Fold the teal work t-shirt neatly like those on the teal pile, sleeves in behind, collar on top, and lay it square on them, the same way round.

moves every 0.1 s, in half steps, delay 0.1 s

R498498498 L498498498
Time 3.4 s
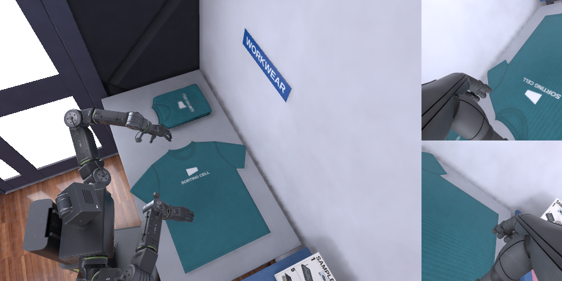C559 R472826347500600500599500515081t513490603i518589604m503590605r489590602l476588586e443757271 L441816442500600500401500485081t513510603i518411604m503410605r489410602l476412586e345785450

B501501506
B504503520
B508506537
B510509552
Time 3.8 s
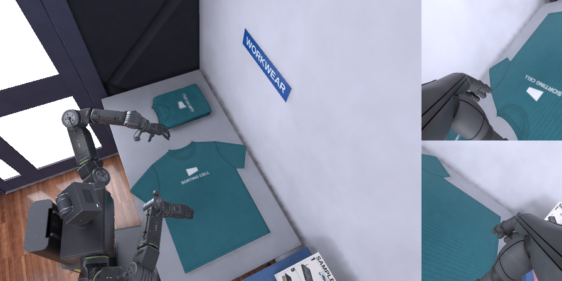C559 R472825354500600500598500521081t513490603i518589604m503590605r489590602l476588586e448757277 L436816447500600500402500479081t513510603i518411604m503410605r489410602l476412586e340785450

B512511561
B512511562
B511509555
B508507542
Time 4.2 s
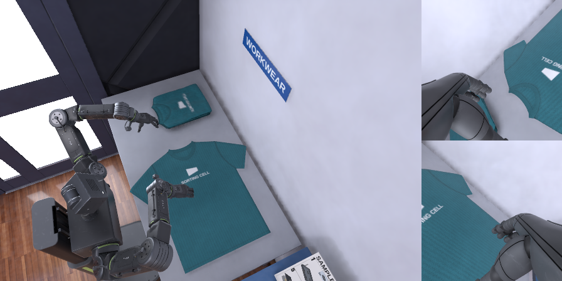C559 R471826376500600500594500535081t513490603i518589604m503590605r489590602l476588586e457757293 L421817462500600500407500464081t513510603i518411604m503410605r489410602l476412586e327785450

B505504525
hold
R500500494
hold
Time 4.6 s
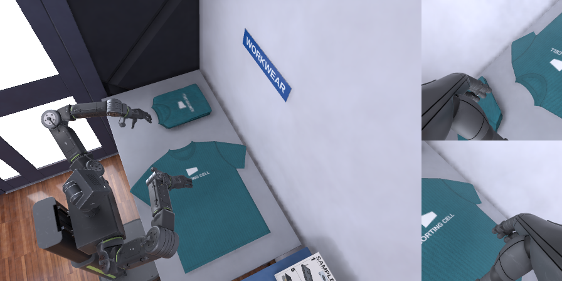C559 R469825384500600500591500541081t513490603i518589604m503590605r489590602l476588586e462757303 L414816467500600500409500459081t513510603i518411604m503410605r489410602l476412586e319785448

hold
hold
R509504476t500502501i500498501m500497500r500497500l500498501 L506510494t500498501i500502501m500503500r500503500l500502501
R518510447t500505501i500495501m500495500r500495500l500497502 L514522486t500496501i500505501m500505500r500505500l500503502
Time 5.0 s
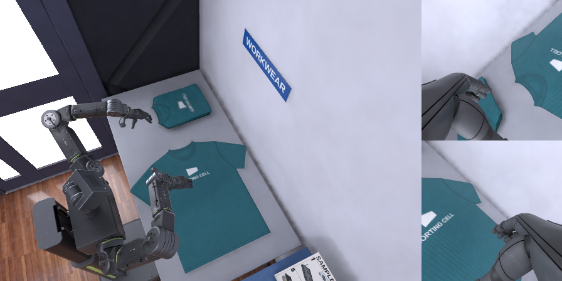C559 R469826384500600500591500541081t513490603i518589604m503590605r489590602l476588586e462757303 L414816467500600500409500459081t513510603i518411604m503411605r489410602l476412586e319785449

R529516423t500504501m500495500r500495500 L519534479t500496501m500505500r500505500
R533520411t500506500i500495500m500495500r500495500e513518418 L523540477t500495500i500505500m500505500r500505500
R537524407t500502500i500499500m500499500r500496500l500496502e509522410 L525546479t500495501i500502500m500501500r500504500l500504502
R537528403t500512502i500494501m500497500e507528404 L525550479t500482502i500508502m500504501
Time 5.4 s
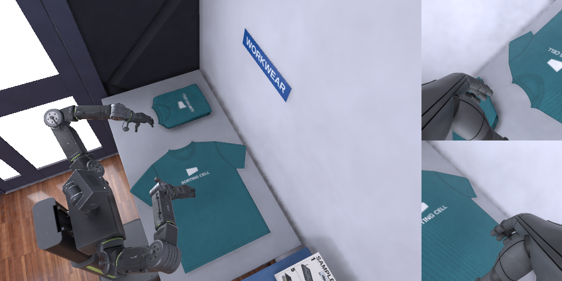C559 R474828371500600500591500541075t513496604i518582605m503583605r490583602l476585588e464759292 L418822464500600500409500459075t513505604i518418605m503417605r490417602l476415588e321785450

R539532401t500501500i500498500l500499501e507538398 L525554479t500495501i500503501m500501500
R539536397t500510501i500495501m500497500l500499500e502548394 L527556477t500484501i500509501m500505500
R539538397t501518500i500492501m500495501e504568390 L527560475t500508499i500497499m500501500
R539542397t500496499i500502499m500499500e502584388 L527562475t500499500i500499500m500502500
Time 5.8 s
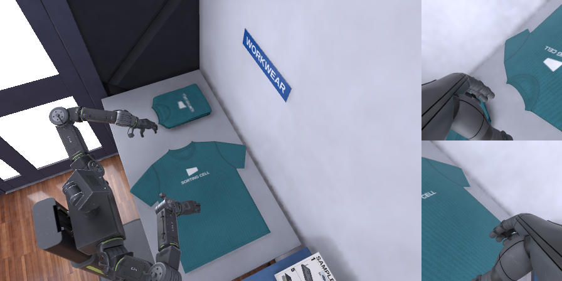C559 R481834354500600500591500541064t513503605i518578606m503581605r490582602l477581589e465765274 L423832461500600500409500459057t513492606i518425607m503420605r490418602l476418589e325787454

R539546399t500491499i500504499m500501500l500502499e496592390 L527564477t500510498i500495499m500499500
R539548403e488602394 L525566479
R535552407e479604403 L523566479t500506499
R533554413e473610411 L521568481
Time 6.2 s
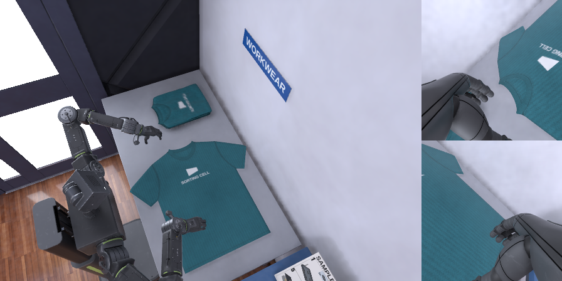C559 R488842338500600501591500541069t513499605i518580605m503581605r490581602l477579590e465780255 L427843457500600500409500459068t513500605i518420606m503420605r490418602l476418589e331794459

R529558419e467608425 L521566481
R528560425 L519568483
R526562431 L518566485
R522562439e460568455 L516566487
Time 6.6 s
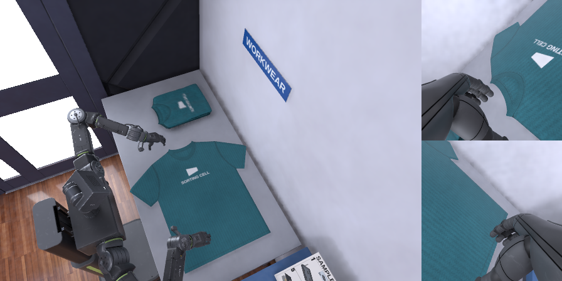C559 R493852324500600500591500541070t513498605i518581605m503581605r490581602l477580590e459799241 L431855454500600500409500459070t513502605i518420606m503419605r490418602l476418589e336804464

R518562447 L512564488
R516564453 L510562490
R515562461 L508558492
R511562470 L508558492
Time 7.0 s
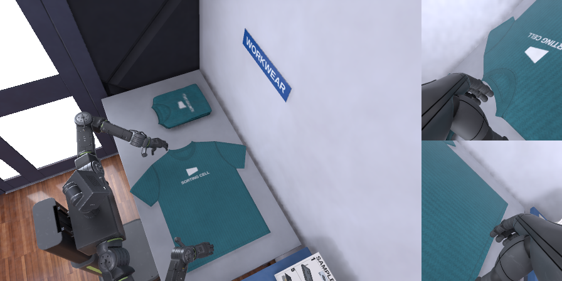C559 R497863315500600500591500541070t513498605i518581605m503581605r490581602l477580590e453809234 L434866452500600500409500459070t513502605i518420606m503419605r490418602l476418589e340815465

R507560476 L506554494
R505560480 L504552496
R504556486 L502546496
R502552490 L500542496
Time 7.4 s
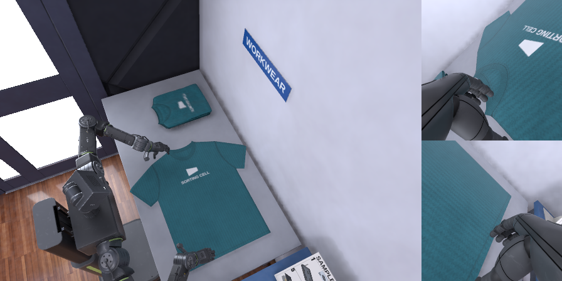C559 R499875311500600500591500541070t513498605i518581605m503581605r490581602l477580590e451812232 L435877452500600500409500459070t513502605i518420606m503419605r490418602l476418589e342823465

R500546494 L500536498
R500540496 L498532500
R498528496 L498522498
R498514498
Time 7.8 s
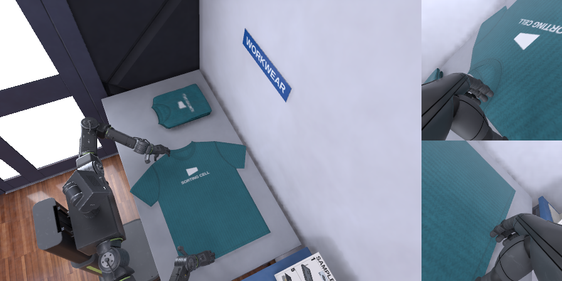C559 R499882310500600500591500541070t513498605i518581605m503581605r490581602l477580590e452813233 L435882451500600500409500459070t513502605i518420606m503419605r490418602l476418589e342826465

hold
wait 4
R498496500 L498496500
hold
hold
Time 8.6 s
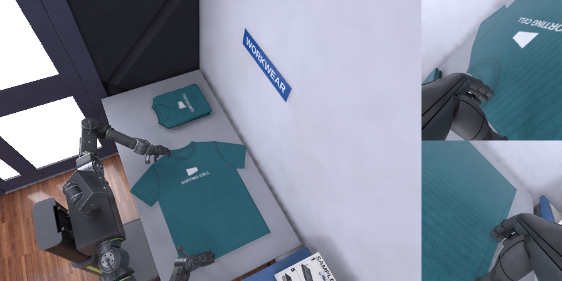C559 R499883310500600500591500541070t513498605i518581605m503581605r490581602l477580590e452813234 L435883451500600500409500459070t513502605i518420606m503419605r490418602l476418589e343827465

hold
R498506500 L500506494
R498512500 L502512490
R498518498e504506504 L504518488
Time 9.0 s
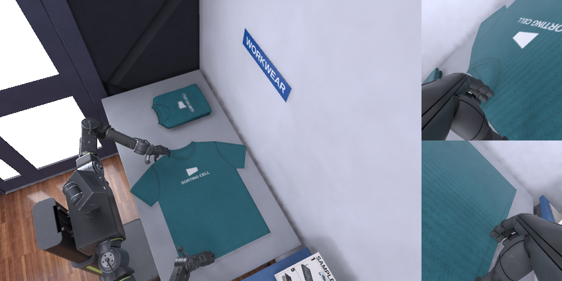C559 R499884310500600500591500541070t513498605i518581605m503581605r490581602l477580590e453813234 L435884451500600500409500459070t513502605i518420606m503419605r490418602l476418589e343828465

R498516498e500506502 L504516490
Re500506502 L502512492
R498504498
hold
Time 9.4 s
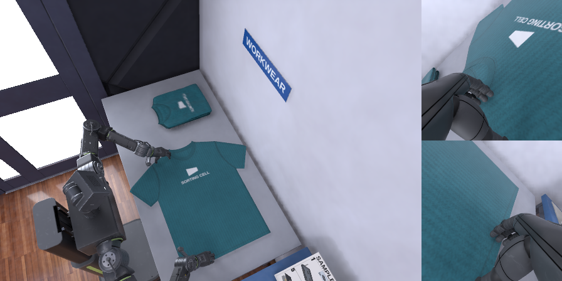C559 R499886310500600500591500541070t513498605i518581605m503581605r490581602l477580590e453814234 L436886449500600500409500459070t513502605i518420606m503419605r490418602l476418589e344831464

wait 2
R500500500
R500502500 L498502500
R498504500 L498504500
R498506500 L498506500
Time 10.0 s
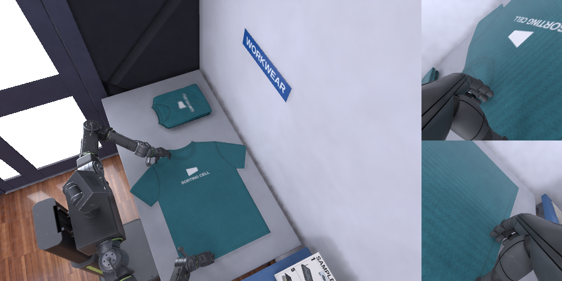C559 R499886310500600500591500541070t513498605i518581605m503581605r490581602l477580590e453814234 L436886449500600500409500459070t513502605i518420606m503419605r490418602l476418589e344831464

R498506500 L498506498
R498506500 L498506498
R498506500
R498506498 L498502500
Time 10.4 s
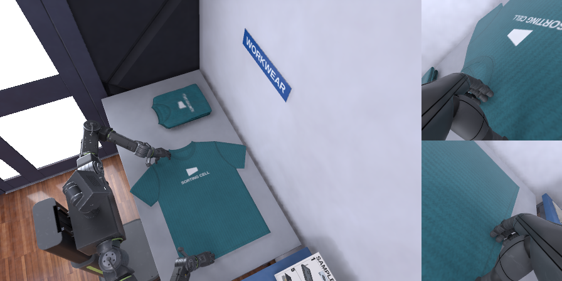C559 R499887310500600500591500541070t513498605i518581605m503581605r490581602l477580590e454814235 L436888449500600500409500459070t513502605i518420606m503419605r490418602l476418589e344832464

R498506498 L498504500
R498504500 L498504500
R498504500
hold
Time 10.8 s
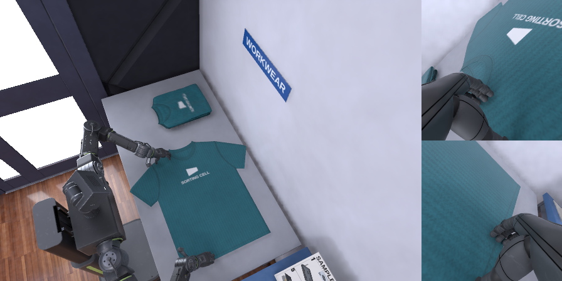C559 R499889310500600500591500541070t513498605i518581605m503581605r490581602l477580590e454814235 L436888449500600500409500459070t513502605i518420606m503419605r490418602l476418589e344832464

hold
hold
L500502500
R498502500
L498504500
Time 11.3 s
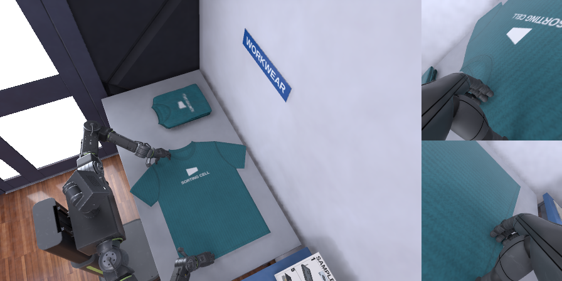C559 R499889310500600500591500541070t513498605i518581605m503581605r490581602l477580590e454814235 L436888449500600500409500459070t513502605i518420606m503419605r490418602l476418589e344832464

R498504500 L498506498
Rm500499500
hold
Rt500499499
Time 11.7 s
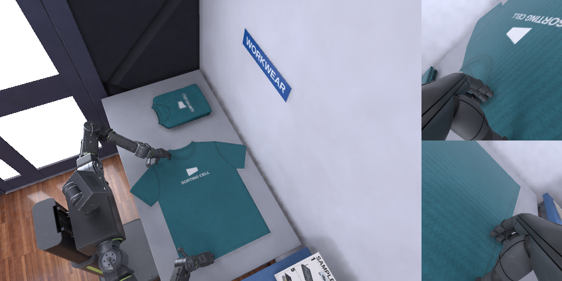C559 R499889310500600500591500541071t513498605i518581605m503581605r490581602l477580590e454814235 L436889449500600500409500459070t513502605i518419606m503419605r490418602l476418589e344832464

R500504500
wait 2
R498504498
Rt500500501
Lt500500499
Rt500501501 Li500499499
Rm501499501
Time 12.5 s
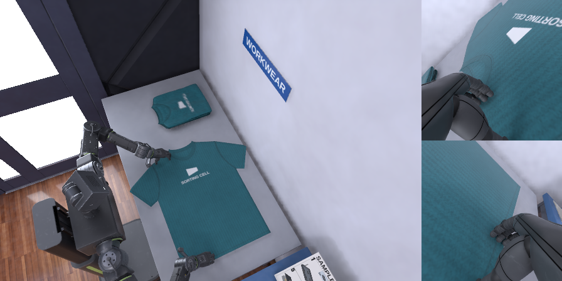C559 R499889310500600500591499541071t512497604i517581605m503581605r490581602l477580590e454814235 L436889449500600501409501459070t513502605i518419606m503419605r490418602l476418589e344833464

hold
hold
Lt500500501i500500501m500500501
Rt500502500i500498500m500497501r500497500l500497501 Lt500494501i500506501m500503501r500503500
Rt500504500i500495500m500495500r500495500l500495502 Lt500492500i500507500m500505500r500505500l501502501
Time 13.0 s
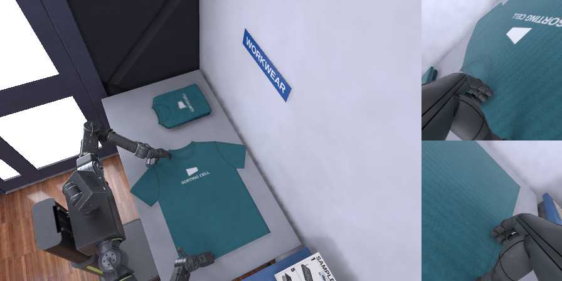C559 R499889310500600500591500541071t513498605i518581605m503581605r490581602l477580590e454814235 L436889449500600501409501459071t513502604i518419605m503419605r490418602l476418589e344833464

Rr500495500l500495502 Lt500495500i500505500r500505500
Rt500504500i500495500m500495500r500495500l500495501 L498506500t500495500i500505500m500505500r500505500l500503501
Rt500504500i500495500m500495500r500495500 Lt500494500i500506500m500506500r500505500l500504502
Rt500505500i500495500m500494500r500495500l500497500 L498504500r500505500
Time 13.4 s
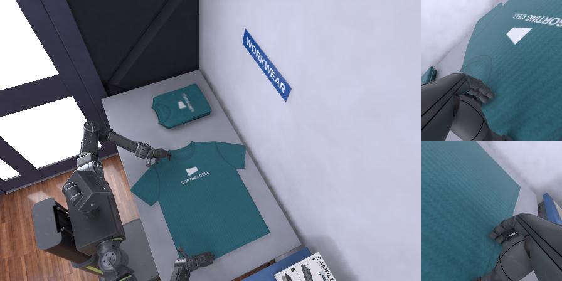C559 R499889310500600500591500541063t513501605i518575605m503577605r490574602l477572592e454814235 L436889449500600500409501459059t513496604i518426605m503423605r490426602l477422591e344833464

Ri500495500r500495500l499497499 Lt500494500i500505500m500505500r500505500l500507501
Rt500505500i500494500m500495501r500495500 Lt500494500i500506500m500505500r500505500l500507501
Rt500505500m500495501r500495500l500496500 Lm500505500r500505500
Rt500505500i500495500m500495500r500495500l500494500 Lt500495500i500505500m500505501r500505500l500504500
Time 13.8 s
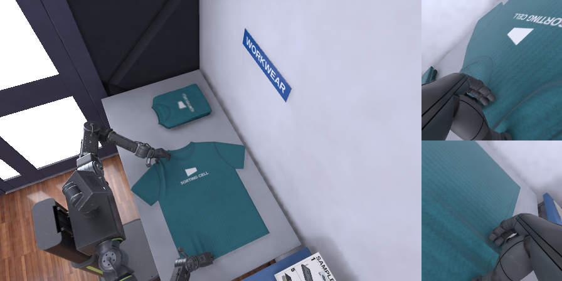C559 R499889310500600500591500541056t513504604i518571605m503573605r490569602l477569591e454814235 L436889449500600500409500459050t513492604i518430605m503428605r490431602l477429592e344833464

Rt500505500i500495500m500495500r500495500 Lt500495500i500505500m500505501r500505500l500504500
Rt500505500i500495500m500495500r500495500l500495500 L498506498i500505500r500505500l500504500
Rt500506500i500495500m500495500r500495500l500495500 Lt500496500i500505500m500505500r500505500l500504500
Ri500495500m500495500r500495500l500495500 Lt500496500i500505500m500505500r500505500l500504500
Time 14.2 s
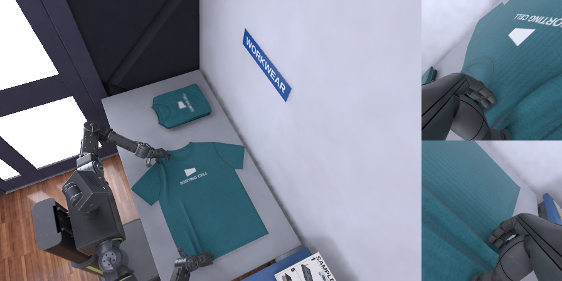C559 R499889310500600500591500541046t513508604i518566605m503567605r490562602l477561592e454814235 L436889449500600500409500459041t513488604i518435605m503433605r490438602l477434592e344833464

Rt500506500i500495500m500496500r500495500l500495500 L498504498t500496500m500505500r500505500l500504500
R500504498t500506500i500495500m500496500r500495500l500495500 Lt500496500i500505500m500505500r500505500l500504500
Ri500495500m500496500r500495500l500495500 Lt500496500i500504500m500504500r500505500l500505500
Rt500505500i500495500m500496500r500495500l500495500 L498506500t500496500i500504500m500505500r500505500l500505500
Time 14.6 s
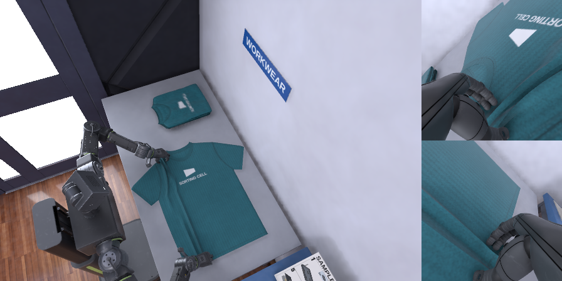C559 R499889310500600500591500541038t513512604i518562605m504563605r490557602l477556592e454814235 L436889449500600500409500459034t513485604i518439605m503437605r490443602l477439592e344833464

Rt500505500i500495500m500496500r500495500l500495500 Lt500495500i500504500m500504500r500505500l500505500
Rt500506500i500495500m500496500r500495500l500495500 L498504500i500504500m500504500r500505500l500505500
Rt500506500i500495500m500496500r500495500l500495500 Lt500495500i500504500m500504500r500505500l500506500
Rt500506500i500495500m500496500r500495500l501495500 Lt500495500i500504500m500504500r500505500l500506500
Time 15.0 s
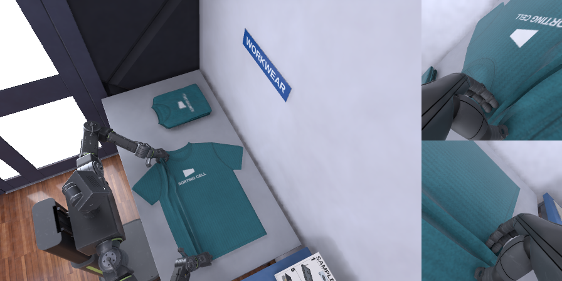C559 R499889310500600500591500541028t513517605i518556605m504558605r490550602l476549592e454814235 L436889449500600500409500459025t513481604i518444605m503442605r490450602l476446592e344833464

Rt500506500i500495500m500496500r500495500l501495500 Lt499495500i500504500m500504500r500505500l501506500
Rt500506500i500495500m500496501r500495500l500495500 Lt499495500i500504500m500504500r500505500l501506500
Rt500507500i500495500m500496501r500494500l500495500 Lt499494500i500504500m500504500r500505500l500506500
Rt500507500i500494500m500495500r500494500l500495500 Lt500494500i500505500m500504500r500506500l500506500
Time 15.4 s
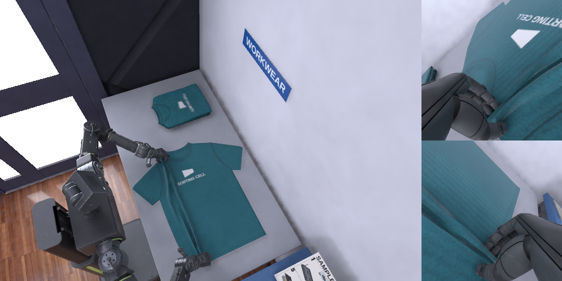C559 R499889310500600500591500541017t513522605i518551606m504553606r490545603l476543592e454814235 L436889449500600500409500459017t513477605i518449605m503447605r490456603l477454592e344833464

R498504500t500507500i500494500m500494500r500494500 Lt500494500i500505500m500505500r500506500l500506500
Rt500507500i500494500m500494500 Lt500493500i500505500m500505500
Rt500508499i500493499m500495500r500497499 Lt500492499i500506500m500505500
R500504498t500509499i500492498m500494499 Lt500493499i500506500m500505500
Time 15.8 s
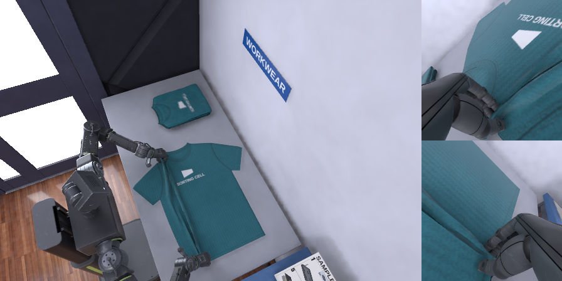C559 R499889310500600500591500541009t513526606i518547606m504548606r489540603l477539592e454814235 L436889449500600500409500459009t513474605i518452606m503451605r489460603l477459592e344832464

Rt500504499i500492498m500494499 Lt500497499i500507499m500505500
Rm500494499 Li500508498m500506500
Ri499498499m500494499 Lm500506500
Rm500494500 Li500504499
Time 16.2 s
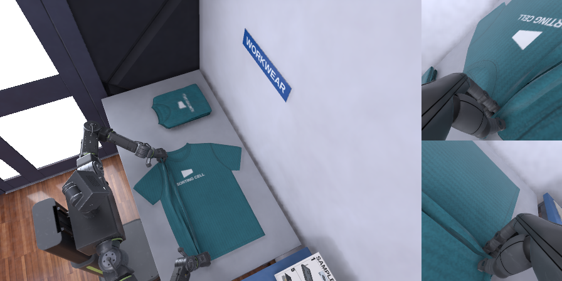C559 R499889310500600500591500541005t513525606i519543606m503543606r489539602l477539592e454814235 L436889449500600500409500459005t513474605i518457606m503456606r489461603l477460592e344833464

Rt501521493i498490496m500496497 Lt501480494i498510496m500504498
Rt503535485i498483492m501493495 Lt503466485i497517492m501507495
R498504498t506545475i498478488m501490493 L498504498t505457475i497523487m501510493
Lt506458476
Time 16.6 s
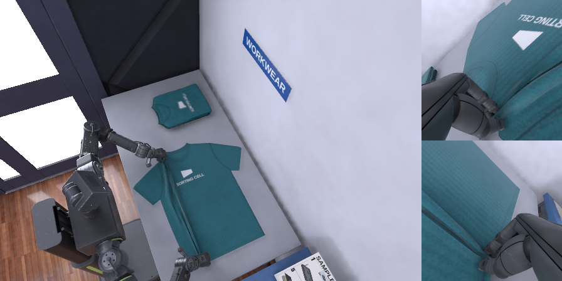C559 R499889310500600500591500541002t513528605i518542605m504542605r489539602l477539592e454814235 L436889449500600500409500459002t513472605i518458606m504457605r489460603l477460592e344833464

hold
Ri497477487 L498504500
L498506500i497524487
hold
R500504500
L500504500
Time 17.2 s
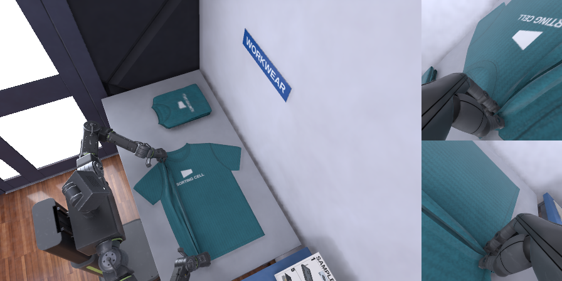C559 R499889310500600500591500541002t514529605i518543606m504543606r489539602l477539592e454814235 L436889449500600500409500459002t513471605i518457606m504457605r489460603l477460592e344832464

hold
hold
L498506500
hold
hold
L500504500
hold
hold
hold
L498506500
hold
hold
L500504500
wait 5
L498506500
hold
hold
R502498498 L500498502
R504490496 L500490504
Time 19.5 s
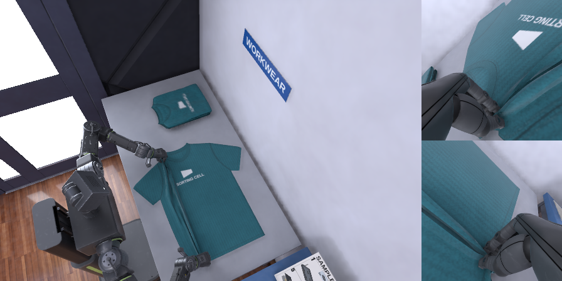C559 R499889310500600500591500541002t514529605i518543606m504543606r489539602l477539592e454814235 L436889449500600500409500459002t513471605i518457606m504457605r489460603l477460592e344832464

R506478498 L502478504
R508468500 L502468504m501511494
R508462502 L506462504
R512460504 L510460506
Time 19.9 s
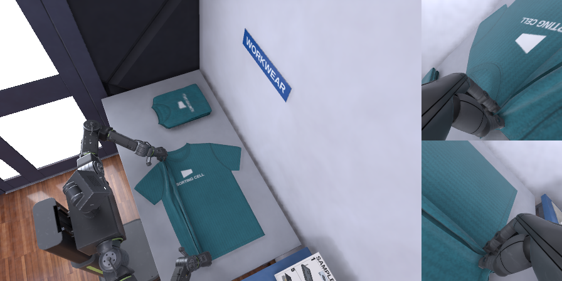C559 R500885310500600500591500541001t514529605i518543606m504543606r489539602l477539592e453814234 L437885450500600500409500459001t513471605i518457606m502458605r489460603l477460592e344831464

R518456507 L518458509t506459476
R522456509 L522456511
R524454511m500488493 L526454513
R526456511 L526454511
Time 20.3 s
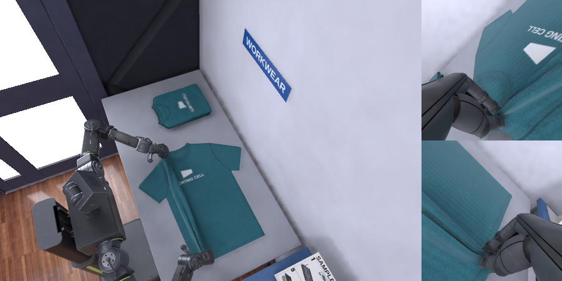C559 R503878311500600500591500541001t514529605i518543606m504543606r489539602l477539592e453813234 L440878452500600500409500459001t513471605i518457606m501458605r489460603l477460592e346831465

R518468509 L518466507i497525486m503511494
R510482504
hold
R498498498500500498500
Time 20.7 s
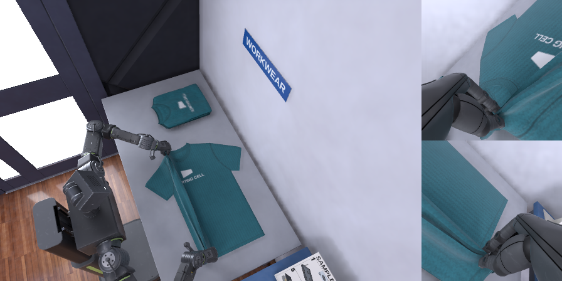C559 R507873313500600500591500541001t514529605i518543606m504543606r489539602l477539592e455811236 L443873453500600500409500459001t513471605i518457606m504458606r489460603l477460592e349833465

hold
R498500500
hold
hold
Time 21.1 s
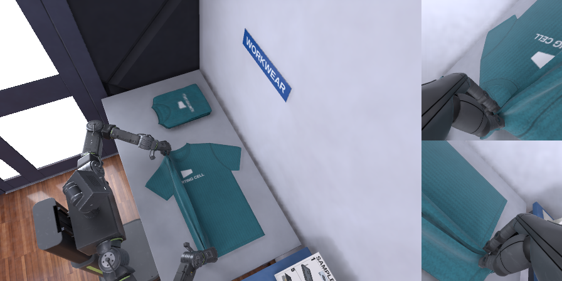C559 R507873313500600500591500541001t514530605i518543606m504543606r489539602l477539592e455811236 L443873453500600500409500459001t513471605i518457606m504458606r489460603l477460592e349833465

hold
hold
hold
hold
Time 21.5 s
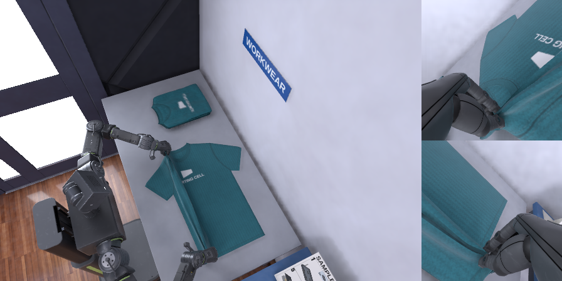C559 R507873313500600500591500541001t514530605i518544606m504543606r489539602l477539592e455811236 L443873453500600500409500459001t513471605i518457606m504458606r489460603l477460592e349833465

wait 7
R508488502 L508490506
R518478505 L518480511
R530468511 L529468515
R535464515 L535462517e536506505
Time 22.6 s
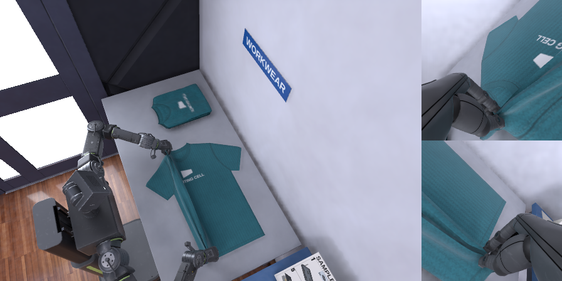C559 R509870314500600500591500541001t514530605i518544606m504543606r489539602l477539592e456811237 L446870454500600500409500459001t513471605i518457606m504458606r489460603l477460592e352834465

R539458519 L539456517e542498507
R543452519 L541452519e544490509
R547448520 L545450521e550486508
R549446520 L549448522e554482508
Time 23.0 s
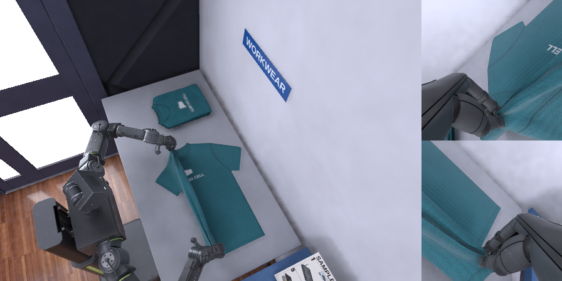C559 R516864317500600500591500541001t514530605i518544606m504543606r489539602l477539592e460808239 L452864457500600500409500459001t513471605i518457606m504458606r489460603l477460592e357834466

R551444522 L551444524e556474508
R553442522 L553442524e556466508
R553442524 L553440524e556462506
R553440524 L553440524e556460504
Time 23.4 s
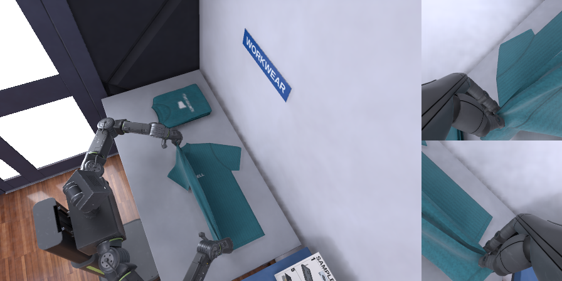C559 R526853321500600500591500541001t514530605i518544606m504543606r489539602l477539592e466803246 L462854462499600500409499459001t513471605i518457606m504458606r489460603l477460592e369828468

R553440524 L553440524e554456502
R553440524 L553440524e552452500
R553442524 L553440524e556450496
R551444522e528484547 L551442522e552450492
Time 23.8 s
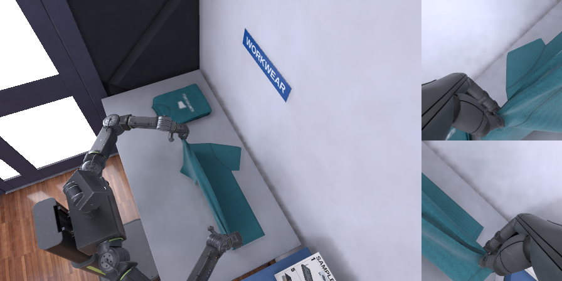C559 R534845325500600500591500541001t514530605i518544606m504543606r489539602l477539592e469800252 L470845466499600500409499459001t513471605i518457606m504458606r489460603l477460592e376822468

R549446522e526484547 L549446522e550452490
R545450521 L545448521e548456490
R543452519 L541450519
R539456517 L537454517
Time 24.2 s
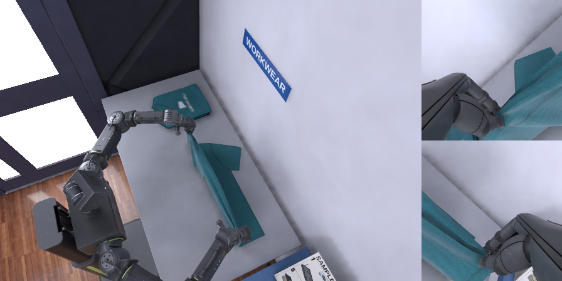C559 R543836329500600500591500541001t514530605i518544606m504543606r489539602l477539592e474796259 L479836470500600499409499459001t513471605i518457606m504458606r489460603l477460592e385814467

R533462515 L533462515
R528466513 L528468513e528454487
R516478507 L518478509e516456491
hold
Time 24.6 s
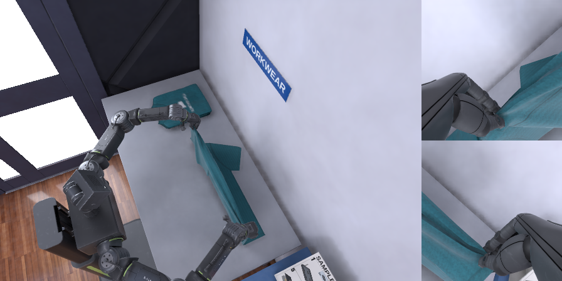C559 R549830332500600500591500541001t514530605i518544606m504543606r489539602l477539592e476794266 L485830472499600499409499459001t513471605i518457606m504458606r489460603l477460592e391809465

hold
hold
hold
hold
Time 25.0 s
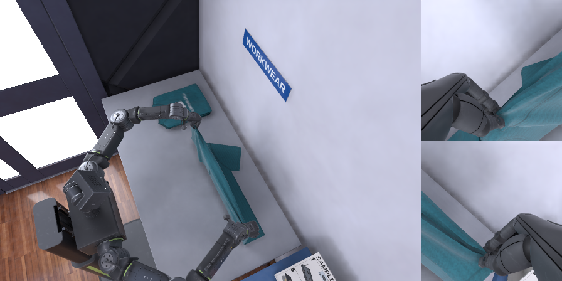C559 R549829332500600500591500541001t514530605i518544606m504543606r489539602l477539592e477794267 L486829473500600500409500459001t513471605i518457606m504458606r489460603l477460592e392805464

hold
hold
R498498498
hold
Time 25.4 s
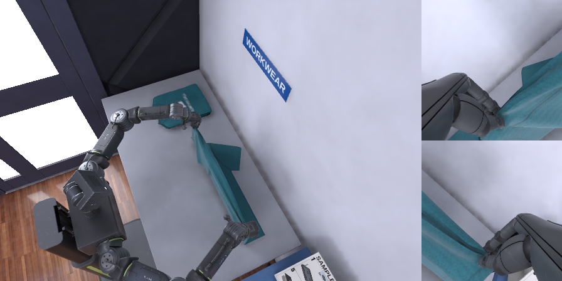C559 R549829332500600500591500541001t514530605i518544606m504543606r489539602l477539592e477794267 L486829473500600500409500459001t513471605i518457606m504458606r489460603l477460592e392805464

hold
hold
hold
hold
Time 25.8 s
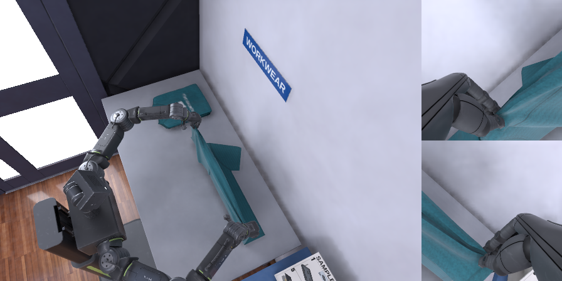C559 R550829332500600500591500541001t514530605i518544606m504543606r489539602l477539592e477794267 L486829473500600500409500459001t513471605i518457606m504458606r489460603l477460592e392805464

hold
hold
hold
hold
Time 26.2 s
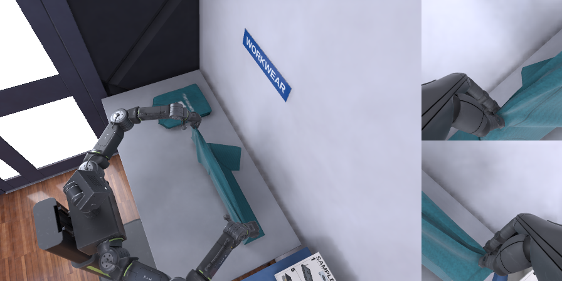C559 R550829332500600500591500541001t514530605i518544606m504543606r489539602l477539592e477794267 L486829473500600500409500459001t513471605i518457606m504458606r489460603l477460592e392805464

hold
hold
hold
hold
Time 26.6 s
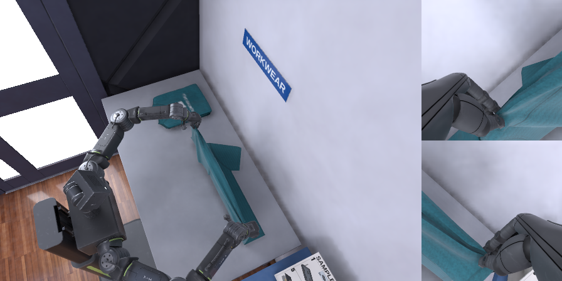C559 R550829332500600500591500541001t514530605i518544606m504543606r489539602l477539592e477794267 L486829473500600500409500459001t513471605i518457606m504458606r489460603l477460592e392805464

hold
hold
R498508498 L496506498
R496516498 L496516498
R494524498 L494524498
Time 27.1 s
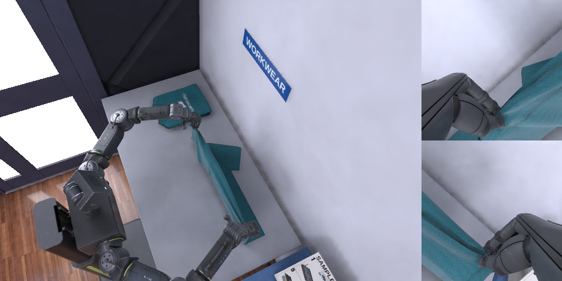C559 R550830332500600500591500541001t514530605i518544606m504543606r489539602l477539592e477794267 L486830473500600500409500459001t513471605i518457606m504458606r489460603l477460592e391805464

R492528496 L492528496
R490528494 L488528496
R486528494 L486528494
R482528491 L482528493
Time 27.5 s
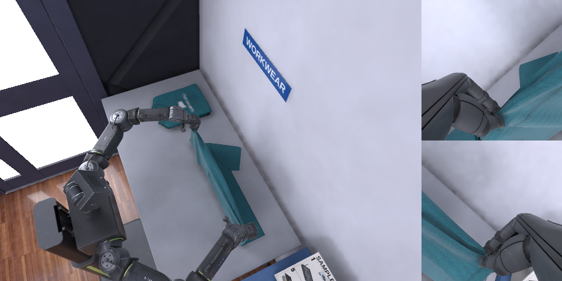C559 R548835332501600500591499541001t514530605i518544606m504543606r489539602l477539592e477796265 L484835472500600500409500459001t513471605i518457606m504458606r489460603l477460592e389808465

R476528489 L476528489
R472528487 L470528487
R465528485 L465528485
R463528483 L463528485
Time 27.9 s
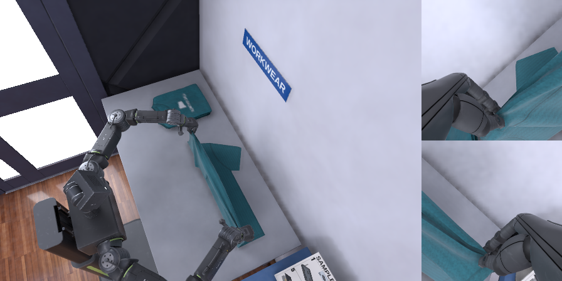C559 R545840330501600500591499541001t514530605i518544606m504543606r489539602l477539592e475798262 L481840470500600500409500459001t513471605i518457606m504458606r489460603l477460592e386810466

R463528483 L463528483500500498500
R463528483502500498500 L461528483
R461528483502500496500e483508471 L461528483502500496500
R459528481502500496500 L459530481502500496500
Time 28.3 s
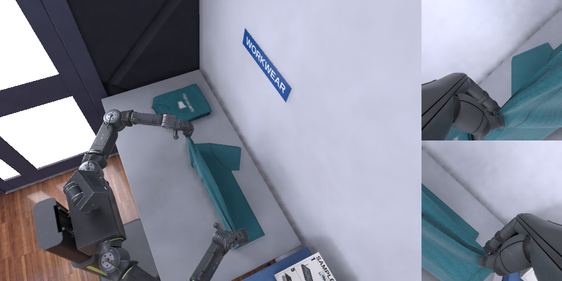C559 R539845327502600500591498541001t514530605i518544606m504543606r489539602l477539592e473800256 L475845468501600501409501459001t513471605i518457606m504458606r489460603l477460592e379812468

R457530481504500494500 L459530481502500494500
R457532481 L457532481502500494500
R459534481504500494500 L459532481502500494500
R459534481 L459534481502500496500
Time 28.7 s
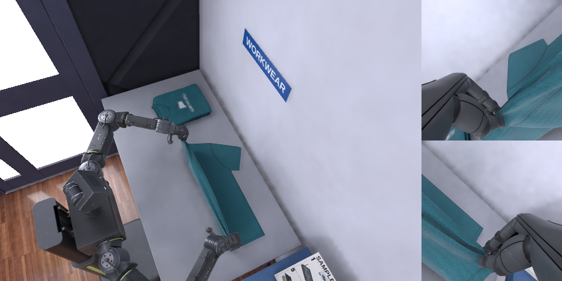C559 R531851324505600502591494541001t514530605i518544606m504543606r489539602l477539592e468803249 L467851464505600503409506458001t513471605i518457606m504458606r489460603l477460592e370814469

R459534481502500494500 L459536481502500494500
R459536481502500494500 L459538483
R459538481502500494500 L459538483502502494500
R459538481504500494500 L459538481502502494500
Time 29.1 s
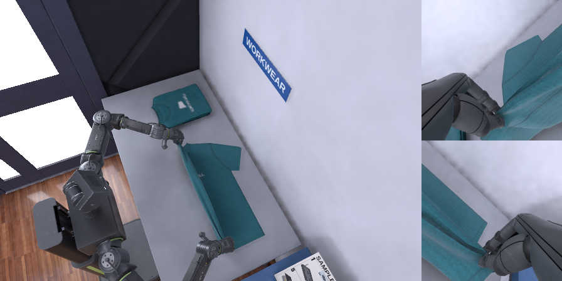C559 R526856321509600503591491541001t514530605i518544606m504543606r489539602l477539592e464806244 L462857462508600504409509459001t513471605i518457606m504458606r489460603l477460592e364816469

R461536483 L461536481502500494500
R474524487502500496500 L472524487502500496500
hold
R494504498
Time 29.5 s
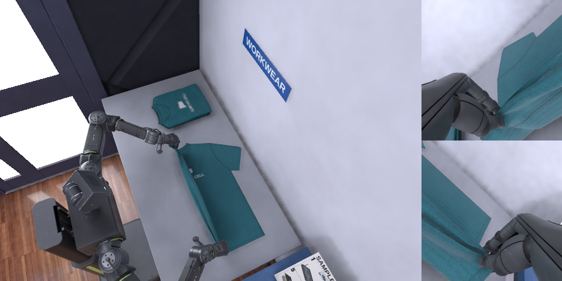C559 R520862319512599505591487541001t515530605i518544606m504543606r489539602l477539592e460809240 L456862459511599505410513459001t513471605i518456606m504457606r489460603l477460592e358817469

R498500500
hold
hold
hold
hold
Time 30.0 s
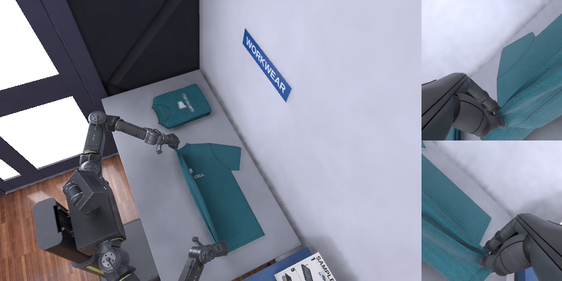C559 R520862319512599505590487541001t515530605i518544606m504543606r489539602l477539592e460810240 L456862459511599505410512459001t513471605i518456606m504457606r489460603l477460592e357817469

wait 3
R492506496 L492506498
R488512494502500498500 L488512494500500498500
R482518491502500496500 L480518493502500496500
R478520489504500494500 L478520491502500494500
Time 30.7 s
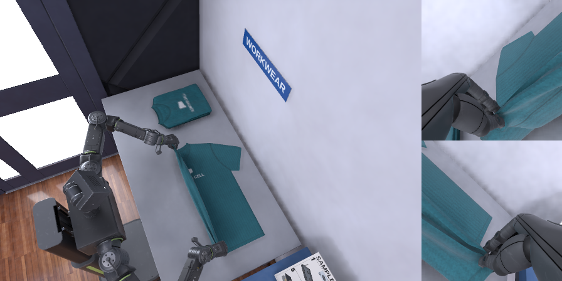C559 R519864319512599505590487541001t515530605i518544606m504543606r489539602l477539592e460810239 L455864459512599505410513459001t513471605i518456606m504457606r489460603l477460592e356817469

R474522487 L472522489504500494500
R469524485504500494500 L470526487502500494500
R467526485504500494500 L467526485504500494500
R465526483504500492500 L465526483502500492500
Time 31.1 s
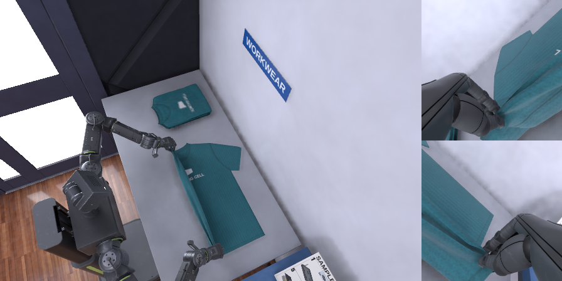C559 R515868316516598507590483540001t515530605i518544606m504543606r489539602l477539592e456812237 L451868457515599507410517459001t513471605i518456606m504457606r489460603l477460592e352817468

R463526483504500492500 L463526483504500492500
R459526483 L461526481504500492500
R459526481504500494500 L459526481504500494500
R459526481504500492500 L459524481502500492500
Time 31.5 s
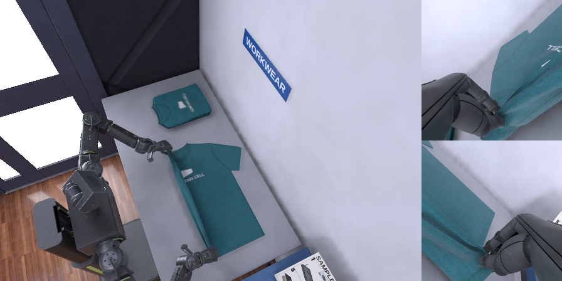C559 R508873313520597509589478540001t515530605i518544606m504543606r489539602l477539592e450814232 L444873454520597509411522460001t513471605i518456606m504457606r489460603l477460592e346817467

R459526481504500492500 L459526483502500492500
R459528483504500492500i496474486 L459528483504500492500
R463530483504500492500 L461530483504500492500
R465530485504500490500 L465530485504500492500
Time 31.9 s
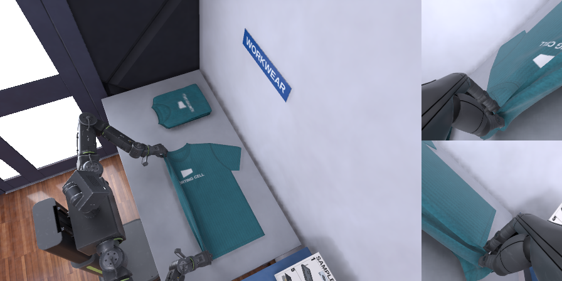C559 R502877311525596511588473539001t515530605i518544606m504543606r489539602l477539592e447815230 L439877451525596511412527460001t513471605i518456606m504457606r489460603l477460592e342817466

R467530485504500492500 L467530485504500492500
R467528485504500492500 L469528485504500492500
R472526487 L472526487
R476524489502500496500 L474524489502500496500
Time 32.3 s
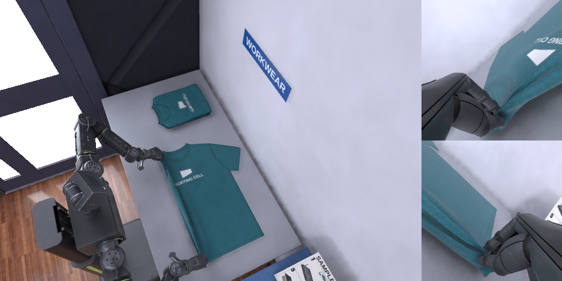C559 R497883308530594513586467539001t515530605i519545606m504543606r489539602l477539592e443816228 L433883449530595513414532461001t513470605i518456606m504457606r489459603l477460592e338817465

R478522491 L478522491
R482518491502500498500 L480520491500500498500
R486512492 L486512494500500498500
hold
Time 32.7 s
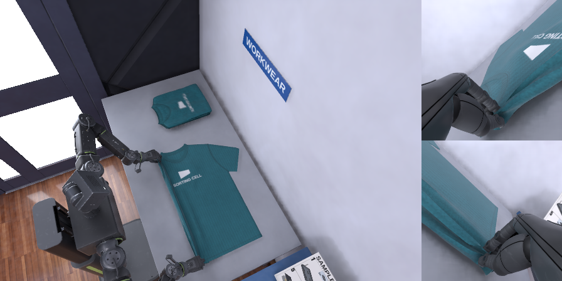C559 R494886307531594514586466538001t515530605i519545606m504543606r489539602l477539592e442816228 L430886447531594514414534461001t513470605i518456606m504457606r489459603l477460592e338817464

hold
hold
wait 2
R504490502500500496500 L504490502502500496500
R510482504502500492500 L510482504504500492500
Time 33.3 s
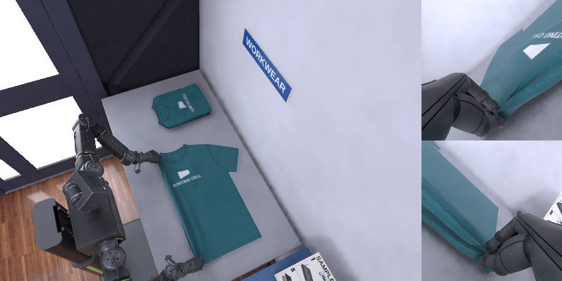C559 R493886307531594514586466538001t515530605i519545606m504543606r489539602l477539592e442816228 L429887447531594514414534461001t513470605i518456606m504457606r489459603l477460592e338817464

R516472507506500488500 L516472507506500488500
R520468509508500486500 L518468509508500486500
R522462511507500484500 L522462511507500484500
R526460511507500484500 L526460511507500484500
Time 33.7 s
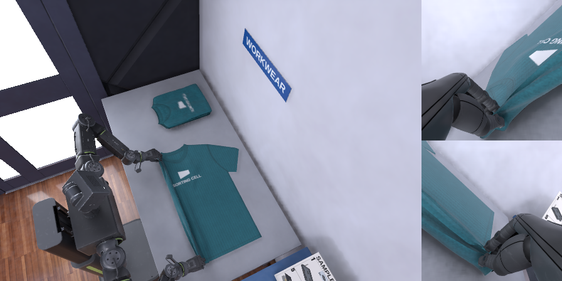C559 R496882308537591517583459537001t515530605i519545606m504543606r489539602l477539592e442816228 L433882449537591517417541462001t513470605i518456606m504457606r489459603l477460592e338817464

R528458513507500482500 L528458513507500484500
R530462513507500484500 L530460513507500484500
R522472509506500488500 L522472509
hold
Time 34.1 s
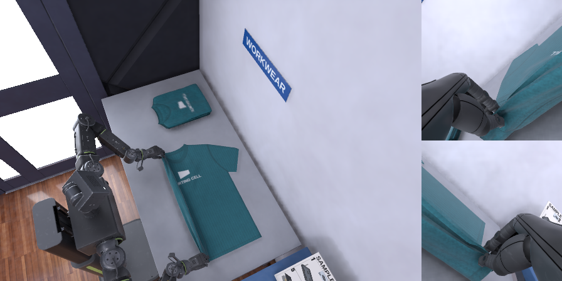C559 R502875311546587521579450536001t515531605i519545606m504543606r489539602l477539592e443816228 L438875451546587521421550465001t513470605i518456606m504457606r489459603l477460592e339817465

hold
hold
L496498500
L498498500
L498498500
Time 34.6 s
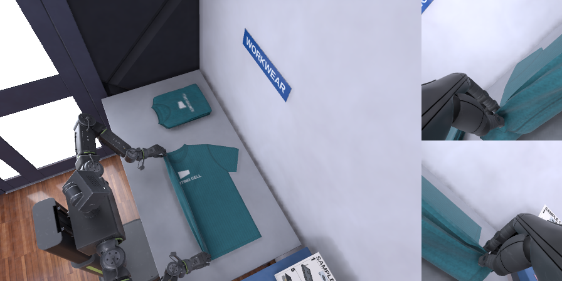C559 R503874311547586521578448535001t515531605i519545606m504543606r489539602l477539592e443816228 L439874452547586521422551465001t513470605i518456606m504457606r489459603l477460592e339817465

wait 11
R494500496 L494500498500500498500
R488502494500500498500 L488504494
R482504493 L482506493
R478506491 L478506491500500498500
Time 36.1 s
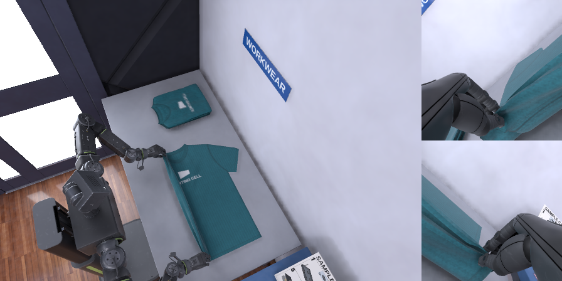C559 R502875311547585521578448535001t515531605i519545606m504543606r489539602l477539592e443816228 L438875451547586521422552465001t513470605i518456606m504457606r489459603l477460592e338816465

R476508489502500498500 L476506489502500498500
R474510489 L476508489
R474512487 L474512489
R474514487 L474514489
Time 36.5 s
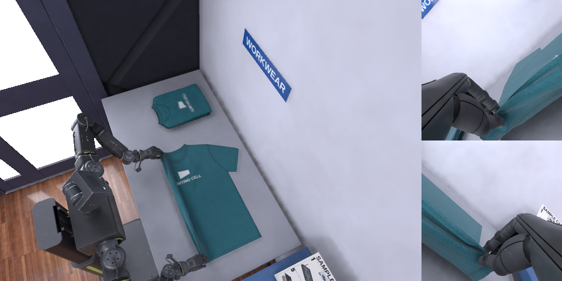C559 R497876309548585522577447535001t515531605i519545606m504543606r489539602l477539592e440816227 L434876449548585522422553465001t513470605i518456606m504457606r489459603l477460592e336816464

R474516487 L472518487
R474518487498500502500 L474518487498500500500
R474520489 L474520489498500502500
R476520489498500504500 L476520489
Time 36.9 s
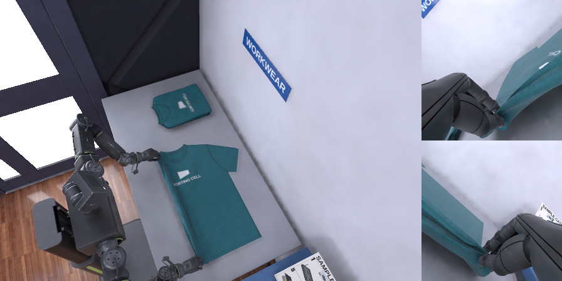C559 R493879307548585522578448535001t515531605i519545606m504543606r489539602l477539592e438815226 L429880447548585521422552465001t513470605i518456606m504457606r489459603l477460592e335815463

R478520491498500504500 L478520491498500504500
R480520491498500504500 L478520491498500504500
R480520491498500504500 L480520491498500506500
R482518491498500504500 L482518493498500506500
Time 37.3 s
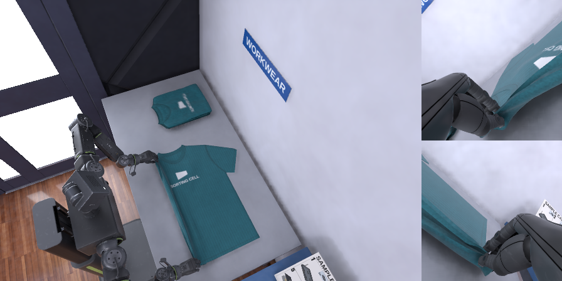C559 R490883305546586521579450536001t515531605i519545606m504543606r489539602l477539592e438816226 L426883446546586520421550464001t513470605i518456606m504457606r489459604l477460592e335815463

R484516493498500506500 L486516492498500506500
R488514494498500506500 L488514494
R492508496498500504500 L492508496498500504500
L494504498
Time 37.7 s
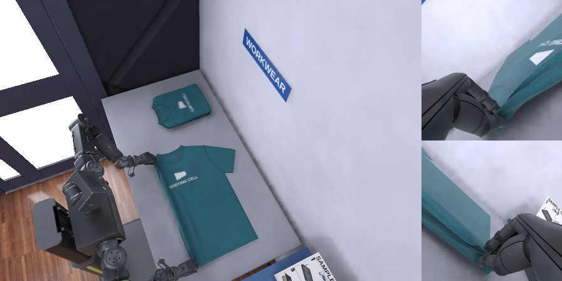C559 R487886304543588520580452536001t515531605i519545606m504543606r489539602l477539592e438816226 L424886445543588520420548464001t513470605i518456606m504457606r489459604l477460592e335816463

R498500498
hold
hold
Rt503535480i497478489m500490494r500502500l499503500 Lt504464480i497522489m500509494r500500499l499498500
R496500498t500517492i499497498m500503498r500507501l497511502 Lt501483492i499506497m500497498r500494499l497490501
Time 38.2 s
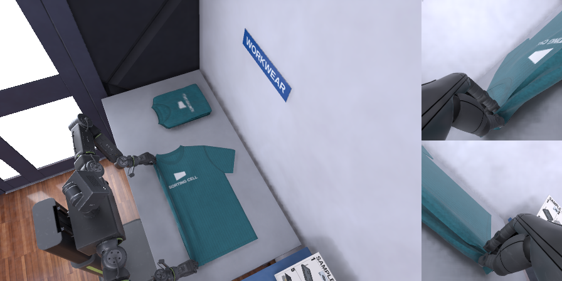C559 R487886304543588519580453536001t515531605i518545606m503543606r489539602l477540592e438816226 L423886444542589519419547464001t513470605i518456606m503457606r489459604l477459592e335816463

R496498498t498492499i499513499m501517500r499519501l498521501 L496498498t500507499i500486500m500487500r499480500l498480501
R494496498498500502500t498482500i500519499m502521500r500523500l501524500 L494496498498500502500t499517500i499481500m501483500r500478499l501476500
R494496496498500504500t497478500i499519498m502516499 L492496496498500504500t499521500i499481499m501485499r501482499
R492496496496500506500t498485500m501509499r501510499 L492496496496500506500t499515500i500487498m500488499l503493499
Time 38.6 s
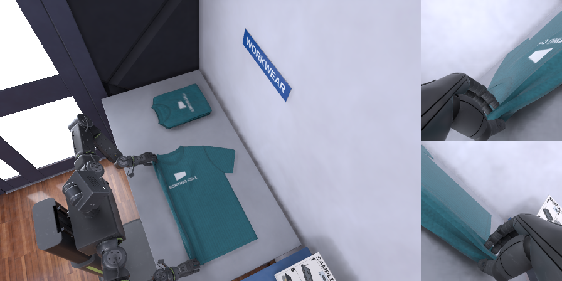C559 R487886304542589519581454537032t513518604i518562605m503562605r489561603l476564593e437815225 L423886444542589518419546464030t513482605i517439606m503441605r489437603l476436593e334815463

R492496496498500506500t499495500i500504500m500503500r501505499l501504499 L492496496t500505500i500495499m500494500l501497499
R492496496498500506500 L492496496498500504500i500499500
R492494496498500506500i500498500r500501500e494492496 L494496496498500504500t500499500
R492494496i500499500e494492498 L494498498498500504500i500501500
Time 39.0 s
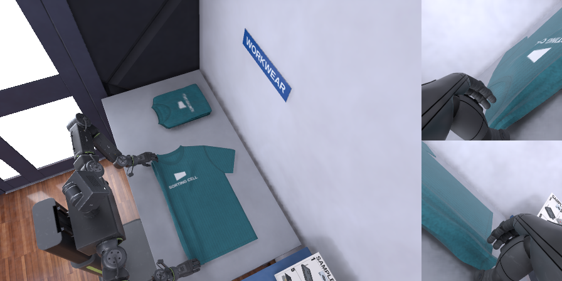C559 R485885303539590518582457537041t512512604i518567605m503565605r490566602l477568592e435815225 L422885444539590517418543463041t512488604i517434605m503434605r490434602l477433592e333814463

R492494496498500504500i500499500e496492498 Lt500499500
R496496496498500504500
R498496498
hold
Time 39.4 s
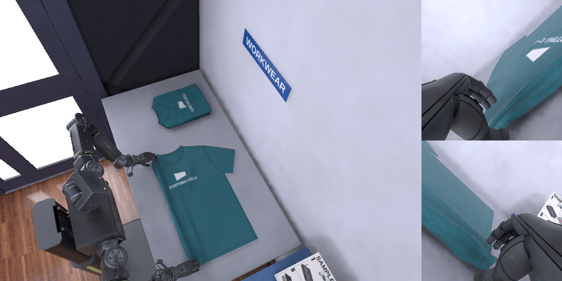C559 R485884303536592517584460538041t512512604i518565605m503565605r490566602l477568592e434813224 L421885444538591517417541463040t512487604i517434605m503434605r490434602l477433592e333813463

hold
hold
R498496500 L498494500
R498482500e500482500 L498480500e496484498
R498464498e496466498 L500462500e494470496
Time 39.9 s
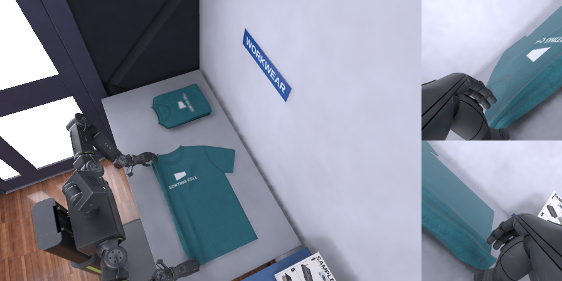C559 R485884303536592517584460538040t512512604i518565605m503565605r490566602l477568592e434812224 L421884444538591517417541463039t512487604i517434605m503434605r490434602l477433592e332813462

R498448498e492456498 L500448500e492458496
R498448498e494454498 L498450498e496454498
R500454500e500456500 L498454498e500456500
R500468500e510462504 L498468498e506464504
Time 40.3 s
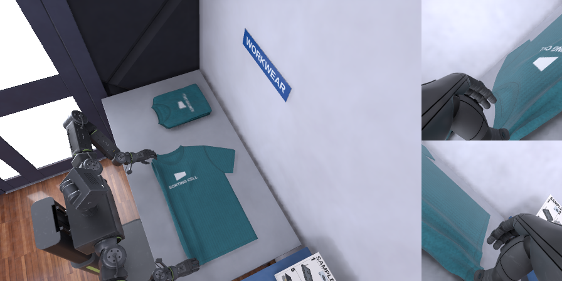C559 R484876302536592517584460538040t512512604i518565605m503565605r490566602l477568592e433807224 L421877444538591517417541462039t512487604i517434605m503434605r490434602l477433592e331807462

L500484500
hold
hold
hold
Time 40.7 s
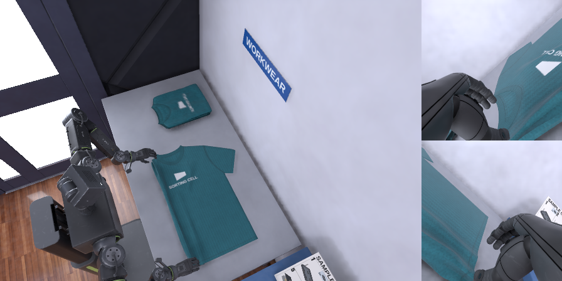C559 R485873303536592516584460538040t512512604i518565605m503565605r490566602l477568592e434802224 L421874444538591517417541463039t512487604i517434605m503434605r490434602l477433592e332803462

hold
R510496508498500502500t500495500i500505500m500505500r500505500l501503500 L512492502498500504500t500505500i500495500m500495500r500495500l501496500
R523494517 L526488503498500508500
R535492523496500506500l500503500 L538486509496500510500t500505500
R543492523496500508500i500502500m500502500r500502500l500502500 L545488515496500510500l500498500
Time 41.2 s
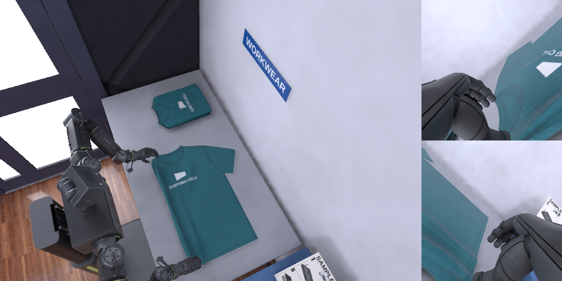C559 R487873304535592516584461538048t512509605i518569605m503570605r490570602l477571592e436802225 L424873444535592516416539462047t512490604i518430605m503430605r490430602l477429592e333803463

R549492522494500510500 L549490520496500512500
R553492524494500512500l500501500 L553492524494498512500
R557494526494500514500 L557494526494500514500
R561496528494500514500 L561496526492500514500
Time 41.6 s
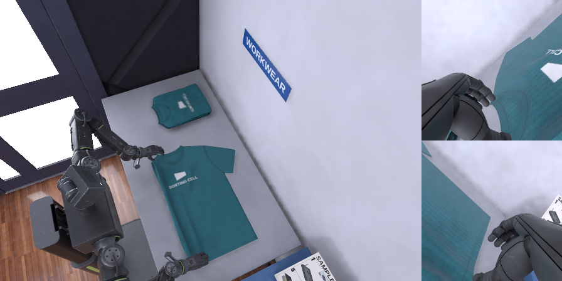C559 R495872308529595513586468539051t512508604i518571605m503571605r490571602l477573592e442804228 L432872448528595513414531461050t512492604i518430605m503430605r490429602l477428592e338805464

R565496530493500516500 L565496528493500516500e555514516
R567496532493500516500 L567496530493500516500e561514514
R569496534493500516500 L569496532493500516500e566508514
R569498534493500516500e564498548 L571498532495500516500
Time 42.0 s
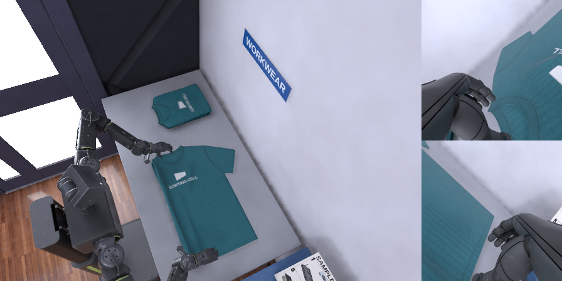C559 R508872314518598508589480541051t512508604i518571605m503571605r490571602l477573592e453806235 L445872453518598508411519460050t512492604i518430605m503430605r490429602l477428592e349809467

R571498532492500514500 L573498532494500514500
R573500532492500512500 L573500532494500514500
R571504532494500512500 L571504532494500512500
R571508532494500512500 L571508532494500512500
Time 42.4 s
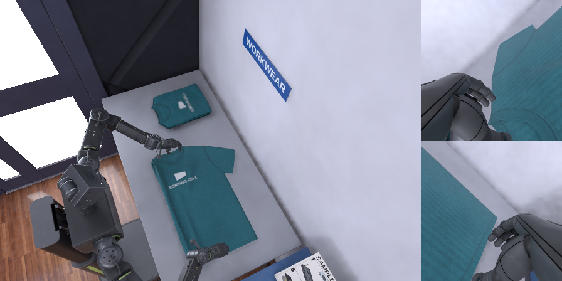C559 R519872319510599504590489541051t512508604i518571605m503571605r490571602l477573592e461806241 L456872458510599504409510459050t512492604i518430605m503430605r490429602l477428592e359810469

R569514532496500510500 L569514532496500510500
R567518532496500508500 L567516530496500508500
R563520530496500506500 L563520528498500506500
R559520526496500506500 L559522526498498506500
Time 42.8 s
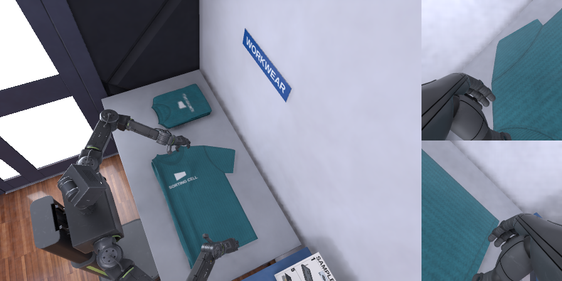C559 R531875325503600502591496542051t512508604i518571605m503571605r490571602l477573592e470806251 L468875464503600501409503459050t512492604i518430605m503430605r490429602l477428592e371812468

R555524524e536506561 L555526524
R551530522498500502500 L549528522500500504500
R541534519 L541532519500500502500
R530534513 L531536515
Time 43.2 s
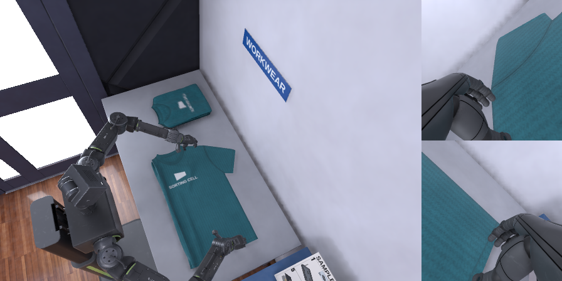C559 R541880329500600500591500542051t512508604i518571605m503571605r490571602l477573592e477808263 L478880468499600500409499459050t512492604i518430605m503430605r490429602l477428592e384816465

R518536507 L518538509
R510536504500500500500 L510536506
R504524502 L504524502
hold
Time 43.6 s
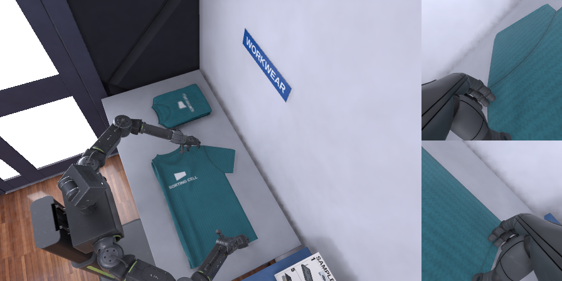C559 R544886330500600500591500542051t512508604i518571605m503571605r490571602l477573592e478811267 L481886470499600500409499459050t512492604i518430605m503430605r490429602l477428592e388818464

R500502500
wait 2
R498500500 L498500500
R498506500 L500506500
R498512498 L500512500
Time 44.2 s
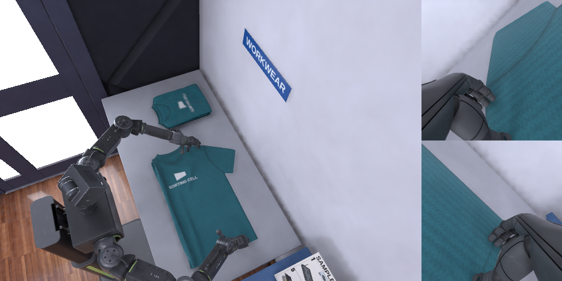C559 R544887331500600500591500542051t512508604i518571605m503571605r490571602l477573592e479812268 L481887470500600500409500459050t512492604i518430605m503430605r490429602l477428592e388819463

R498514498 L498514498
R498510498 L498512498
R496508500 L498508498
L498508498
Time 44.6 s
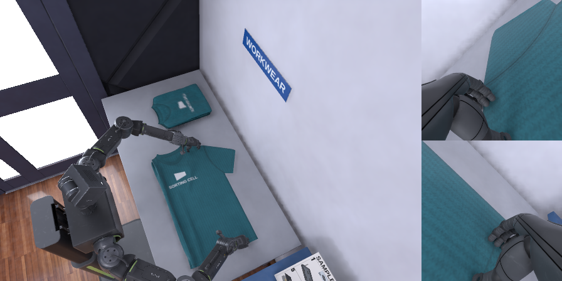C559 R545889331500600500591500542051t512507604i518571605m503571605r490571602l477573592e479813269 L481889470500600500409500459050t512492604i518430605m503430605r490429602l477428592e389820463

Rt501500500
Rt501500500
L498506500t501500500
hold
R498504498t502500500
Lm501499500
R498506500m501499501
R498506500i500499500
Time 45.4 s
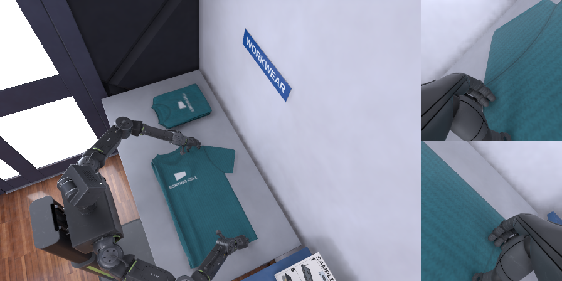C559 R544889331500600500591499542051t513508604i518571605m504571605r490571602l477573592e479813269 L481889470500600500409500459050t512492604i518429606m504429605r490429602l477428592e389820463

Li501500501m500499501
Lt501500501
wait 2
Li500499500
Lt501496500i500501500m500501500r500504500l500504500
Lt501487498i500505499m500504499r500505500l500505500
Lt502479497i500510499m500506499
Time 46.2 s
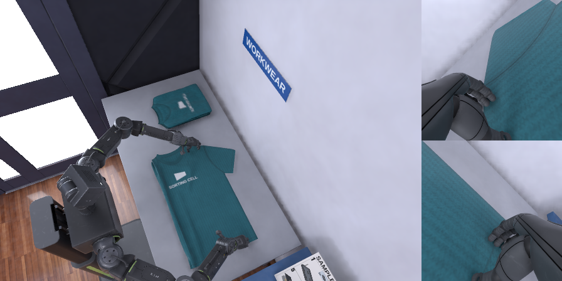C559 R544889331501600500591499542051t513508604i518571605m504571605r490571602l477573592e479813269 L481889470500600500409500459049t512491605i518430606m504430605r490431602l477430592e389820463

Rt500506500i500495500m500495500r500495500l500495500 Lt503468491i499518497m500511498r500504500l500504500
R498504500 Lt503466486i499522495m500514497r500507500l500506500
Ri500495500m500495500r500495500 L496504500t503473487i499520494m500514497r500509500l500509500
Rt500505500i500495500m500495500r500495500l500496500 Lt501485493i500514496m500512498r500510500l500510500
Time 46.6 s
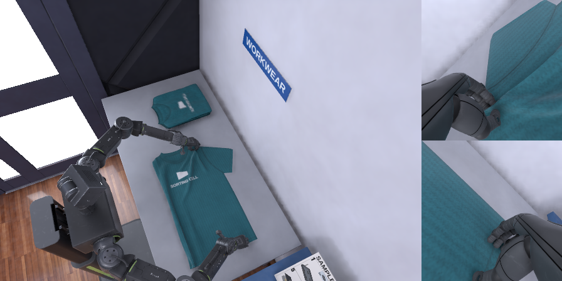C559 R545889331500600500591500542044t513511604i518567605m504567605r490567602l477568592e479813269 L482889470500600500409500459001t515459596i517447603m504443603r490438602l477436592e389821463

R496506498t500504500i500495500m500495500r500495500l500496500 L496502500t501488495i500514496m500509499r500508500l500508500
Rt500504500i500495500m500495500r500495500l500496500 L498504500t501487494i500515496m500508499r500506500l500506500
Rt500504500i500495500m500495500r500495500l500496500 L498506500t501485492i500517494m500509498r500505500l500505500
R498504498t500505500i500495500m500496500r500495500l500496500 Lt502484491i499518493m500510497r500505500l500505500
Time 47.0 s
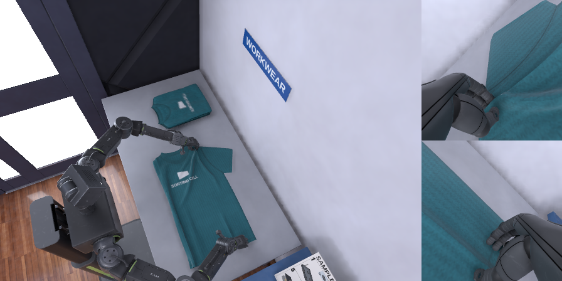C559 R544889331500600500591500542035t513514604i518562605m504561605r490561602l477563592e479813269 L481889470500600500409500459000t516458598i518448604m503449604r490448602l477447592e389821463

R500506498i500495500m500496500r500495500l500495500 Lt501483490i499519493m500510497r500505500l500504500
Rt500505500i500495500m500496500r500495500l500496500
Rt500505500i500495500m500496500r500495500l500495500 Lt502482489i500520492m501510496r500503500l500502500
Rt500505500i500495500m500496500r500495500l500495500 Lt502480488i499521491l500502500
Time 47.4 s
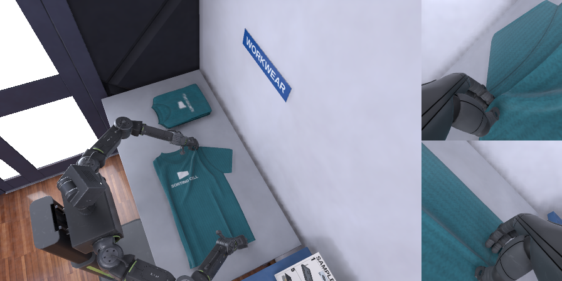C559 R544889331500600500591500542028t513517605i518557605m504557605r490555602l477558592e479813269 L481889470500600500409500459000t516458599i518448605m503451604r490453602l477451592e389821463

Rt500506500i500495500m500496500r500494500l500495500 L498506498m501510496r500502500l500502500
Rt500506500i500495500m500496501r500494500l500495500 Ll500502500
Rt500506500i500494500m500496501r500494500l500495500 Li500522491m501510496r500502500
R498506500t500506500i500494500m500495500r500494500l500495500 Lt502480487m501510495
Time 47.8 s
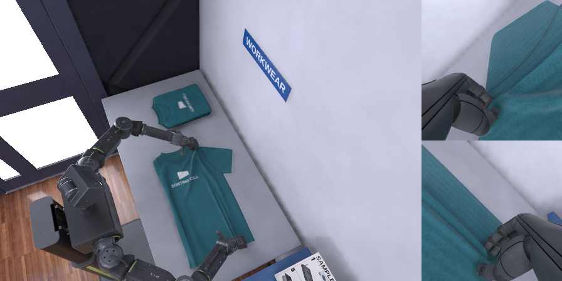C559 R544889331500600500591500542017t513522605i518551606m504552606r490547602l477551592e479813269 L482889470500600500409500459000t515458599i516448605m503452605r489455603l477453592e389821463

Rt500507500i500494500m500494500r500494500l500494500 Lt502479487m501511495l500501500
Rt500508500i500494500m500495500r500494500l500494500 Li498522490r500501500
R498504498t500508499i500494499m500495500r500494500l500494500 Ll500501500
Rt500509499i500493499m500495500l500494500 L498506500t501478486i497523490m500511495r500501500l500501500
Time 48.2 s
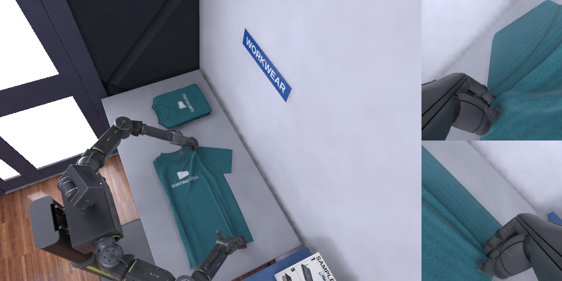C559 R544888331500600500591500542007t512526606i518546606m504546606r489541603l476545592e479813269 L481889470500600500409500459000t517458599i518448606m504452605r489456603l477454592e389820463

R500506498i500494498m500494500 Li499523490
Rt500504499m499494500
Rt500507498i499498499m500499499 Lt501477486m501511495r500501500l500501500
Rt502522493i498491497m500496497 Lt501477485i498524489
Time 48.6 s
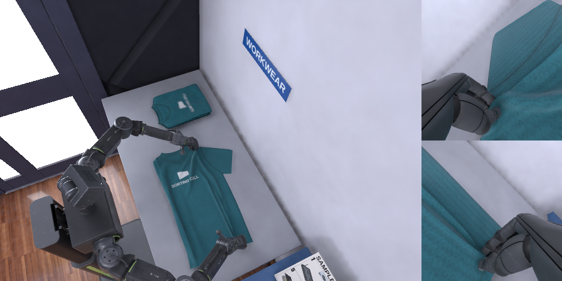C559 R544888331500600500591500542003t512527606i518543605m503541606r489538603l476540592e479813269 L481889470500600500409500459000t517458600i518448606m504453605r489457603l477455592e389820463

R498506498t504536483i497483492m501492494
Rt506543474i497477488m501489493 L498506500
hold
Rt506542475
hold
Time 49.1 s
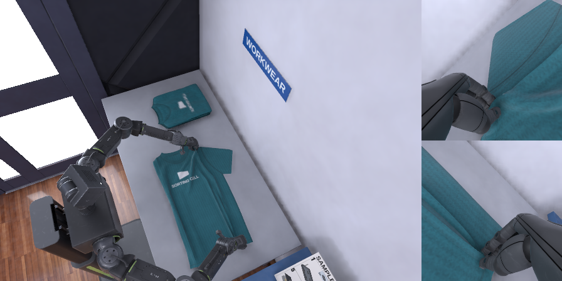C559 R544888331500600500591500542001t512529605i518543606m503543606r489538603l476540592e479813269 L481889470500600500409500459000t517458600i518448606m505453606r489457603l476456592e389820463

hold
Rm501487493
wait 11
R500500496 L496498502
R500492494500502500500 L494490502
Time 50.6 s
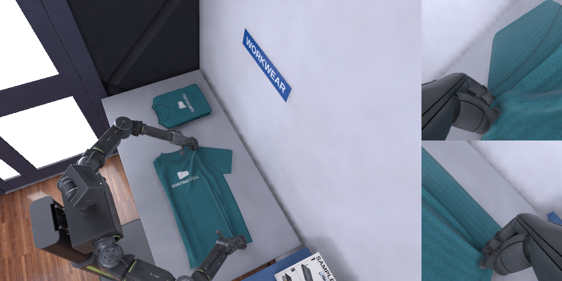C559 R544888331500600500591500542001t513530605i518543606m505543606r489538603l476540592e479813269 L481889470500600500409500459000t517458600i518448606m505453606r489457603l476456592e389820463

R496480494 L490478500
R492470492 L488466496
R484460493 L482458493m499511494r500501500
R480454491 L480454491
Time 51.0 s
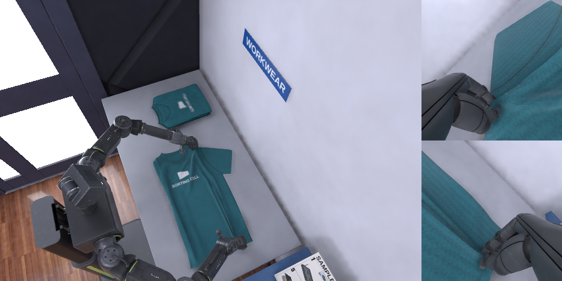C559 R544886330500600500591500541001t513530605i518543606m505544606r489538603l476540592e478812267 L481886470500600500409500459000t517458600i518448606m505453606r489457603l476456592e387819464

R476452489 L476454489
R472452487 L472452489
R467450485 L467450485
R465452485 L465452485
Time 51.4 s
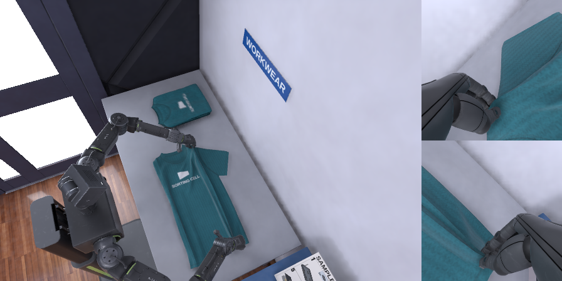C559 R541878328500600500591500541001t513530605i518543606m505544606r489538603l476540592e476808262 L477878468500600500409500459000t517458600i518448606m504453605r489458603l476456592e382816466

R474466489 L474466489
hold
hold
R498498500
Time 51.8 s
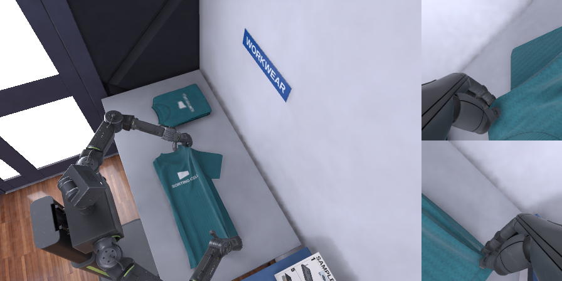C559 R536872326500600500591500541001t513530605i518543606m505544606r489538603l476540592e474806257 L472872466500600500409500459000t517458600i518448606m504454605r489458603l476456592e377813467

hold
hold
hold
hold
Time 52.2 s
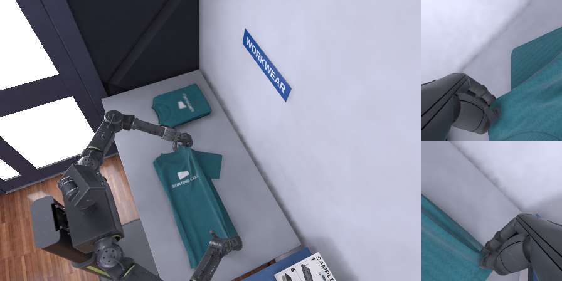C559 R536872326500600500591500541001t513530605i518543606m505544606r489538603l476540592e474806257 L472872466500600500409500459000t517458600i518448606m504454605r489458603l476456592e377813467

L496498498
hold
hold
hold
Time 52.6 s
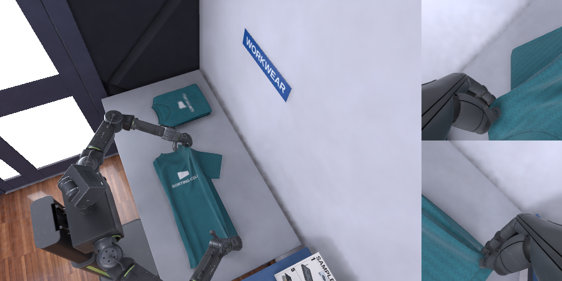C559 R536872326500600500591500541001t513530605i518543606m505544606r489538603l476540592e474806257 L472872466500600500409500459000t517458600i518448606m504454605r489458603l476456592e377813467

hold
hold
R490490494 L492490498
R482482491498498500500 L484482495
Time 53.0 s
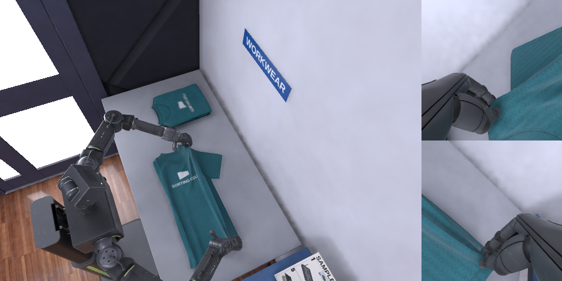C559 R536872326500600500591500541001t513530605i518543606m505544606r489538603l476540592e474806257 L472872466500600500409500459000t517458600i518448606m504454605r489458603l476456592e377813467

R471472485 L474472491
R467466483 L467468485498500502500
R463464483 L461464483
R459462481e481482473 L459462481
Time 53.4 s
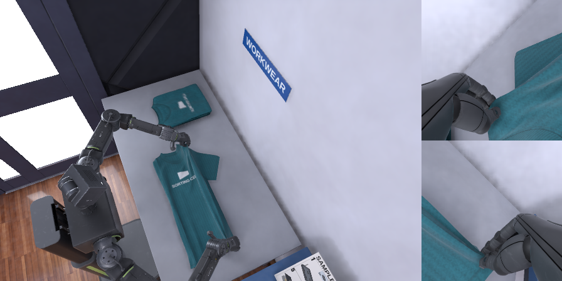C559 R532868324500600499591500542001t513530605i518543606m505544606r489538603l476540592e471804252 L468868465499600500409499459000t517458600i518448606m504454605r489458603l476456592e372811468

R457458481500500502500 L457458481
R453454480 L455454479
R453452478 L453452480500502502500
R451452476498500502500 L451452478
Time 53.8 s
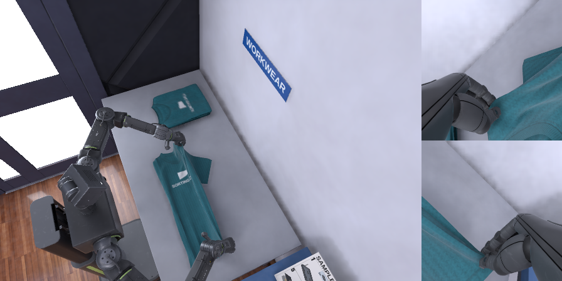C559 R525862321500600499591501542001t513530605i518543606m505544606r489538603l476540592e467801247 L462861462499600500409499459000t517458600i518448606m504454605r489458603l476456592e367808469

R449450476 L449450478498500504500
R449450478498500504500 L449450478
R449448478 L447448478
R449448476 L447450476
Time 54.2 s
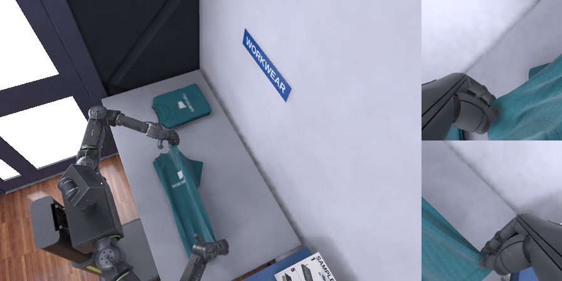C559 R516852317499600499591502541001t513530605i518543606m505544606r489538603l476540592e460800240 L453852458498600499409498459000t517458600i518448606m504454605r489458603l476456592e358805469

R449448476 L447448478498500502500
R449450478498500504500 L449450478
R451452478 L451450478498500504500
R451454478 L453452478
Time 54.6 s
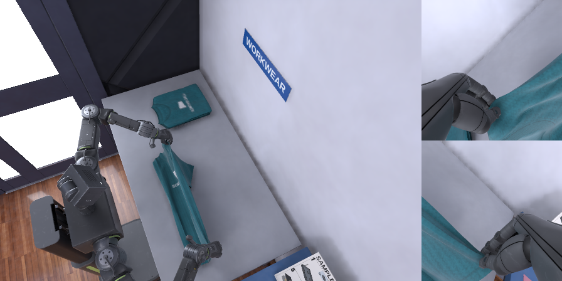C559 R508844313498600498591503541001t513530605i518543606m505544606r489538603l476540592e454799235 L444844454497600499409497459000t517458600i518448606m504454605r489458603l476456592e351802468

R453454480 L455456479
R455456479 L455458481l500501500
R461460481 L459460481
R463464483 L463464483498500502500
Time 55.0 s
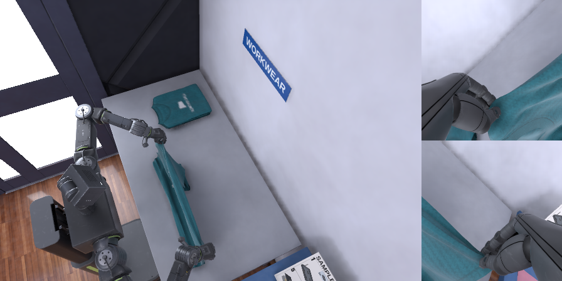C559 R500836310497600498591503541001t513530605i518543606m505544606r489538603l476540592e448799231 L436836450496600498409496459000t517458600i518448606m504454605r489458603l476456592e345800467

R467468485498500504500 L467468485
R474472487 L472472489
R482480493 L482480493500500502500
R490490496 L490490496
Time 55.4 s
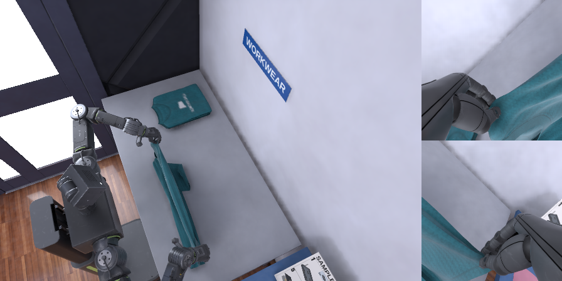C559 R495831307496600497591505541001t513530605i518543606m505544606r489538603l476540592e446799230 L432831448496600498409495459000t517458600i518448606m504454605r489458603l476457592e342799466

hold
hold
hold
hold
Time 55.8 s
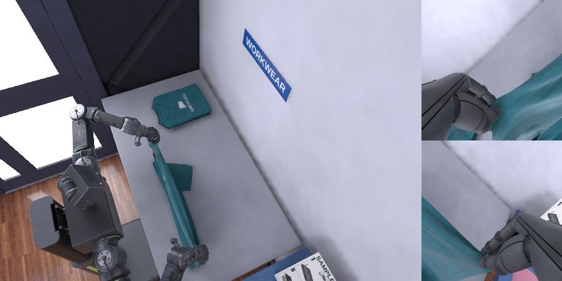C559 R494830307495600497591505541001t513530605i518543606m505544606r489538603l476540592e446799230 L431830448495600498409494459000t517458600i518448606m504454605r489458603l476457592e342799466

hold
hold
L498498500
hold
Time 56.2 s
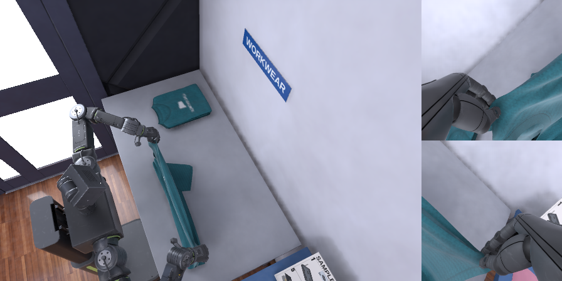C559 R494830307495600497591506541001t513530605i518543606m505544606r489538603l476540592e446799230 L431830448495600498409494459000t517458600i518448606m504454605r489458603l476457592e342799466

hold
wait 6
R502506500 L502506500500500502500
R506512502500500502500 L506512502498500504500
R510518504498500504500 L510518504
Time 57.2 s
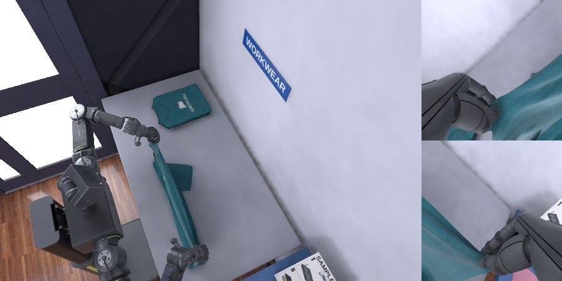C559 R494831307495600497591506541001t513530605i518543606m505544606r489538603l476540592e446799230 L431831448494600498409494459000t517458600i518448606m504454605r489458603l476457592e343799466

R514520506498500506500 L512520508498500504500
R516522507 L516522507498500504500
R518522509498500504500 L518522507498500506500
R520522509496500504500 L520522509498500506500
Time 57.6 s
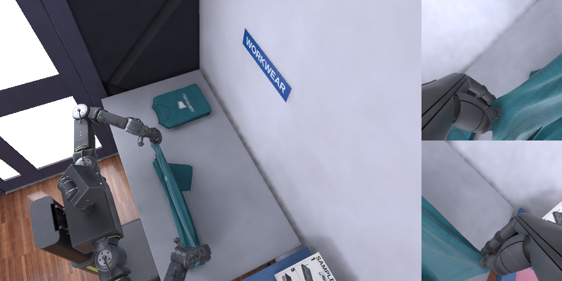C559 R497834308492600496591509541001t513530605i518543606m505544606r489538603l476540592e448799231 L433834449492600496409491459000t517458600i518448606m504454605r489458603l476457592e345799467

R522522511496500506500 L524522511498500506500
R526524511496500506500 L526524513496500504500
R528524511498500506500e518500513 L528524513496500504500e532500505
R528526513498500506500e527496521 L526526513496500506500
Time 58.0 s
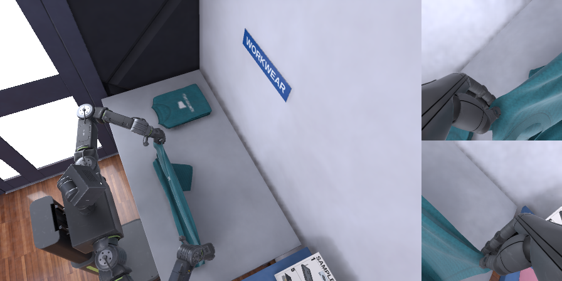C559 R501838310489599494590513541001t513530605i518543606m505544606r489538603l476540592e453798234 L437838451488599495410487459000t517458600i518448606m504454605r489458603l476457592e350801468

R528526513498500506500e529494523 L526526513498500506500
R528528513496500506500 L528528513498500506500
R528530513496500506500 L528530513498500506500
R528534513496500506500 L528532513498500506500
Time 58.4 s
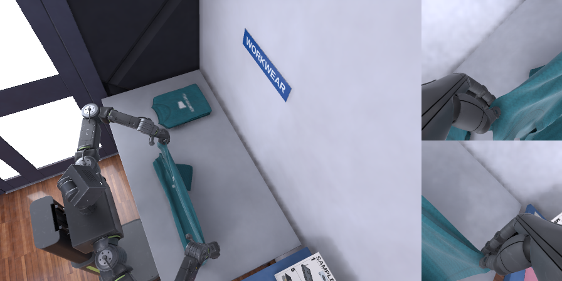C559 R506844313484598493590517541001t513530605i518543606m505544606r489538603l476540592e459797239 L443844453484598493410482460000t517458600i518448606m504454605r489458603l476457592e357801469

R528534513496500506500 L528534513498500506500
R528534513496500506500 L528536513496500508500
R528534513496500506500 L530536513496500508500
R530536513496500508500 L530536513496500508500
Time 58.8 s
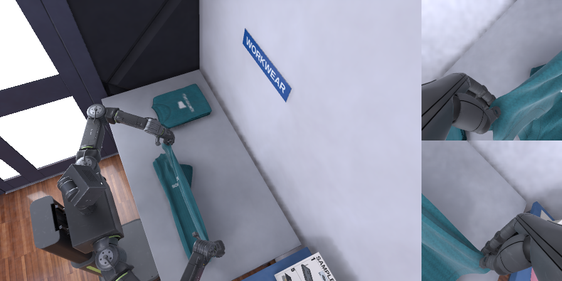C559 R512850315480597490589522540001t513530605i518543606m505544606r489538603l476540592e464798244 L448850456479597491411477460000t517457600i518448606m504454605r489458603l476457592e364803469

R530536513496500508500 L530536513496500508500
R532536513496500508500 L530536513496500508500
R530534513496500508500 L530534513496500508500
R520524509 L520524509498500506500
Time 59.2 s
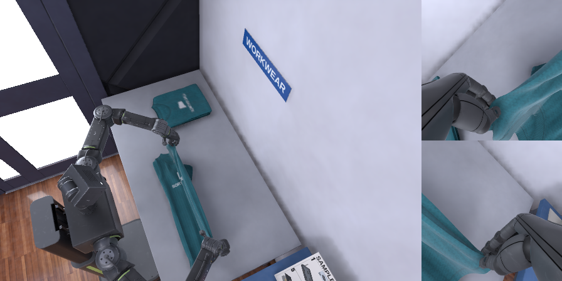C559 R516855317475596488588527540001t513530605i518543606m505543606r489538603l476540592e468799248 L453855458475596488412472461000t517457600i518448606m504454605r489458603l476457592e369805469

hold
R500502500500500500500
hold
hold
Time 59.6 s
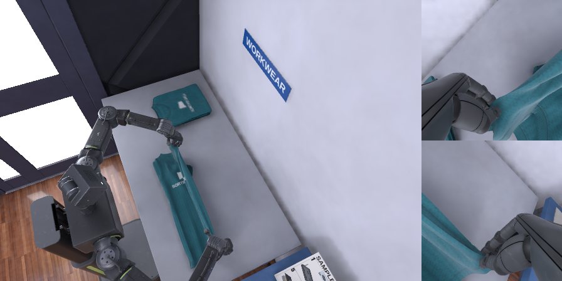C559 R519859318473595487587530539001t513530605i518543606m505543606r489538603l476540592e470799251 L456859459472595487413469461000t517457600i518448606m504454605r489458603l476457592e373806469

hold
hold
hold
L500498500
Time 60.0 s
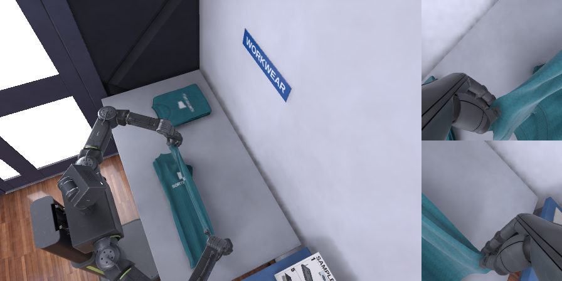C559 R519859318473595487587530539001t513530605i518543606m505543606r489538603l476540592e470799251 L456859459472595487413469461000t517457600i518448606m504454605r489458603l476457592e373806469

hold
hold
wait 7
R506506504498500504500 L504506504498500504500
R514512508496500508500 L512512506496500508500
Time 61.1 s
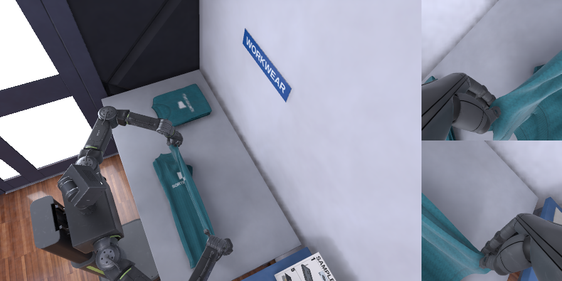C559 R519859318473595487587530539001t513530605i518543606m505543606r489538603l476540592e470799251 L456858459472595487413469461000t517457600i518448606m504454605r489458603l476457592e373806469

R522520511494500512500 L522520509494500512500e546500492
R526524513494500512500 L528524511494500512500e550490492
R530526513494500512500e532500549 L531526515494500512500e554486490
R532530513494500512500e532506553 L533528515494500512500e562492486
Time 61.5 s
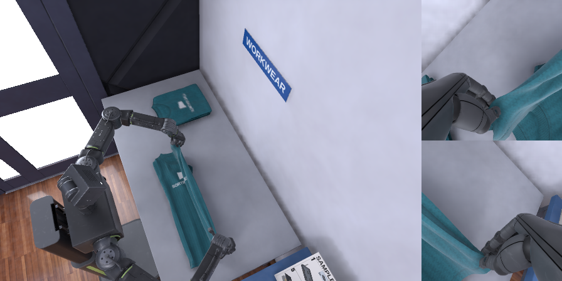C559 R523862320466593484585537538001t513530605i518542606m505543606r489538603l476540592e475801258 L460862461465592484416462462000t517457600i518448606m504454605r489458603l476457592e381805467

R535528515494500514500 L535528517494500514500e563494482
R535530515492500514500 L537530517494500514500e567500478
R537530517494500512500 L537530517496500512500e567502476
R537528517494500508500 L537528517498500508500e563504474
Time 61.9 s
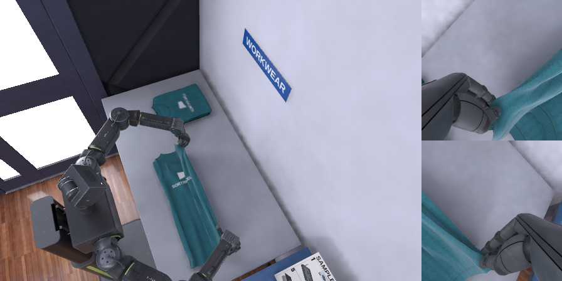C559 R528867322459589481581545537001t513530605i518542606m505543606r489538603l476540592e479802266 L465867463459589481419454464000t517457600i518448606m504454605r489458603l476457592e389805465

R533526515 L533526515500500506500
R528522513498500502500 L530522513
R524522511 L526520511500500502500
R522516511 L522516509
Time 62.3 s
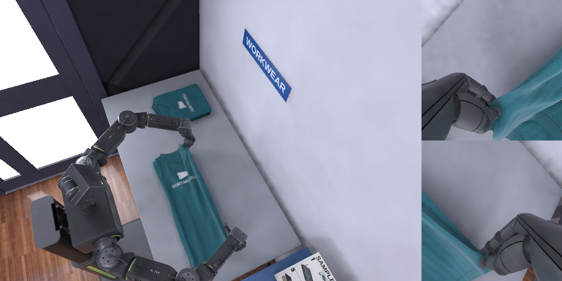C559 R535872326455587479579550536001t513530605i518542606m505543606r489538603l476540592e482804277 L472872466454587480421450465000t517457600i518448606m504455605r489458603l476457592e400806460

R514510508 L512510506
L504504502
hold
R496498498
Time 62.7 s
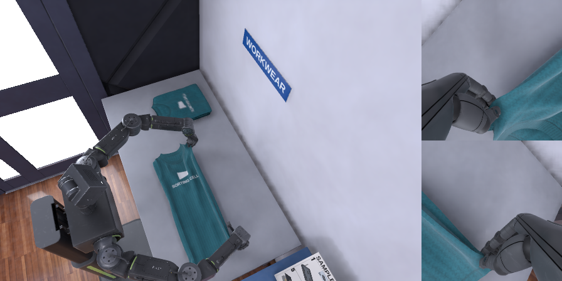C559 R538874327455587479579550536001t513530605i518542606m505543606r489538603l476540592e483806280 L474874467454586479421449465000t517457600i518448606m504455605r489458603l476457592e403807459

hold
hold
hold
hold
hold
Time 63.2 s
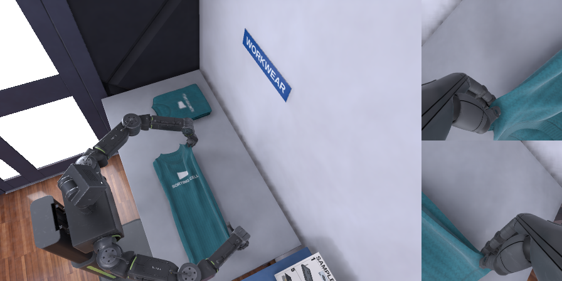C559 R538874327455587479579550536001t513530605i518542606m505543606r489538603l476540592e483806280 L474874467454586480421450465000t517457600i518448606m504455605r489458603l476457592e403807459

R502502500 L502502500
R506506502 L506506502500500498500
R510512504 L510512504
R510514506500500498500 L510514506502500498500
R510516506502500496500 L512516506502500496500
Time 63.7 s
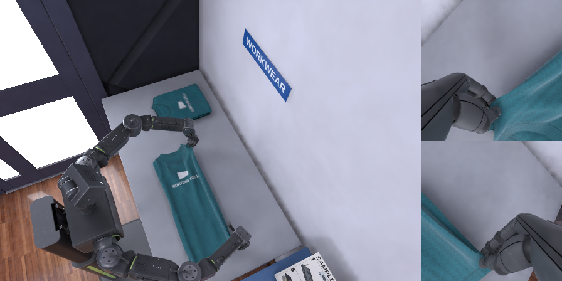C559 R539875327455587479579550536001t513530605i518542606m505543606r489538603l476540592e483806281 L476875468454587479421450465000t517457600i518448606m504455605r489458603l476457592e404808458

R510518506502500494500 L512518506
R512520506502500494500 L512520506502500494500
R512522506502500492500 L512522504504500492500
R512522506504500492500 L510522506504500492500
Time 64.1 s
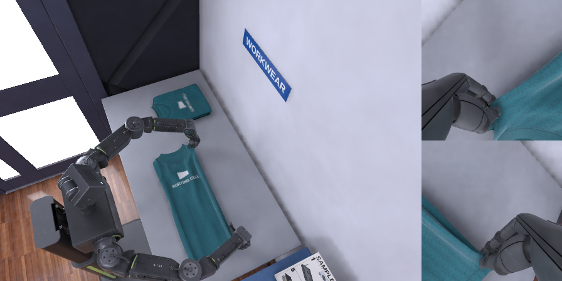C559 R542879328457588480580547536001t513530605i518542606m505543606r489538603l476540592e484809284 L478879469457588480420452464000t517457600i518448606m504455605r489458603l476457592e406810456

R510522504504500492500 L510520506506500492500
R508520504504500492500 L508520504504500492500
R506520504504500492500 L506520502504500492500
R504518502504500492500 L504518502504500492500
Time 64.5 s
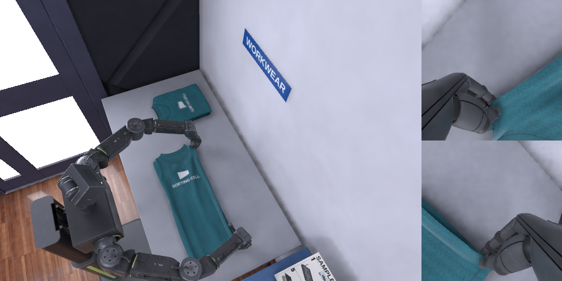C559 R544883330462591482583542537001t513530605i518542606m505543606r489538603l476540592e483812285 L480883470461590483417457463000t517457600i518448606m504455605r489458603l476457592e407813455

R502514502 L502514502504500492500
R500508500502500496500 L500508500
hold
hold
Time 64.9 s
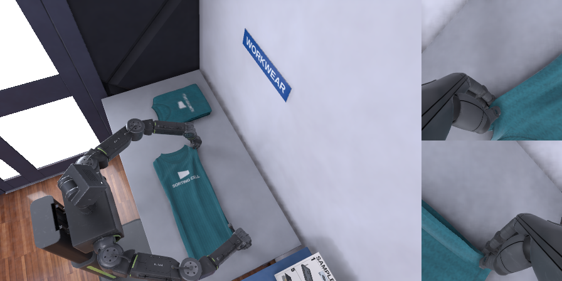C559 R545885330464592483584539538001t513530605i518542606m505543606r489538603l476540592e483813285 L481885471464592484416461463000t517457600i518448606m504455605r489458603l476457592e406814455

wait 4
R496498498 L496498498
hold
hold
hold
R498498500t506541476m500488493r500501500 Lt501478486i498524489l500499500
R500496500t503528487i498489495m499497497r499508501l498507501 L500496500t499490494i498515494m499501498r499493501l498493501
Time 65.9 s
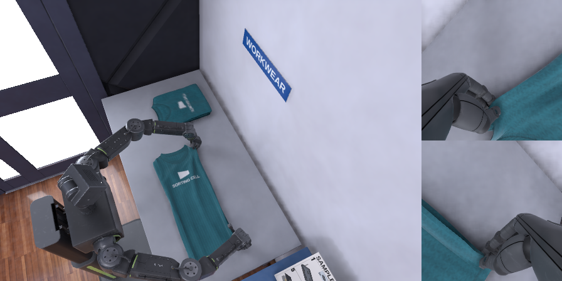C559 R545886330464592483584539538001t513530605i518542606m505543606r489538603l476540592e483813285 L481885470464592484416461462000t517457600i518448606m504455605r489458603l476457592e406814456

R502496502502500498500t501501498i500512501m499514500r499521502l497518502 L502496500t496515504i499496499m499487501r499481501l498482502
R504494502502500496500t501481499i500525500m500525500r498532501l500528500 L504494502502500496500t496533505i500483499m499477501r499472500l500477501
R504496502502500494500t501475500i501524500m501521500r501521499l502524499 L506496502t496537504i501481499r501480499l502479499
R506494502502500494500t500476500i500520498m501516499l503516498 L506494504502500494500m500485500r501490499
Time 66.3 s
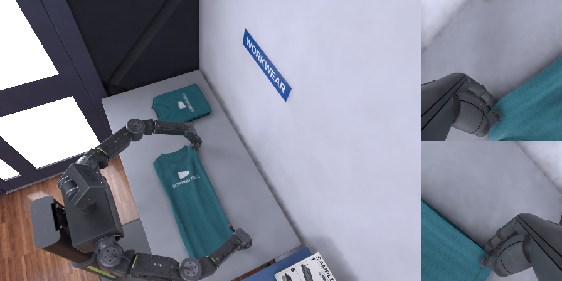C559 R545885330465592484584538538012t513529604i517553606m503555606r488557605l474556594e483813285 L482885471465592484416461462012t514468603i517444605m503444606r488442604l474441594e406814455

R506494504504500492500t500490500i500508499m501508500r501505498 L506494502504500492500t499510500i500494500r501495499l502493498
R506494504504500492500m500504500l501503499 L506494504504500490500i500499500l501497499
R506494504506500490500 L508494504506500490500
R508492504506500490500 L508494504506500490500
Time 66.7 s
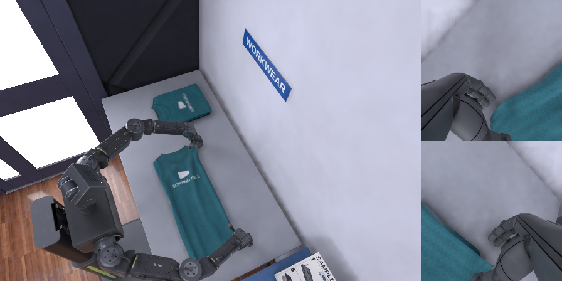C559 R547885331469594485586534539051t513507605i518571605m504571605r489570602l477572592e483812284 L483885471468594486414465462052t512493604i518429605m503429606r489430602l477428592e406814456

R510490504506500488500 L510492504506500490500
R510488506506500488500 L510488504504500488500
R508484504506500488500 L508482504506500486500
R506478504506500486500 L506478502506500486500
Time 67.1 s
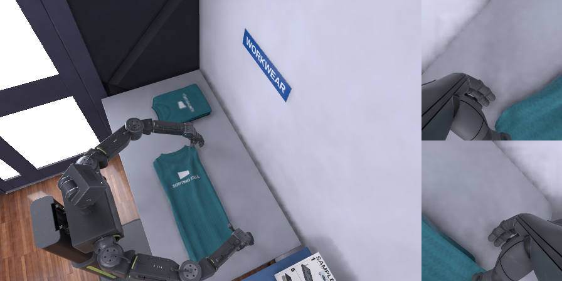C559 R549883332476596489588526540051t513507605i518571605m504571605r489571602l477573592e483812282 L486883473475596489412473461051t512493605i518429605m503429606r489429602l477428592e404813457

R504470502507500484500 L504470502507500484500e482482515
R502464502507500484500e495480472 L502464500507500484500
R498458498507500484500 L498458500507500484500
R494456498508500486500 L496456496505500484500
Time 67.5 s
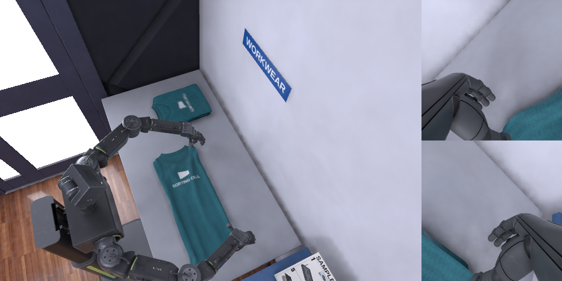C559 R551879333484598492590518541051t513507605i518571605m504571605r489571602l477573592e482810278 L487879473483598493410482460051t512493605i518429605m503429606r489429602l477428592e401811459

R494468498506500490500 L494468498
hold
hold
hold
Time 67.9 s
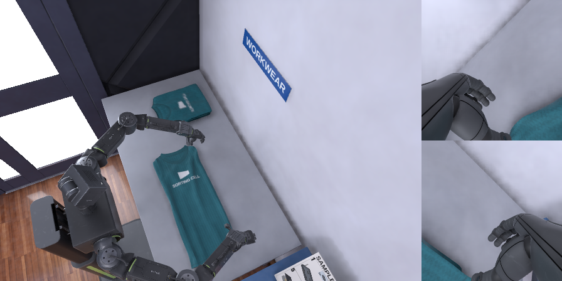C559 R550874333491599495591510541051t513507605i518571605m504571605r489571602l477573592e481807274 L487874473490599495409489459051t512493605i518429605m503429606r489429602l477428592e397809462

hold
R498498498
R490496504500502498500 L498496496
R480492515500504498500 L502494490502504498500
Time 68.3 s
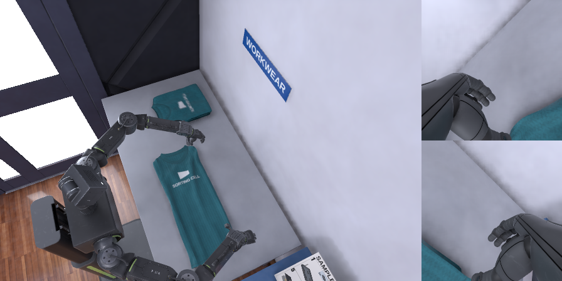C559 R551874333491599496591510541051t513507605i518571605m504571605r489571602l477573592e481807274 L487874473490599495409489459051t512493605i518429605m503429606r490429602l477428592e397809462

R467490529500508498500 L503490484502508498500
R457488537500512498500 L505488480500512498500
R450488546500514498500 L507488476500514498500
R444488550500514498500 L507488474500516498500
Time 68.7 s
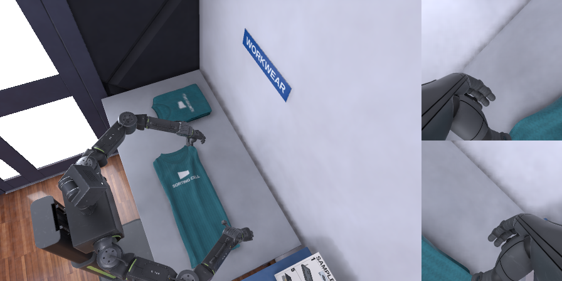C559 R546873337492600496592509538051t513507605i518571605m504571605r489571602l477573592e481806273 L488873471491599496408490463051t512493605i518429605m503429606r490429602l477428592e397808462

R438488556500514498500e507488522 L509488470500518496500
R436488560500516498500 L509488470500518496500
R432488562502518498500 L511488468500518496500
R428490564502518496500 L511490466500518496500
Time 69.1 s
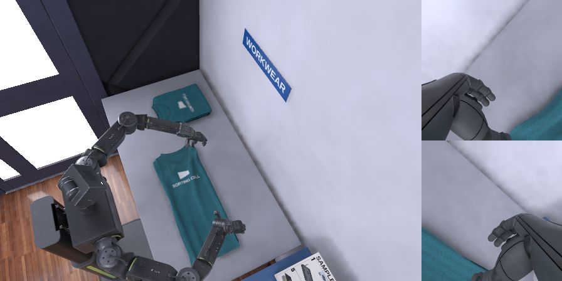C559 R537871346493600496595508529051t513507605i518571605m504571605r489571602l477573592e482804276 L490871467492600497404491472051t512493605i518429605m503429606r490429602l477428592e397808462

R426490567502518496500 L513490464500520496500
R426492567500518496500e512502558 L511492464500522496500
R424492569500520498500e512488568 L511494464500522496500
R424494571500520498500e511476578 L511494464500520496500e508506494
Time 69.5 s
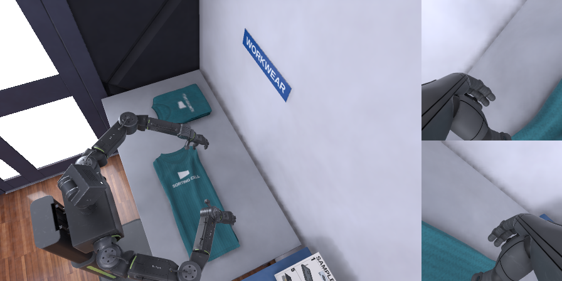C559 R525869357495600498598505518051t513507605i518571605m504571605r489571602l477573592e484804282 L492869461494600498402494484051t512493605i518429605m503429606r490429602l477428592e398808461

R424496571500520498500e507466588 L513496464500520496500e518502491
R424498569500518496500e503460594 L513496464500520496500e516500491
R426500567500518496500e497456598 L513498466502520496500
R428500564500518496500e489454604 L511498466502520496500
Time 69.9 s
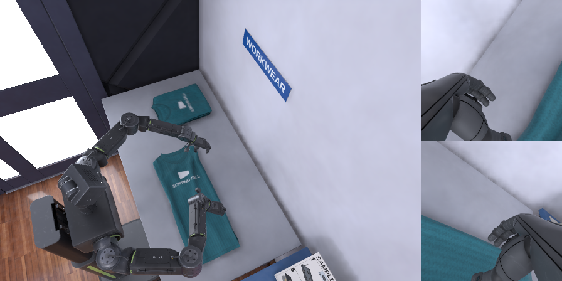C559 R510869371497600499600503505051t513507605i518571605m504571605r489571602l477573592e485797300 L495869454496600499400496497051t512493605i518429605m503429606r490429602l477428592e401808460

R432500560500518498500e483456603 L509502468500518496500
R436502558500516498500e477458599 L509502468500518496500
R440502554500516498500e471464599 L509502470500516498500
R444504550500514498500e469470589 L509504472500516498500
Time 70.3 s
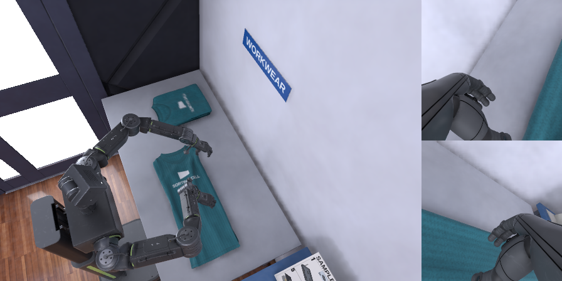C559 R499869382499600499600501495051t513507605i518571605m504571605r489571602l477573592e482790317 L497869449498600500400498508051t512493605i518429605m503429606r490429602l477428592e402809459

R449504544500512498500e471482575 L507504474500514498500
R455504538500512498500e472490565 L507504478500512498500
R467502527e478494549 L505502480500510498500
R478502515e485496531
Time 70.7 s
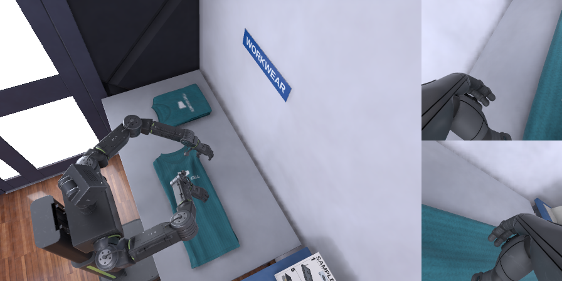C559 R491870389500600499599500488051t513507605i518571605m504571605r489571602l477573592e478787327 L499870446499600500401499516051t512493605i518429605m503429606r490429602l477428592e404810458

R492500504
hold
hold
L498498498
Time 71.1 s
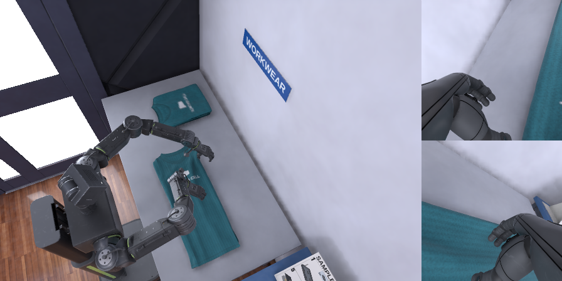C559 R489871391500600499599500486051t513507605i518571605m504571605r489571602l477573592e476786331 L499870444499600500402500518051t512493605i518429605m503429606r490429602l477428592e404811458

R498498498
hold
B500502498
B498507491
B496515481
B494523471
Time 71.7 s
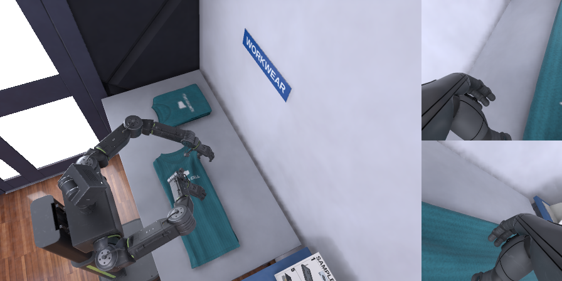C559 R489871391500600499599500485051t513507605i518571605m504571605r489571602l477573592e475786331 L500871444499600500402499519051t512493605i518429605m503429606r490429602l477428592e405811458

B493531461
B492539452
B491546444
B490551436
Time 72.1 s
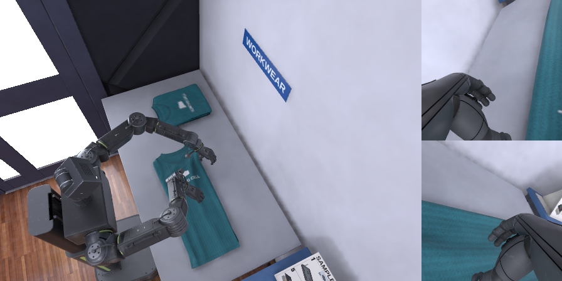C559 R486870387500600499597500474051t513507605i518571605m504571605r489571602l477573592e466786330 L503870439499600500405500530051t512493605i518429605m503429606r490429602l477428592e410811464

B489556430
B489560425
B489564421
B488566418
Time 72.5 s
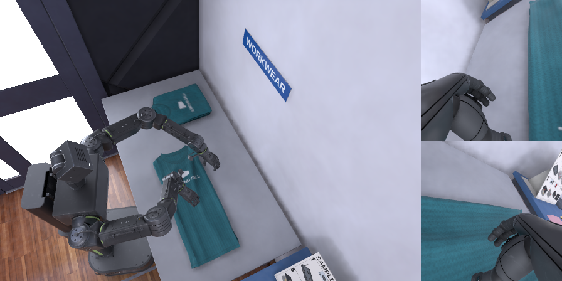C559 R481870383500600499590500456051t513507605i518571605m504571605r489571602l477573592e450786330 L507870431499600500412500548051t512493605i518429605m503429606r490429602l477428592e422811473

B488567417
B488566418
B488565419
B489563421
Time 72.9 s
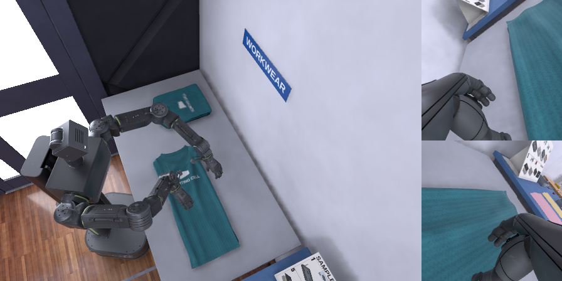C559 R474870380500600499576500435051t513507605i518571605m504571605r489571602l477573592e431787336 L511870419499600500427500568051t512493605i518429605m503429606r490429602l477428592e438811481

B489560425
B489556431
B490551437
B491544444
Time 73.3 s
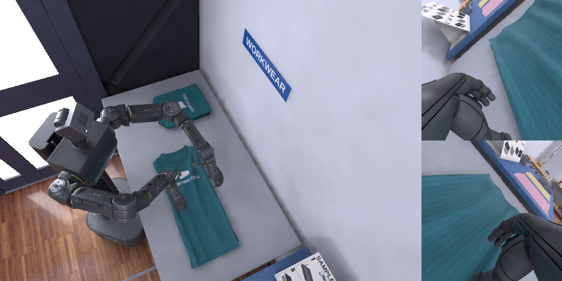C559 R466870378499600499558500419051t513507605i518571605m504571605r489571602l477573592e412787346 L512871407499600500445500584051t512493605i518429605m503429606r490429602l477428592e457811485

B492537453
B494530462
B495523472
B496515482
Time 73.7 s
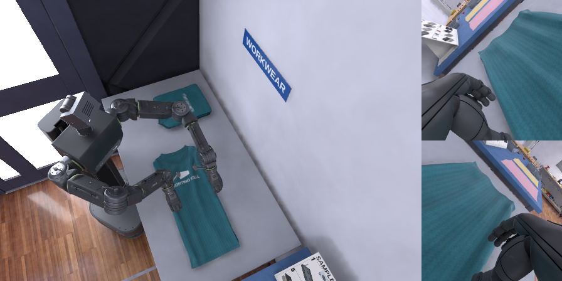C559 R462870377499600499548500412051t513507605i518571605m504571605r489571602l477573592e406786351 L511870401499600500456500590051t512493605i518429605m503429606r490429602l477428592e465811484

B498507492
hold
hold
hold
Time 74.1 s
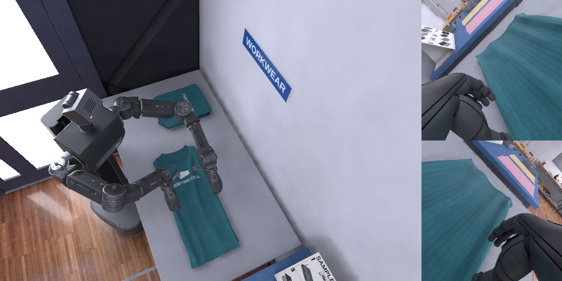C559 R461870377499600499545500411051t513507605i518571605m504571605r489571602l477573592e404786353 L510870400499600500459500591051t512493605i518429605m503429606r490429602l477428592e467811485

hold
hold
hold
hold
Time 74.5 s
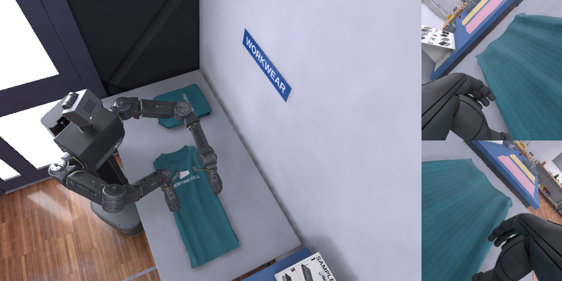C559 R461870377499600499545500411051t513507605i518571605m504571605r489571602l477573592e404786354 L510870400499600500459500591051t512493605i518429605m503429606r490429602l477428592e467811485

hold
R498508498t500497500i500503500m500503500r500503500l500501500 L496506498t500503500i500497500m500497500r500497500l500497500
R498518496 L494516496
R496528494500502500500 L492528494
R496534494 L492534492
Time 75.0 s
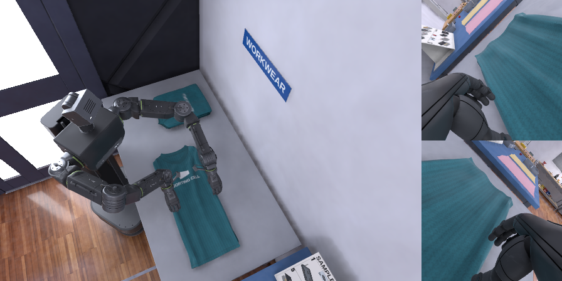C559 R461872377499600499545500411056t513505605i518573605m503573605r489573602l477574592e404788354 L510872399499600500459500591056t512495605i518427605m503426606r489426602l477425592e467812484

R496538494500502498500 L494538492
R498542496502502498500 L494542492
R498542496 L494542494
R498542496 L494540496500500498500
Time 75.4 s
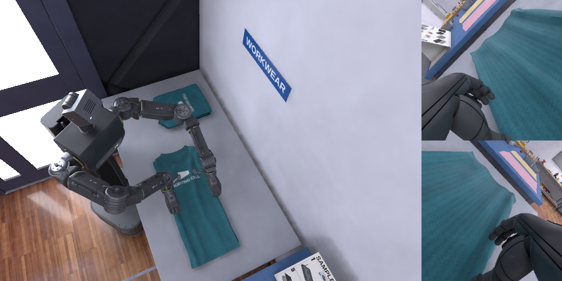C559 R461878376500600500544500410057t513505605i518574605m503574605r489574602l477574592e405792354 L510878398499600500459500591056t512495605i518426605m503426606r489426602l477425592e466815482

R496536498500502498500e506526508 L494536498
R496530500e506520510 L494530498
R496518500 L496520500
R498508498
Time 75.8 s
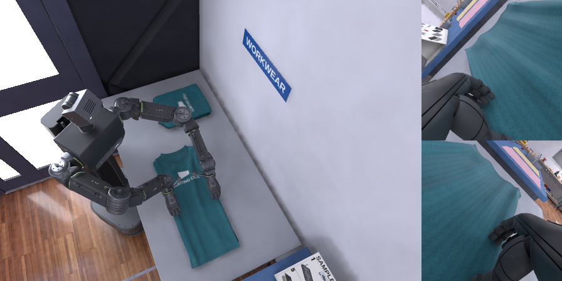C559 R461885376500600500543500410057t513505605i518574605m503574605r489574602l477574592e406797355 L509886397500600500459500591056t512495605i518426605m503426606r489426602l477425592e466819481

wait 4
Lm500501499
R498500498 L496498498
hold
hold
R496498498
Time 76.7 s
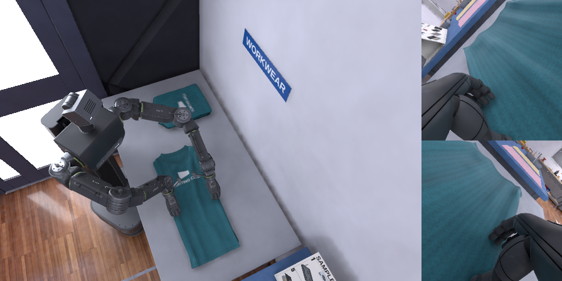C559 R461886375500600500543500410057t513505605i518574605m503574605r489574602l477574592e406797355 L509886397500600500459500591056t512496605i518426605m503427605r489426602l477425592e466819481

Rt500503500i500498500m500499500r500496500l500498500 Lm500499501
Rt500509500i500495500m500497500r500495500l500496500
Rt500514499i500492500m500495500r500495500
R498502500t500509500i500494500r500496500l500496500 L498500500
R498510500i500495500m500495500r500494500l500494500 L498508500
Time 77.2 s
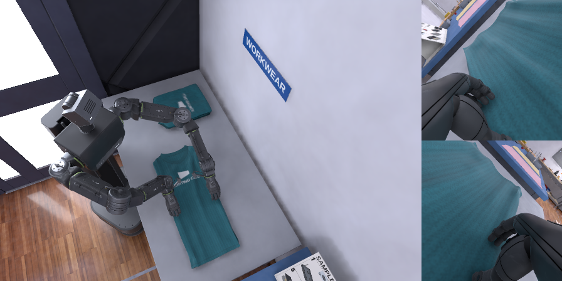C559 R461886375500600500543500410046t513512605i518569605m503571605r489569602l477570592e406797355 L509886397500600500459500591057t512496605i518426605m503426605r489426602l477425592e466819481

R498516500t500501500i500496500m500494500r500492500l500493500 L498514498
R498516500r500493500l500494500 L496514498
R498512500i500497500m500496500r500494500l500495500 L496510500
Rm500497500l500496500 Lt501500500
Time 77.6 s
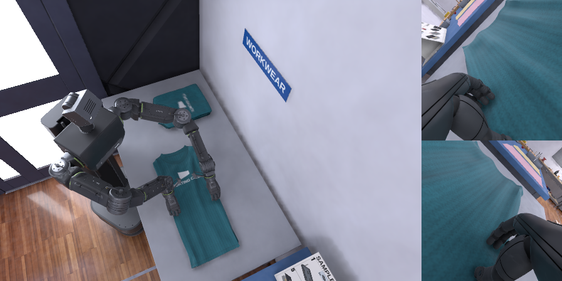C559 R461888375500600500543500410036t513516605i518563605m503565605r489561602l477562592e406799355 L509888397500600500459500591057t512495605i518426605m503426605r489426602l477425592e465820480

R496506500m500497500r500497500 L498504500
R498504500 Lt501500500m500501500
Rl500499500
Ri500499500m500498500 L498506500
R498506500r500499500l500499500
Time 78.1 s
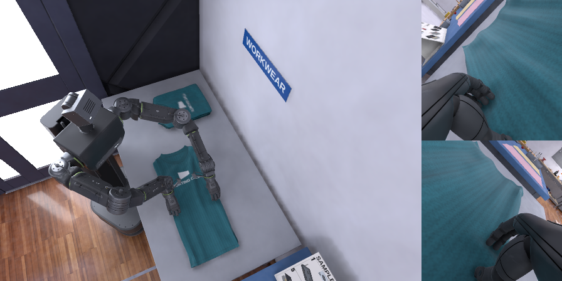C559 R461888375501600500543500410034t513516604i518561605m503563605r489556602l477558592e406799355 L509888397500600500459500591056t512495605i518426605m503426605r489426602l477425592e465820480

Li500500501
R498504500 L498504500
hold
Lt501499500
R498506500 L496506500
Rl500499500
Li500499499
L498506500
hold
Rm500498501 Li500499500
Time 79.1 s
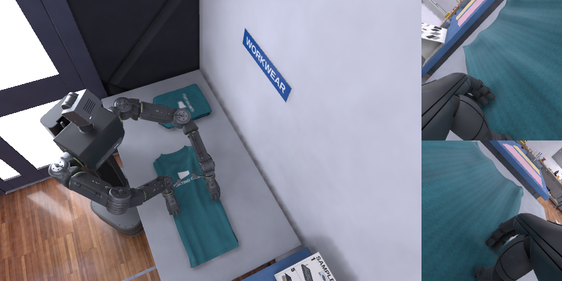C559 R461888375501600500543500410034t513516604i518561605m503563605r489556602l477557592e406799355 L509888397500600500459500591056t513495604i518426605m503426605r489426602l477425592e465821480

hold
Rt500502500i500499500m500498500 Lt500497500i500502500m500502500r500501500l500501500
Rt500513497i500493498m500495499r500499500 Lt500495500i500506500m500505500r500505500l500505500
R498504500t502527492i500486496m500491498
Rt504537484i499480494m500488497l500499500 Lt500494500i500506500m500505500r500505500l500504500
R498504500t503530486i499484495m500489498r500498500l500498500 Li500506500m500505500r500505500l500505500
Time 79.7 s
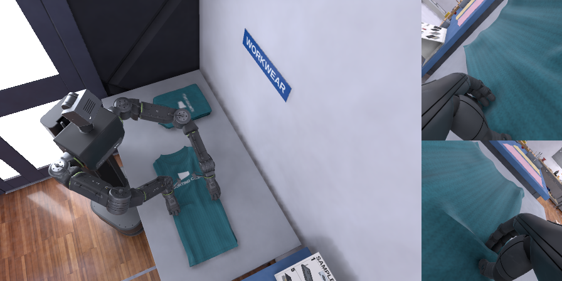C559 R461888375500600500543500410003t515537599i518550602m503555603r489555602l477557592e406799355 L509888397500600500459500591050t512493604i518431605m503430605r489431602l477430592e465821480

Rt502519490i499487496m500491498r500496500l500496500 Lt500495500m500505500r500505500l500505500
R498504500t502518490i500485495m501491498r500495500l500495500 L496504500t500495500i500505500r500505500l500504500
Rt502519489i500483494m501490497r500495500l500495500 Lt500495500i500505500m500504500r500505500l500504500
Rt503521488i500482493m501490497r500495500l500496500 Lt500495500i500505500m500504500r500505500l500505500
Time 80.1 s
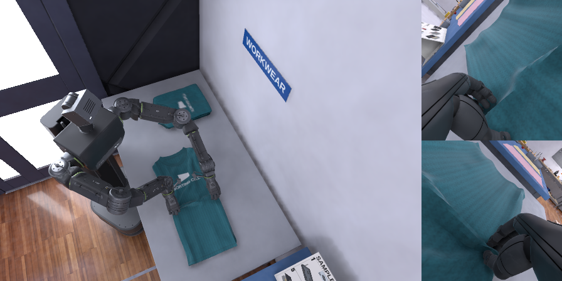C559 R461888375500600500543500410001t515538600i518550604m504552604r489550602l476552592e406799355 L509888397500600500459500591042t512490604i518436605m503435605r490437602l477435592e465821480

R498506500i499482493m500490497l501496500 L498506500t501495500m500504500r500505500
Rt502522487i498482492m500490497r500497500 Lt501495500i500505500m500504500r500505500l500505500
R498506500t501523486i495482492m500489496r500498500l500498500 Lt501495500m500504500r500505500l500505500
Rt501524486r500498500l500498500 Lt500495500i500504500m500504500r500505500l500505500
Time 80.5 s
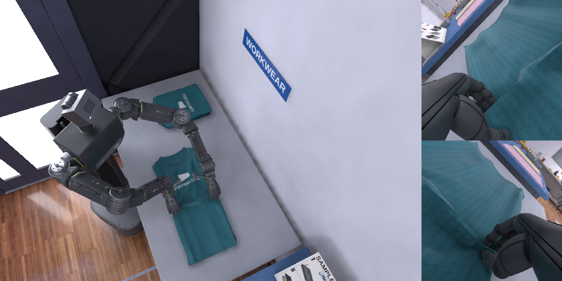C559 R461888375501600500543499410000t517538600i523549604m503551604r489547602l477548592e406799355 L509888397500600500459500591036t512487604i518439605m503439605r490442602l477441592e465821479

R498504500i492483493m501489496 Lt500495500i500504500m500504501r500505500l500505500
Rt501525485m501488496r500498500l500498500 Lt500494500i500504500m500504501r500505500l500505500
R498506500 Lt500494500i500504500m500504500r500506500l500505500
Rt501526484m500487495r501498500 Lt500494500i500505500m500505500r500506500l500505500
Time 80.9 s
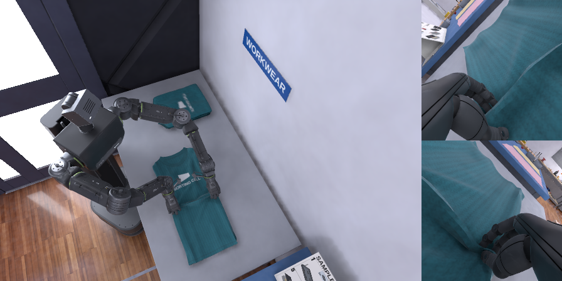C559 R461888375501600500543500410000t516537601i525547604m504551605r489545603l477546592e406799355 L509888397500600500459500591027t512484605i518444605m503444605r490449602l477448592e465821479

R498506502i491484492l500499500 Lt500493500m500505500r500506500l500505500
Lt500493500i500505500m500505500r500506500l500505500
Rt502527484i492483492 Lt501492500i500505500m500505500r500506500l500505500
Ri494481491 Lt501496499i500505500m500505500r500506499l500506500
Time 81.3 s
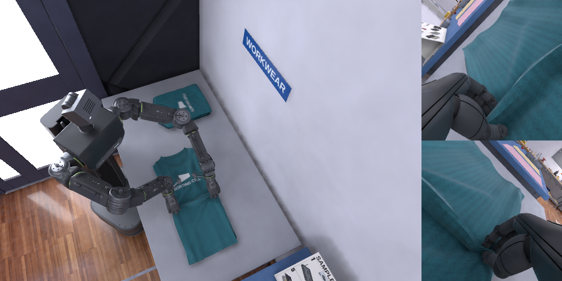C559 R461888375501600500543499410000t515537601i521548605m503551605r490544603l477545592e406799355 L509888397500600500459500591021t512482605i518448605m503448605r489455603l476453592e465821479

Rr500499499 Li500506500m500505500r500506499l500506500
Ri496480491m501487495r500498499l500499500 L496506500i500506500m500506500
R498504498 Li500507500m500506500
Rt504527483i497479490 Li500507499m500506500
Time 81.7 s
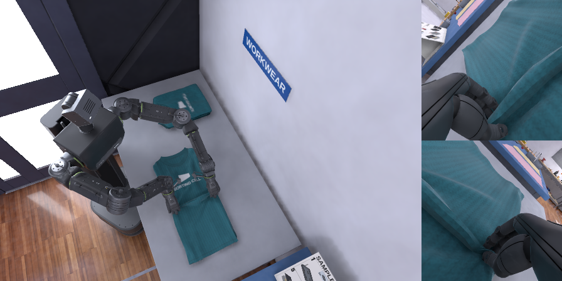C559 R461888375501600500543499410000t514537601i519549605m503550605r490544602l477545592e406799355 L509888397500600500459500591015t513481605i518453606m503454606r489461602l476459592e465821479

R496506500m500487495 Lt500497500i500507498m500506500
R496506500i499478490 Li500506498m500506500
Lt501484497i499507497m500503498
Rt505528483r500498500l500499500 Lt503469490i498513494m501506496
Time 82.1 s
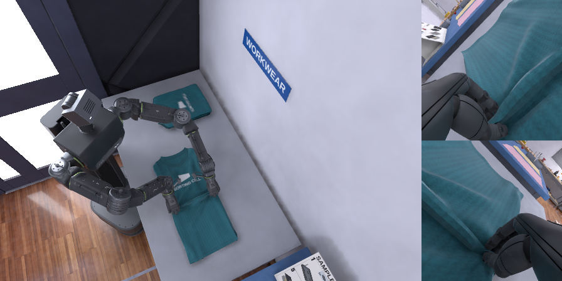C559 R461888375501600500543500410000t513537602i518548606m502549605r490543602l477544592e406799355 L509888397500600500459500591008t513480605i518460605m503460606r489462602l476460592e465820480

R498504500i498478489m502487494 Lt505458480i497520489m501509493
L498506500t505461479
R498506500t504529482 Lt504462479i497522488m500510494
Lt504462479m501511494
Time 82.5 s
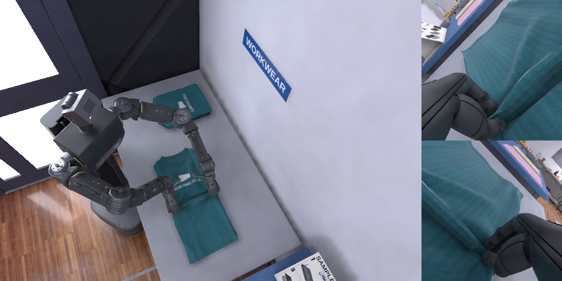C559 R461888375501600500543500410000t514537602i518548606m503549605r490542603l476543592e406799355 L509888397500600500459500591002t514474604i518459605m504460605r489462602l476460592e465821480

Rt504529482 Li496523487m501512494
Lt505461479
Lm502512494
R498504500 Lt505460478
hold
R498506500 Lm502512493
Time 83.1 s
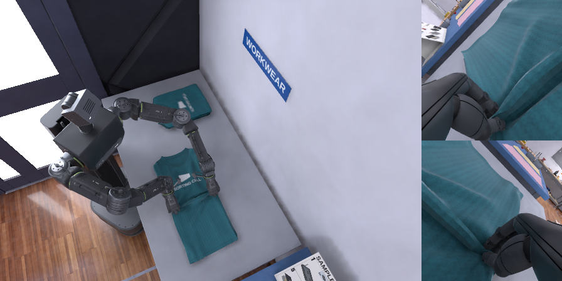C559 R461888375501600500543500410000t514537602i519548606m503549605r490542603l476543592e406799355 L509888397500600500459500591002t513475604i518460605m503461605r489462602l476460592e465821480

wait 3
R498504500
hold
R498506500
hold
hold
R498498500 L498498502
R496490502500502502500 L498490502
R496480504 L498478504
R494468508 L496466508
R490458512 L492458512
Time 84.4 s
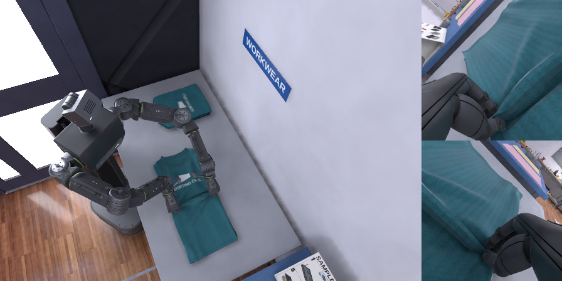C559 R461887375500600500542500409000t514537602i519548606m503550606r490542602l476543592e406798355 L509887397500600500459500591001t513475604i518460605m503461606r489462602l476460592e466820481

R488454514 L489452516
R489452518e498466502 L487450520
R489452522e500464508 L485450523
R485450529e500454514 L485450527t505460478
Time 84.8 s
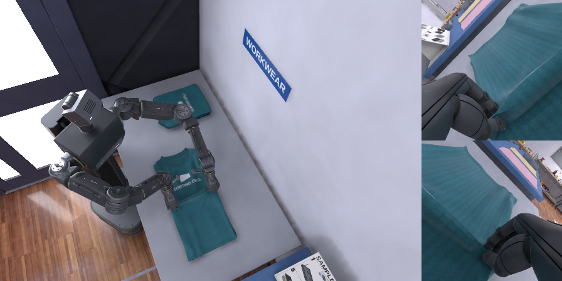C559 R459880378500600500542500409000t514537602i519548606m503549606r490542602l476543592e405793354 L508880400500600500459500591001t513474604i518460605m503461606r489462602l476460592e466816485

R485452529e501450520 L485452529
R487466520e501460518 L489466520
L492480510
hold
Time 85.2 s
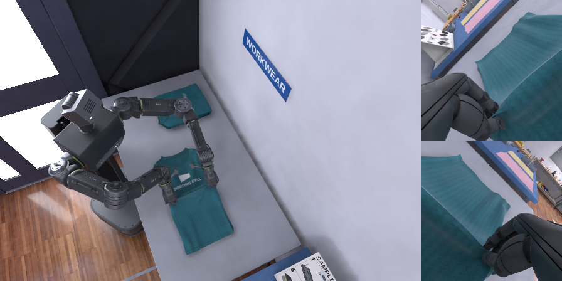C559 R457872382500600500542500409000t514537602i519548606m503549606r490542602l476543592e406785357 L506872405500600500459500591001t514474604i518460605m503461606r489462602l476460592e466812492

hold
hold
R498498500 Lt505460478
R496496502 L496498502
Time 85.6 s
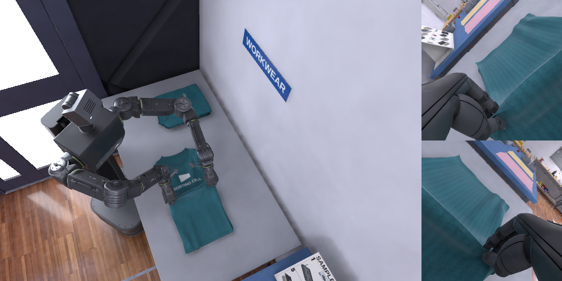C559 R457871383500600500542500409000t514537602i519548606m503549606r490542602l476543592e406784358 L506871405500600500459500591001t514474604i518460605m503461606r489462602l476460592e466811492

R494490506502498500500 L494490506
R490482512 L490482512
R489474518 L489472518
R487468522 L487466522
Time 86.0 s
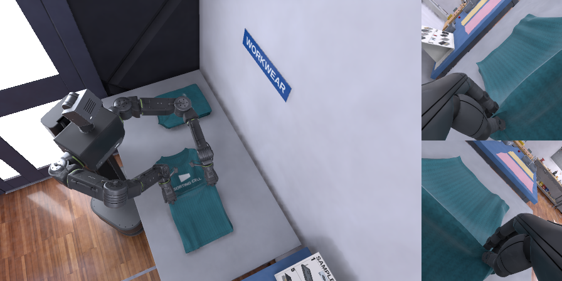C559 R457870384500600501543501410000t514537602i519548606m503549606r490542602l476543592e405783358 L505870406500600500459500591001t514474604i518460605m503461606r489462602l476460592e466810495

R487464526 L485462527
R485462527 L485462529500498502500
R485458529500498500500 L485458529
R485458531e497468518 L483456531e491476530
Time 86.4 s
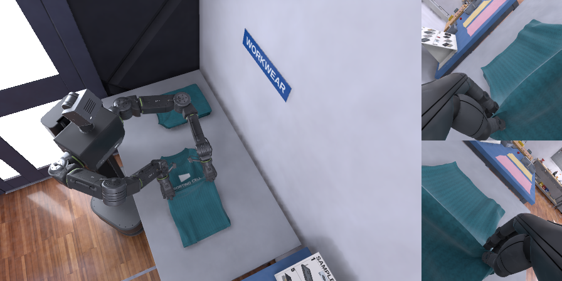C559 R455864388500600501543501410000t514537602i519548606m503549606r490542602l476543592e405780359 L504865410500600500459500591001t514474604i518460605m503461606r489462602l476460592e465808499

R485454533e497460524 L483454533
R483454535e495456528 L481452537
R483450535e493456528 L481452539
R483450535500498500500e491456528 L481450537500498500500
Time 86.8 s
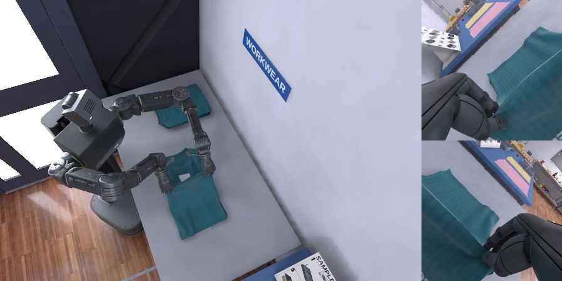C559 R453857393500600501544501410000t514537602i519548606m503549606r490542602l476543592e404774362 L501857416500600500458500591001t514474604i518460605m503461606r489462602l476460592e463804505

R483450535e491456530 L481450537
R483450535500498500500e489456530 L483448537
R483450535500498500500e489460530 L483450539500498500500
R485450535e487462528 L483450539
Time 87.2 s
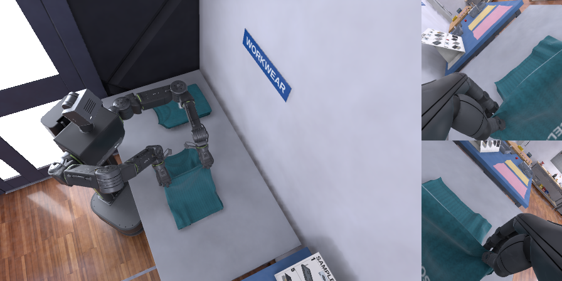C559 R450848400500600500545500411000t514537602i519548606m503550606r490542602l476543592e402764368 L498848423500600499457500590001t514474604i518459605m503461606r489462602l476460592e460800514

R485452533500498500500e487464528 L483452537502498500500
R485454531500498500500e485464527 L483452535502498502500
R487456530500496500500e485468527 L485456533
R487458528e485470525 L485458533500498500500
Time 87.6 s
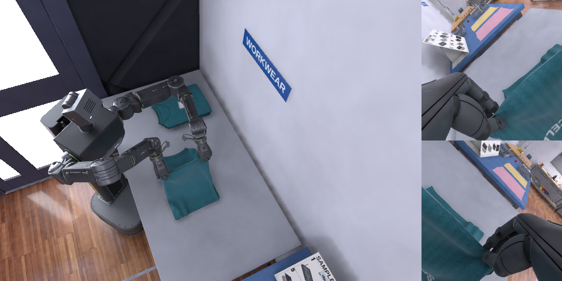C559 R448839406500600500546500411000t514537602i519548606m503550606r490542602l476543592e399757373 L496840430500600500456500590001t514474604i518459605m503461606r489462602l476460592e457798520

R489462526e487474522 L487460530500498500500
R489464522500498500500e487476520 L487464528500496500500
R491470520e489478518 L489466524
R491472516e489482516 L489472520
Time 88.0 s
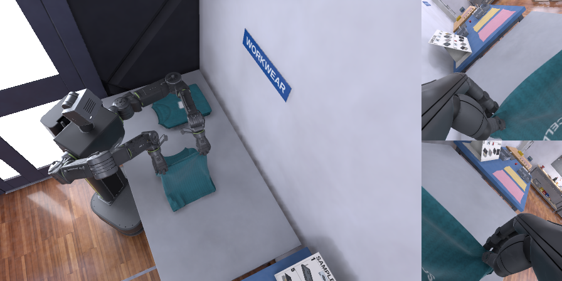C559 R446833411500600500547500412000t514537602i519548606m503550606r490542602l476543592e396753377 L494833435500600499454500589001t514474604i518459605m503461606r489462602l476460592e454797524

R492482512500498500500e494490512
Re496496506 L494490506
hold
hold
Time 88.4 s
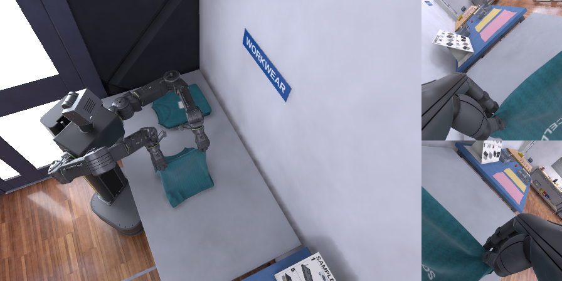C559 R446830413500600500548500412000t514537602i519548606m503549606r490542602l476543592e395751378 L493831437500600500454500589001t514474604i518459605m503461606r489462602l476460592e453796525

hold
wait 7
R498496498 L498496498
R498486498e502490500 L498486498e502488498
R498472498e502474500 L498472500e502474498
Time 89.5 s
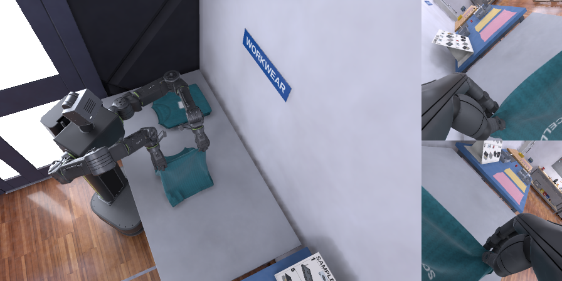C559 R446830412500600500548500412000t514537602i519548606m503549606r490542602l476543592e395751378 L493830437500600500454500589001t514474604i518459605m503461606r489462602l476460592e453796525

R496456500e502458500 L496456500e500458500
R496444500e500450500 L496442500e502448498
R496436500e498446498 L496434498e502446498
R496438500e498446498 L496436498e502446496
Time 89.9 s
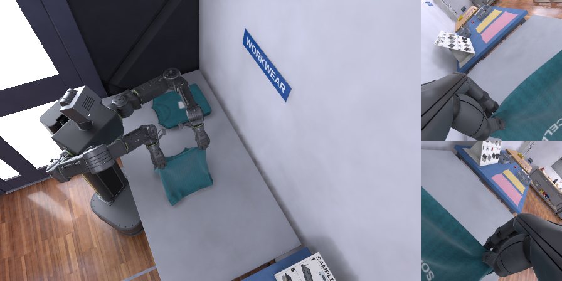C559 R446824413500600500548500412000t514537602i519548606m503549606r490542602l476543592e395745378 L493824437500600500454500589001t514474604i518459605m503461606r489462602l476460592e453790525

R496442498e500448498 L498442498e502448498
R496446498e502450500 L498446500e502448498
R498446500e502450500 L498446500e500448498
R498446500e502450500 L496446500e500448500
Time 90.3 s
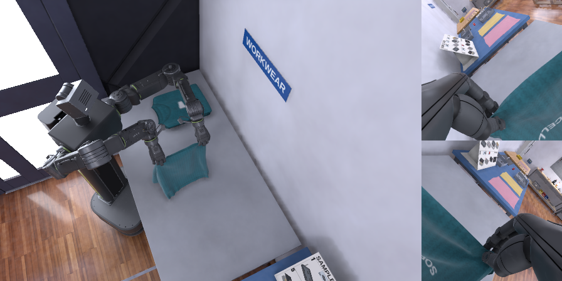C559 R446814412500600500548500412000t514537602i519548606m503549606r490542602l476543592e395736378 L493814437500600500454500589001t514474604i518459605m503461606r489462602l476460592e453781525

R496446500e502450500 L496446500e500448498
R496448498e502450500 L496446500e502448498
R496448498e502450500 L496446498e502448498
R496446498e502450502 L496446498e502448498
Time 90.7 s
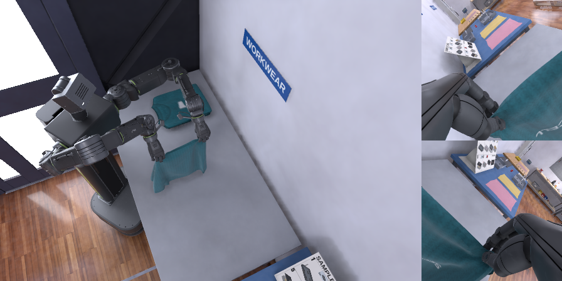C559 R446804412500600500548500412000t514537602i519548606m503549606r490542602l476543592e395725378 L493804437500600500454500589001t514474604i518459605m503461606r489462602l476460592e453770525

R496448500e502450502 L496446498e502448498
R496450500e502450502 L496448500e502450498
R496456500e506454502 L496456500e500450500
R496468500e506464502 L496468500e500460500
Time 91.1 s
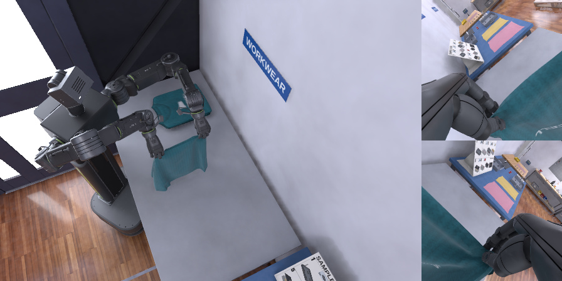C559 R446796413500600500548500412000t514537602i519548606m503549606r490542602l476543592e395718378 L493796437500600500454500589001t514474604i518459605m503461606r489462602l476460592e453763525

Re506480502
hold
hold
hold
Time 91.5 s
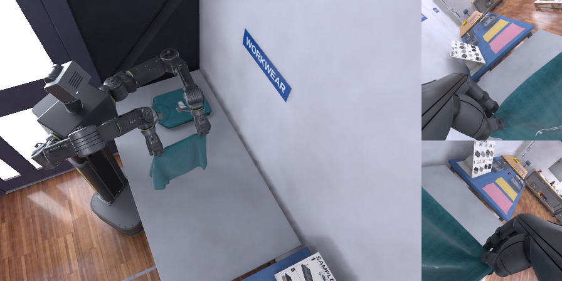C559 R446793413500600500548500412000t514537602i519548606m503549606r490542602l476543592e396713378 L493793437500600500454500589001t514474604i518459605m503461606r489462602l476460592e453758525

hold
hold
hold
hold
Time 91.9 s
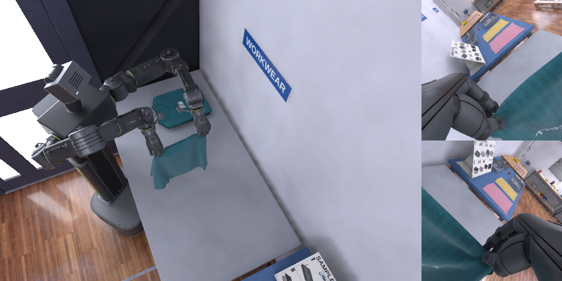C559 R446793413500600500548500412000t514537602i519548606m503549606r490542602l476543592e396713378 L493793437500600500454500589001t514474604i518459605m503461606r489462602l476460592e453758526

R498498498
hold
hold
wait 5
R498506496500502500500 L502506494
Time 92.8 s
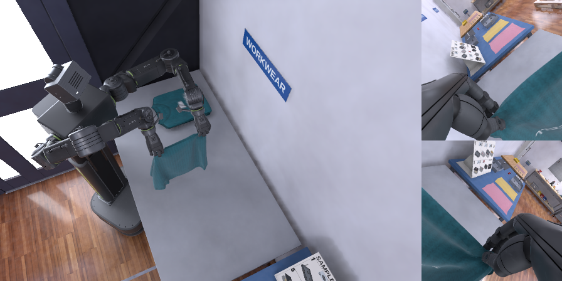C559 R446793413500600500548500412000t514537602i519548606m503549606r490542602l476543592e396713378 L493793437500600500454500589001t514474604i518459605m503461606r489462602l476460592e453758526

R502514492 L506514490502502500500
R506524490500504500500 L510522486
R508526490e518524495 L512526486500502498500
R510530488500504500500e520530491 L513528482500504498500
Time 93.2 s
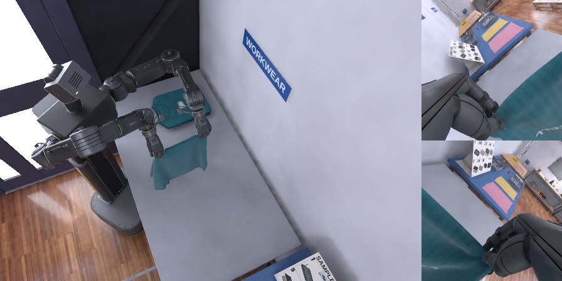C559 R447795412500600500547500412000t514537602i519548606m503550606r490542602l476543592e397714378 L494795436499600500455499589001t514474604i518459605m503461606r489462602l476460592e454759524

R512530486e520532489 L515530479
R513532482500504500500e520532489 L515530477
R515530479e518530487 L517530473500502500500
R517530475e517532483 L519530471
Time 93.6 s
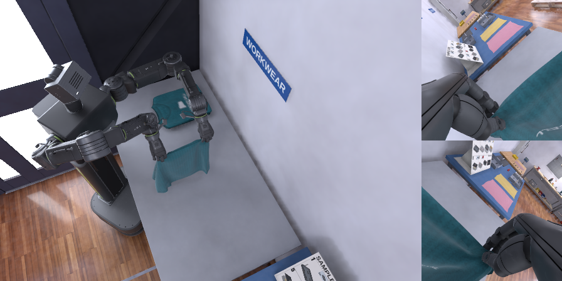C559 R449800409500600500545500411000t514537602i519548606m503550606r490542602l476543592e400719377 L498800433500600500456500590001t514474604i518459605m503461606r489462602l476460592e456760521

R521528471500502498500e515532481 L523528467500504500500
R521528467e515534477 L523526465
R523526465502504500500e513532476 L523524461
R523522463e511532474 L523522461
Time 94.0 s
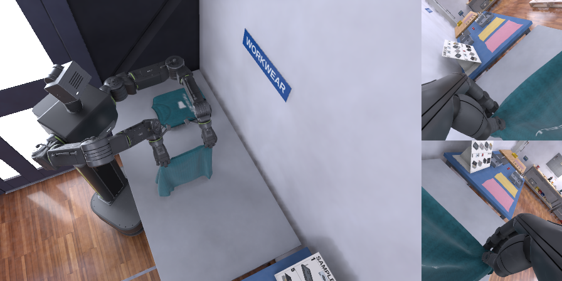C559 R453806405500600500544500410000t514537602i519548606m503550606r490542602l476543592e402725373 L502806428499600501458499591001t514474604i518459605m503461606r489462602l476460592e459762515

R521520461e509532474 L523518459
R519516461e505528472 L521516461
R517514459e503526472 L519512459
R517512461e503526474 L517512461
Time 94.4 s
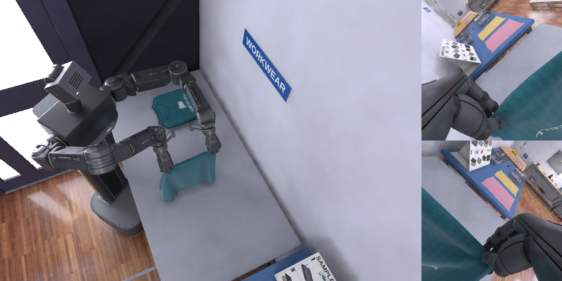C559 R458809399499600501543501410000t514537602i519548606m503550606r490542602l476543592e404729369 L506810421499600501458499591001t514474604i518459605m503461606r489462602l476460592e463763508

R517510461e501524474 L515510461
R515508463e501524476 L513508466
R513506466e501520478 L513506468
R511504470e499518480 L511502470
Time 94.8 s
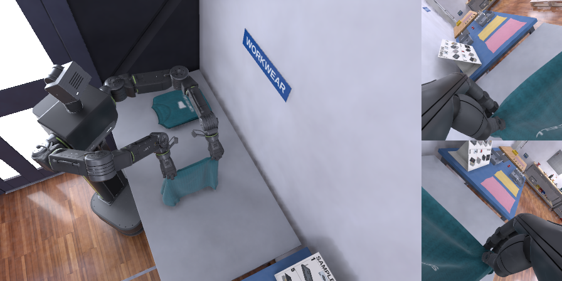C559 R461812391499600501543501410000t514537602i519548606m503550606r490542602l476543592e404734363 L510812414499600501458499591001t514474604i518459605m503461606r489462602l476460592e465764499

R507504474e499516482 L507502474
R503502482 L503500482
hold
R498498498
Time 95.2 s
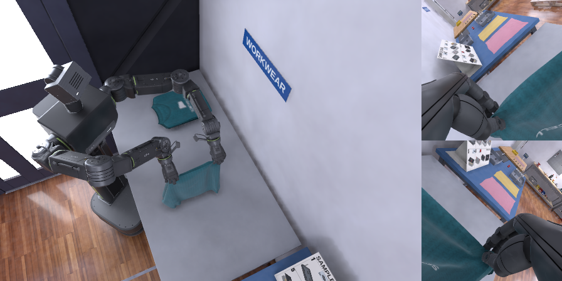C559 R463813387499600501543501410000t514537602i519548606m503550606r490542602l476543592e403736361 L512813410499600501458499591001t514474604i518459605m503461606r489462602l476460592e466764496

hold
hold
hold
hold
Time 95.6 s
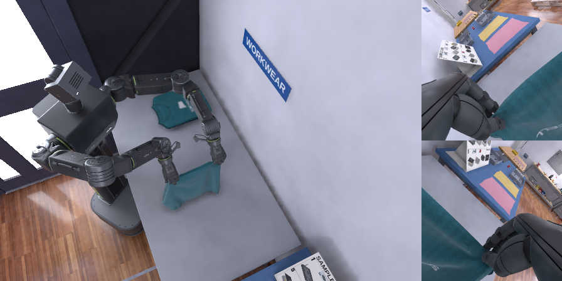C559 R463813387499600501543501410000t514537602i519548606m503550606r490542602l476543592e404736361 L512813410500600500458499591001t514474604i518459605m503461606r489462602l476460592e466764495

hold
hold
hold
hold
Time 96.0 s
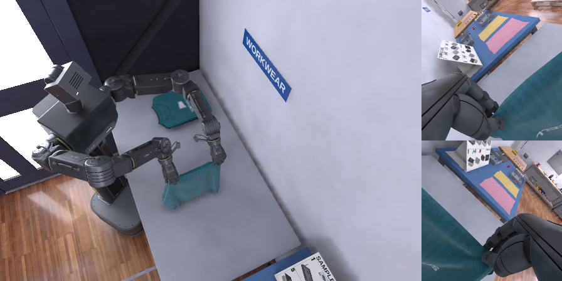C559 R463813387499600501543501410000t514537602i519548606m503550606r490542602l476543592e403736361 L512813409500600500458499591001t514474604i518459605m503461606r489462602l476460592e466764495

hold
hold
hold
hold
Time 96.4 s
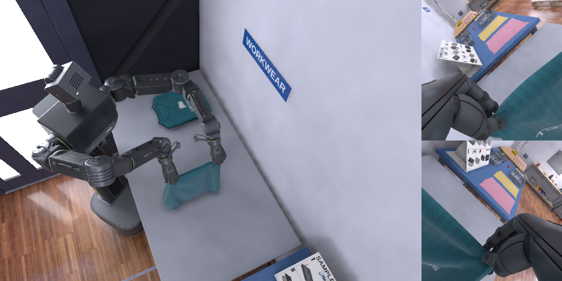C559 R463813387499600501543501410000t514537602i519548606m503550606r490542602l476543592e404736361 L512813409500600500458499591001t514474604i518459605m503461606r489462602l476460592e466764495

hold
hold
hold
hold
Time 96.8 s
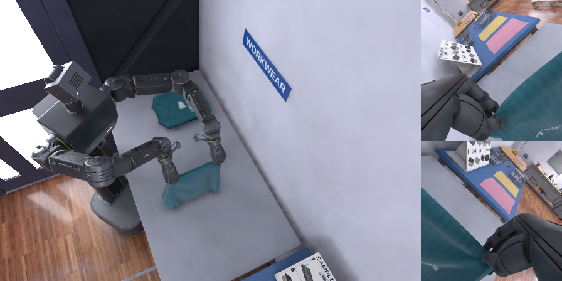C559 R463813387499600501543501410000t514537602i519548606m503550606r490542602l476543592e404736361 L512813409500600500458499591001t514474604i518459605m503461606r489462602l476460592e466764495

hold
hold
hold
hold
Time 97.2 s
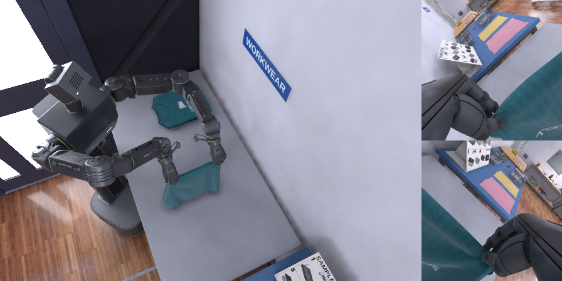C559 R463813387499600501543501410000t514537602i519548606m503550606r490542602l476543592e404736361 L512813409500600500458499591001t514474604i518459605m503461606r489462602l476460592e466764495

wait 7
R494502504 L494500506
R490506510 L492504510
R489510516 L489510516
R487512520 L487512520
R487516522 L485516523
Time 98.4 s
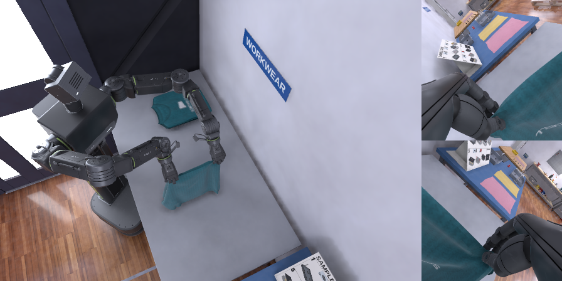C559 R462814389499600501543501410000t514537602i519548606m503550606r490542602l476543592e404736361 L511814411500600500458500591001t514474604i518459605m503461606r489462602l476460592e466765497

R487518522 L487518522
R485522523 L485522523
R485524525e513512522 L487524524
R485526525 L485526525
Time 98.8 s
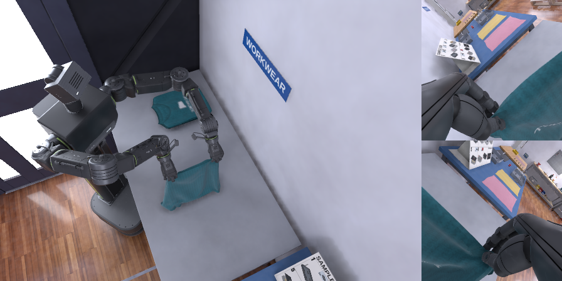C559 R461817393499600501543501410000t514537602i519548606m503550606r490542602l476543592e406738364 L509818415500600500458500591001t514474604i518459605m503461606r489462602l476460592e465766501

R487528522 L487526522
R487530520 L487530520
R489532516 L489532518
R488534514 L488534514
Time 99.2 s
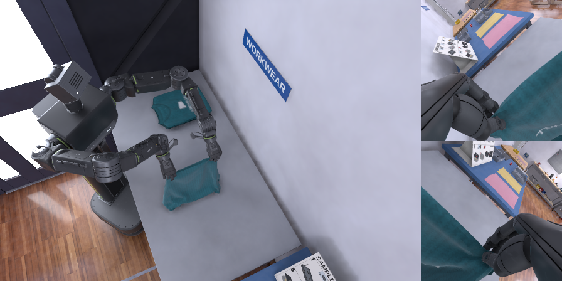C559 R459823398499600501543501410000t514537602i519548606m503550606r490542602l476543592e408741367 L508824420500600500458500591001t514474604i518459605m503461606r489462602l476460592e463768506

R492534510 L490534512
R494534506 L492534506
R494534504 L494532504
R494530502e508532502 L496530500
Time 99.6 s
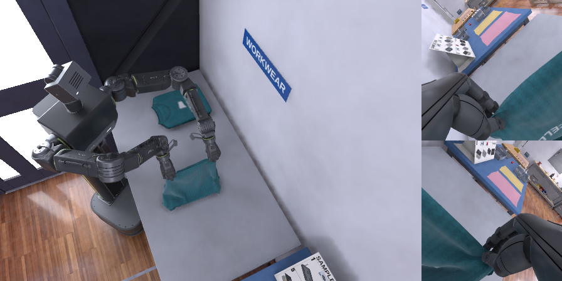C559 R458829399499600501543501410000t514537602i519548606m503550606r490542602l476543592e409744368 L507829421500600500458499591001t514474604i518459605m503461606r489462602l476460592e463770507

R496528500e506532498 L496528500
R496524498e506528500 L496524498
R496522498e504522500 L496520498
Re504516502 L496512500
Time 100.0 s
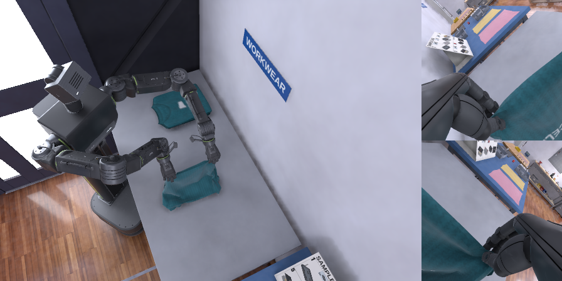C559 R458834399499600501543501410000t514537602i519548606m503550606r490542602l476543592e410749368 L507834421500600500458499591001t514474604i518459605m503461606r489462602l476460592e463772506

R496506500
hold
hold
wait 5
R502498490 L502498490
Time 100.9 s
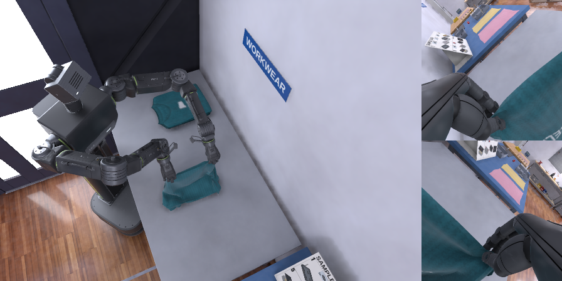C559 R458835399499600501543501410000t514537602i519548606m503550606r490542602l476543592e410751368 L507835421500600501458499591001t514474604i518459605m503461606r489462602l476460592e463773506

R505500478 L505498478
R511500468e495514478 L511500468
R513500462e493516472 L513500460
R517500457e491522466 L515500457
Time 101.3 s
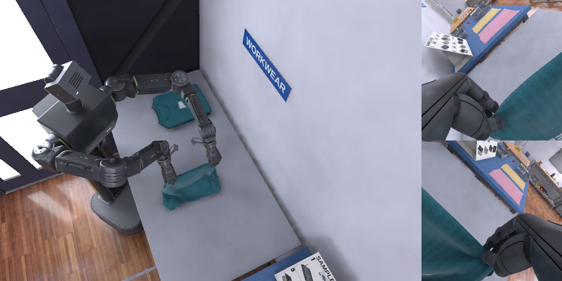C559 R460835395499600501543501410000t514537602i519548606m503550606r490542602l476543592e410752365 L509836417500600501458499591001t514474604i518459605m503461606r489462602l476460592e464774501

R516502453e491524466 L516500453
R518504449e489526464 L518502451
R520504447e489520468 L518502447
R520506445e491508478 L520504445
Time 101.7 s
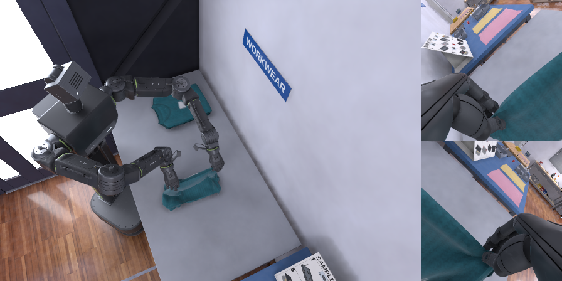C559 R463836388499600501543501410000t514537602i519548606m503550606r490542602l476543592e408754361 L512836410499600501458499591001t514474604i518459605m503461606r489462602l476460592e465775495

R520506445e496496490 L520504445
R518508447498500498500e496496492 L518508447
R518508447 L518508447
R518510449 L516510449
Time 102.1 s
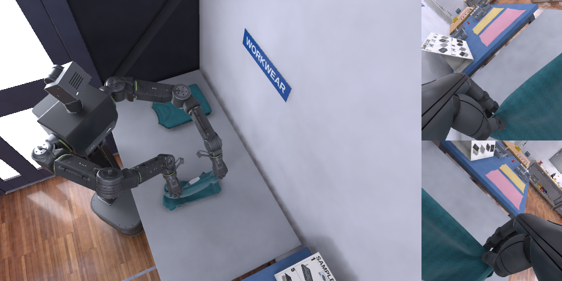C559 R468838378500600500543500410000t514537602i519548606m503550606r490542602l476543592e407755357 L516838400499600501458499591001t514474604i518459605m503461606r489462602l476460592e466777481

R516512449 L516510449
R514512453 L514512453
R513512458 L513512458
R511512464 L509510464500500498500
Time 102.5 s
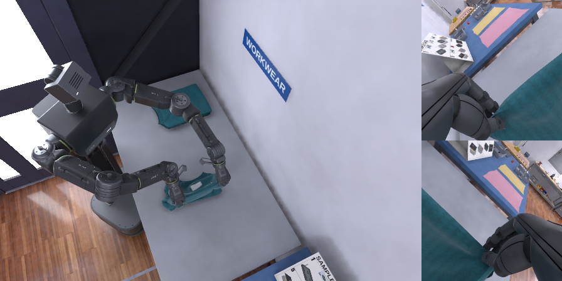C559 R471840370500600500543500410000t514537602i519548606m503550606r490542602l476543592e406757355 L519840392499600501458499591001t514474604i518459605m503461606r489462602l476460592e466779472

R507510468 L507508470
R503506480 L503504480
hold
L496498498
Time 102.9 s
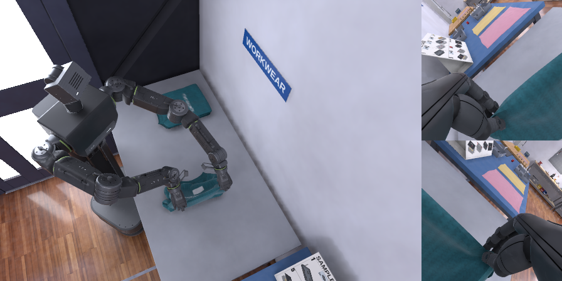C559 R472842365500600500543500410000t514537602i519548606m503550606r490542602l476543592e405759353 L521842387499600501458499591001t514474604i518459605m503461606r489462602l476460592e463781463

hold
hold
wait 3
L494496502
hold
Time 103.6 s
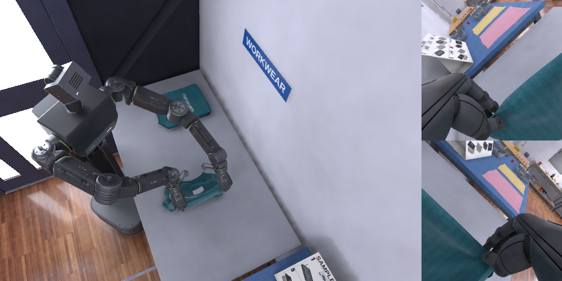C559 R472842365500600500543500410000t514537602i519548606m503550606r490542602l476543592e405759353 L521842387500600501458499591001t514474604i518459605m503461606r489462602l476460592e463781462

L494496502
hold
hold
R498502498 L494500500
R498510498e500522498 L494510500e500510492
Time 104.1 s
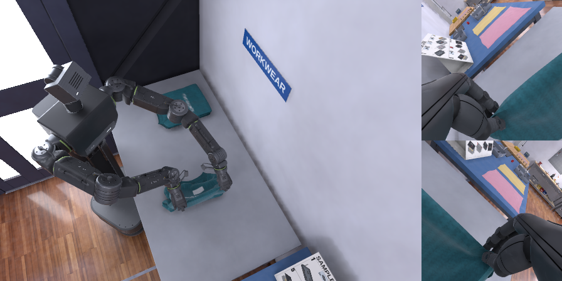C559 R472842365500600500543500410000t514537602i519548606m503550606r490542602l476543592e405759353 L521842388500600501458499591001t514474604i518459605m503461606r489462602l476460592e463781463

R496526500e500536498 L496524500e500524492
R496542500e500552498 L496540500e500544494
R498554500e500562500 L496554500e498558492
R498566500e502570502 L496566502e496568490
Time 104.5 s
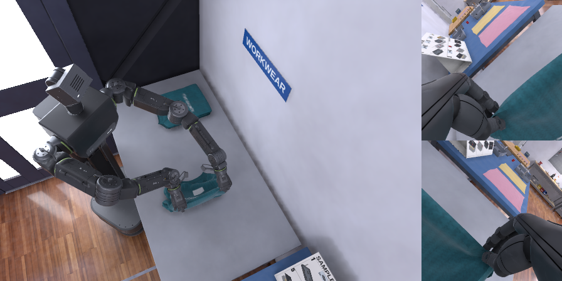C559 R472847365500600500543500410000t514537602i519548606m503550606r490542602l476543592e405766353 L521847387500600500458500591001t514474604i518459605m503461606r489462602l476460592e464787462

R496570500e502572502 L496568502e494570488
R496566500e502568502 L496564502e494566488
R496554500e500558502 L494554500e496558492
R498552500e502556502 L494552500e498556492
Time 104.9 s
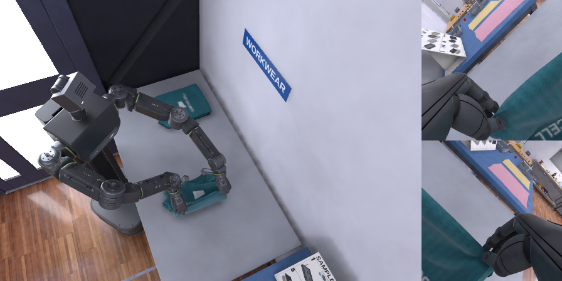C559 R472857365500600500543500410000t514537602i519548606m503550606r490542602l476543592e405775353 L521857388500600501458499591001t514474604i518459605m503461606r489462602l476460592e463795462

R498552500e500558502 L496552500e498556494
R498556500e500562502 L496554500e498560492
R498554500e500560500 L496552500e498558494
R498554500e500560500 L496552500e498558494
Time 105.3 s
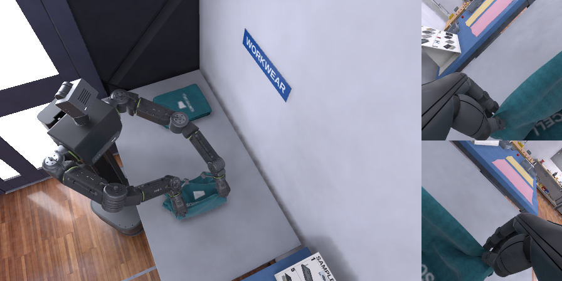C559 R472868365500600500543500410000t514537602i519548606m503550606r490542602l476543592e405787353 L521868387500600501458500591001t514474604i518459605m503461606r489462602l476460592e463807462

R496548500e500554500 L496546502e500554498
R496536500e500544498 L496536502e500546498
R496520498
hold
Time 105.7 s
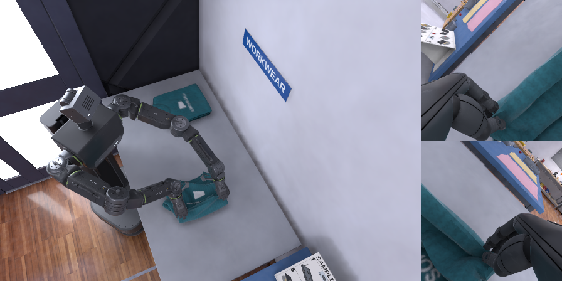C559 R472876365500600500543500410000t514537602i519548606m503550606r490541602l476543592e405793353 L521875387500600500458500591001t514474604i518459605m503461606r489462602l476460592e464814462

hold
hold
hold
hold
B505497500
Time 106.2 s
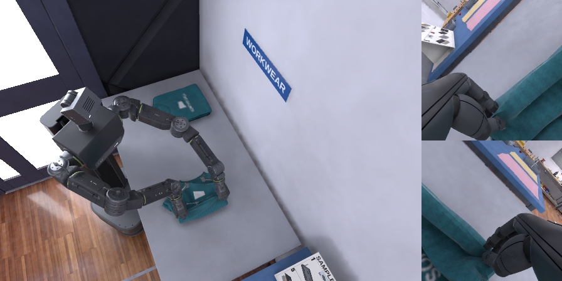C559 R472876365500600500543500410000t514537602i519548606m503550606r490541602l476543592e405795353 L521876388500600501458500591001t514474604i518459605m503461606r489462602l476460592e464815462

B515490500
B527481500
R502504492 B537474500
B542470499
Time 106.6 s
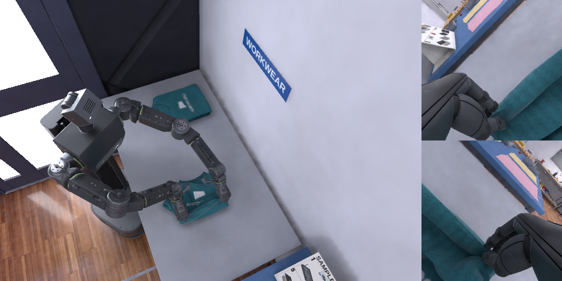C559 R476876358500600500543500410000t514537602i519548606m503550606r490541602l476543592e410795342 L525876380500600500458500591001t514474604i518459605m503461606r489462602l476460592e468815450

B543470499
B539473500
B532478500
B521486500
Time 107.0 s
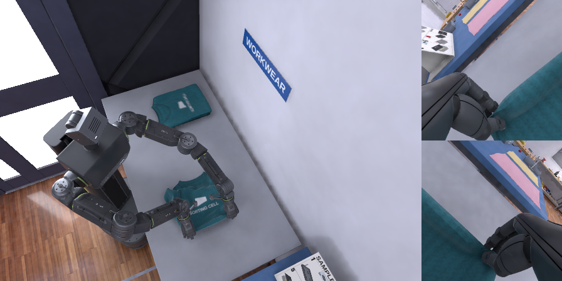C559 R485877337500600500543500410000t514537602i519548606m503550606r490541602l476543592e418794324 L534877359500600501458499591001t514474604i518459605m503460606r489462602l476460592e477815433

hold
hold
hold
hold
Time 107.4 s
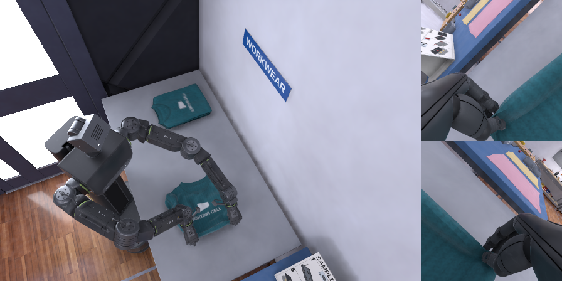C559 R487876334500600500543500410000t514537602i519548606m503550606r490541602l476543592e419794321 L535876356500600501459500591001t514474604i518459605m503460606r489462602l476460592e478815431

L498502496500500500500
hold
hold
hold
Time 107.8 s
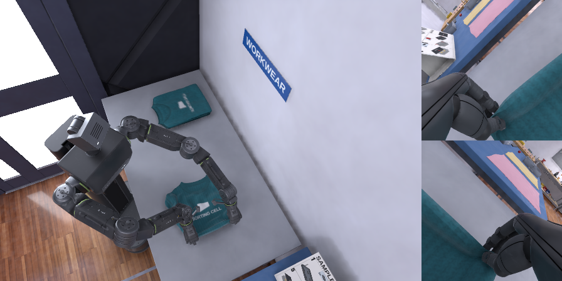C559 R487877334500600500543500410000t514537602i519548606m503550606r490541602l476543592e419795321 L536877356500600500459500591001t514474604i518459605m503460606r489462602l476460592e478815431

hold
hold
hold
R498498498t504528483i498479490m501487494 L496498498t504461479i496522488m502511493r500499500
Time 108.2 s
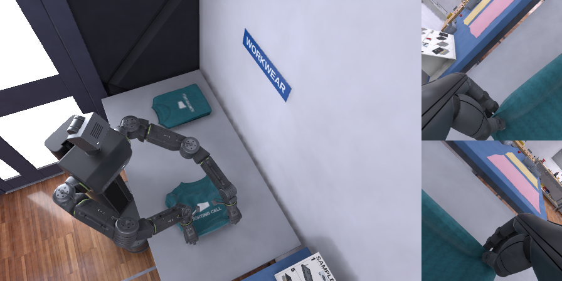C559 R487876334500600500543500410000t514537602i519548606m503550606r490541602l476543592e419795321 L535876356500600500459500591001t514474604i518459605m503460606r489462602l476460592e478815431

R500496496t502514493i498490495m500496497r499508501l498508502 L498496498t502474489i498509495m500500497r499491502l497492502
R500496494t499488502i499510500m500512500r499518501l498520502 L498494496t500500499i500486501m500480501r499477502l498479502
R500496492t499471503i500521500m500521500r499527501l500526500 L500494494t499518500i500474501m500473500r498468501l500471500
R500496490t499467503i501523500m500520500r501520500l502520499 L500494492t500524500i501473499m501472499r501479499l502477499
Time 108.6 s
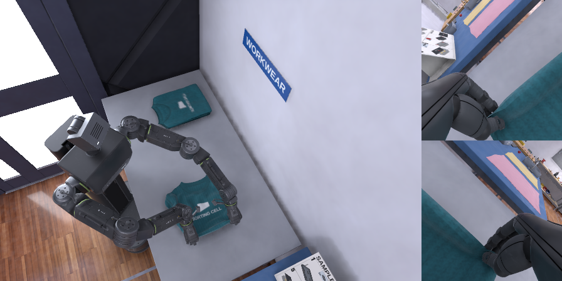C559 R487876333500600500543500410002t513537602i517550605m503552605r489549603l474551594e419795321 L536876355500600500459500591004t513472604i517455606m502454606r488453604l474452594e478815430

R502494490t500476500m500514499l502512498 L500494492t500522500i500478498m501483498l502487498
R504490490t500491499i500506499m500505499r501507499l502507499 L500490490t500509500i500490499m501492499r502495498l502493498
R504488490 L500488490t500501500i500497500m500498500
R502484490t500501500 L500482492
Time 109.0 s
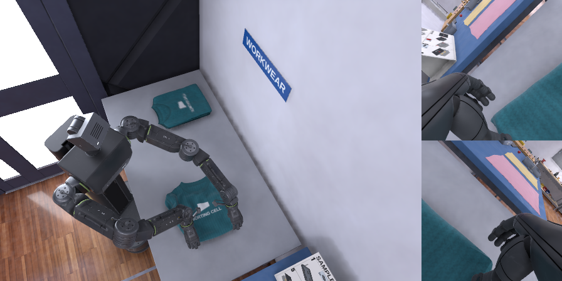C559 R488876332500600500543500410054t513506604i518572605m503572605r490569603l476573592e419794321 L536876354500600500459500591055t513495604i518427605m503428605r489431603l476429592e477815427

R500478492 L500478492t500499500i500501500
R500472494l499501500 L498470496
R498466498500498500500 L496464498
R498470498500496500500 L496468502500498500500
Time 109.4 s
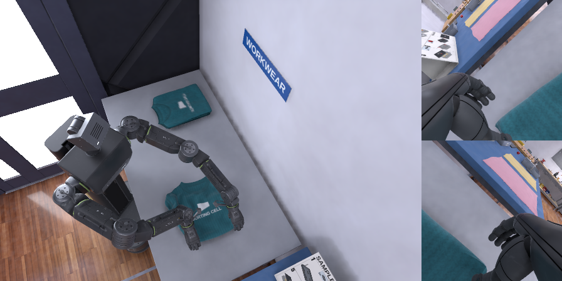C559 R488872330500600500543500410053t513507604i517572605m503572605r490573603l477575592e418793320 L537872352500600500459500591053t513494604i518428605m503427605r490428602l477426591e477814425

R496476500500494500500 L494476502500494500500
R496480500500492500500 L492480502500492500500
R494480498500490500500 L490480502500490500500
R490480498500488500500 L486480504500490500500
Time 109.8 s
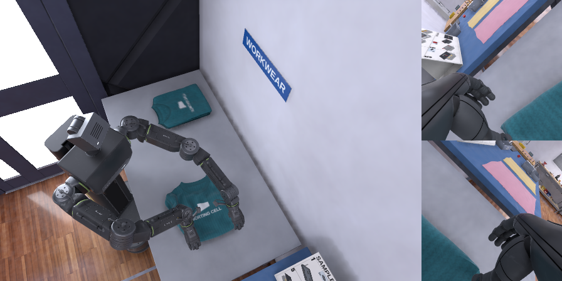C559 R488868330500600500546500411053t513507604i517572605m503572605r490573603l476575592e417789318 L537868352500600500456500590053t513494604i518428605m503427605r490428602l477426591e479811428

R486480496500486500500 L484480507500488500500
R482480495500486500500e485480482 L478478509500488500500
R480480495500486500500e483476483 L474478509500488500500
R474480493500486500500 L466480511500486500500
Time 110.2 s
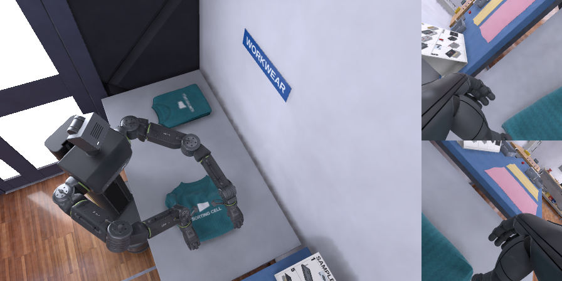C559 R487865329500600500552500415053t513507604i517572605m503572605r490573603l476575592e415787315 L535865353500600500450500587053t513494604i518428605m503427605r490428602l477426591e480808432

R470480493500484500500 L460482513500486500500e509474536
R464482491500484500500 L452484516500484500500e507472540
R458482489500482500500 L446486516500484500500e505472540
R451484486500482500500 L439486518500484500500e503476542
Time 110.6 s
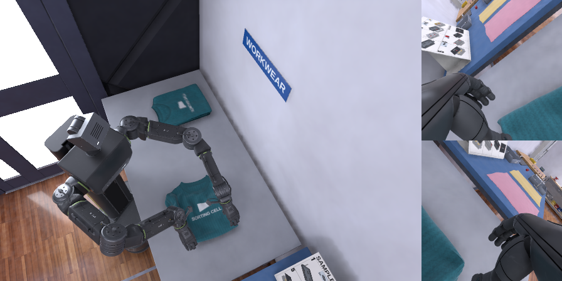C559 R482862328500600500560500420053t513507604i517572605m503572605r490573603l476575592e411782311 L529862355500600500443500582053t513494604i518428605m503427605r490428602l477426591e482804439

R445486484502482500500 L433488522500484502500e503482540
R441488482502482500500 L427490524500484502500e503484536
R435490482500482500500 L421494527500484502500
R431490480500482502500 L415496527500484500500
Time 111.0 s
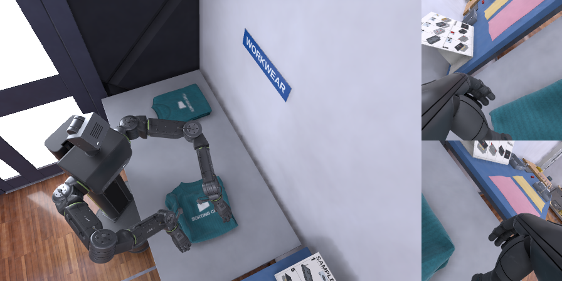C559 R474859326501600500568500427053t513507604i517572605m503572605r490573603l476575592e403778304 L519860358500600500435500576053t513494604i518428605m503427605r490428602l477426591e482800447

R425492480500484502500 L409498529500484500500
R423494479500484502500e428508446 L403500531500484502500
R419498477500484500500 L401502533500486502500
R417500477500484500500 L399502533502486502500
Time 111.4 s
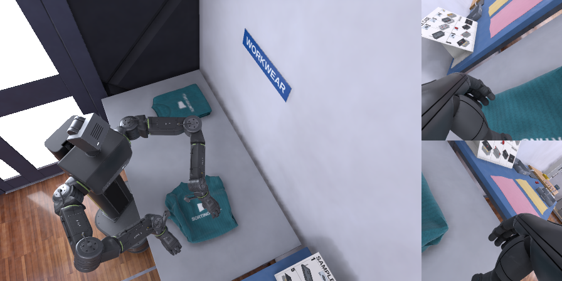C559 R462858322500600500575500434053t513507604i517572605m503572605r490573603l476575592e392777296 L504860363501600499428501570053t513494604i518428605m503427605r490428602l477426591e482799454

R417500477500484500500e408524451 L397506533502486502500
R419500477500486502500e409528457 L397506533502486502500
R419502477500486502500e403536461 L399508531502488502500e500506498
R423504479500488500500e403538467 L403508531502488500500e502492486
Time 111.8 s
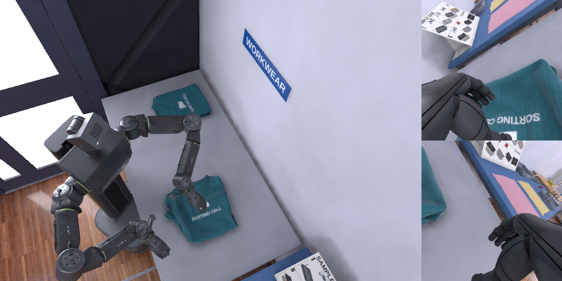C559 R446858317500600500582500442053t513507604i517572605m503572605r490573603l476575592e372782286 L484861369500600500422501563053t513494604i518428605m503427605r490428602l477426591e482800457

R425504480500488500500e403542475 L407510529502490500500e505476476
R431504482500490500500e405542481 L415508529502490500500e505462468
R439504484500492502500e414534487 L425508527502492502500e503460460
R460504489500494502500e444520494 L451506518e501470468
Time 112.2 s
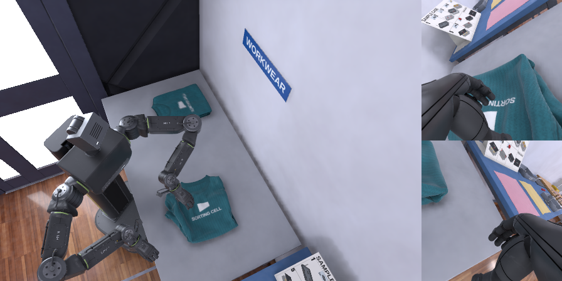C559 R435859314501600500585499448053t513507604i517572605m503572605r490573603l476575592e359787282 L471862374501600499419501558053t513494604i518428605m503427605r490428602l477426591e482797454

Le499484480
R494500500
R500498502500500500500
L500500504500500500500
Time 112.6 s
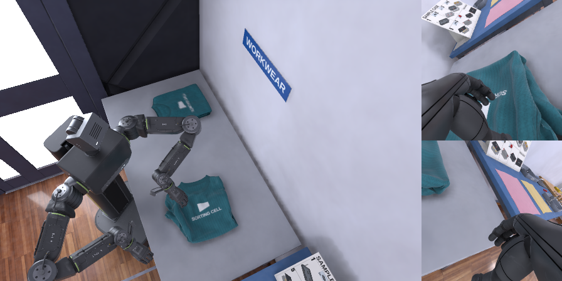C559 R430859313500600500587500450053t513507604i517572605m503572605r490573603l476575592e352790281 L465863375500600500417500556053t513494604i518428605m503427605r490428602l477426591e482794450

hold
hold
L498498502
hold
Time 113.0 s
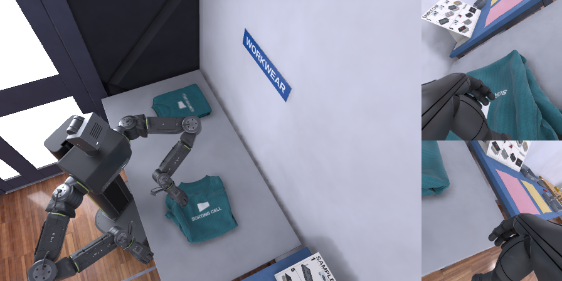C559 R430859313500600500586500450053t513507604i517572605m503572605r490573603l476575592e352790281 L465863376500600500417500556053t513494604i518428605m503427605r490428602l477426591e482794450

hold
L500500502
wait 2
L500500502 B500499502
B501495509
R500500502 B501489519
B502482530
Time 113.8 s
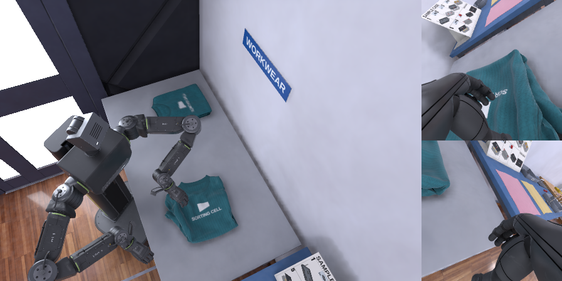C559 R432859313500600500587500451053t513507604i517572605m503572605r490573603l476575592e355790279 L465863377500600500416500555053t513494604i518428605m503427605r490428602l477426591e480794452

B503476540
B504471549
B505467557
B506463564
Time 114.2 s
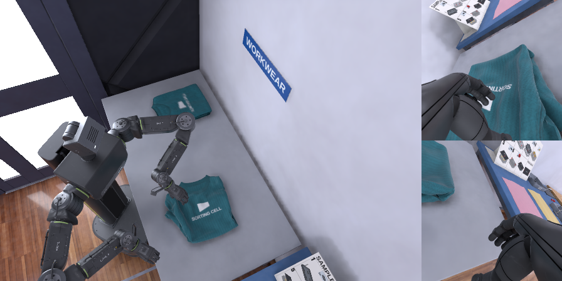C559 R438859312500600500592500461053t513507604i517572605m503572605r490573603l476575592e364790272 L465863379500600500411500546053t513494604i518428605m503427605r490428602l477426591e473794455

B506459570
B507456576
B508454580
B508453582
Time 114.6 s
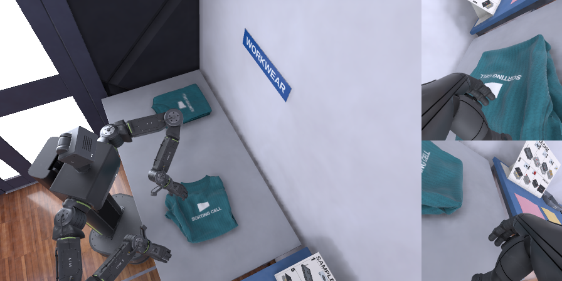C559 R453859314500600500599500483053t513507604i517572605m503572605r490573603l476575592e394790256 L463863385500600500403500524053t513494604i518428605m503427605r490428602l477426591e451794461

B508453582
B508453582
B508453581
B507455578
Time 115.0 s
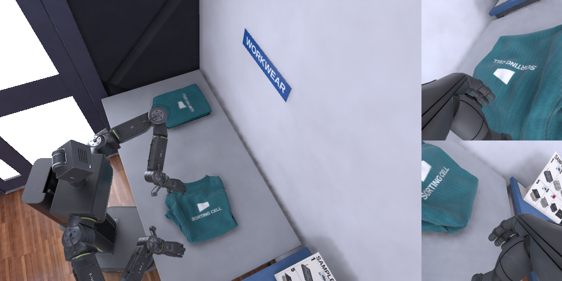C559 R466859318500600500600500504053t513507604i517572605m503572605r490573603l476575592e417790250 L461863389500600500400500503053t513494604i518428605m503427605r490428602l477426591e436794462

B507458573
B506461567
B505464561
B505469553
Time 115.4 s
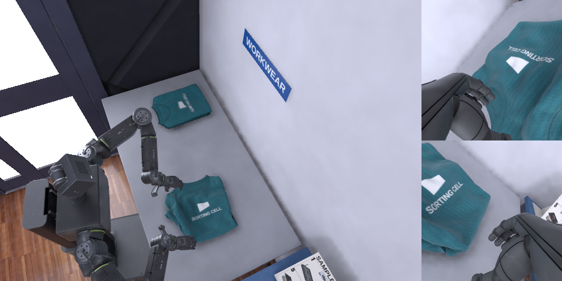C559 R478859325500600500597500526053t513507604i517572605m503572605r490573603l476575592e445790248 L458863394500600500402500481053t513494604i518428605m503427605r490428602l477426591e417794459

B504474544
R496498502 B503480535
B501486525
B501492514
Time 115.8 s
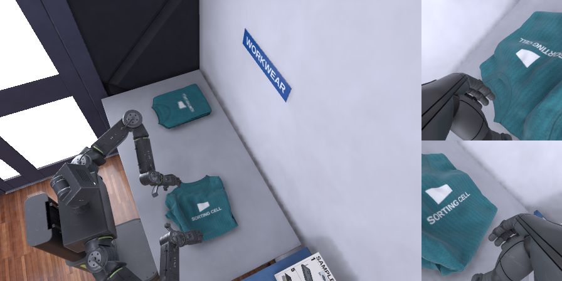C559 R485860330500600500592500538053t513507604i517572605m503572605r490573603l476575592e462790249 L456863396500600500405500468053t513494604i518428605m503427605r490428602l477426591e406794455

hold
hold
hold
hold
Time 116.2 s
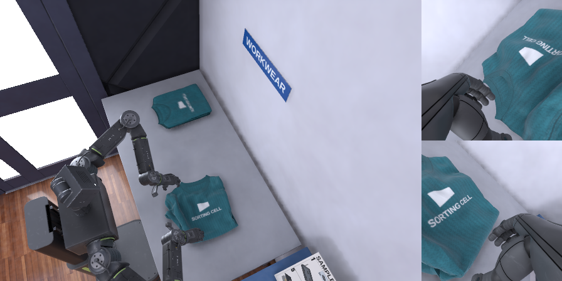C559 R486859332500600500591500541053t513507604i517572605m503572605r490573603l476575592e465790250 L455863397500600500406500466053t513494604i518428605m503427605r490428602l477426591e404794455

hold
L498510500500498500500
L498520502e510500492
L498534502500496500500e518496487
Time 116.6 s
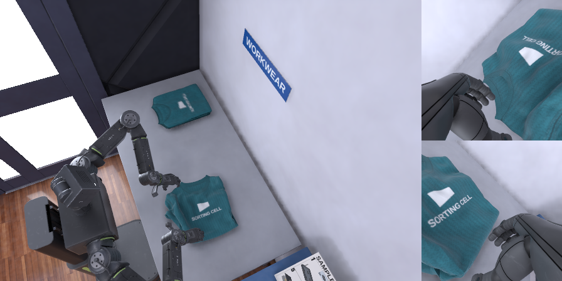C559 R486859332500600500591500541053t513507604i517572605m503572605r490573603l476575592e465790250 L455864397500600500406500465053t513494604i518428605m503427605r490428602l477426591e405794454

L500538502500494500500
L500544502500492500500
L500548502500492500500
L498550502500492498500
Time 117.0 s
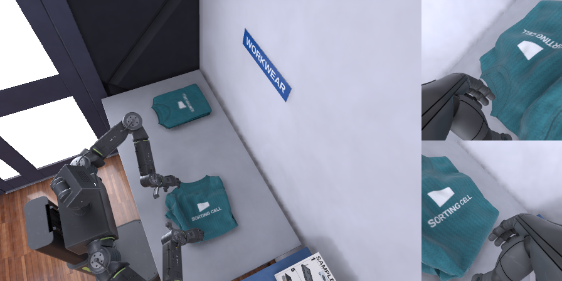C559 R486859332500600500591500541053t513507604i517572605m503572605r490573603l476575592e465790250 L455870397499600500407500463053t513494604i518428605m503427605r490428602l477426591e407795453

L498552502500494498500
L498550502500492498500e512532490
L498546500500494500500
L498540500500494500500
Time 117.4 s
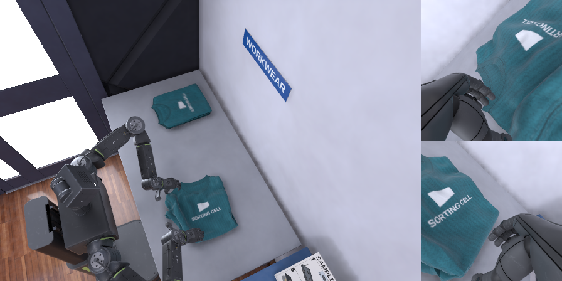C559 R486859332500600500591500541053t513507604i517572605m503572605r490573603l476575592e465790250 L455880397500600500409500458053t513494604i518428605m503427605r490428602l477426591e410803451

L498532500500496500500
L498520500
hold
hold
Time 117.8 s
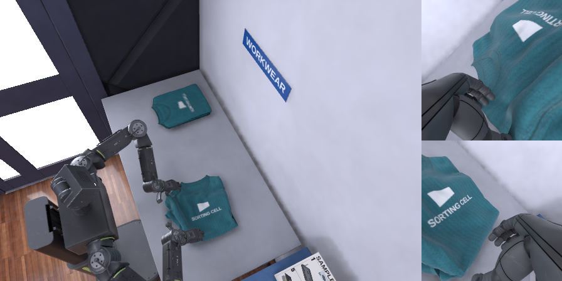C559 R486859332500600500591500541053t513507604i517572605m503572605r490573603l476575592e465790250 L455885397500600500410500456053t513494604i518428605m503427605r490428602l477426591e410806450

hold
L498500500
L498510500
L498522500
L498522500
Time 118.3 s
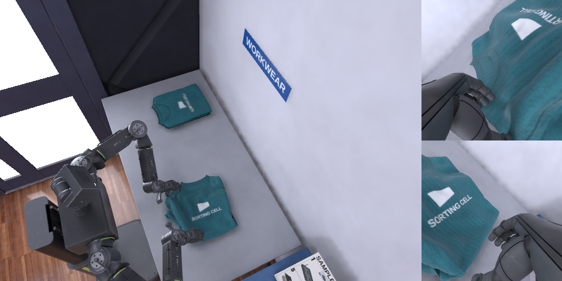C559 R486859332500600500591500541053t513507604i517572605m503572605r490573603l476575592e465790250 L455886397500600500410500456053t513494604i518428605m503427605r490428602l477426591e410806450

L498516500
L498508500
L498506500
Lm500501500
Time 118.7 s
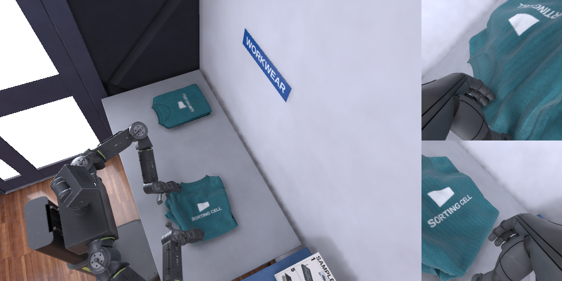C559 R486859332500600500591500541053t513507604i517572605m503572605r490573603l476575592e465790250 L455889397500600500410500456053t513494604i518428605m503427605r490428602l477426591e411808449

L498506500
hold
L498504502
Lm501501501
Lt500499501
hold
Li500500501
L496504500t499498500
Lt500496500i500503500m500502500r500504500l500504500
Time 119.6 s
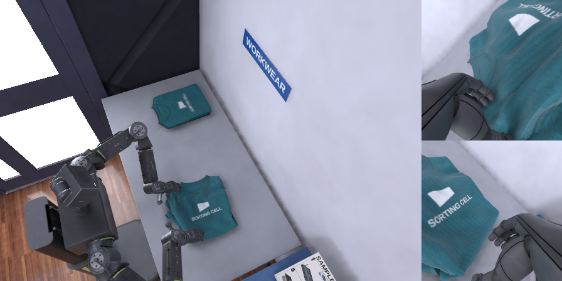C559 R486859332500600500591500541053t513507604i517572605m503572605r490573603l476575592e465790250 L455889397500600500410500456053t513494605i518428606m504428605r490428602l477426591e410809449

L498504500t500488499i500508499m500504499r500506500l500506500
Lt501478497i500513499m500507499
Lt501478496i500512498m500507499r500505500l500504500
Lt501487498i500510499m500507500r500507500l500507500
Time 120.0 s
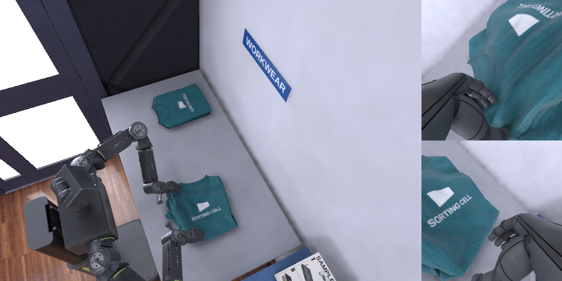C559 R486859332500600500591500541053t513507604i517572605m503572605r490573603l476575592e465790250 L456889397500600500410500456027t513476603i518438605m504434604r490434602l477432591e410809449

Lt500498499m500507500r500510500l500510500
Lt499504501r500509500l500509500
Lm500504500r500507500l500506500
Ll500504500
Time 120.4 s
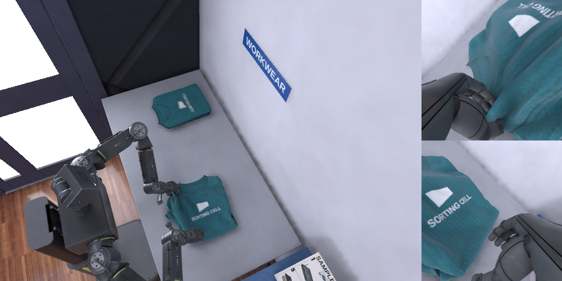C559 R486859332500600500591500541053t513507604i517572605m503572605r490573603l476575592e465790250 L456889397500600500410500456020t513474602i518443604m504441604r490444602l477442592e410809449

Lt500502501i500501501m500502501
Lt500503501m500501501r500501500
Lt500496499i500504500m500502500r500501500l500501500
Lt502481494i499511497m500507498r500502500l500502500
Lt504469487i499518494m500510497r500502500
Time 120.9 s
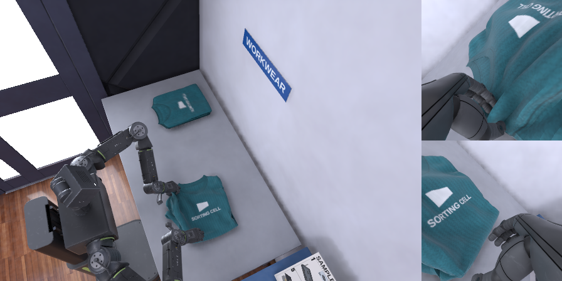C559 R486859332500600500591500541053t513507604i517572605m503572605r490573603l476575592e465790250 L456889397500600500410500456018t513475603i518445605m504443604r490447602l477445592e410809449

Lt504471485i499518493m500510497r500503500l500503500
L496502500t503477488i500516494m500508498r500504500l500503500
Lt503477487i500517493m500508498r500504500l500504500
Li500518493m500509498r500504500
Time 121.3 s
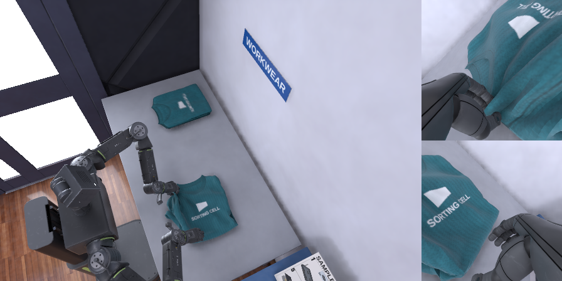C559 R486859332500600500591500541053t513507604i517572605m503572605r490573603l476575592e465790250 L455889397500600500410500456002t515464601i518450604m503450603r490450602l476449592e410809449

Lt502475485i498519492m501509497r500504500l500504500
L498504500i496519492m501510496r500504500
Lt501473484i494519492l501503500
Lm500510496r500504499
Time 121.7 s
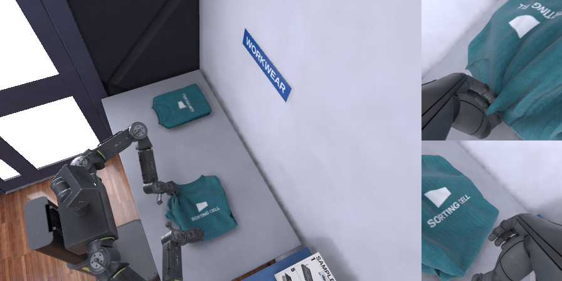C559 R486859332500600500591500541053t513507604i517572605m503572605r490573603l476575592e465790250 L455889397500600500410500456001t517465601i523452604m504451604r489453603l476453592e410809449

Ll500502500
L498504502t502472484i497521491m500510496
Lt502472483
L496502504m500510495r500503500l500501500
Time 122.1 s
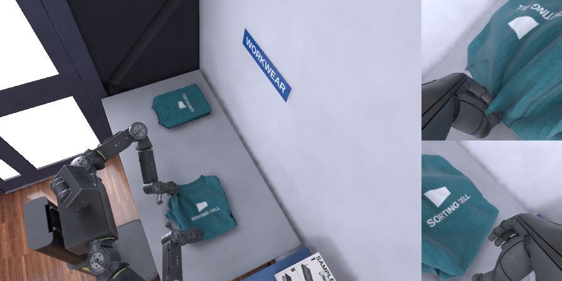C559 R486859331500600500591500541053t513507604i517572605m503572605r490573603l476575592e465790250 L456889397500600500410500456000t515465602i517451605m503452604r489455602l476455592e410809449

Lt503471482i499522489m501511495l500502500
L496504502
Li499523489
Lr500502499
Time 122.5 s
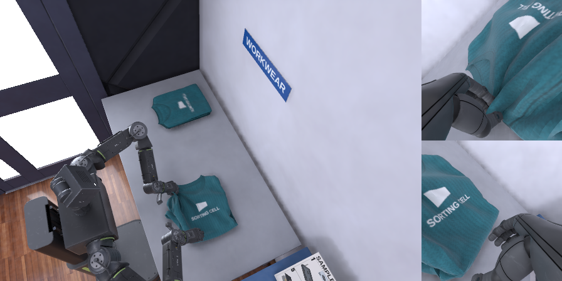C559 R486859332500600500591500541053t513507604i517572605m503572605r490573603l476575592e465790250 L455889397500600500410500456000t516465602i519451605m504453605r489457603l476457592e410809449

hold
L498504500
Lt502470482
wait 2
L498494500
L498486502500498502500
L496474504
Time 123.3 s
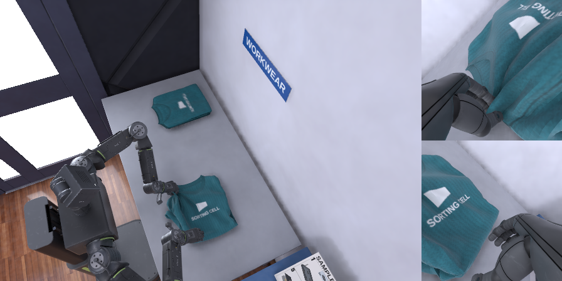C559 R486859332500600500591500541053t513507604i517572605m503572605r490573603l476575592e465790250 L455888397500600500410500456000t516464602i518451606m505453605r489457603l476457592e410809449

L494462506m499511495r501502500
L492452508
L492446512500502500500l501501500e483458521
L492440514i498524489e481456519
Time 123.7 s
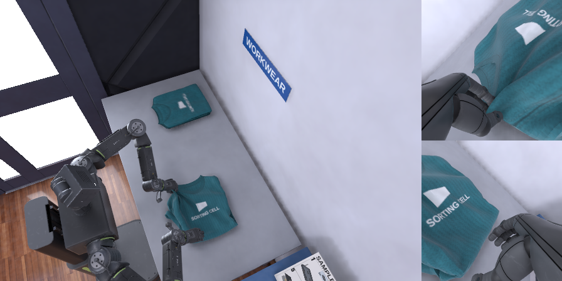C559 R486859332500600500591500541053t513507604i517572605m503572605r490573603l476575592e465790250 L455882398500600500410500455000t516464602i518451606m502454605r489458603l476457592e409805451

L491436516500504500500m502511495r500502499e477452521
L489434518t502470481e471456521
L489438520500504500500t503469481i499525488l500501500e467456523
L490456514
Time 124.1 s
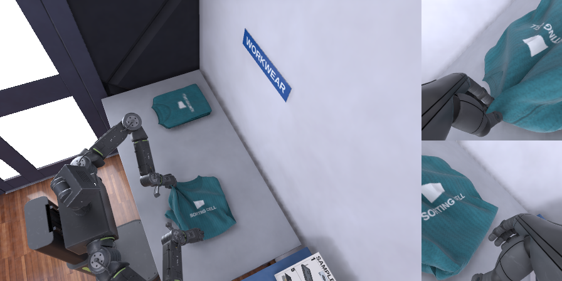C559 R486859332500600500591500541053t513507604i517572605m503572605r490573603l476575592e465790250 L454871401500600500410500457000t515464602i517451606m502455605r489459603l477458592e405798454

Lm503511494r500502500
Lt503468480l500501500
hold
Lm498512494
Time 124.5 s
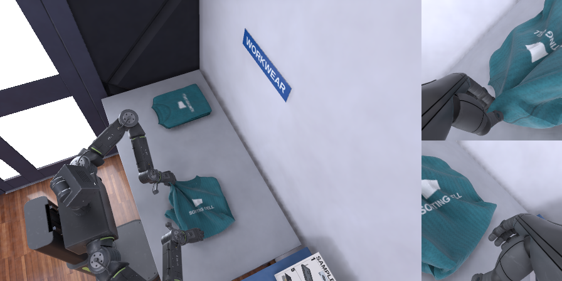C559 R486859332500600500591500541053t513507604i517572605m503572605r490573603l476575592e465790250 L453867403500600500409500458000t517464603i518451606m507454605r489460603l477459592e402794456

L498498500
hold
Li498526488r500501499
Lr500502499
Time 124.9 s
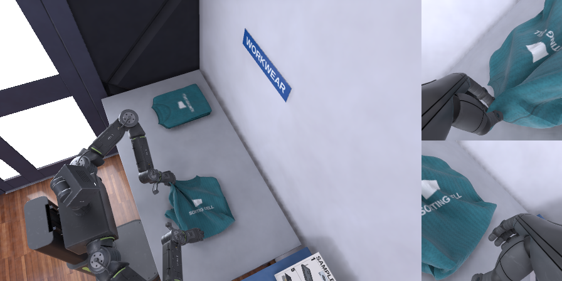C559 R486859332500600500591500541053t513507604i517572605m503572605r490573603l476575592e465790250 L453867403500600500409500458000t516464603i518451607m501455605r489460603l477459592e402794456

Ll500501500
Lt502467479i498527487m504512494
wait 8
L496486504e496480502
L496474508500500498500e496460498
L494460510
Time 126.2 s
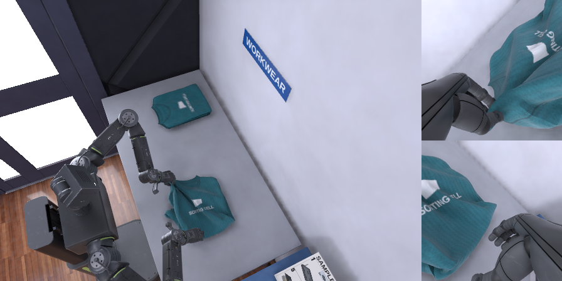C559 R486859332500600500591500541053t513507604i517572605m503572605r490573603l476575592e465790250 L453866403500600500409500458000t516465603i518451607m501456605r489461602l477460592e401791456

L492454512502500498500
L491448516502500498500
L489444520502500498500
L489442522502500496500
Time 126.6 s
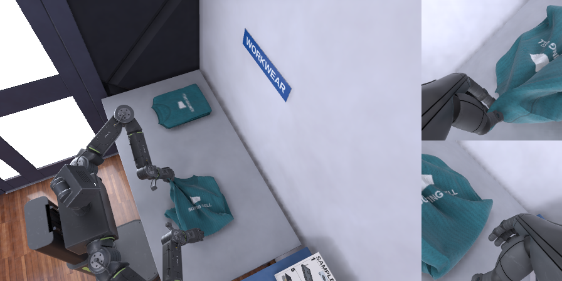C559 R486859332500600500591500541053t513507604i517572605m503572605r490573603l476575592e465790250 L452859405501600501409501458000t516465603i518451607m501456605r489461602l477460592e399786457

L487440524e454466516
L487440528502500496500e450466514
L485438531502500496500
L483436535502500496500
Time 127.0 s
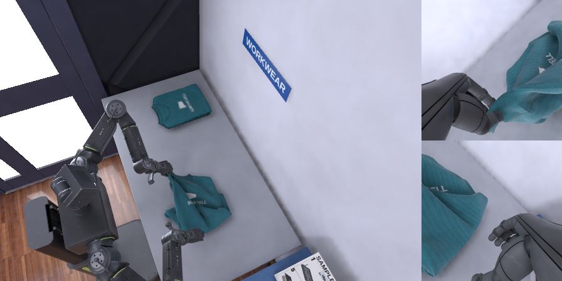C559 R486859332500600500591500541053t513507604i517572605m503572605r490573603l476575592e465790250 L450848410504600501409504458000t516464603i518451607m501456605r489461602l477460592e391781460

L483436539502500496500
L481436543504500494500
L480436547504500494500
L478438549504500494500
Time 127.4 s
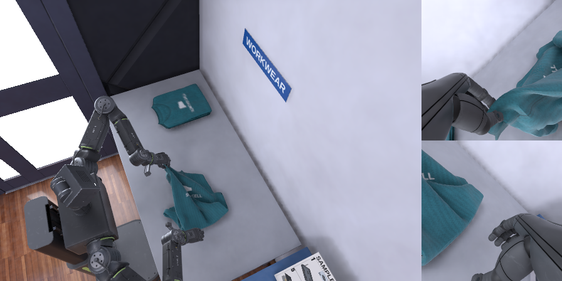C559 R486859332500600500591500541053t513507604i517572605m503572605r490573603l476575592e465790250 L447836418507600503409508459000t516464603i518451607m501456605r489461602l477460592e375778464

L476442551
L476448553502500494500
L476454555502498494500
L476460557504498494500
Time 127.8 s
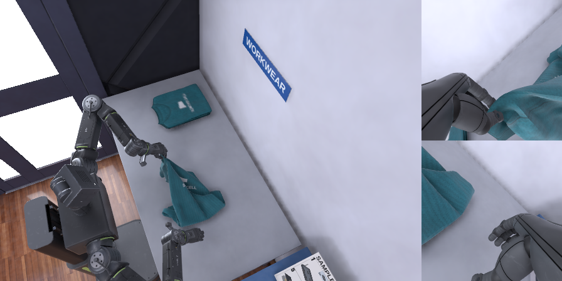C559 R486859332500600500591500541053t513507604i517572605m503572605r490573603l476575592e465790250 L444827427511599504410511459000t516464603i517451607m501456605r489461602l477460592e361780466

L474466557
L474470557504500496500
L474472555r501501500
L474476555502500496500
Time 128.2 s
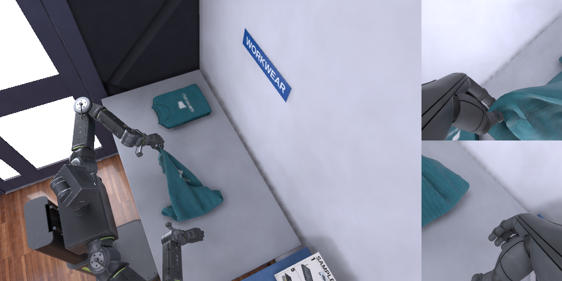C559 R486859332500600500591500541053t513507604i517572605m503572605r490573603l476575592e465790250 L440822435513599506410514459000t516464603i517451607m501456605r489461602l477460592e352785466

L474478553
L476482551502500498500
L476484549502500498500
L479488545
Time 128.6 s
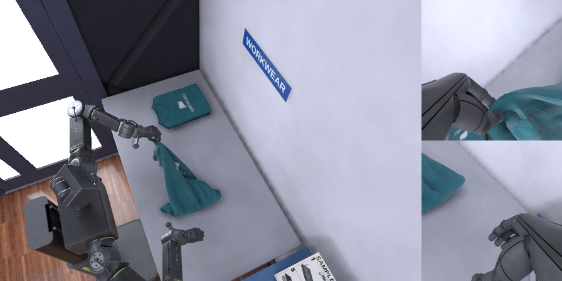C559 R486859332500600500591500541053t513507604i517572605m503572605r490573603l476575592e465790250 L436819445514599506410515459000t516464603i517451607m501456605r489461603l477460592e342791465

L481490537502500498500
L487494522
L492496512
hold
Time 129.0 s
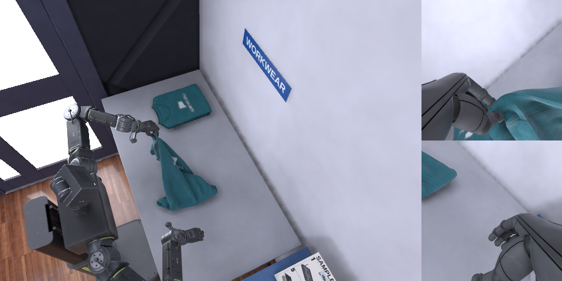C559 R486859332500600500591500541053t513507604i517572605m503572605r490573603l476575592e465790250 L433817451515599507410517459000t516464603i517451607m501456605r489461603l477460592e336795464

hold
hold
hold
hold
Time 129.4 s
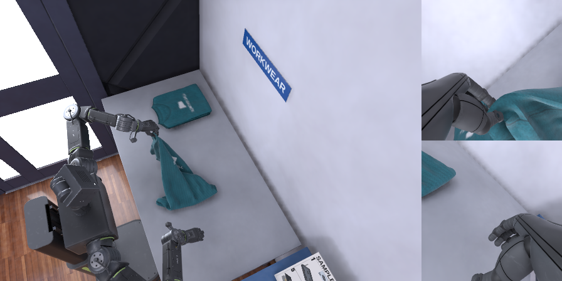C559 R486859332500600500591500541053t513507604i517572605m503572605r490573603l476575592e465790250 L433817451515599507410517459000t516464603i517451607m501456605r489461603l477460592e336796464

L498498496
hold
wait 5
R498496498 L498496498
R498488498e500490500 L498490498e502490500
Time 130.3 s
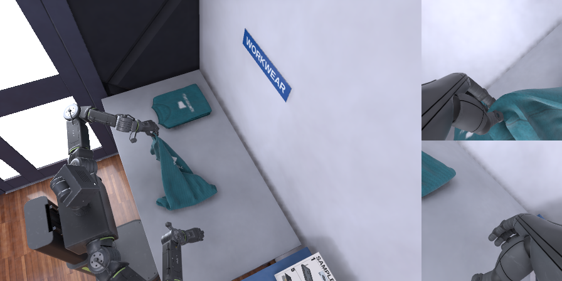C559 R486859332500600500591500541053t513507604i517572605m503572605r490573603l476575592e465790250 L433817451515599507410517459000t516464603i517451607m501456605r489461603l477460592e336796464

R498476498e500478502 L498476498e502478500
R498462500e502464502 L498462498e502462500
R498450500e500452500 L498448498e502452500
R498440498e500446500 L498438498e504446502
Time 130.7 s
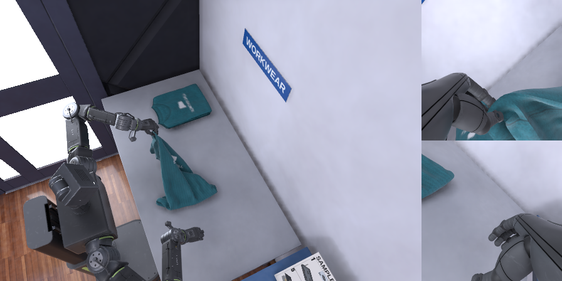C559 R486855332500600500591500541053t513507604i517572605m503572605r490573603l476575592e465787250 L433813451515599507410517459000t516464603i517451607m501456605r489461603l477460592e336793464

R500442498e498446498 L498440498e502446500
R500442498e500448498 L498442498e502446500
R498446498e500448500 L498446498e502446500
R498446498e500448500 L498446498e502446500
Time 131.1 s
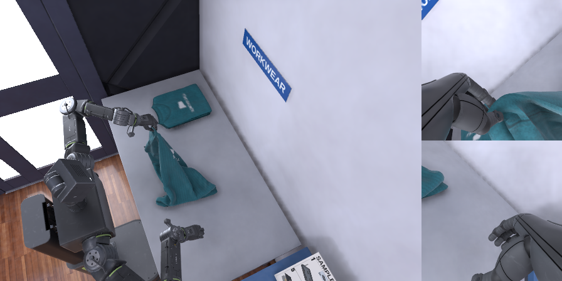C559 R486845332500600500591500541053t513507604i517572605m503572605r490573603l476575592e465778250 L433803451515599507410517459000t516464603i517451607m501456605r489461603l477460592e337784464

R498448498e502448502 L498448498e500448500
R498448498e502448502 L498448498e500448500
R498448498e502448502 L498446498e500448500
R498446500e500448502 L498446498e502448500
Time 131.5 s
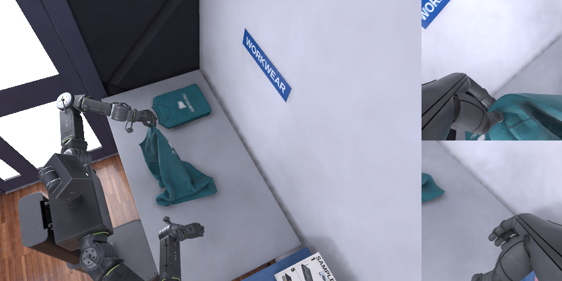C559 R486836332500600500591500541053t513507604i517572605m503572605r490573603l476575592e465769250 L433794451515599507410517459000t516464603i517451607m501456605r489461603l477460592e337775464

R498450500e502450502 L498448498e500450500
R498452498e502452502 L498450498e500450500
R498450498e500450500 L498448498e500448500
R498448498e500448500 L498446498e500448500
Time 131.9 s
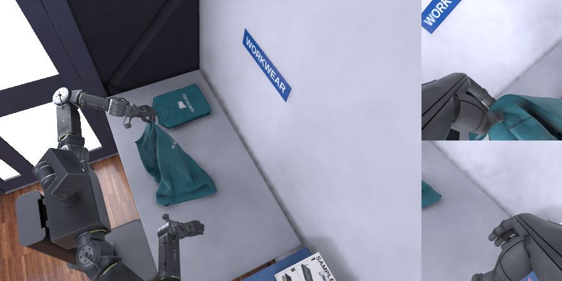C559 R486827332500600500591500541053t513507604i517572605m503572605r490573603l476575592e465760250 L433785451515599507410517459000t516464603i517451607m501456605r489461603l477460592e337766464

R498448498e500448500 L498448498e502448500
R498450498e502450502 L498450498e500450500
R500456498e502452502 L498456498e500450500
R500466498e504460504 L498466498e498458500
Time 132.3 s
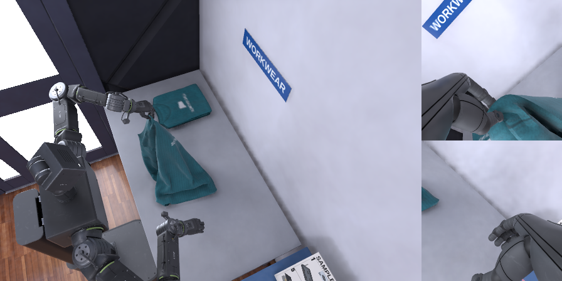C559 R486819332500600500591500541053t513507604i517572605m503572605r490573603l476575592e465751250 L433777451515599507410517459000t516464603i517451607m501456605r489461603l477460592e337757464

Re504472506 L498480498
hold
hold
hold
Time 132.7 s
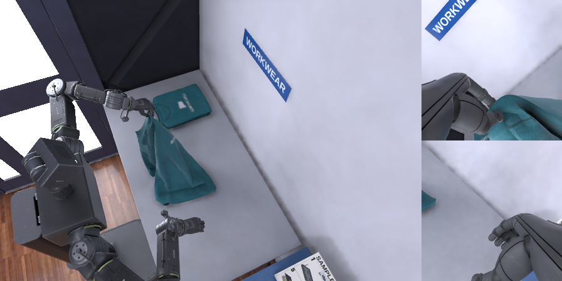C559 R486816332500600500591500541053t513507604i517572605m503572605r490573603l476575592e465746250 L433774451515599507410517459000t516464603i517451607m501456605r489461603l477460592e336752464

hold
hold
hold
hold
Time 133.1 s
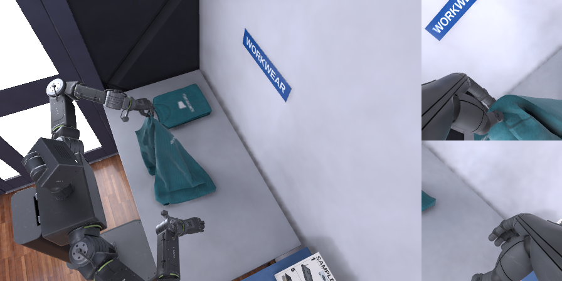C559 R486816332500600500591500541053t513507604i517572605m503572605r490573603l476575592e465746250 L433774451515599507410517459000t516464603i517451607m501456605r489461603l477460592e336752464

hold
hold
hold
hold
hold
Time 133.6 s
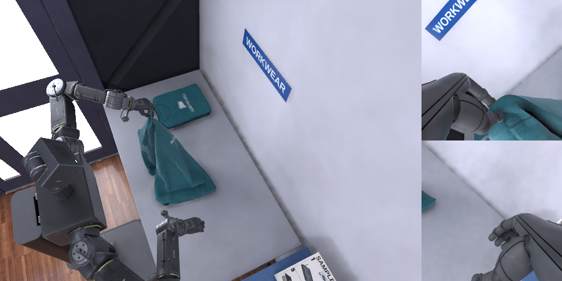C559 R486816332500600500591500541053t513507604i517572605m503572605r490573603l476575592e465746250 L433774451515599507410517459000t516464603i517451607m501456605r489461603l477460592e336752464

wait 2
R494506504 L492502508
R490516510502500498500 L489506516
R487526516 L483512527
R485530521502500496500 L481514531
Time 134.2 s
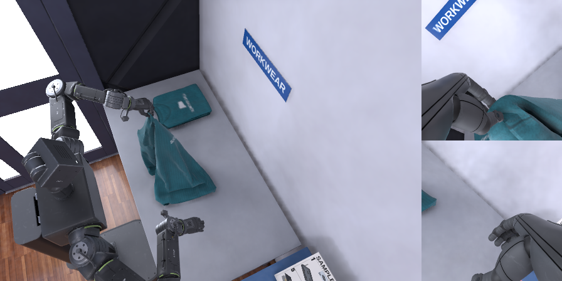C559 R485817333500600500591499541053t513507604i517572605m503572605r490573603l476575592e467747252 L432775453515599507410517459000t516464603i517451607m501456605r489461603l477460592e334753463

R483536525 L477516537e472534487
R483540527502500496500 L475518539
R481542527502500496500 L473520543
R481544529502500494500 L473522545
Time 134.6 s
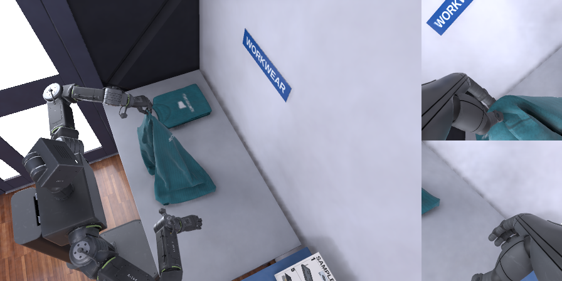C559 R483823337502600501591498541053t513507604i517572605m503572605r490573603l476575592e470750257 L429777458515599507410517459000t516464603i517451607m501456605r489461603l477460592e330758461

R479546529 L471524545
R479548531504500496500e522534549 L472522547
R477550531504500496500e520536551 L470524549
R477552533504498494500e518540553 L470524549
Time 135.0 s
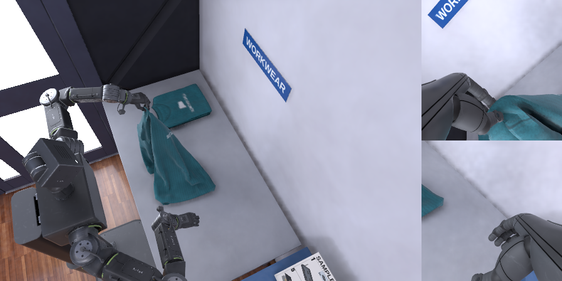C559 R480831342505600502591495541053t513507604i517572605m503572605r490573603l476575592e474756265 L425782466515599507410517459000t516464603i517451607m501456605r489461603l477460592e325763458

R477550533e514542554 L470524549
R479550531502500494500e512544550 L472524549500500498500
R479548531504500496500e508542550 L472522549
R479548529504500494500 L472522547
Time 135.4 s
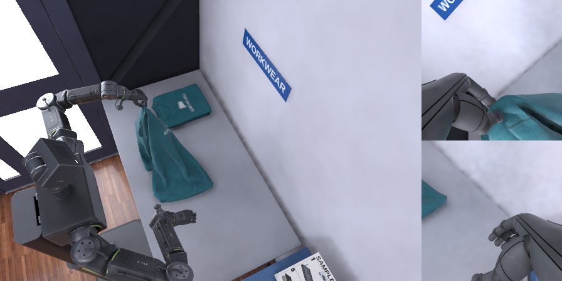C559 R476840348508600503591492541053t513507604i517572605m503572605r490573603l476576592e477763274 L420786475516599507410517459000t516464603i517451607m501456605r489461603l477460592e320767455

R481546529 L473522543
R481544527502500496500 L475520541
R483540525502500496500 L477518537
R485536521502500496500 L479516535e492512492
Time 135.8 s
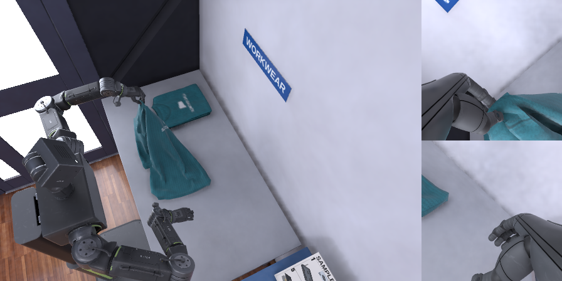C559 R473848354510599505591489541053t513507604i517572605m503572605r490573603l476575592e477770282 L416790484516598507410517459000t516464603i517451607m501456605r489461603l477460592e318769453

R487532518 L481514529
R486526514502500498500 L483512525
R490518508 L489506516
hold
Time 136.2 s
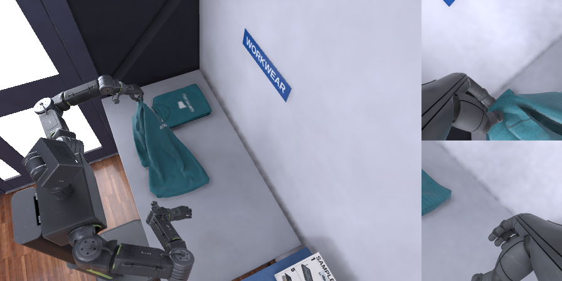C559 R471854357512599505590487541053t513507604i517572605m503572605r490573603l476575592e476776288 L413793490516598507410517459000t516464603i517451607m501456605r489461603l477460592e316771451

hold
hold
hold
R500498498 L498498496
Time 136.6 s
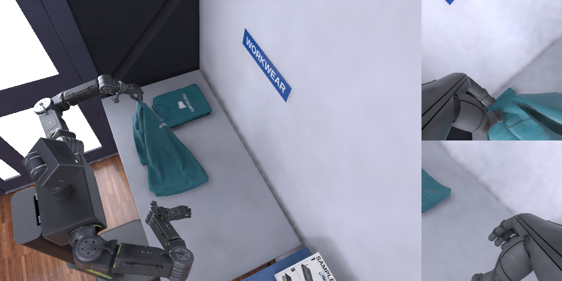C559 R470855358513599505590486541053t513507604i517572605m503572605r490573603l476575592e476777288 L412794491516598507410518459000t516464603i517451607m501456605r489461603l477460592e316771451

L498498496
R502498496 L498498494
hold
hold
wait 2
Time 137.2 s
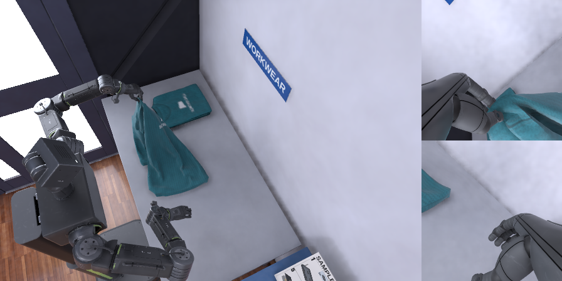C559 R471855358513599505590486541053t513507604i517572605m503572605r490573603l476575592e476777288 L412794490516598507410517459000t516464603i517451607m501456605r489461603l477460592e316771451

R490502512t500502500i500498500m500499500l501499500e501502522
R481506529t500505500i500495500m500495500r500496500l501495500e499510540
R471512545e496518556
R466516555500500502500t500505500i500498500m500499500r500495500l500496500e490526564
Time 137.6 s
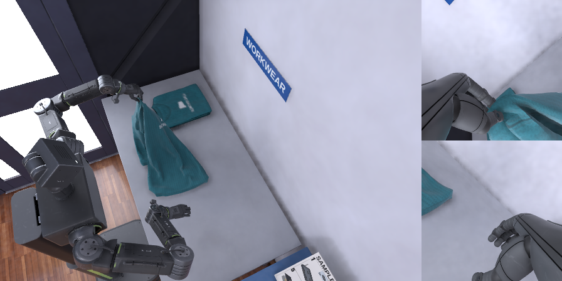C559 R468856362513599505590486541046t513510604i517568605m503569605r490570603l477571592e476779293 L412794490516598507410517459000t516464603i517451607m501456605r489461603l477460592e316771451

R462520563t501516498i500492499m500497499e489518580
R458524567498500504500t500504500i500497500m500499500e487512590
R454528572498500504500t499497500i500500501l500499500e479516597
R452530574498500506500t499492501e473522589
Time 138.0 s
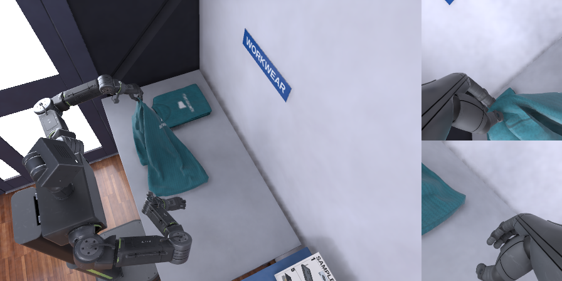C559 R463860372511599505591488541034t513519604i517564605m503567605r490567603l477569592e474781304 L412794490516598507410517459000t516464603i517451607m501456605r489461603l477460592e316771451

R453534576498500506500i500502500e465532581
R451536576498498506500e459536575
R451538578498500506500e450540574
R449540578498500506500
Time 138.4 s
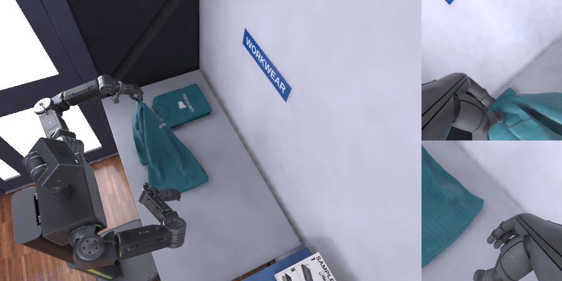C559 R455866385507600503591492541042t512512604i517566605m503567605r490567603l477569592e469786318 L412794491516598507410517459000t516464603i517451607m501456605r489461603l477460592e316771451

R452544572498500508500e440552554
R458546563498500508500e437564534
R468548549498500506500e439566518
R475552535498500506500e442562510
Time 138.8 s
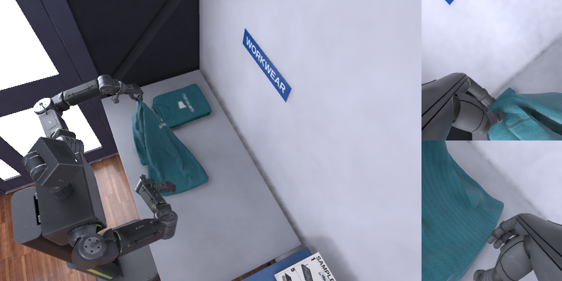C559 R447874398503600501591497541042t512512604i517566605m503567605r490567603l477569592e459794328 L412794491516598507410517459000t516464603i517451607m501456605r489461603l477460592e316771451

R485554523e446554504
R488552512e450548500
R494536504e466532497
R498518500502498500500e482516497
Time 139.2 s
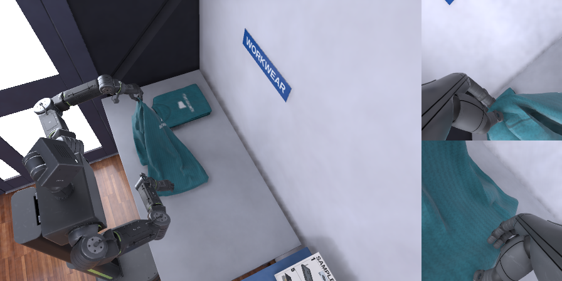C559 R444884403500600500591500541042t512512604i517566605m503567605r490567603l477569592e448806330 L412794490516598507410518459000t516464603i517451607m501456605r489461603l477460592e316771451

Re496506498
hold
R500498496500500500500
hold
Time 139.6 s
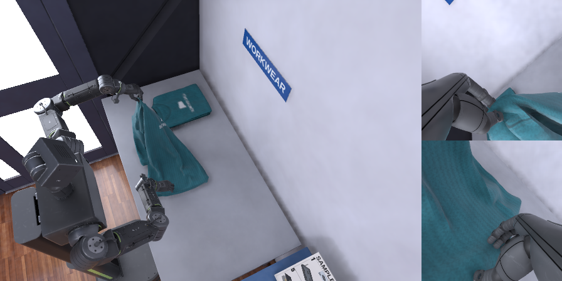C559 R444884403500600500591500542042t512512604i517566605m503567605r490567603l477569592e447806329 L412794490516598507410517459000t516464603i517451607m501456605r489461603l477460592e316771451

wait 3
R500500498
R498508498
R498516498
R498520498
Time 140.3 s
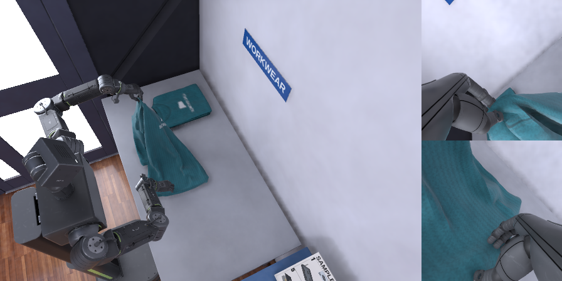C559 R444885403500600500591500541042t512512604i517566605m503567605r490567603l477569592e447806329 L412794490516598507410517459000t516464603i517451607m501456605r489461603l477460592e316771451

R498520498
R500514498
R498510498
R500504498
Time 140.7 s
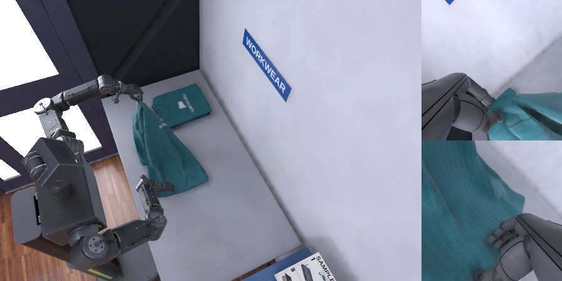C559 R444888403500600500591500541042t512512604i517566605m503567605r490567603l477569592e445808330 L412794490516598507410518459000t516464603i517451607m501456605r489461603l477460592e316771451

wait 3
Ri501501501
Rm500500501
hold
hold
R500504498i501502500
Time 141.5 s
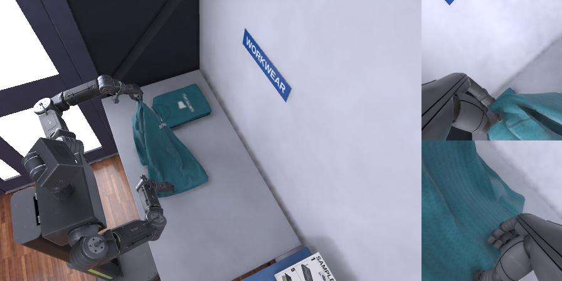C559 R444888403501600500591499541042t512512604i518566606m503566605r490567603l477569592e445808330 L412794490516598507410518459000t516464603i517451607m501456605r489461603l477460592e316771451

hold
Rt501500500
hold
Ri500502500
Rm500501500
hold
Ri500503500
Rt500505500i500496500m500495500r500495500l500496500
Ri500495500
Rt500505500m500495500r500494499l500496500
R498502496t500504500i500495500m500495500r500494499l500496500
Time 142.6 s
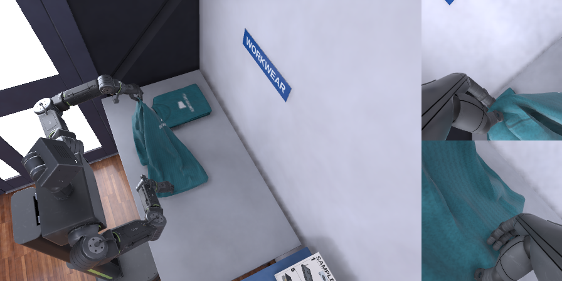C559 R444888403500600500591500541036t512515604i518563605m503563605r490563603l477565592e445808330 L412794490516598507410518459000t516464603i517451607m501456605r489461603l477460592e316771451

Rt500504500i500495500m500495500r500494500l500496500
Rt500504500i500495500m500495500l500496500
Rt500504500i500495500m500495500r500496500l500495500
Rt500505500i500495500m500495500r500495500l500495500
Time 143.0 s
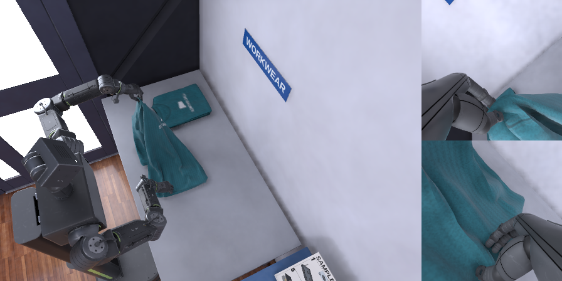C559 R444888403500600500591500542026t512519605i517558605m503557605r490556602l477560592e445808330 L412794490516598507410518459000t516464603i517451607m501456605r489461603l477460592e316771451

Rt500505500i500495500m500495500r500495500l500495500
Rt500505500i500495500m500495500r500495500l500495500
Rt500505500i500495500m500495500r500495500l500495500
Rt500505500i500495500m500495500r500495500l500494500
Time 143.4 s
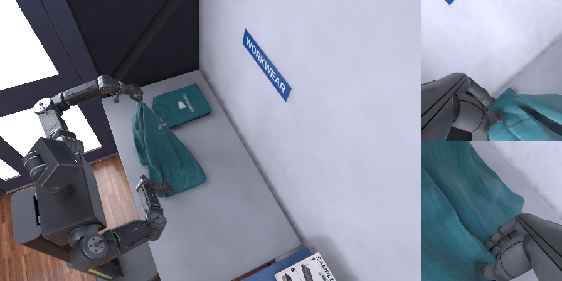C559 R444888403500600500591500542016t512523605i517552605m503551605r490550602l477553592e445808330 L412794490516598507410518459000t516464603i517451607m501456605r489461603l477460592e316771451

Rt500506500i500495500m500495500r500495500l500494500
R500504496t500506500i500494500m500495500r500495500l500494500
Rt501507500i500494500m500495500r500495500l500494500
Rt501507500i500493500m500495500r500495500l500494500
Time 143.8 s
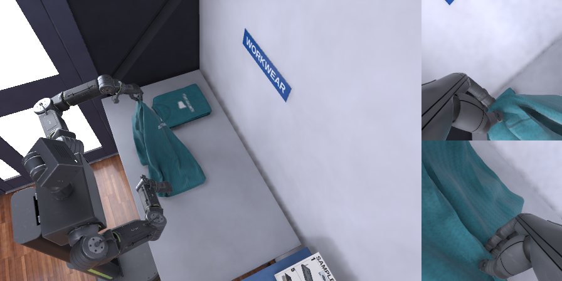C559 R444888403500600500591500542008t512527605i518548606m503546606r490545602l476547592e445808330 L412794490516598507410518459000t516464603i517451607m501456605r489461603l477460592e316771451

R500502496t501508499i500493498m500494499r500494500l501494500
Rt500508499i500492497m500494499
Rt501512497i500493498m500497499
Rt503528489i498487494m501493496
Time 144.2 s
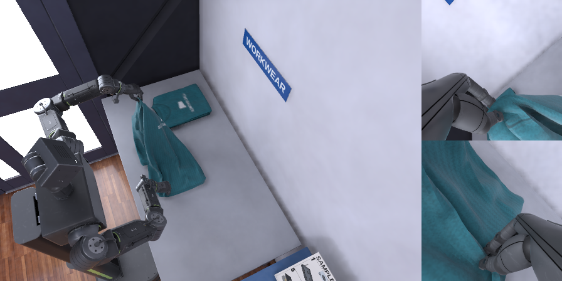C559 R444888403500600500591500542002t512528606i518542605m503542606r490539603l477541592e445808330 L412794490516598507410518459000t516464603i517451607m501456605r489461603l477460592e316771451

Rt505541478i497479489m501489493
Rt506544473i495477487m501487492
R500504498i493478488
Ri495476487
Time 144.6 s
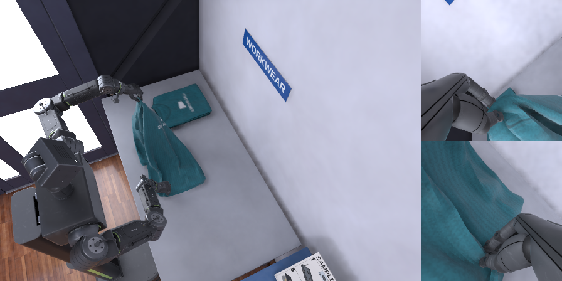C559 R444888403500600500591500542000t513531606i519543606m505543606r490538602l477540592e445808330 L412794490516598507410518459000t516464603i517451607m501456605r489461603l477460592e316771451

Rt506542474
R500502496
hold
hold
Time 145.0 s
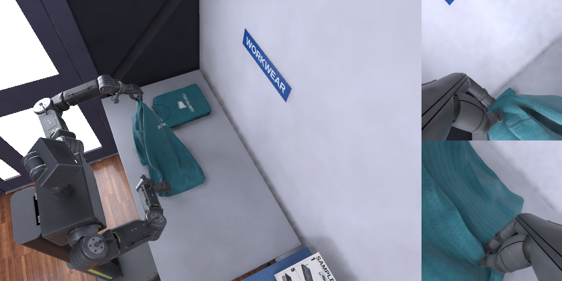C559 R444888403500600500591500542000t513531606i519543606m504543606r490538602l477540592e445808330 L412794490516598507410518459000t516464603i517451607m501456605r489461603l477460592e316771451

hold
R500504496
hold
hold
R500502496
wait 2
R500504496
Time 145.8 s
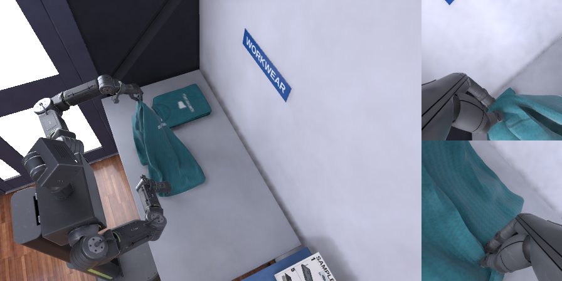C559 R443888403500600500591500542000t513531606i519543606m504543606r490538602l477540592e445808330 L412794490516598507410518459000t516464603i517451607m501456605r489461603l477460592e316771451

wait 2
R500490498
R502480496e506502492
R504466496e509504482
R504456494e509508476
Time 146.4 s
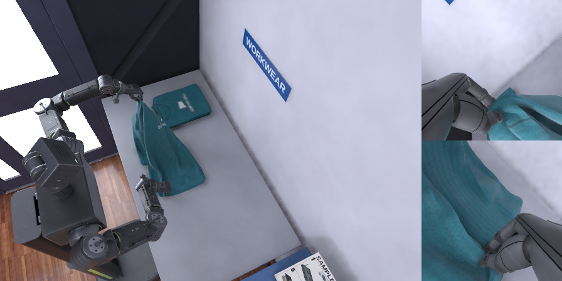C559 R444887403500600500591500541000t512531606i519543606m504543606r490538602l477540592e445808329 L412794491516598507410517459000t516464603i517451607m501456605r489461603l477460592e316771451

R506448492e511506474 L498496496
R508446490
R508446488
R508446486502500498500e532478489
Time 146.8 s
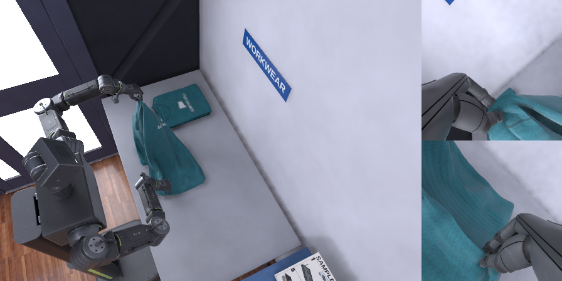C559 R445878402500600500591500541000t512531606i519543606m504543606r490538602l477540592e448809325 L412794490516598507410518459000t516464603i517451607m501456605r489461603l477460592e316771451

R509448484502500496500e554442510
R509452480502500496500e563418526
R511458480502500496500e557414532
R511466480e543426527
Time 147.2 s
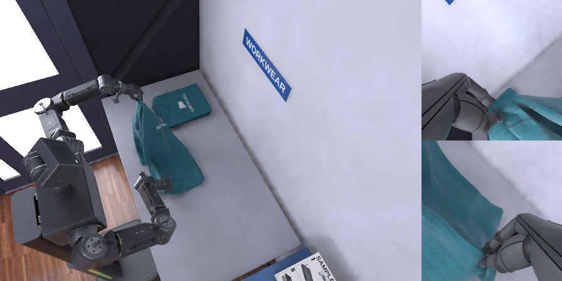C559 R446870399502600502591497542000t512531606i519543606m504543606r490538602l477540592e456801325 L412794491516598507410517459000t516464603i517451607m501456605r489461603l477460592e316771451

R508478486e525452517
R502488490e510474512
hold
hold
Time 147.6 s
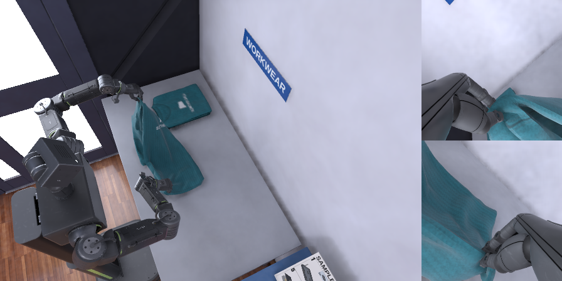C559 R448866397503600502591496542000t512531606i519543606m504543606r490538602l477540592e462791328 L412794491516598507410518459000t516464603i517451607m501456605r489461603l477460592e316771451

hold
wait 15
R508488488500500498500e510484500 L504494492
R517474477502500496500e522464499 L508492488
R527462469502500494500e532446495 L513490482
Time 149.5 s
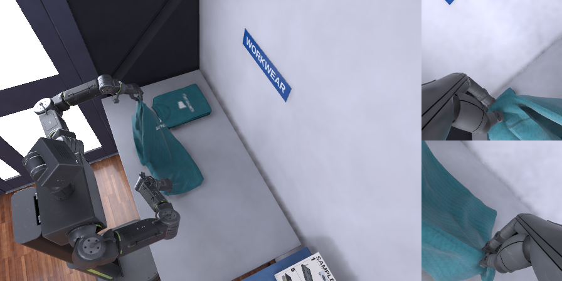C559 R448865397503600502591496542000t512531606i519543606m504543606r490538602l477540592e463789327 L412794490516598507410517459000t516464603i517451607m501456605r489461603l477460592e317771452

R531456465504500494500e534438495 L515490479500500498500
R535452461502500494500e536432489 L517488477
R537448457502500494500e534430487 L517486477502500498500
R541444455502502492500e533428479 L517486475
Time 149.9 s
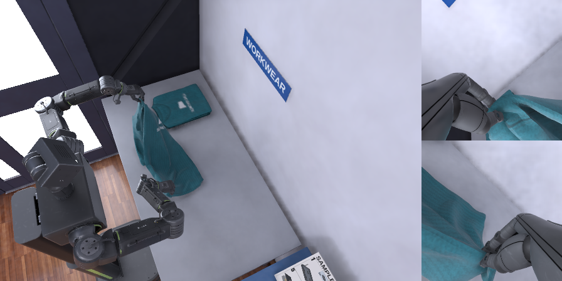C559 R453859392507600503591492542000t512531606i519543606m504543606r490538602l477540592e468781326 L415793488517598507411518459000t516464603i517451607m501456605r489461603l477460592e317770452

R542442451504502492500e533428471 L519486473502500498500
R544438446504500492500e531428463 L521486471
R544436444504500492500e530430453 L523484471500500498500
R546432442502500494500e528434441 L523484469
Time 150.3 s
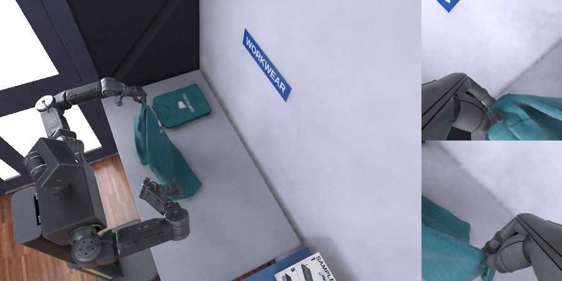C559 R462848383512599506590487541000t512531605i519543606m504543606r490538602l477540592e475765319 L419790484517598508411519459000t516464603i517451607m501456605r489461603l477460592e320768454

R548430440502500494500e524438433 L523484469500500498500
R548428438502500494500e522434425 L523482467
R548428436502500494500e515434421 L525482467
R548428434502500494500e509436418 L525482467500500498500
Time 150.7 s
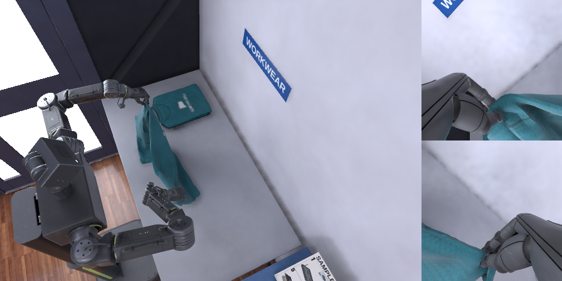C559 R469838375515599507590483541000t512531605i519543606m504544606r490538602l477540592e478757310 L423788479518598508411520459000t516464603i517451607m501456605r489461603l477460592e321766456

R550426432502500494500e503434410 L525484465502500498500
R550426430e497436400 L523484465
R550424430502500496500e489436396 L523482465502500498500
R550424430502500496500e480442395 L523482465
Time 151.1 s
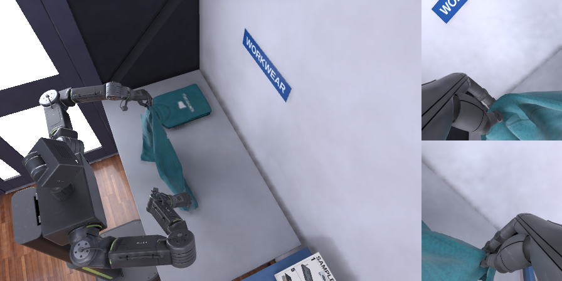C559 R478825363518598508589480541000t512531605i519543606m504544606r490538602l477540592e479746294 L427786474519598508411521459000t516464603i517451607m501456605r489461603l477460592e325764458

R550426430502500496500e472446395 L523484465500500496500
R548428430502502496500e466460389 L523484463
R546428430e458484383 L523484465
R542428431e452506376 L523484465
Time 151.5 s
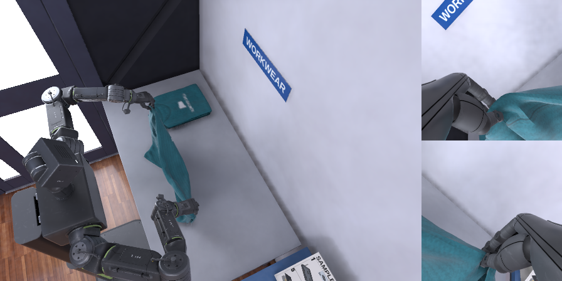C559 R487812352520597510589477540000t512532605i519543606m504544606r490538602l477540592e475736275 L432783469520598509411522459000t516464603i517451607m501456605r489461603l477460592e328761460

R540428431500500498500e448522378 L521484465502500498500
R536430431e444526390 L521484465
R534434431500500498500e443528402 L519486467
R530436433e443528418 L517488469
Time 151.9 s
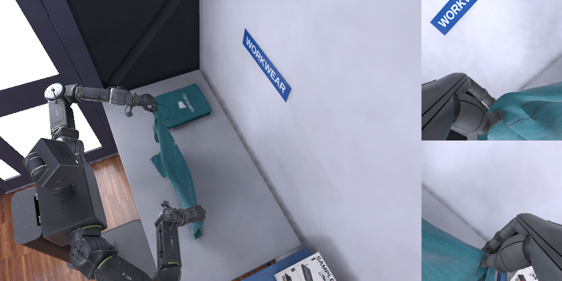C559 R494800341521597510589477540000t512532605i519543606m504544606r490538602l477540592e467738254 L436781463521597509412523459000t516464603i517451607m501456605r489461603l477460592e332757462

R528436437 L517488471500500498500
R524440439 L515488473
R522444443 L515488473
R518448447 L513488476
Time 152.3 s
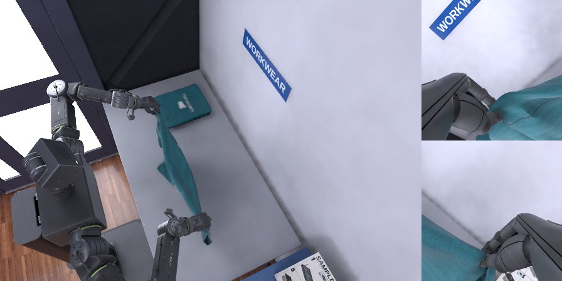C559 R500788329522597510588476540000t512532605i519543606m504544606r490538602l477540592e455743239 L439779458522597509412524459000t516464603i517451607m501456605r489461603l477460592e337752464

R518450451 L513490476
R517454455 L511492478502500498500
R513462462 L509492482
R507474474 L504494488
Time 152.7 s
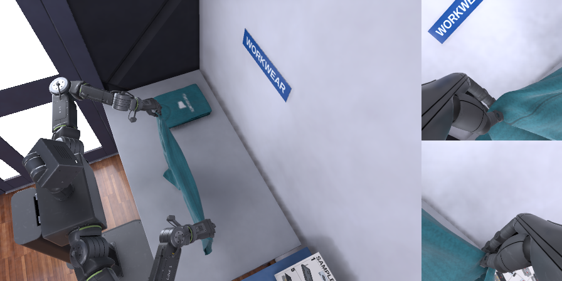C559 R503781321521597510588476540000t512532605i519543606m504544606r490538602l477540592e450745234 L442777454522597510412524459000t516464603i517451607m501456605r489461603l477460592e340750465

hold
L498498498
hold
hold
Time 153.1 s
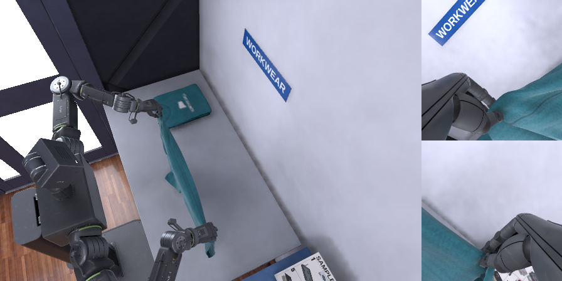C559 R504778318522597510588476540000t512532605i519543606m504544606r490538602l477540592e448746232 L443777453523597510412525459000t516464603i517451607m501456605r489461603l477460592e341749465

hold
hold
R496498500 L496498500
hold
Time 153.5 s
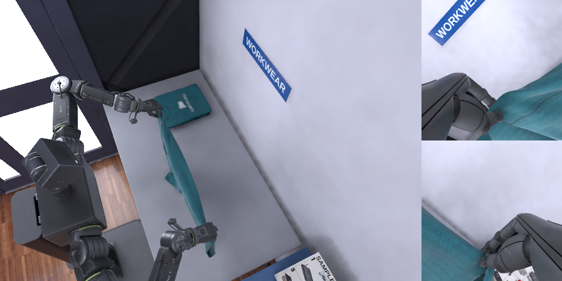C559 R504778318522597510588476540000t512532605i519543606m504544606r490538602l477540592e448746233 L443777453523597510412525459000t516464603i517451607m501456605r489461603l477460592e341749465

hold
hold
L498498500
hold
hold
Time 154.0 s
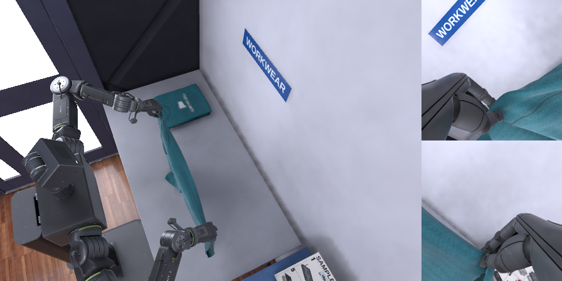C559 R504778318522597510588476540000t512532605i519543606m504544606r490538602l477540592e448746233 L443777453523597510412525459000t516464603i517451607m501456605r489461603l477460592e341749465

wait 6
R510504500 L508504504
R522510503 L520510509
R534518505 L531516515
R542522507 L539518517500500502500
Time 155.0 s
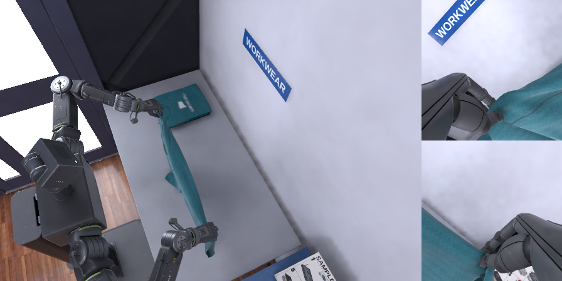C559 R505779319522597510588476540000t512532605i519543606m504544606r490538602l477540592e449745233 L444778454523597510412525459000t516464603i517451607m501456605r489461603l477460592e342748466

R546526506 L543522519
R548528508500500500500 L545524519
R550532510e529484529 L547528520498500500500
R551534514498500500500 L549530522
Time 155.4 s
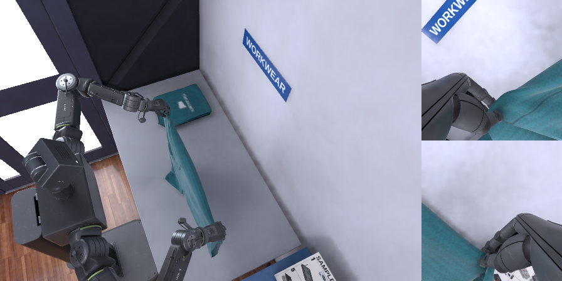C559 R514784320521597510589477540000t512532605i519543606m504544606r490538602l477540592e454744238 L452782458521597510412523459000t516464603i517451607m501456605r489461603l477460592e351744467

R551536518498500502500 L551532524500500500500e552480502
R553540520 L551536524500500502500e558478500
R553544522 L551540524
R553546522500500500500 L553542524500500502500
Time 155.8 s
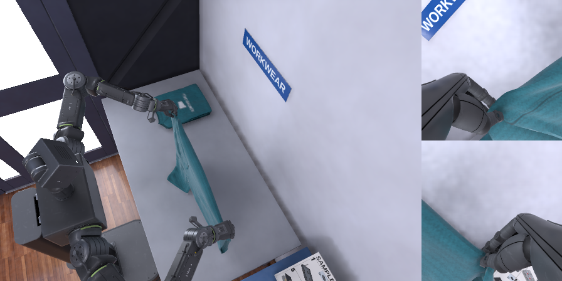C559 R522790323520598509589478540000t512532605i519543606m504544606r490538602l477540592e458741243 L460787461520597509411522459000t516464603i517451607m501456605r489461603l477460592e357742467

R553548522500500502500 L553544524500500502500
R553550522 L553544524
R553550522498500502500 L551546524498500502500
R551552522498500502500 L551548522
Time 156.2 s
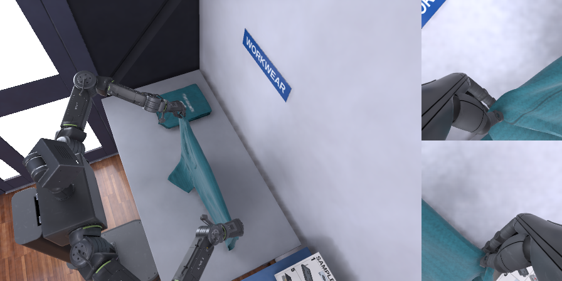C559 R533799328518598509589480541000t512532605i519543606m504544606r490538602l477540592e467742253 L471796466518598508411520459000t516464603i517451607m501456605r489461603l477460592e370741466

R551552522 L549550522498500502500
R549552522498500502500 L549550520
R547552520e532516561 L545550521500500502500e562526488
R543550519498500502500 L543548519500500502500e560526486
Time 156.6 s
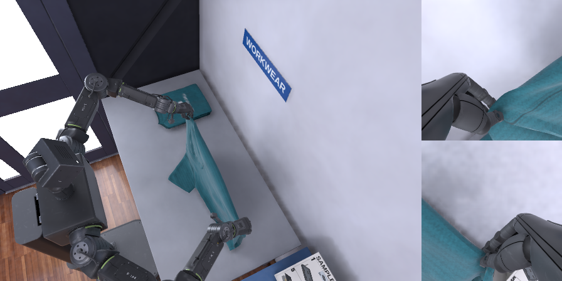C559 R541808331516598507589482541000t512532605i519543606m504544606r490538602l477540592e471744260 L479804470517598507411518459000t516464603i517451607m501456605r489461603l477460592e378743465

R539550517 L539548519500500502500e554530486
R537546517500502502500 L537546517500500502500e554528484
R535546515500502502500 L533542515500500502500e549522482
R530542513498502502500e518536549 L528540513498498502500
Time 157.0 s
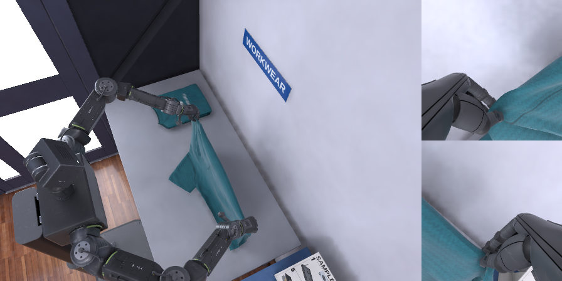C559 R549816335515599507590484541000t512532605i519543606m504544606r490538602l477540592e475747269 L486813473515599506410516459000t516464603i517451607m501456605r489461603l477460592e387747463

R526538511498500502500e513542540 L524536511
R522532507 L520530509500500502500
R512522504 L512520506
hold
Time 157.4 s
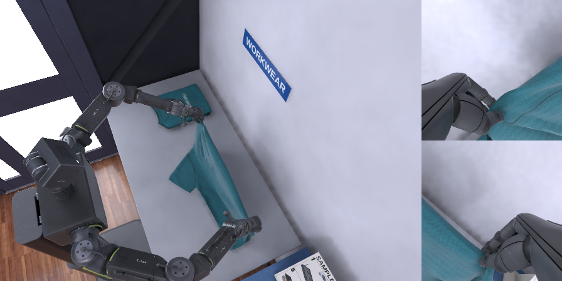C559 R555824337513599506590486541000t512532605i519543606m504544606r490538602l477540592e478754277 L492820476513599505410514459000t516465603i517451607m501456605r489461603l477460592e395751460

R498500500
hold
R496498500500500500500
hold
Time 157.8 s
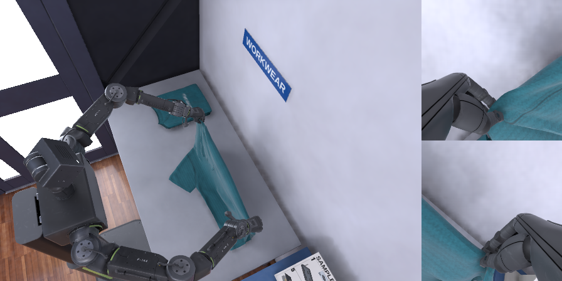C559 R555825338513599506590486541000t512532605i519543606m504544606r490538602l477540592e478754277 L492821476513599506410514459000t516465603i517451607m501456605r489461603l477460592e396751460

hold
R496498498
hold
hold
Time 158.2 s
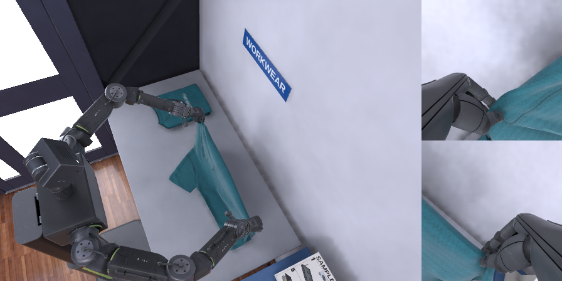C559 R555825338513599506590486541000t512532605i519543606m504544606r490538602l477540592e478754277 L492821476513599506410514459000t516465603i517451607m501456605r489461603l477460592e396751460

hold
hold
R498498498
hold
hold
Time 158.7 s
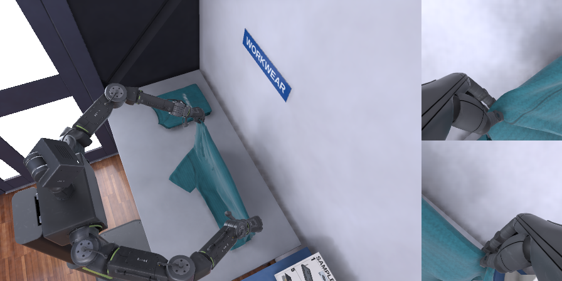C559 R555825338513599506590486541000t512532605i519543606m504544606r490538602l477540592e478754277 L492821476513599506410514459000t516465603i517451607m501456605r489461603l477460592e396751460

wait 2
R488504494 L488504494500498498500
R478510491500500498500 L478512489
R470516487502500496500 L467518485502500496500
R465520485 L463520481502500496500
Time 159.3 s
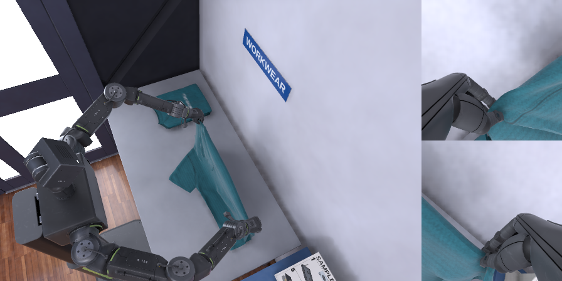C559 R553827337514599506590485541000t512532605i519543606m504544606r490538602l477540592e477755275 L490823475514599506410515459000t516465603i517451607m501456605r489461603l477460592e393752461

R463524483504500496500 L459524481502500496500
R461528481502500496500 L457528481502500496500
R459530481502500494500 L455532479502500494500
R457532479502500494500 L453534478502500494500
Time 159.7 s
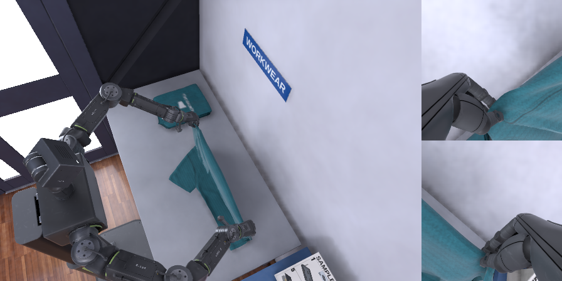C559 R547831334516598507590482541000t512532605i519543606m504544606r490538602l477540592e475759269 L483827472517598508411518459000t516464603i517451607m501456605r489461603l477460592e387756464

R455534479504500494500 L449536478502500494500
R453536480504500494500 L447538478502500496500
R451538480 L447540476502500494500
R451540478502500496500 L447542476502500494500
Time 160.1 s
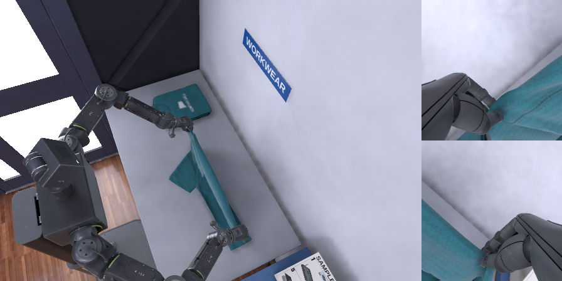C559 R539837331520598509589478540000t512532605i519543606m504544606r490538602l477540592e472764262 L475834468520598509411522459000t516464603i517451607m501456605r489461603l477460592e379761466

R453542476502500494500e481528473 L447544476502500494500e468528503
R451544478504500494500 L445546476502500494500e468524503
R451544478504500494500 L445546476
R449546478504500496500 L445548476502500494500
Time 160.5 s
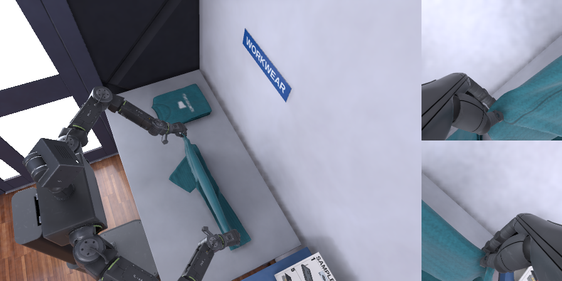C559 R533844328523597510588475540000t512532605i519543606m504544606r490538602l477540592e469768258 L467841464523597510412525459000t516464603i517451607m501456605r489461603l477460592e374765466

R451546478502500496500 L445548474502500494500
R451546478502500494500 L445550474504500494500
R453546478502500494500 L445548476
R453548478504500494500 L447550476502500496500
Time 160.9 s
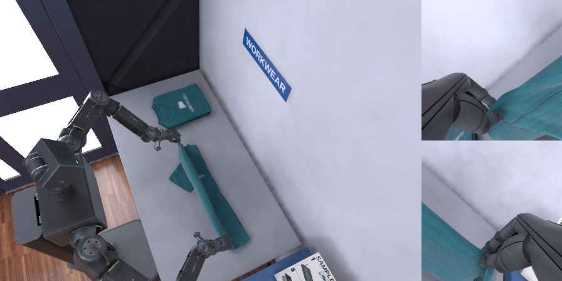C559 R525852324526596511588472539000t512532605i519543606m504544606r490538602l477540592e465774254 L458849460526596512413529460000t516464603i517451607m501456605r489461603l477460592e368770466

R453546480 L447548478502500496500
R453548480502500496500 L449550478502500494500
R457546479502500496500e484524495 L451548478
R459546481502498496500e486522496 L453548480502500496500
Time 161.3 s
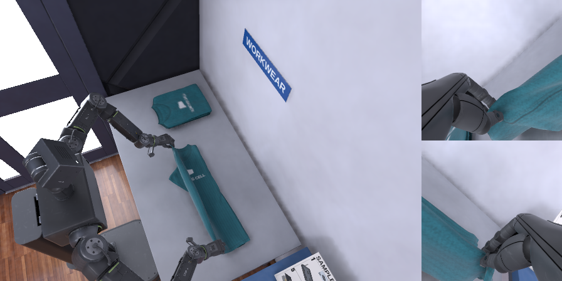C559 R517860320528595513587469539000t512532605i519543606m504544606r490538602l477540592e461779251 L450858457529595513414531460000t516464603i517451607m501456605r489461603l477460592e364775465

R461544481502500496500 L455546479502500496500
R461542483502500496500 L457546479502500496500
R463540483 L459542481502500496500
R465538485502500498500 L461540483
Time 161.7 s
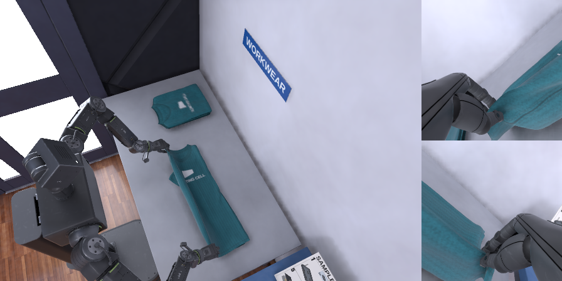C559 R511868318531594514586467539000t512532605i519543606m504544606r490538602l477540592e458783250 L443866453531594514414534461000t516464603i517451607m501456605r489461603l477460592e362780464

R469536485502500498500 L463538485502500498500e500520492
R472534487 L467536485500500498500e502520492
R476530489500500498500 L472532487500500498500e504520492
R478526491500500498500 L476528489500500498500e502516494
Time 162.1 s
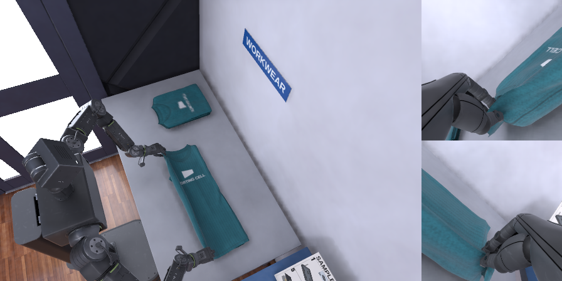C559 R505875315532594515585465538000t512532605i519543606m504544606r490538602l477540592e455788250 L436873450532594514415535461000t516464603i517451607m501456605r489461603l477460592e361784462

R486518492 L482518493
R492508496500500498500 L490508496
hold
hold
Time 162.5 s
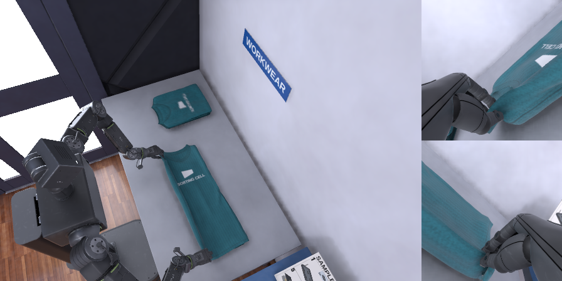C559 R504877314533593515585464539000t512532605i519543606m504544606r490538602l477540592e455790250 L434876450533593514415536461000t516464603i517451607m501456605r489461603l477460592e361785461

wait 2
R494502496 L492504496
R490506494502500498500 L488508494502500498500
R484512493 L482514491
R482514493502500496500 L478516491502500496500
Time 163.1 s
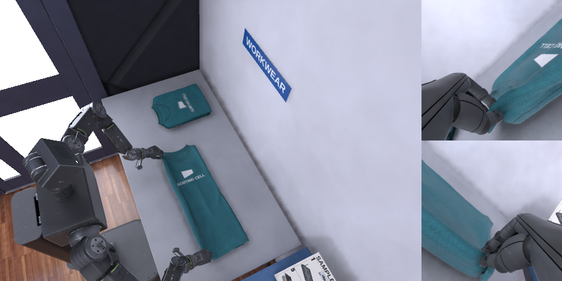C559 R503878314533593515585464538000t512532605i519543606m504544606r490538602l477540592e454790250 L433877449533593515415537461000t516464603i517451607m501456605r489461603l477460592e361786461

R480518491 L474520489
R478520489502500496500 L472520489502500496500
R478520489 L472522487
R476522489502500496500 L472522487502500496500
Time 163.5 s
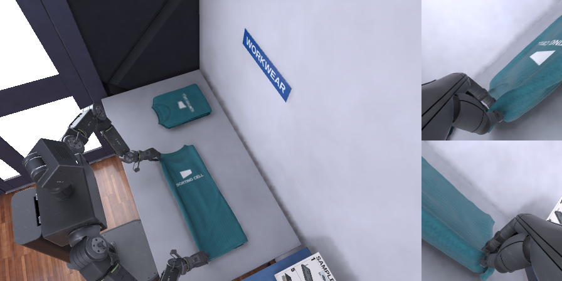C559 R500881312535592516584462538000t512532605i519543606m504544606r490538602l477540592e453792250 L429880447535592516416539462000t516464603i517451607m501456605r489461603l477460592e360788460

R478520491 L474522487
R480520491 L476520489
R484516493500500498500 L478518491502500498500
R486514492e500508508 L482516493
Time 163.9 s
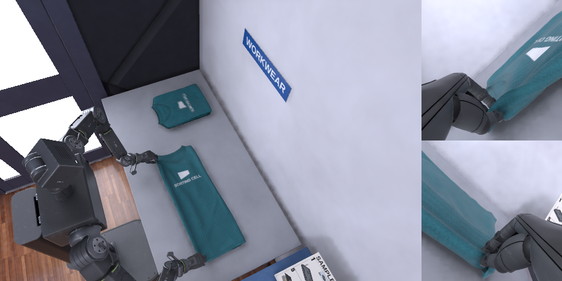C559 R496885311536592516584460538000t512532605i519543606m504544606r490538602l477540592e451795250 L425884445537592516417540462000t516464603i517451607m501456605r489461603l477460592e359792458

R490510496
L494504496
hold
hold
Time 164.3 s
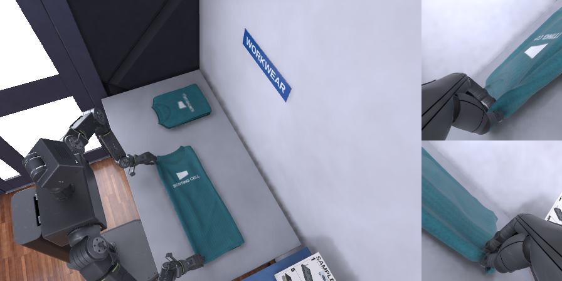C559 R495887311537592516583460538000t512532605i519543606m504544606r490538602l477540592e451795251 L424886444537591517417541462000t516464603i517451607m501456605r489461603l477460592e359793457

hold
R498498498t506540476i496477488m500487493r500501500l499500500 L496498500t502468481i498526488m503511494r500500499l500499500
R496496496t503525488i498489495m499497497r499509501l499505501 L494496498t500483491i499514494m502503497r499493501l498492502
R494494496t501498498i499509500m499514500r498521501l498519501 L492496498t497508501i500495499m502488500r498478502l498482502
R492494494t500482499i500519500m500518499r500524500l500526500 L490494496t496522501i500489498m502481500r499474501l499477500
R490494496t501477500i499519499m501520499r500518499 L490494496498500500500t496525501i501484498m502485499r500482499l501483499
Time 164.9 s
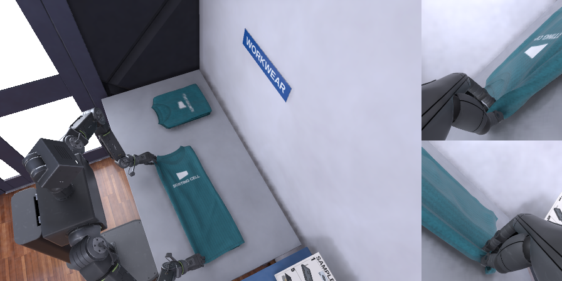C559 R495886310537592516583460538000t512534604i518547606m503547606r489546603l476546593e451795250 L423885444537591517417541462001t516465603i517450607m501452606r488453604l475453593e359793458

R490494496500500502500t500480500i499516498m500512499r501510499l502510499 L490494494498500502500i500485499m502487499r502491498l501490499
R490492496498500504500t500492500i499507499m500505500l501504499 L492494494498500504500t500507500i500492500m501495500l502494499
R492492496498500506500t500499500i500502500 L492494496498500506500i500498500l501496499
R492492496498500506500 L492492496498500506500t501499500
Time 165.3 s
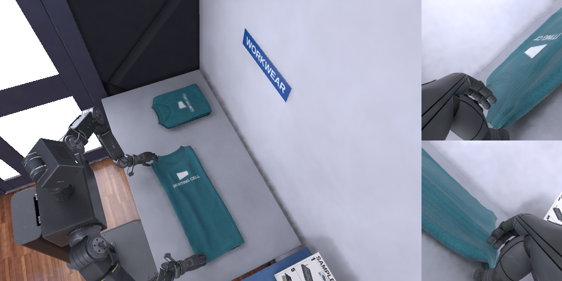C559 R493885310536592516584461538041t513512604i517566605m503566605r489565602l477566592e450794249 L422885444536592516416540462041t512488604i518434605m504435605r489435603l476435592e358792458

R492494496498500506500 L492492496496500506500t500499500
R492492496 L492492496
R492490496498500504500 L494490496498500504500
R494488496498500504500 L494488496498500504500
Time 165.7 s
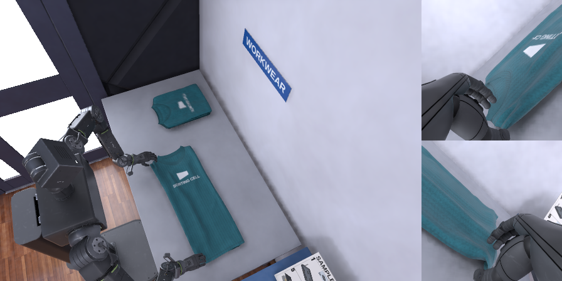C559 R492884309533593515585464538040t513513604i517566605m503565605r489565602l477567592e450792248 L420884443533593515415536461040t513487604i518434605m504435605r490434603l477432592e357790459

R494486498496500506500 L494486498498500506500
R496480498 L494480498496500506500
R498472498498500506500 L496472498
R500460500498500508500 L500462498496500506500
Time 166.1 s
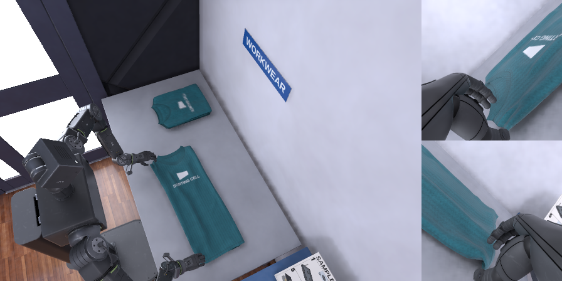C559 R491882309530595513586468539040t513513604i517566605m503565605r489565602l477568592e451789246 L419881443529595513414532460040t513487604i518434605m504435605r490434603l477432592e355787460

R502452502496500510500 L502452502496500508500e491460516
R508446502494500510500 L508446504496500510500
R510446504494498510500 L510444506496500510500
R512448506496498508500 L514448506496500508500
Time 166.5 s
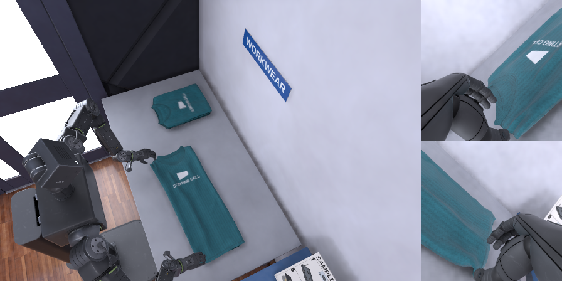C559 R491875309525596511588473539040t513513604i517566605m503565605r489565602l477568592e451785243 L420874443526596512413528460040t513487604i518434605m504435605r490434603l477432592e353781463

R512454508498500506500 L512454506496500506500
R508468506 L510470504
R504484502 L504484502
hold
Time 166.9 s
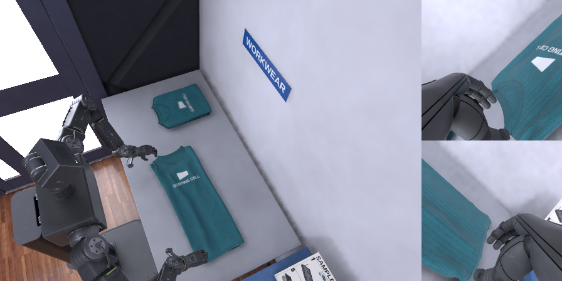C559 R493867310521597509589477540040t513513604i517566605m503565605r489565602l477568592e452779241 L422866444521597510412523459040t513487604i518434605m504435605r490434603l477432592e351776464

hold
hold
hold
Le484510495
Le472516491
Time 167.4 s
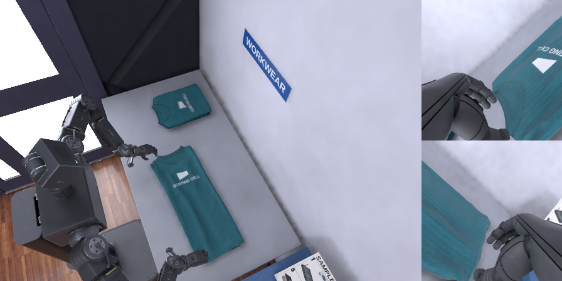C559 R494867310521597509589477540040t513513604i517566605m503565605r489565602l477568592e452779241 L422866444521597509412523459040t513487604i518434605m504435605r490434603l477432592e351776464

Le462520487
L498498500500500500500e463522485
Le463520485
Le467522483
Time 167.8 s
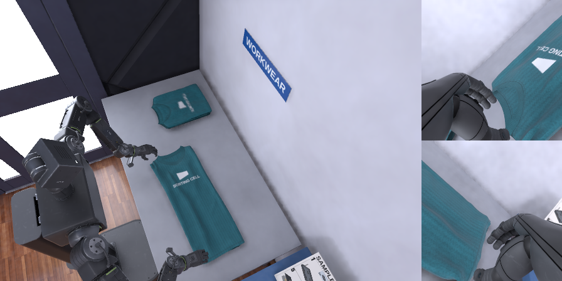C559 R494867310521597509589477540040t513513604i517566605m503565605r489565602l477568592e452779241 L422866444521597509412523459040t513487604i518434605m504435605r490434603l477432592e344779462

Le467524481
Le465526479
Le463528477
Le463530473
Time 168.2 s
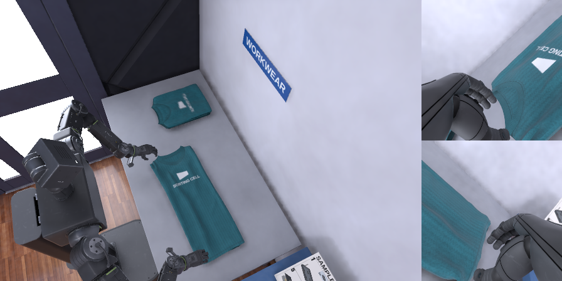C559 R494867310521597509589477540040t513513604i517566605m503565605r489565602l477568592e452779241 L422866444521597509411523459040t513487604i518434605m504435605r490434603l477432592e340782459

R498498502t500497500i500503500m500503500r500504500l500503500 L502498500t500503500i500497500m500496500r500497500l500497500e465532471
R497496516500502502500t500491500i500508500m500509500r500509500l501507500 L512496500500504500500t500509500i500491500m500491500r500491500l500492500e481524481
R495494534498504502500t500487500i500512500m500513500r500513500l500510499 L524494499500508502500t500513500i500488500m500487500r500487500l500489499
R496492550498506504500e527510531 L538492497500512504500t500510500i500490500
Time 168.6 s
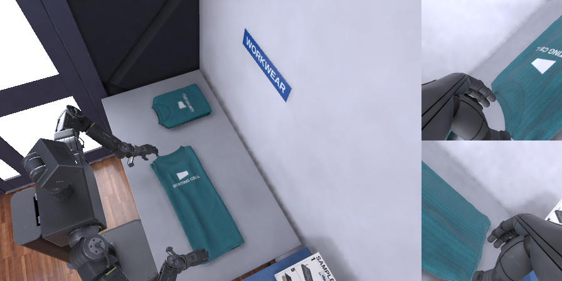C559 R493866311520597509589478539050t513508605i518571606m503571605r489571603l477573592e452779241 L423866444521597509411522460051t512492604i518429605m504429605r490428603l476426592e334787455

R496490560498508504500l500505498 L546490496500514504500l500496498
R494488568498508506500 L552488494500516504500
R490488574498510506500 L556486492500518504500
R489486578500510506500 L558486494500518506500
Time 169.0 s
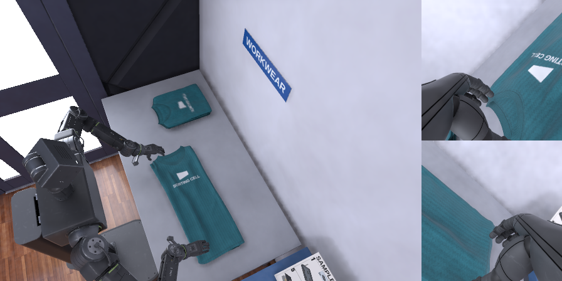C559 R493865323518598507592481535066t513500604i518578605m503579605r489579602l477578591e458783249 L433864443518598507407519469066t512500604i518421605m504421605r490421603l477423591e340790456

R491486582500510506500 L562486494500520506500l500497499
R491486588498510506500 L568484492500520506500
R491486590498512506500e533526581 L570484492500522506500
R489484594498512506500e531526587 L572482492500522506500
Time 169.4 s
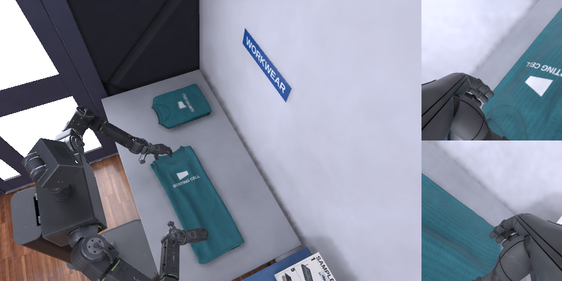C559 R491863338514599505595485529066t513500604i518578605m503579605r489579602l477578591e463788261 L444862442515599505403516481066t512500604i518421605m504421605r490421603l477420590e349792457

R489484596498512506500e529524591 L574482494498522506500
R489484598498512506500e523524595 L576482491498522506500
R489482598498514506500e517522597 L576482491500524506500
R489482598498514506500e511520600 L574482492500524506500
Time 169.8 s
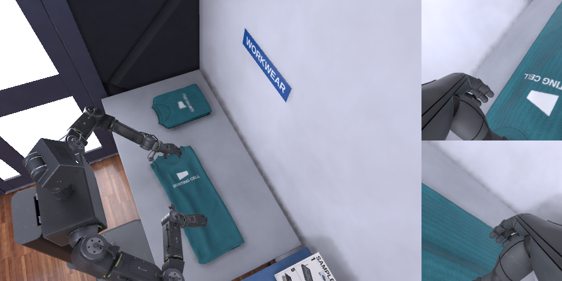C559 R490860355511599503597489522066t513500604i518578605m503579605r489579602l477578591e467792277 L457859441511599502401511494066t512500604i518421605m504421605r490421603l477420590e361792458

R489484596498512508500e507518600 L574482492500522508500
R489486594500512508500e512500606 L574482492500522508500
R489486592500512506500e520472613 L572482492500522506500
R491484590500512506500e522456615 L570482492500522506500
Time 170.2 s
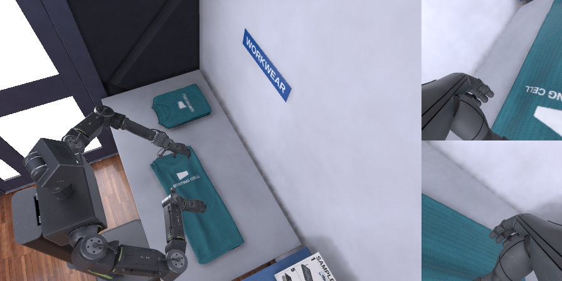C559 R488858372506600502599494514066t513500604i518578605m503579605r489579602l477578591e469793295 L470857440507600501401507507066t512500604i518421605m504421605r490421603l477420590e375790458

R493482586498512504500e512458612 L566484492500520506500
R493484582498510506500e501464602 L564484492500518506500
R491484576498510506500e491474592 L560484490500518506500
R492486570500508506500e487480582 L556484490500516504500
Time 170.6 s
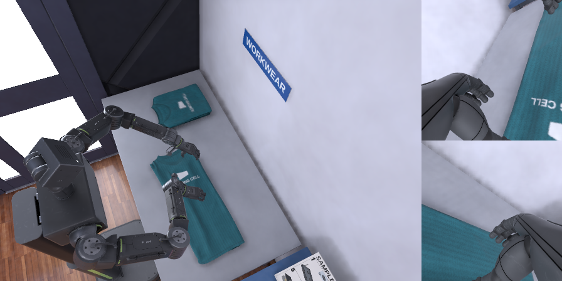C559 R487856385504600500600496508066t513500604i518578605m503579605r489579602l477578591e471788309 L480855439504600500402504518066t512500604i518421605m504421605r490421603l477420590e384788456

R492488562500508504500e485478577 L550486490500516504500
R494490556500508504500e482476571 L544488493500514504500
R494490548e484476563 L538490493500512502500
R495492530500504502500e487484540 L524492495
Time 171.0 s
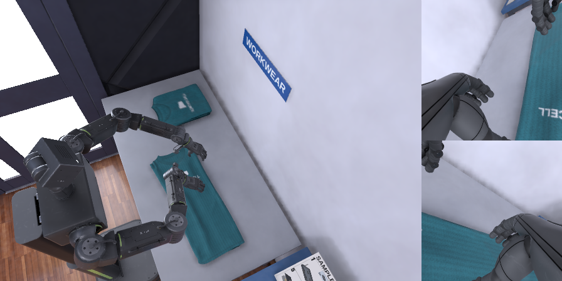C559 R486854396500600500600500503066t513500604i518578605m503579605r489579602l477578591e468784322 L488853438501600499404501527066t512500604i518421605m504421605r490421603l477420590e394787452

hold
hold
L498498496500500500500
L498498496
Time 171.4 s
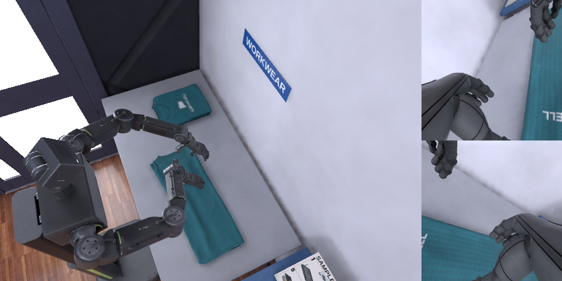C559 R485854399500600500600500502066t513500604i518578605m503579605r489579602l477578591e467781327 L491853438501600499404501529066t512500604i518421605m504421605r490421603l477420590e398787450

hold
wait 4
L500498496
hold
hold
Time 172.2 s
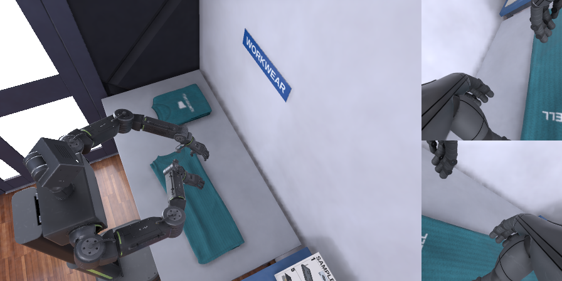C559 R485854399500600500600500502066t513500604i518578605m503579605r489579602l477578591e467781327 L491853438500600499404501529066t512500604i518421605m504421605r490421603l477420590e398787450

hold
L498496496 B500501499
B499504494
B498511486
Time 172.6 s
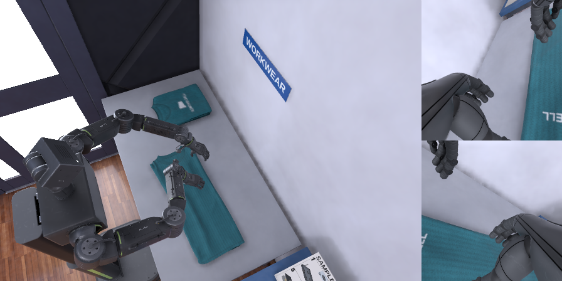C559 R485854398500600500600500501066t513500604i518578605m503579605r489579602l477578591e466781327 L491853437500600499404501529066t512500604i518421605m504421605r490421603l477420590e398787450

B496520475
B495528465
B494535456
B493542448
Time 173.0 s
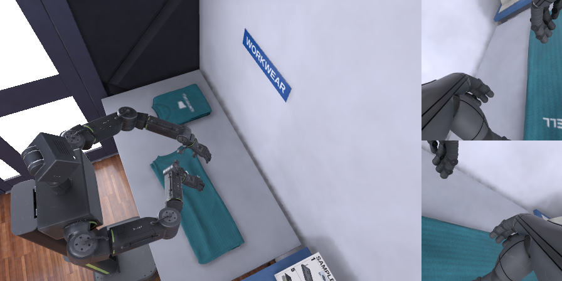C559 R485854396500600500600500494066t513500604i518578605m503579605r489579602l477578591e462781327 L494852434500600499407501537066t512500604i518421605m504421605r490421603l477420590e401787454

B492548440
B492553433
B491558428
B491561424
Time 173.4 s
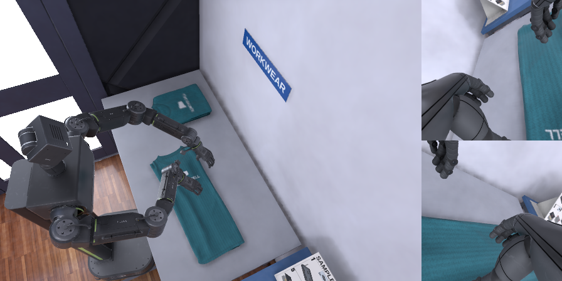C559 R483854391500600500596500473066t513500604i518578605m503579605r489579602l477578591e445781328 L500852427500600499417501555066t512500604i518421605m504421605r490421603l477420590e414787466

B491563421
B491565419
B491565418
B491564420
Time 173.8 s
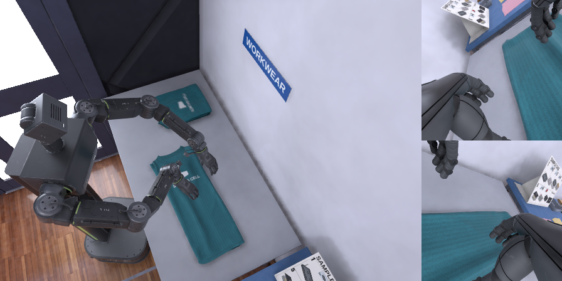C559 R480854387500600500589500454066t513500604i518578605m503579605r489579602l477578591e432781332 L503853418500600499430501571066t512500604i518421605m504421605r490421603l477420590e426787473

B491562422
B492559426
B492555430
B492551437
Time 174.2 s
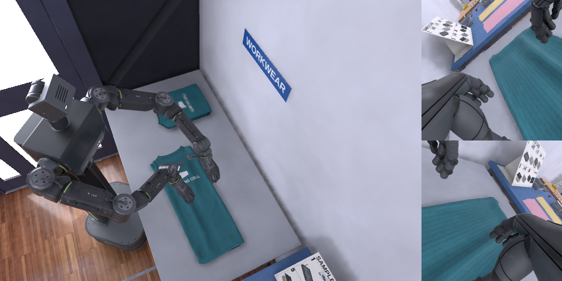C559 R476854383500600500576500435066t513500604i518578605m503579605r489579602l477578591e416781341 L506852408500600499447501585066t512500604i518421605m504421605r490421603l477420590e443787479

B493545444
B494538452
B494531460
B495524470
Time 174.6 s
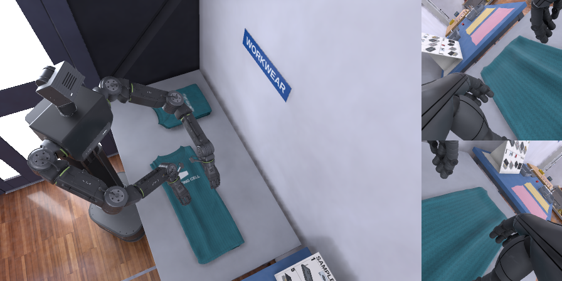C559 R472854381500600500564500423066t513500604i518578605m503579605r489579602l477578591e405781350 L506853400500600499463501593066t512500604i518421605m504421605r490421603l477420590e458787480

B497516480
B499508490
hold
hold
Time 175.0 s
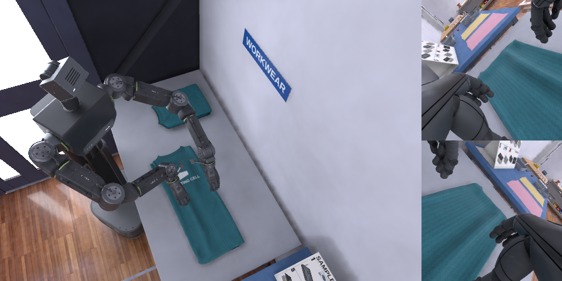C559 R472854380500600500561500421066t513500604i518578605m503579605r489579602l477578591e403781352 L506853399500600499466501594066t512500604i518421605m504421605r490421603l477420590e461787480

hold
L496498502
hold
hold
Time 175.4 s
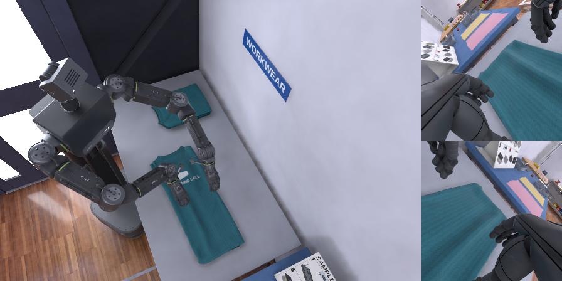C559 R472854380500600500561500421066t513500604i518578605m503579605r489579602l477578591e403781352 L506853399500600499466501594066t512500604i518421605m504421605r490421603l477420590e461787481

hold
hold
hold
R496504500e500506502 L496504500e500508496
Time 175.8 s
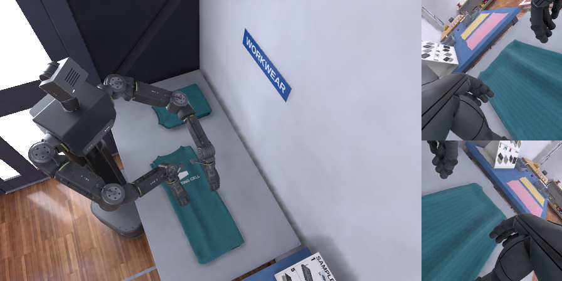C559 R472854380500600500561500421066t513500604i518578605m503579605r489579602l477578591e403781352 L506853399500600499466501594066t512500604i518421605m504421605r490421603l477420590e461787481

R496518500e500520502 L496518500e500522496
R498536500e500540502 L496536500e500540494
R498554500e500554504 L498552500e500552492
R498564498e500562506 L498564500e498560490
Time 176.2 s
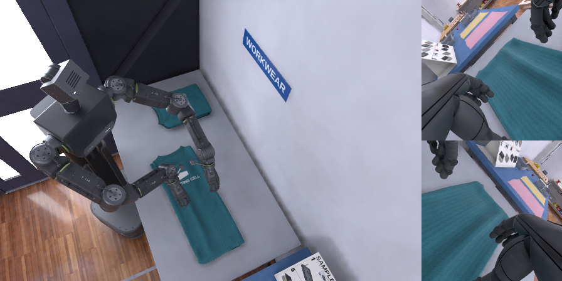C559 R471859380500600500561500421066t513500604i518578605m503579605r489579602l477578591e403787353 L506858399500600499466501594066t512500604i518421605m504421605r490421603l477420590e461792481

R498560498e500558504 L498560500e498558492
R498554498e500556504 L496554500e498556494
R496548500e500550502 L496546500e500552496
R496536500e502544498 L496536500e502546498
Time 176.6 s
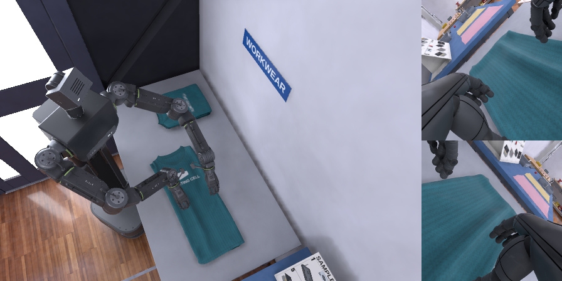C559 R472868380500600500561500421066t513500604i518578605m503579605r489579602l477578591e403794353 L506867399500600499466501594066t512500604i518421605m504421605r490421603l477420590e461800480

R496520500e502528496 Le504530500
R498506498
hold
hold
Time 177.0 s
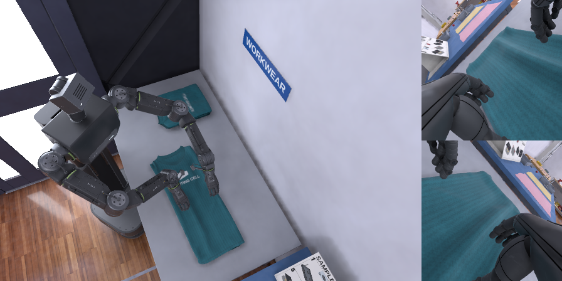C559 R472872380500600500561500421066t513500604i518578605m503579605r489579602l477578591e403800352 L506871399500600499466501594066t512500604i518421605m504421605r490421603l477420590e461805481

R496502500 L496502500
R496510498 L496510498
R498520496 L496522496
R498530494 L496532494
R498536492 L498540492
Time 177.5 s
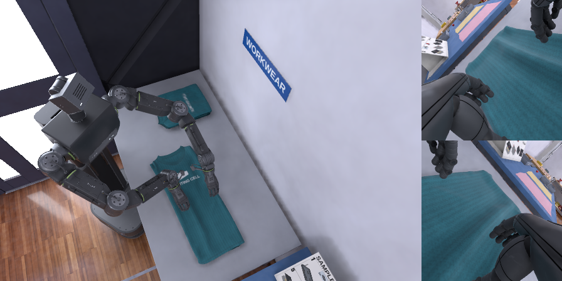C559 R471874380500600500561500421066t513500604i518578605m503579605r489579602l477578591e403802353 L506873398500600499466501594066t512500604i518421605m504421605r490421603l477420590e460807479

R496540492 L498544492502502498500
R496542492 L498544492
R496538492 L496540494
R496532494500502498500 L496534496
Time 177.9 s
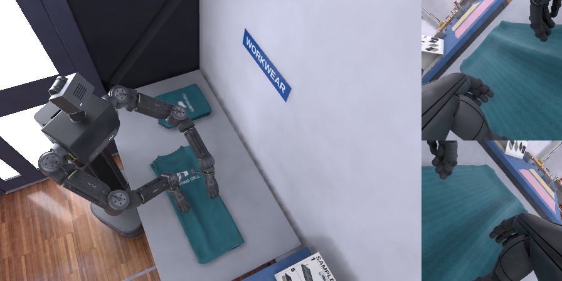C559 R471881379500600500561500421066t513500604i518578605m503579605r489579602l477578591e402806355 L506881397500600500467500594066t512500604i518421605m504421605r490421603l477420590e458811475

R496520496 L496520496
hold
R496502498500500500500
hold
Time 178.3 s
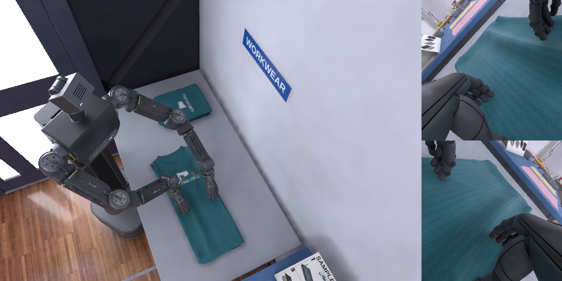C559 R471885378500600500560500420066t513500604i518578605m503579605r489579602l477578591e401807356 L506885397500600500467500594066t512500604i518421605m504421605r490421603l477420590e458812473

hold
R498498500
R498502500 L496504500
R498510500 L496512500
R498516500 L496520500
R498520500 L498522500
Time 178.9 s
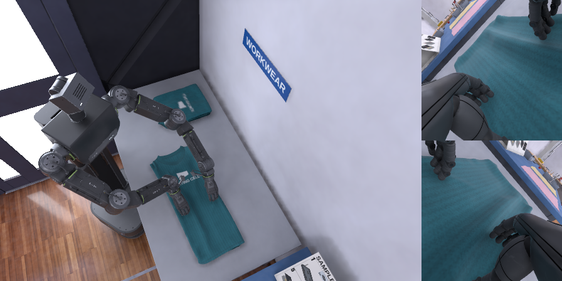C559 R471886378500600500560500420066t513500604i518578605m503579605r489579602l477578591e401808357 L506886397500600500467500594066t512500604i518421605m504421605r490421603l477420590e457812472

R498518498 L498520500
R496514498 L496514500
hold
hold
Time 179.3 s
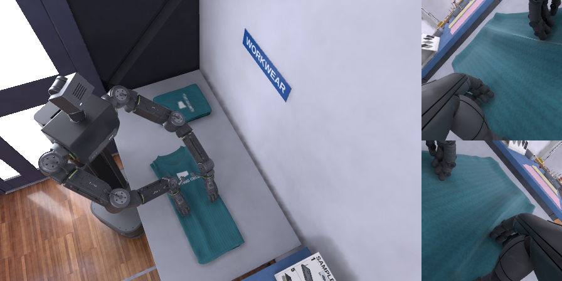C559 R471888378500600500560500420067t513500604i518578605m503579605r489579602l477578591e401809359 L506889397501600499467501594066t512500604i518421605m503421605r490421603l477420590e456814470

L498506500
Rt499501500
hold
Ri500501500 Li500500501m500500501
Rm500499501 Lt501499501
hold
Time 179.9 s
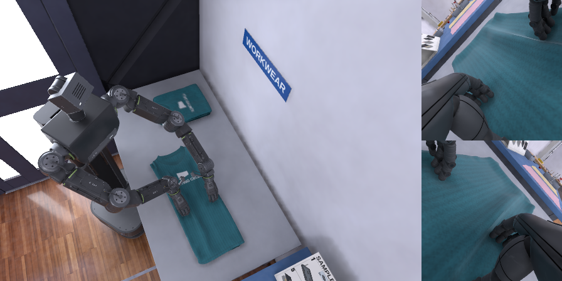C559 R471888378501600500560499420067t513500604i518579605m503579605r489579602l477578591e401809359 L506889396501600499467501594066t512501604i518422606m504421605r490421603l477420590e456814470

hold
Rt499501500 L496504502t501498500i500498499m500501500r500501500l500501501
R498504500 Lt501489500i500503500m500503500r500505500l500504502
Lt501478500i500509501m500506500
Rt499501500 Lt501473498i500513501m500509500r500505500l500504501
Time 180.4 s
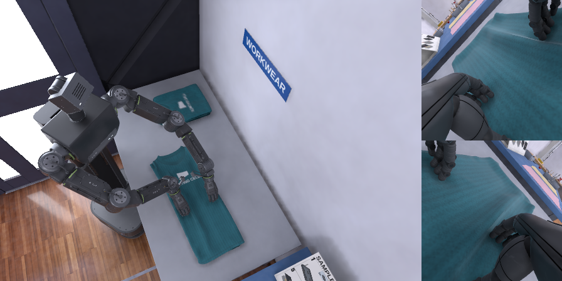C559 R471888378500600499560499420067t513500604i518578605m503579605r489579602l477578591e401809359 L506888396501600499467501594062t513497605i518422606m503422605r490423603l477422591e456814470

R496504498 Lt501484499i500509500m500507500r500504500l500504501
Lt501492498i500508498m500508499r500507500l500506500
Lt500500499i500507498m500508499r500511500l500509499
Rt499503500i500499499m500498500r500499500l500498501 Lt500499499i500507499m500508500r500511500l500509499
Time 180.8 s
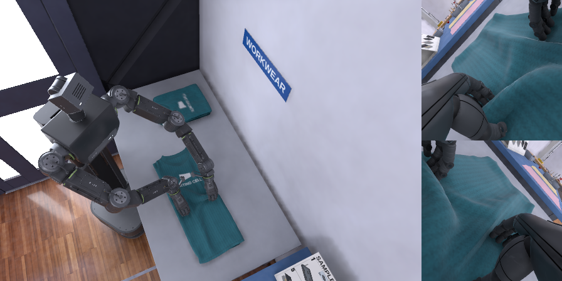C559 R471888378500600500560499420066t512500604i518579605m503579605r489579602l477578590e401809358 L506889396500600499467501594033t513479604i518434605m503433604r490432603l477433593e456814470

Rt500506500i500496500m500495500r500496500l500495501 Lt501487496i500512498m500509499r500509500l499507499
Ri500495500 L498506502t502473490i500518496m500511498r500506499
Rt501506500i500493500m500495500r500496500l499495500 Lt503469486i499520495m500512497r500504499l500504500
Rt500506500m500495500r500496500l499495500 Li499516496m500510498r500505500l500505500
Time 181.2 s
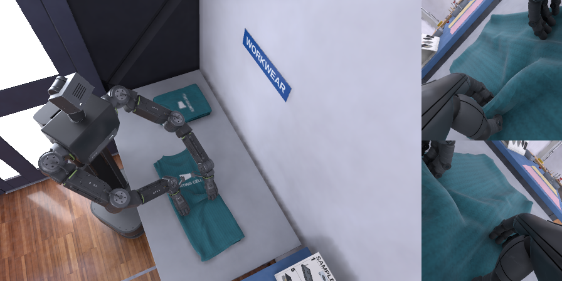C559 R471888378500600500560499420059t512504604i518575605m503576605r489575602l477572592e401809358 L506889396500600499467501594005t514462599i518446603m503444603r490442602l477440592e456814470

Rt500506500i500494500m500495500r500495500l500495500 L496504502t502483491i499515496m500509499r500505500l500506500
Rt500506500i500494500m500495500l500494500 Lt502482490i500516495m500509498r500505500l500505500
R498506500t500505500i500494500m500495500r500495500l500495500 L496506502t503481489i500517494m501510497r500505500l500504500
Rt500506500i500494500m500495500r500495500l500495500 Lt503479488i500518494m501510497r500505500l500504500
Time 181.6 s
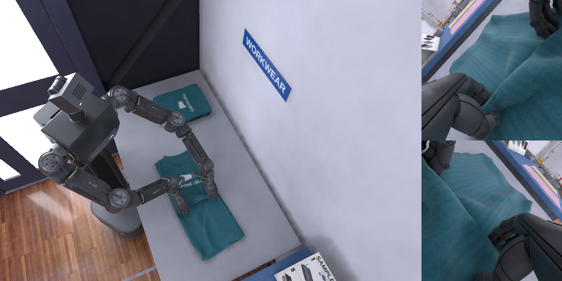C559 R471888378500600500560500420049t512509604i518569605m503570605r489570602l477565592e401809358 L506889396500600499467501594003t514462599i517446604m503447604r490447602l477446592e456814470

Ri500495500m500495500r500495500l500495500
R496504500i500495500r500495500l500495500 Lt503478488m500510497
Rt501505500i500495500m500496500r500495500l500495500 Lt503477487i500519493m500511496r500504499l500502500
Rt501505500i500495500m500496500r500495500l500495500
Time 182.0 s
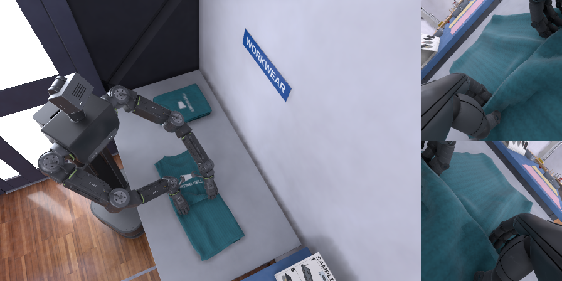C559 R471888378500600500560500420042t512511604i518565605m503566605r489564602l477559592e401809358 L506889396501600499467501594002t515463600i518447604m503448604r489449603l476449592e456814470

Rm500496500r500494500l500495500
R498506500t500505500i500496500m500496500r500494500l500495500 Lt502476486m501511496r500504499l501501500
Rt500505500i500496500r500494500l500495500 L496506504
Ri500496500m500496501r500494500l500495500 Li497519493l500501500
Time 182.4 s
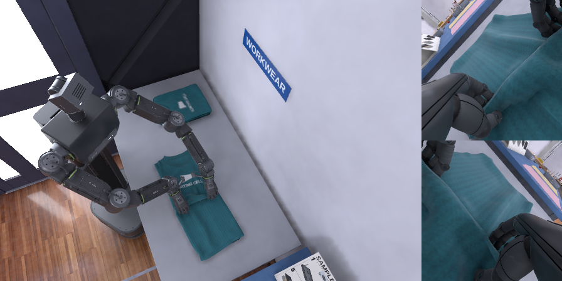C559 R471888378500600500560500420035t512514604i518561605m503562605r489557603l476553592e401809358 L506889396501600499467501594002t516463600i520447605m504449605r489450603l477451592e456814470

R496504500t501505500i500496500m500496501r500494500l500495500 Li496520492l500501500
Rt501506500i500496500m500496500r500494500l500495500 Lt502475485m500512495r501504499
Ri500495500m500495500r500494500l501495500 Ll500501500
Rt500506500i500495500m500495500r500494499l501495500 Lt503475485
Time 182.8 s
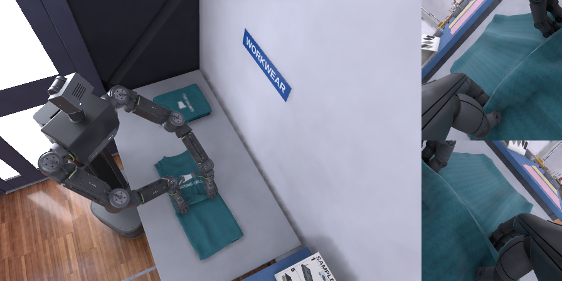C559 R471888378500600500560500420029t512517605i518558605m503559605r489550603l476548592e401809358 L506889396500600499467501594001t515463600i513448604m504450605r489451603l477452592e456814470

Rt500506500i500495500m500495500r500494499l500495500 Li504520492
Rt500507500i500495500m500495500r500494500l500495500 L498506502
Rt500508500i500495500m500495500r500495500l500496500 Lr500503499
Rt500508499i500495500m500495500r500494500 Ll500501500
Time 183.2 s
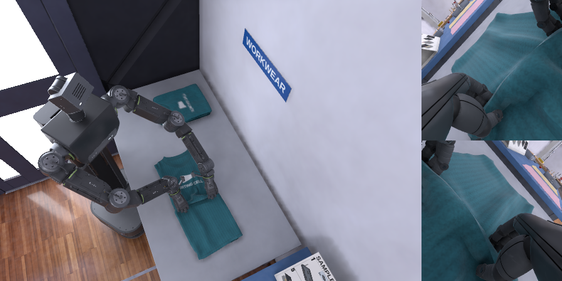C559 R471888378500600500561500420019t512520605i518552606m503552605r489543603l476541592e401809358 L506889396501600499467501594001t518463601i521448605m504450605r490451603l477452592e456814470

Rt500509499i500494500m500495500r500495499
Rt500504499i500494500m500495500
Ri500493499m500495500r501497499
Ri500492499m500495500 L494504502
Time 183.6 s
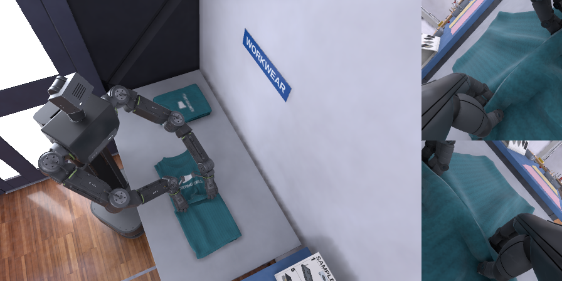C559 R471888378500600500560500420013t512522605i518548606m503548605r489540603l477540592e401809358 L506889396501600499467501594001t519463601i521448605m504450605r489452603l477453592e456814470

Ri500493499m500494500
Ri500493499m500494500 L496506502t499474484
R496504500m500494499 L496506502
Rt501510499i499496499m500498499
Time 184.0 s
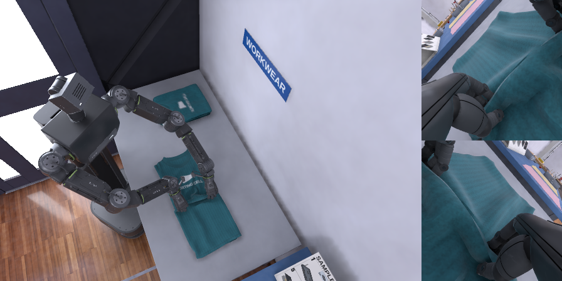C559 R471888378500600500560500420008t512521605i519541605m503542606r489539602l477540592e401809358 L506889396500600499467501594001t519463601i521448605m504450605r489452603l477453592e456814470

Rt502525492i498489495m501496496
Rt504538483i497482491m501492495
Rt506542478i496478488m501490494
R498506498
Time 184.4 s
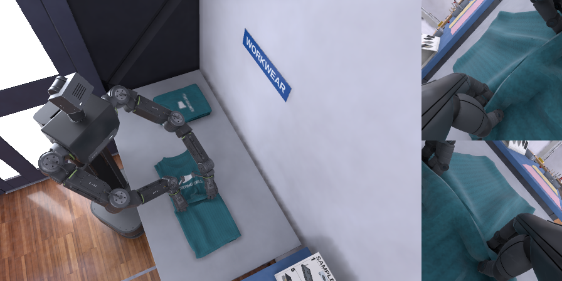C559 R471888378500600500560500420004t513525605i519541605m504541605r489540603l477540592e401809358 L506889396500600499467501594001t519463601i521448605m504450605r489452603l477453592e456814470

Rm501489494
Rt506541477i496477487m502488494
R498504498
hold
Rt506542477m502488494
R496506498
hold
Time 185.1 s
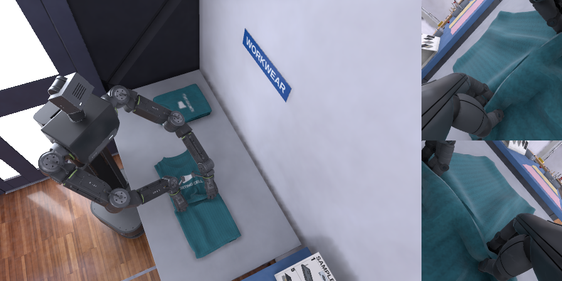C559 R471888378500600500560500420004t512525605i518541605m503541606r489540603l477540592e401809358 L506889396501600499467501594001t519463601i521448605m504450605r489452603l477453592e456814470

Rm501487493
R498504498
hold
L496508500
hold
L496506502
R498506500 Lm500511495
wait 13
R496496500 L496494502
R496484500 L494482504
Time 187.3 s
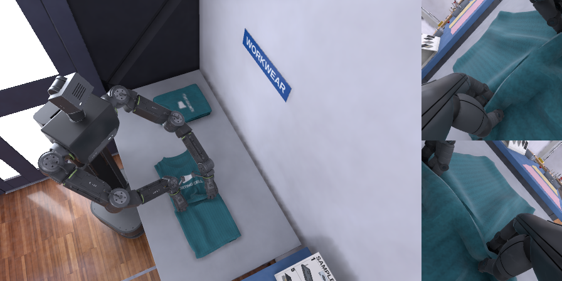C559 R471888378500600500560500420003t512525605i518541605m504541606r489540603l477540592e401809358 L506888396500600499467501594001t519463601i521448605m505450605r489452603l477453592e456814470

R496470502 L494468506
R496458504 L494456506t499474484i495521491m499512495r500503499
R494450506 L494448508
R494448506e505472484 L492446508
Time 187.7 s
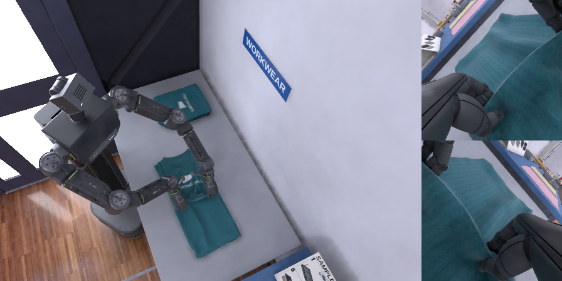C559 R471883379500600500560500420004t513525605i518541605m504541606r489540603l477540592e401807355 L506884397500600500467500594001t519463601i522448605m503451605r489452603l477453592e458811475

R492446506e511462484 L490444508t499473484r500503500l500501500
R494444508e516450485 L492444510
R492444512e520444489 L492442512i495521491
R490442514e520442493 L490442514t499472483m502512494r501503499
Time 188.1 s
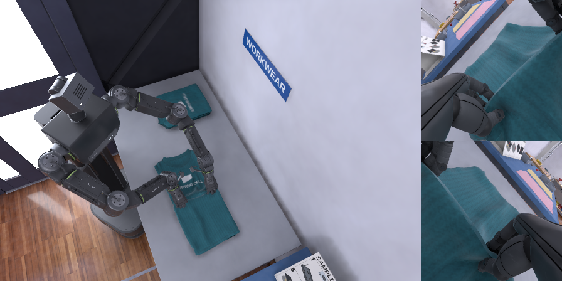C559 R471875380500600500560500420004t513525605i518541605m504541606r489540603l477540592e402801353 L505875399501600500467500594001t519463601i522448606m502451605r489454603l477454592e460808480

R489444516e518440495 L488444514i497523490l500501500
R489446516e518440499 L489446516
R489450516e516438501 L488450514
R490454514e514444504 L488454514i502524490
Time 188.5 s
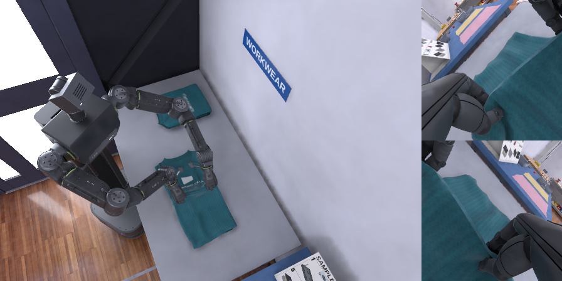C559 R469865383501600500560500420004t513525605i518541605m504541606r489540603l477540592e406789351 L504865402501600500467500594000t518461601i515447606m504452605r490456602l476455592e461803487

R490458512e512450506 L490458514
R490466512e510462508 L490466512r500501500
R492478508e506476506 L492476508
R494488504
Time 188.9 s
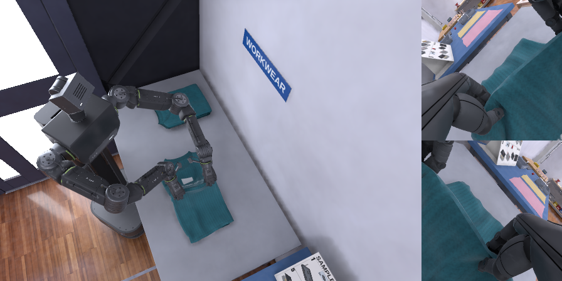C559 R468859385500600500560500420004t513525605i518541605m504541606r489540603l477540592e408782352 L503859404501600500467500594000t520461601i517447606m504452605r490456602l476455592e462801491

hold
hold
hold
hold
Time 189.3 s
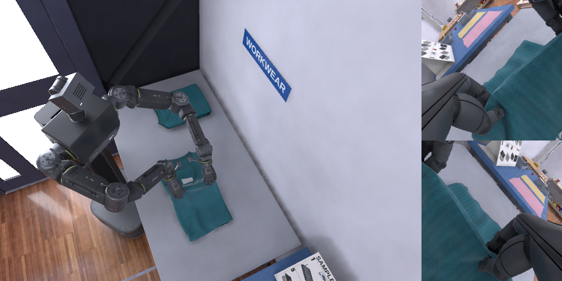C559 R468857385500600500560500420004t513525605i518541605m504541606r489540603l477540592e408781352 L502858404500600500467500594000t520461601i517447606m504452605r490456603l476455592e462800491

hold
R496488504e504484506 L494486504
R494476508e506468508 L494474508
R492462510e508460510 L492462510
R490456512e504464504 L490456512
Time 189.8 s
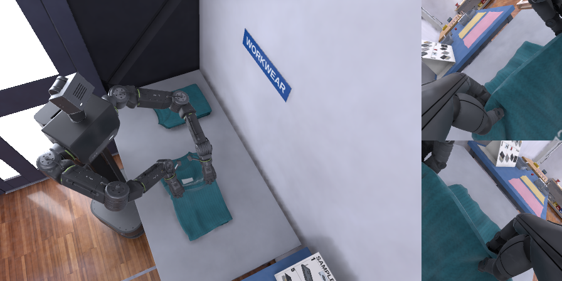C559 R468855386500600500560500420004t513525605i518541605m504541606r489540603l477540592e409778353 L502855405500600500467500594000t520461601i517447606m504452605r490456603l476455592e462799492

R488450514e502464500 L488450514
R488446514e502458504 L489446516e502484510
R488440514e502448508 L491440516e503470520
R491438516e500442510 L489438516
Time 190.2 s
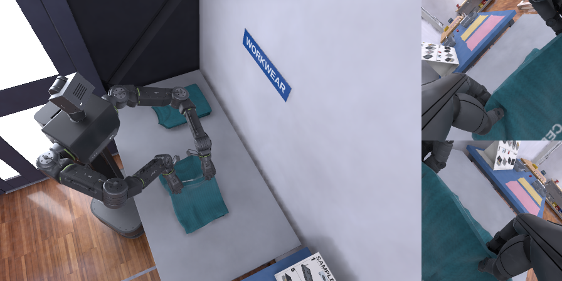C559 R466847389500600500560500420004t513525605i518541605m504541606r489540603l477540592e409771353 L501847408500600500467500594000t520461601i517447606m504452605r490456603l477455592e462796496

R491434516e498442510 L489434516
R491432516e496438512 L491430516
R490428514e494436514 L490428514
R490428514e492438514 L490428512
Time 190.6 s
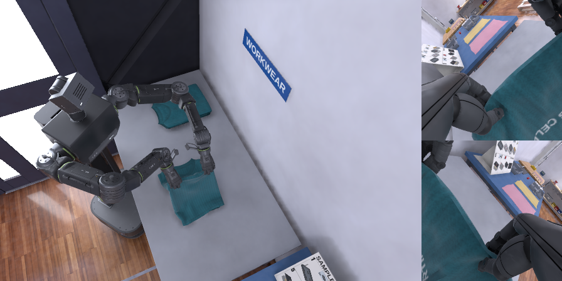C559 R465836391500600500560500420004t513525605i518541605m504541606r489540603l477540592e409761355 L500836411501600500467500594000t520461601i517447606m504452605r490456603l477455592e462791500

R490426512e488438512 L490428510
R492426510e486440512 L492428510
R492428508e486444512 L492426510
R492428508e484446513 L492428510
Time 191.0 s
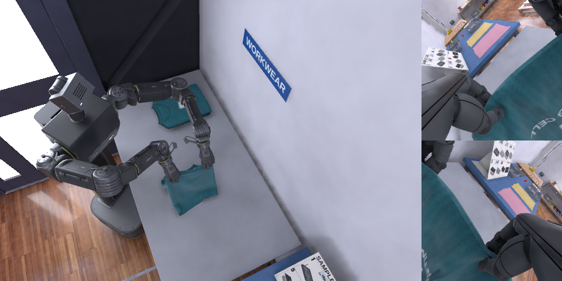C559 R464822394500600500560500420004t513525605i518541605m504541606r489540603l477540592e406747358 L499822413500600500467500594000t520461601i517447606m504452605r490456603l477455592e462785503

R492430508e482446513 L492428508
R492432508e482450513 L492432506
R494434506e482454513 L494434506
R494438506e482460511 L494438504
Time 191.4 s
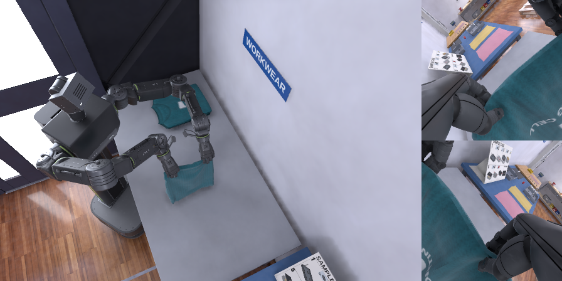C559 R463811395500600500560500420003t513525605i518541605m504541606r489540603l477540592e403738360 L498811414500600500467500595000t520461601i517447606m504452605r490456603l477455592e463780504

R494442504e482464511 L494442504
R494446502e484468511 L496446504
R496452502e484472509 L496452502
R496460502e488476508 L496460502
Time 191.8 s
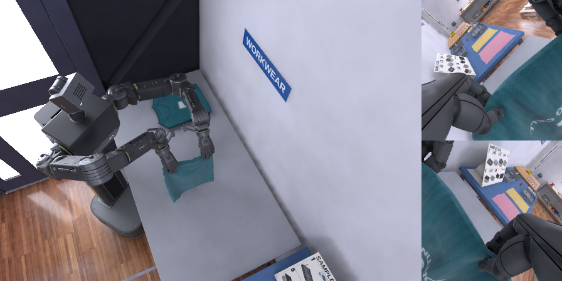C559 R463802396500600500560500420003t513525605i518541605m504541606r489540603l477540592e401733361 L498802415500600500467500595000t520461601i517447606m504452605r490456603l477455592e463778504

R496472500 L496472500
hold
L496494498
Ri496477487
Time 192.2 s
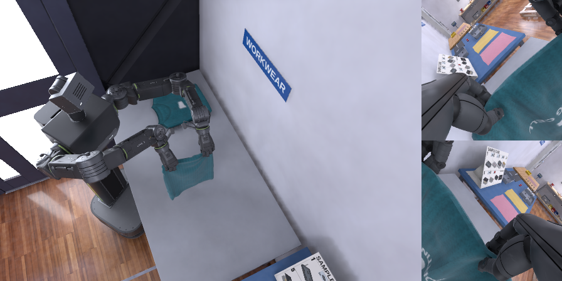C559 R463798396500600500560500420003t513525605i518541605m504541606r489540603l477540592e399730362 L498798415500600500467500595000t520461601i517447606m504452605r490456603l477455592e463776503

hold
hold
hold
hold
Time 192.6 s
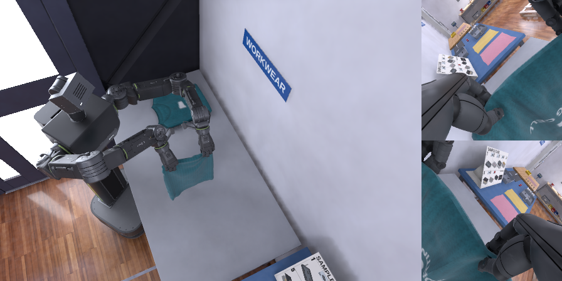C559 R463798396500600500560500420003t513525605i518541605m504541606r489540603l477540592e399730362 L498798415500600500467500595000t520461601i517447606m504452605r490456603l477455592e463776503

hold
R496498498
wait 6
R496496498 L496496500
R496486498e502488500 L496484500e502488496
R496470500e502472500 L496468500e502472496
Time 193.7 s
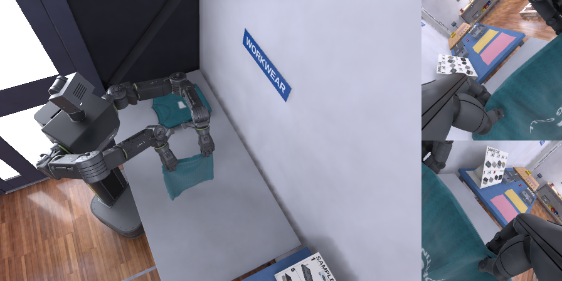C559 R463798396500600500560500420003t513525605i518541605m504541606r489540603l477540592e399730362 L497798415500600500467500595000t520461601i517447606m504452605r490456603l477455592e463776503

R496456500e502460500 L496456498e502458496
R494456500e502460500 L496456498e502456496
R496466498e502470500 L496466498e502468496
R496482498
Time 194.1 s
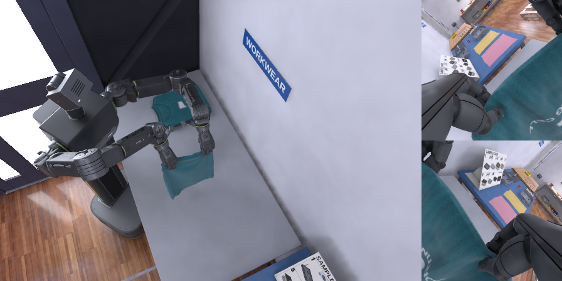C559 R463791396500600500560500420003t513525605i518541605m504541606r489540603l477540592e399722362 L497791415500600500467500595000t520461601i517447606m504452605r490456603l477455592e463769503

hold
L498498500
hold
hold
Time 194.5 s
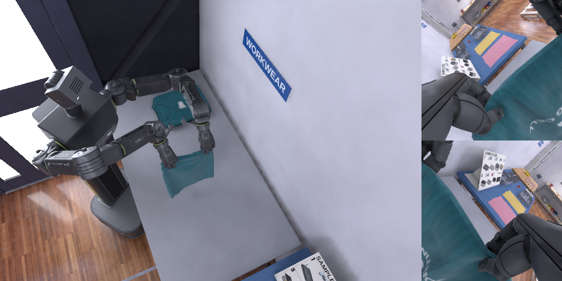C559 R463790396500600500560500420003t513525605i518541605m504541606r489540603l477540592e399721362 L498790415500600500467500595000t520461601i517447606m504452605r490456603l477455592e463768503

hold
hold
B500499503
B499498510
B498497519
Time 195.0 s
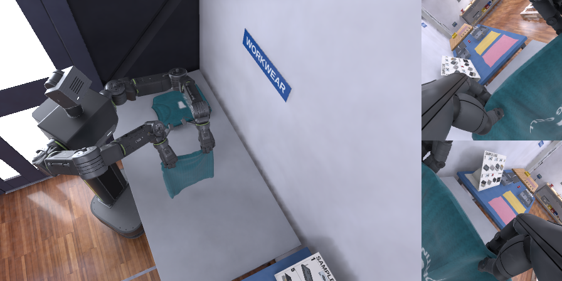C559 R463790397500600500561500421003t513525605i518541605m504541606r489540603l477540592e399721362 L498790417500600500466500594000t520461601i517447606m504452605r490456603l477455592e462768504

B498496527
B497495534
B496493541
B496492549
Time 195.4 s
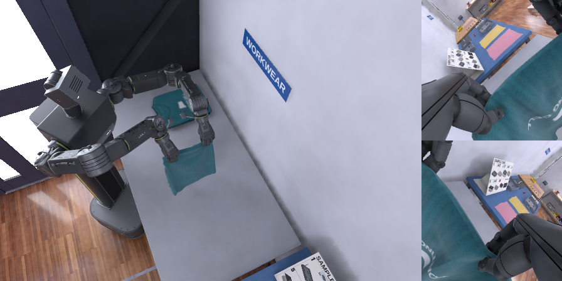C559 R464790407500600500568500427003t513525605i518541605m504541606r489540603l477540592e404721366 L497790430500600500457500590000t520462601i517447606m504452605r490456603l477455592e453768513

B496491556
B495490561
B495489566
B494488572
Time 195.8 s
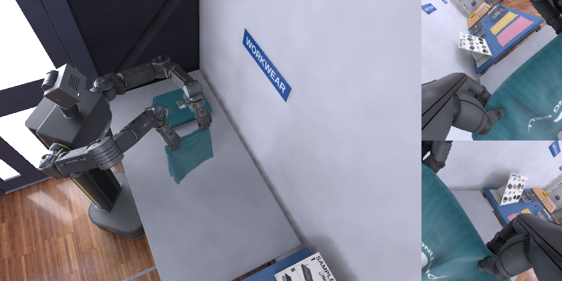C559 R465790422500600500579500438003t514525605i518541605m504541606r489539603l477540592e410721371 L494790450500600500444500583000t519462601i517447606m504452605r490456603l477455592e440768524

B494487576
B494486580
B494486582
B493486584
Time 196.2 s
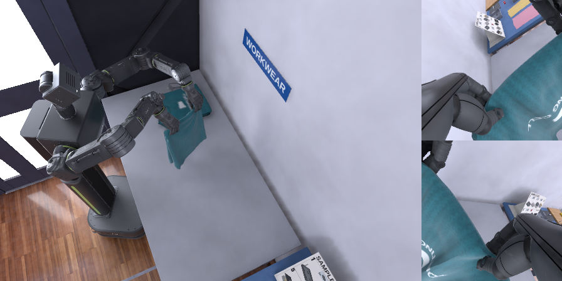C559 R461790445500600500591500458003t515526605i518541605m504540606r489539602l477540592e419721383 L482790478500600500427500568000t519462601i517447606m504452605r490456603l477455592e415768538

B493486585
B494486586
B494486586
L498498496m500512494 B493486584
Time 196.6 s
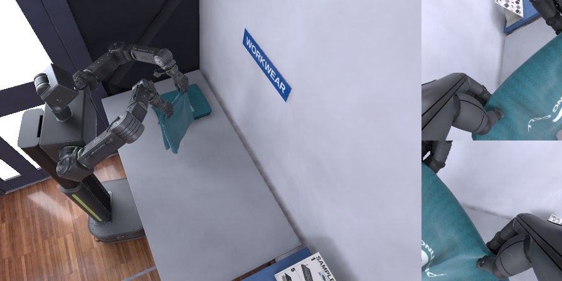C559 R449790471500600500599500485002t516526605i518542605m504540606r490538602l477540592e427721402 L460790509500600500411500545000t519462601i518447606m504452605r490456603l477455592e375768548

B493486582
B494487579
Lr500502499 B494487576
B494488572
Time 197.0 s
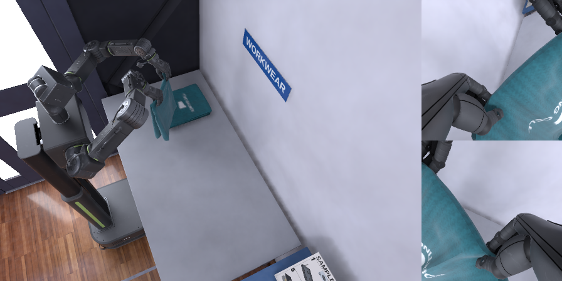C559 R433790489500600500600500508002t517527605i518542605m504540606r490538602l477540592e428721417 L436790529500600500403500523000t519462601i518447606m503452605r490456603l477455592e344768547

Lt500473483 B495489567
Rt501541477 B496490561
B496491555
B496492549
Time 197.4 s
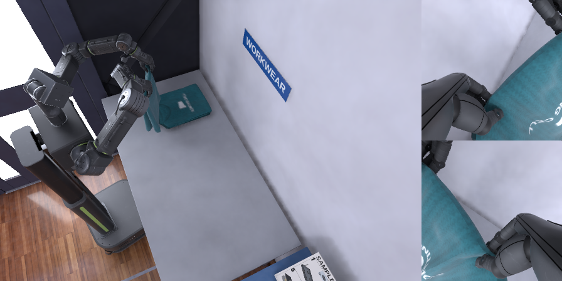C559 R421790500500600500597500524001t518527605i518542606m504540606r490538602l477540592e428721426 L417790539500600500400500507000t518462601i518447606m503452605r489456603l477455592e325768543

Li499525489 B496493542
B497494534
B498496526
B498497518
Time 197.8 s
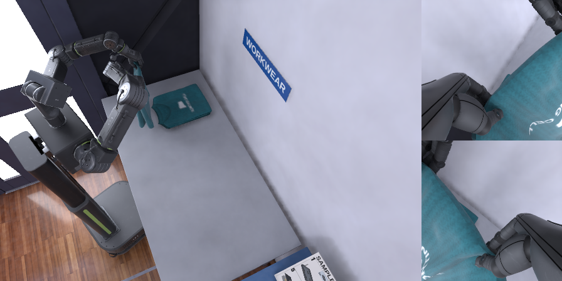C559 R410790506500600500593500536001t519528605i518542606m504539606r490538602l477540592e426721435 L401790545500600500400500494000t518462601i517447606m503452605r489456603l477455592e307768536

B499498510
hold
hold
hold
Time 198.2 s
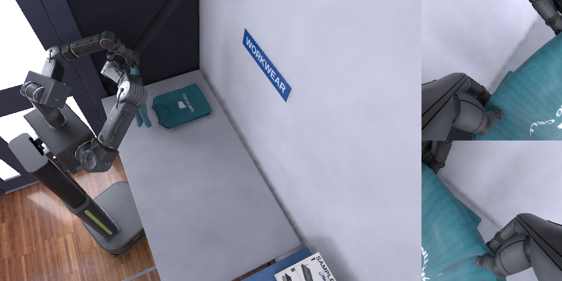C559 R408790507500600500593500538001t519528605i518542606m504539606r490538602l477540592e425722436 L399790545500600500400500492000t518462601i517447606m503452605r489456602l477455592e305768535

hold
hold
hold
hold
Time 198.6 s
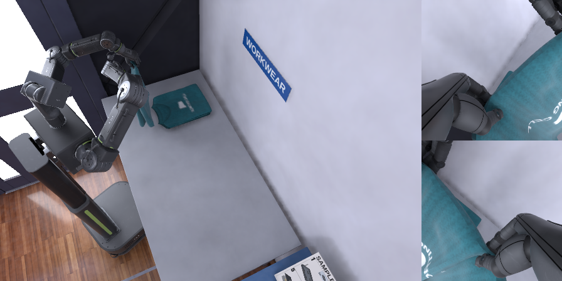C559 R408790507500600500593500538001t519528605i518543606m504539606r490538602l477540592e425721436 L399790545500600500400500493000t518462601i517447606m503452605r489456602l477455592e305768535

hold
hold
hold
hold
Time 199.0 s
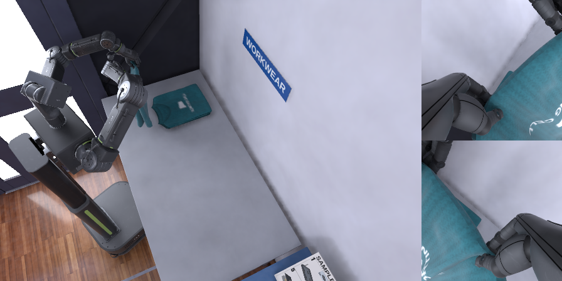C559 R408790507500600500593500538001t519528605i518543606m504539606r490538602l477540592e425721436 L399790545500600500400500493000t518462601i517447606m503452605r489456602l477455592e305768535

hold
hold
hold
hold
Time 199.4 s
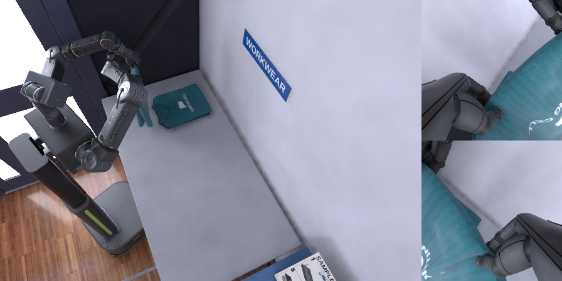C559 R408790507500600500593500538001t519528605i518543606m504539606r490538602l477540592e425721436 L399790545500600500400500493000t518462601i517447606m503452605r489456602l477455592e305768535

hold
hold
L500498496
hold
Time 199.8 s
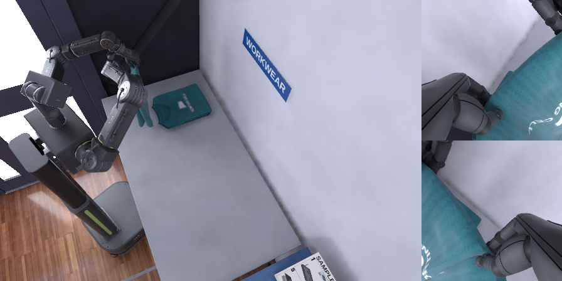C559 R408790507500600500593500538001t519528605i518543606m504539606r490538602l477540592e425721436 L399790545500600500400500493000t518462601i517447606m503452605r489456602l477455592e305768535

hold
hold
hold
hold
hold
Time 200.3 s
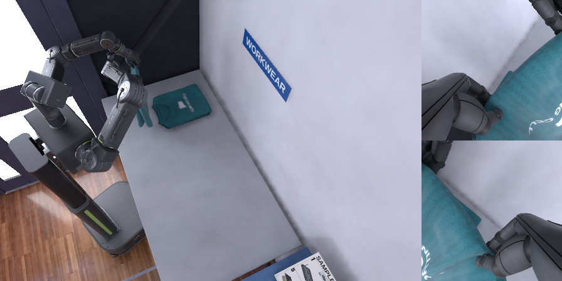C559 R408790507500600500593500538001t519528605i518543606m504539606r490538602l477540592e425721436 L399790545500600500400500493000t518462601i517447606m503452605r489456602l477455592e305768535

hold
R506510498500490500500 L494508496500490500500
R510524500500482500500 L490520494500482500500
R516534501500476500500e512506496 L488532494500476500500
R516538503500476500500e510506498 L488536494500476500500
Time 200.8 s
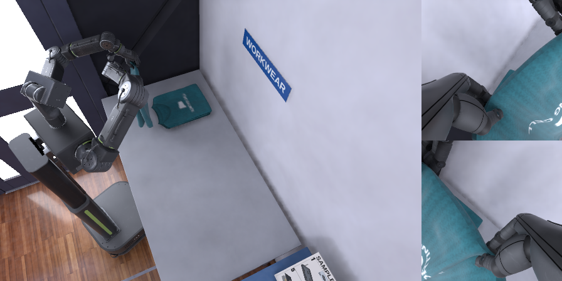C559 R409792507500600500591500542001t519528605i518543606m504539606r490538602l477540592e427722436 L398792545500600500401500488000t518462601i517447606m503452605r489456602l477455592e304769535

R518540503500480500500t500540477i496475486m501488493 L492540496500480500500
R520540505502482500500 L496542498500482500500
R526540509502486500500 L508542502500486500500
R536542513500488500500 L520540507502488500500
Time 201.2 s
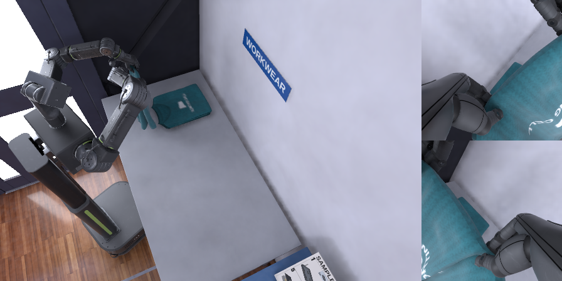C559 R412799508500600500585500553000t519528605i518543606m503539606r490538602l477540592e429724436 L397799545500600500403500476000t518462601i517447606m503452605r489456602l477455592e301771534

R541540517 L532540513
R545540517 L539540515
R545540517502498500500 L543540517500498500500
R545538519e522544507 L543538517
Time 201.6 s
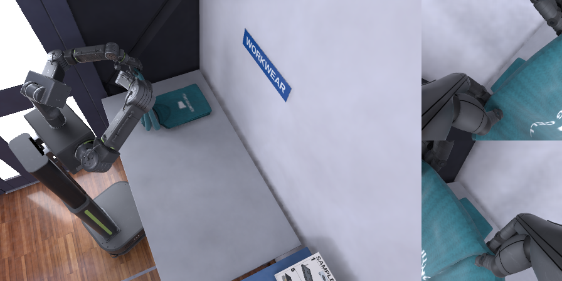C559 R420807512500600499582500558000t519528605i518543606m503538606r490538602l477540592e433731437 L402807548500600500404500471000t518462601i517447606m503452605r489456603l477455592e307774534

R547538518e526554507 L545538519
R547538520e528562505 L547538520
R549540520e524560505 L549538520
R551540520e522562505 L551538520
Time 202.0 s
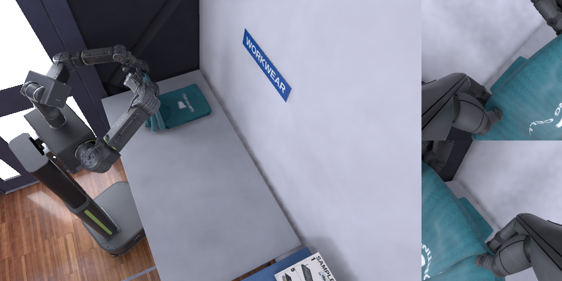C559 R428814516500600500581500558000t519528605i518543606m503538606r490538602l477540592e437740438 L410814552500600499405500470000t518462601i517447606m503452605r489456603l477455592e315778534

R549540518e520562505 L549536520
R549538518 L549538518
R547538518 L547538518
R547538518e506556508 L547538518
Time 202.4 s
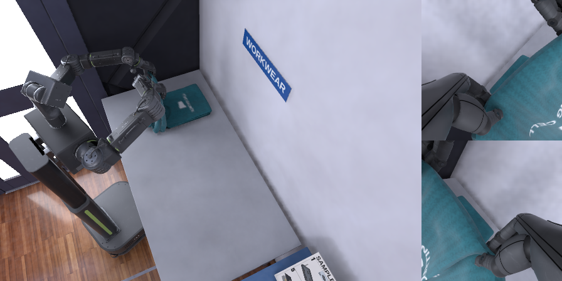C559 R436821520500600500581500558000t519528605i518543606m503538606r490538602l477540592e440749439 L418821556500600499405500470000t518462601i517447606m503452605r489456602l477455592e324780533

R545538519e506558504 L545536519
R545538517 L545536517
R543536517 L543534515
R541534515 L541534515
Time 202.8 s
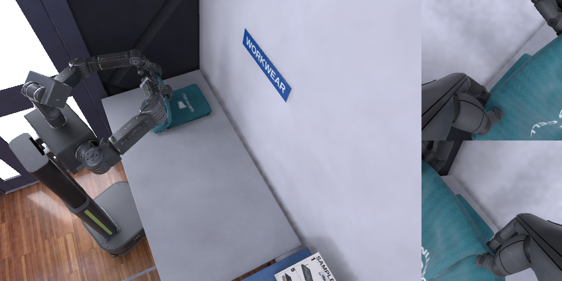C559 R444828524500600500581500558000t520528605i518543606m503538606r490538602l477540592e441758440 L426828560500600499405500470000t518462601i517447606m503452605r489456602l477455592e334783530

R539532515 L539530515
R536530513 L537528515
R532528513 L532526513
R530526511 L530524511
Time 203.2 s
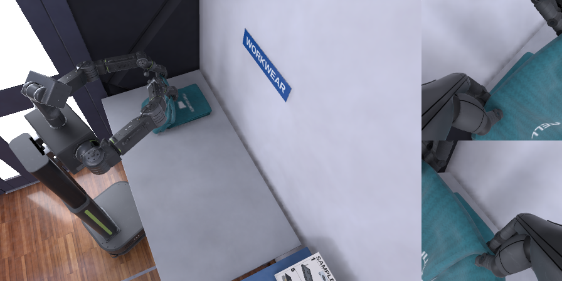C559 R451834527500600500581500558000t520528605i518543606m503538606r490538602l477540592e439764442 L433834563500600499405500470000t518462601i517447606m503452605r489456602l477455592e344785526

R526522509 L526522509
R522518505 L524518507
R514512504
hold
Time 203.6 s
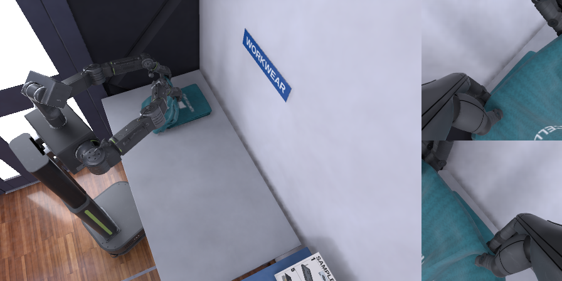C559 R455837529500600500581500558000t520528605i518543606m503538606r490538602l477540592e438768443 L437837565500600499405500470000t518462601i517447606m503452605r489456602l477455592e350785523

L500498496
hold
hold
hold
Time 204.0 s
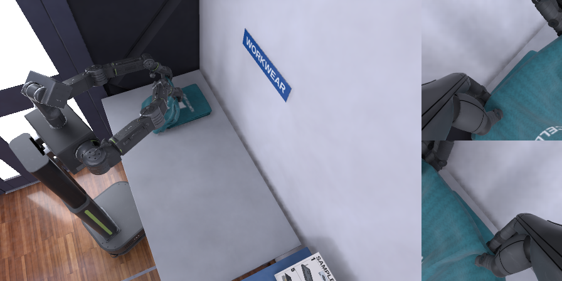C559 R456838530500600500581500558000t520528605i518543606m503538606r490538602l477540592e437769443 L438838566500600500405500470000t518462601i517447606m503452605r489456602l477455592e352785522

hold
hold
L496496494
hold
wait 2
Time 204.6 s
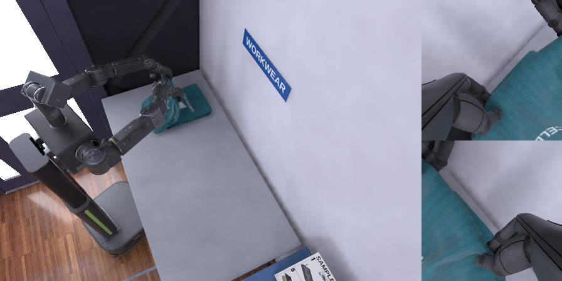C559 R456838530500600500581500558000t520528605i518543606m503538606r490538602l477540592e437769443 L438838565500600500405500470000t518462601i517447606m503452605r489456602l477455592e352785522

hold
L496498494
R496498494 L494498494 B501500500
R492498494 L490498494 B503500499
R490498494 L486496492 B504500498
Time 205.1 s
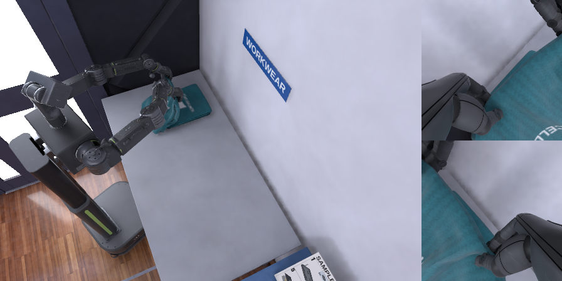C559 R456838530500600500581500558000t520528605i518543606m503538606r490538602l477540592e437769443 L438838565500600500405500470000t518462601i517447606m503452605r489456602l477455592e352785522

R488498494 L484498493 B505500498
R482498491500498500500 L480498491500498500500 B507499497
R478496489 L474498489 B509499496
R476498489500498502500 L472498487500498500500e465500517 B509499496
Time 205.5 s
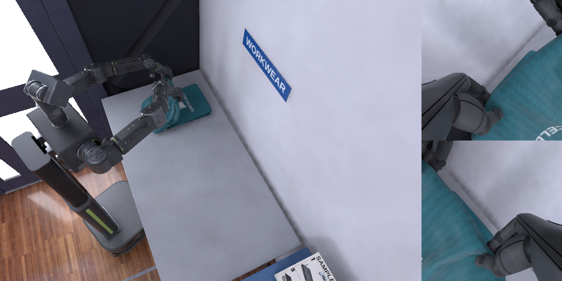C559 R456838530501600500582499558000t520528605i518543606m503538606r490538602l477540592e441768444 L439838565500600500405500470000t518462601i517447606m503452605r489456602l477455592e349786527

R474498489 L470498487500498500500 B510500496
R468498487500498502500 L464496487500498500500 B512499495
R466498487500496500500 L461498485500496500500 B513499495
R466500487 L459500485 B513499495
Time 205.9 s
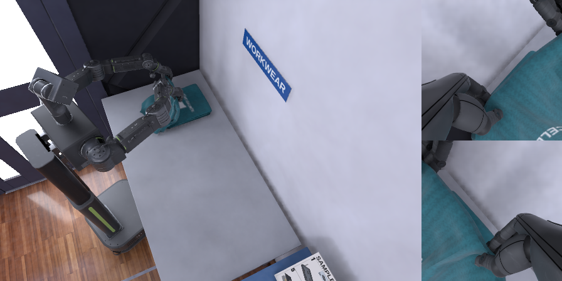C559 R457838530500600500582500557000t520528605i518543606m503538606r490538602l477540592e444767445 L439838566500600500404500470000t518462601i517447606m503452605r489456602l477455592e347786532

R463498485500496500500e498486504 L459498483 B514499494
R457496483 L453496482498498500500 B515499493
R455496483500496500500 L453498482498496500500 B516499493
R455500483 L451498482 B516499493
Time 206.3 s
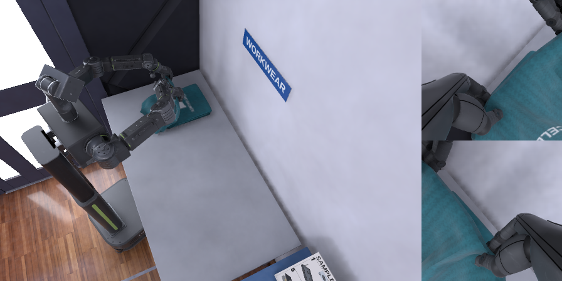C559 R457838530500600501582499558000t520528605i518543606m503538606r490538602l477540592e450764446 L439838565500600500404500471000t518462601i517447606m503452605r489456602l477455592e345787538

R455498483498496500500 L451498482500496500500 B517499493
R455498483 L449498480 B517499493
R453498484500496502500 L449498480500496502500 B517499493
R453498484500496502500 L447498482 B517499493
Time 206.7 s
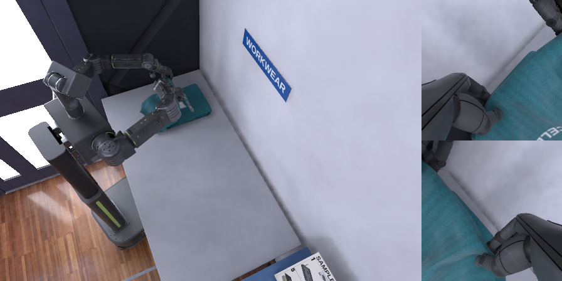C559 R457838530501600500582500558000t520528605i518543606m503538606r490538602l477540592e456762449 L439838566501600501404501470000t518462601i517447606m503452605r489456602l477455592e343787545

R453498482 L447498480498496500500 B518499493
R453498484500496500500 L449498482498496500500 B518499493
R453500484500496500500e492492508 L451498482e454490506 B517499493
R455498483 L451498482500496500500 B516499493
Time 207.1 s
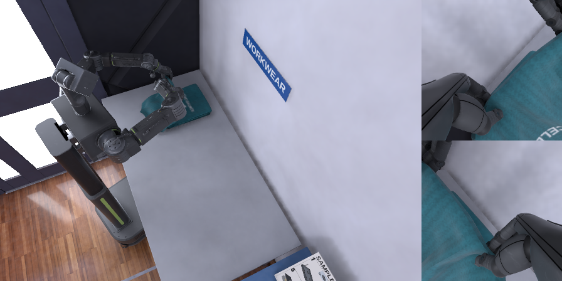C559 R457838530500600500582500558000t520528605i518543606m503538606r490538602l477540592e462762451 L439838566500600500405500470000t518462601i517447606m503452605r489456602l477455592e342787551

R457498483500496500500 L451498482 B516499493
R457496483 L453498482500496500500 B515499493
R459498485 L455498483 B515499494
R461498485500498500500 L457498485 B514499494
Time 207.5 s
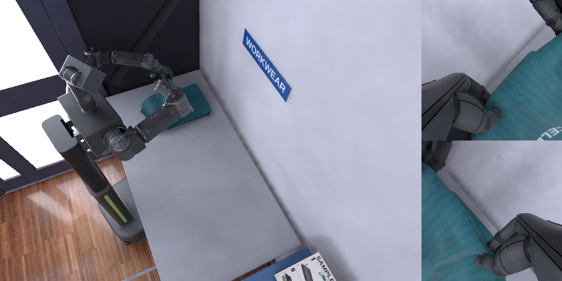C559 R457838530500600500582500558000t520528605i518543606m503538606r490538602l477540592e468760455 L439838566501600501405501470000t518462601i517447606m503452605r489456602l477455592e342785557

R464500487500496500500 L461498485500498502500 B513499495
R466500487 L463498485 B512499495
R470498487 L465498485500496500500 B511499495
R472498489500498502500 L470498487 B510499496
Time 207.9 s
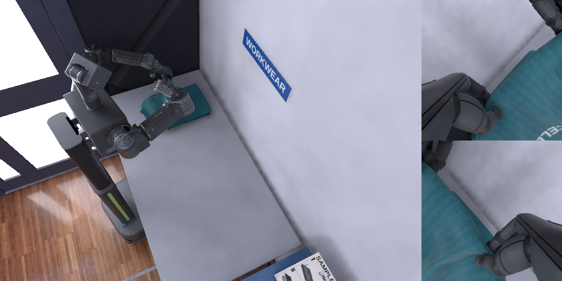C559 R457838530500600500582499558000t520528605i518543606m503538606r490538602l477540592e471760457 L439838566500600501404500471000t518462601i517447606m503452605r489456602l477455592e342784559

R476498489e492496508 L474498489 B509500497
R478498491 L478498491 B507500497
R482498493500498500500 L482498491498498502500 B506500497
R486498492 L484498493 B505499498
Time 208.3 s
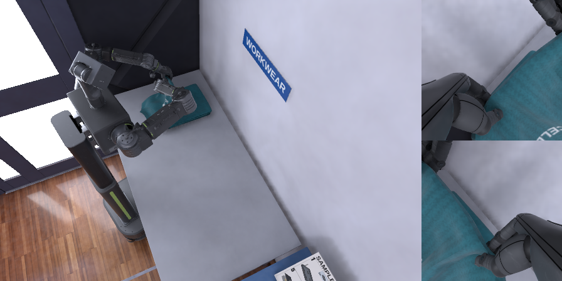C559 R456838530500600500582500558000t520528605i518543606m503538606r490538602l477540592e474759459 L439838566500600500404500470000t518462601i517447606m503452605r489456602l477455592e342783562

R492498492 L488498492
R496498494 L494498494 B502500499
hold
hold
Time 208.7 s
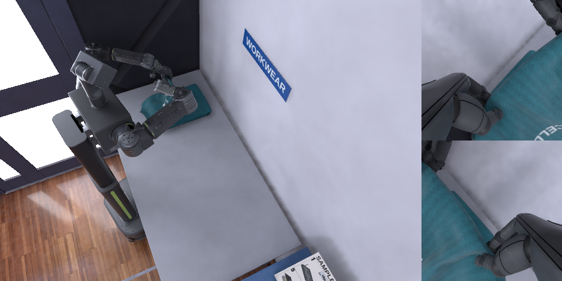C559 R457838530500600500582500558000t520528605i518543606m503538606r490538602l477540592e475759459 L439838565500600500405500470000t518462601i517447606m503452605r489456602l477455592e342782562

hold
hold
hold
hold
hold
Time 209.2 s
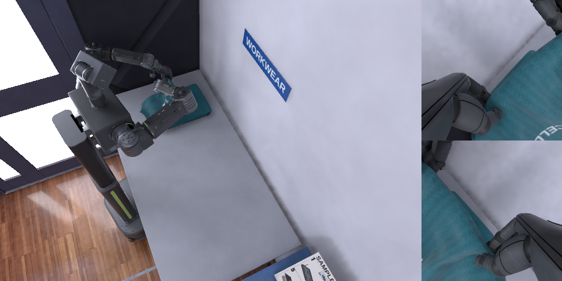C559 R457838530500600500582500558000t520528605i518543606m503538606r490538602l477540592e475759459 L438838566500600500405500470000t518462601i517447606m503452605r489456602l477455592e342782562

hold
Re500504500 Le502506500
Re500506498 Le500510502
R500496496
Re502510496 L500496498e500518502
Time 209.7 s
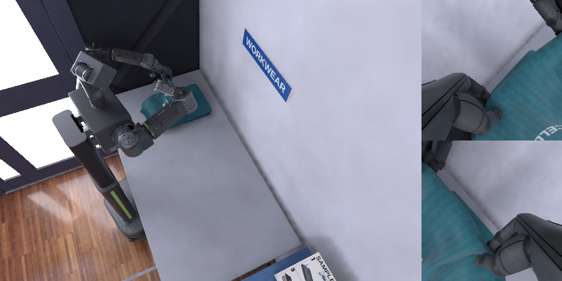C559 R457838530500600500582500558000t520528605i518543606m503538606r490538602l477540592e475760459 L438838566500600500405500470000t518462601i517447606m503452605r489456602l477455592e342783563

Re502512496 Le500522502
Re502518494 Le500526502
Re502518494 Le500526502
Re502518494 Le500528502
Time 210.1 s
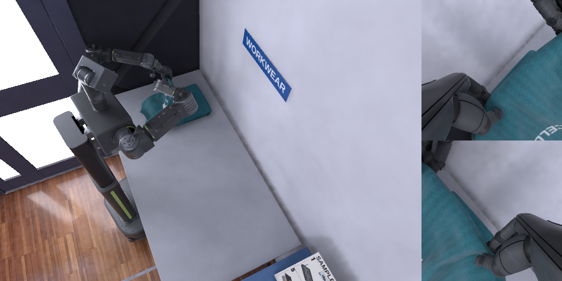C559 R456838530500600500582500558000t520528605i518543606m503538606r490538602l477540592e475761458 L439838566500600500405500470000t518462601i517447606m503452605r489456602l477455592e342786563

Re502518494 Le500530502
Re502518494 Le500530504
Re500520492 Le502530504
Re500524492 Le502536504
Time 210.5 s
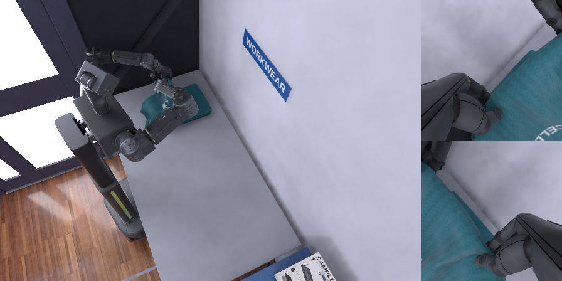C559 R457838530500600500582500558000t520528605i518543606m503538606r490538602l477540592e476764457 L438838566500600500405500470000t518462601i517447606m503452605r489456603l477455592e341791563

Re500526490 L500496496e504538504
R500496498e500526490 Le504540504
Re500528490 Le504540504
Re500528490 Le506542504
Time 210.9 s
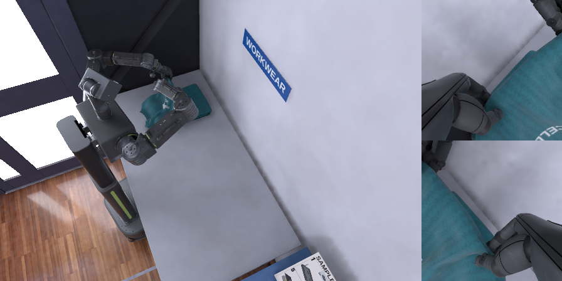C559 R457838530500600500582500558000t520528605i518543606m503538606r490538602l477540592e476768455 L439838566500600500405500470000t518462601i517447606m503452605r489456602l477455592e341797564

Re498528490 Le506540504
Re498528490 Le508542504
Re498530490 Le508540504
Re498530490 Le510540504
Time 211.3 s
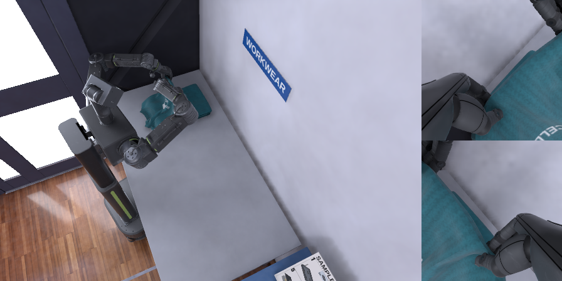C559 R456838530500600500582500558000t520528605i518543606m503538606r490538602l477540592e475772453 L439838566500600500405500470000t518462601i517447606m503452605r489456602l477455592e342804564

R500500496e496530492 Le510540504
Re496530492 Le510540504
Re496530492 Le512538504
Re496526494 L498500498e510534502
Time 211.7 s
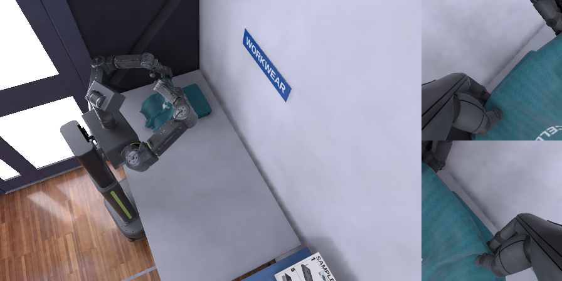C559 R456838530500600500582500558000t520528605i518543606m503538606r490538602l477540592e475778451 L439838566500600500405500470000t518462601i517447606m503452605r489456602l477455592e344812565

Re496522494 Le510528502
Re496520496 Le508524502
Re496518498 L500500496e508520502
R500500498 Le508514502
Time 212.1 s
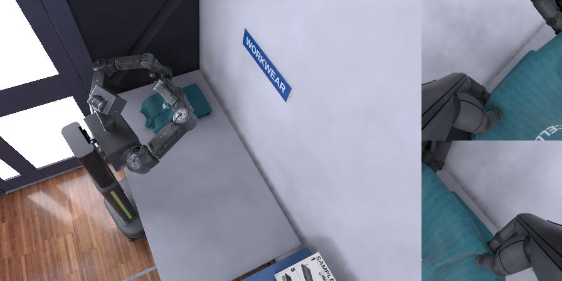C559 R456838530500600500582500558000t520528605i518543606m503538606r490538602l477540592e474781450 L438838566500600500405500470000t518462601i517447606m503452605r489456603l477455592e344816565

hold
hold
hold
R500500496
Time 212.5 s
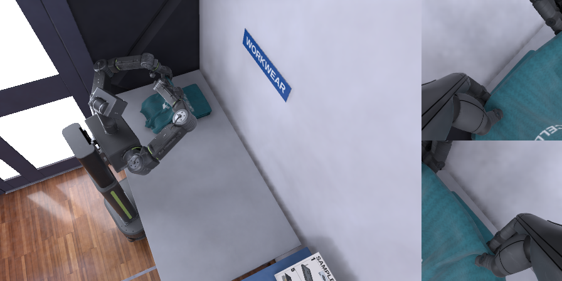C559 R456838530500600500582500558000t520528605i518543606m503538606r490538602l477540592e474783449 L438838566500600500405500470000t518462601i517447606m503452605r489456602l477455592e345817565

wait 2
R506508500e498500502 L508506502
R514514504e496498502 L516514505
R522520507e494494504 L524522509e520502501
R528524509e492492504 L528524511e522500503
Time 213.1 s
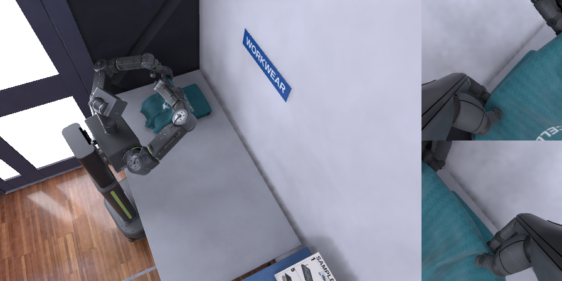C559 R457839530500600500582500558000t520528605i518543606m503538606r490538602l477540592e474783450 L440839566500600500405500470000t518462601i517447606m503452605r489456603l477455592e346818565

R530526511500500502500e490492506 L530526513
R534530513e494504508 L534528513
R537530515498500502500 L537532515500500502500
R541532517 L539534517
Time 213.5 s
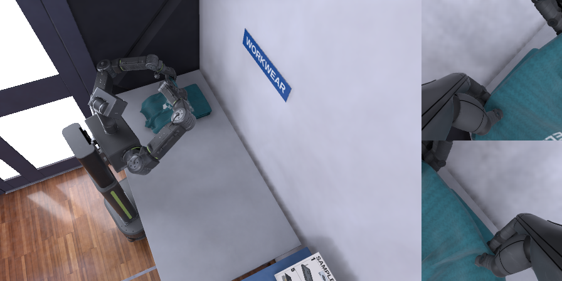C559 R462844533499600500582501558000t520528605i518543606m503538606r490538602l477540592e472781450 L445844569499600499405499470000t518462601i517447606m503452605r489456603l477455592e350818566

R543536517 L541536517
R543538517500500502500 L543536517502500502500
R543538517 L545538517
R545538519500500502500 L545538519500498502500
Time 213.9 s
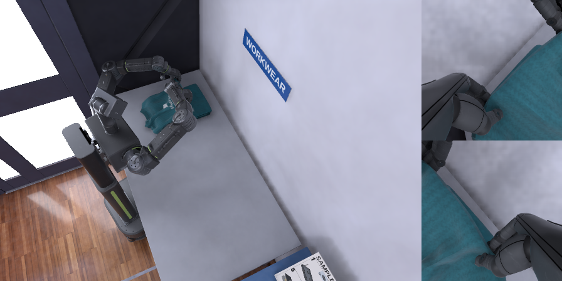C559 R470850536498600498582502558000t520528605i518543606m503538606r490538602l477540592e474786452 L452850572498600499404498471000t518462601i517447606m503452605r489456602l477455592e357821566

R547540518 L547538520500498502500
R547540520498500502500 L547538518
R545538519 L545538519500500502500
R545538519498500502500 L545536519500500502500
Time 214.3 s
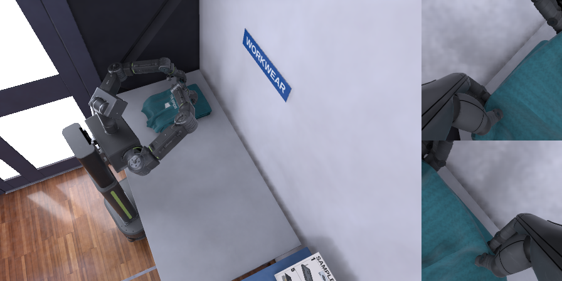C559 R478857540497600498582504558000t520528605i518543606m503538606r490538602l477540592e475793454 L460857576496600498405496470000t518462601i517447606m503452605r489456603l477455592e365823565

R543536517500500502500 L543534519500500502500
R543536517500500502500 L541534517500500502500
R541534517500500502500 L539534515502500502500
R537532515 L539532515502500502500
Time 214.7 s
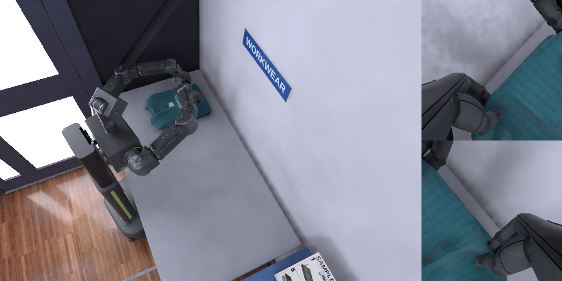C559 R485863544495600496581506558000t520528605i518543606m503538606r490538602l477540592e475800457 L467863580494600498405494470000t518462601i517447606m503452605r489456603l477455592e374826563

R534530513500500502500e497556516 L535530515
R530526511500500502500e496558514 L532526513500498502500
R528524511e492554514 L528522511500498502500
R524520507e491544516 L524518507500500502500
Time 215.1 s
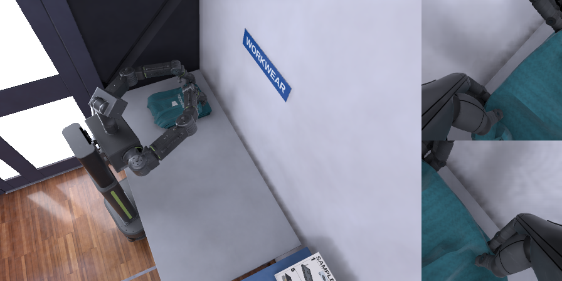C559 R491869547493600496581508558000t520528605i518543606m503538606r490538602l477540592e474808459 L473869583493600498405492470000t518462601i517447606m503452605r489456603l477455592e381827560

R516514503500500500500e490528510 L514512504
hold
hold
hold
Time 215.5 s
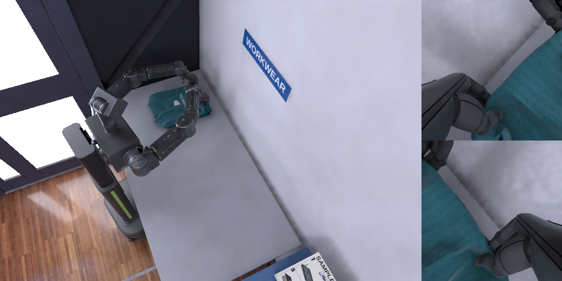C559 R494872548493600495581509558000t520528605i518543606m503538606r490538602l477540592e473813461 L477872584492600497405491471000t518462601i517447606m503452605r489456603l477455592e386828558

hold
hold
L502498498
L504498500
hold
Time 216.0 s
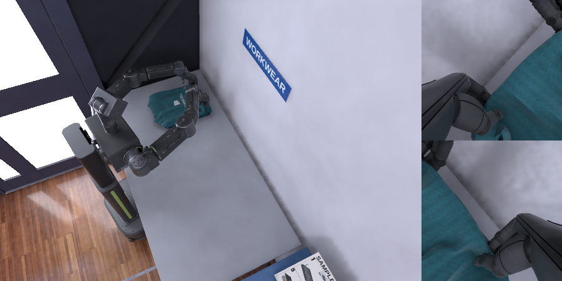C559 R494872548493600495581509558000t520528605i518543606m503538606r490538602l477540592e473813461 L477872584492600497405491470000t518462601i517447606m503452605r489456603l477455592e386828558

hold
hold
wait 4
R504502500498500502500 L502500500500500502500
R508504502 L506504502500500504500
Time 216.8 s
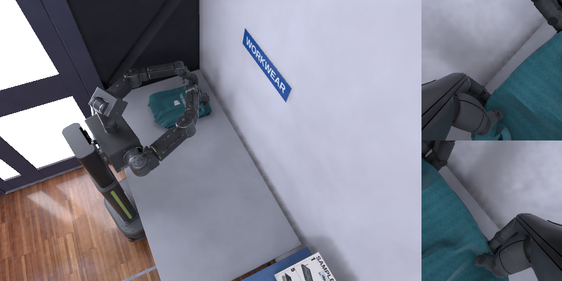C559 R495872548493600495581509558000t520528605i518543606m503538606r490538602l477540592e473813461 L477872584492600497405492470000t518462601i517447606m503452605r489456603l477455592e387828558

R510508504498500504500 L512506504498500504500
R512510504498500504500e481532519 L514510506498498506500
R514510504498500504500 L514510506
R514512504498500504500 L514510504500500504500
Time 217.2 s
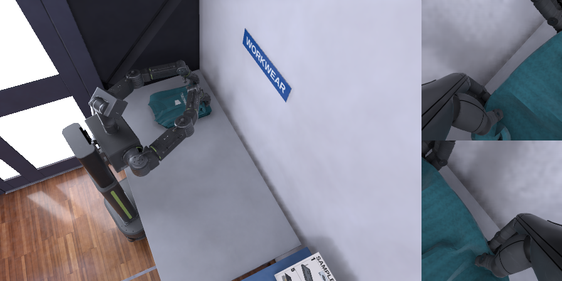C559 R496873549491599493581511557000t520528605i518543606m503538606r490538602l477540592e471816463 L479874586489599496405488470000t518462601i517447606m503452605r489456603l477455592e390828556

R514510504498500502500 L512508502500500504500
R510508502 L510506502
R506504498
R502502496500500500500 L504500498
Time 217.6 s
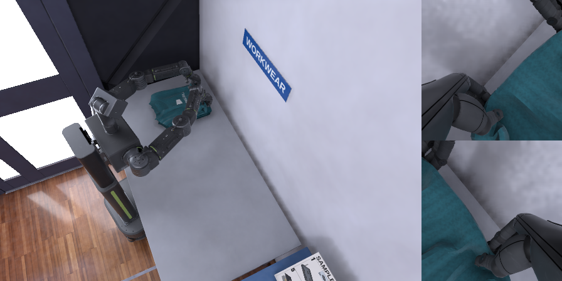C559 R499875551489599492581514557000t520528605i518543606m503539606r490538602l477540592e467820466 L481875587487599496405486470000t518462601i517447606m503452605r489456603l477455592e396828553

hold
hold
hold
R502498496t499539478i496475486m502489493 L500498498i500524489r500501500
R502496498t497529486i498485493m501498497r499507501l498506501 L502496498500500498500t498483491i500516494m501505497r500496500l499495501
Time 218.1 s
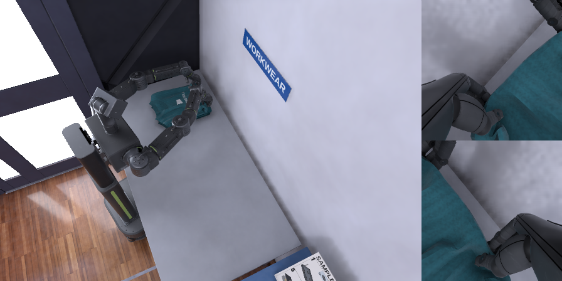C559 R499875551489599492581514557000t520528605i518543606m503539606r490538602l477540592e466820467 L482875587487599496405486470000t518462601i517447606m503452605r489456603l477455592e397828553

R504496498502500498500t494506497i500506500m500514500r499517502l498517502 L504496500t496506500i501500498m500492499r500490500l498487501
R506498498t493487500i500519500m500526501r499524502l499523501 L506496502502500496500t495523503i501489499m500485500r500482500l500482500
R508496498504500496500t493482500i500519499m500520499r500521500l502521499 L506496502t495526503i501487500m500486500r501485499
R508496496504500496500t495480500i499519498m500514499r501512498 L506496500504500496500t496525502i501487500m500488500l501491499
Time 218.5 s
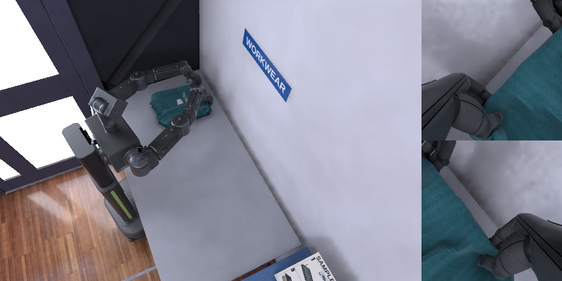C559 R500875551490599493581513557010t516529604i518550606m503552606r489553604l474555594e466820467 L482875587488599496405487470011t516468602i517444605m503445605r489446603l475444593e397827552

R506494496504500494500t498491500i499509499r501506498 L504494500502500494500t499510500i500495500m500495500r500494499l501494499
R506494496t500498500i500502500 L504494500502500494500t500501500i500499500
R504494498504500496500 L504494502502500494500i500502500
R504496498504500496500t501502500 L504496502502500494500
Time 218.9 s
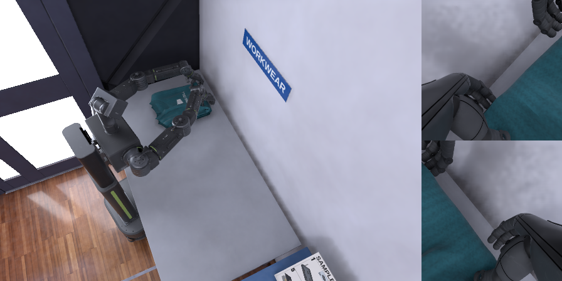C559 R502875551492600494581509558042t512512604i517566605m503565605r489566602l477567592e466820466 L484875588491600497405491470042t512488604i518433605m503434605r489435602l477433591e397828552

R506496496504500494500 L504494502502500494500i500501500
R506494496504500494500e504510496 L504494500502500494500
R506490496504500496500e504512494 L504490500502500494500
R506488498504500496500e500510496 L504488500504500494500
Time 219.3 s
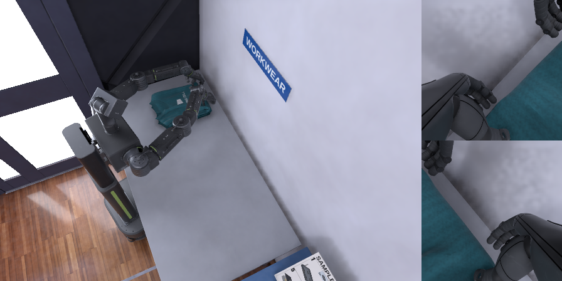C559 R503874552496600497581506558040t513513604i518565605m503565605r489566602l477567592e468820465 L485874589494600498405494470040t513487605i518435605m503434605r489434602l477433591e397828553

R508484498504500496500 L504484502504500494500
R506480498504500494500 L504480502502500494500
R506474496504500494500 L504474500502500494500
R504470496504500496500 L504468500502500494500
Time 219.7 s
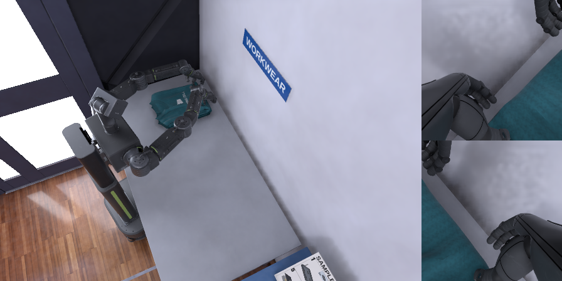C559 R504872552498600498582503558040t513513604i518565605m503565605r489566602l477567592e469820465 L486872590498600500405498470040t513487605i518435605m503434605r489434602l477433591e397827553

R502462494504500496500 L500462498
R498456494504500496500 L496456496502500494500
R492448492504500494500 L490450492502500494500
R486444490504500496500 L486444490502500494500
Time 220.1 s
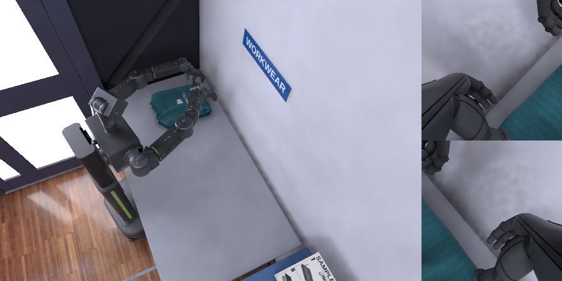C559 R505866552501600500582499558040t513513604i518565605m503565605r489566602l477567592e471817463 L487866590501600500405501470040t513487605i518435605m503434605r489434602l477433591e395826554

R478442487504500496500 L478442487502500494500
R473448483504500496500e519466481 L473446485
R479464485e513472484 L478462487
R488480490 L488480490500500498500
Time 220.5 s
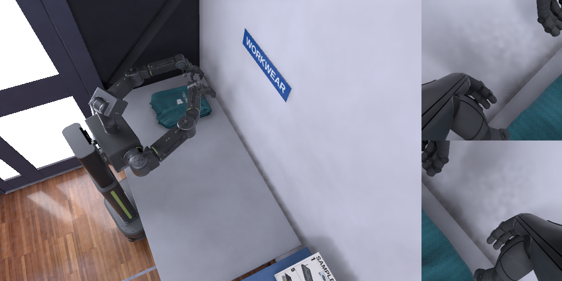C559 R502857551504600503582495558040t513513604i518565605m503565605r489566602l477567592e475812459 L484857589504600502405505470040t513487605i518435605m503434605r489434602l477433591e389823558

hold
hold
hold
hold
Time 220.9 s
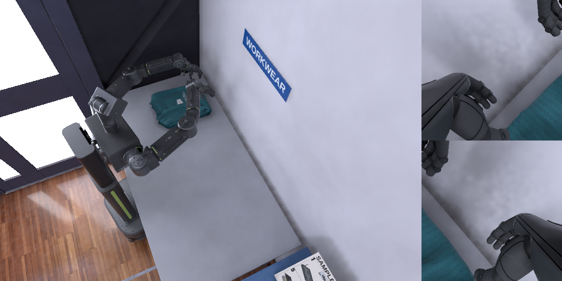C559 R501855550504600503581495558040t513513604i518565605m503565605r489566602l477567592e476810458 L482855588505600502405505470040t513487605i518435605m503434605r489434602l477433591e387823559

hold
hold
hold
L498498496
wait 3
R490488492 L490488492
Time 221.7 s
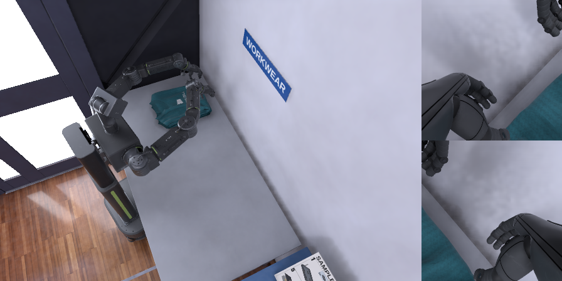C559 R501855550504600503581495558040t513513604i518565605m503565605r489566602l477567592e476810458 L482855588505600502405505470040t513487605i518435605m503434605r489434602l477433591e387823559

R480478487 L478476487
R467466481 L465464481
R459458477 L459458477
R453456474e506456486 L453456476
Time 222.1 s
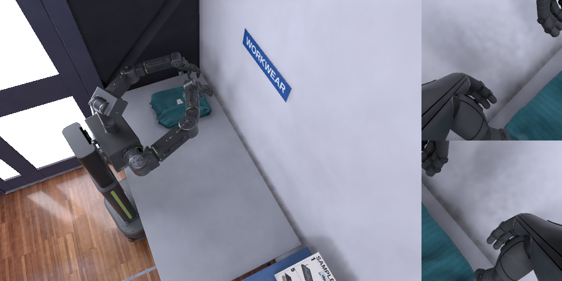C559 R497851548505600503581494558040t513513604i518565605m503565605r489566602l477567592e477808457 L478851586505600502405506470040t513487605i518435605m503434605r489434602l477433591e383822560

R447454472e501438484 L449456474e453486520
R443456470e495426482 L443456470e447482518
R439456468e489424482 L439454468
R437458466e487430482 L435458466
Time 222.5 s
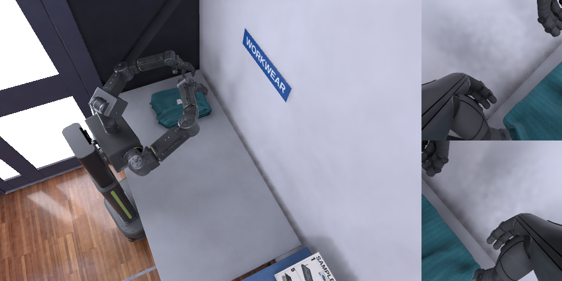C559 R487843544505600504581494558040t513513604i518565605m503565605r489566602l477567592e477795452 L468843581506600502405506470040t513487605i518435605m503434605r489434602l477433591e372819564

R437460464e483432485 L435462464
R437464464e481436485 L435464464
R437468464e476434487 L437468466
R439472466e476444489 L439472468e446484504
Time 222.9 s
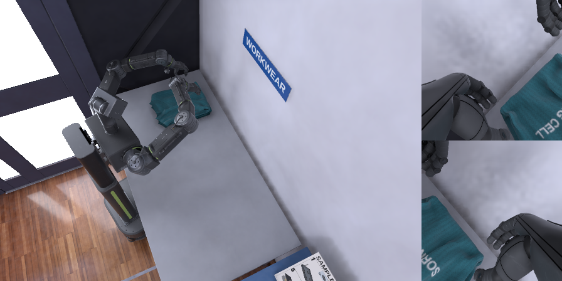C559 R477838539505600504581494558040t513513604i518565605m503565605r489566602l477567592e476786450 L459838576506600502405506470040t513487605i518435605m503434605r489434602l477433591e364818565

R443476470e474448491 L443476470e448478502
R449480472e474454493 L449480472e454480500
R457484475e478464495 L457484475
R471490483 L471490483
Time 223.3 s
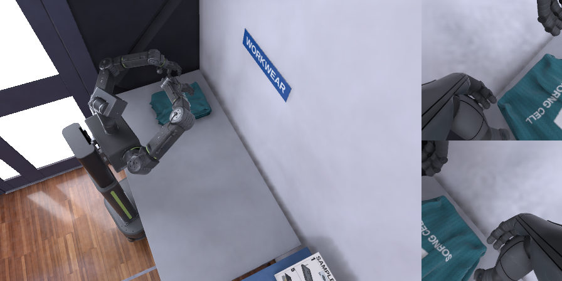C559 R467834533505600503582494558040t513513604i518565605m503565605r489566602l477567592e470775447 L448834571506600502405506470040t513487605i518435605m503434605r489434602l477433591e352814566

hold
hold
L500498496
hold
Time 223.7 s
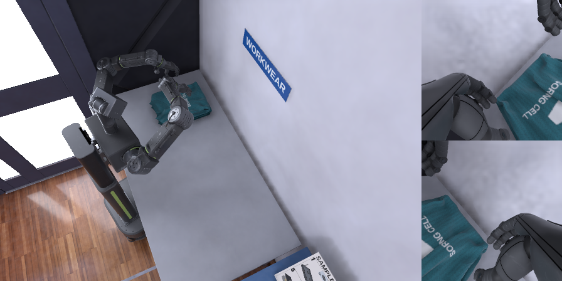C559 R465833533504600503582495558040t513513604i518565605m503565605r489566602l477567592e470774447 L447833571505600502405505470040t513487605i518435605m503434605r489434602l477433591e351814566

hold
B496501500
B484503500
B468505500
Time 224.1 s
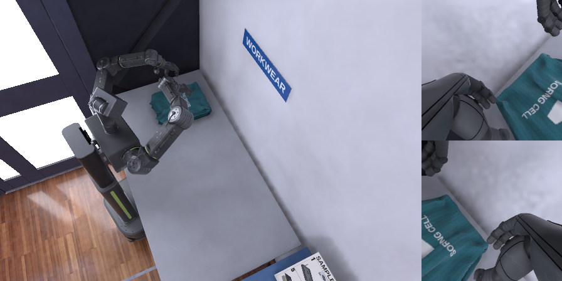C559 R464834532504600503582495558040t513513604i518565605m503565605r489566602l477567592e467774446 L445834570505600501405505470040t513487605i518435605m503434605r489434602l477433591e348814565

B455507500
B448509500
R496496494 B448509500
B456507500
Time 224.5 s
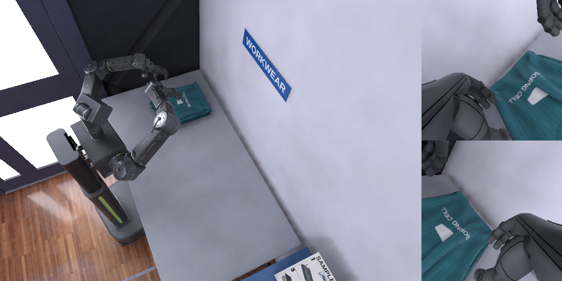C559 R443832521505600503581494558040t513513604i518565605m503565605r489566602l477567592e449773436 L425832559506600502405506470040t513487605i518435605m503434605r489434602l477433591e330814555

B469505500
B485503500
hold
hold
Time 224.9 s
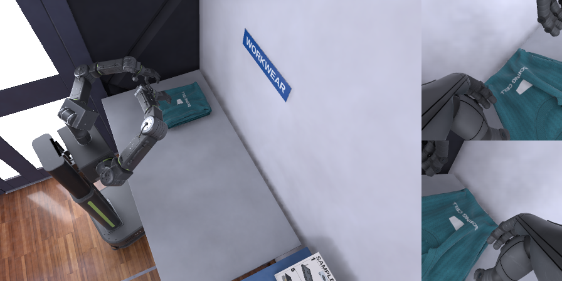C559 R437833517505600503582494558040t513513604i518565605m503565605r489566602l477567592e442774432 L418833555505600502405506470040t513487605i518435605m503434605r489434602l477433591e323814551

hold
hold
hold
hold
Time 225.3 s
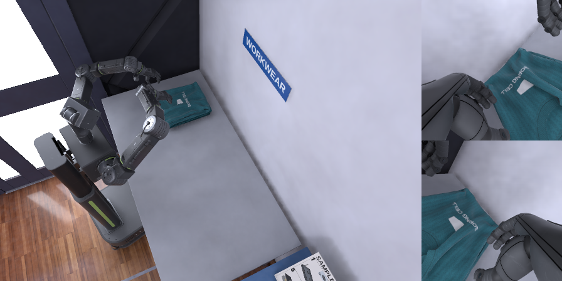C559 R437833518504600503582495558040t513513604i518565605m503565605r489566602l477567592e442774432 L419833556505600502405505470040t513487605i518435605m503434605r489434602l477433591e323814551

hold
hold
hold
hold
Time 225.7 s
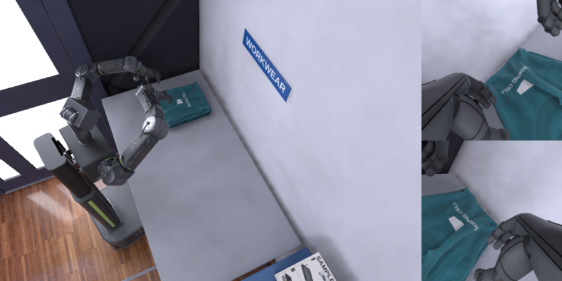C559 R437833518504600503582495558040t513513604i518565605m503565605r489566602l477567592e442774432 L419833556505600502405505470040t513487605i518435605m503434605r489434602l477433591e323814551

R506506500t500498500i500502500m500502500r500502500l500503500 L508506500500504500500
R514516504t500492500i500508500m500508500r500508500l500508500 L518514505500510500500
R520526507500502502500t500487500i500513500m500513500r500513500l500510499 L530524509500514502500
R524530509t500483500i500516500m500517500r500516500l500511497 L534528511500516502500
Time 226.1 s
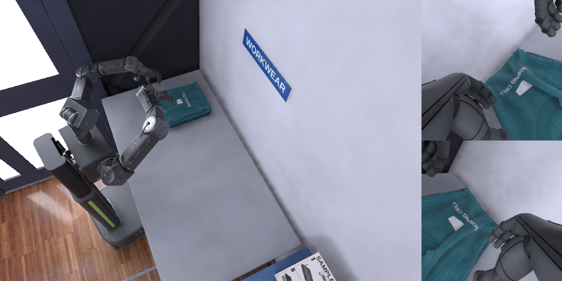C559 R439835518504600503582495558048t513509604i518570606m503570605r489571602l477573592e442774433 L421835557505600501404505473040t513487605i518435605m503434605r489434602l477433591e324814551

R526534511498502502500t500483499i500516499m500517500r500514500l500512495 L538534511500518502500
R528538511498502502500 L540536511500520502500
R528542513498504502500t500494499i500505499r500506500l500507496 L544538511500522502500
R531544515r500504500 L548542510500522502500
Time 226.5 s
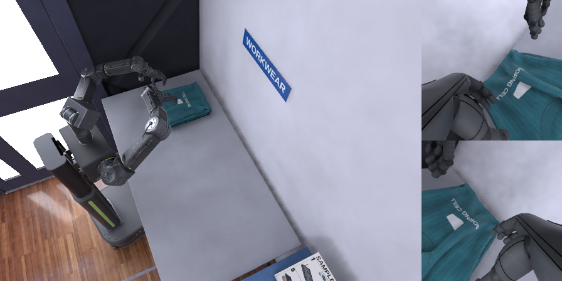C559 R444842521503600501583497556081t512490603i518589604m503589605r489588602l477585587e444780435 L428841559503600500401503486040t513487605i518435605m503434605r489434602l477433591e332817551

R533546517500504500500 L548546508502522502500
R533548517500504500500e501534522 L550546508502522500500
R531550517500504502500 L550548506502524500500
R531550517500506502500 L550548506500524500500
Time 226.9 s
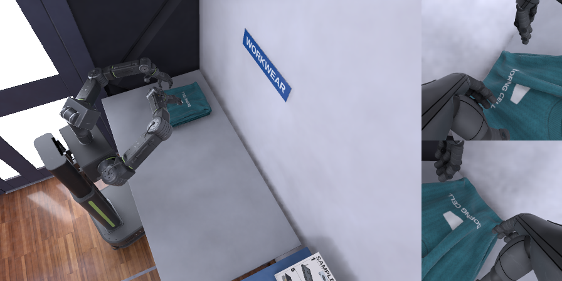C559 R449849524502600501584498555081t513490603i518589604m503589605r489590602l477586587e445785438 L436849561502600500400502498040t513487605i518435605m503434605r489434602l477433591e339820550

R533550519500506502500 L552550504500524502500
R533550521500506502500e505564524 L554550502500524502500
R533550521500506500500e507574522 L554548498502524502500
R529550521500506500500e505580522 L552546494502522502500
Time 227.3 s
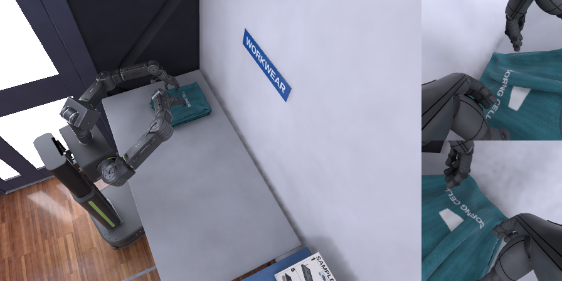C559 R454858528500600500586500552081t513490603i518589604m503589605r489590602l477586587e445792442 L445857562501600499401501513040t513487605i518435605m503434605r489434602l477433591e350823547

R525548517e503572516 L544546493502520500500
R518546513500504500500e499568516 L536546493502516500500
R512544508e500562508 L526544495502512500500
R508542504e500558506 L518544495
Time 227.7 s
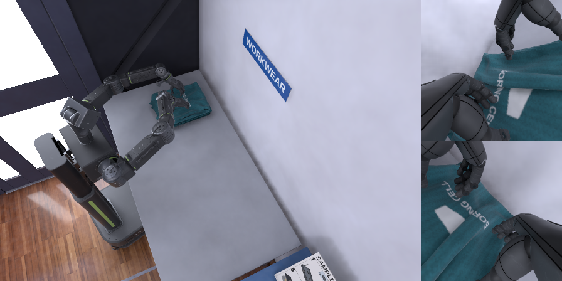C559 R459867532500600499587500549081t513490603i518589604m503589605r489590602l477586587e445807446 L453867562500600499403500525040t513487605i518435605m503434605r489434602l477433591e363827542

R504540500e500552506 L512542496502504500500
R502534500e498540504 L506538496
R500522498502500500500e500528502 L502522498
Re500516502 L500510496
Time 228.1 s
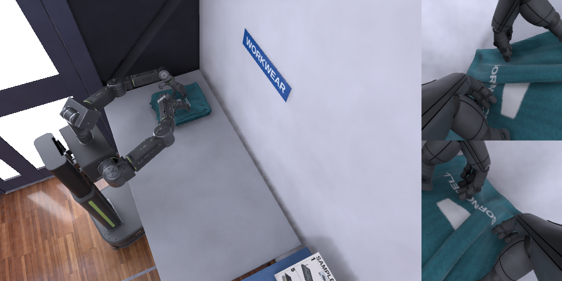C559 R459873533500600499587500549081t513490603i518589604m503589605r489590602l477586587e446813446 L455873562500600500404500527040t513487605i518435605m503434605r489434602l477433591e365829540

hold
hold
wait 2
R500504498 L498504498
R500508496 L498508496
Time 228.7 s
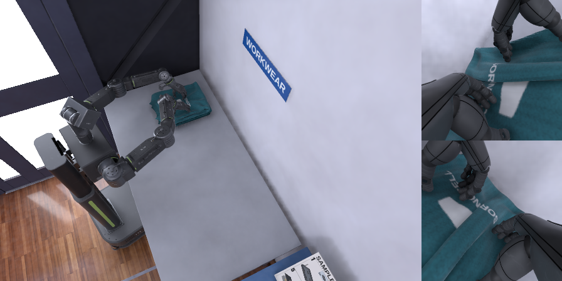C559 R459874532500600500587500549081t513490603i518589604m503589605r489590602l477586587e446815446 L455874562500600500404500527040t513487605i518435605m503434605r489434602l477433591e366830540

R500510496 L498510496
hold
R500502498 L500502496
L500500496
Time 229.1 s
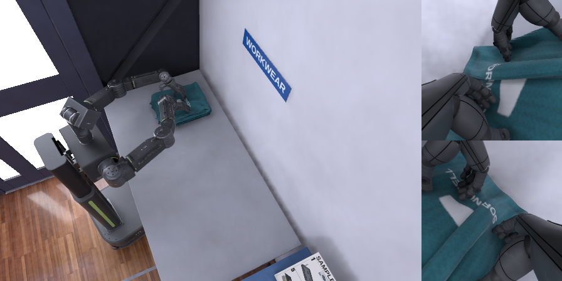C559 R459876532500600500587500549081t513490603i518589604m503589605r489590602l477586587e446816446 L455876562500600500404500526040t513487605i518435605m503434605r489434602l477433591e366831539

L500502496
hold
R498500496 L498502498
hold
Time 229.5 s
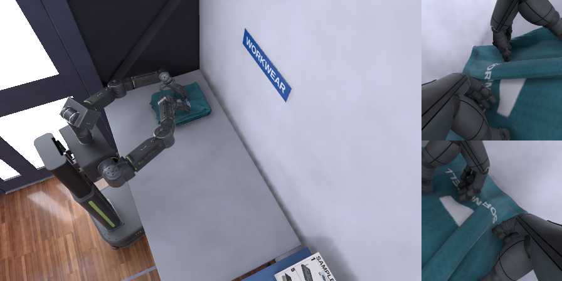C559 R459876533500600500587500549081t512490603i518589604m503589605r489590602l477586587e446816446 L455876562500600500404500526040t513487605i518435605m503434605r489434602l477433591e366831539

hold
L498500496
hold
hold
Lt500499500m501501500
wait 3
L500500496
R500500496
Lm499500500
L498500498
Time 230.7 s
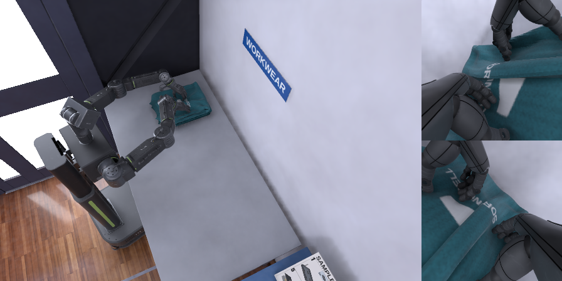C559 R459876532500600500587500549081t512490603i518589604m503589605r489590602l477586587e446816446 L455877562500600500404500526039t513487605i518435605m504435605r489434602l477433591e366831539

R502500494
hold
R504500492
R504500490
R504498488
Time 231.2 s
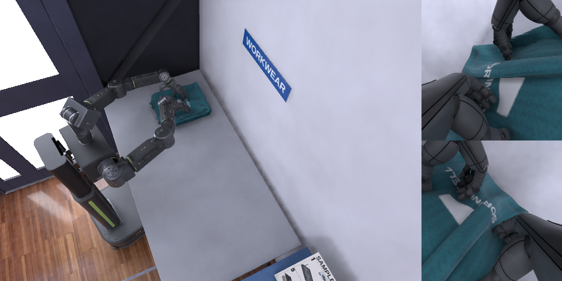C559 R460876532500600500587500549081t513490603i518589604m503590605r489590602l477586587e446816445 L455877562500600500404500527040t513487605i518435605m503435605r489434602l477433591e366831539

R504498488
R504500488
R504500488
R504500486 Lm501500500
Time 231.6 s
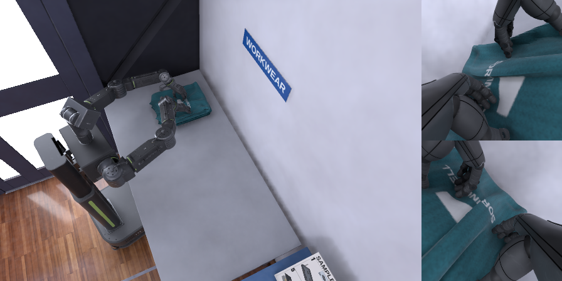C559 R460876530500600500587500549081t513490603i518589604m503590605r489590602l477586587e448816444 L455877562500600500404500527040t513487605i518434605m503435605r489434602l477433591e366831539

R504500486m501500500
R504500488
R504500488
R504500488
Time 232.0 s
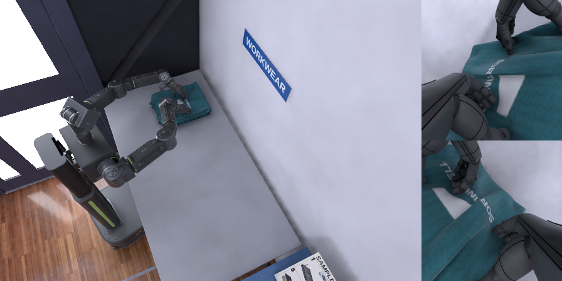C559 R461877529500600500587500549081t513490603i518589604m504590605r490590602l477586587e449815442 L455877562500600500404500526040t513487605i518434605m504435605r489434602l477433591e366831539

R504500490m499500500 L500500496
R504500490
Lm499500501
hold
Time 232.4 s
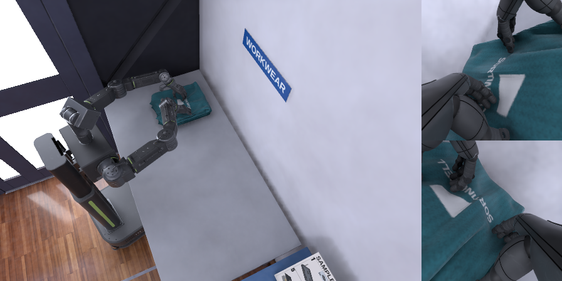C559 R462877527500600500587500549081t513489603i518589604m504590605r490590602l477586587e450815441 L455877562500600500404500526039t513487605i518434605m504435605r489434602l477433591e366831539

Rm499500500r499499500 L498500496m499500500
hold
Li500501500
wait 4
R500498496502500498500 Lm501500500
R500500496504500496500
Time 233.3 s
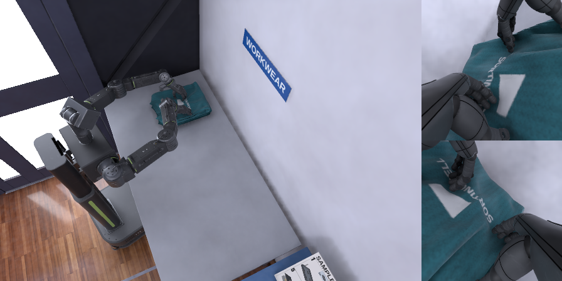C559 R462877527500600500587500549081t513490603i518589604m503590605r489590602l477586587e450815441 L455877562500600500404500526039t513487605i518435605m503435605r489434602l477433591e366831539

R500500496504500494500 Lt500500499
R500500496504500494500
hold
Rr501500500
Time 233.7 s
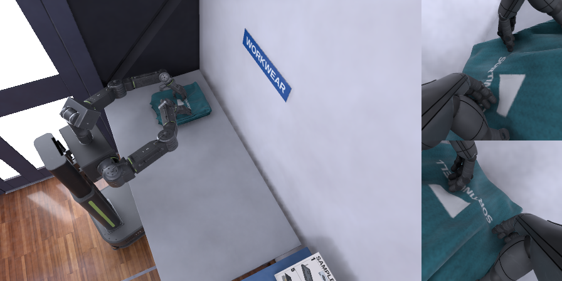C559 R462877527504600502587496549081t513489603i518589604m503590605r489590602l477586587e451815441 L455877562500600500404500526040t513487604i518435605m504435605r489434602l477433591e366831539

R500500496500498500500
R500500496500496500500 Lt500500501
R500500494500494500500 Lm499500500
R502500494500492500500r499500500
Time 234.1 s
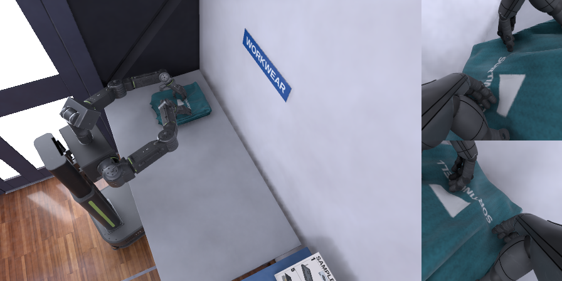C559 R462877527504600502586495551081t513489603i518589604m503590605r490590602l477586587e451815440 L455877562500600500404500526040t512487604i518435605m504435605r489434602l477433591e366831539

R502500494500492500500t499500500
R502500494500492500500t498500499
R502500494500490500500 Li499500500
R502500492500490500500
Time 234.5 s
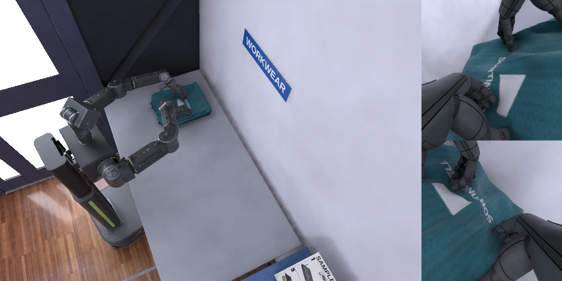C559 R462877526504600502584496554081t513489603i518589604m503590605r490590602l477587586e452815439 L455877562500600500404500526040t512487605i518435605m503435605r489434602l477433591e366831539

R502500492500490500500t498501500m501500500
R502500494500490500500 Lm501500500
R502500494500490500500t499502501 Lt501499500i501500500
R502500494500492500500t499503501
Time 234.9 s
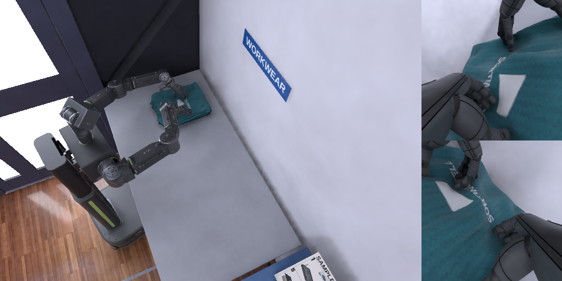C559 R462877526504600502580496559081t513490603i518589604m504590605r490590602l477587586e453815437 L455877562500600500404500527040t512487605i517435605m503435605r489434602l477433591e366831539

R502500494500494500500t499503501
R502500496502496500500t499503501r500501500
hold
R500500498500498500500
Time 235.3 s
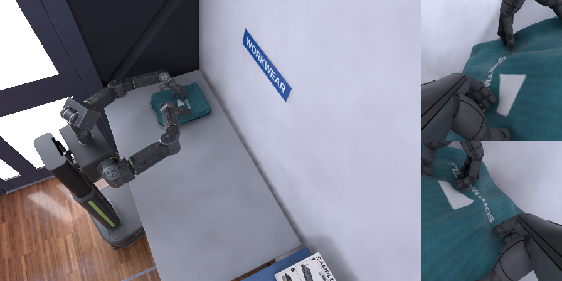C559 R463877525504600503578496562081t513492604i518589604m504590605r490590602l477587586e454815436 L455877562500600500404500526039t513487605i518435605m504435605r489434602l477433591e366831539

Rt498502500
Lm499500500
Rt498502499
Rr500499500
hold
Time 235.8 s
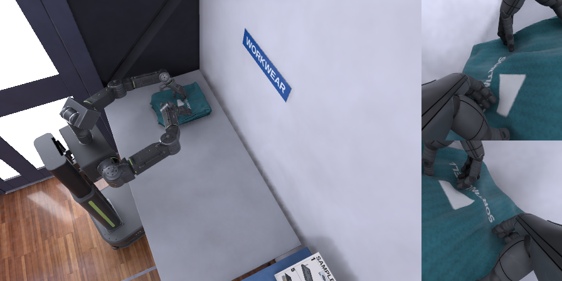C559 R463877525503600502578496563081t513493604i518589604m504590605r490591602l477587586e454815436 L455877562500600500404500526039t513487605i518435605m503435605r489434602l477433591e366831539

hold
Rt499501501 Lt499500500
hold
hold
Rt500501500m499500500 Lm501500500
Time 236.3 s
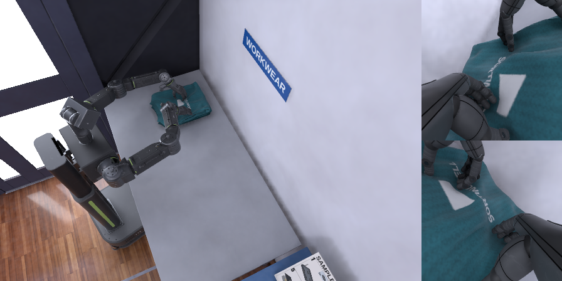C559 R463877525503600502578496563081t512493604i518589604m504590605r490590602l477587586e454815436 L455877562500600500404500526040t512487605i518435605m503435605r489434602l477433591e366831539

hold
Lt501500500
hold
hold
Rm501500500
hold
hold
Lm499500501
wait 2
Rt501500500 Li499501500
Rm499500500
Lm500500499
Li500499500m500499499r500499500l500499500
R500490496 L498490498t500507499i500493500m500492499r500493500l500493500
R500480496 L498478498t500514500i501485500m501485500r500488500l500489499
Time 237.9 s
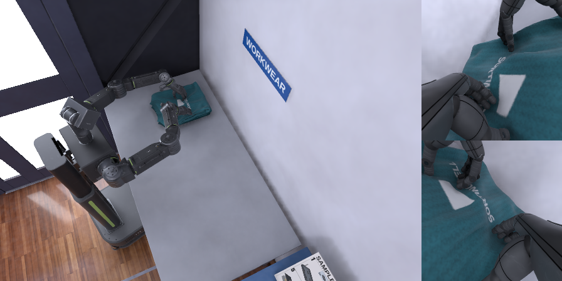C559 R463877525503600502578496563081t513493603i518589604m503590605r490590602l477587586e454815436 L455877562500600500404500527040t513487605i517435605m503434605r489434602l477432591e366831539

R498466496t500501500m501500500 L498462498t500522499i501479499m501478499r500486500l500486497
R498458498t499499500 L498452496500498500500t500520499i501477497m500481500r500483500l500487495
R496452498502502500500t499497500 L494446494500496500500t500512498i500490499m500489500r500489500l500490495
R496448496 L490444496500494500500t500504499i500497499
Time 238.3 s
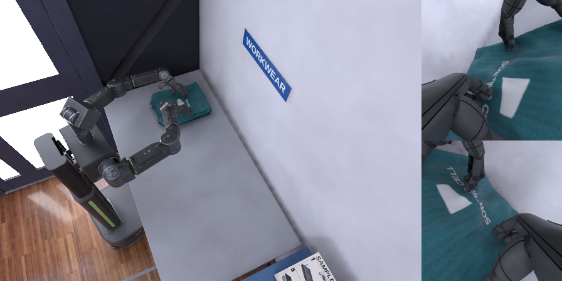C559 R463873525503600502578496563081t513493603i518589604m504590605r490590602l477587586e455813435 L455872562500600500404500526081t513507604i518413605m504414605r489418602l476417589e365829540

R490446494t500498500 L482442497500490500500r500496500
R484442493t500499500 L472442497500486498500m500501500
R476440491500502500500e496464500 L460440497500482498500t500499500
R470440489e496460496 L450438500500478498500
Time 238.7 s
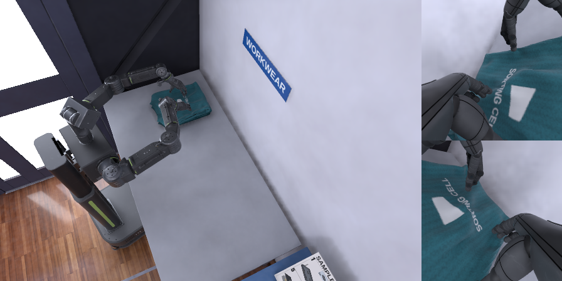C559 R461864525503600503578495562081t513490603i518589604m504590605r490590602l477587586e455808434 L453863562500600500402500521081t513511603i518413605m503410605r489410602l477413586e361826543

R464440487e492454500 L442438498498476498500i500497499
R459440485e490446496 L440442496498476498500
R459442485500502498500e484438499 L442444492498476498500
R459444483e480434501 L444446490500476498500
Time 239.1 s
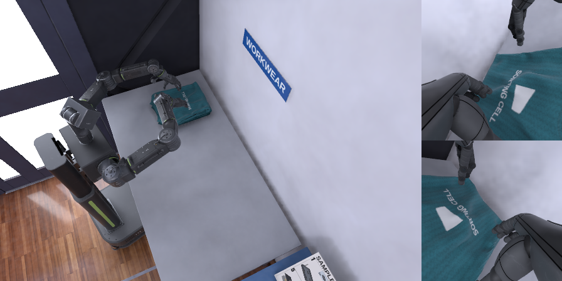C559 R456854523504600503579495561081t513489603i518589604m504590605r490590602l477587586e454800433 L444852562502600500400502508081t513510603i518413605m503410605r489410602l477413586e349823548

R459446483500502500500e476434501 L444448488500478498500
R459448483e474434497 L441450486500480498500
R457450483500502502500e476444497 L441452484500480500500
R457452481e474446497 L443454484500480500500
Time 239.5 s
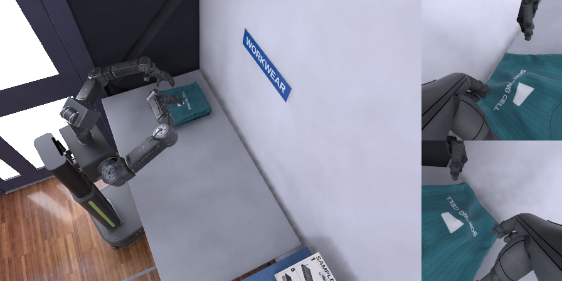C559 R448843520504600504580494560081t513489603i518589604m504590605r490590602l477587586e450786432 L433843560504600501400504492081t513510603i518412605m503410605r489410602l477413586e335819551

R457456481500502500500e472448497 L445458484498480500500
R459460481e468446497 L445460482498482498500
R459462483498502500500e466448497 L447464482500484498500
R461466483e468454497 L451468482500486498500
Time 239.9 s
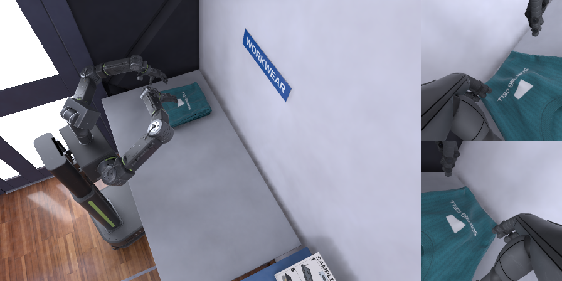C559 R442837518505600504580494559081t513489603i518589604m504590605r490590602l477587586e446779431 L424836558504600501402504482081t513510603i518412605m503410605r489410602l477413586e329816551

R465470483500502500500 L455474483500486500500
R469474485500502500500 L461478485500488500500
R478482489 L474484487500492500500
L486490492
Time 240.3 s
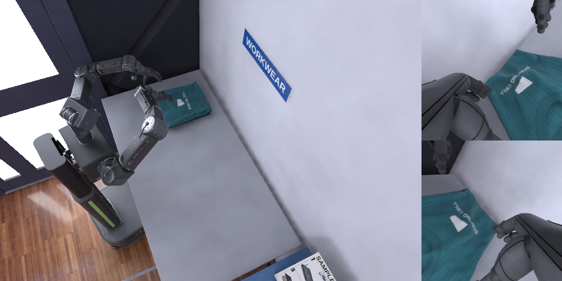C559 R435832516505600503581494558081t513489603i518589604m504590605r490590602l477587586e441772431 L416832555505600502404505474081t513510603i518412605m503410605r489410602l477413586e321815551

hold
hold
hold
hold
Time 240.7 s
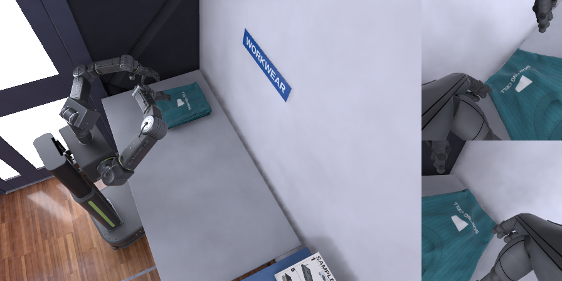C559 R434831515504600503581495558081t513489603i518589604m504590605r490590602l477587586e441771431 L415831555505600502404505472081t513510603i518412605m503410605r489410602l477413586e320814551

hold
hold
R500498496
hold
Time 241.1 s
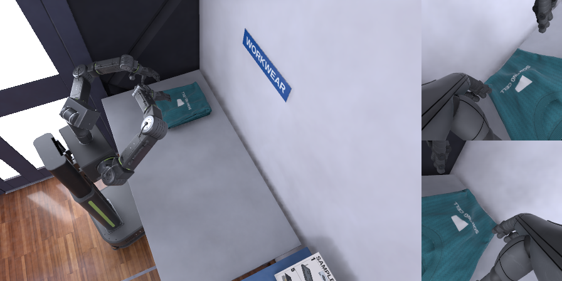C559 R434831515504600503581495558081t513489603i518589604m504590605r490590602l477587586e441771431 L415831555505600502404505472081t513510603i518412605m503410605r489410602l477413586e320814551

hold
hold
hold
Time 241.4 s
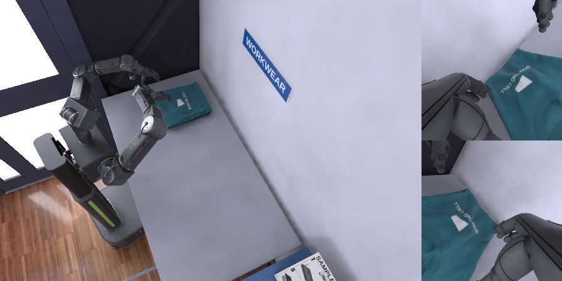C559 R434831515504600503581495558081t513489603i518589604m504590605r490590602l477587586e441771430 L415831555505600502404505472081t513510603i518412605m503410605r489410602l477413586e320814551

hold
hold
hold
hold
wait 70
done
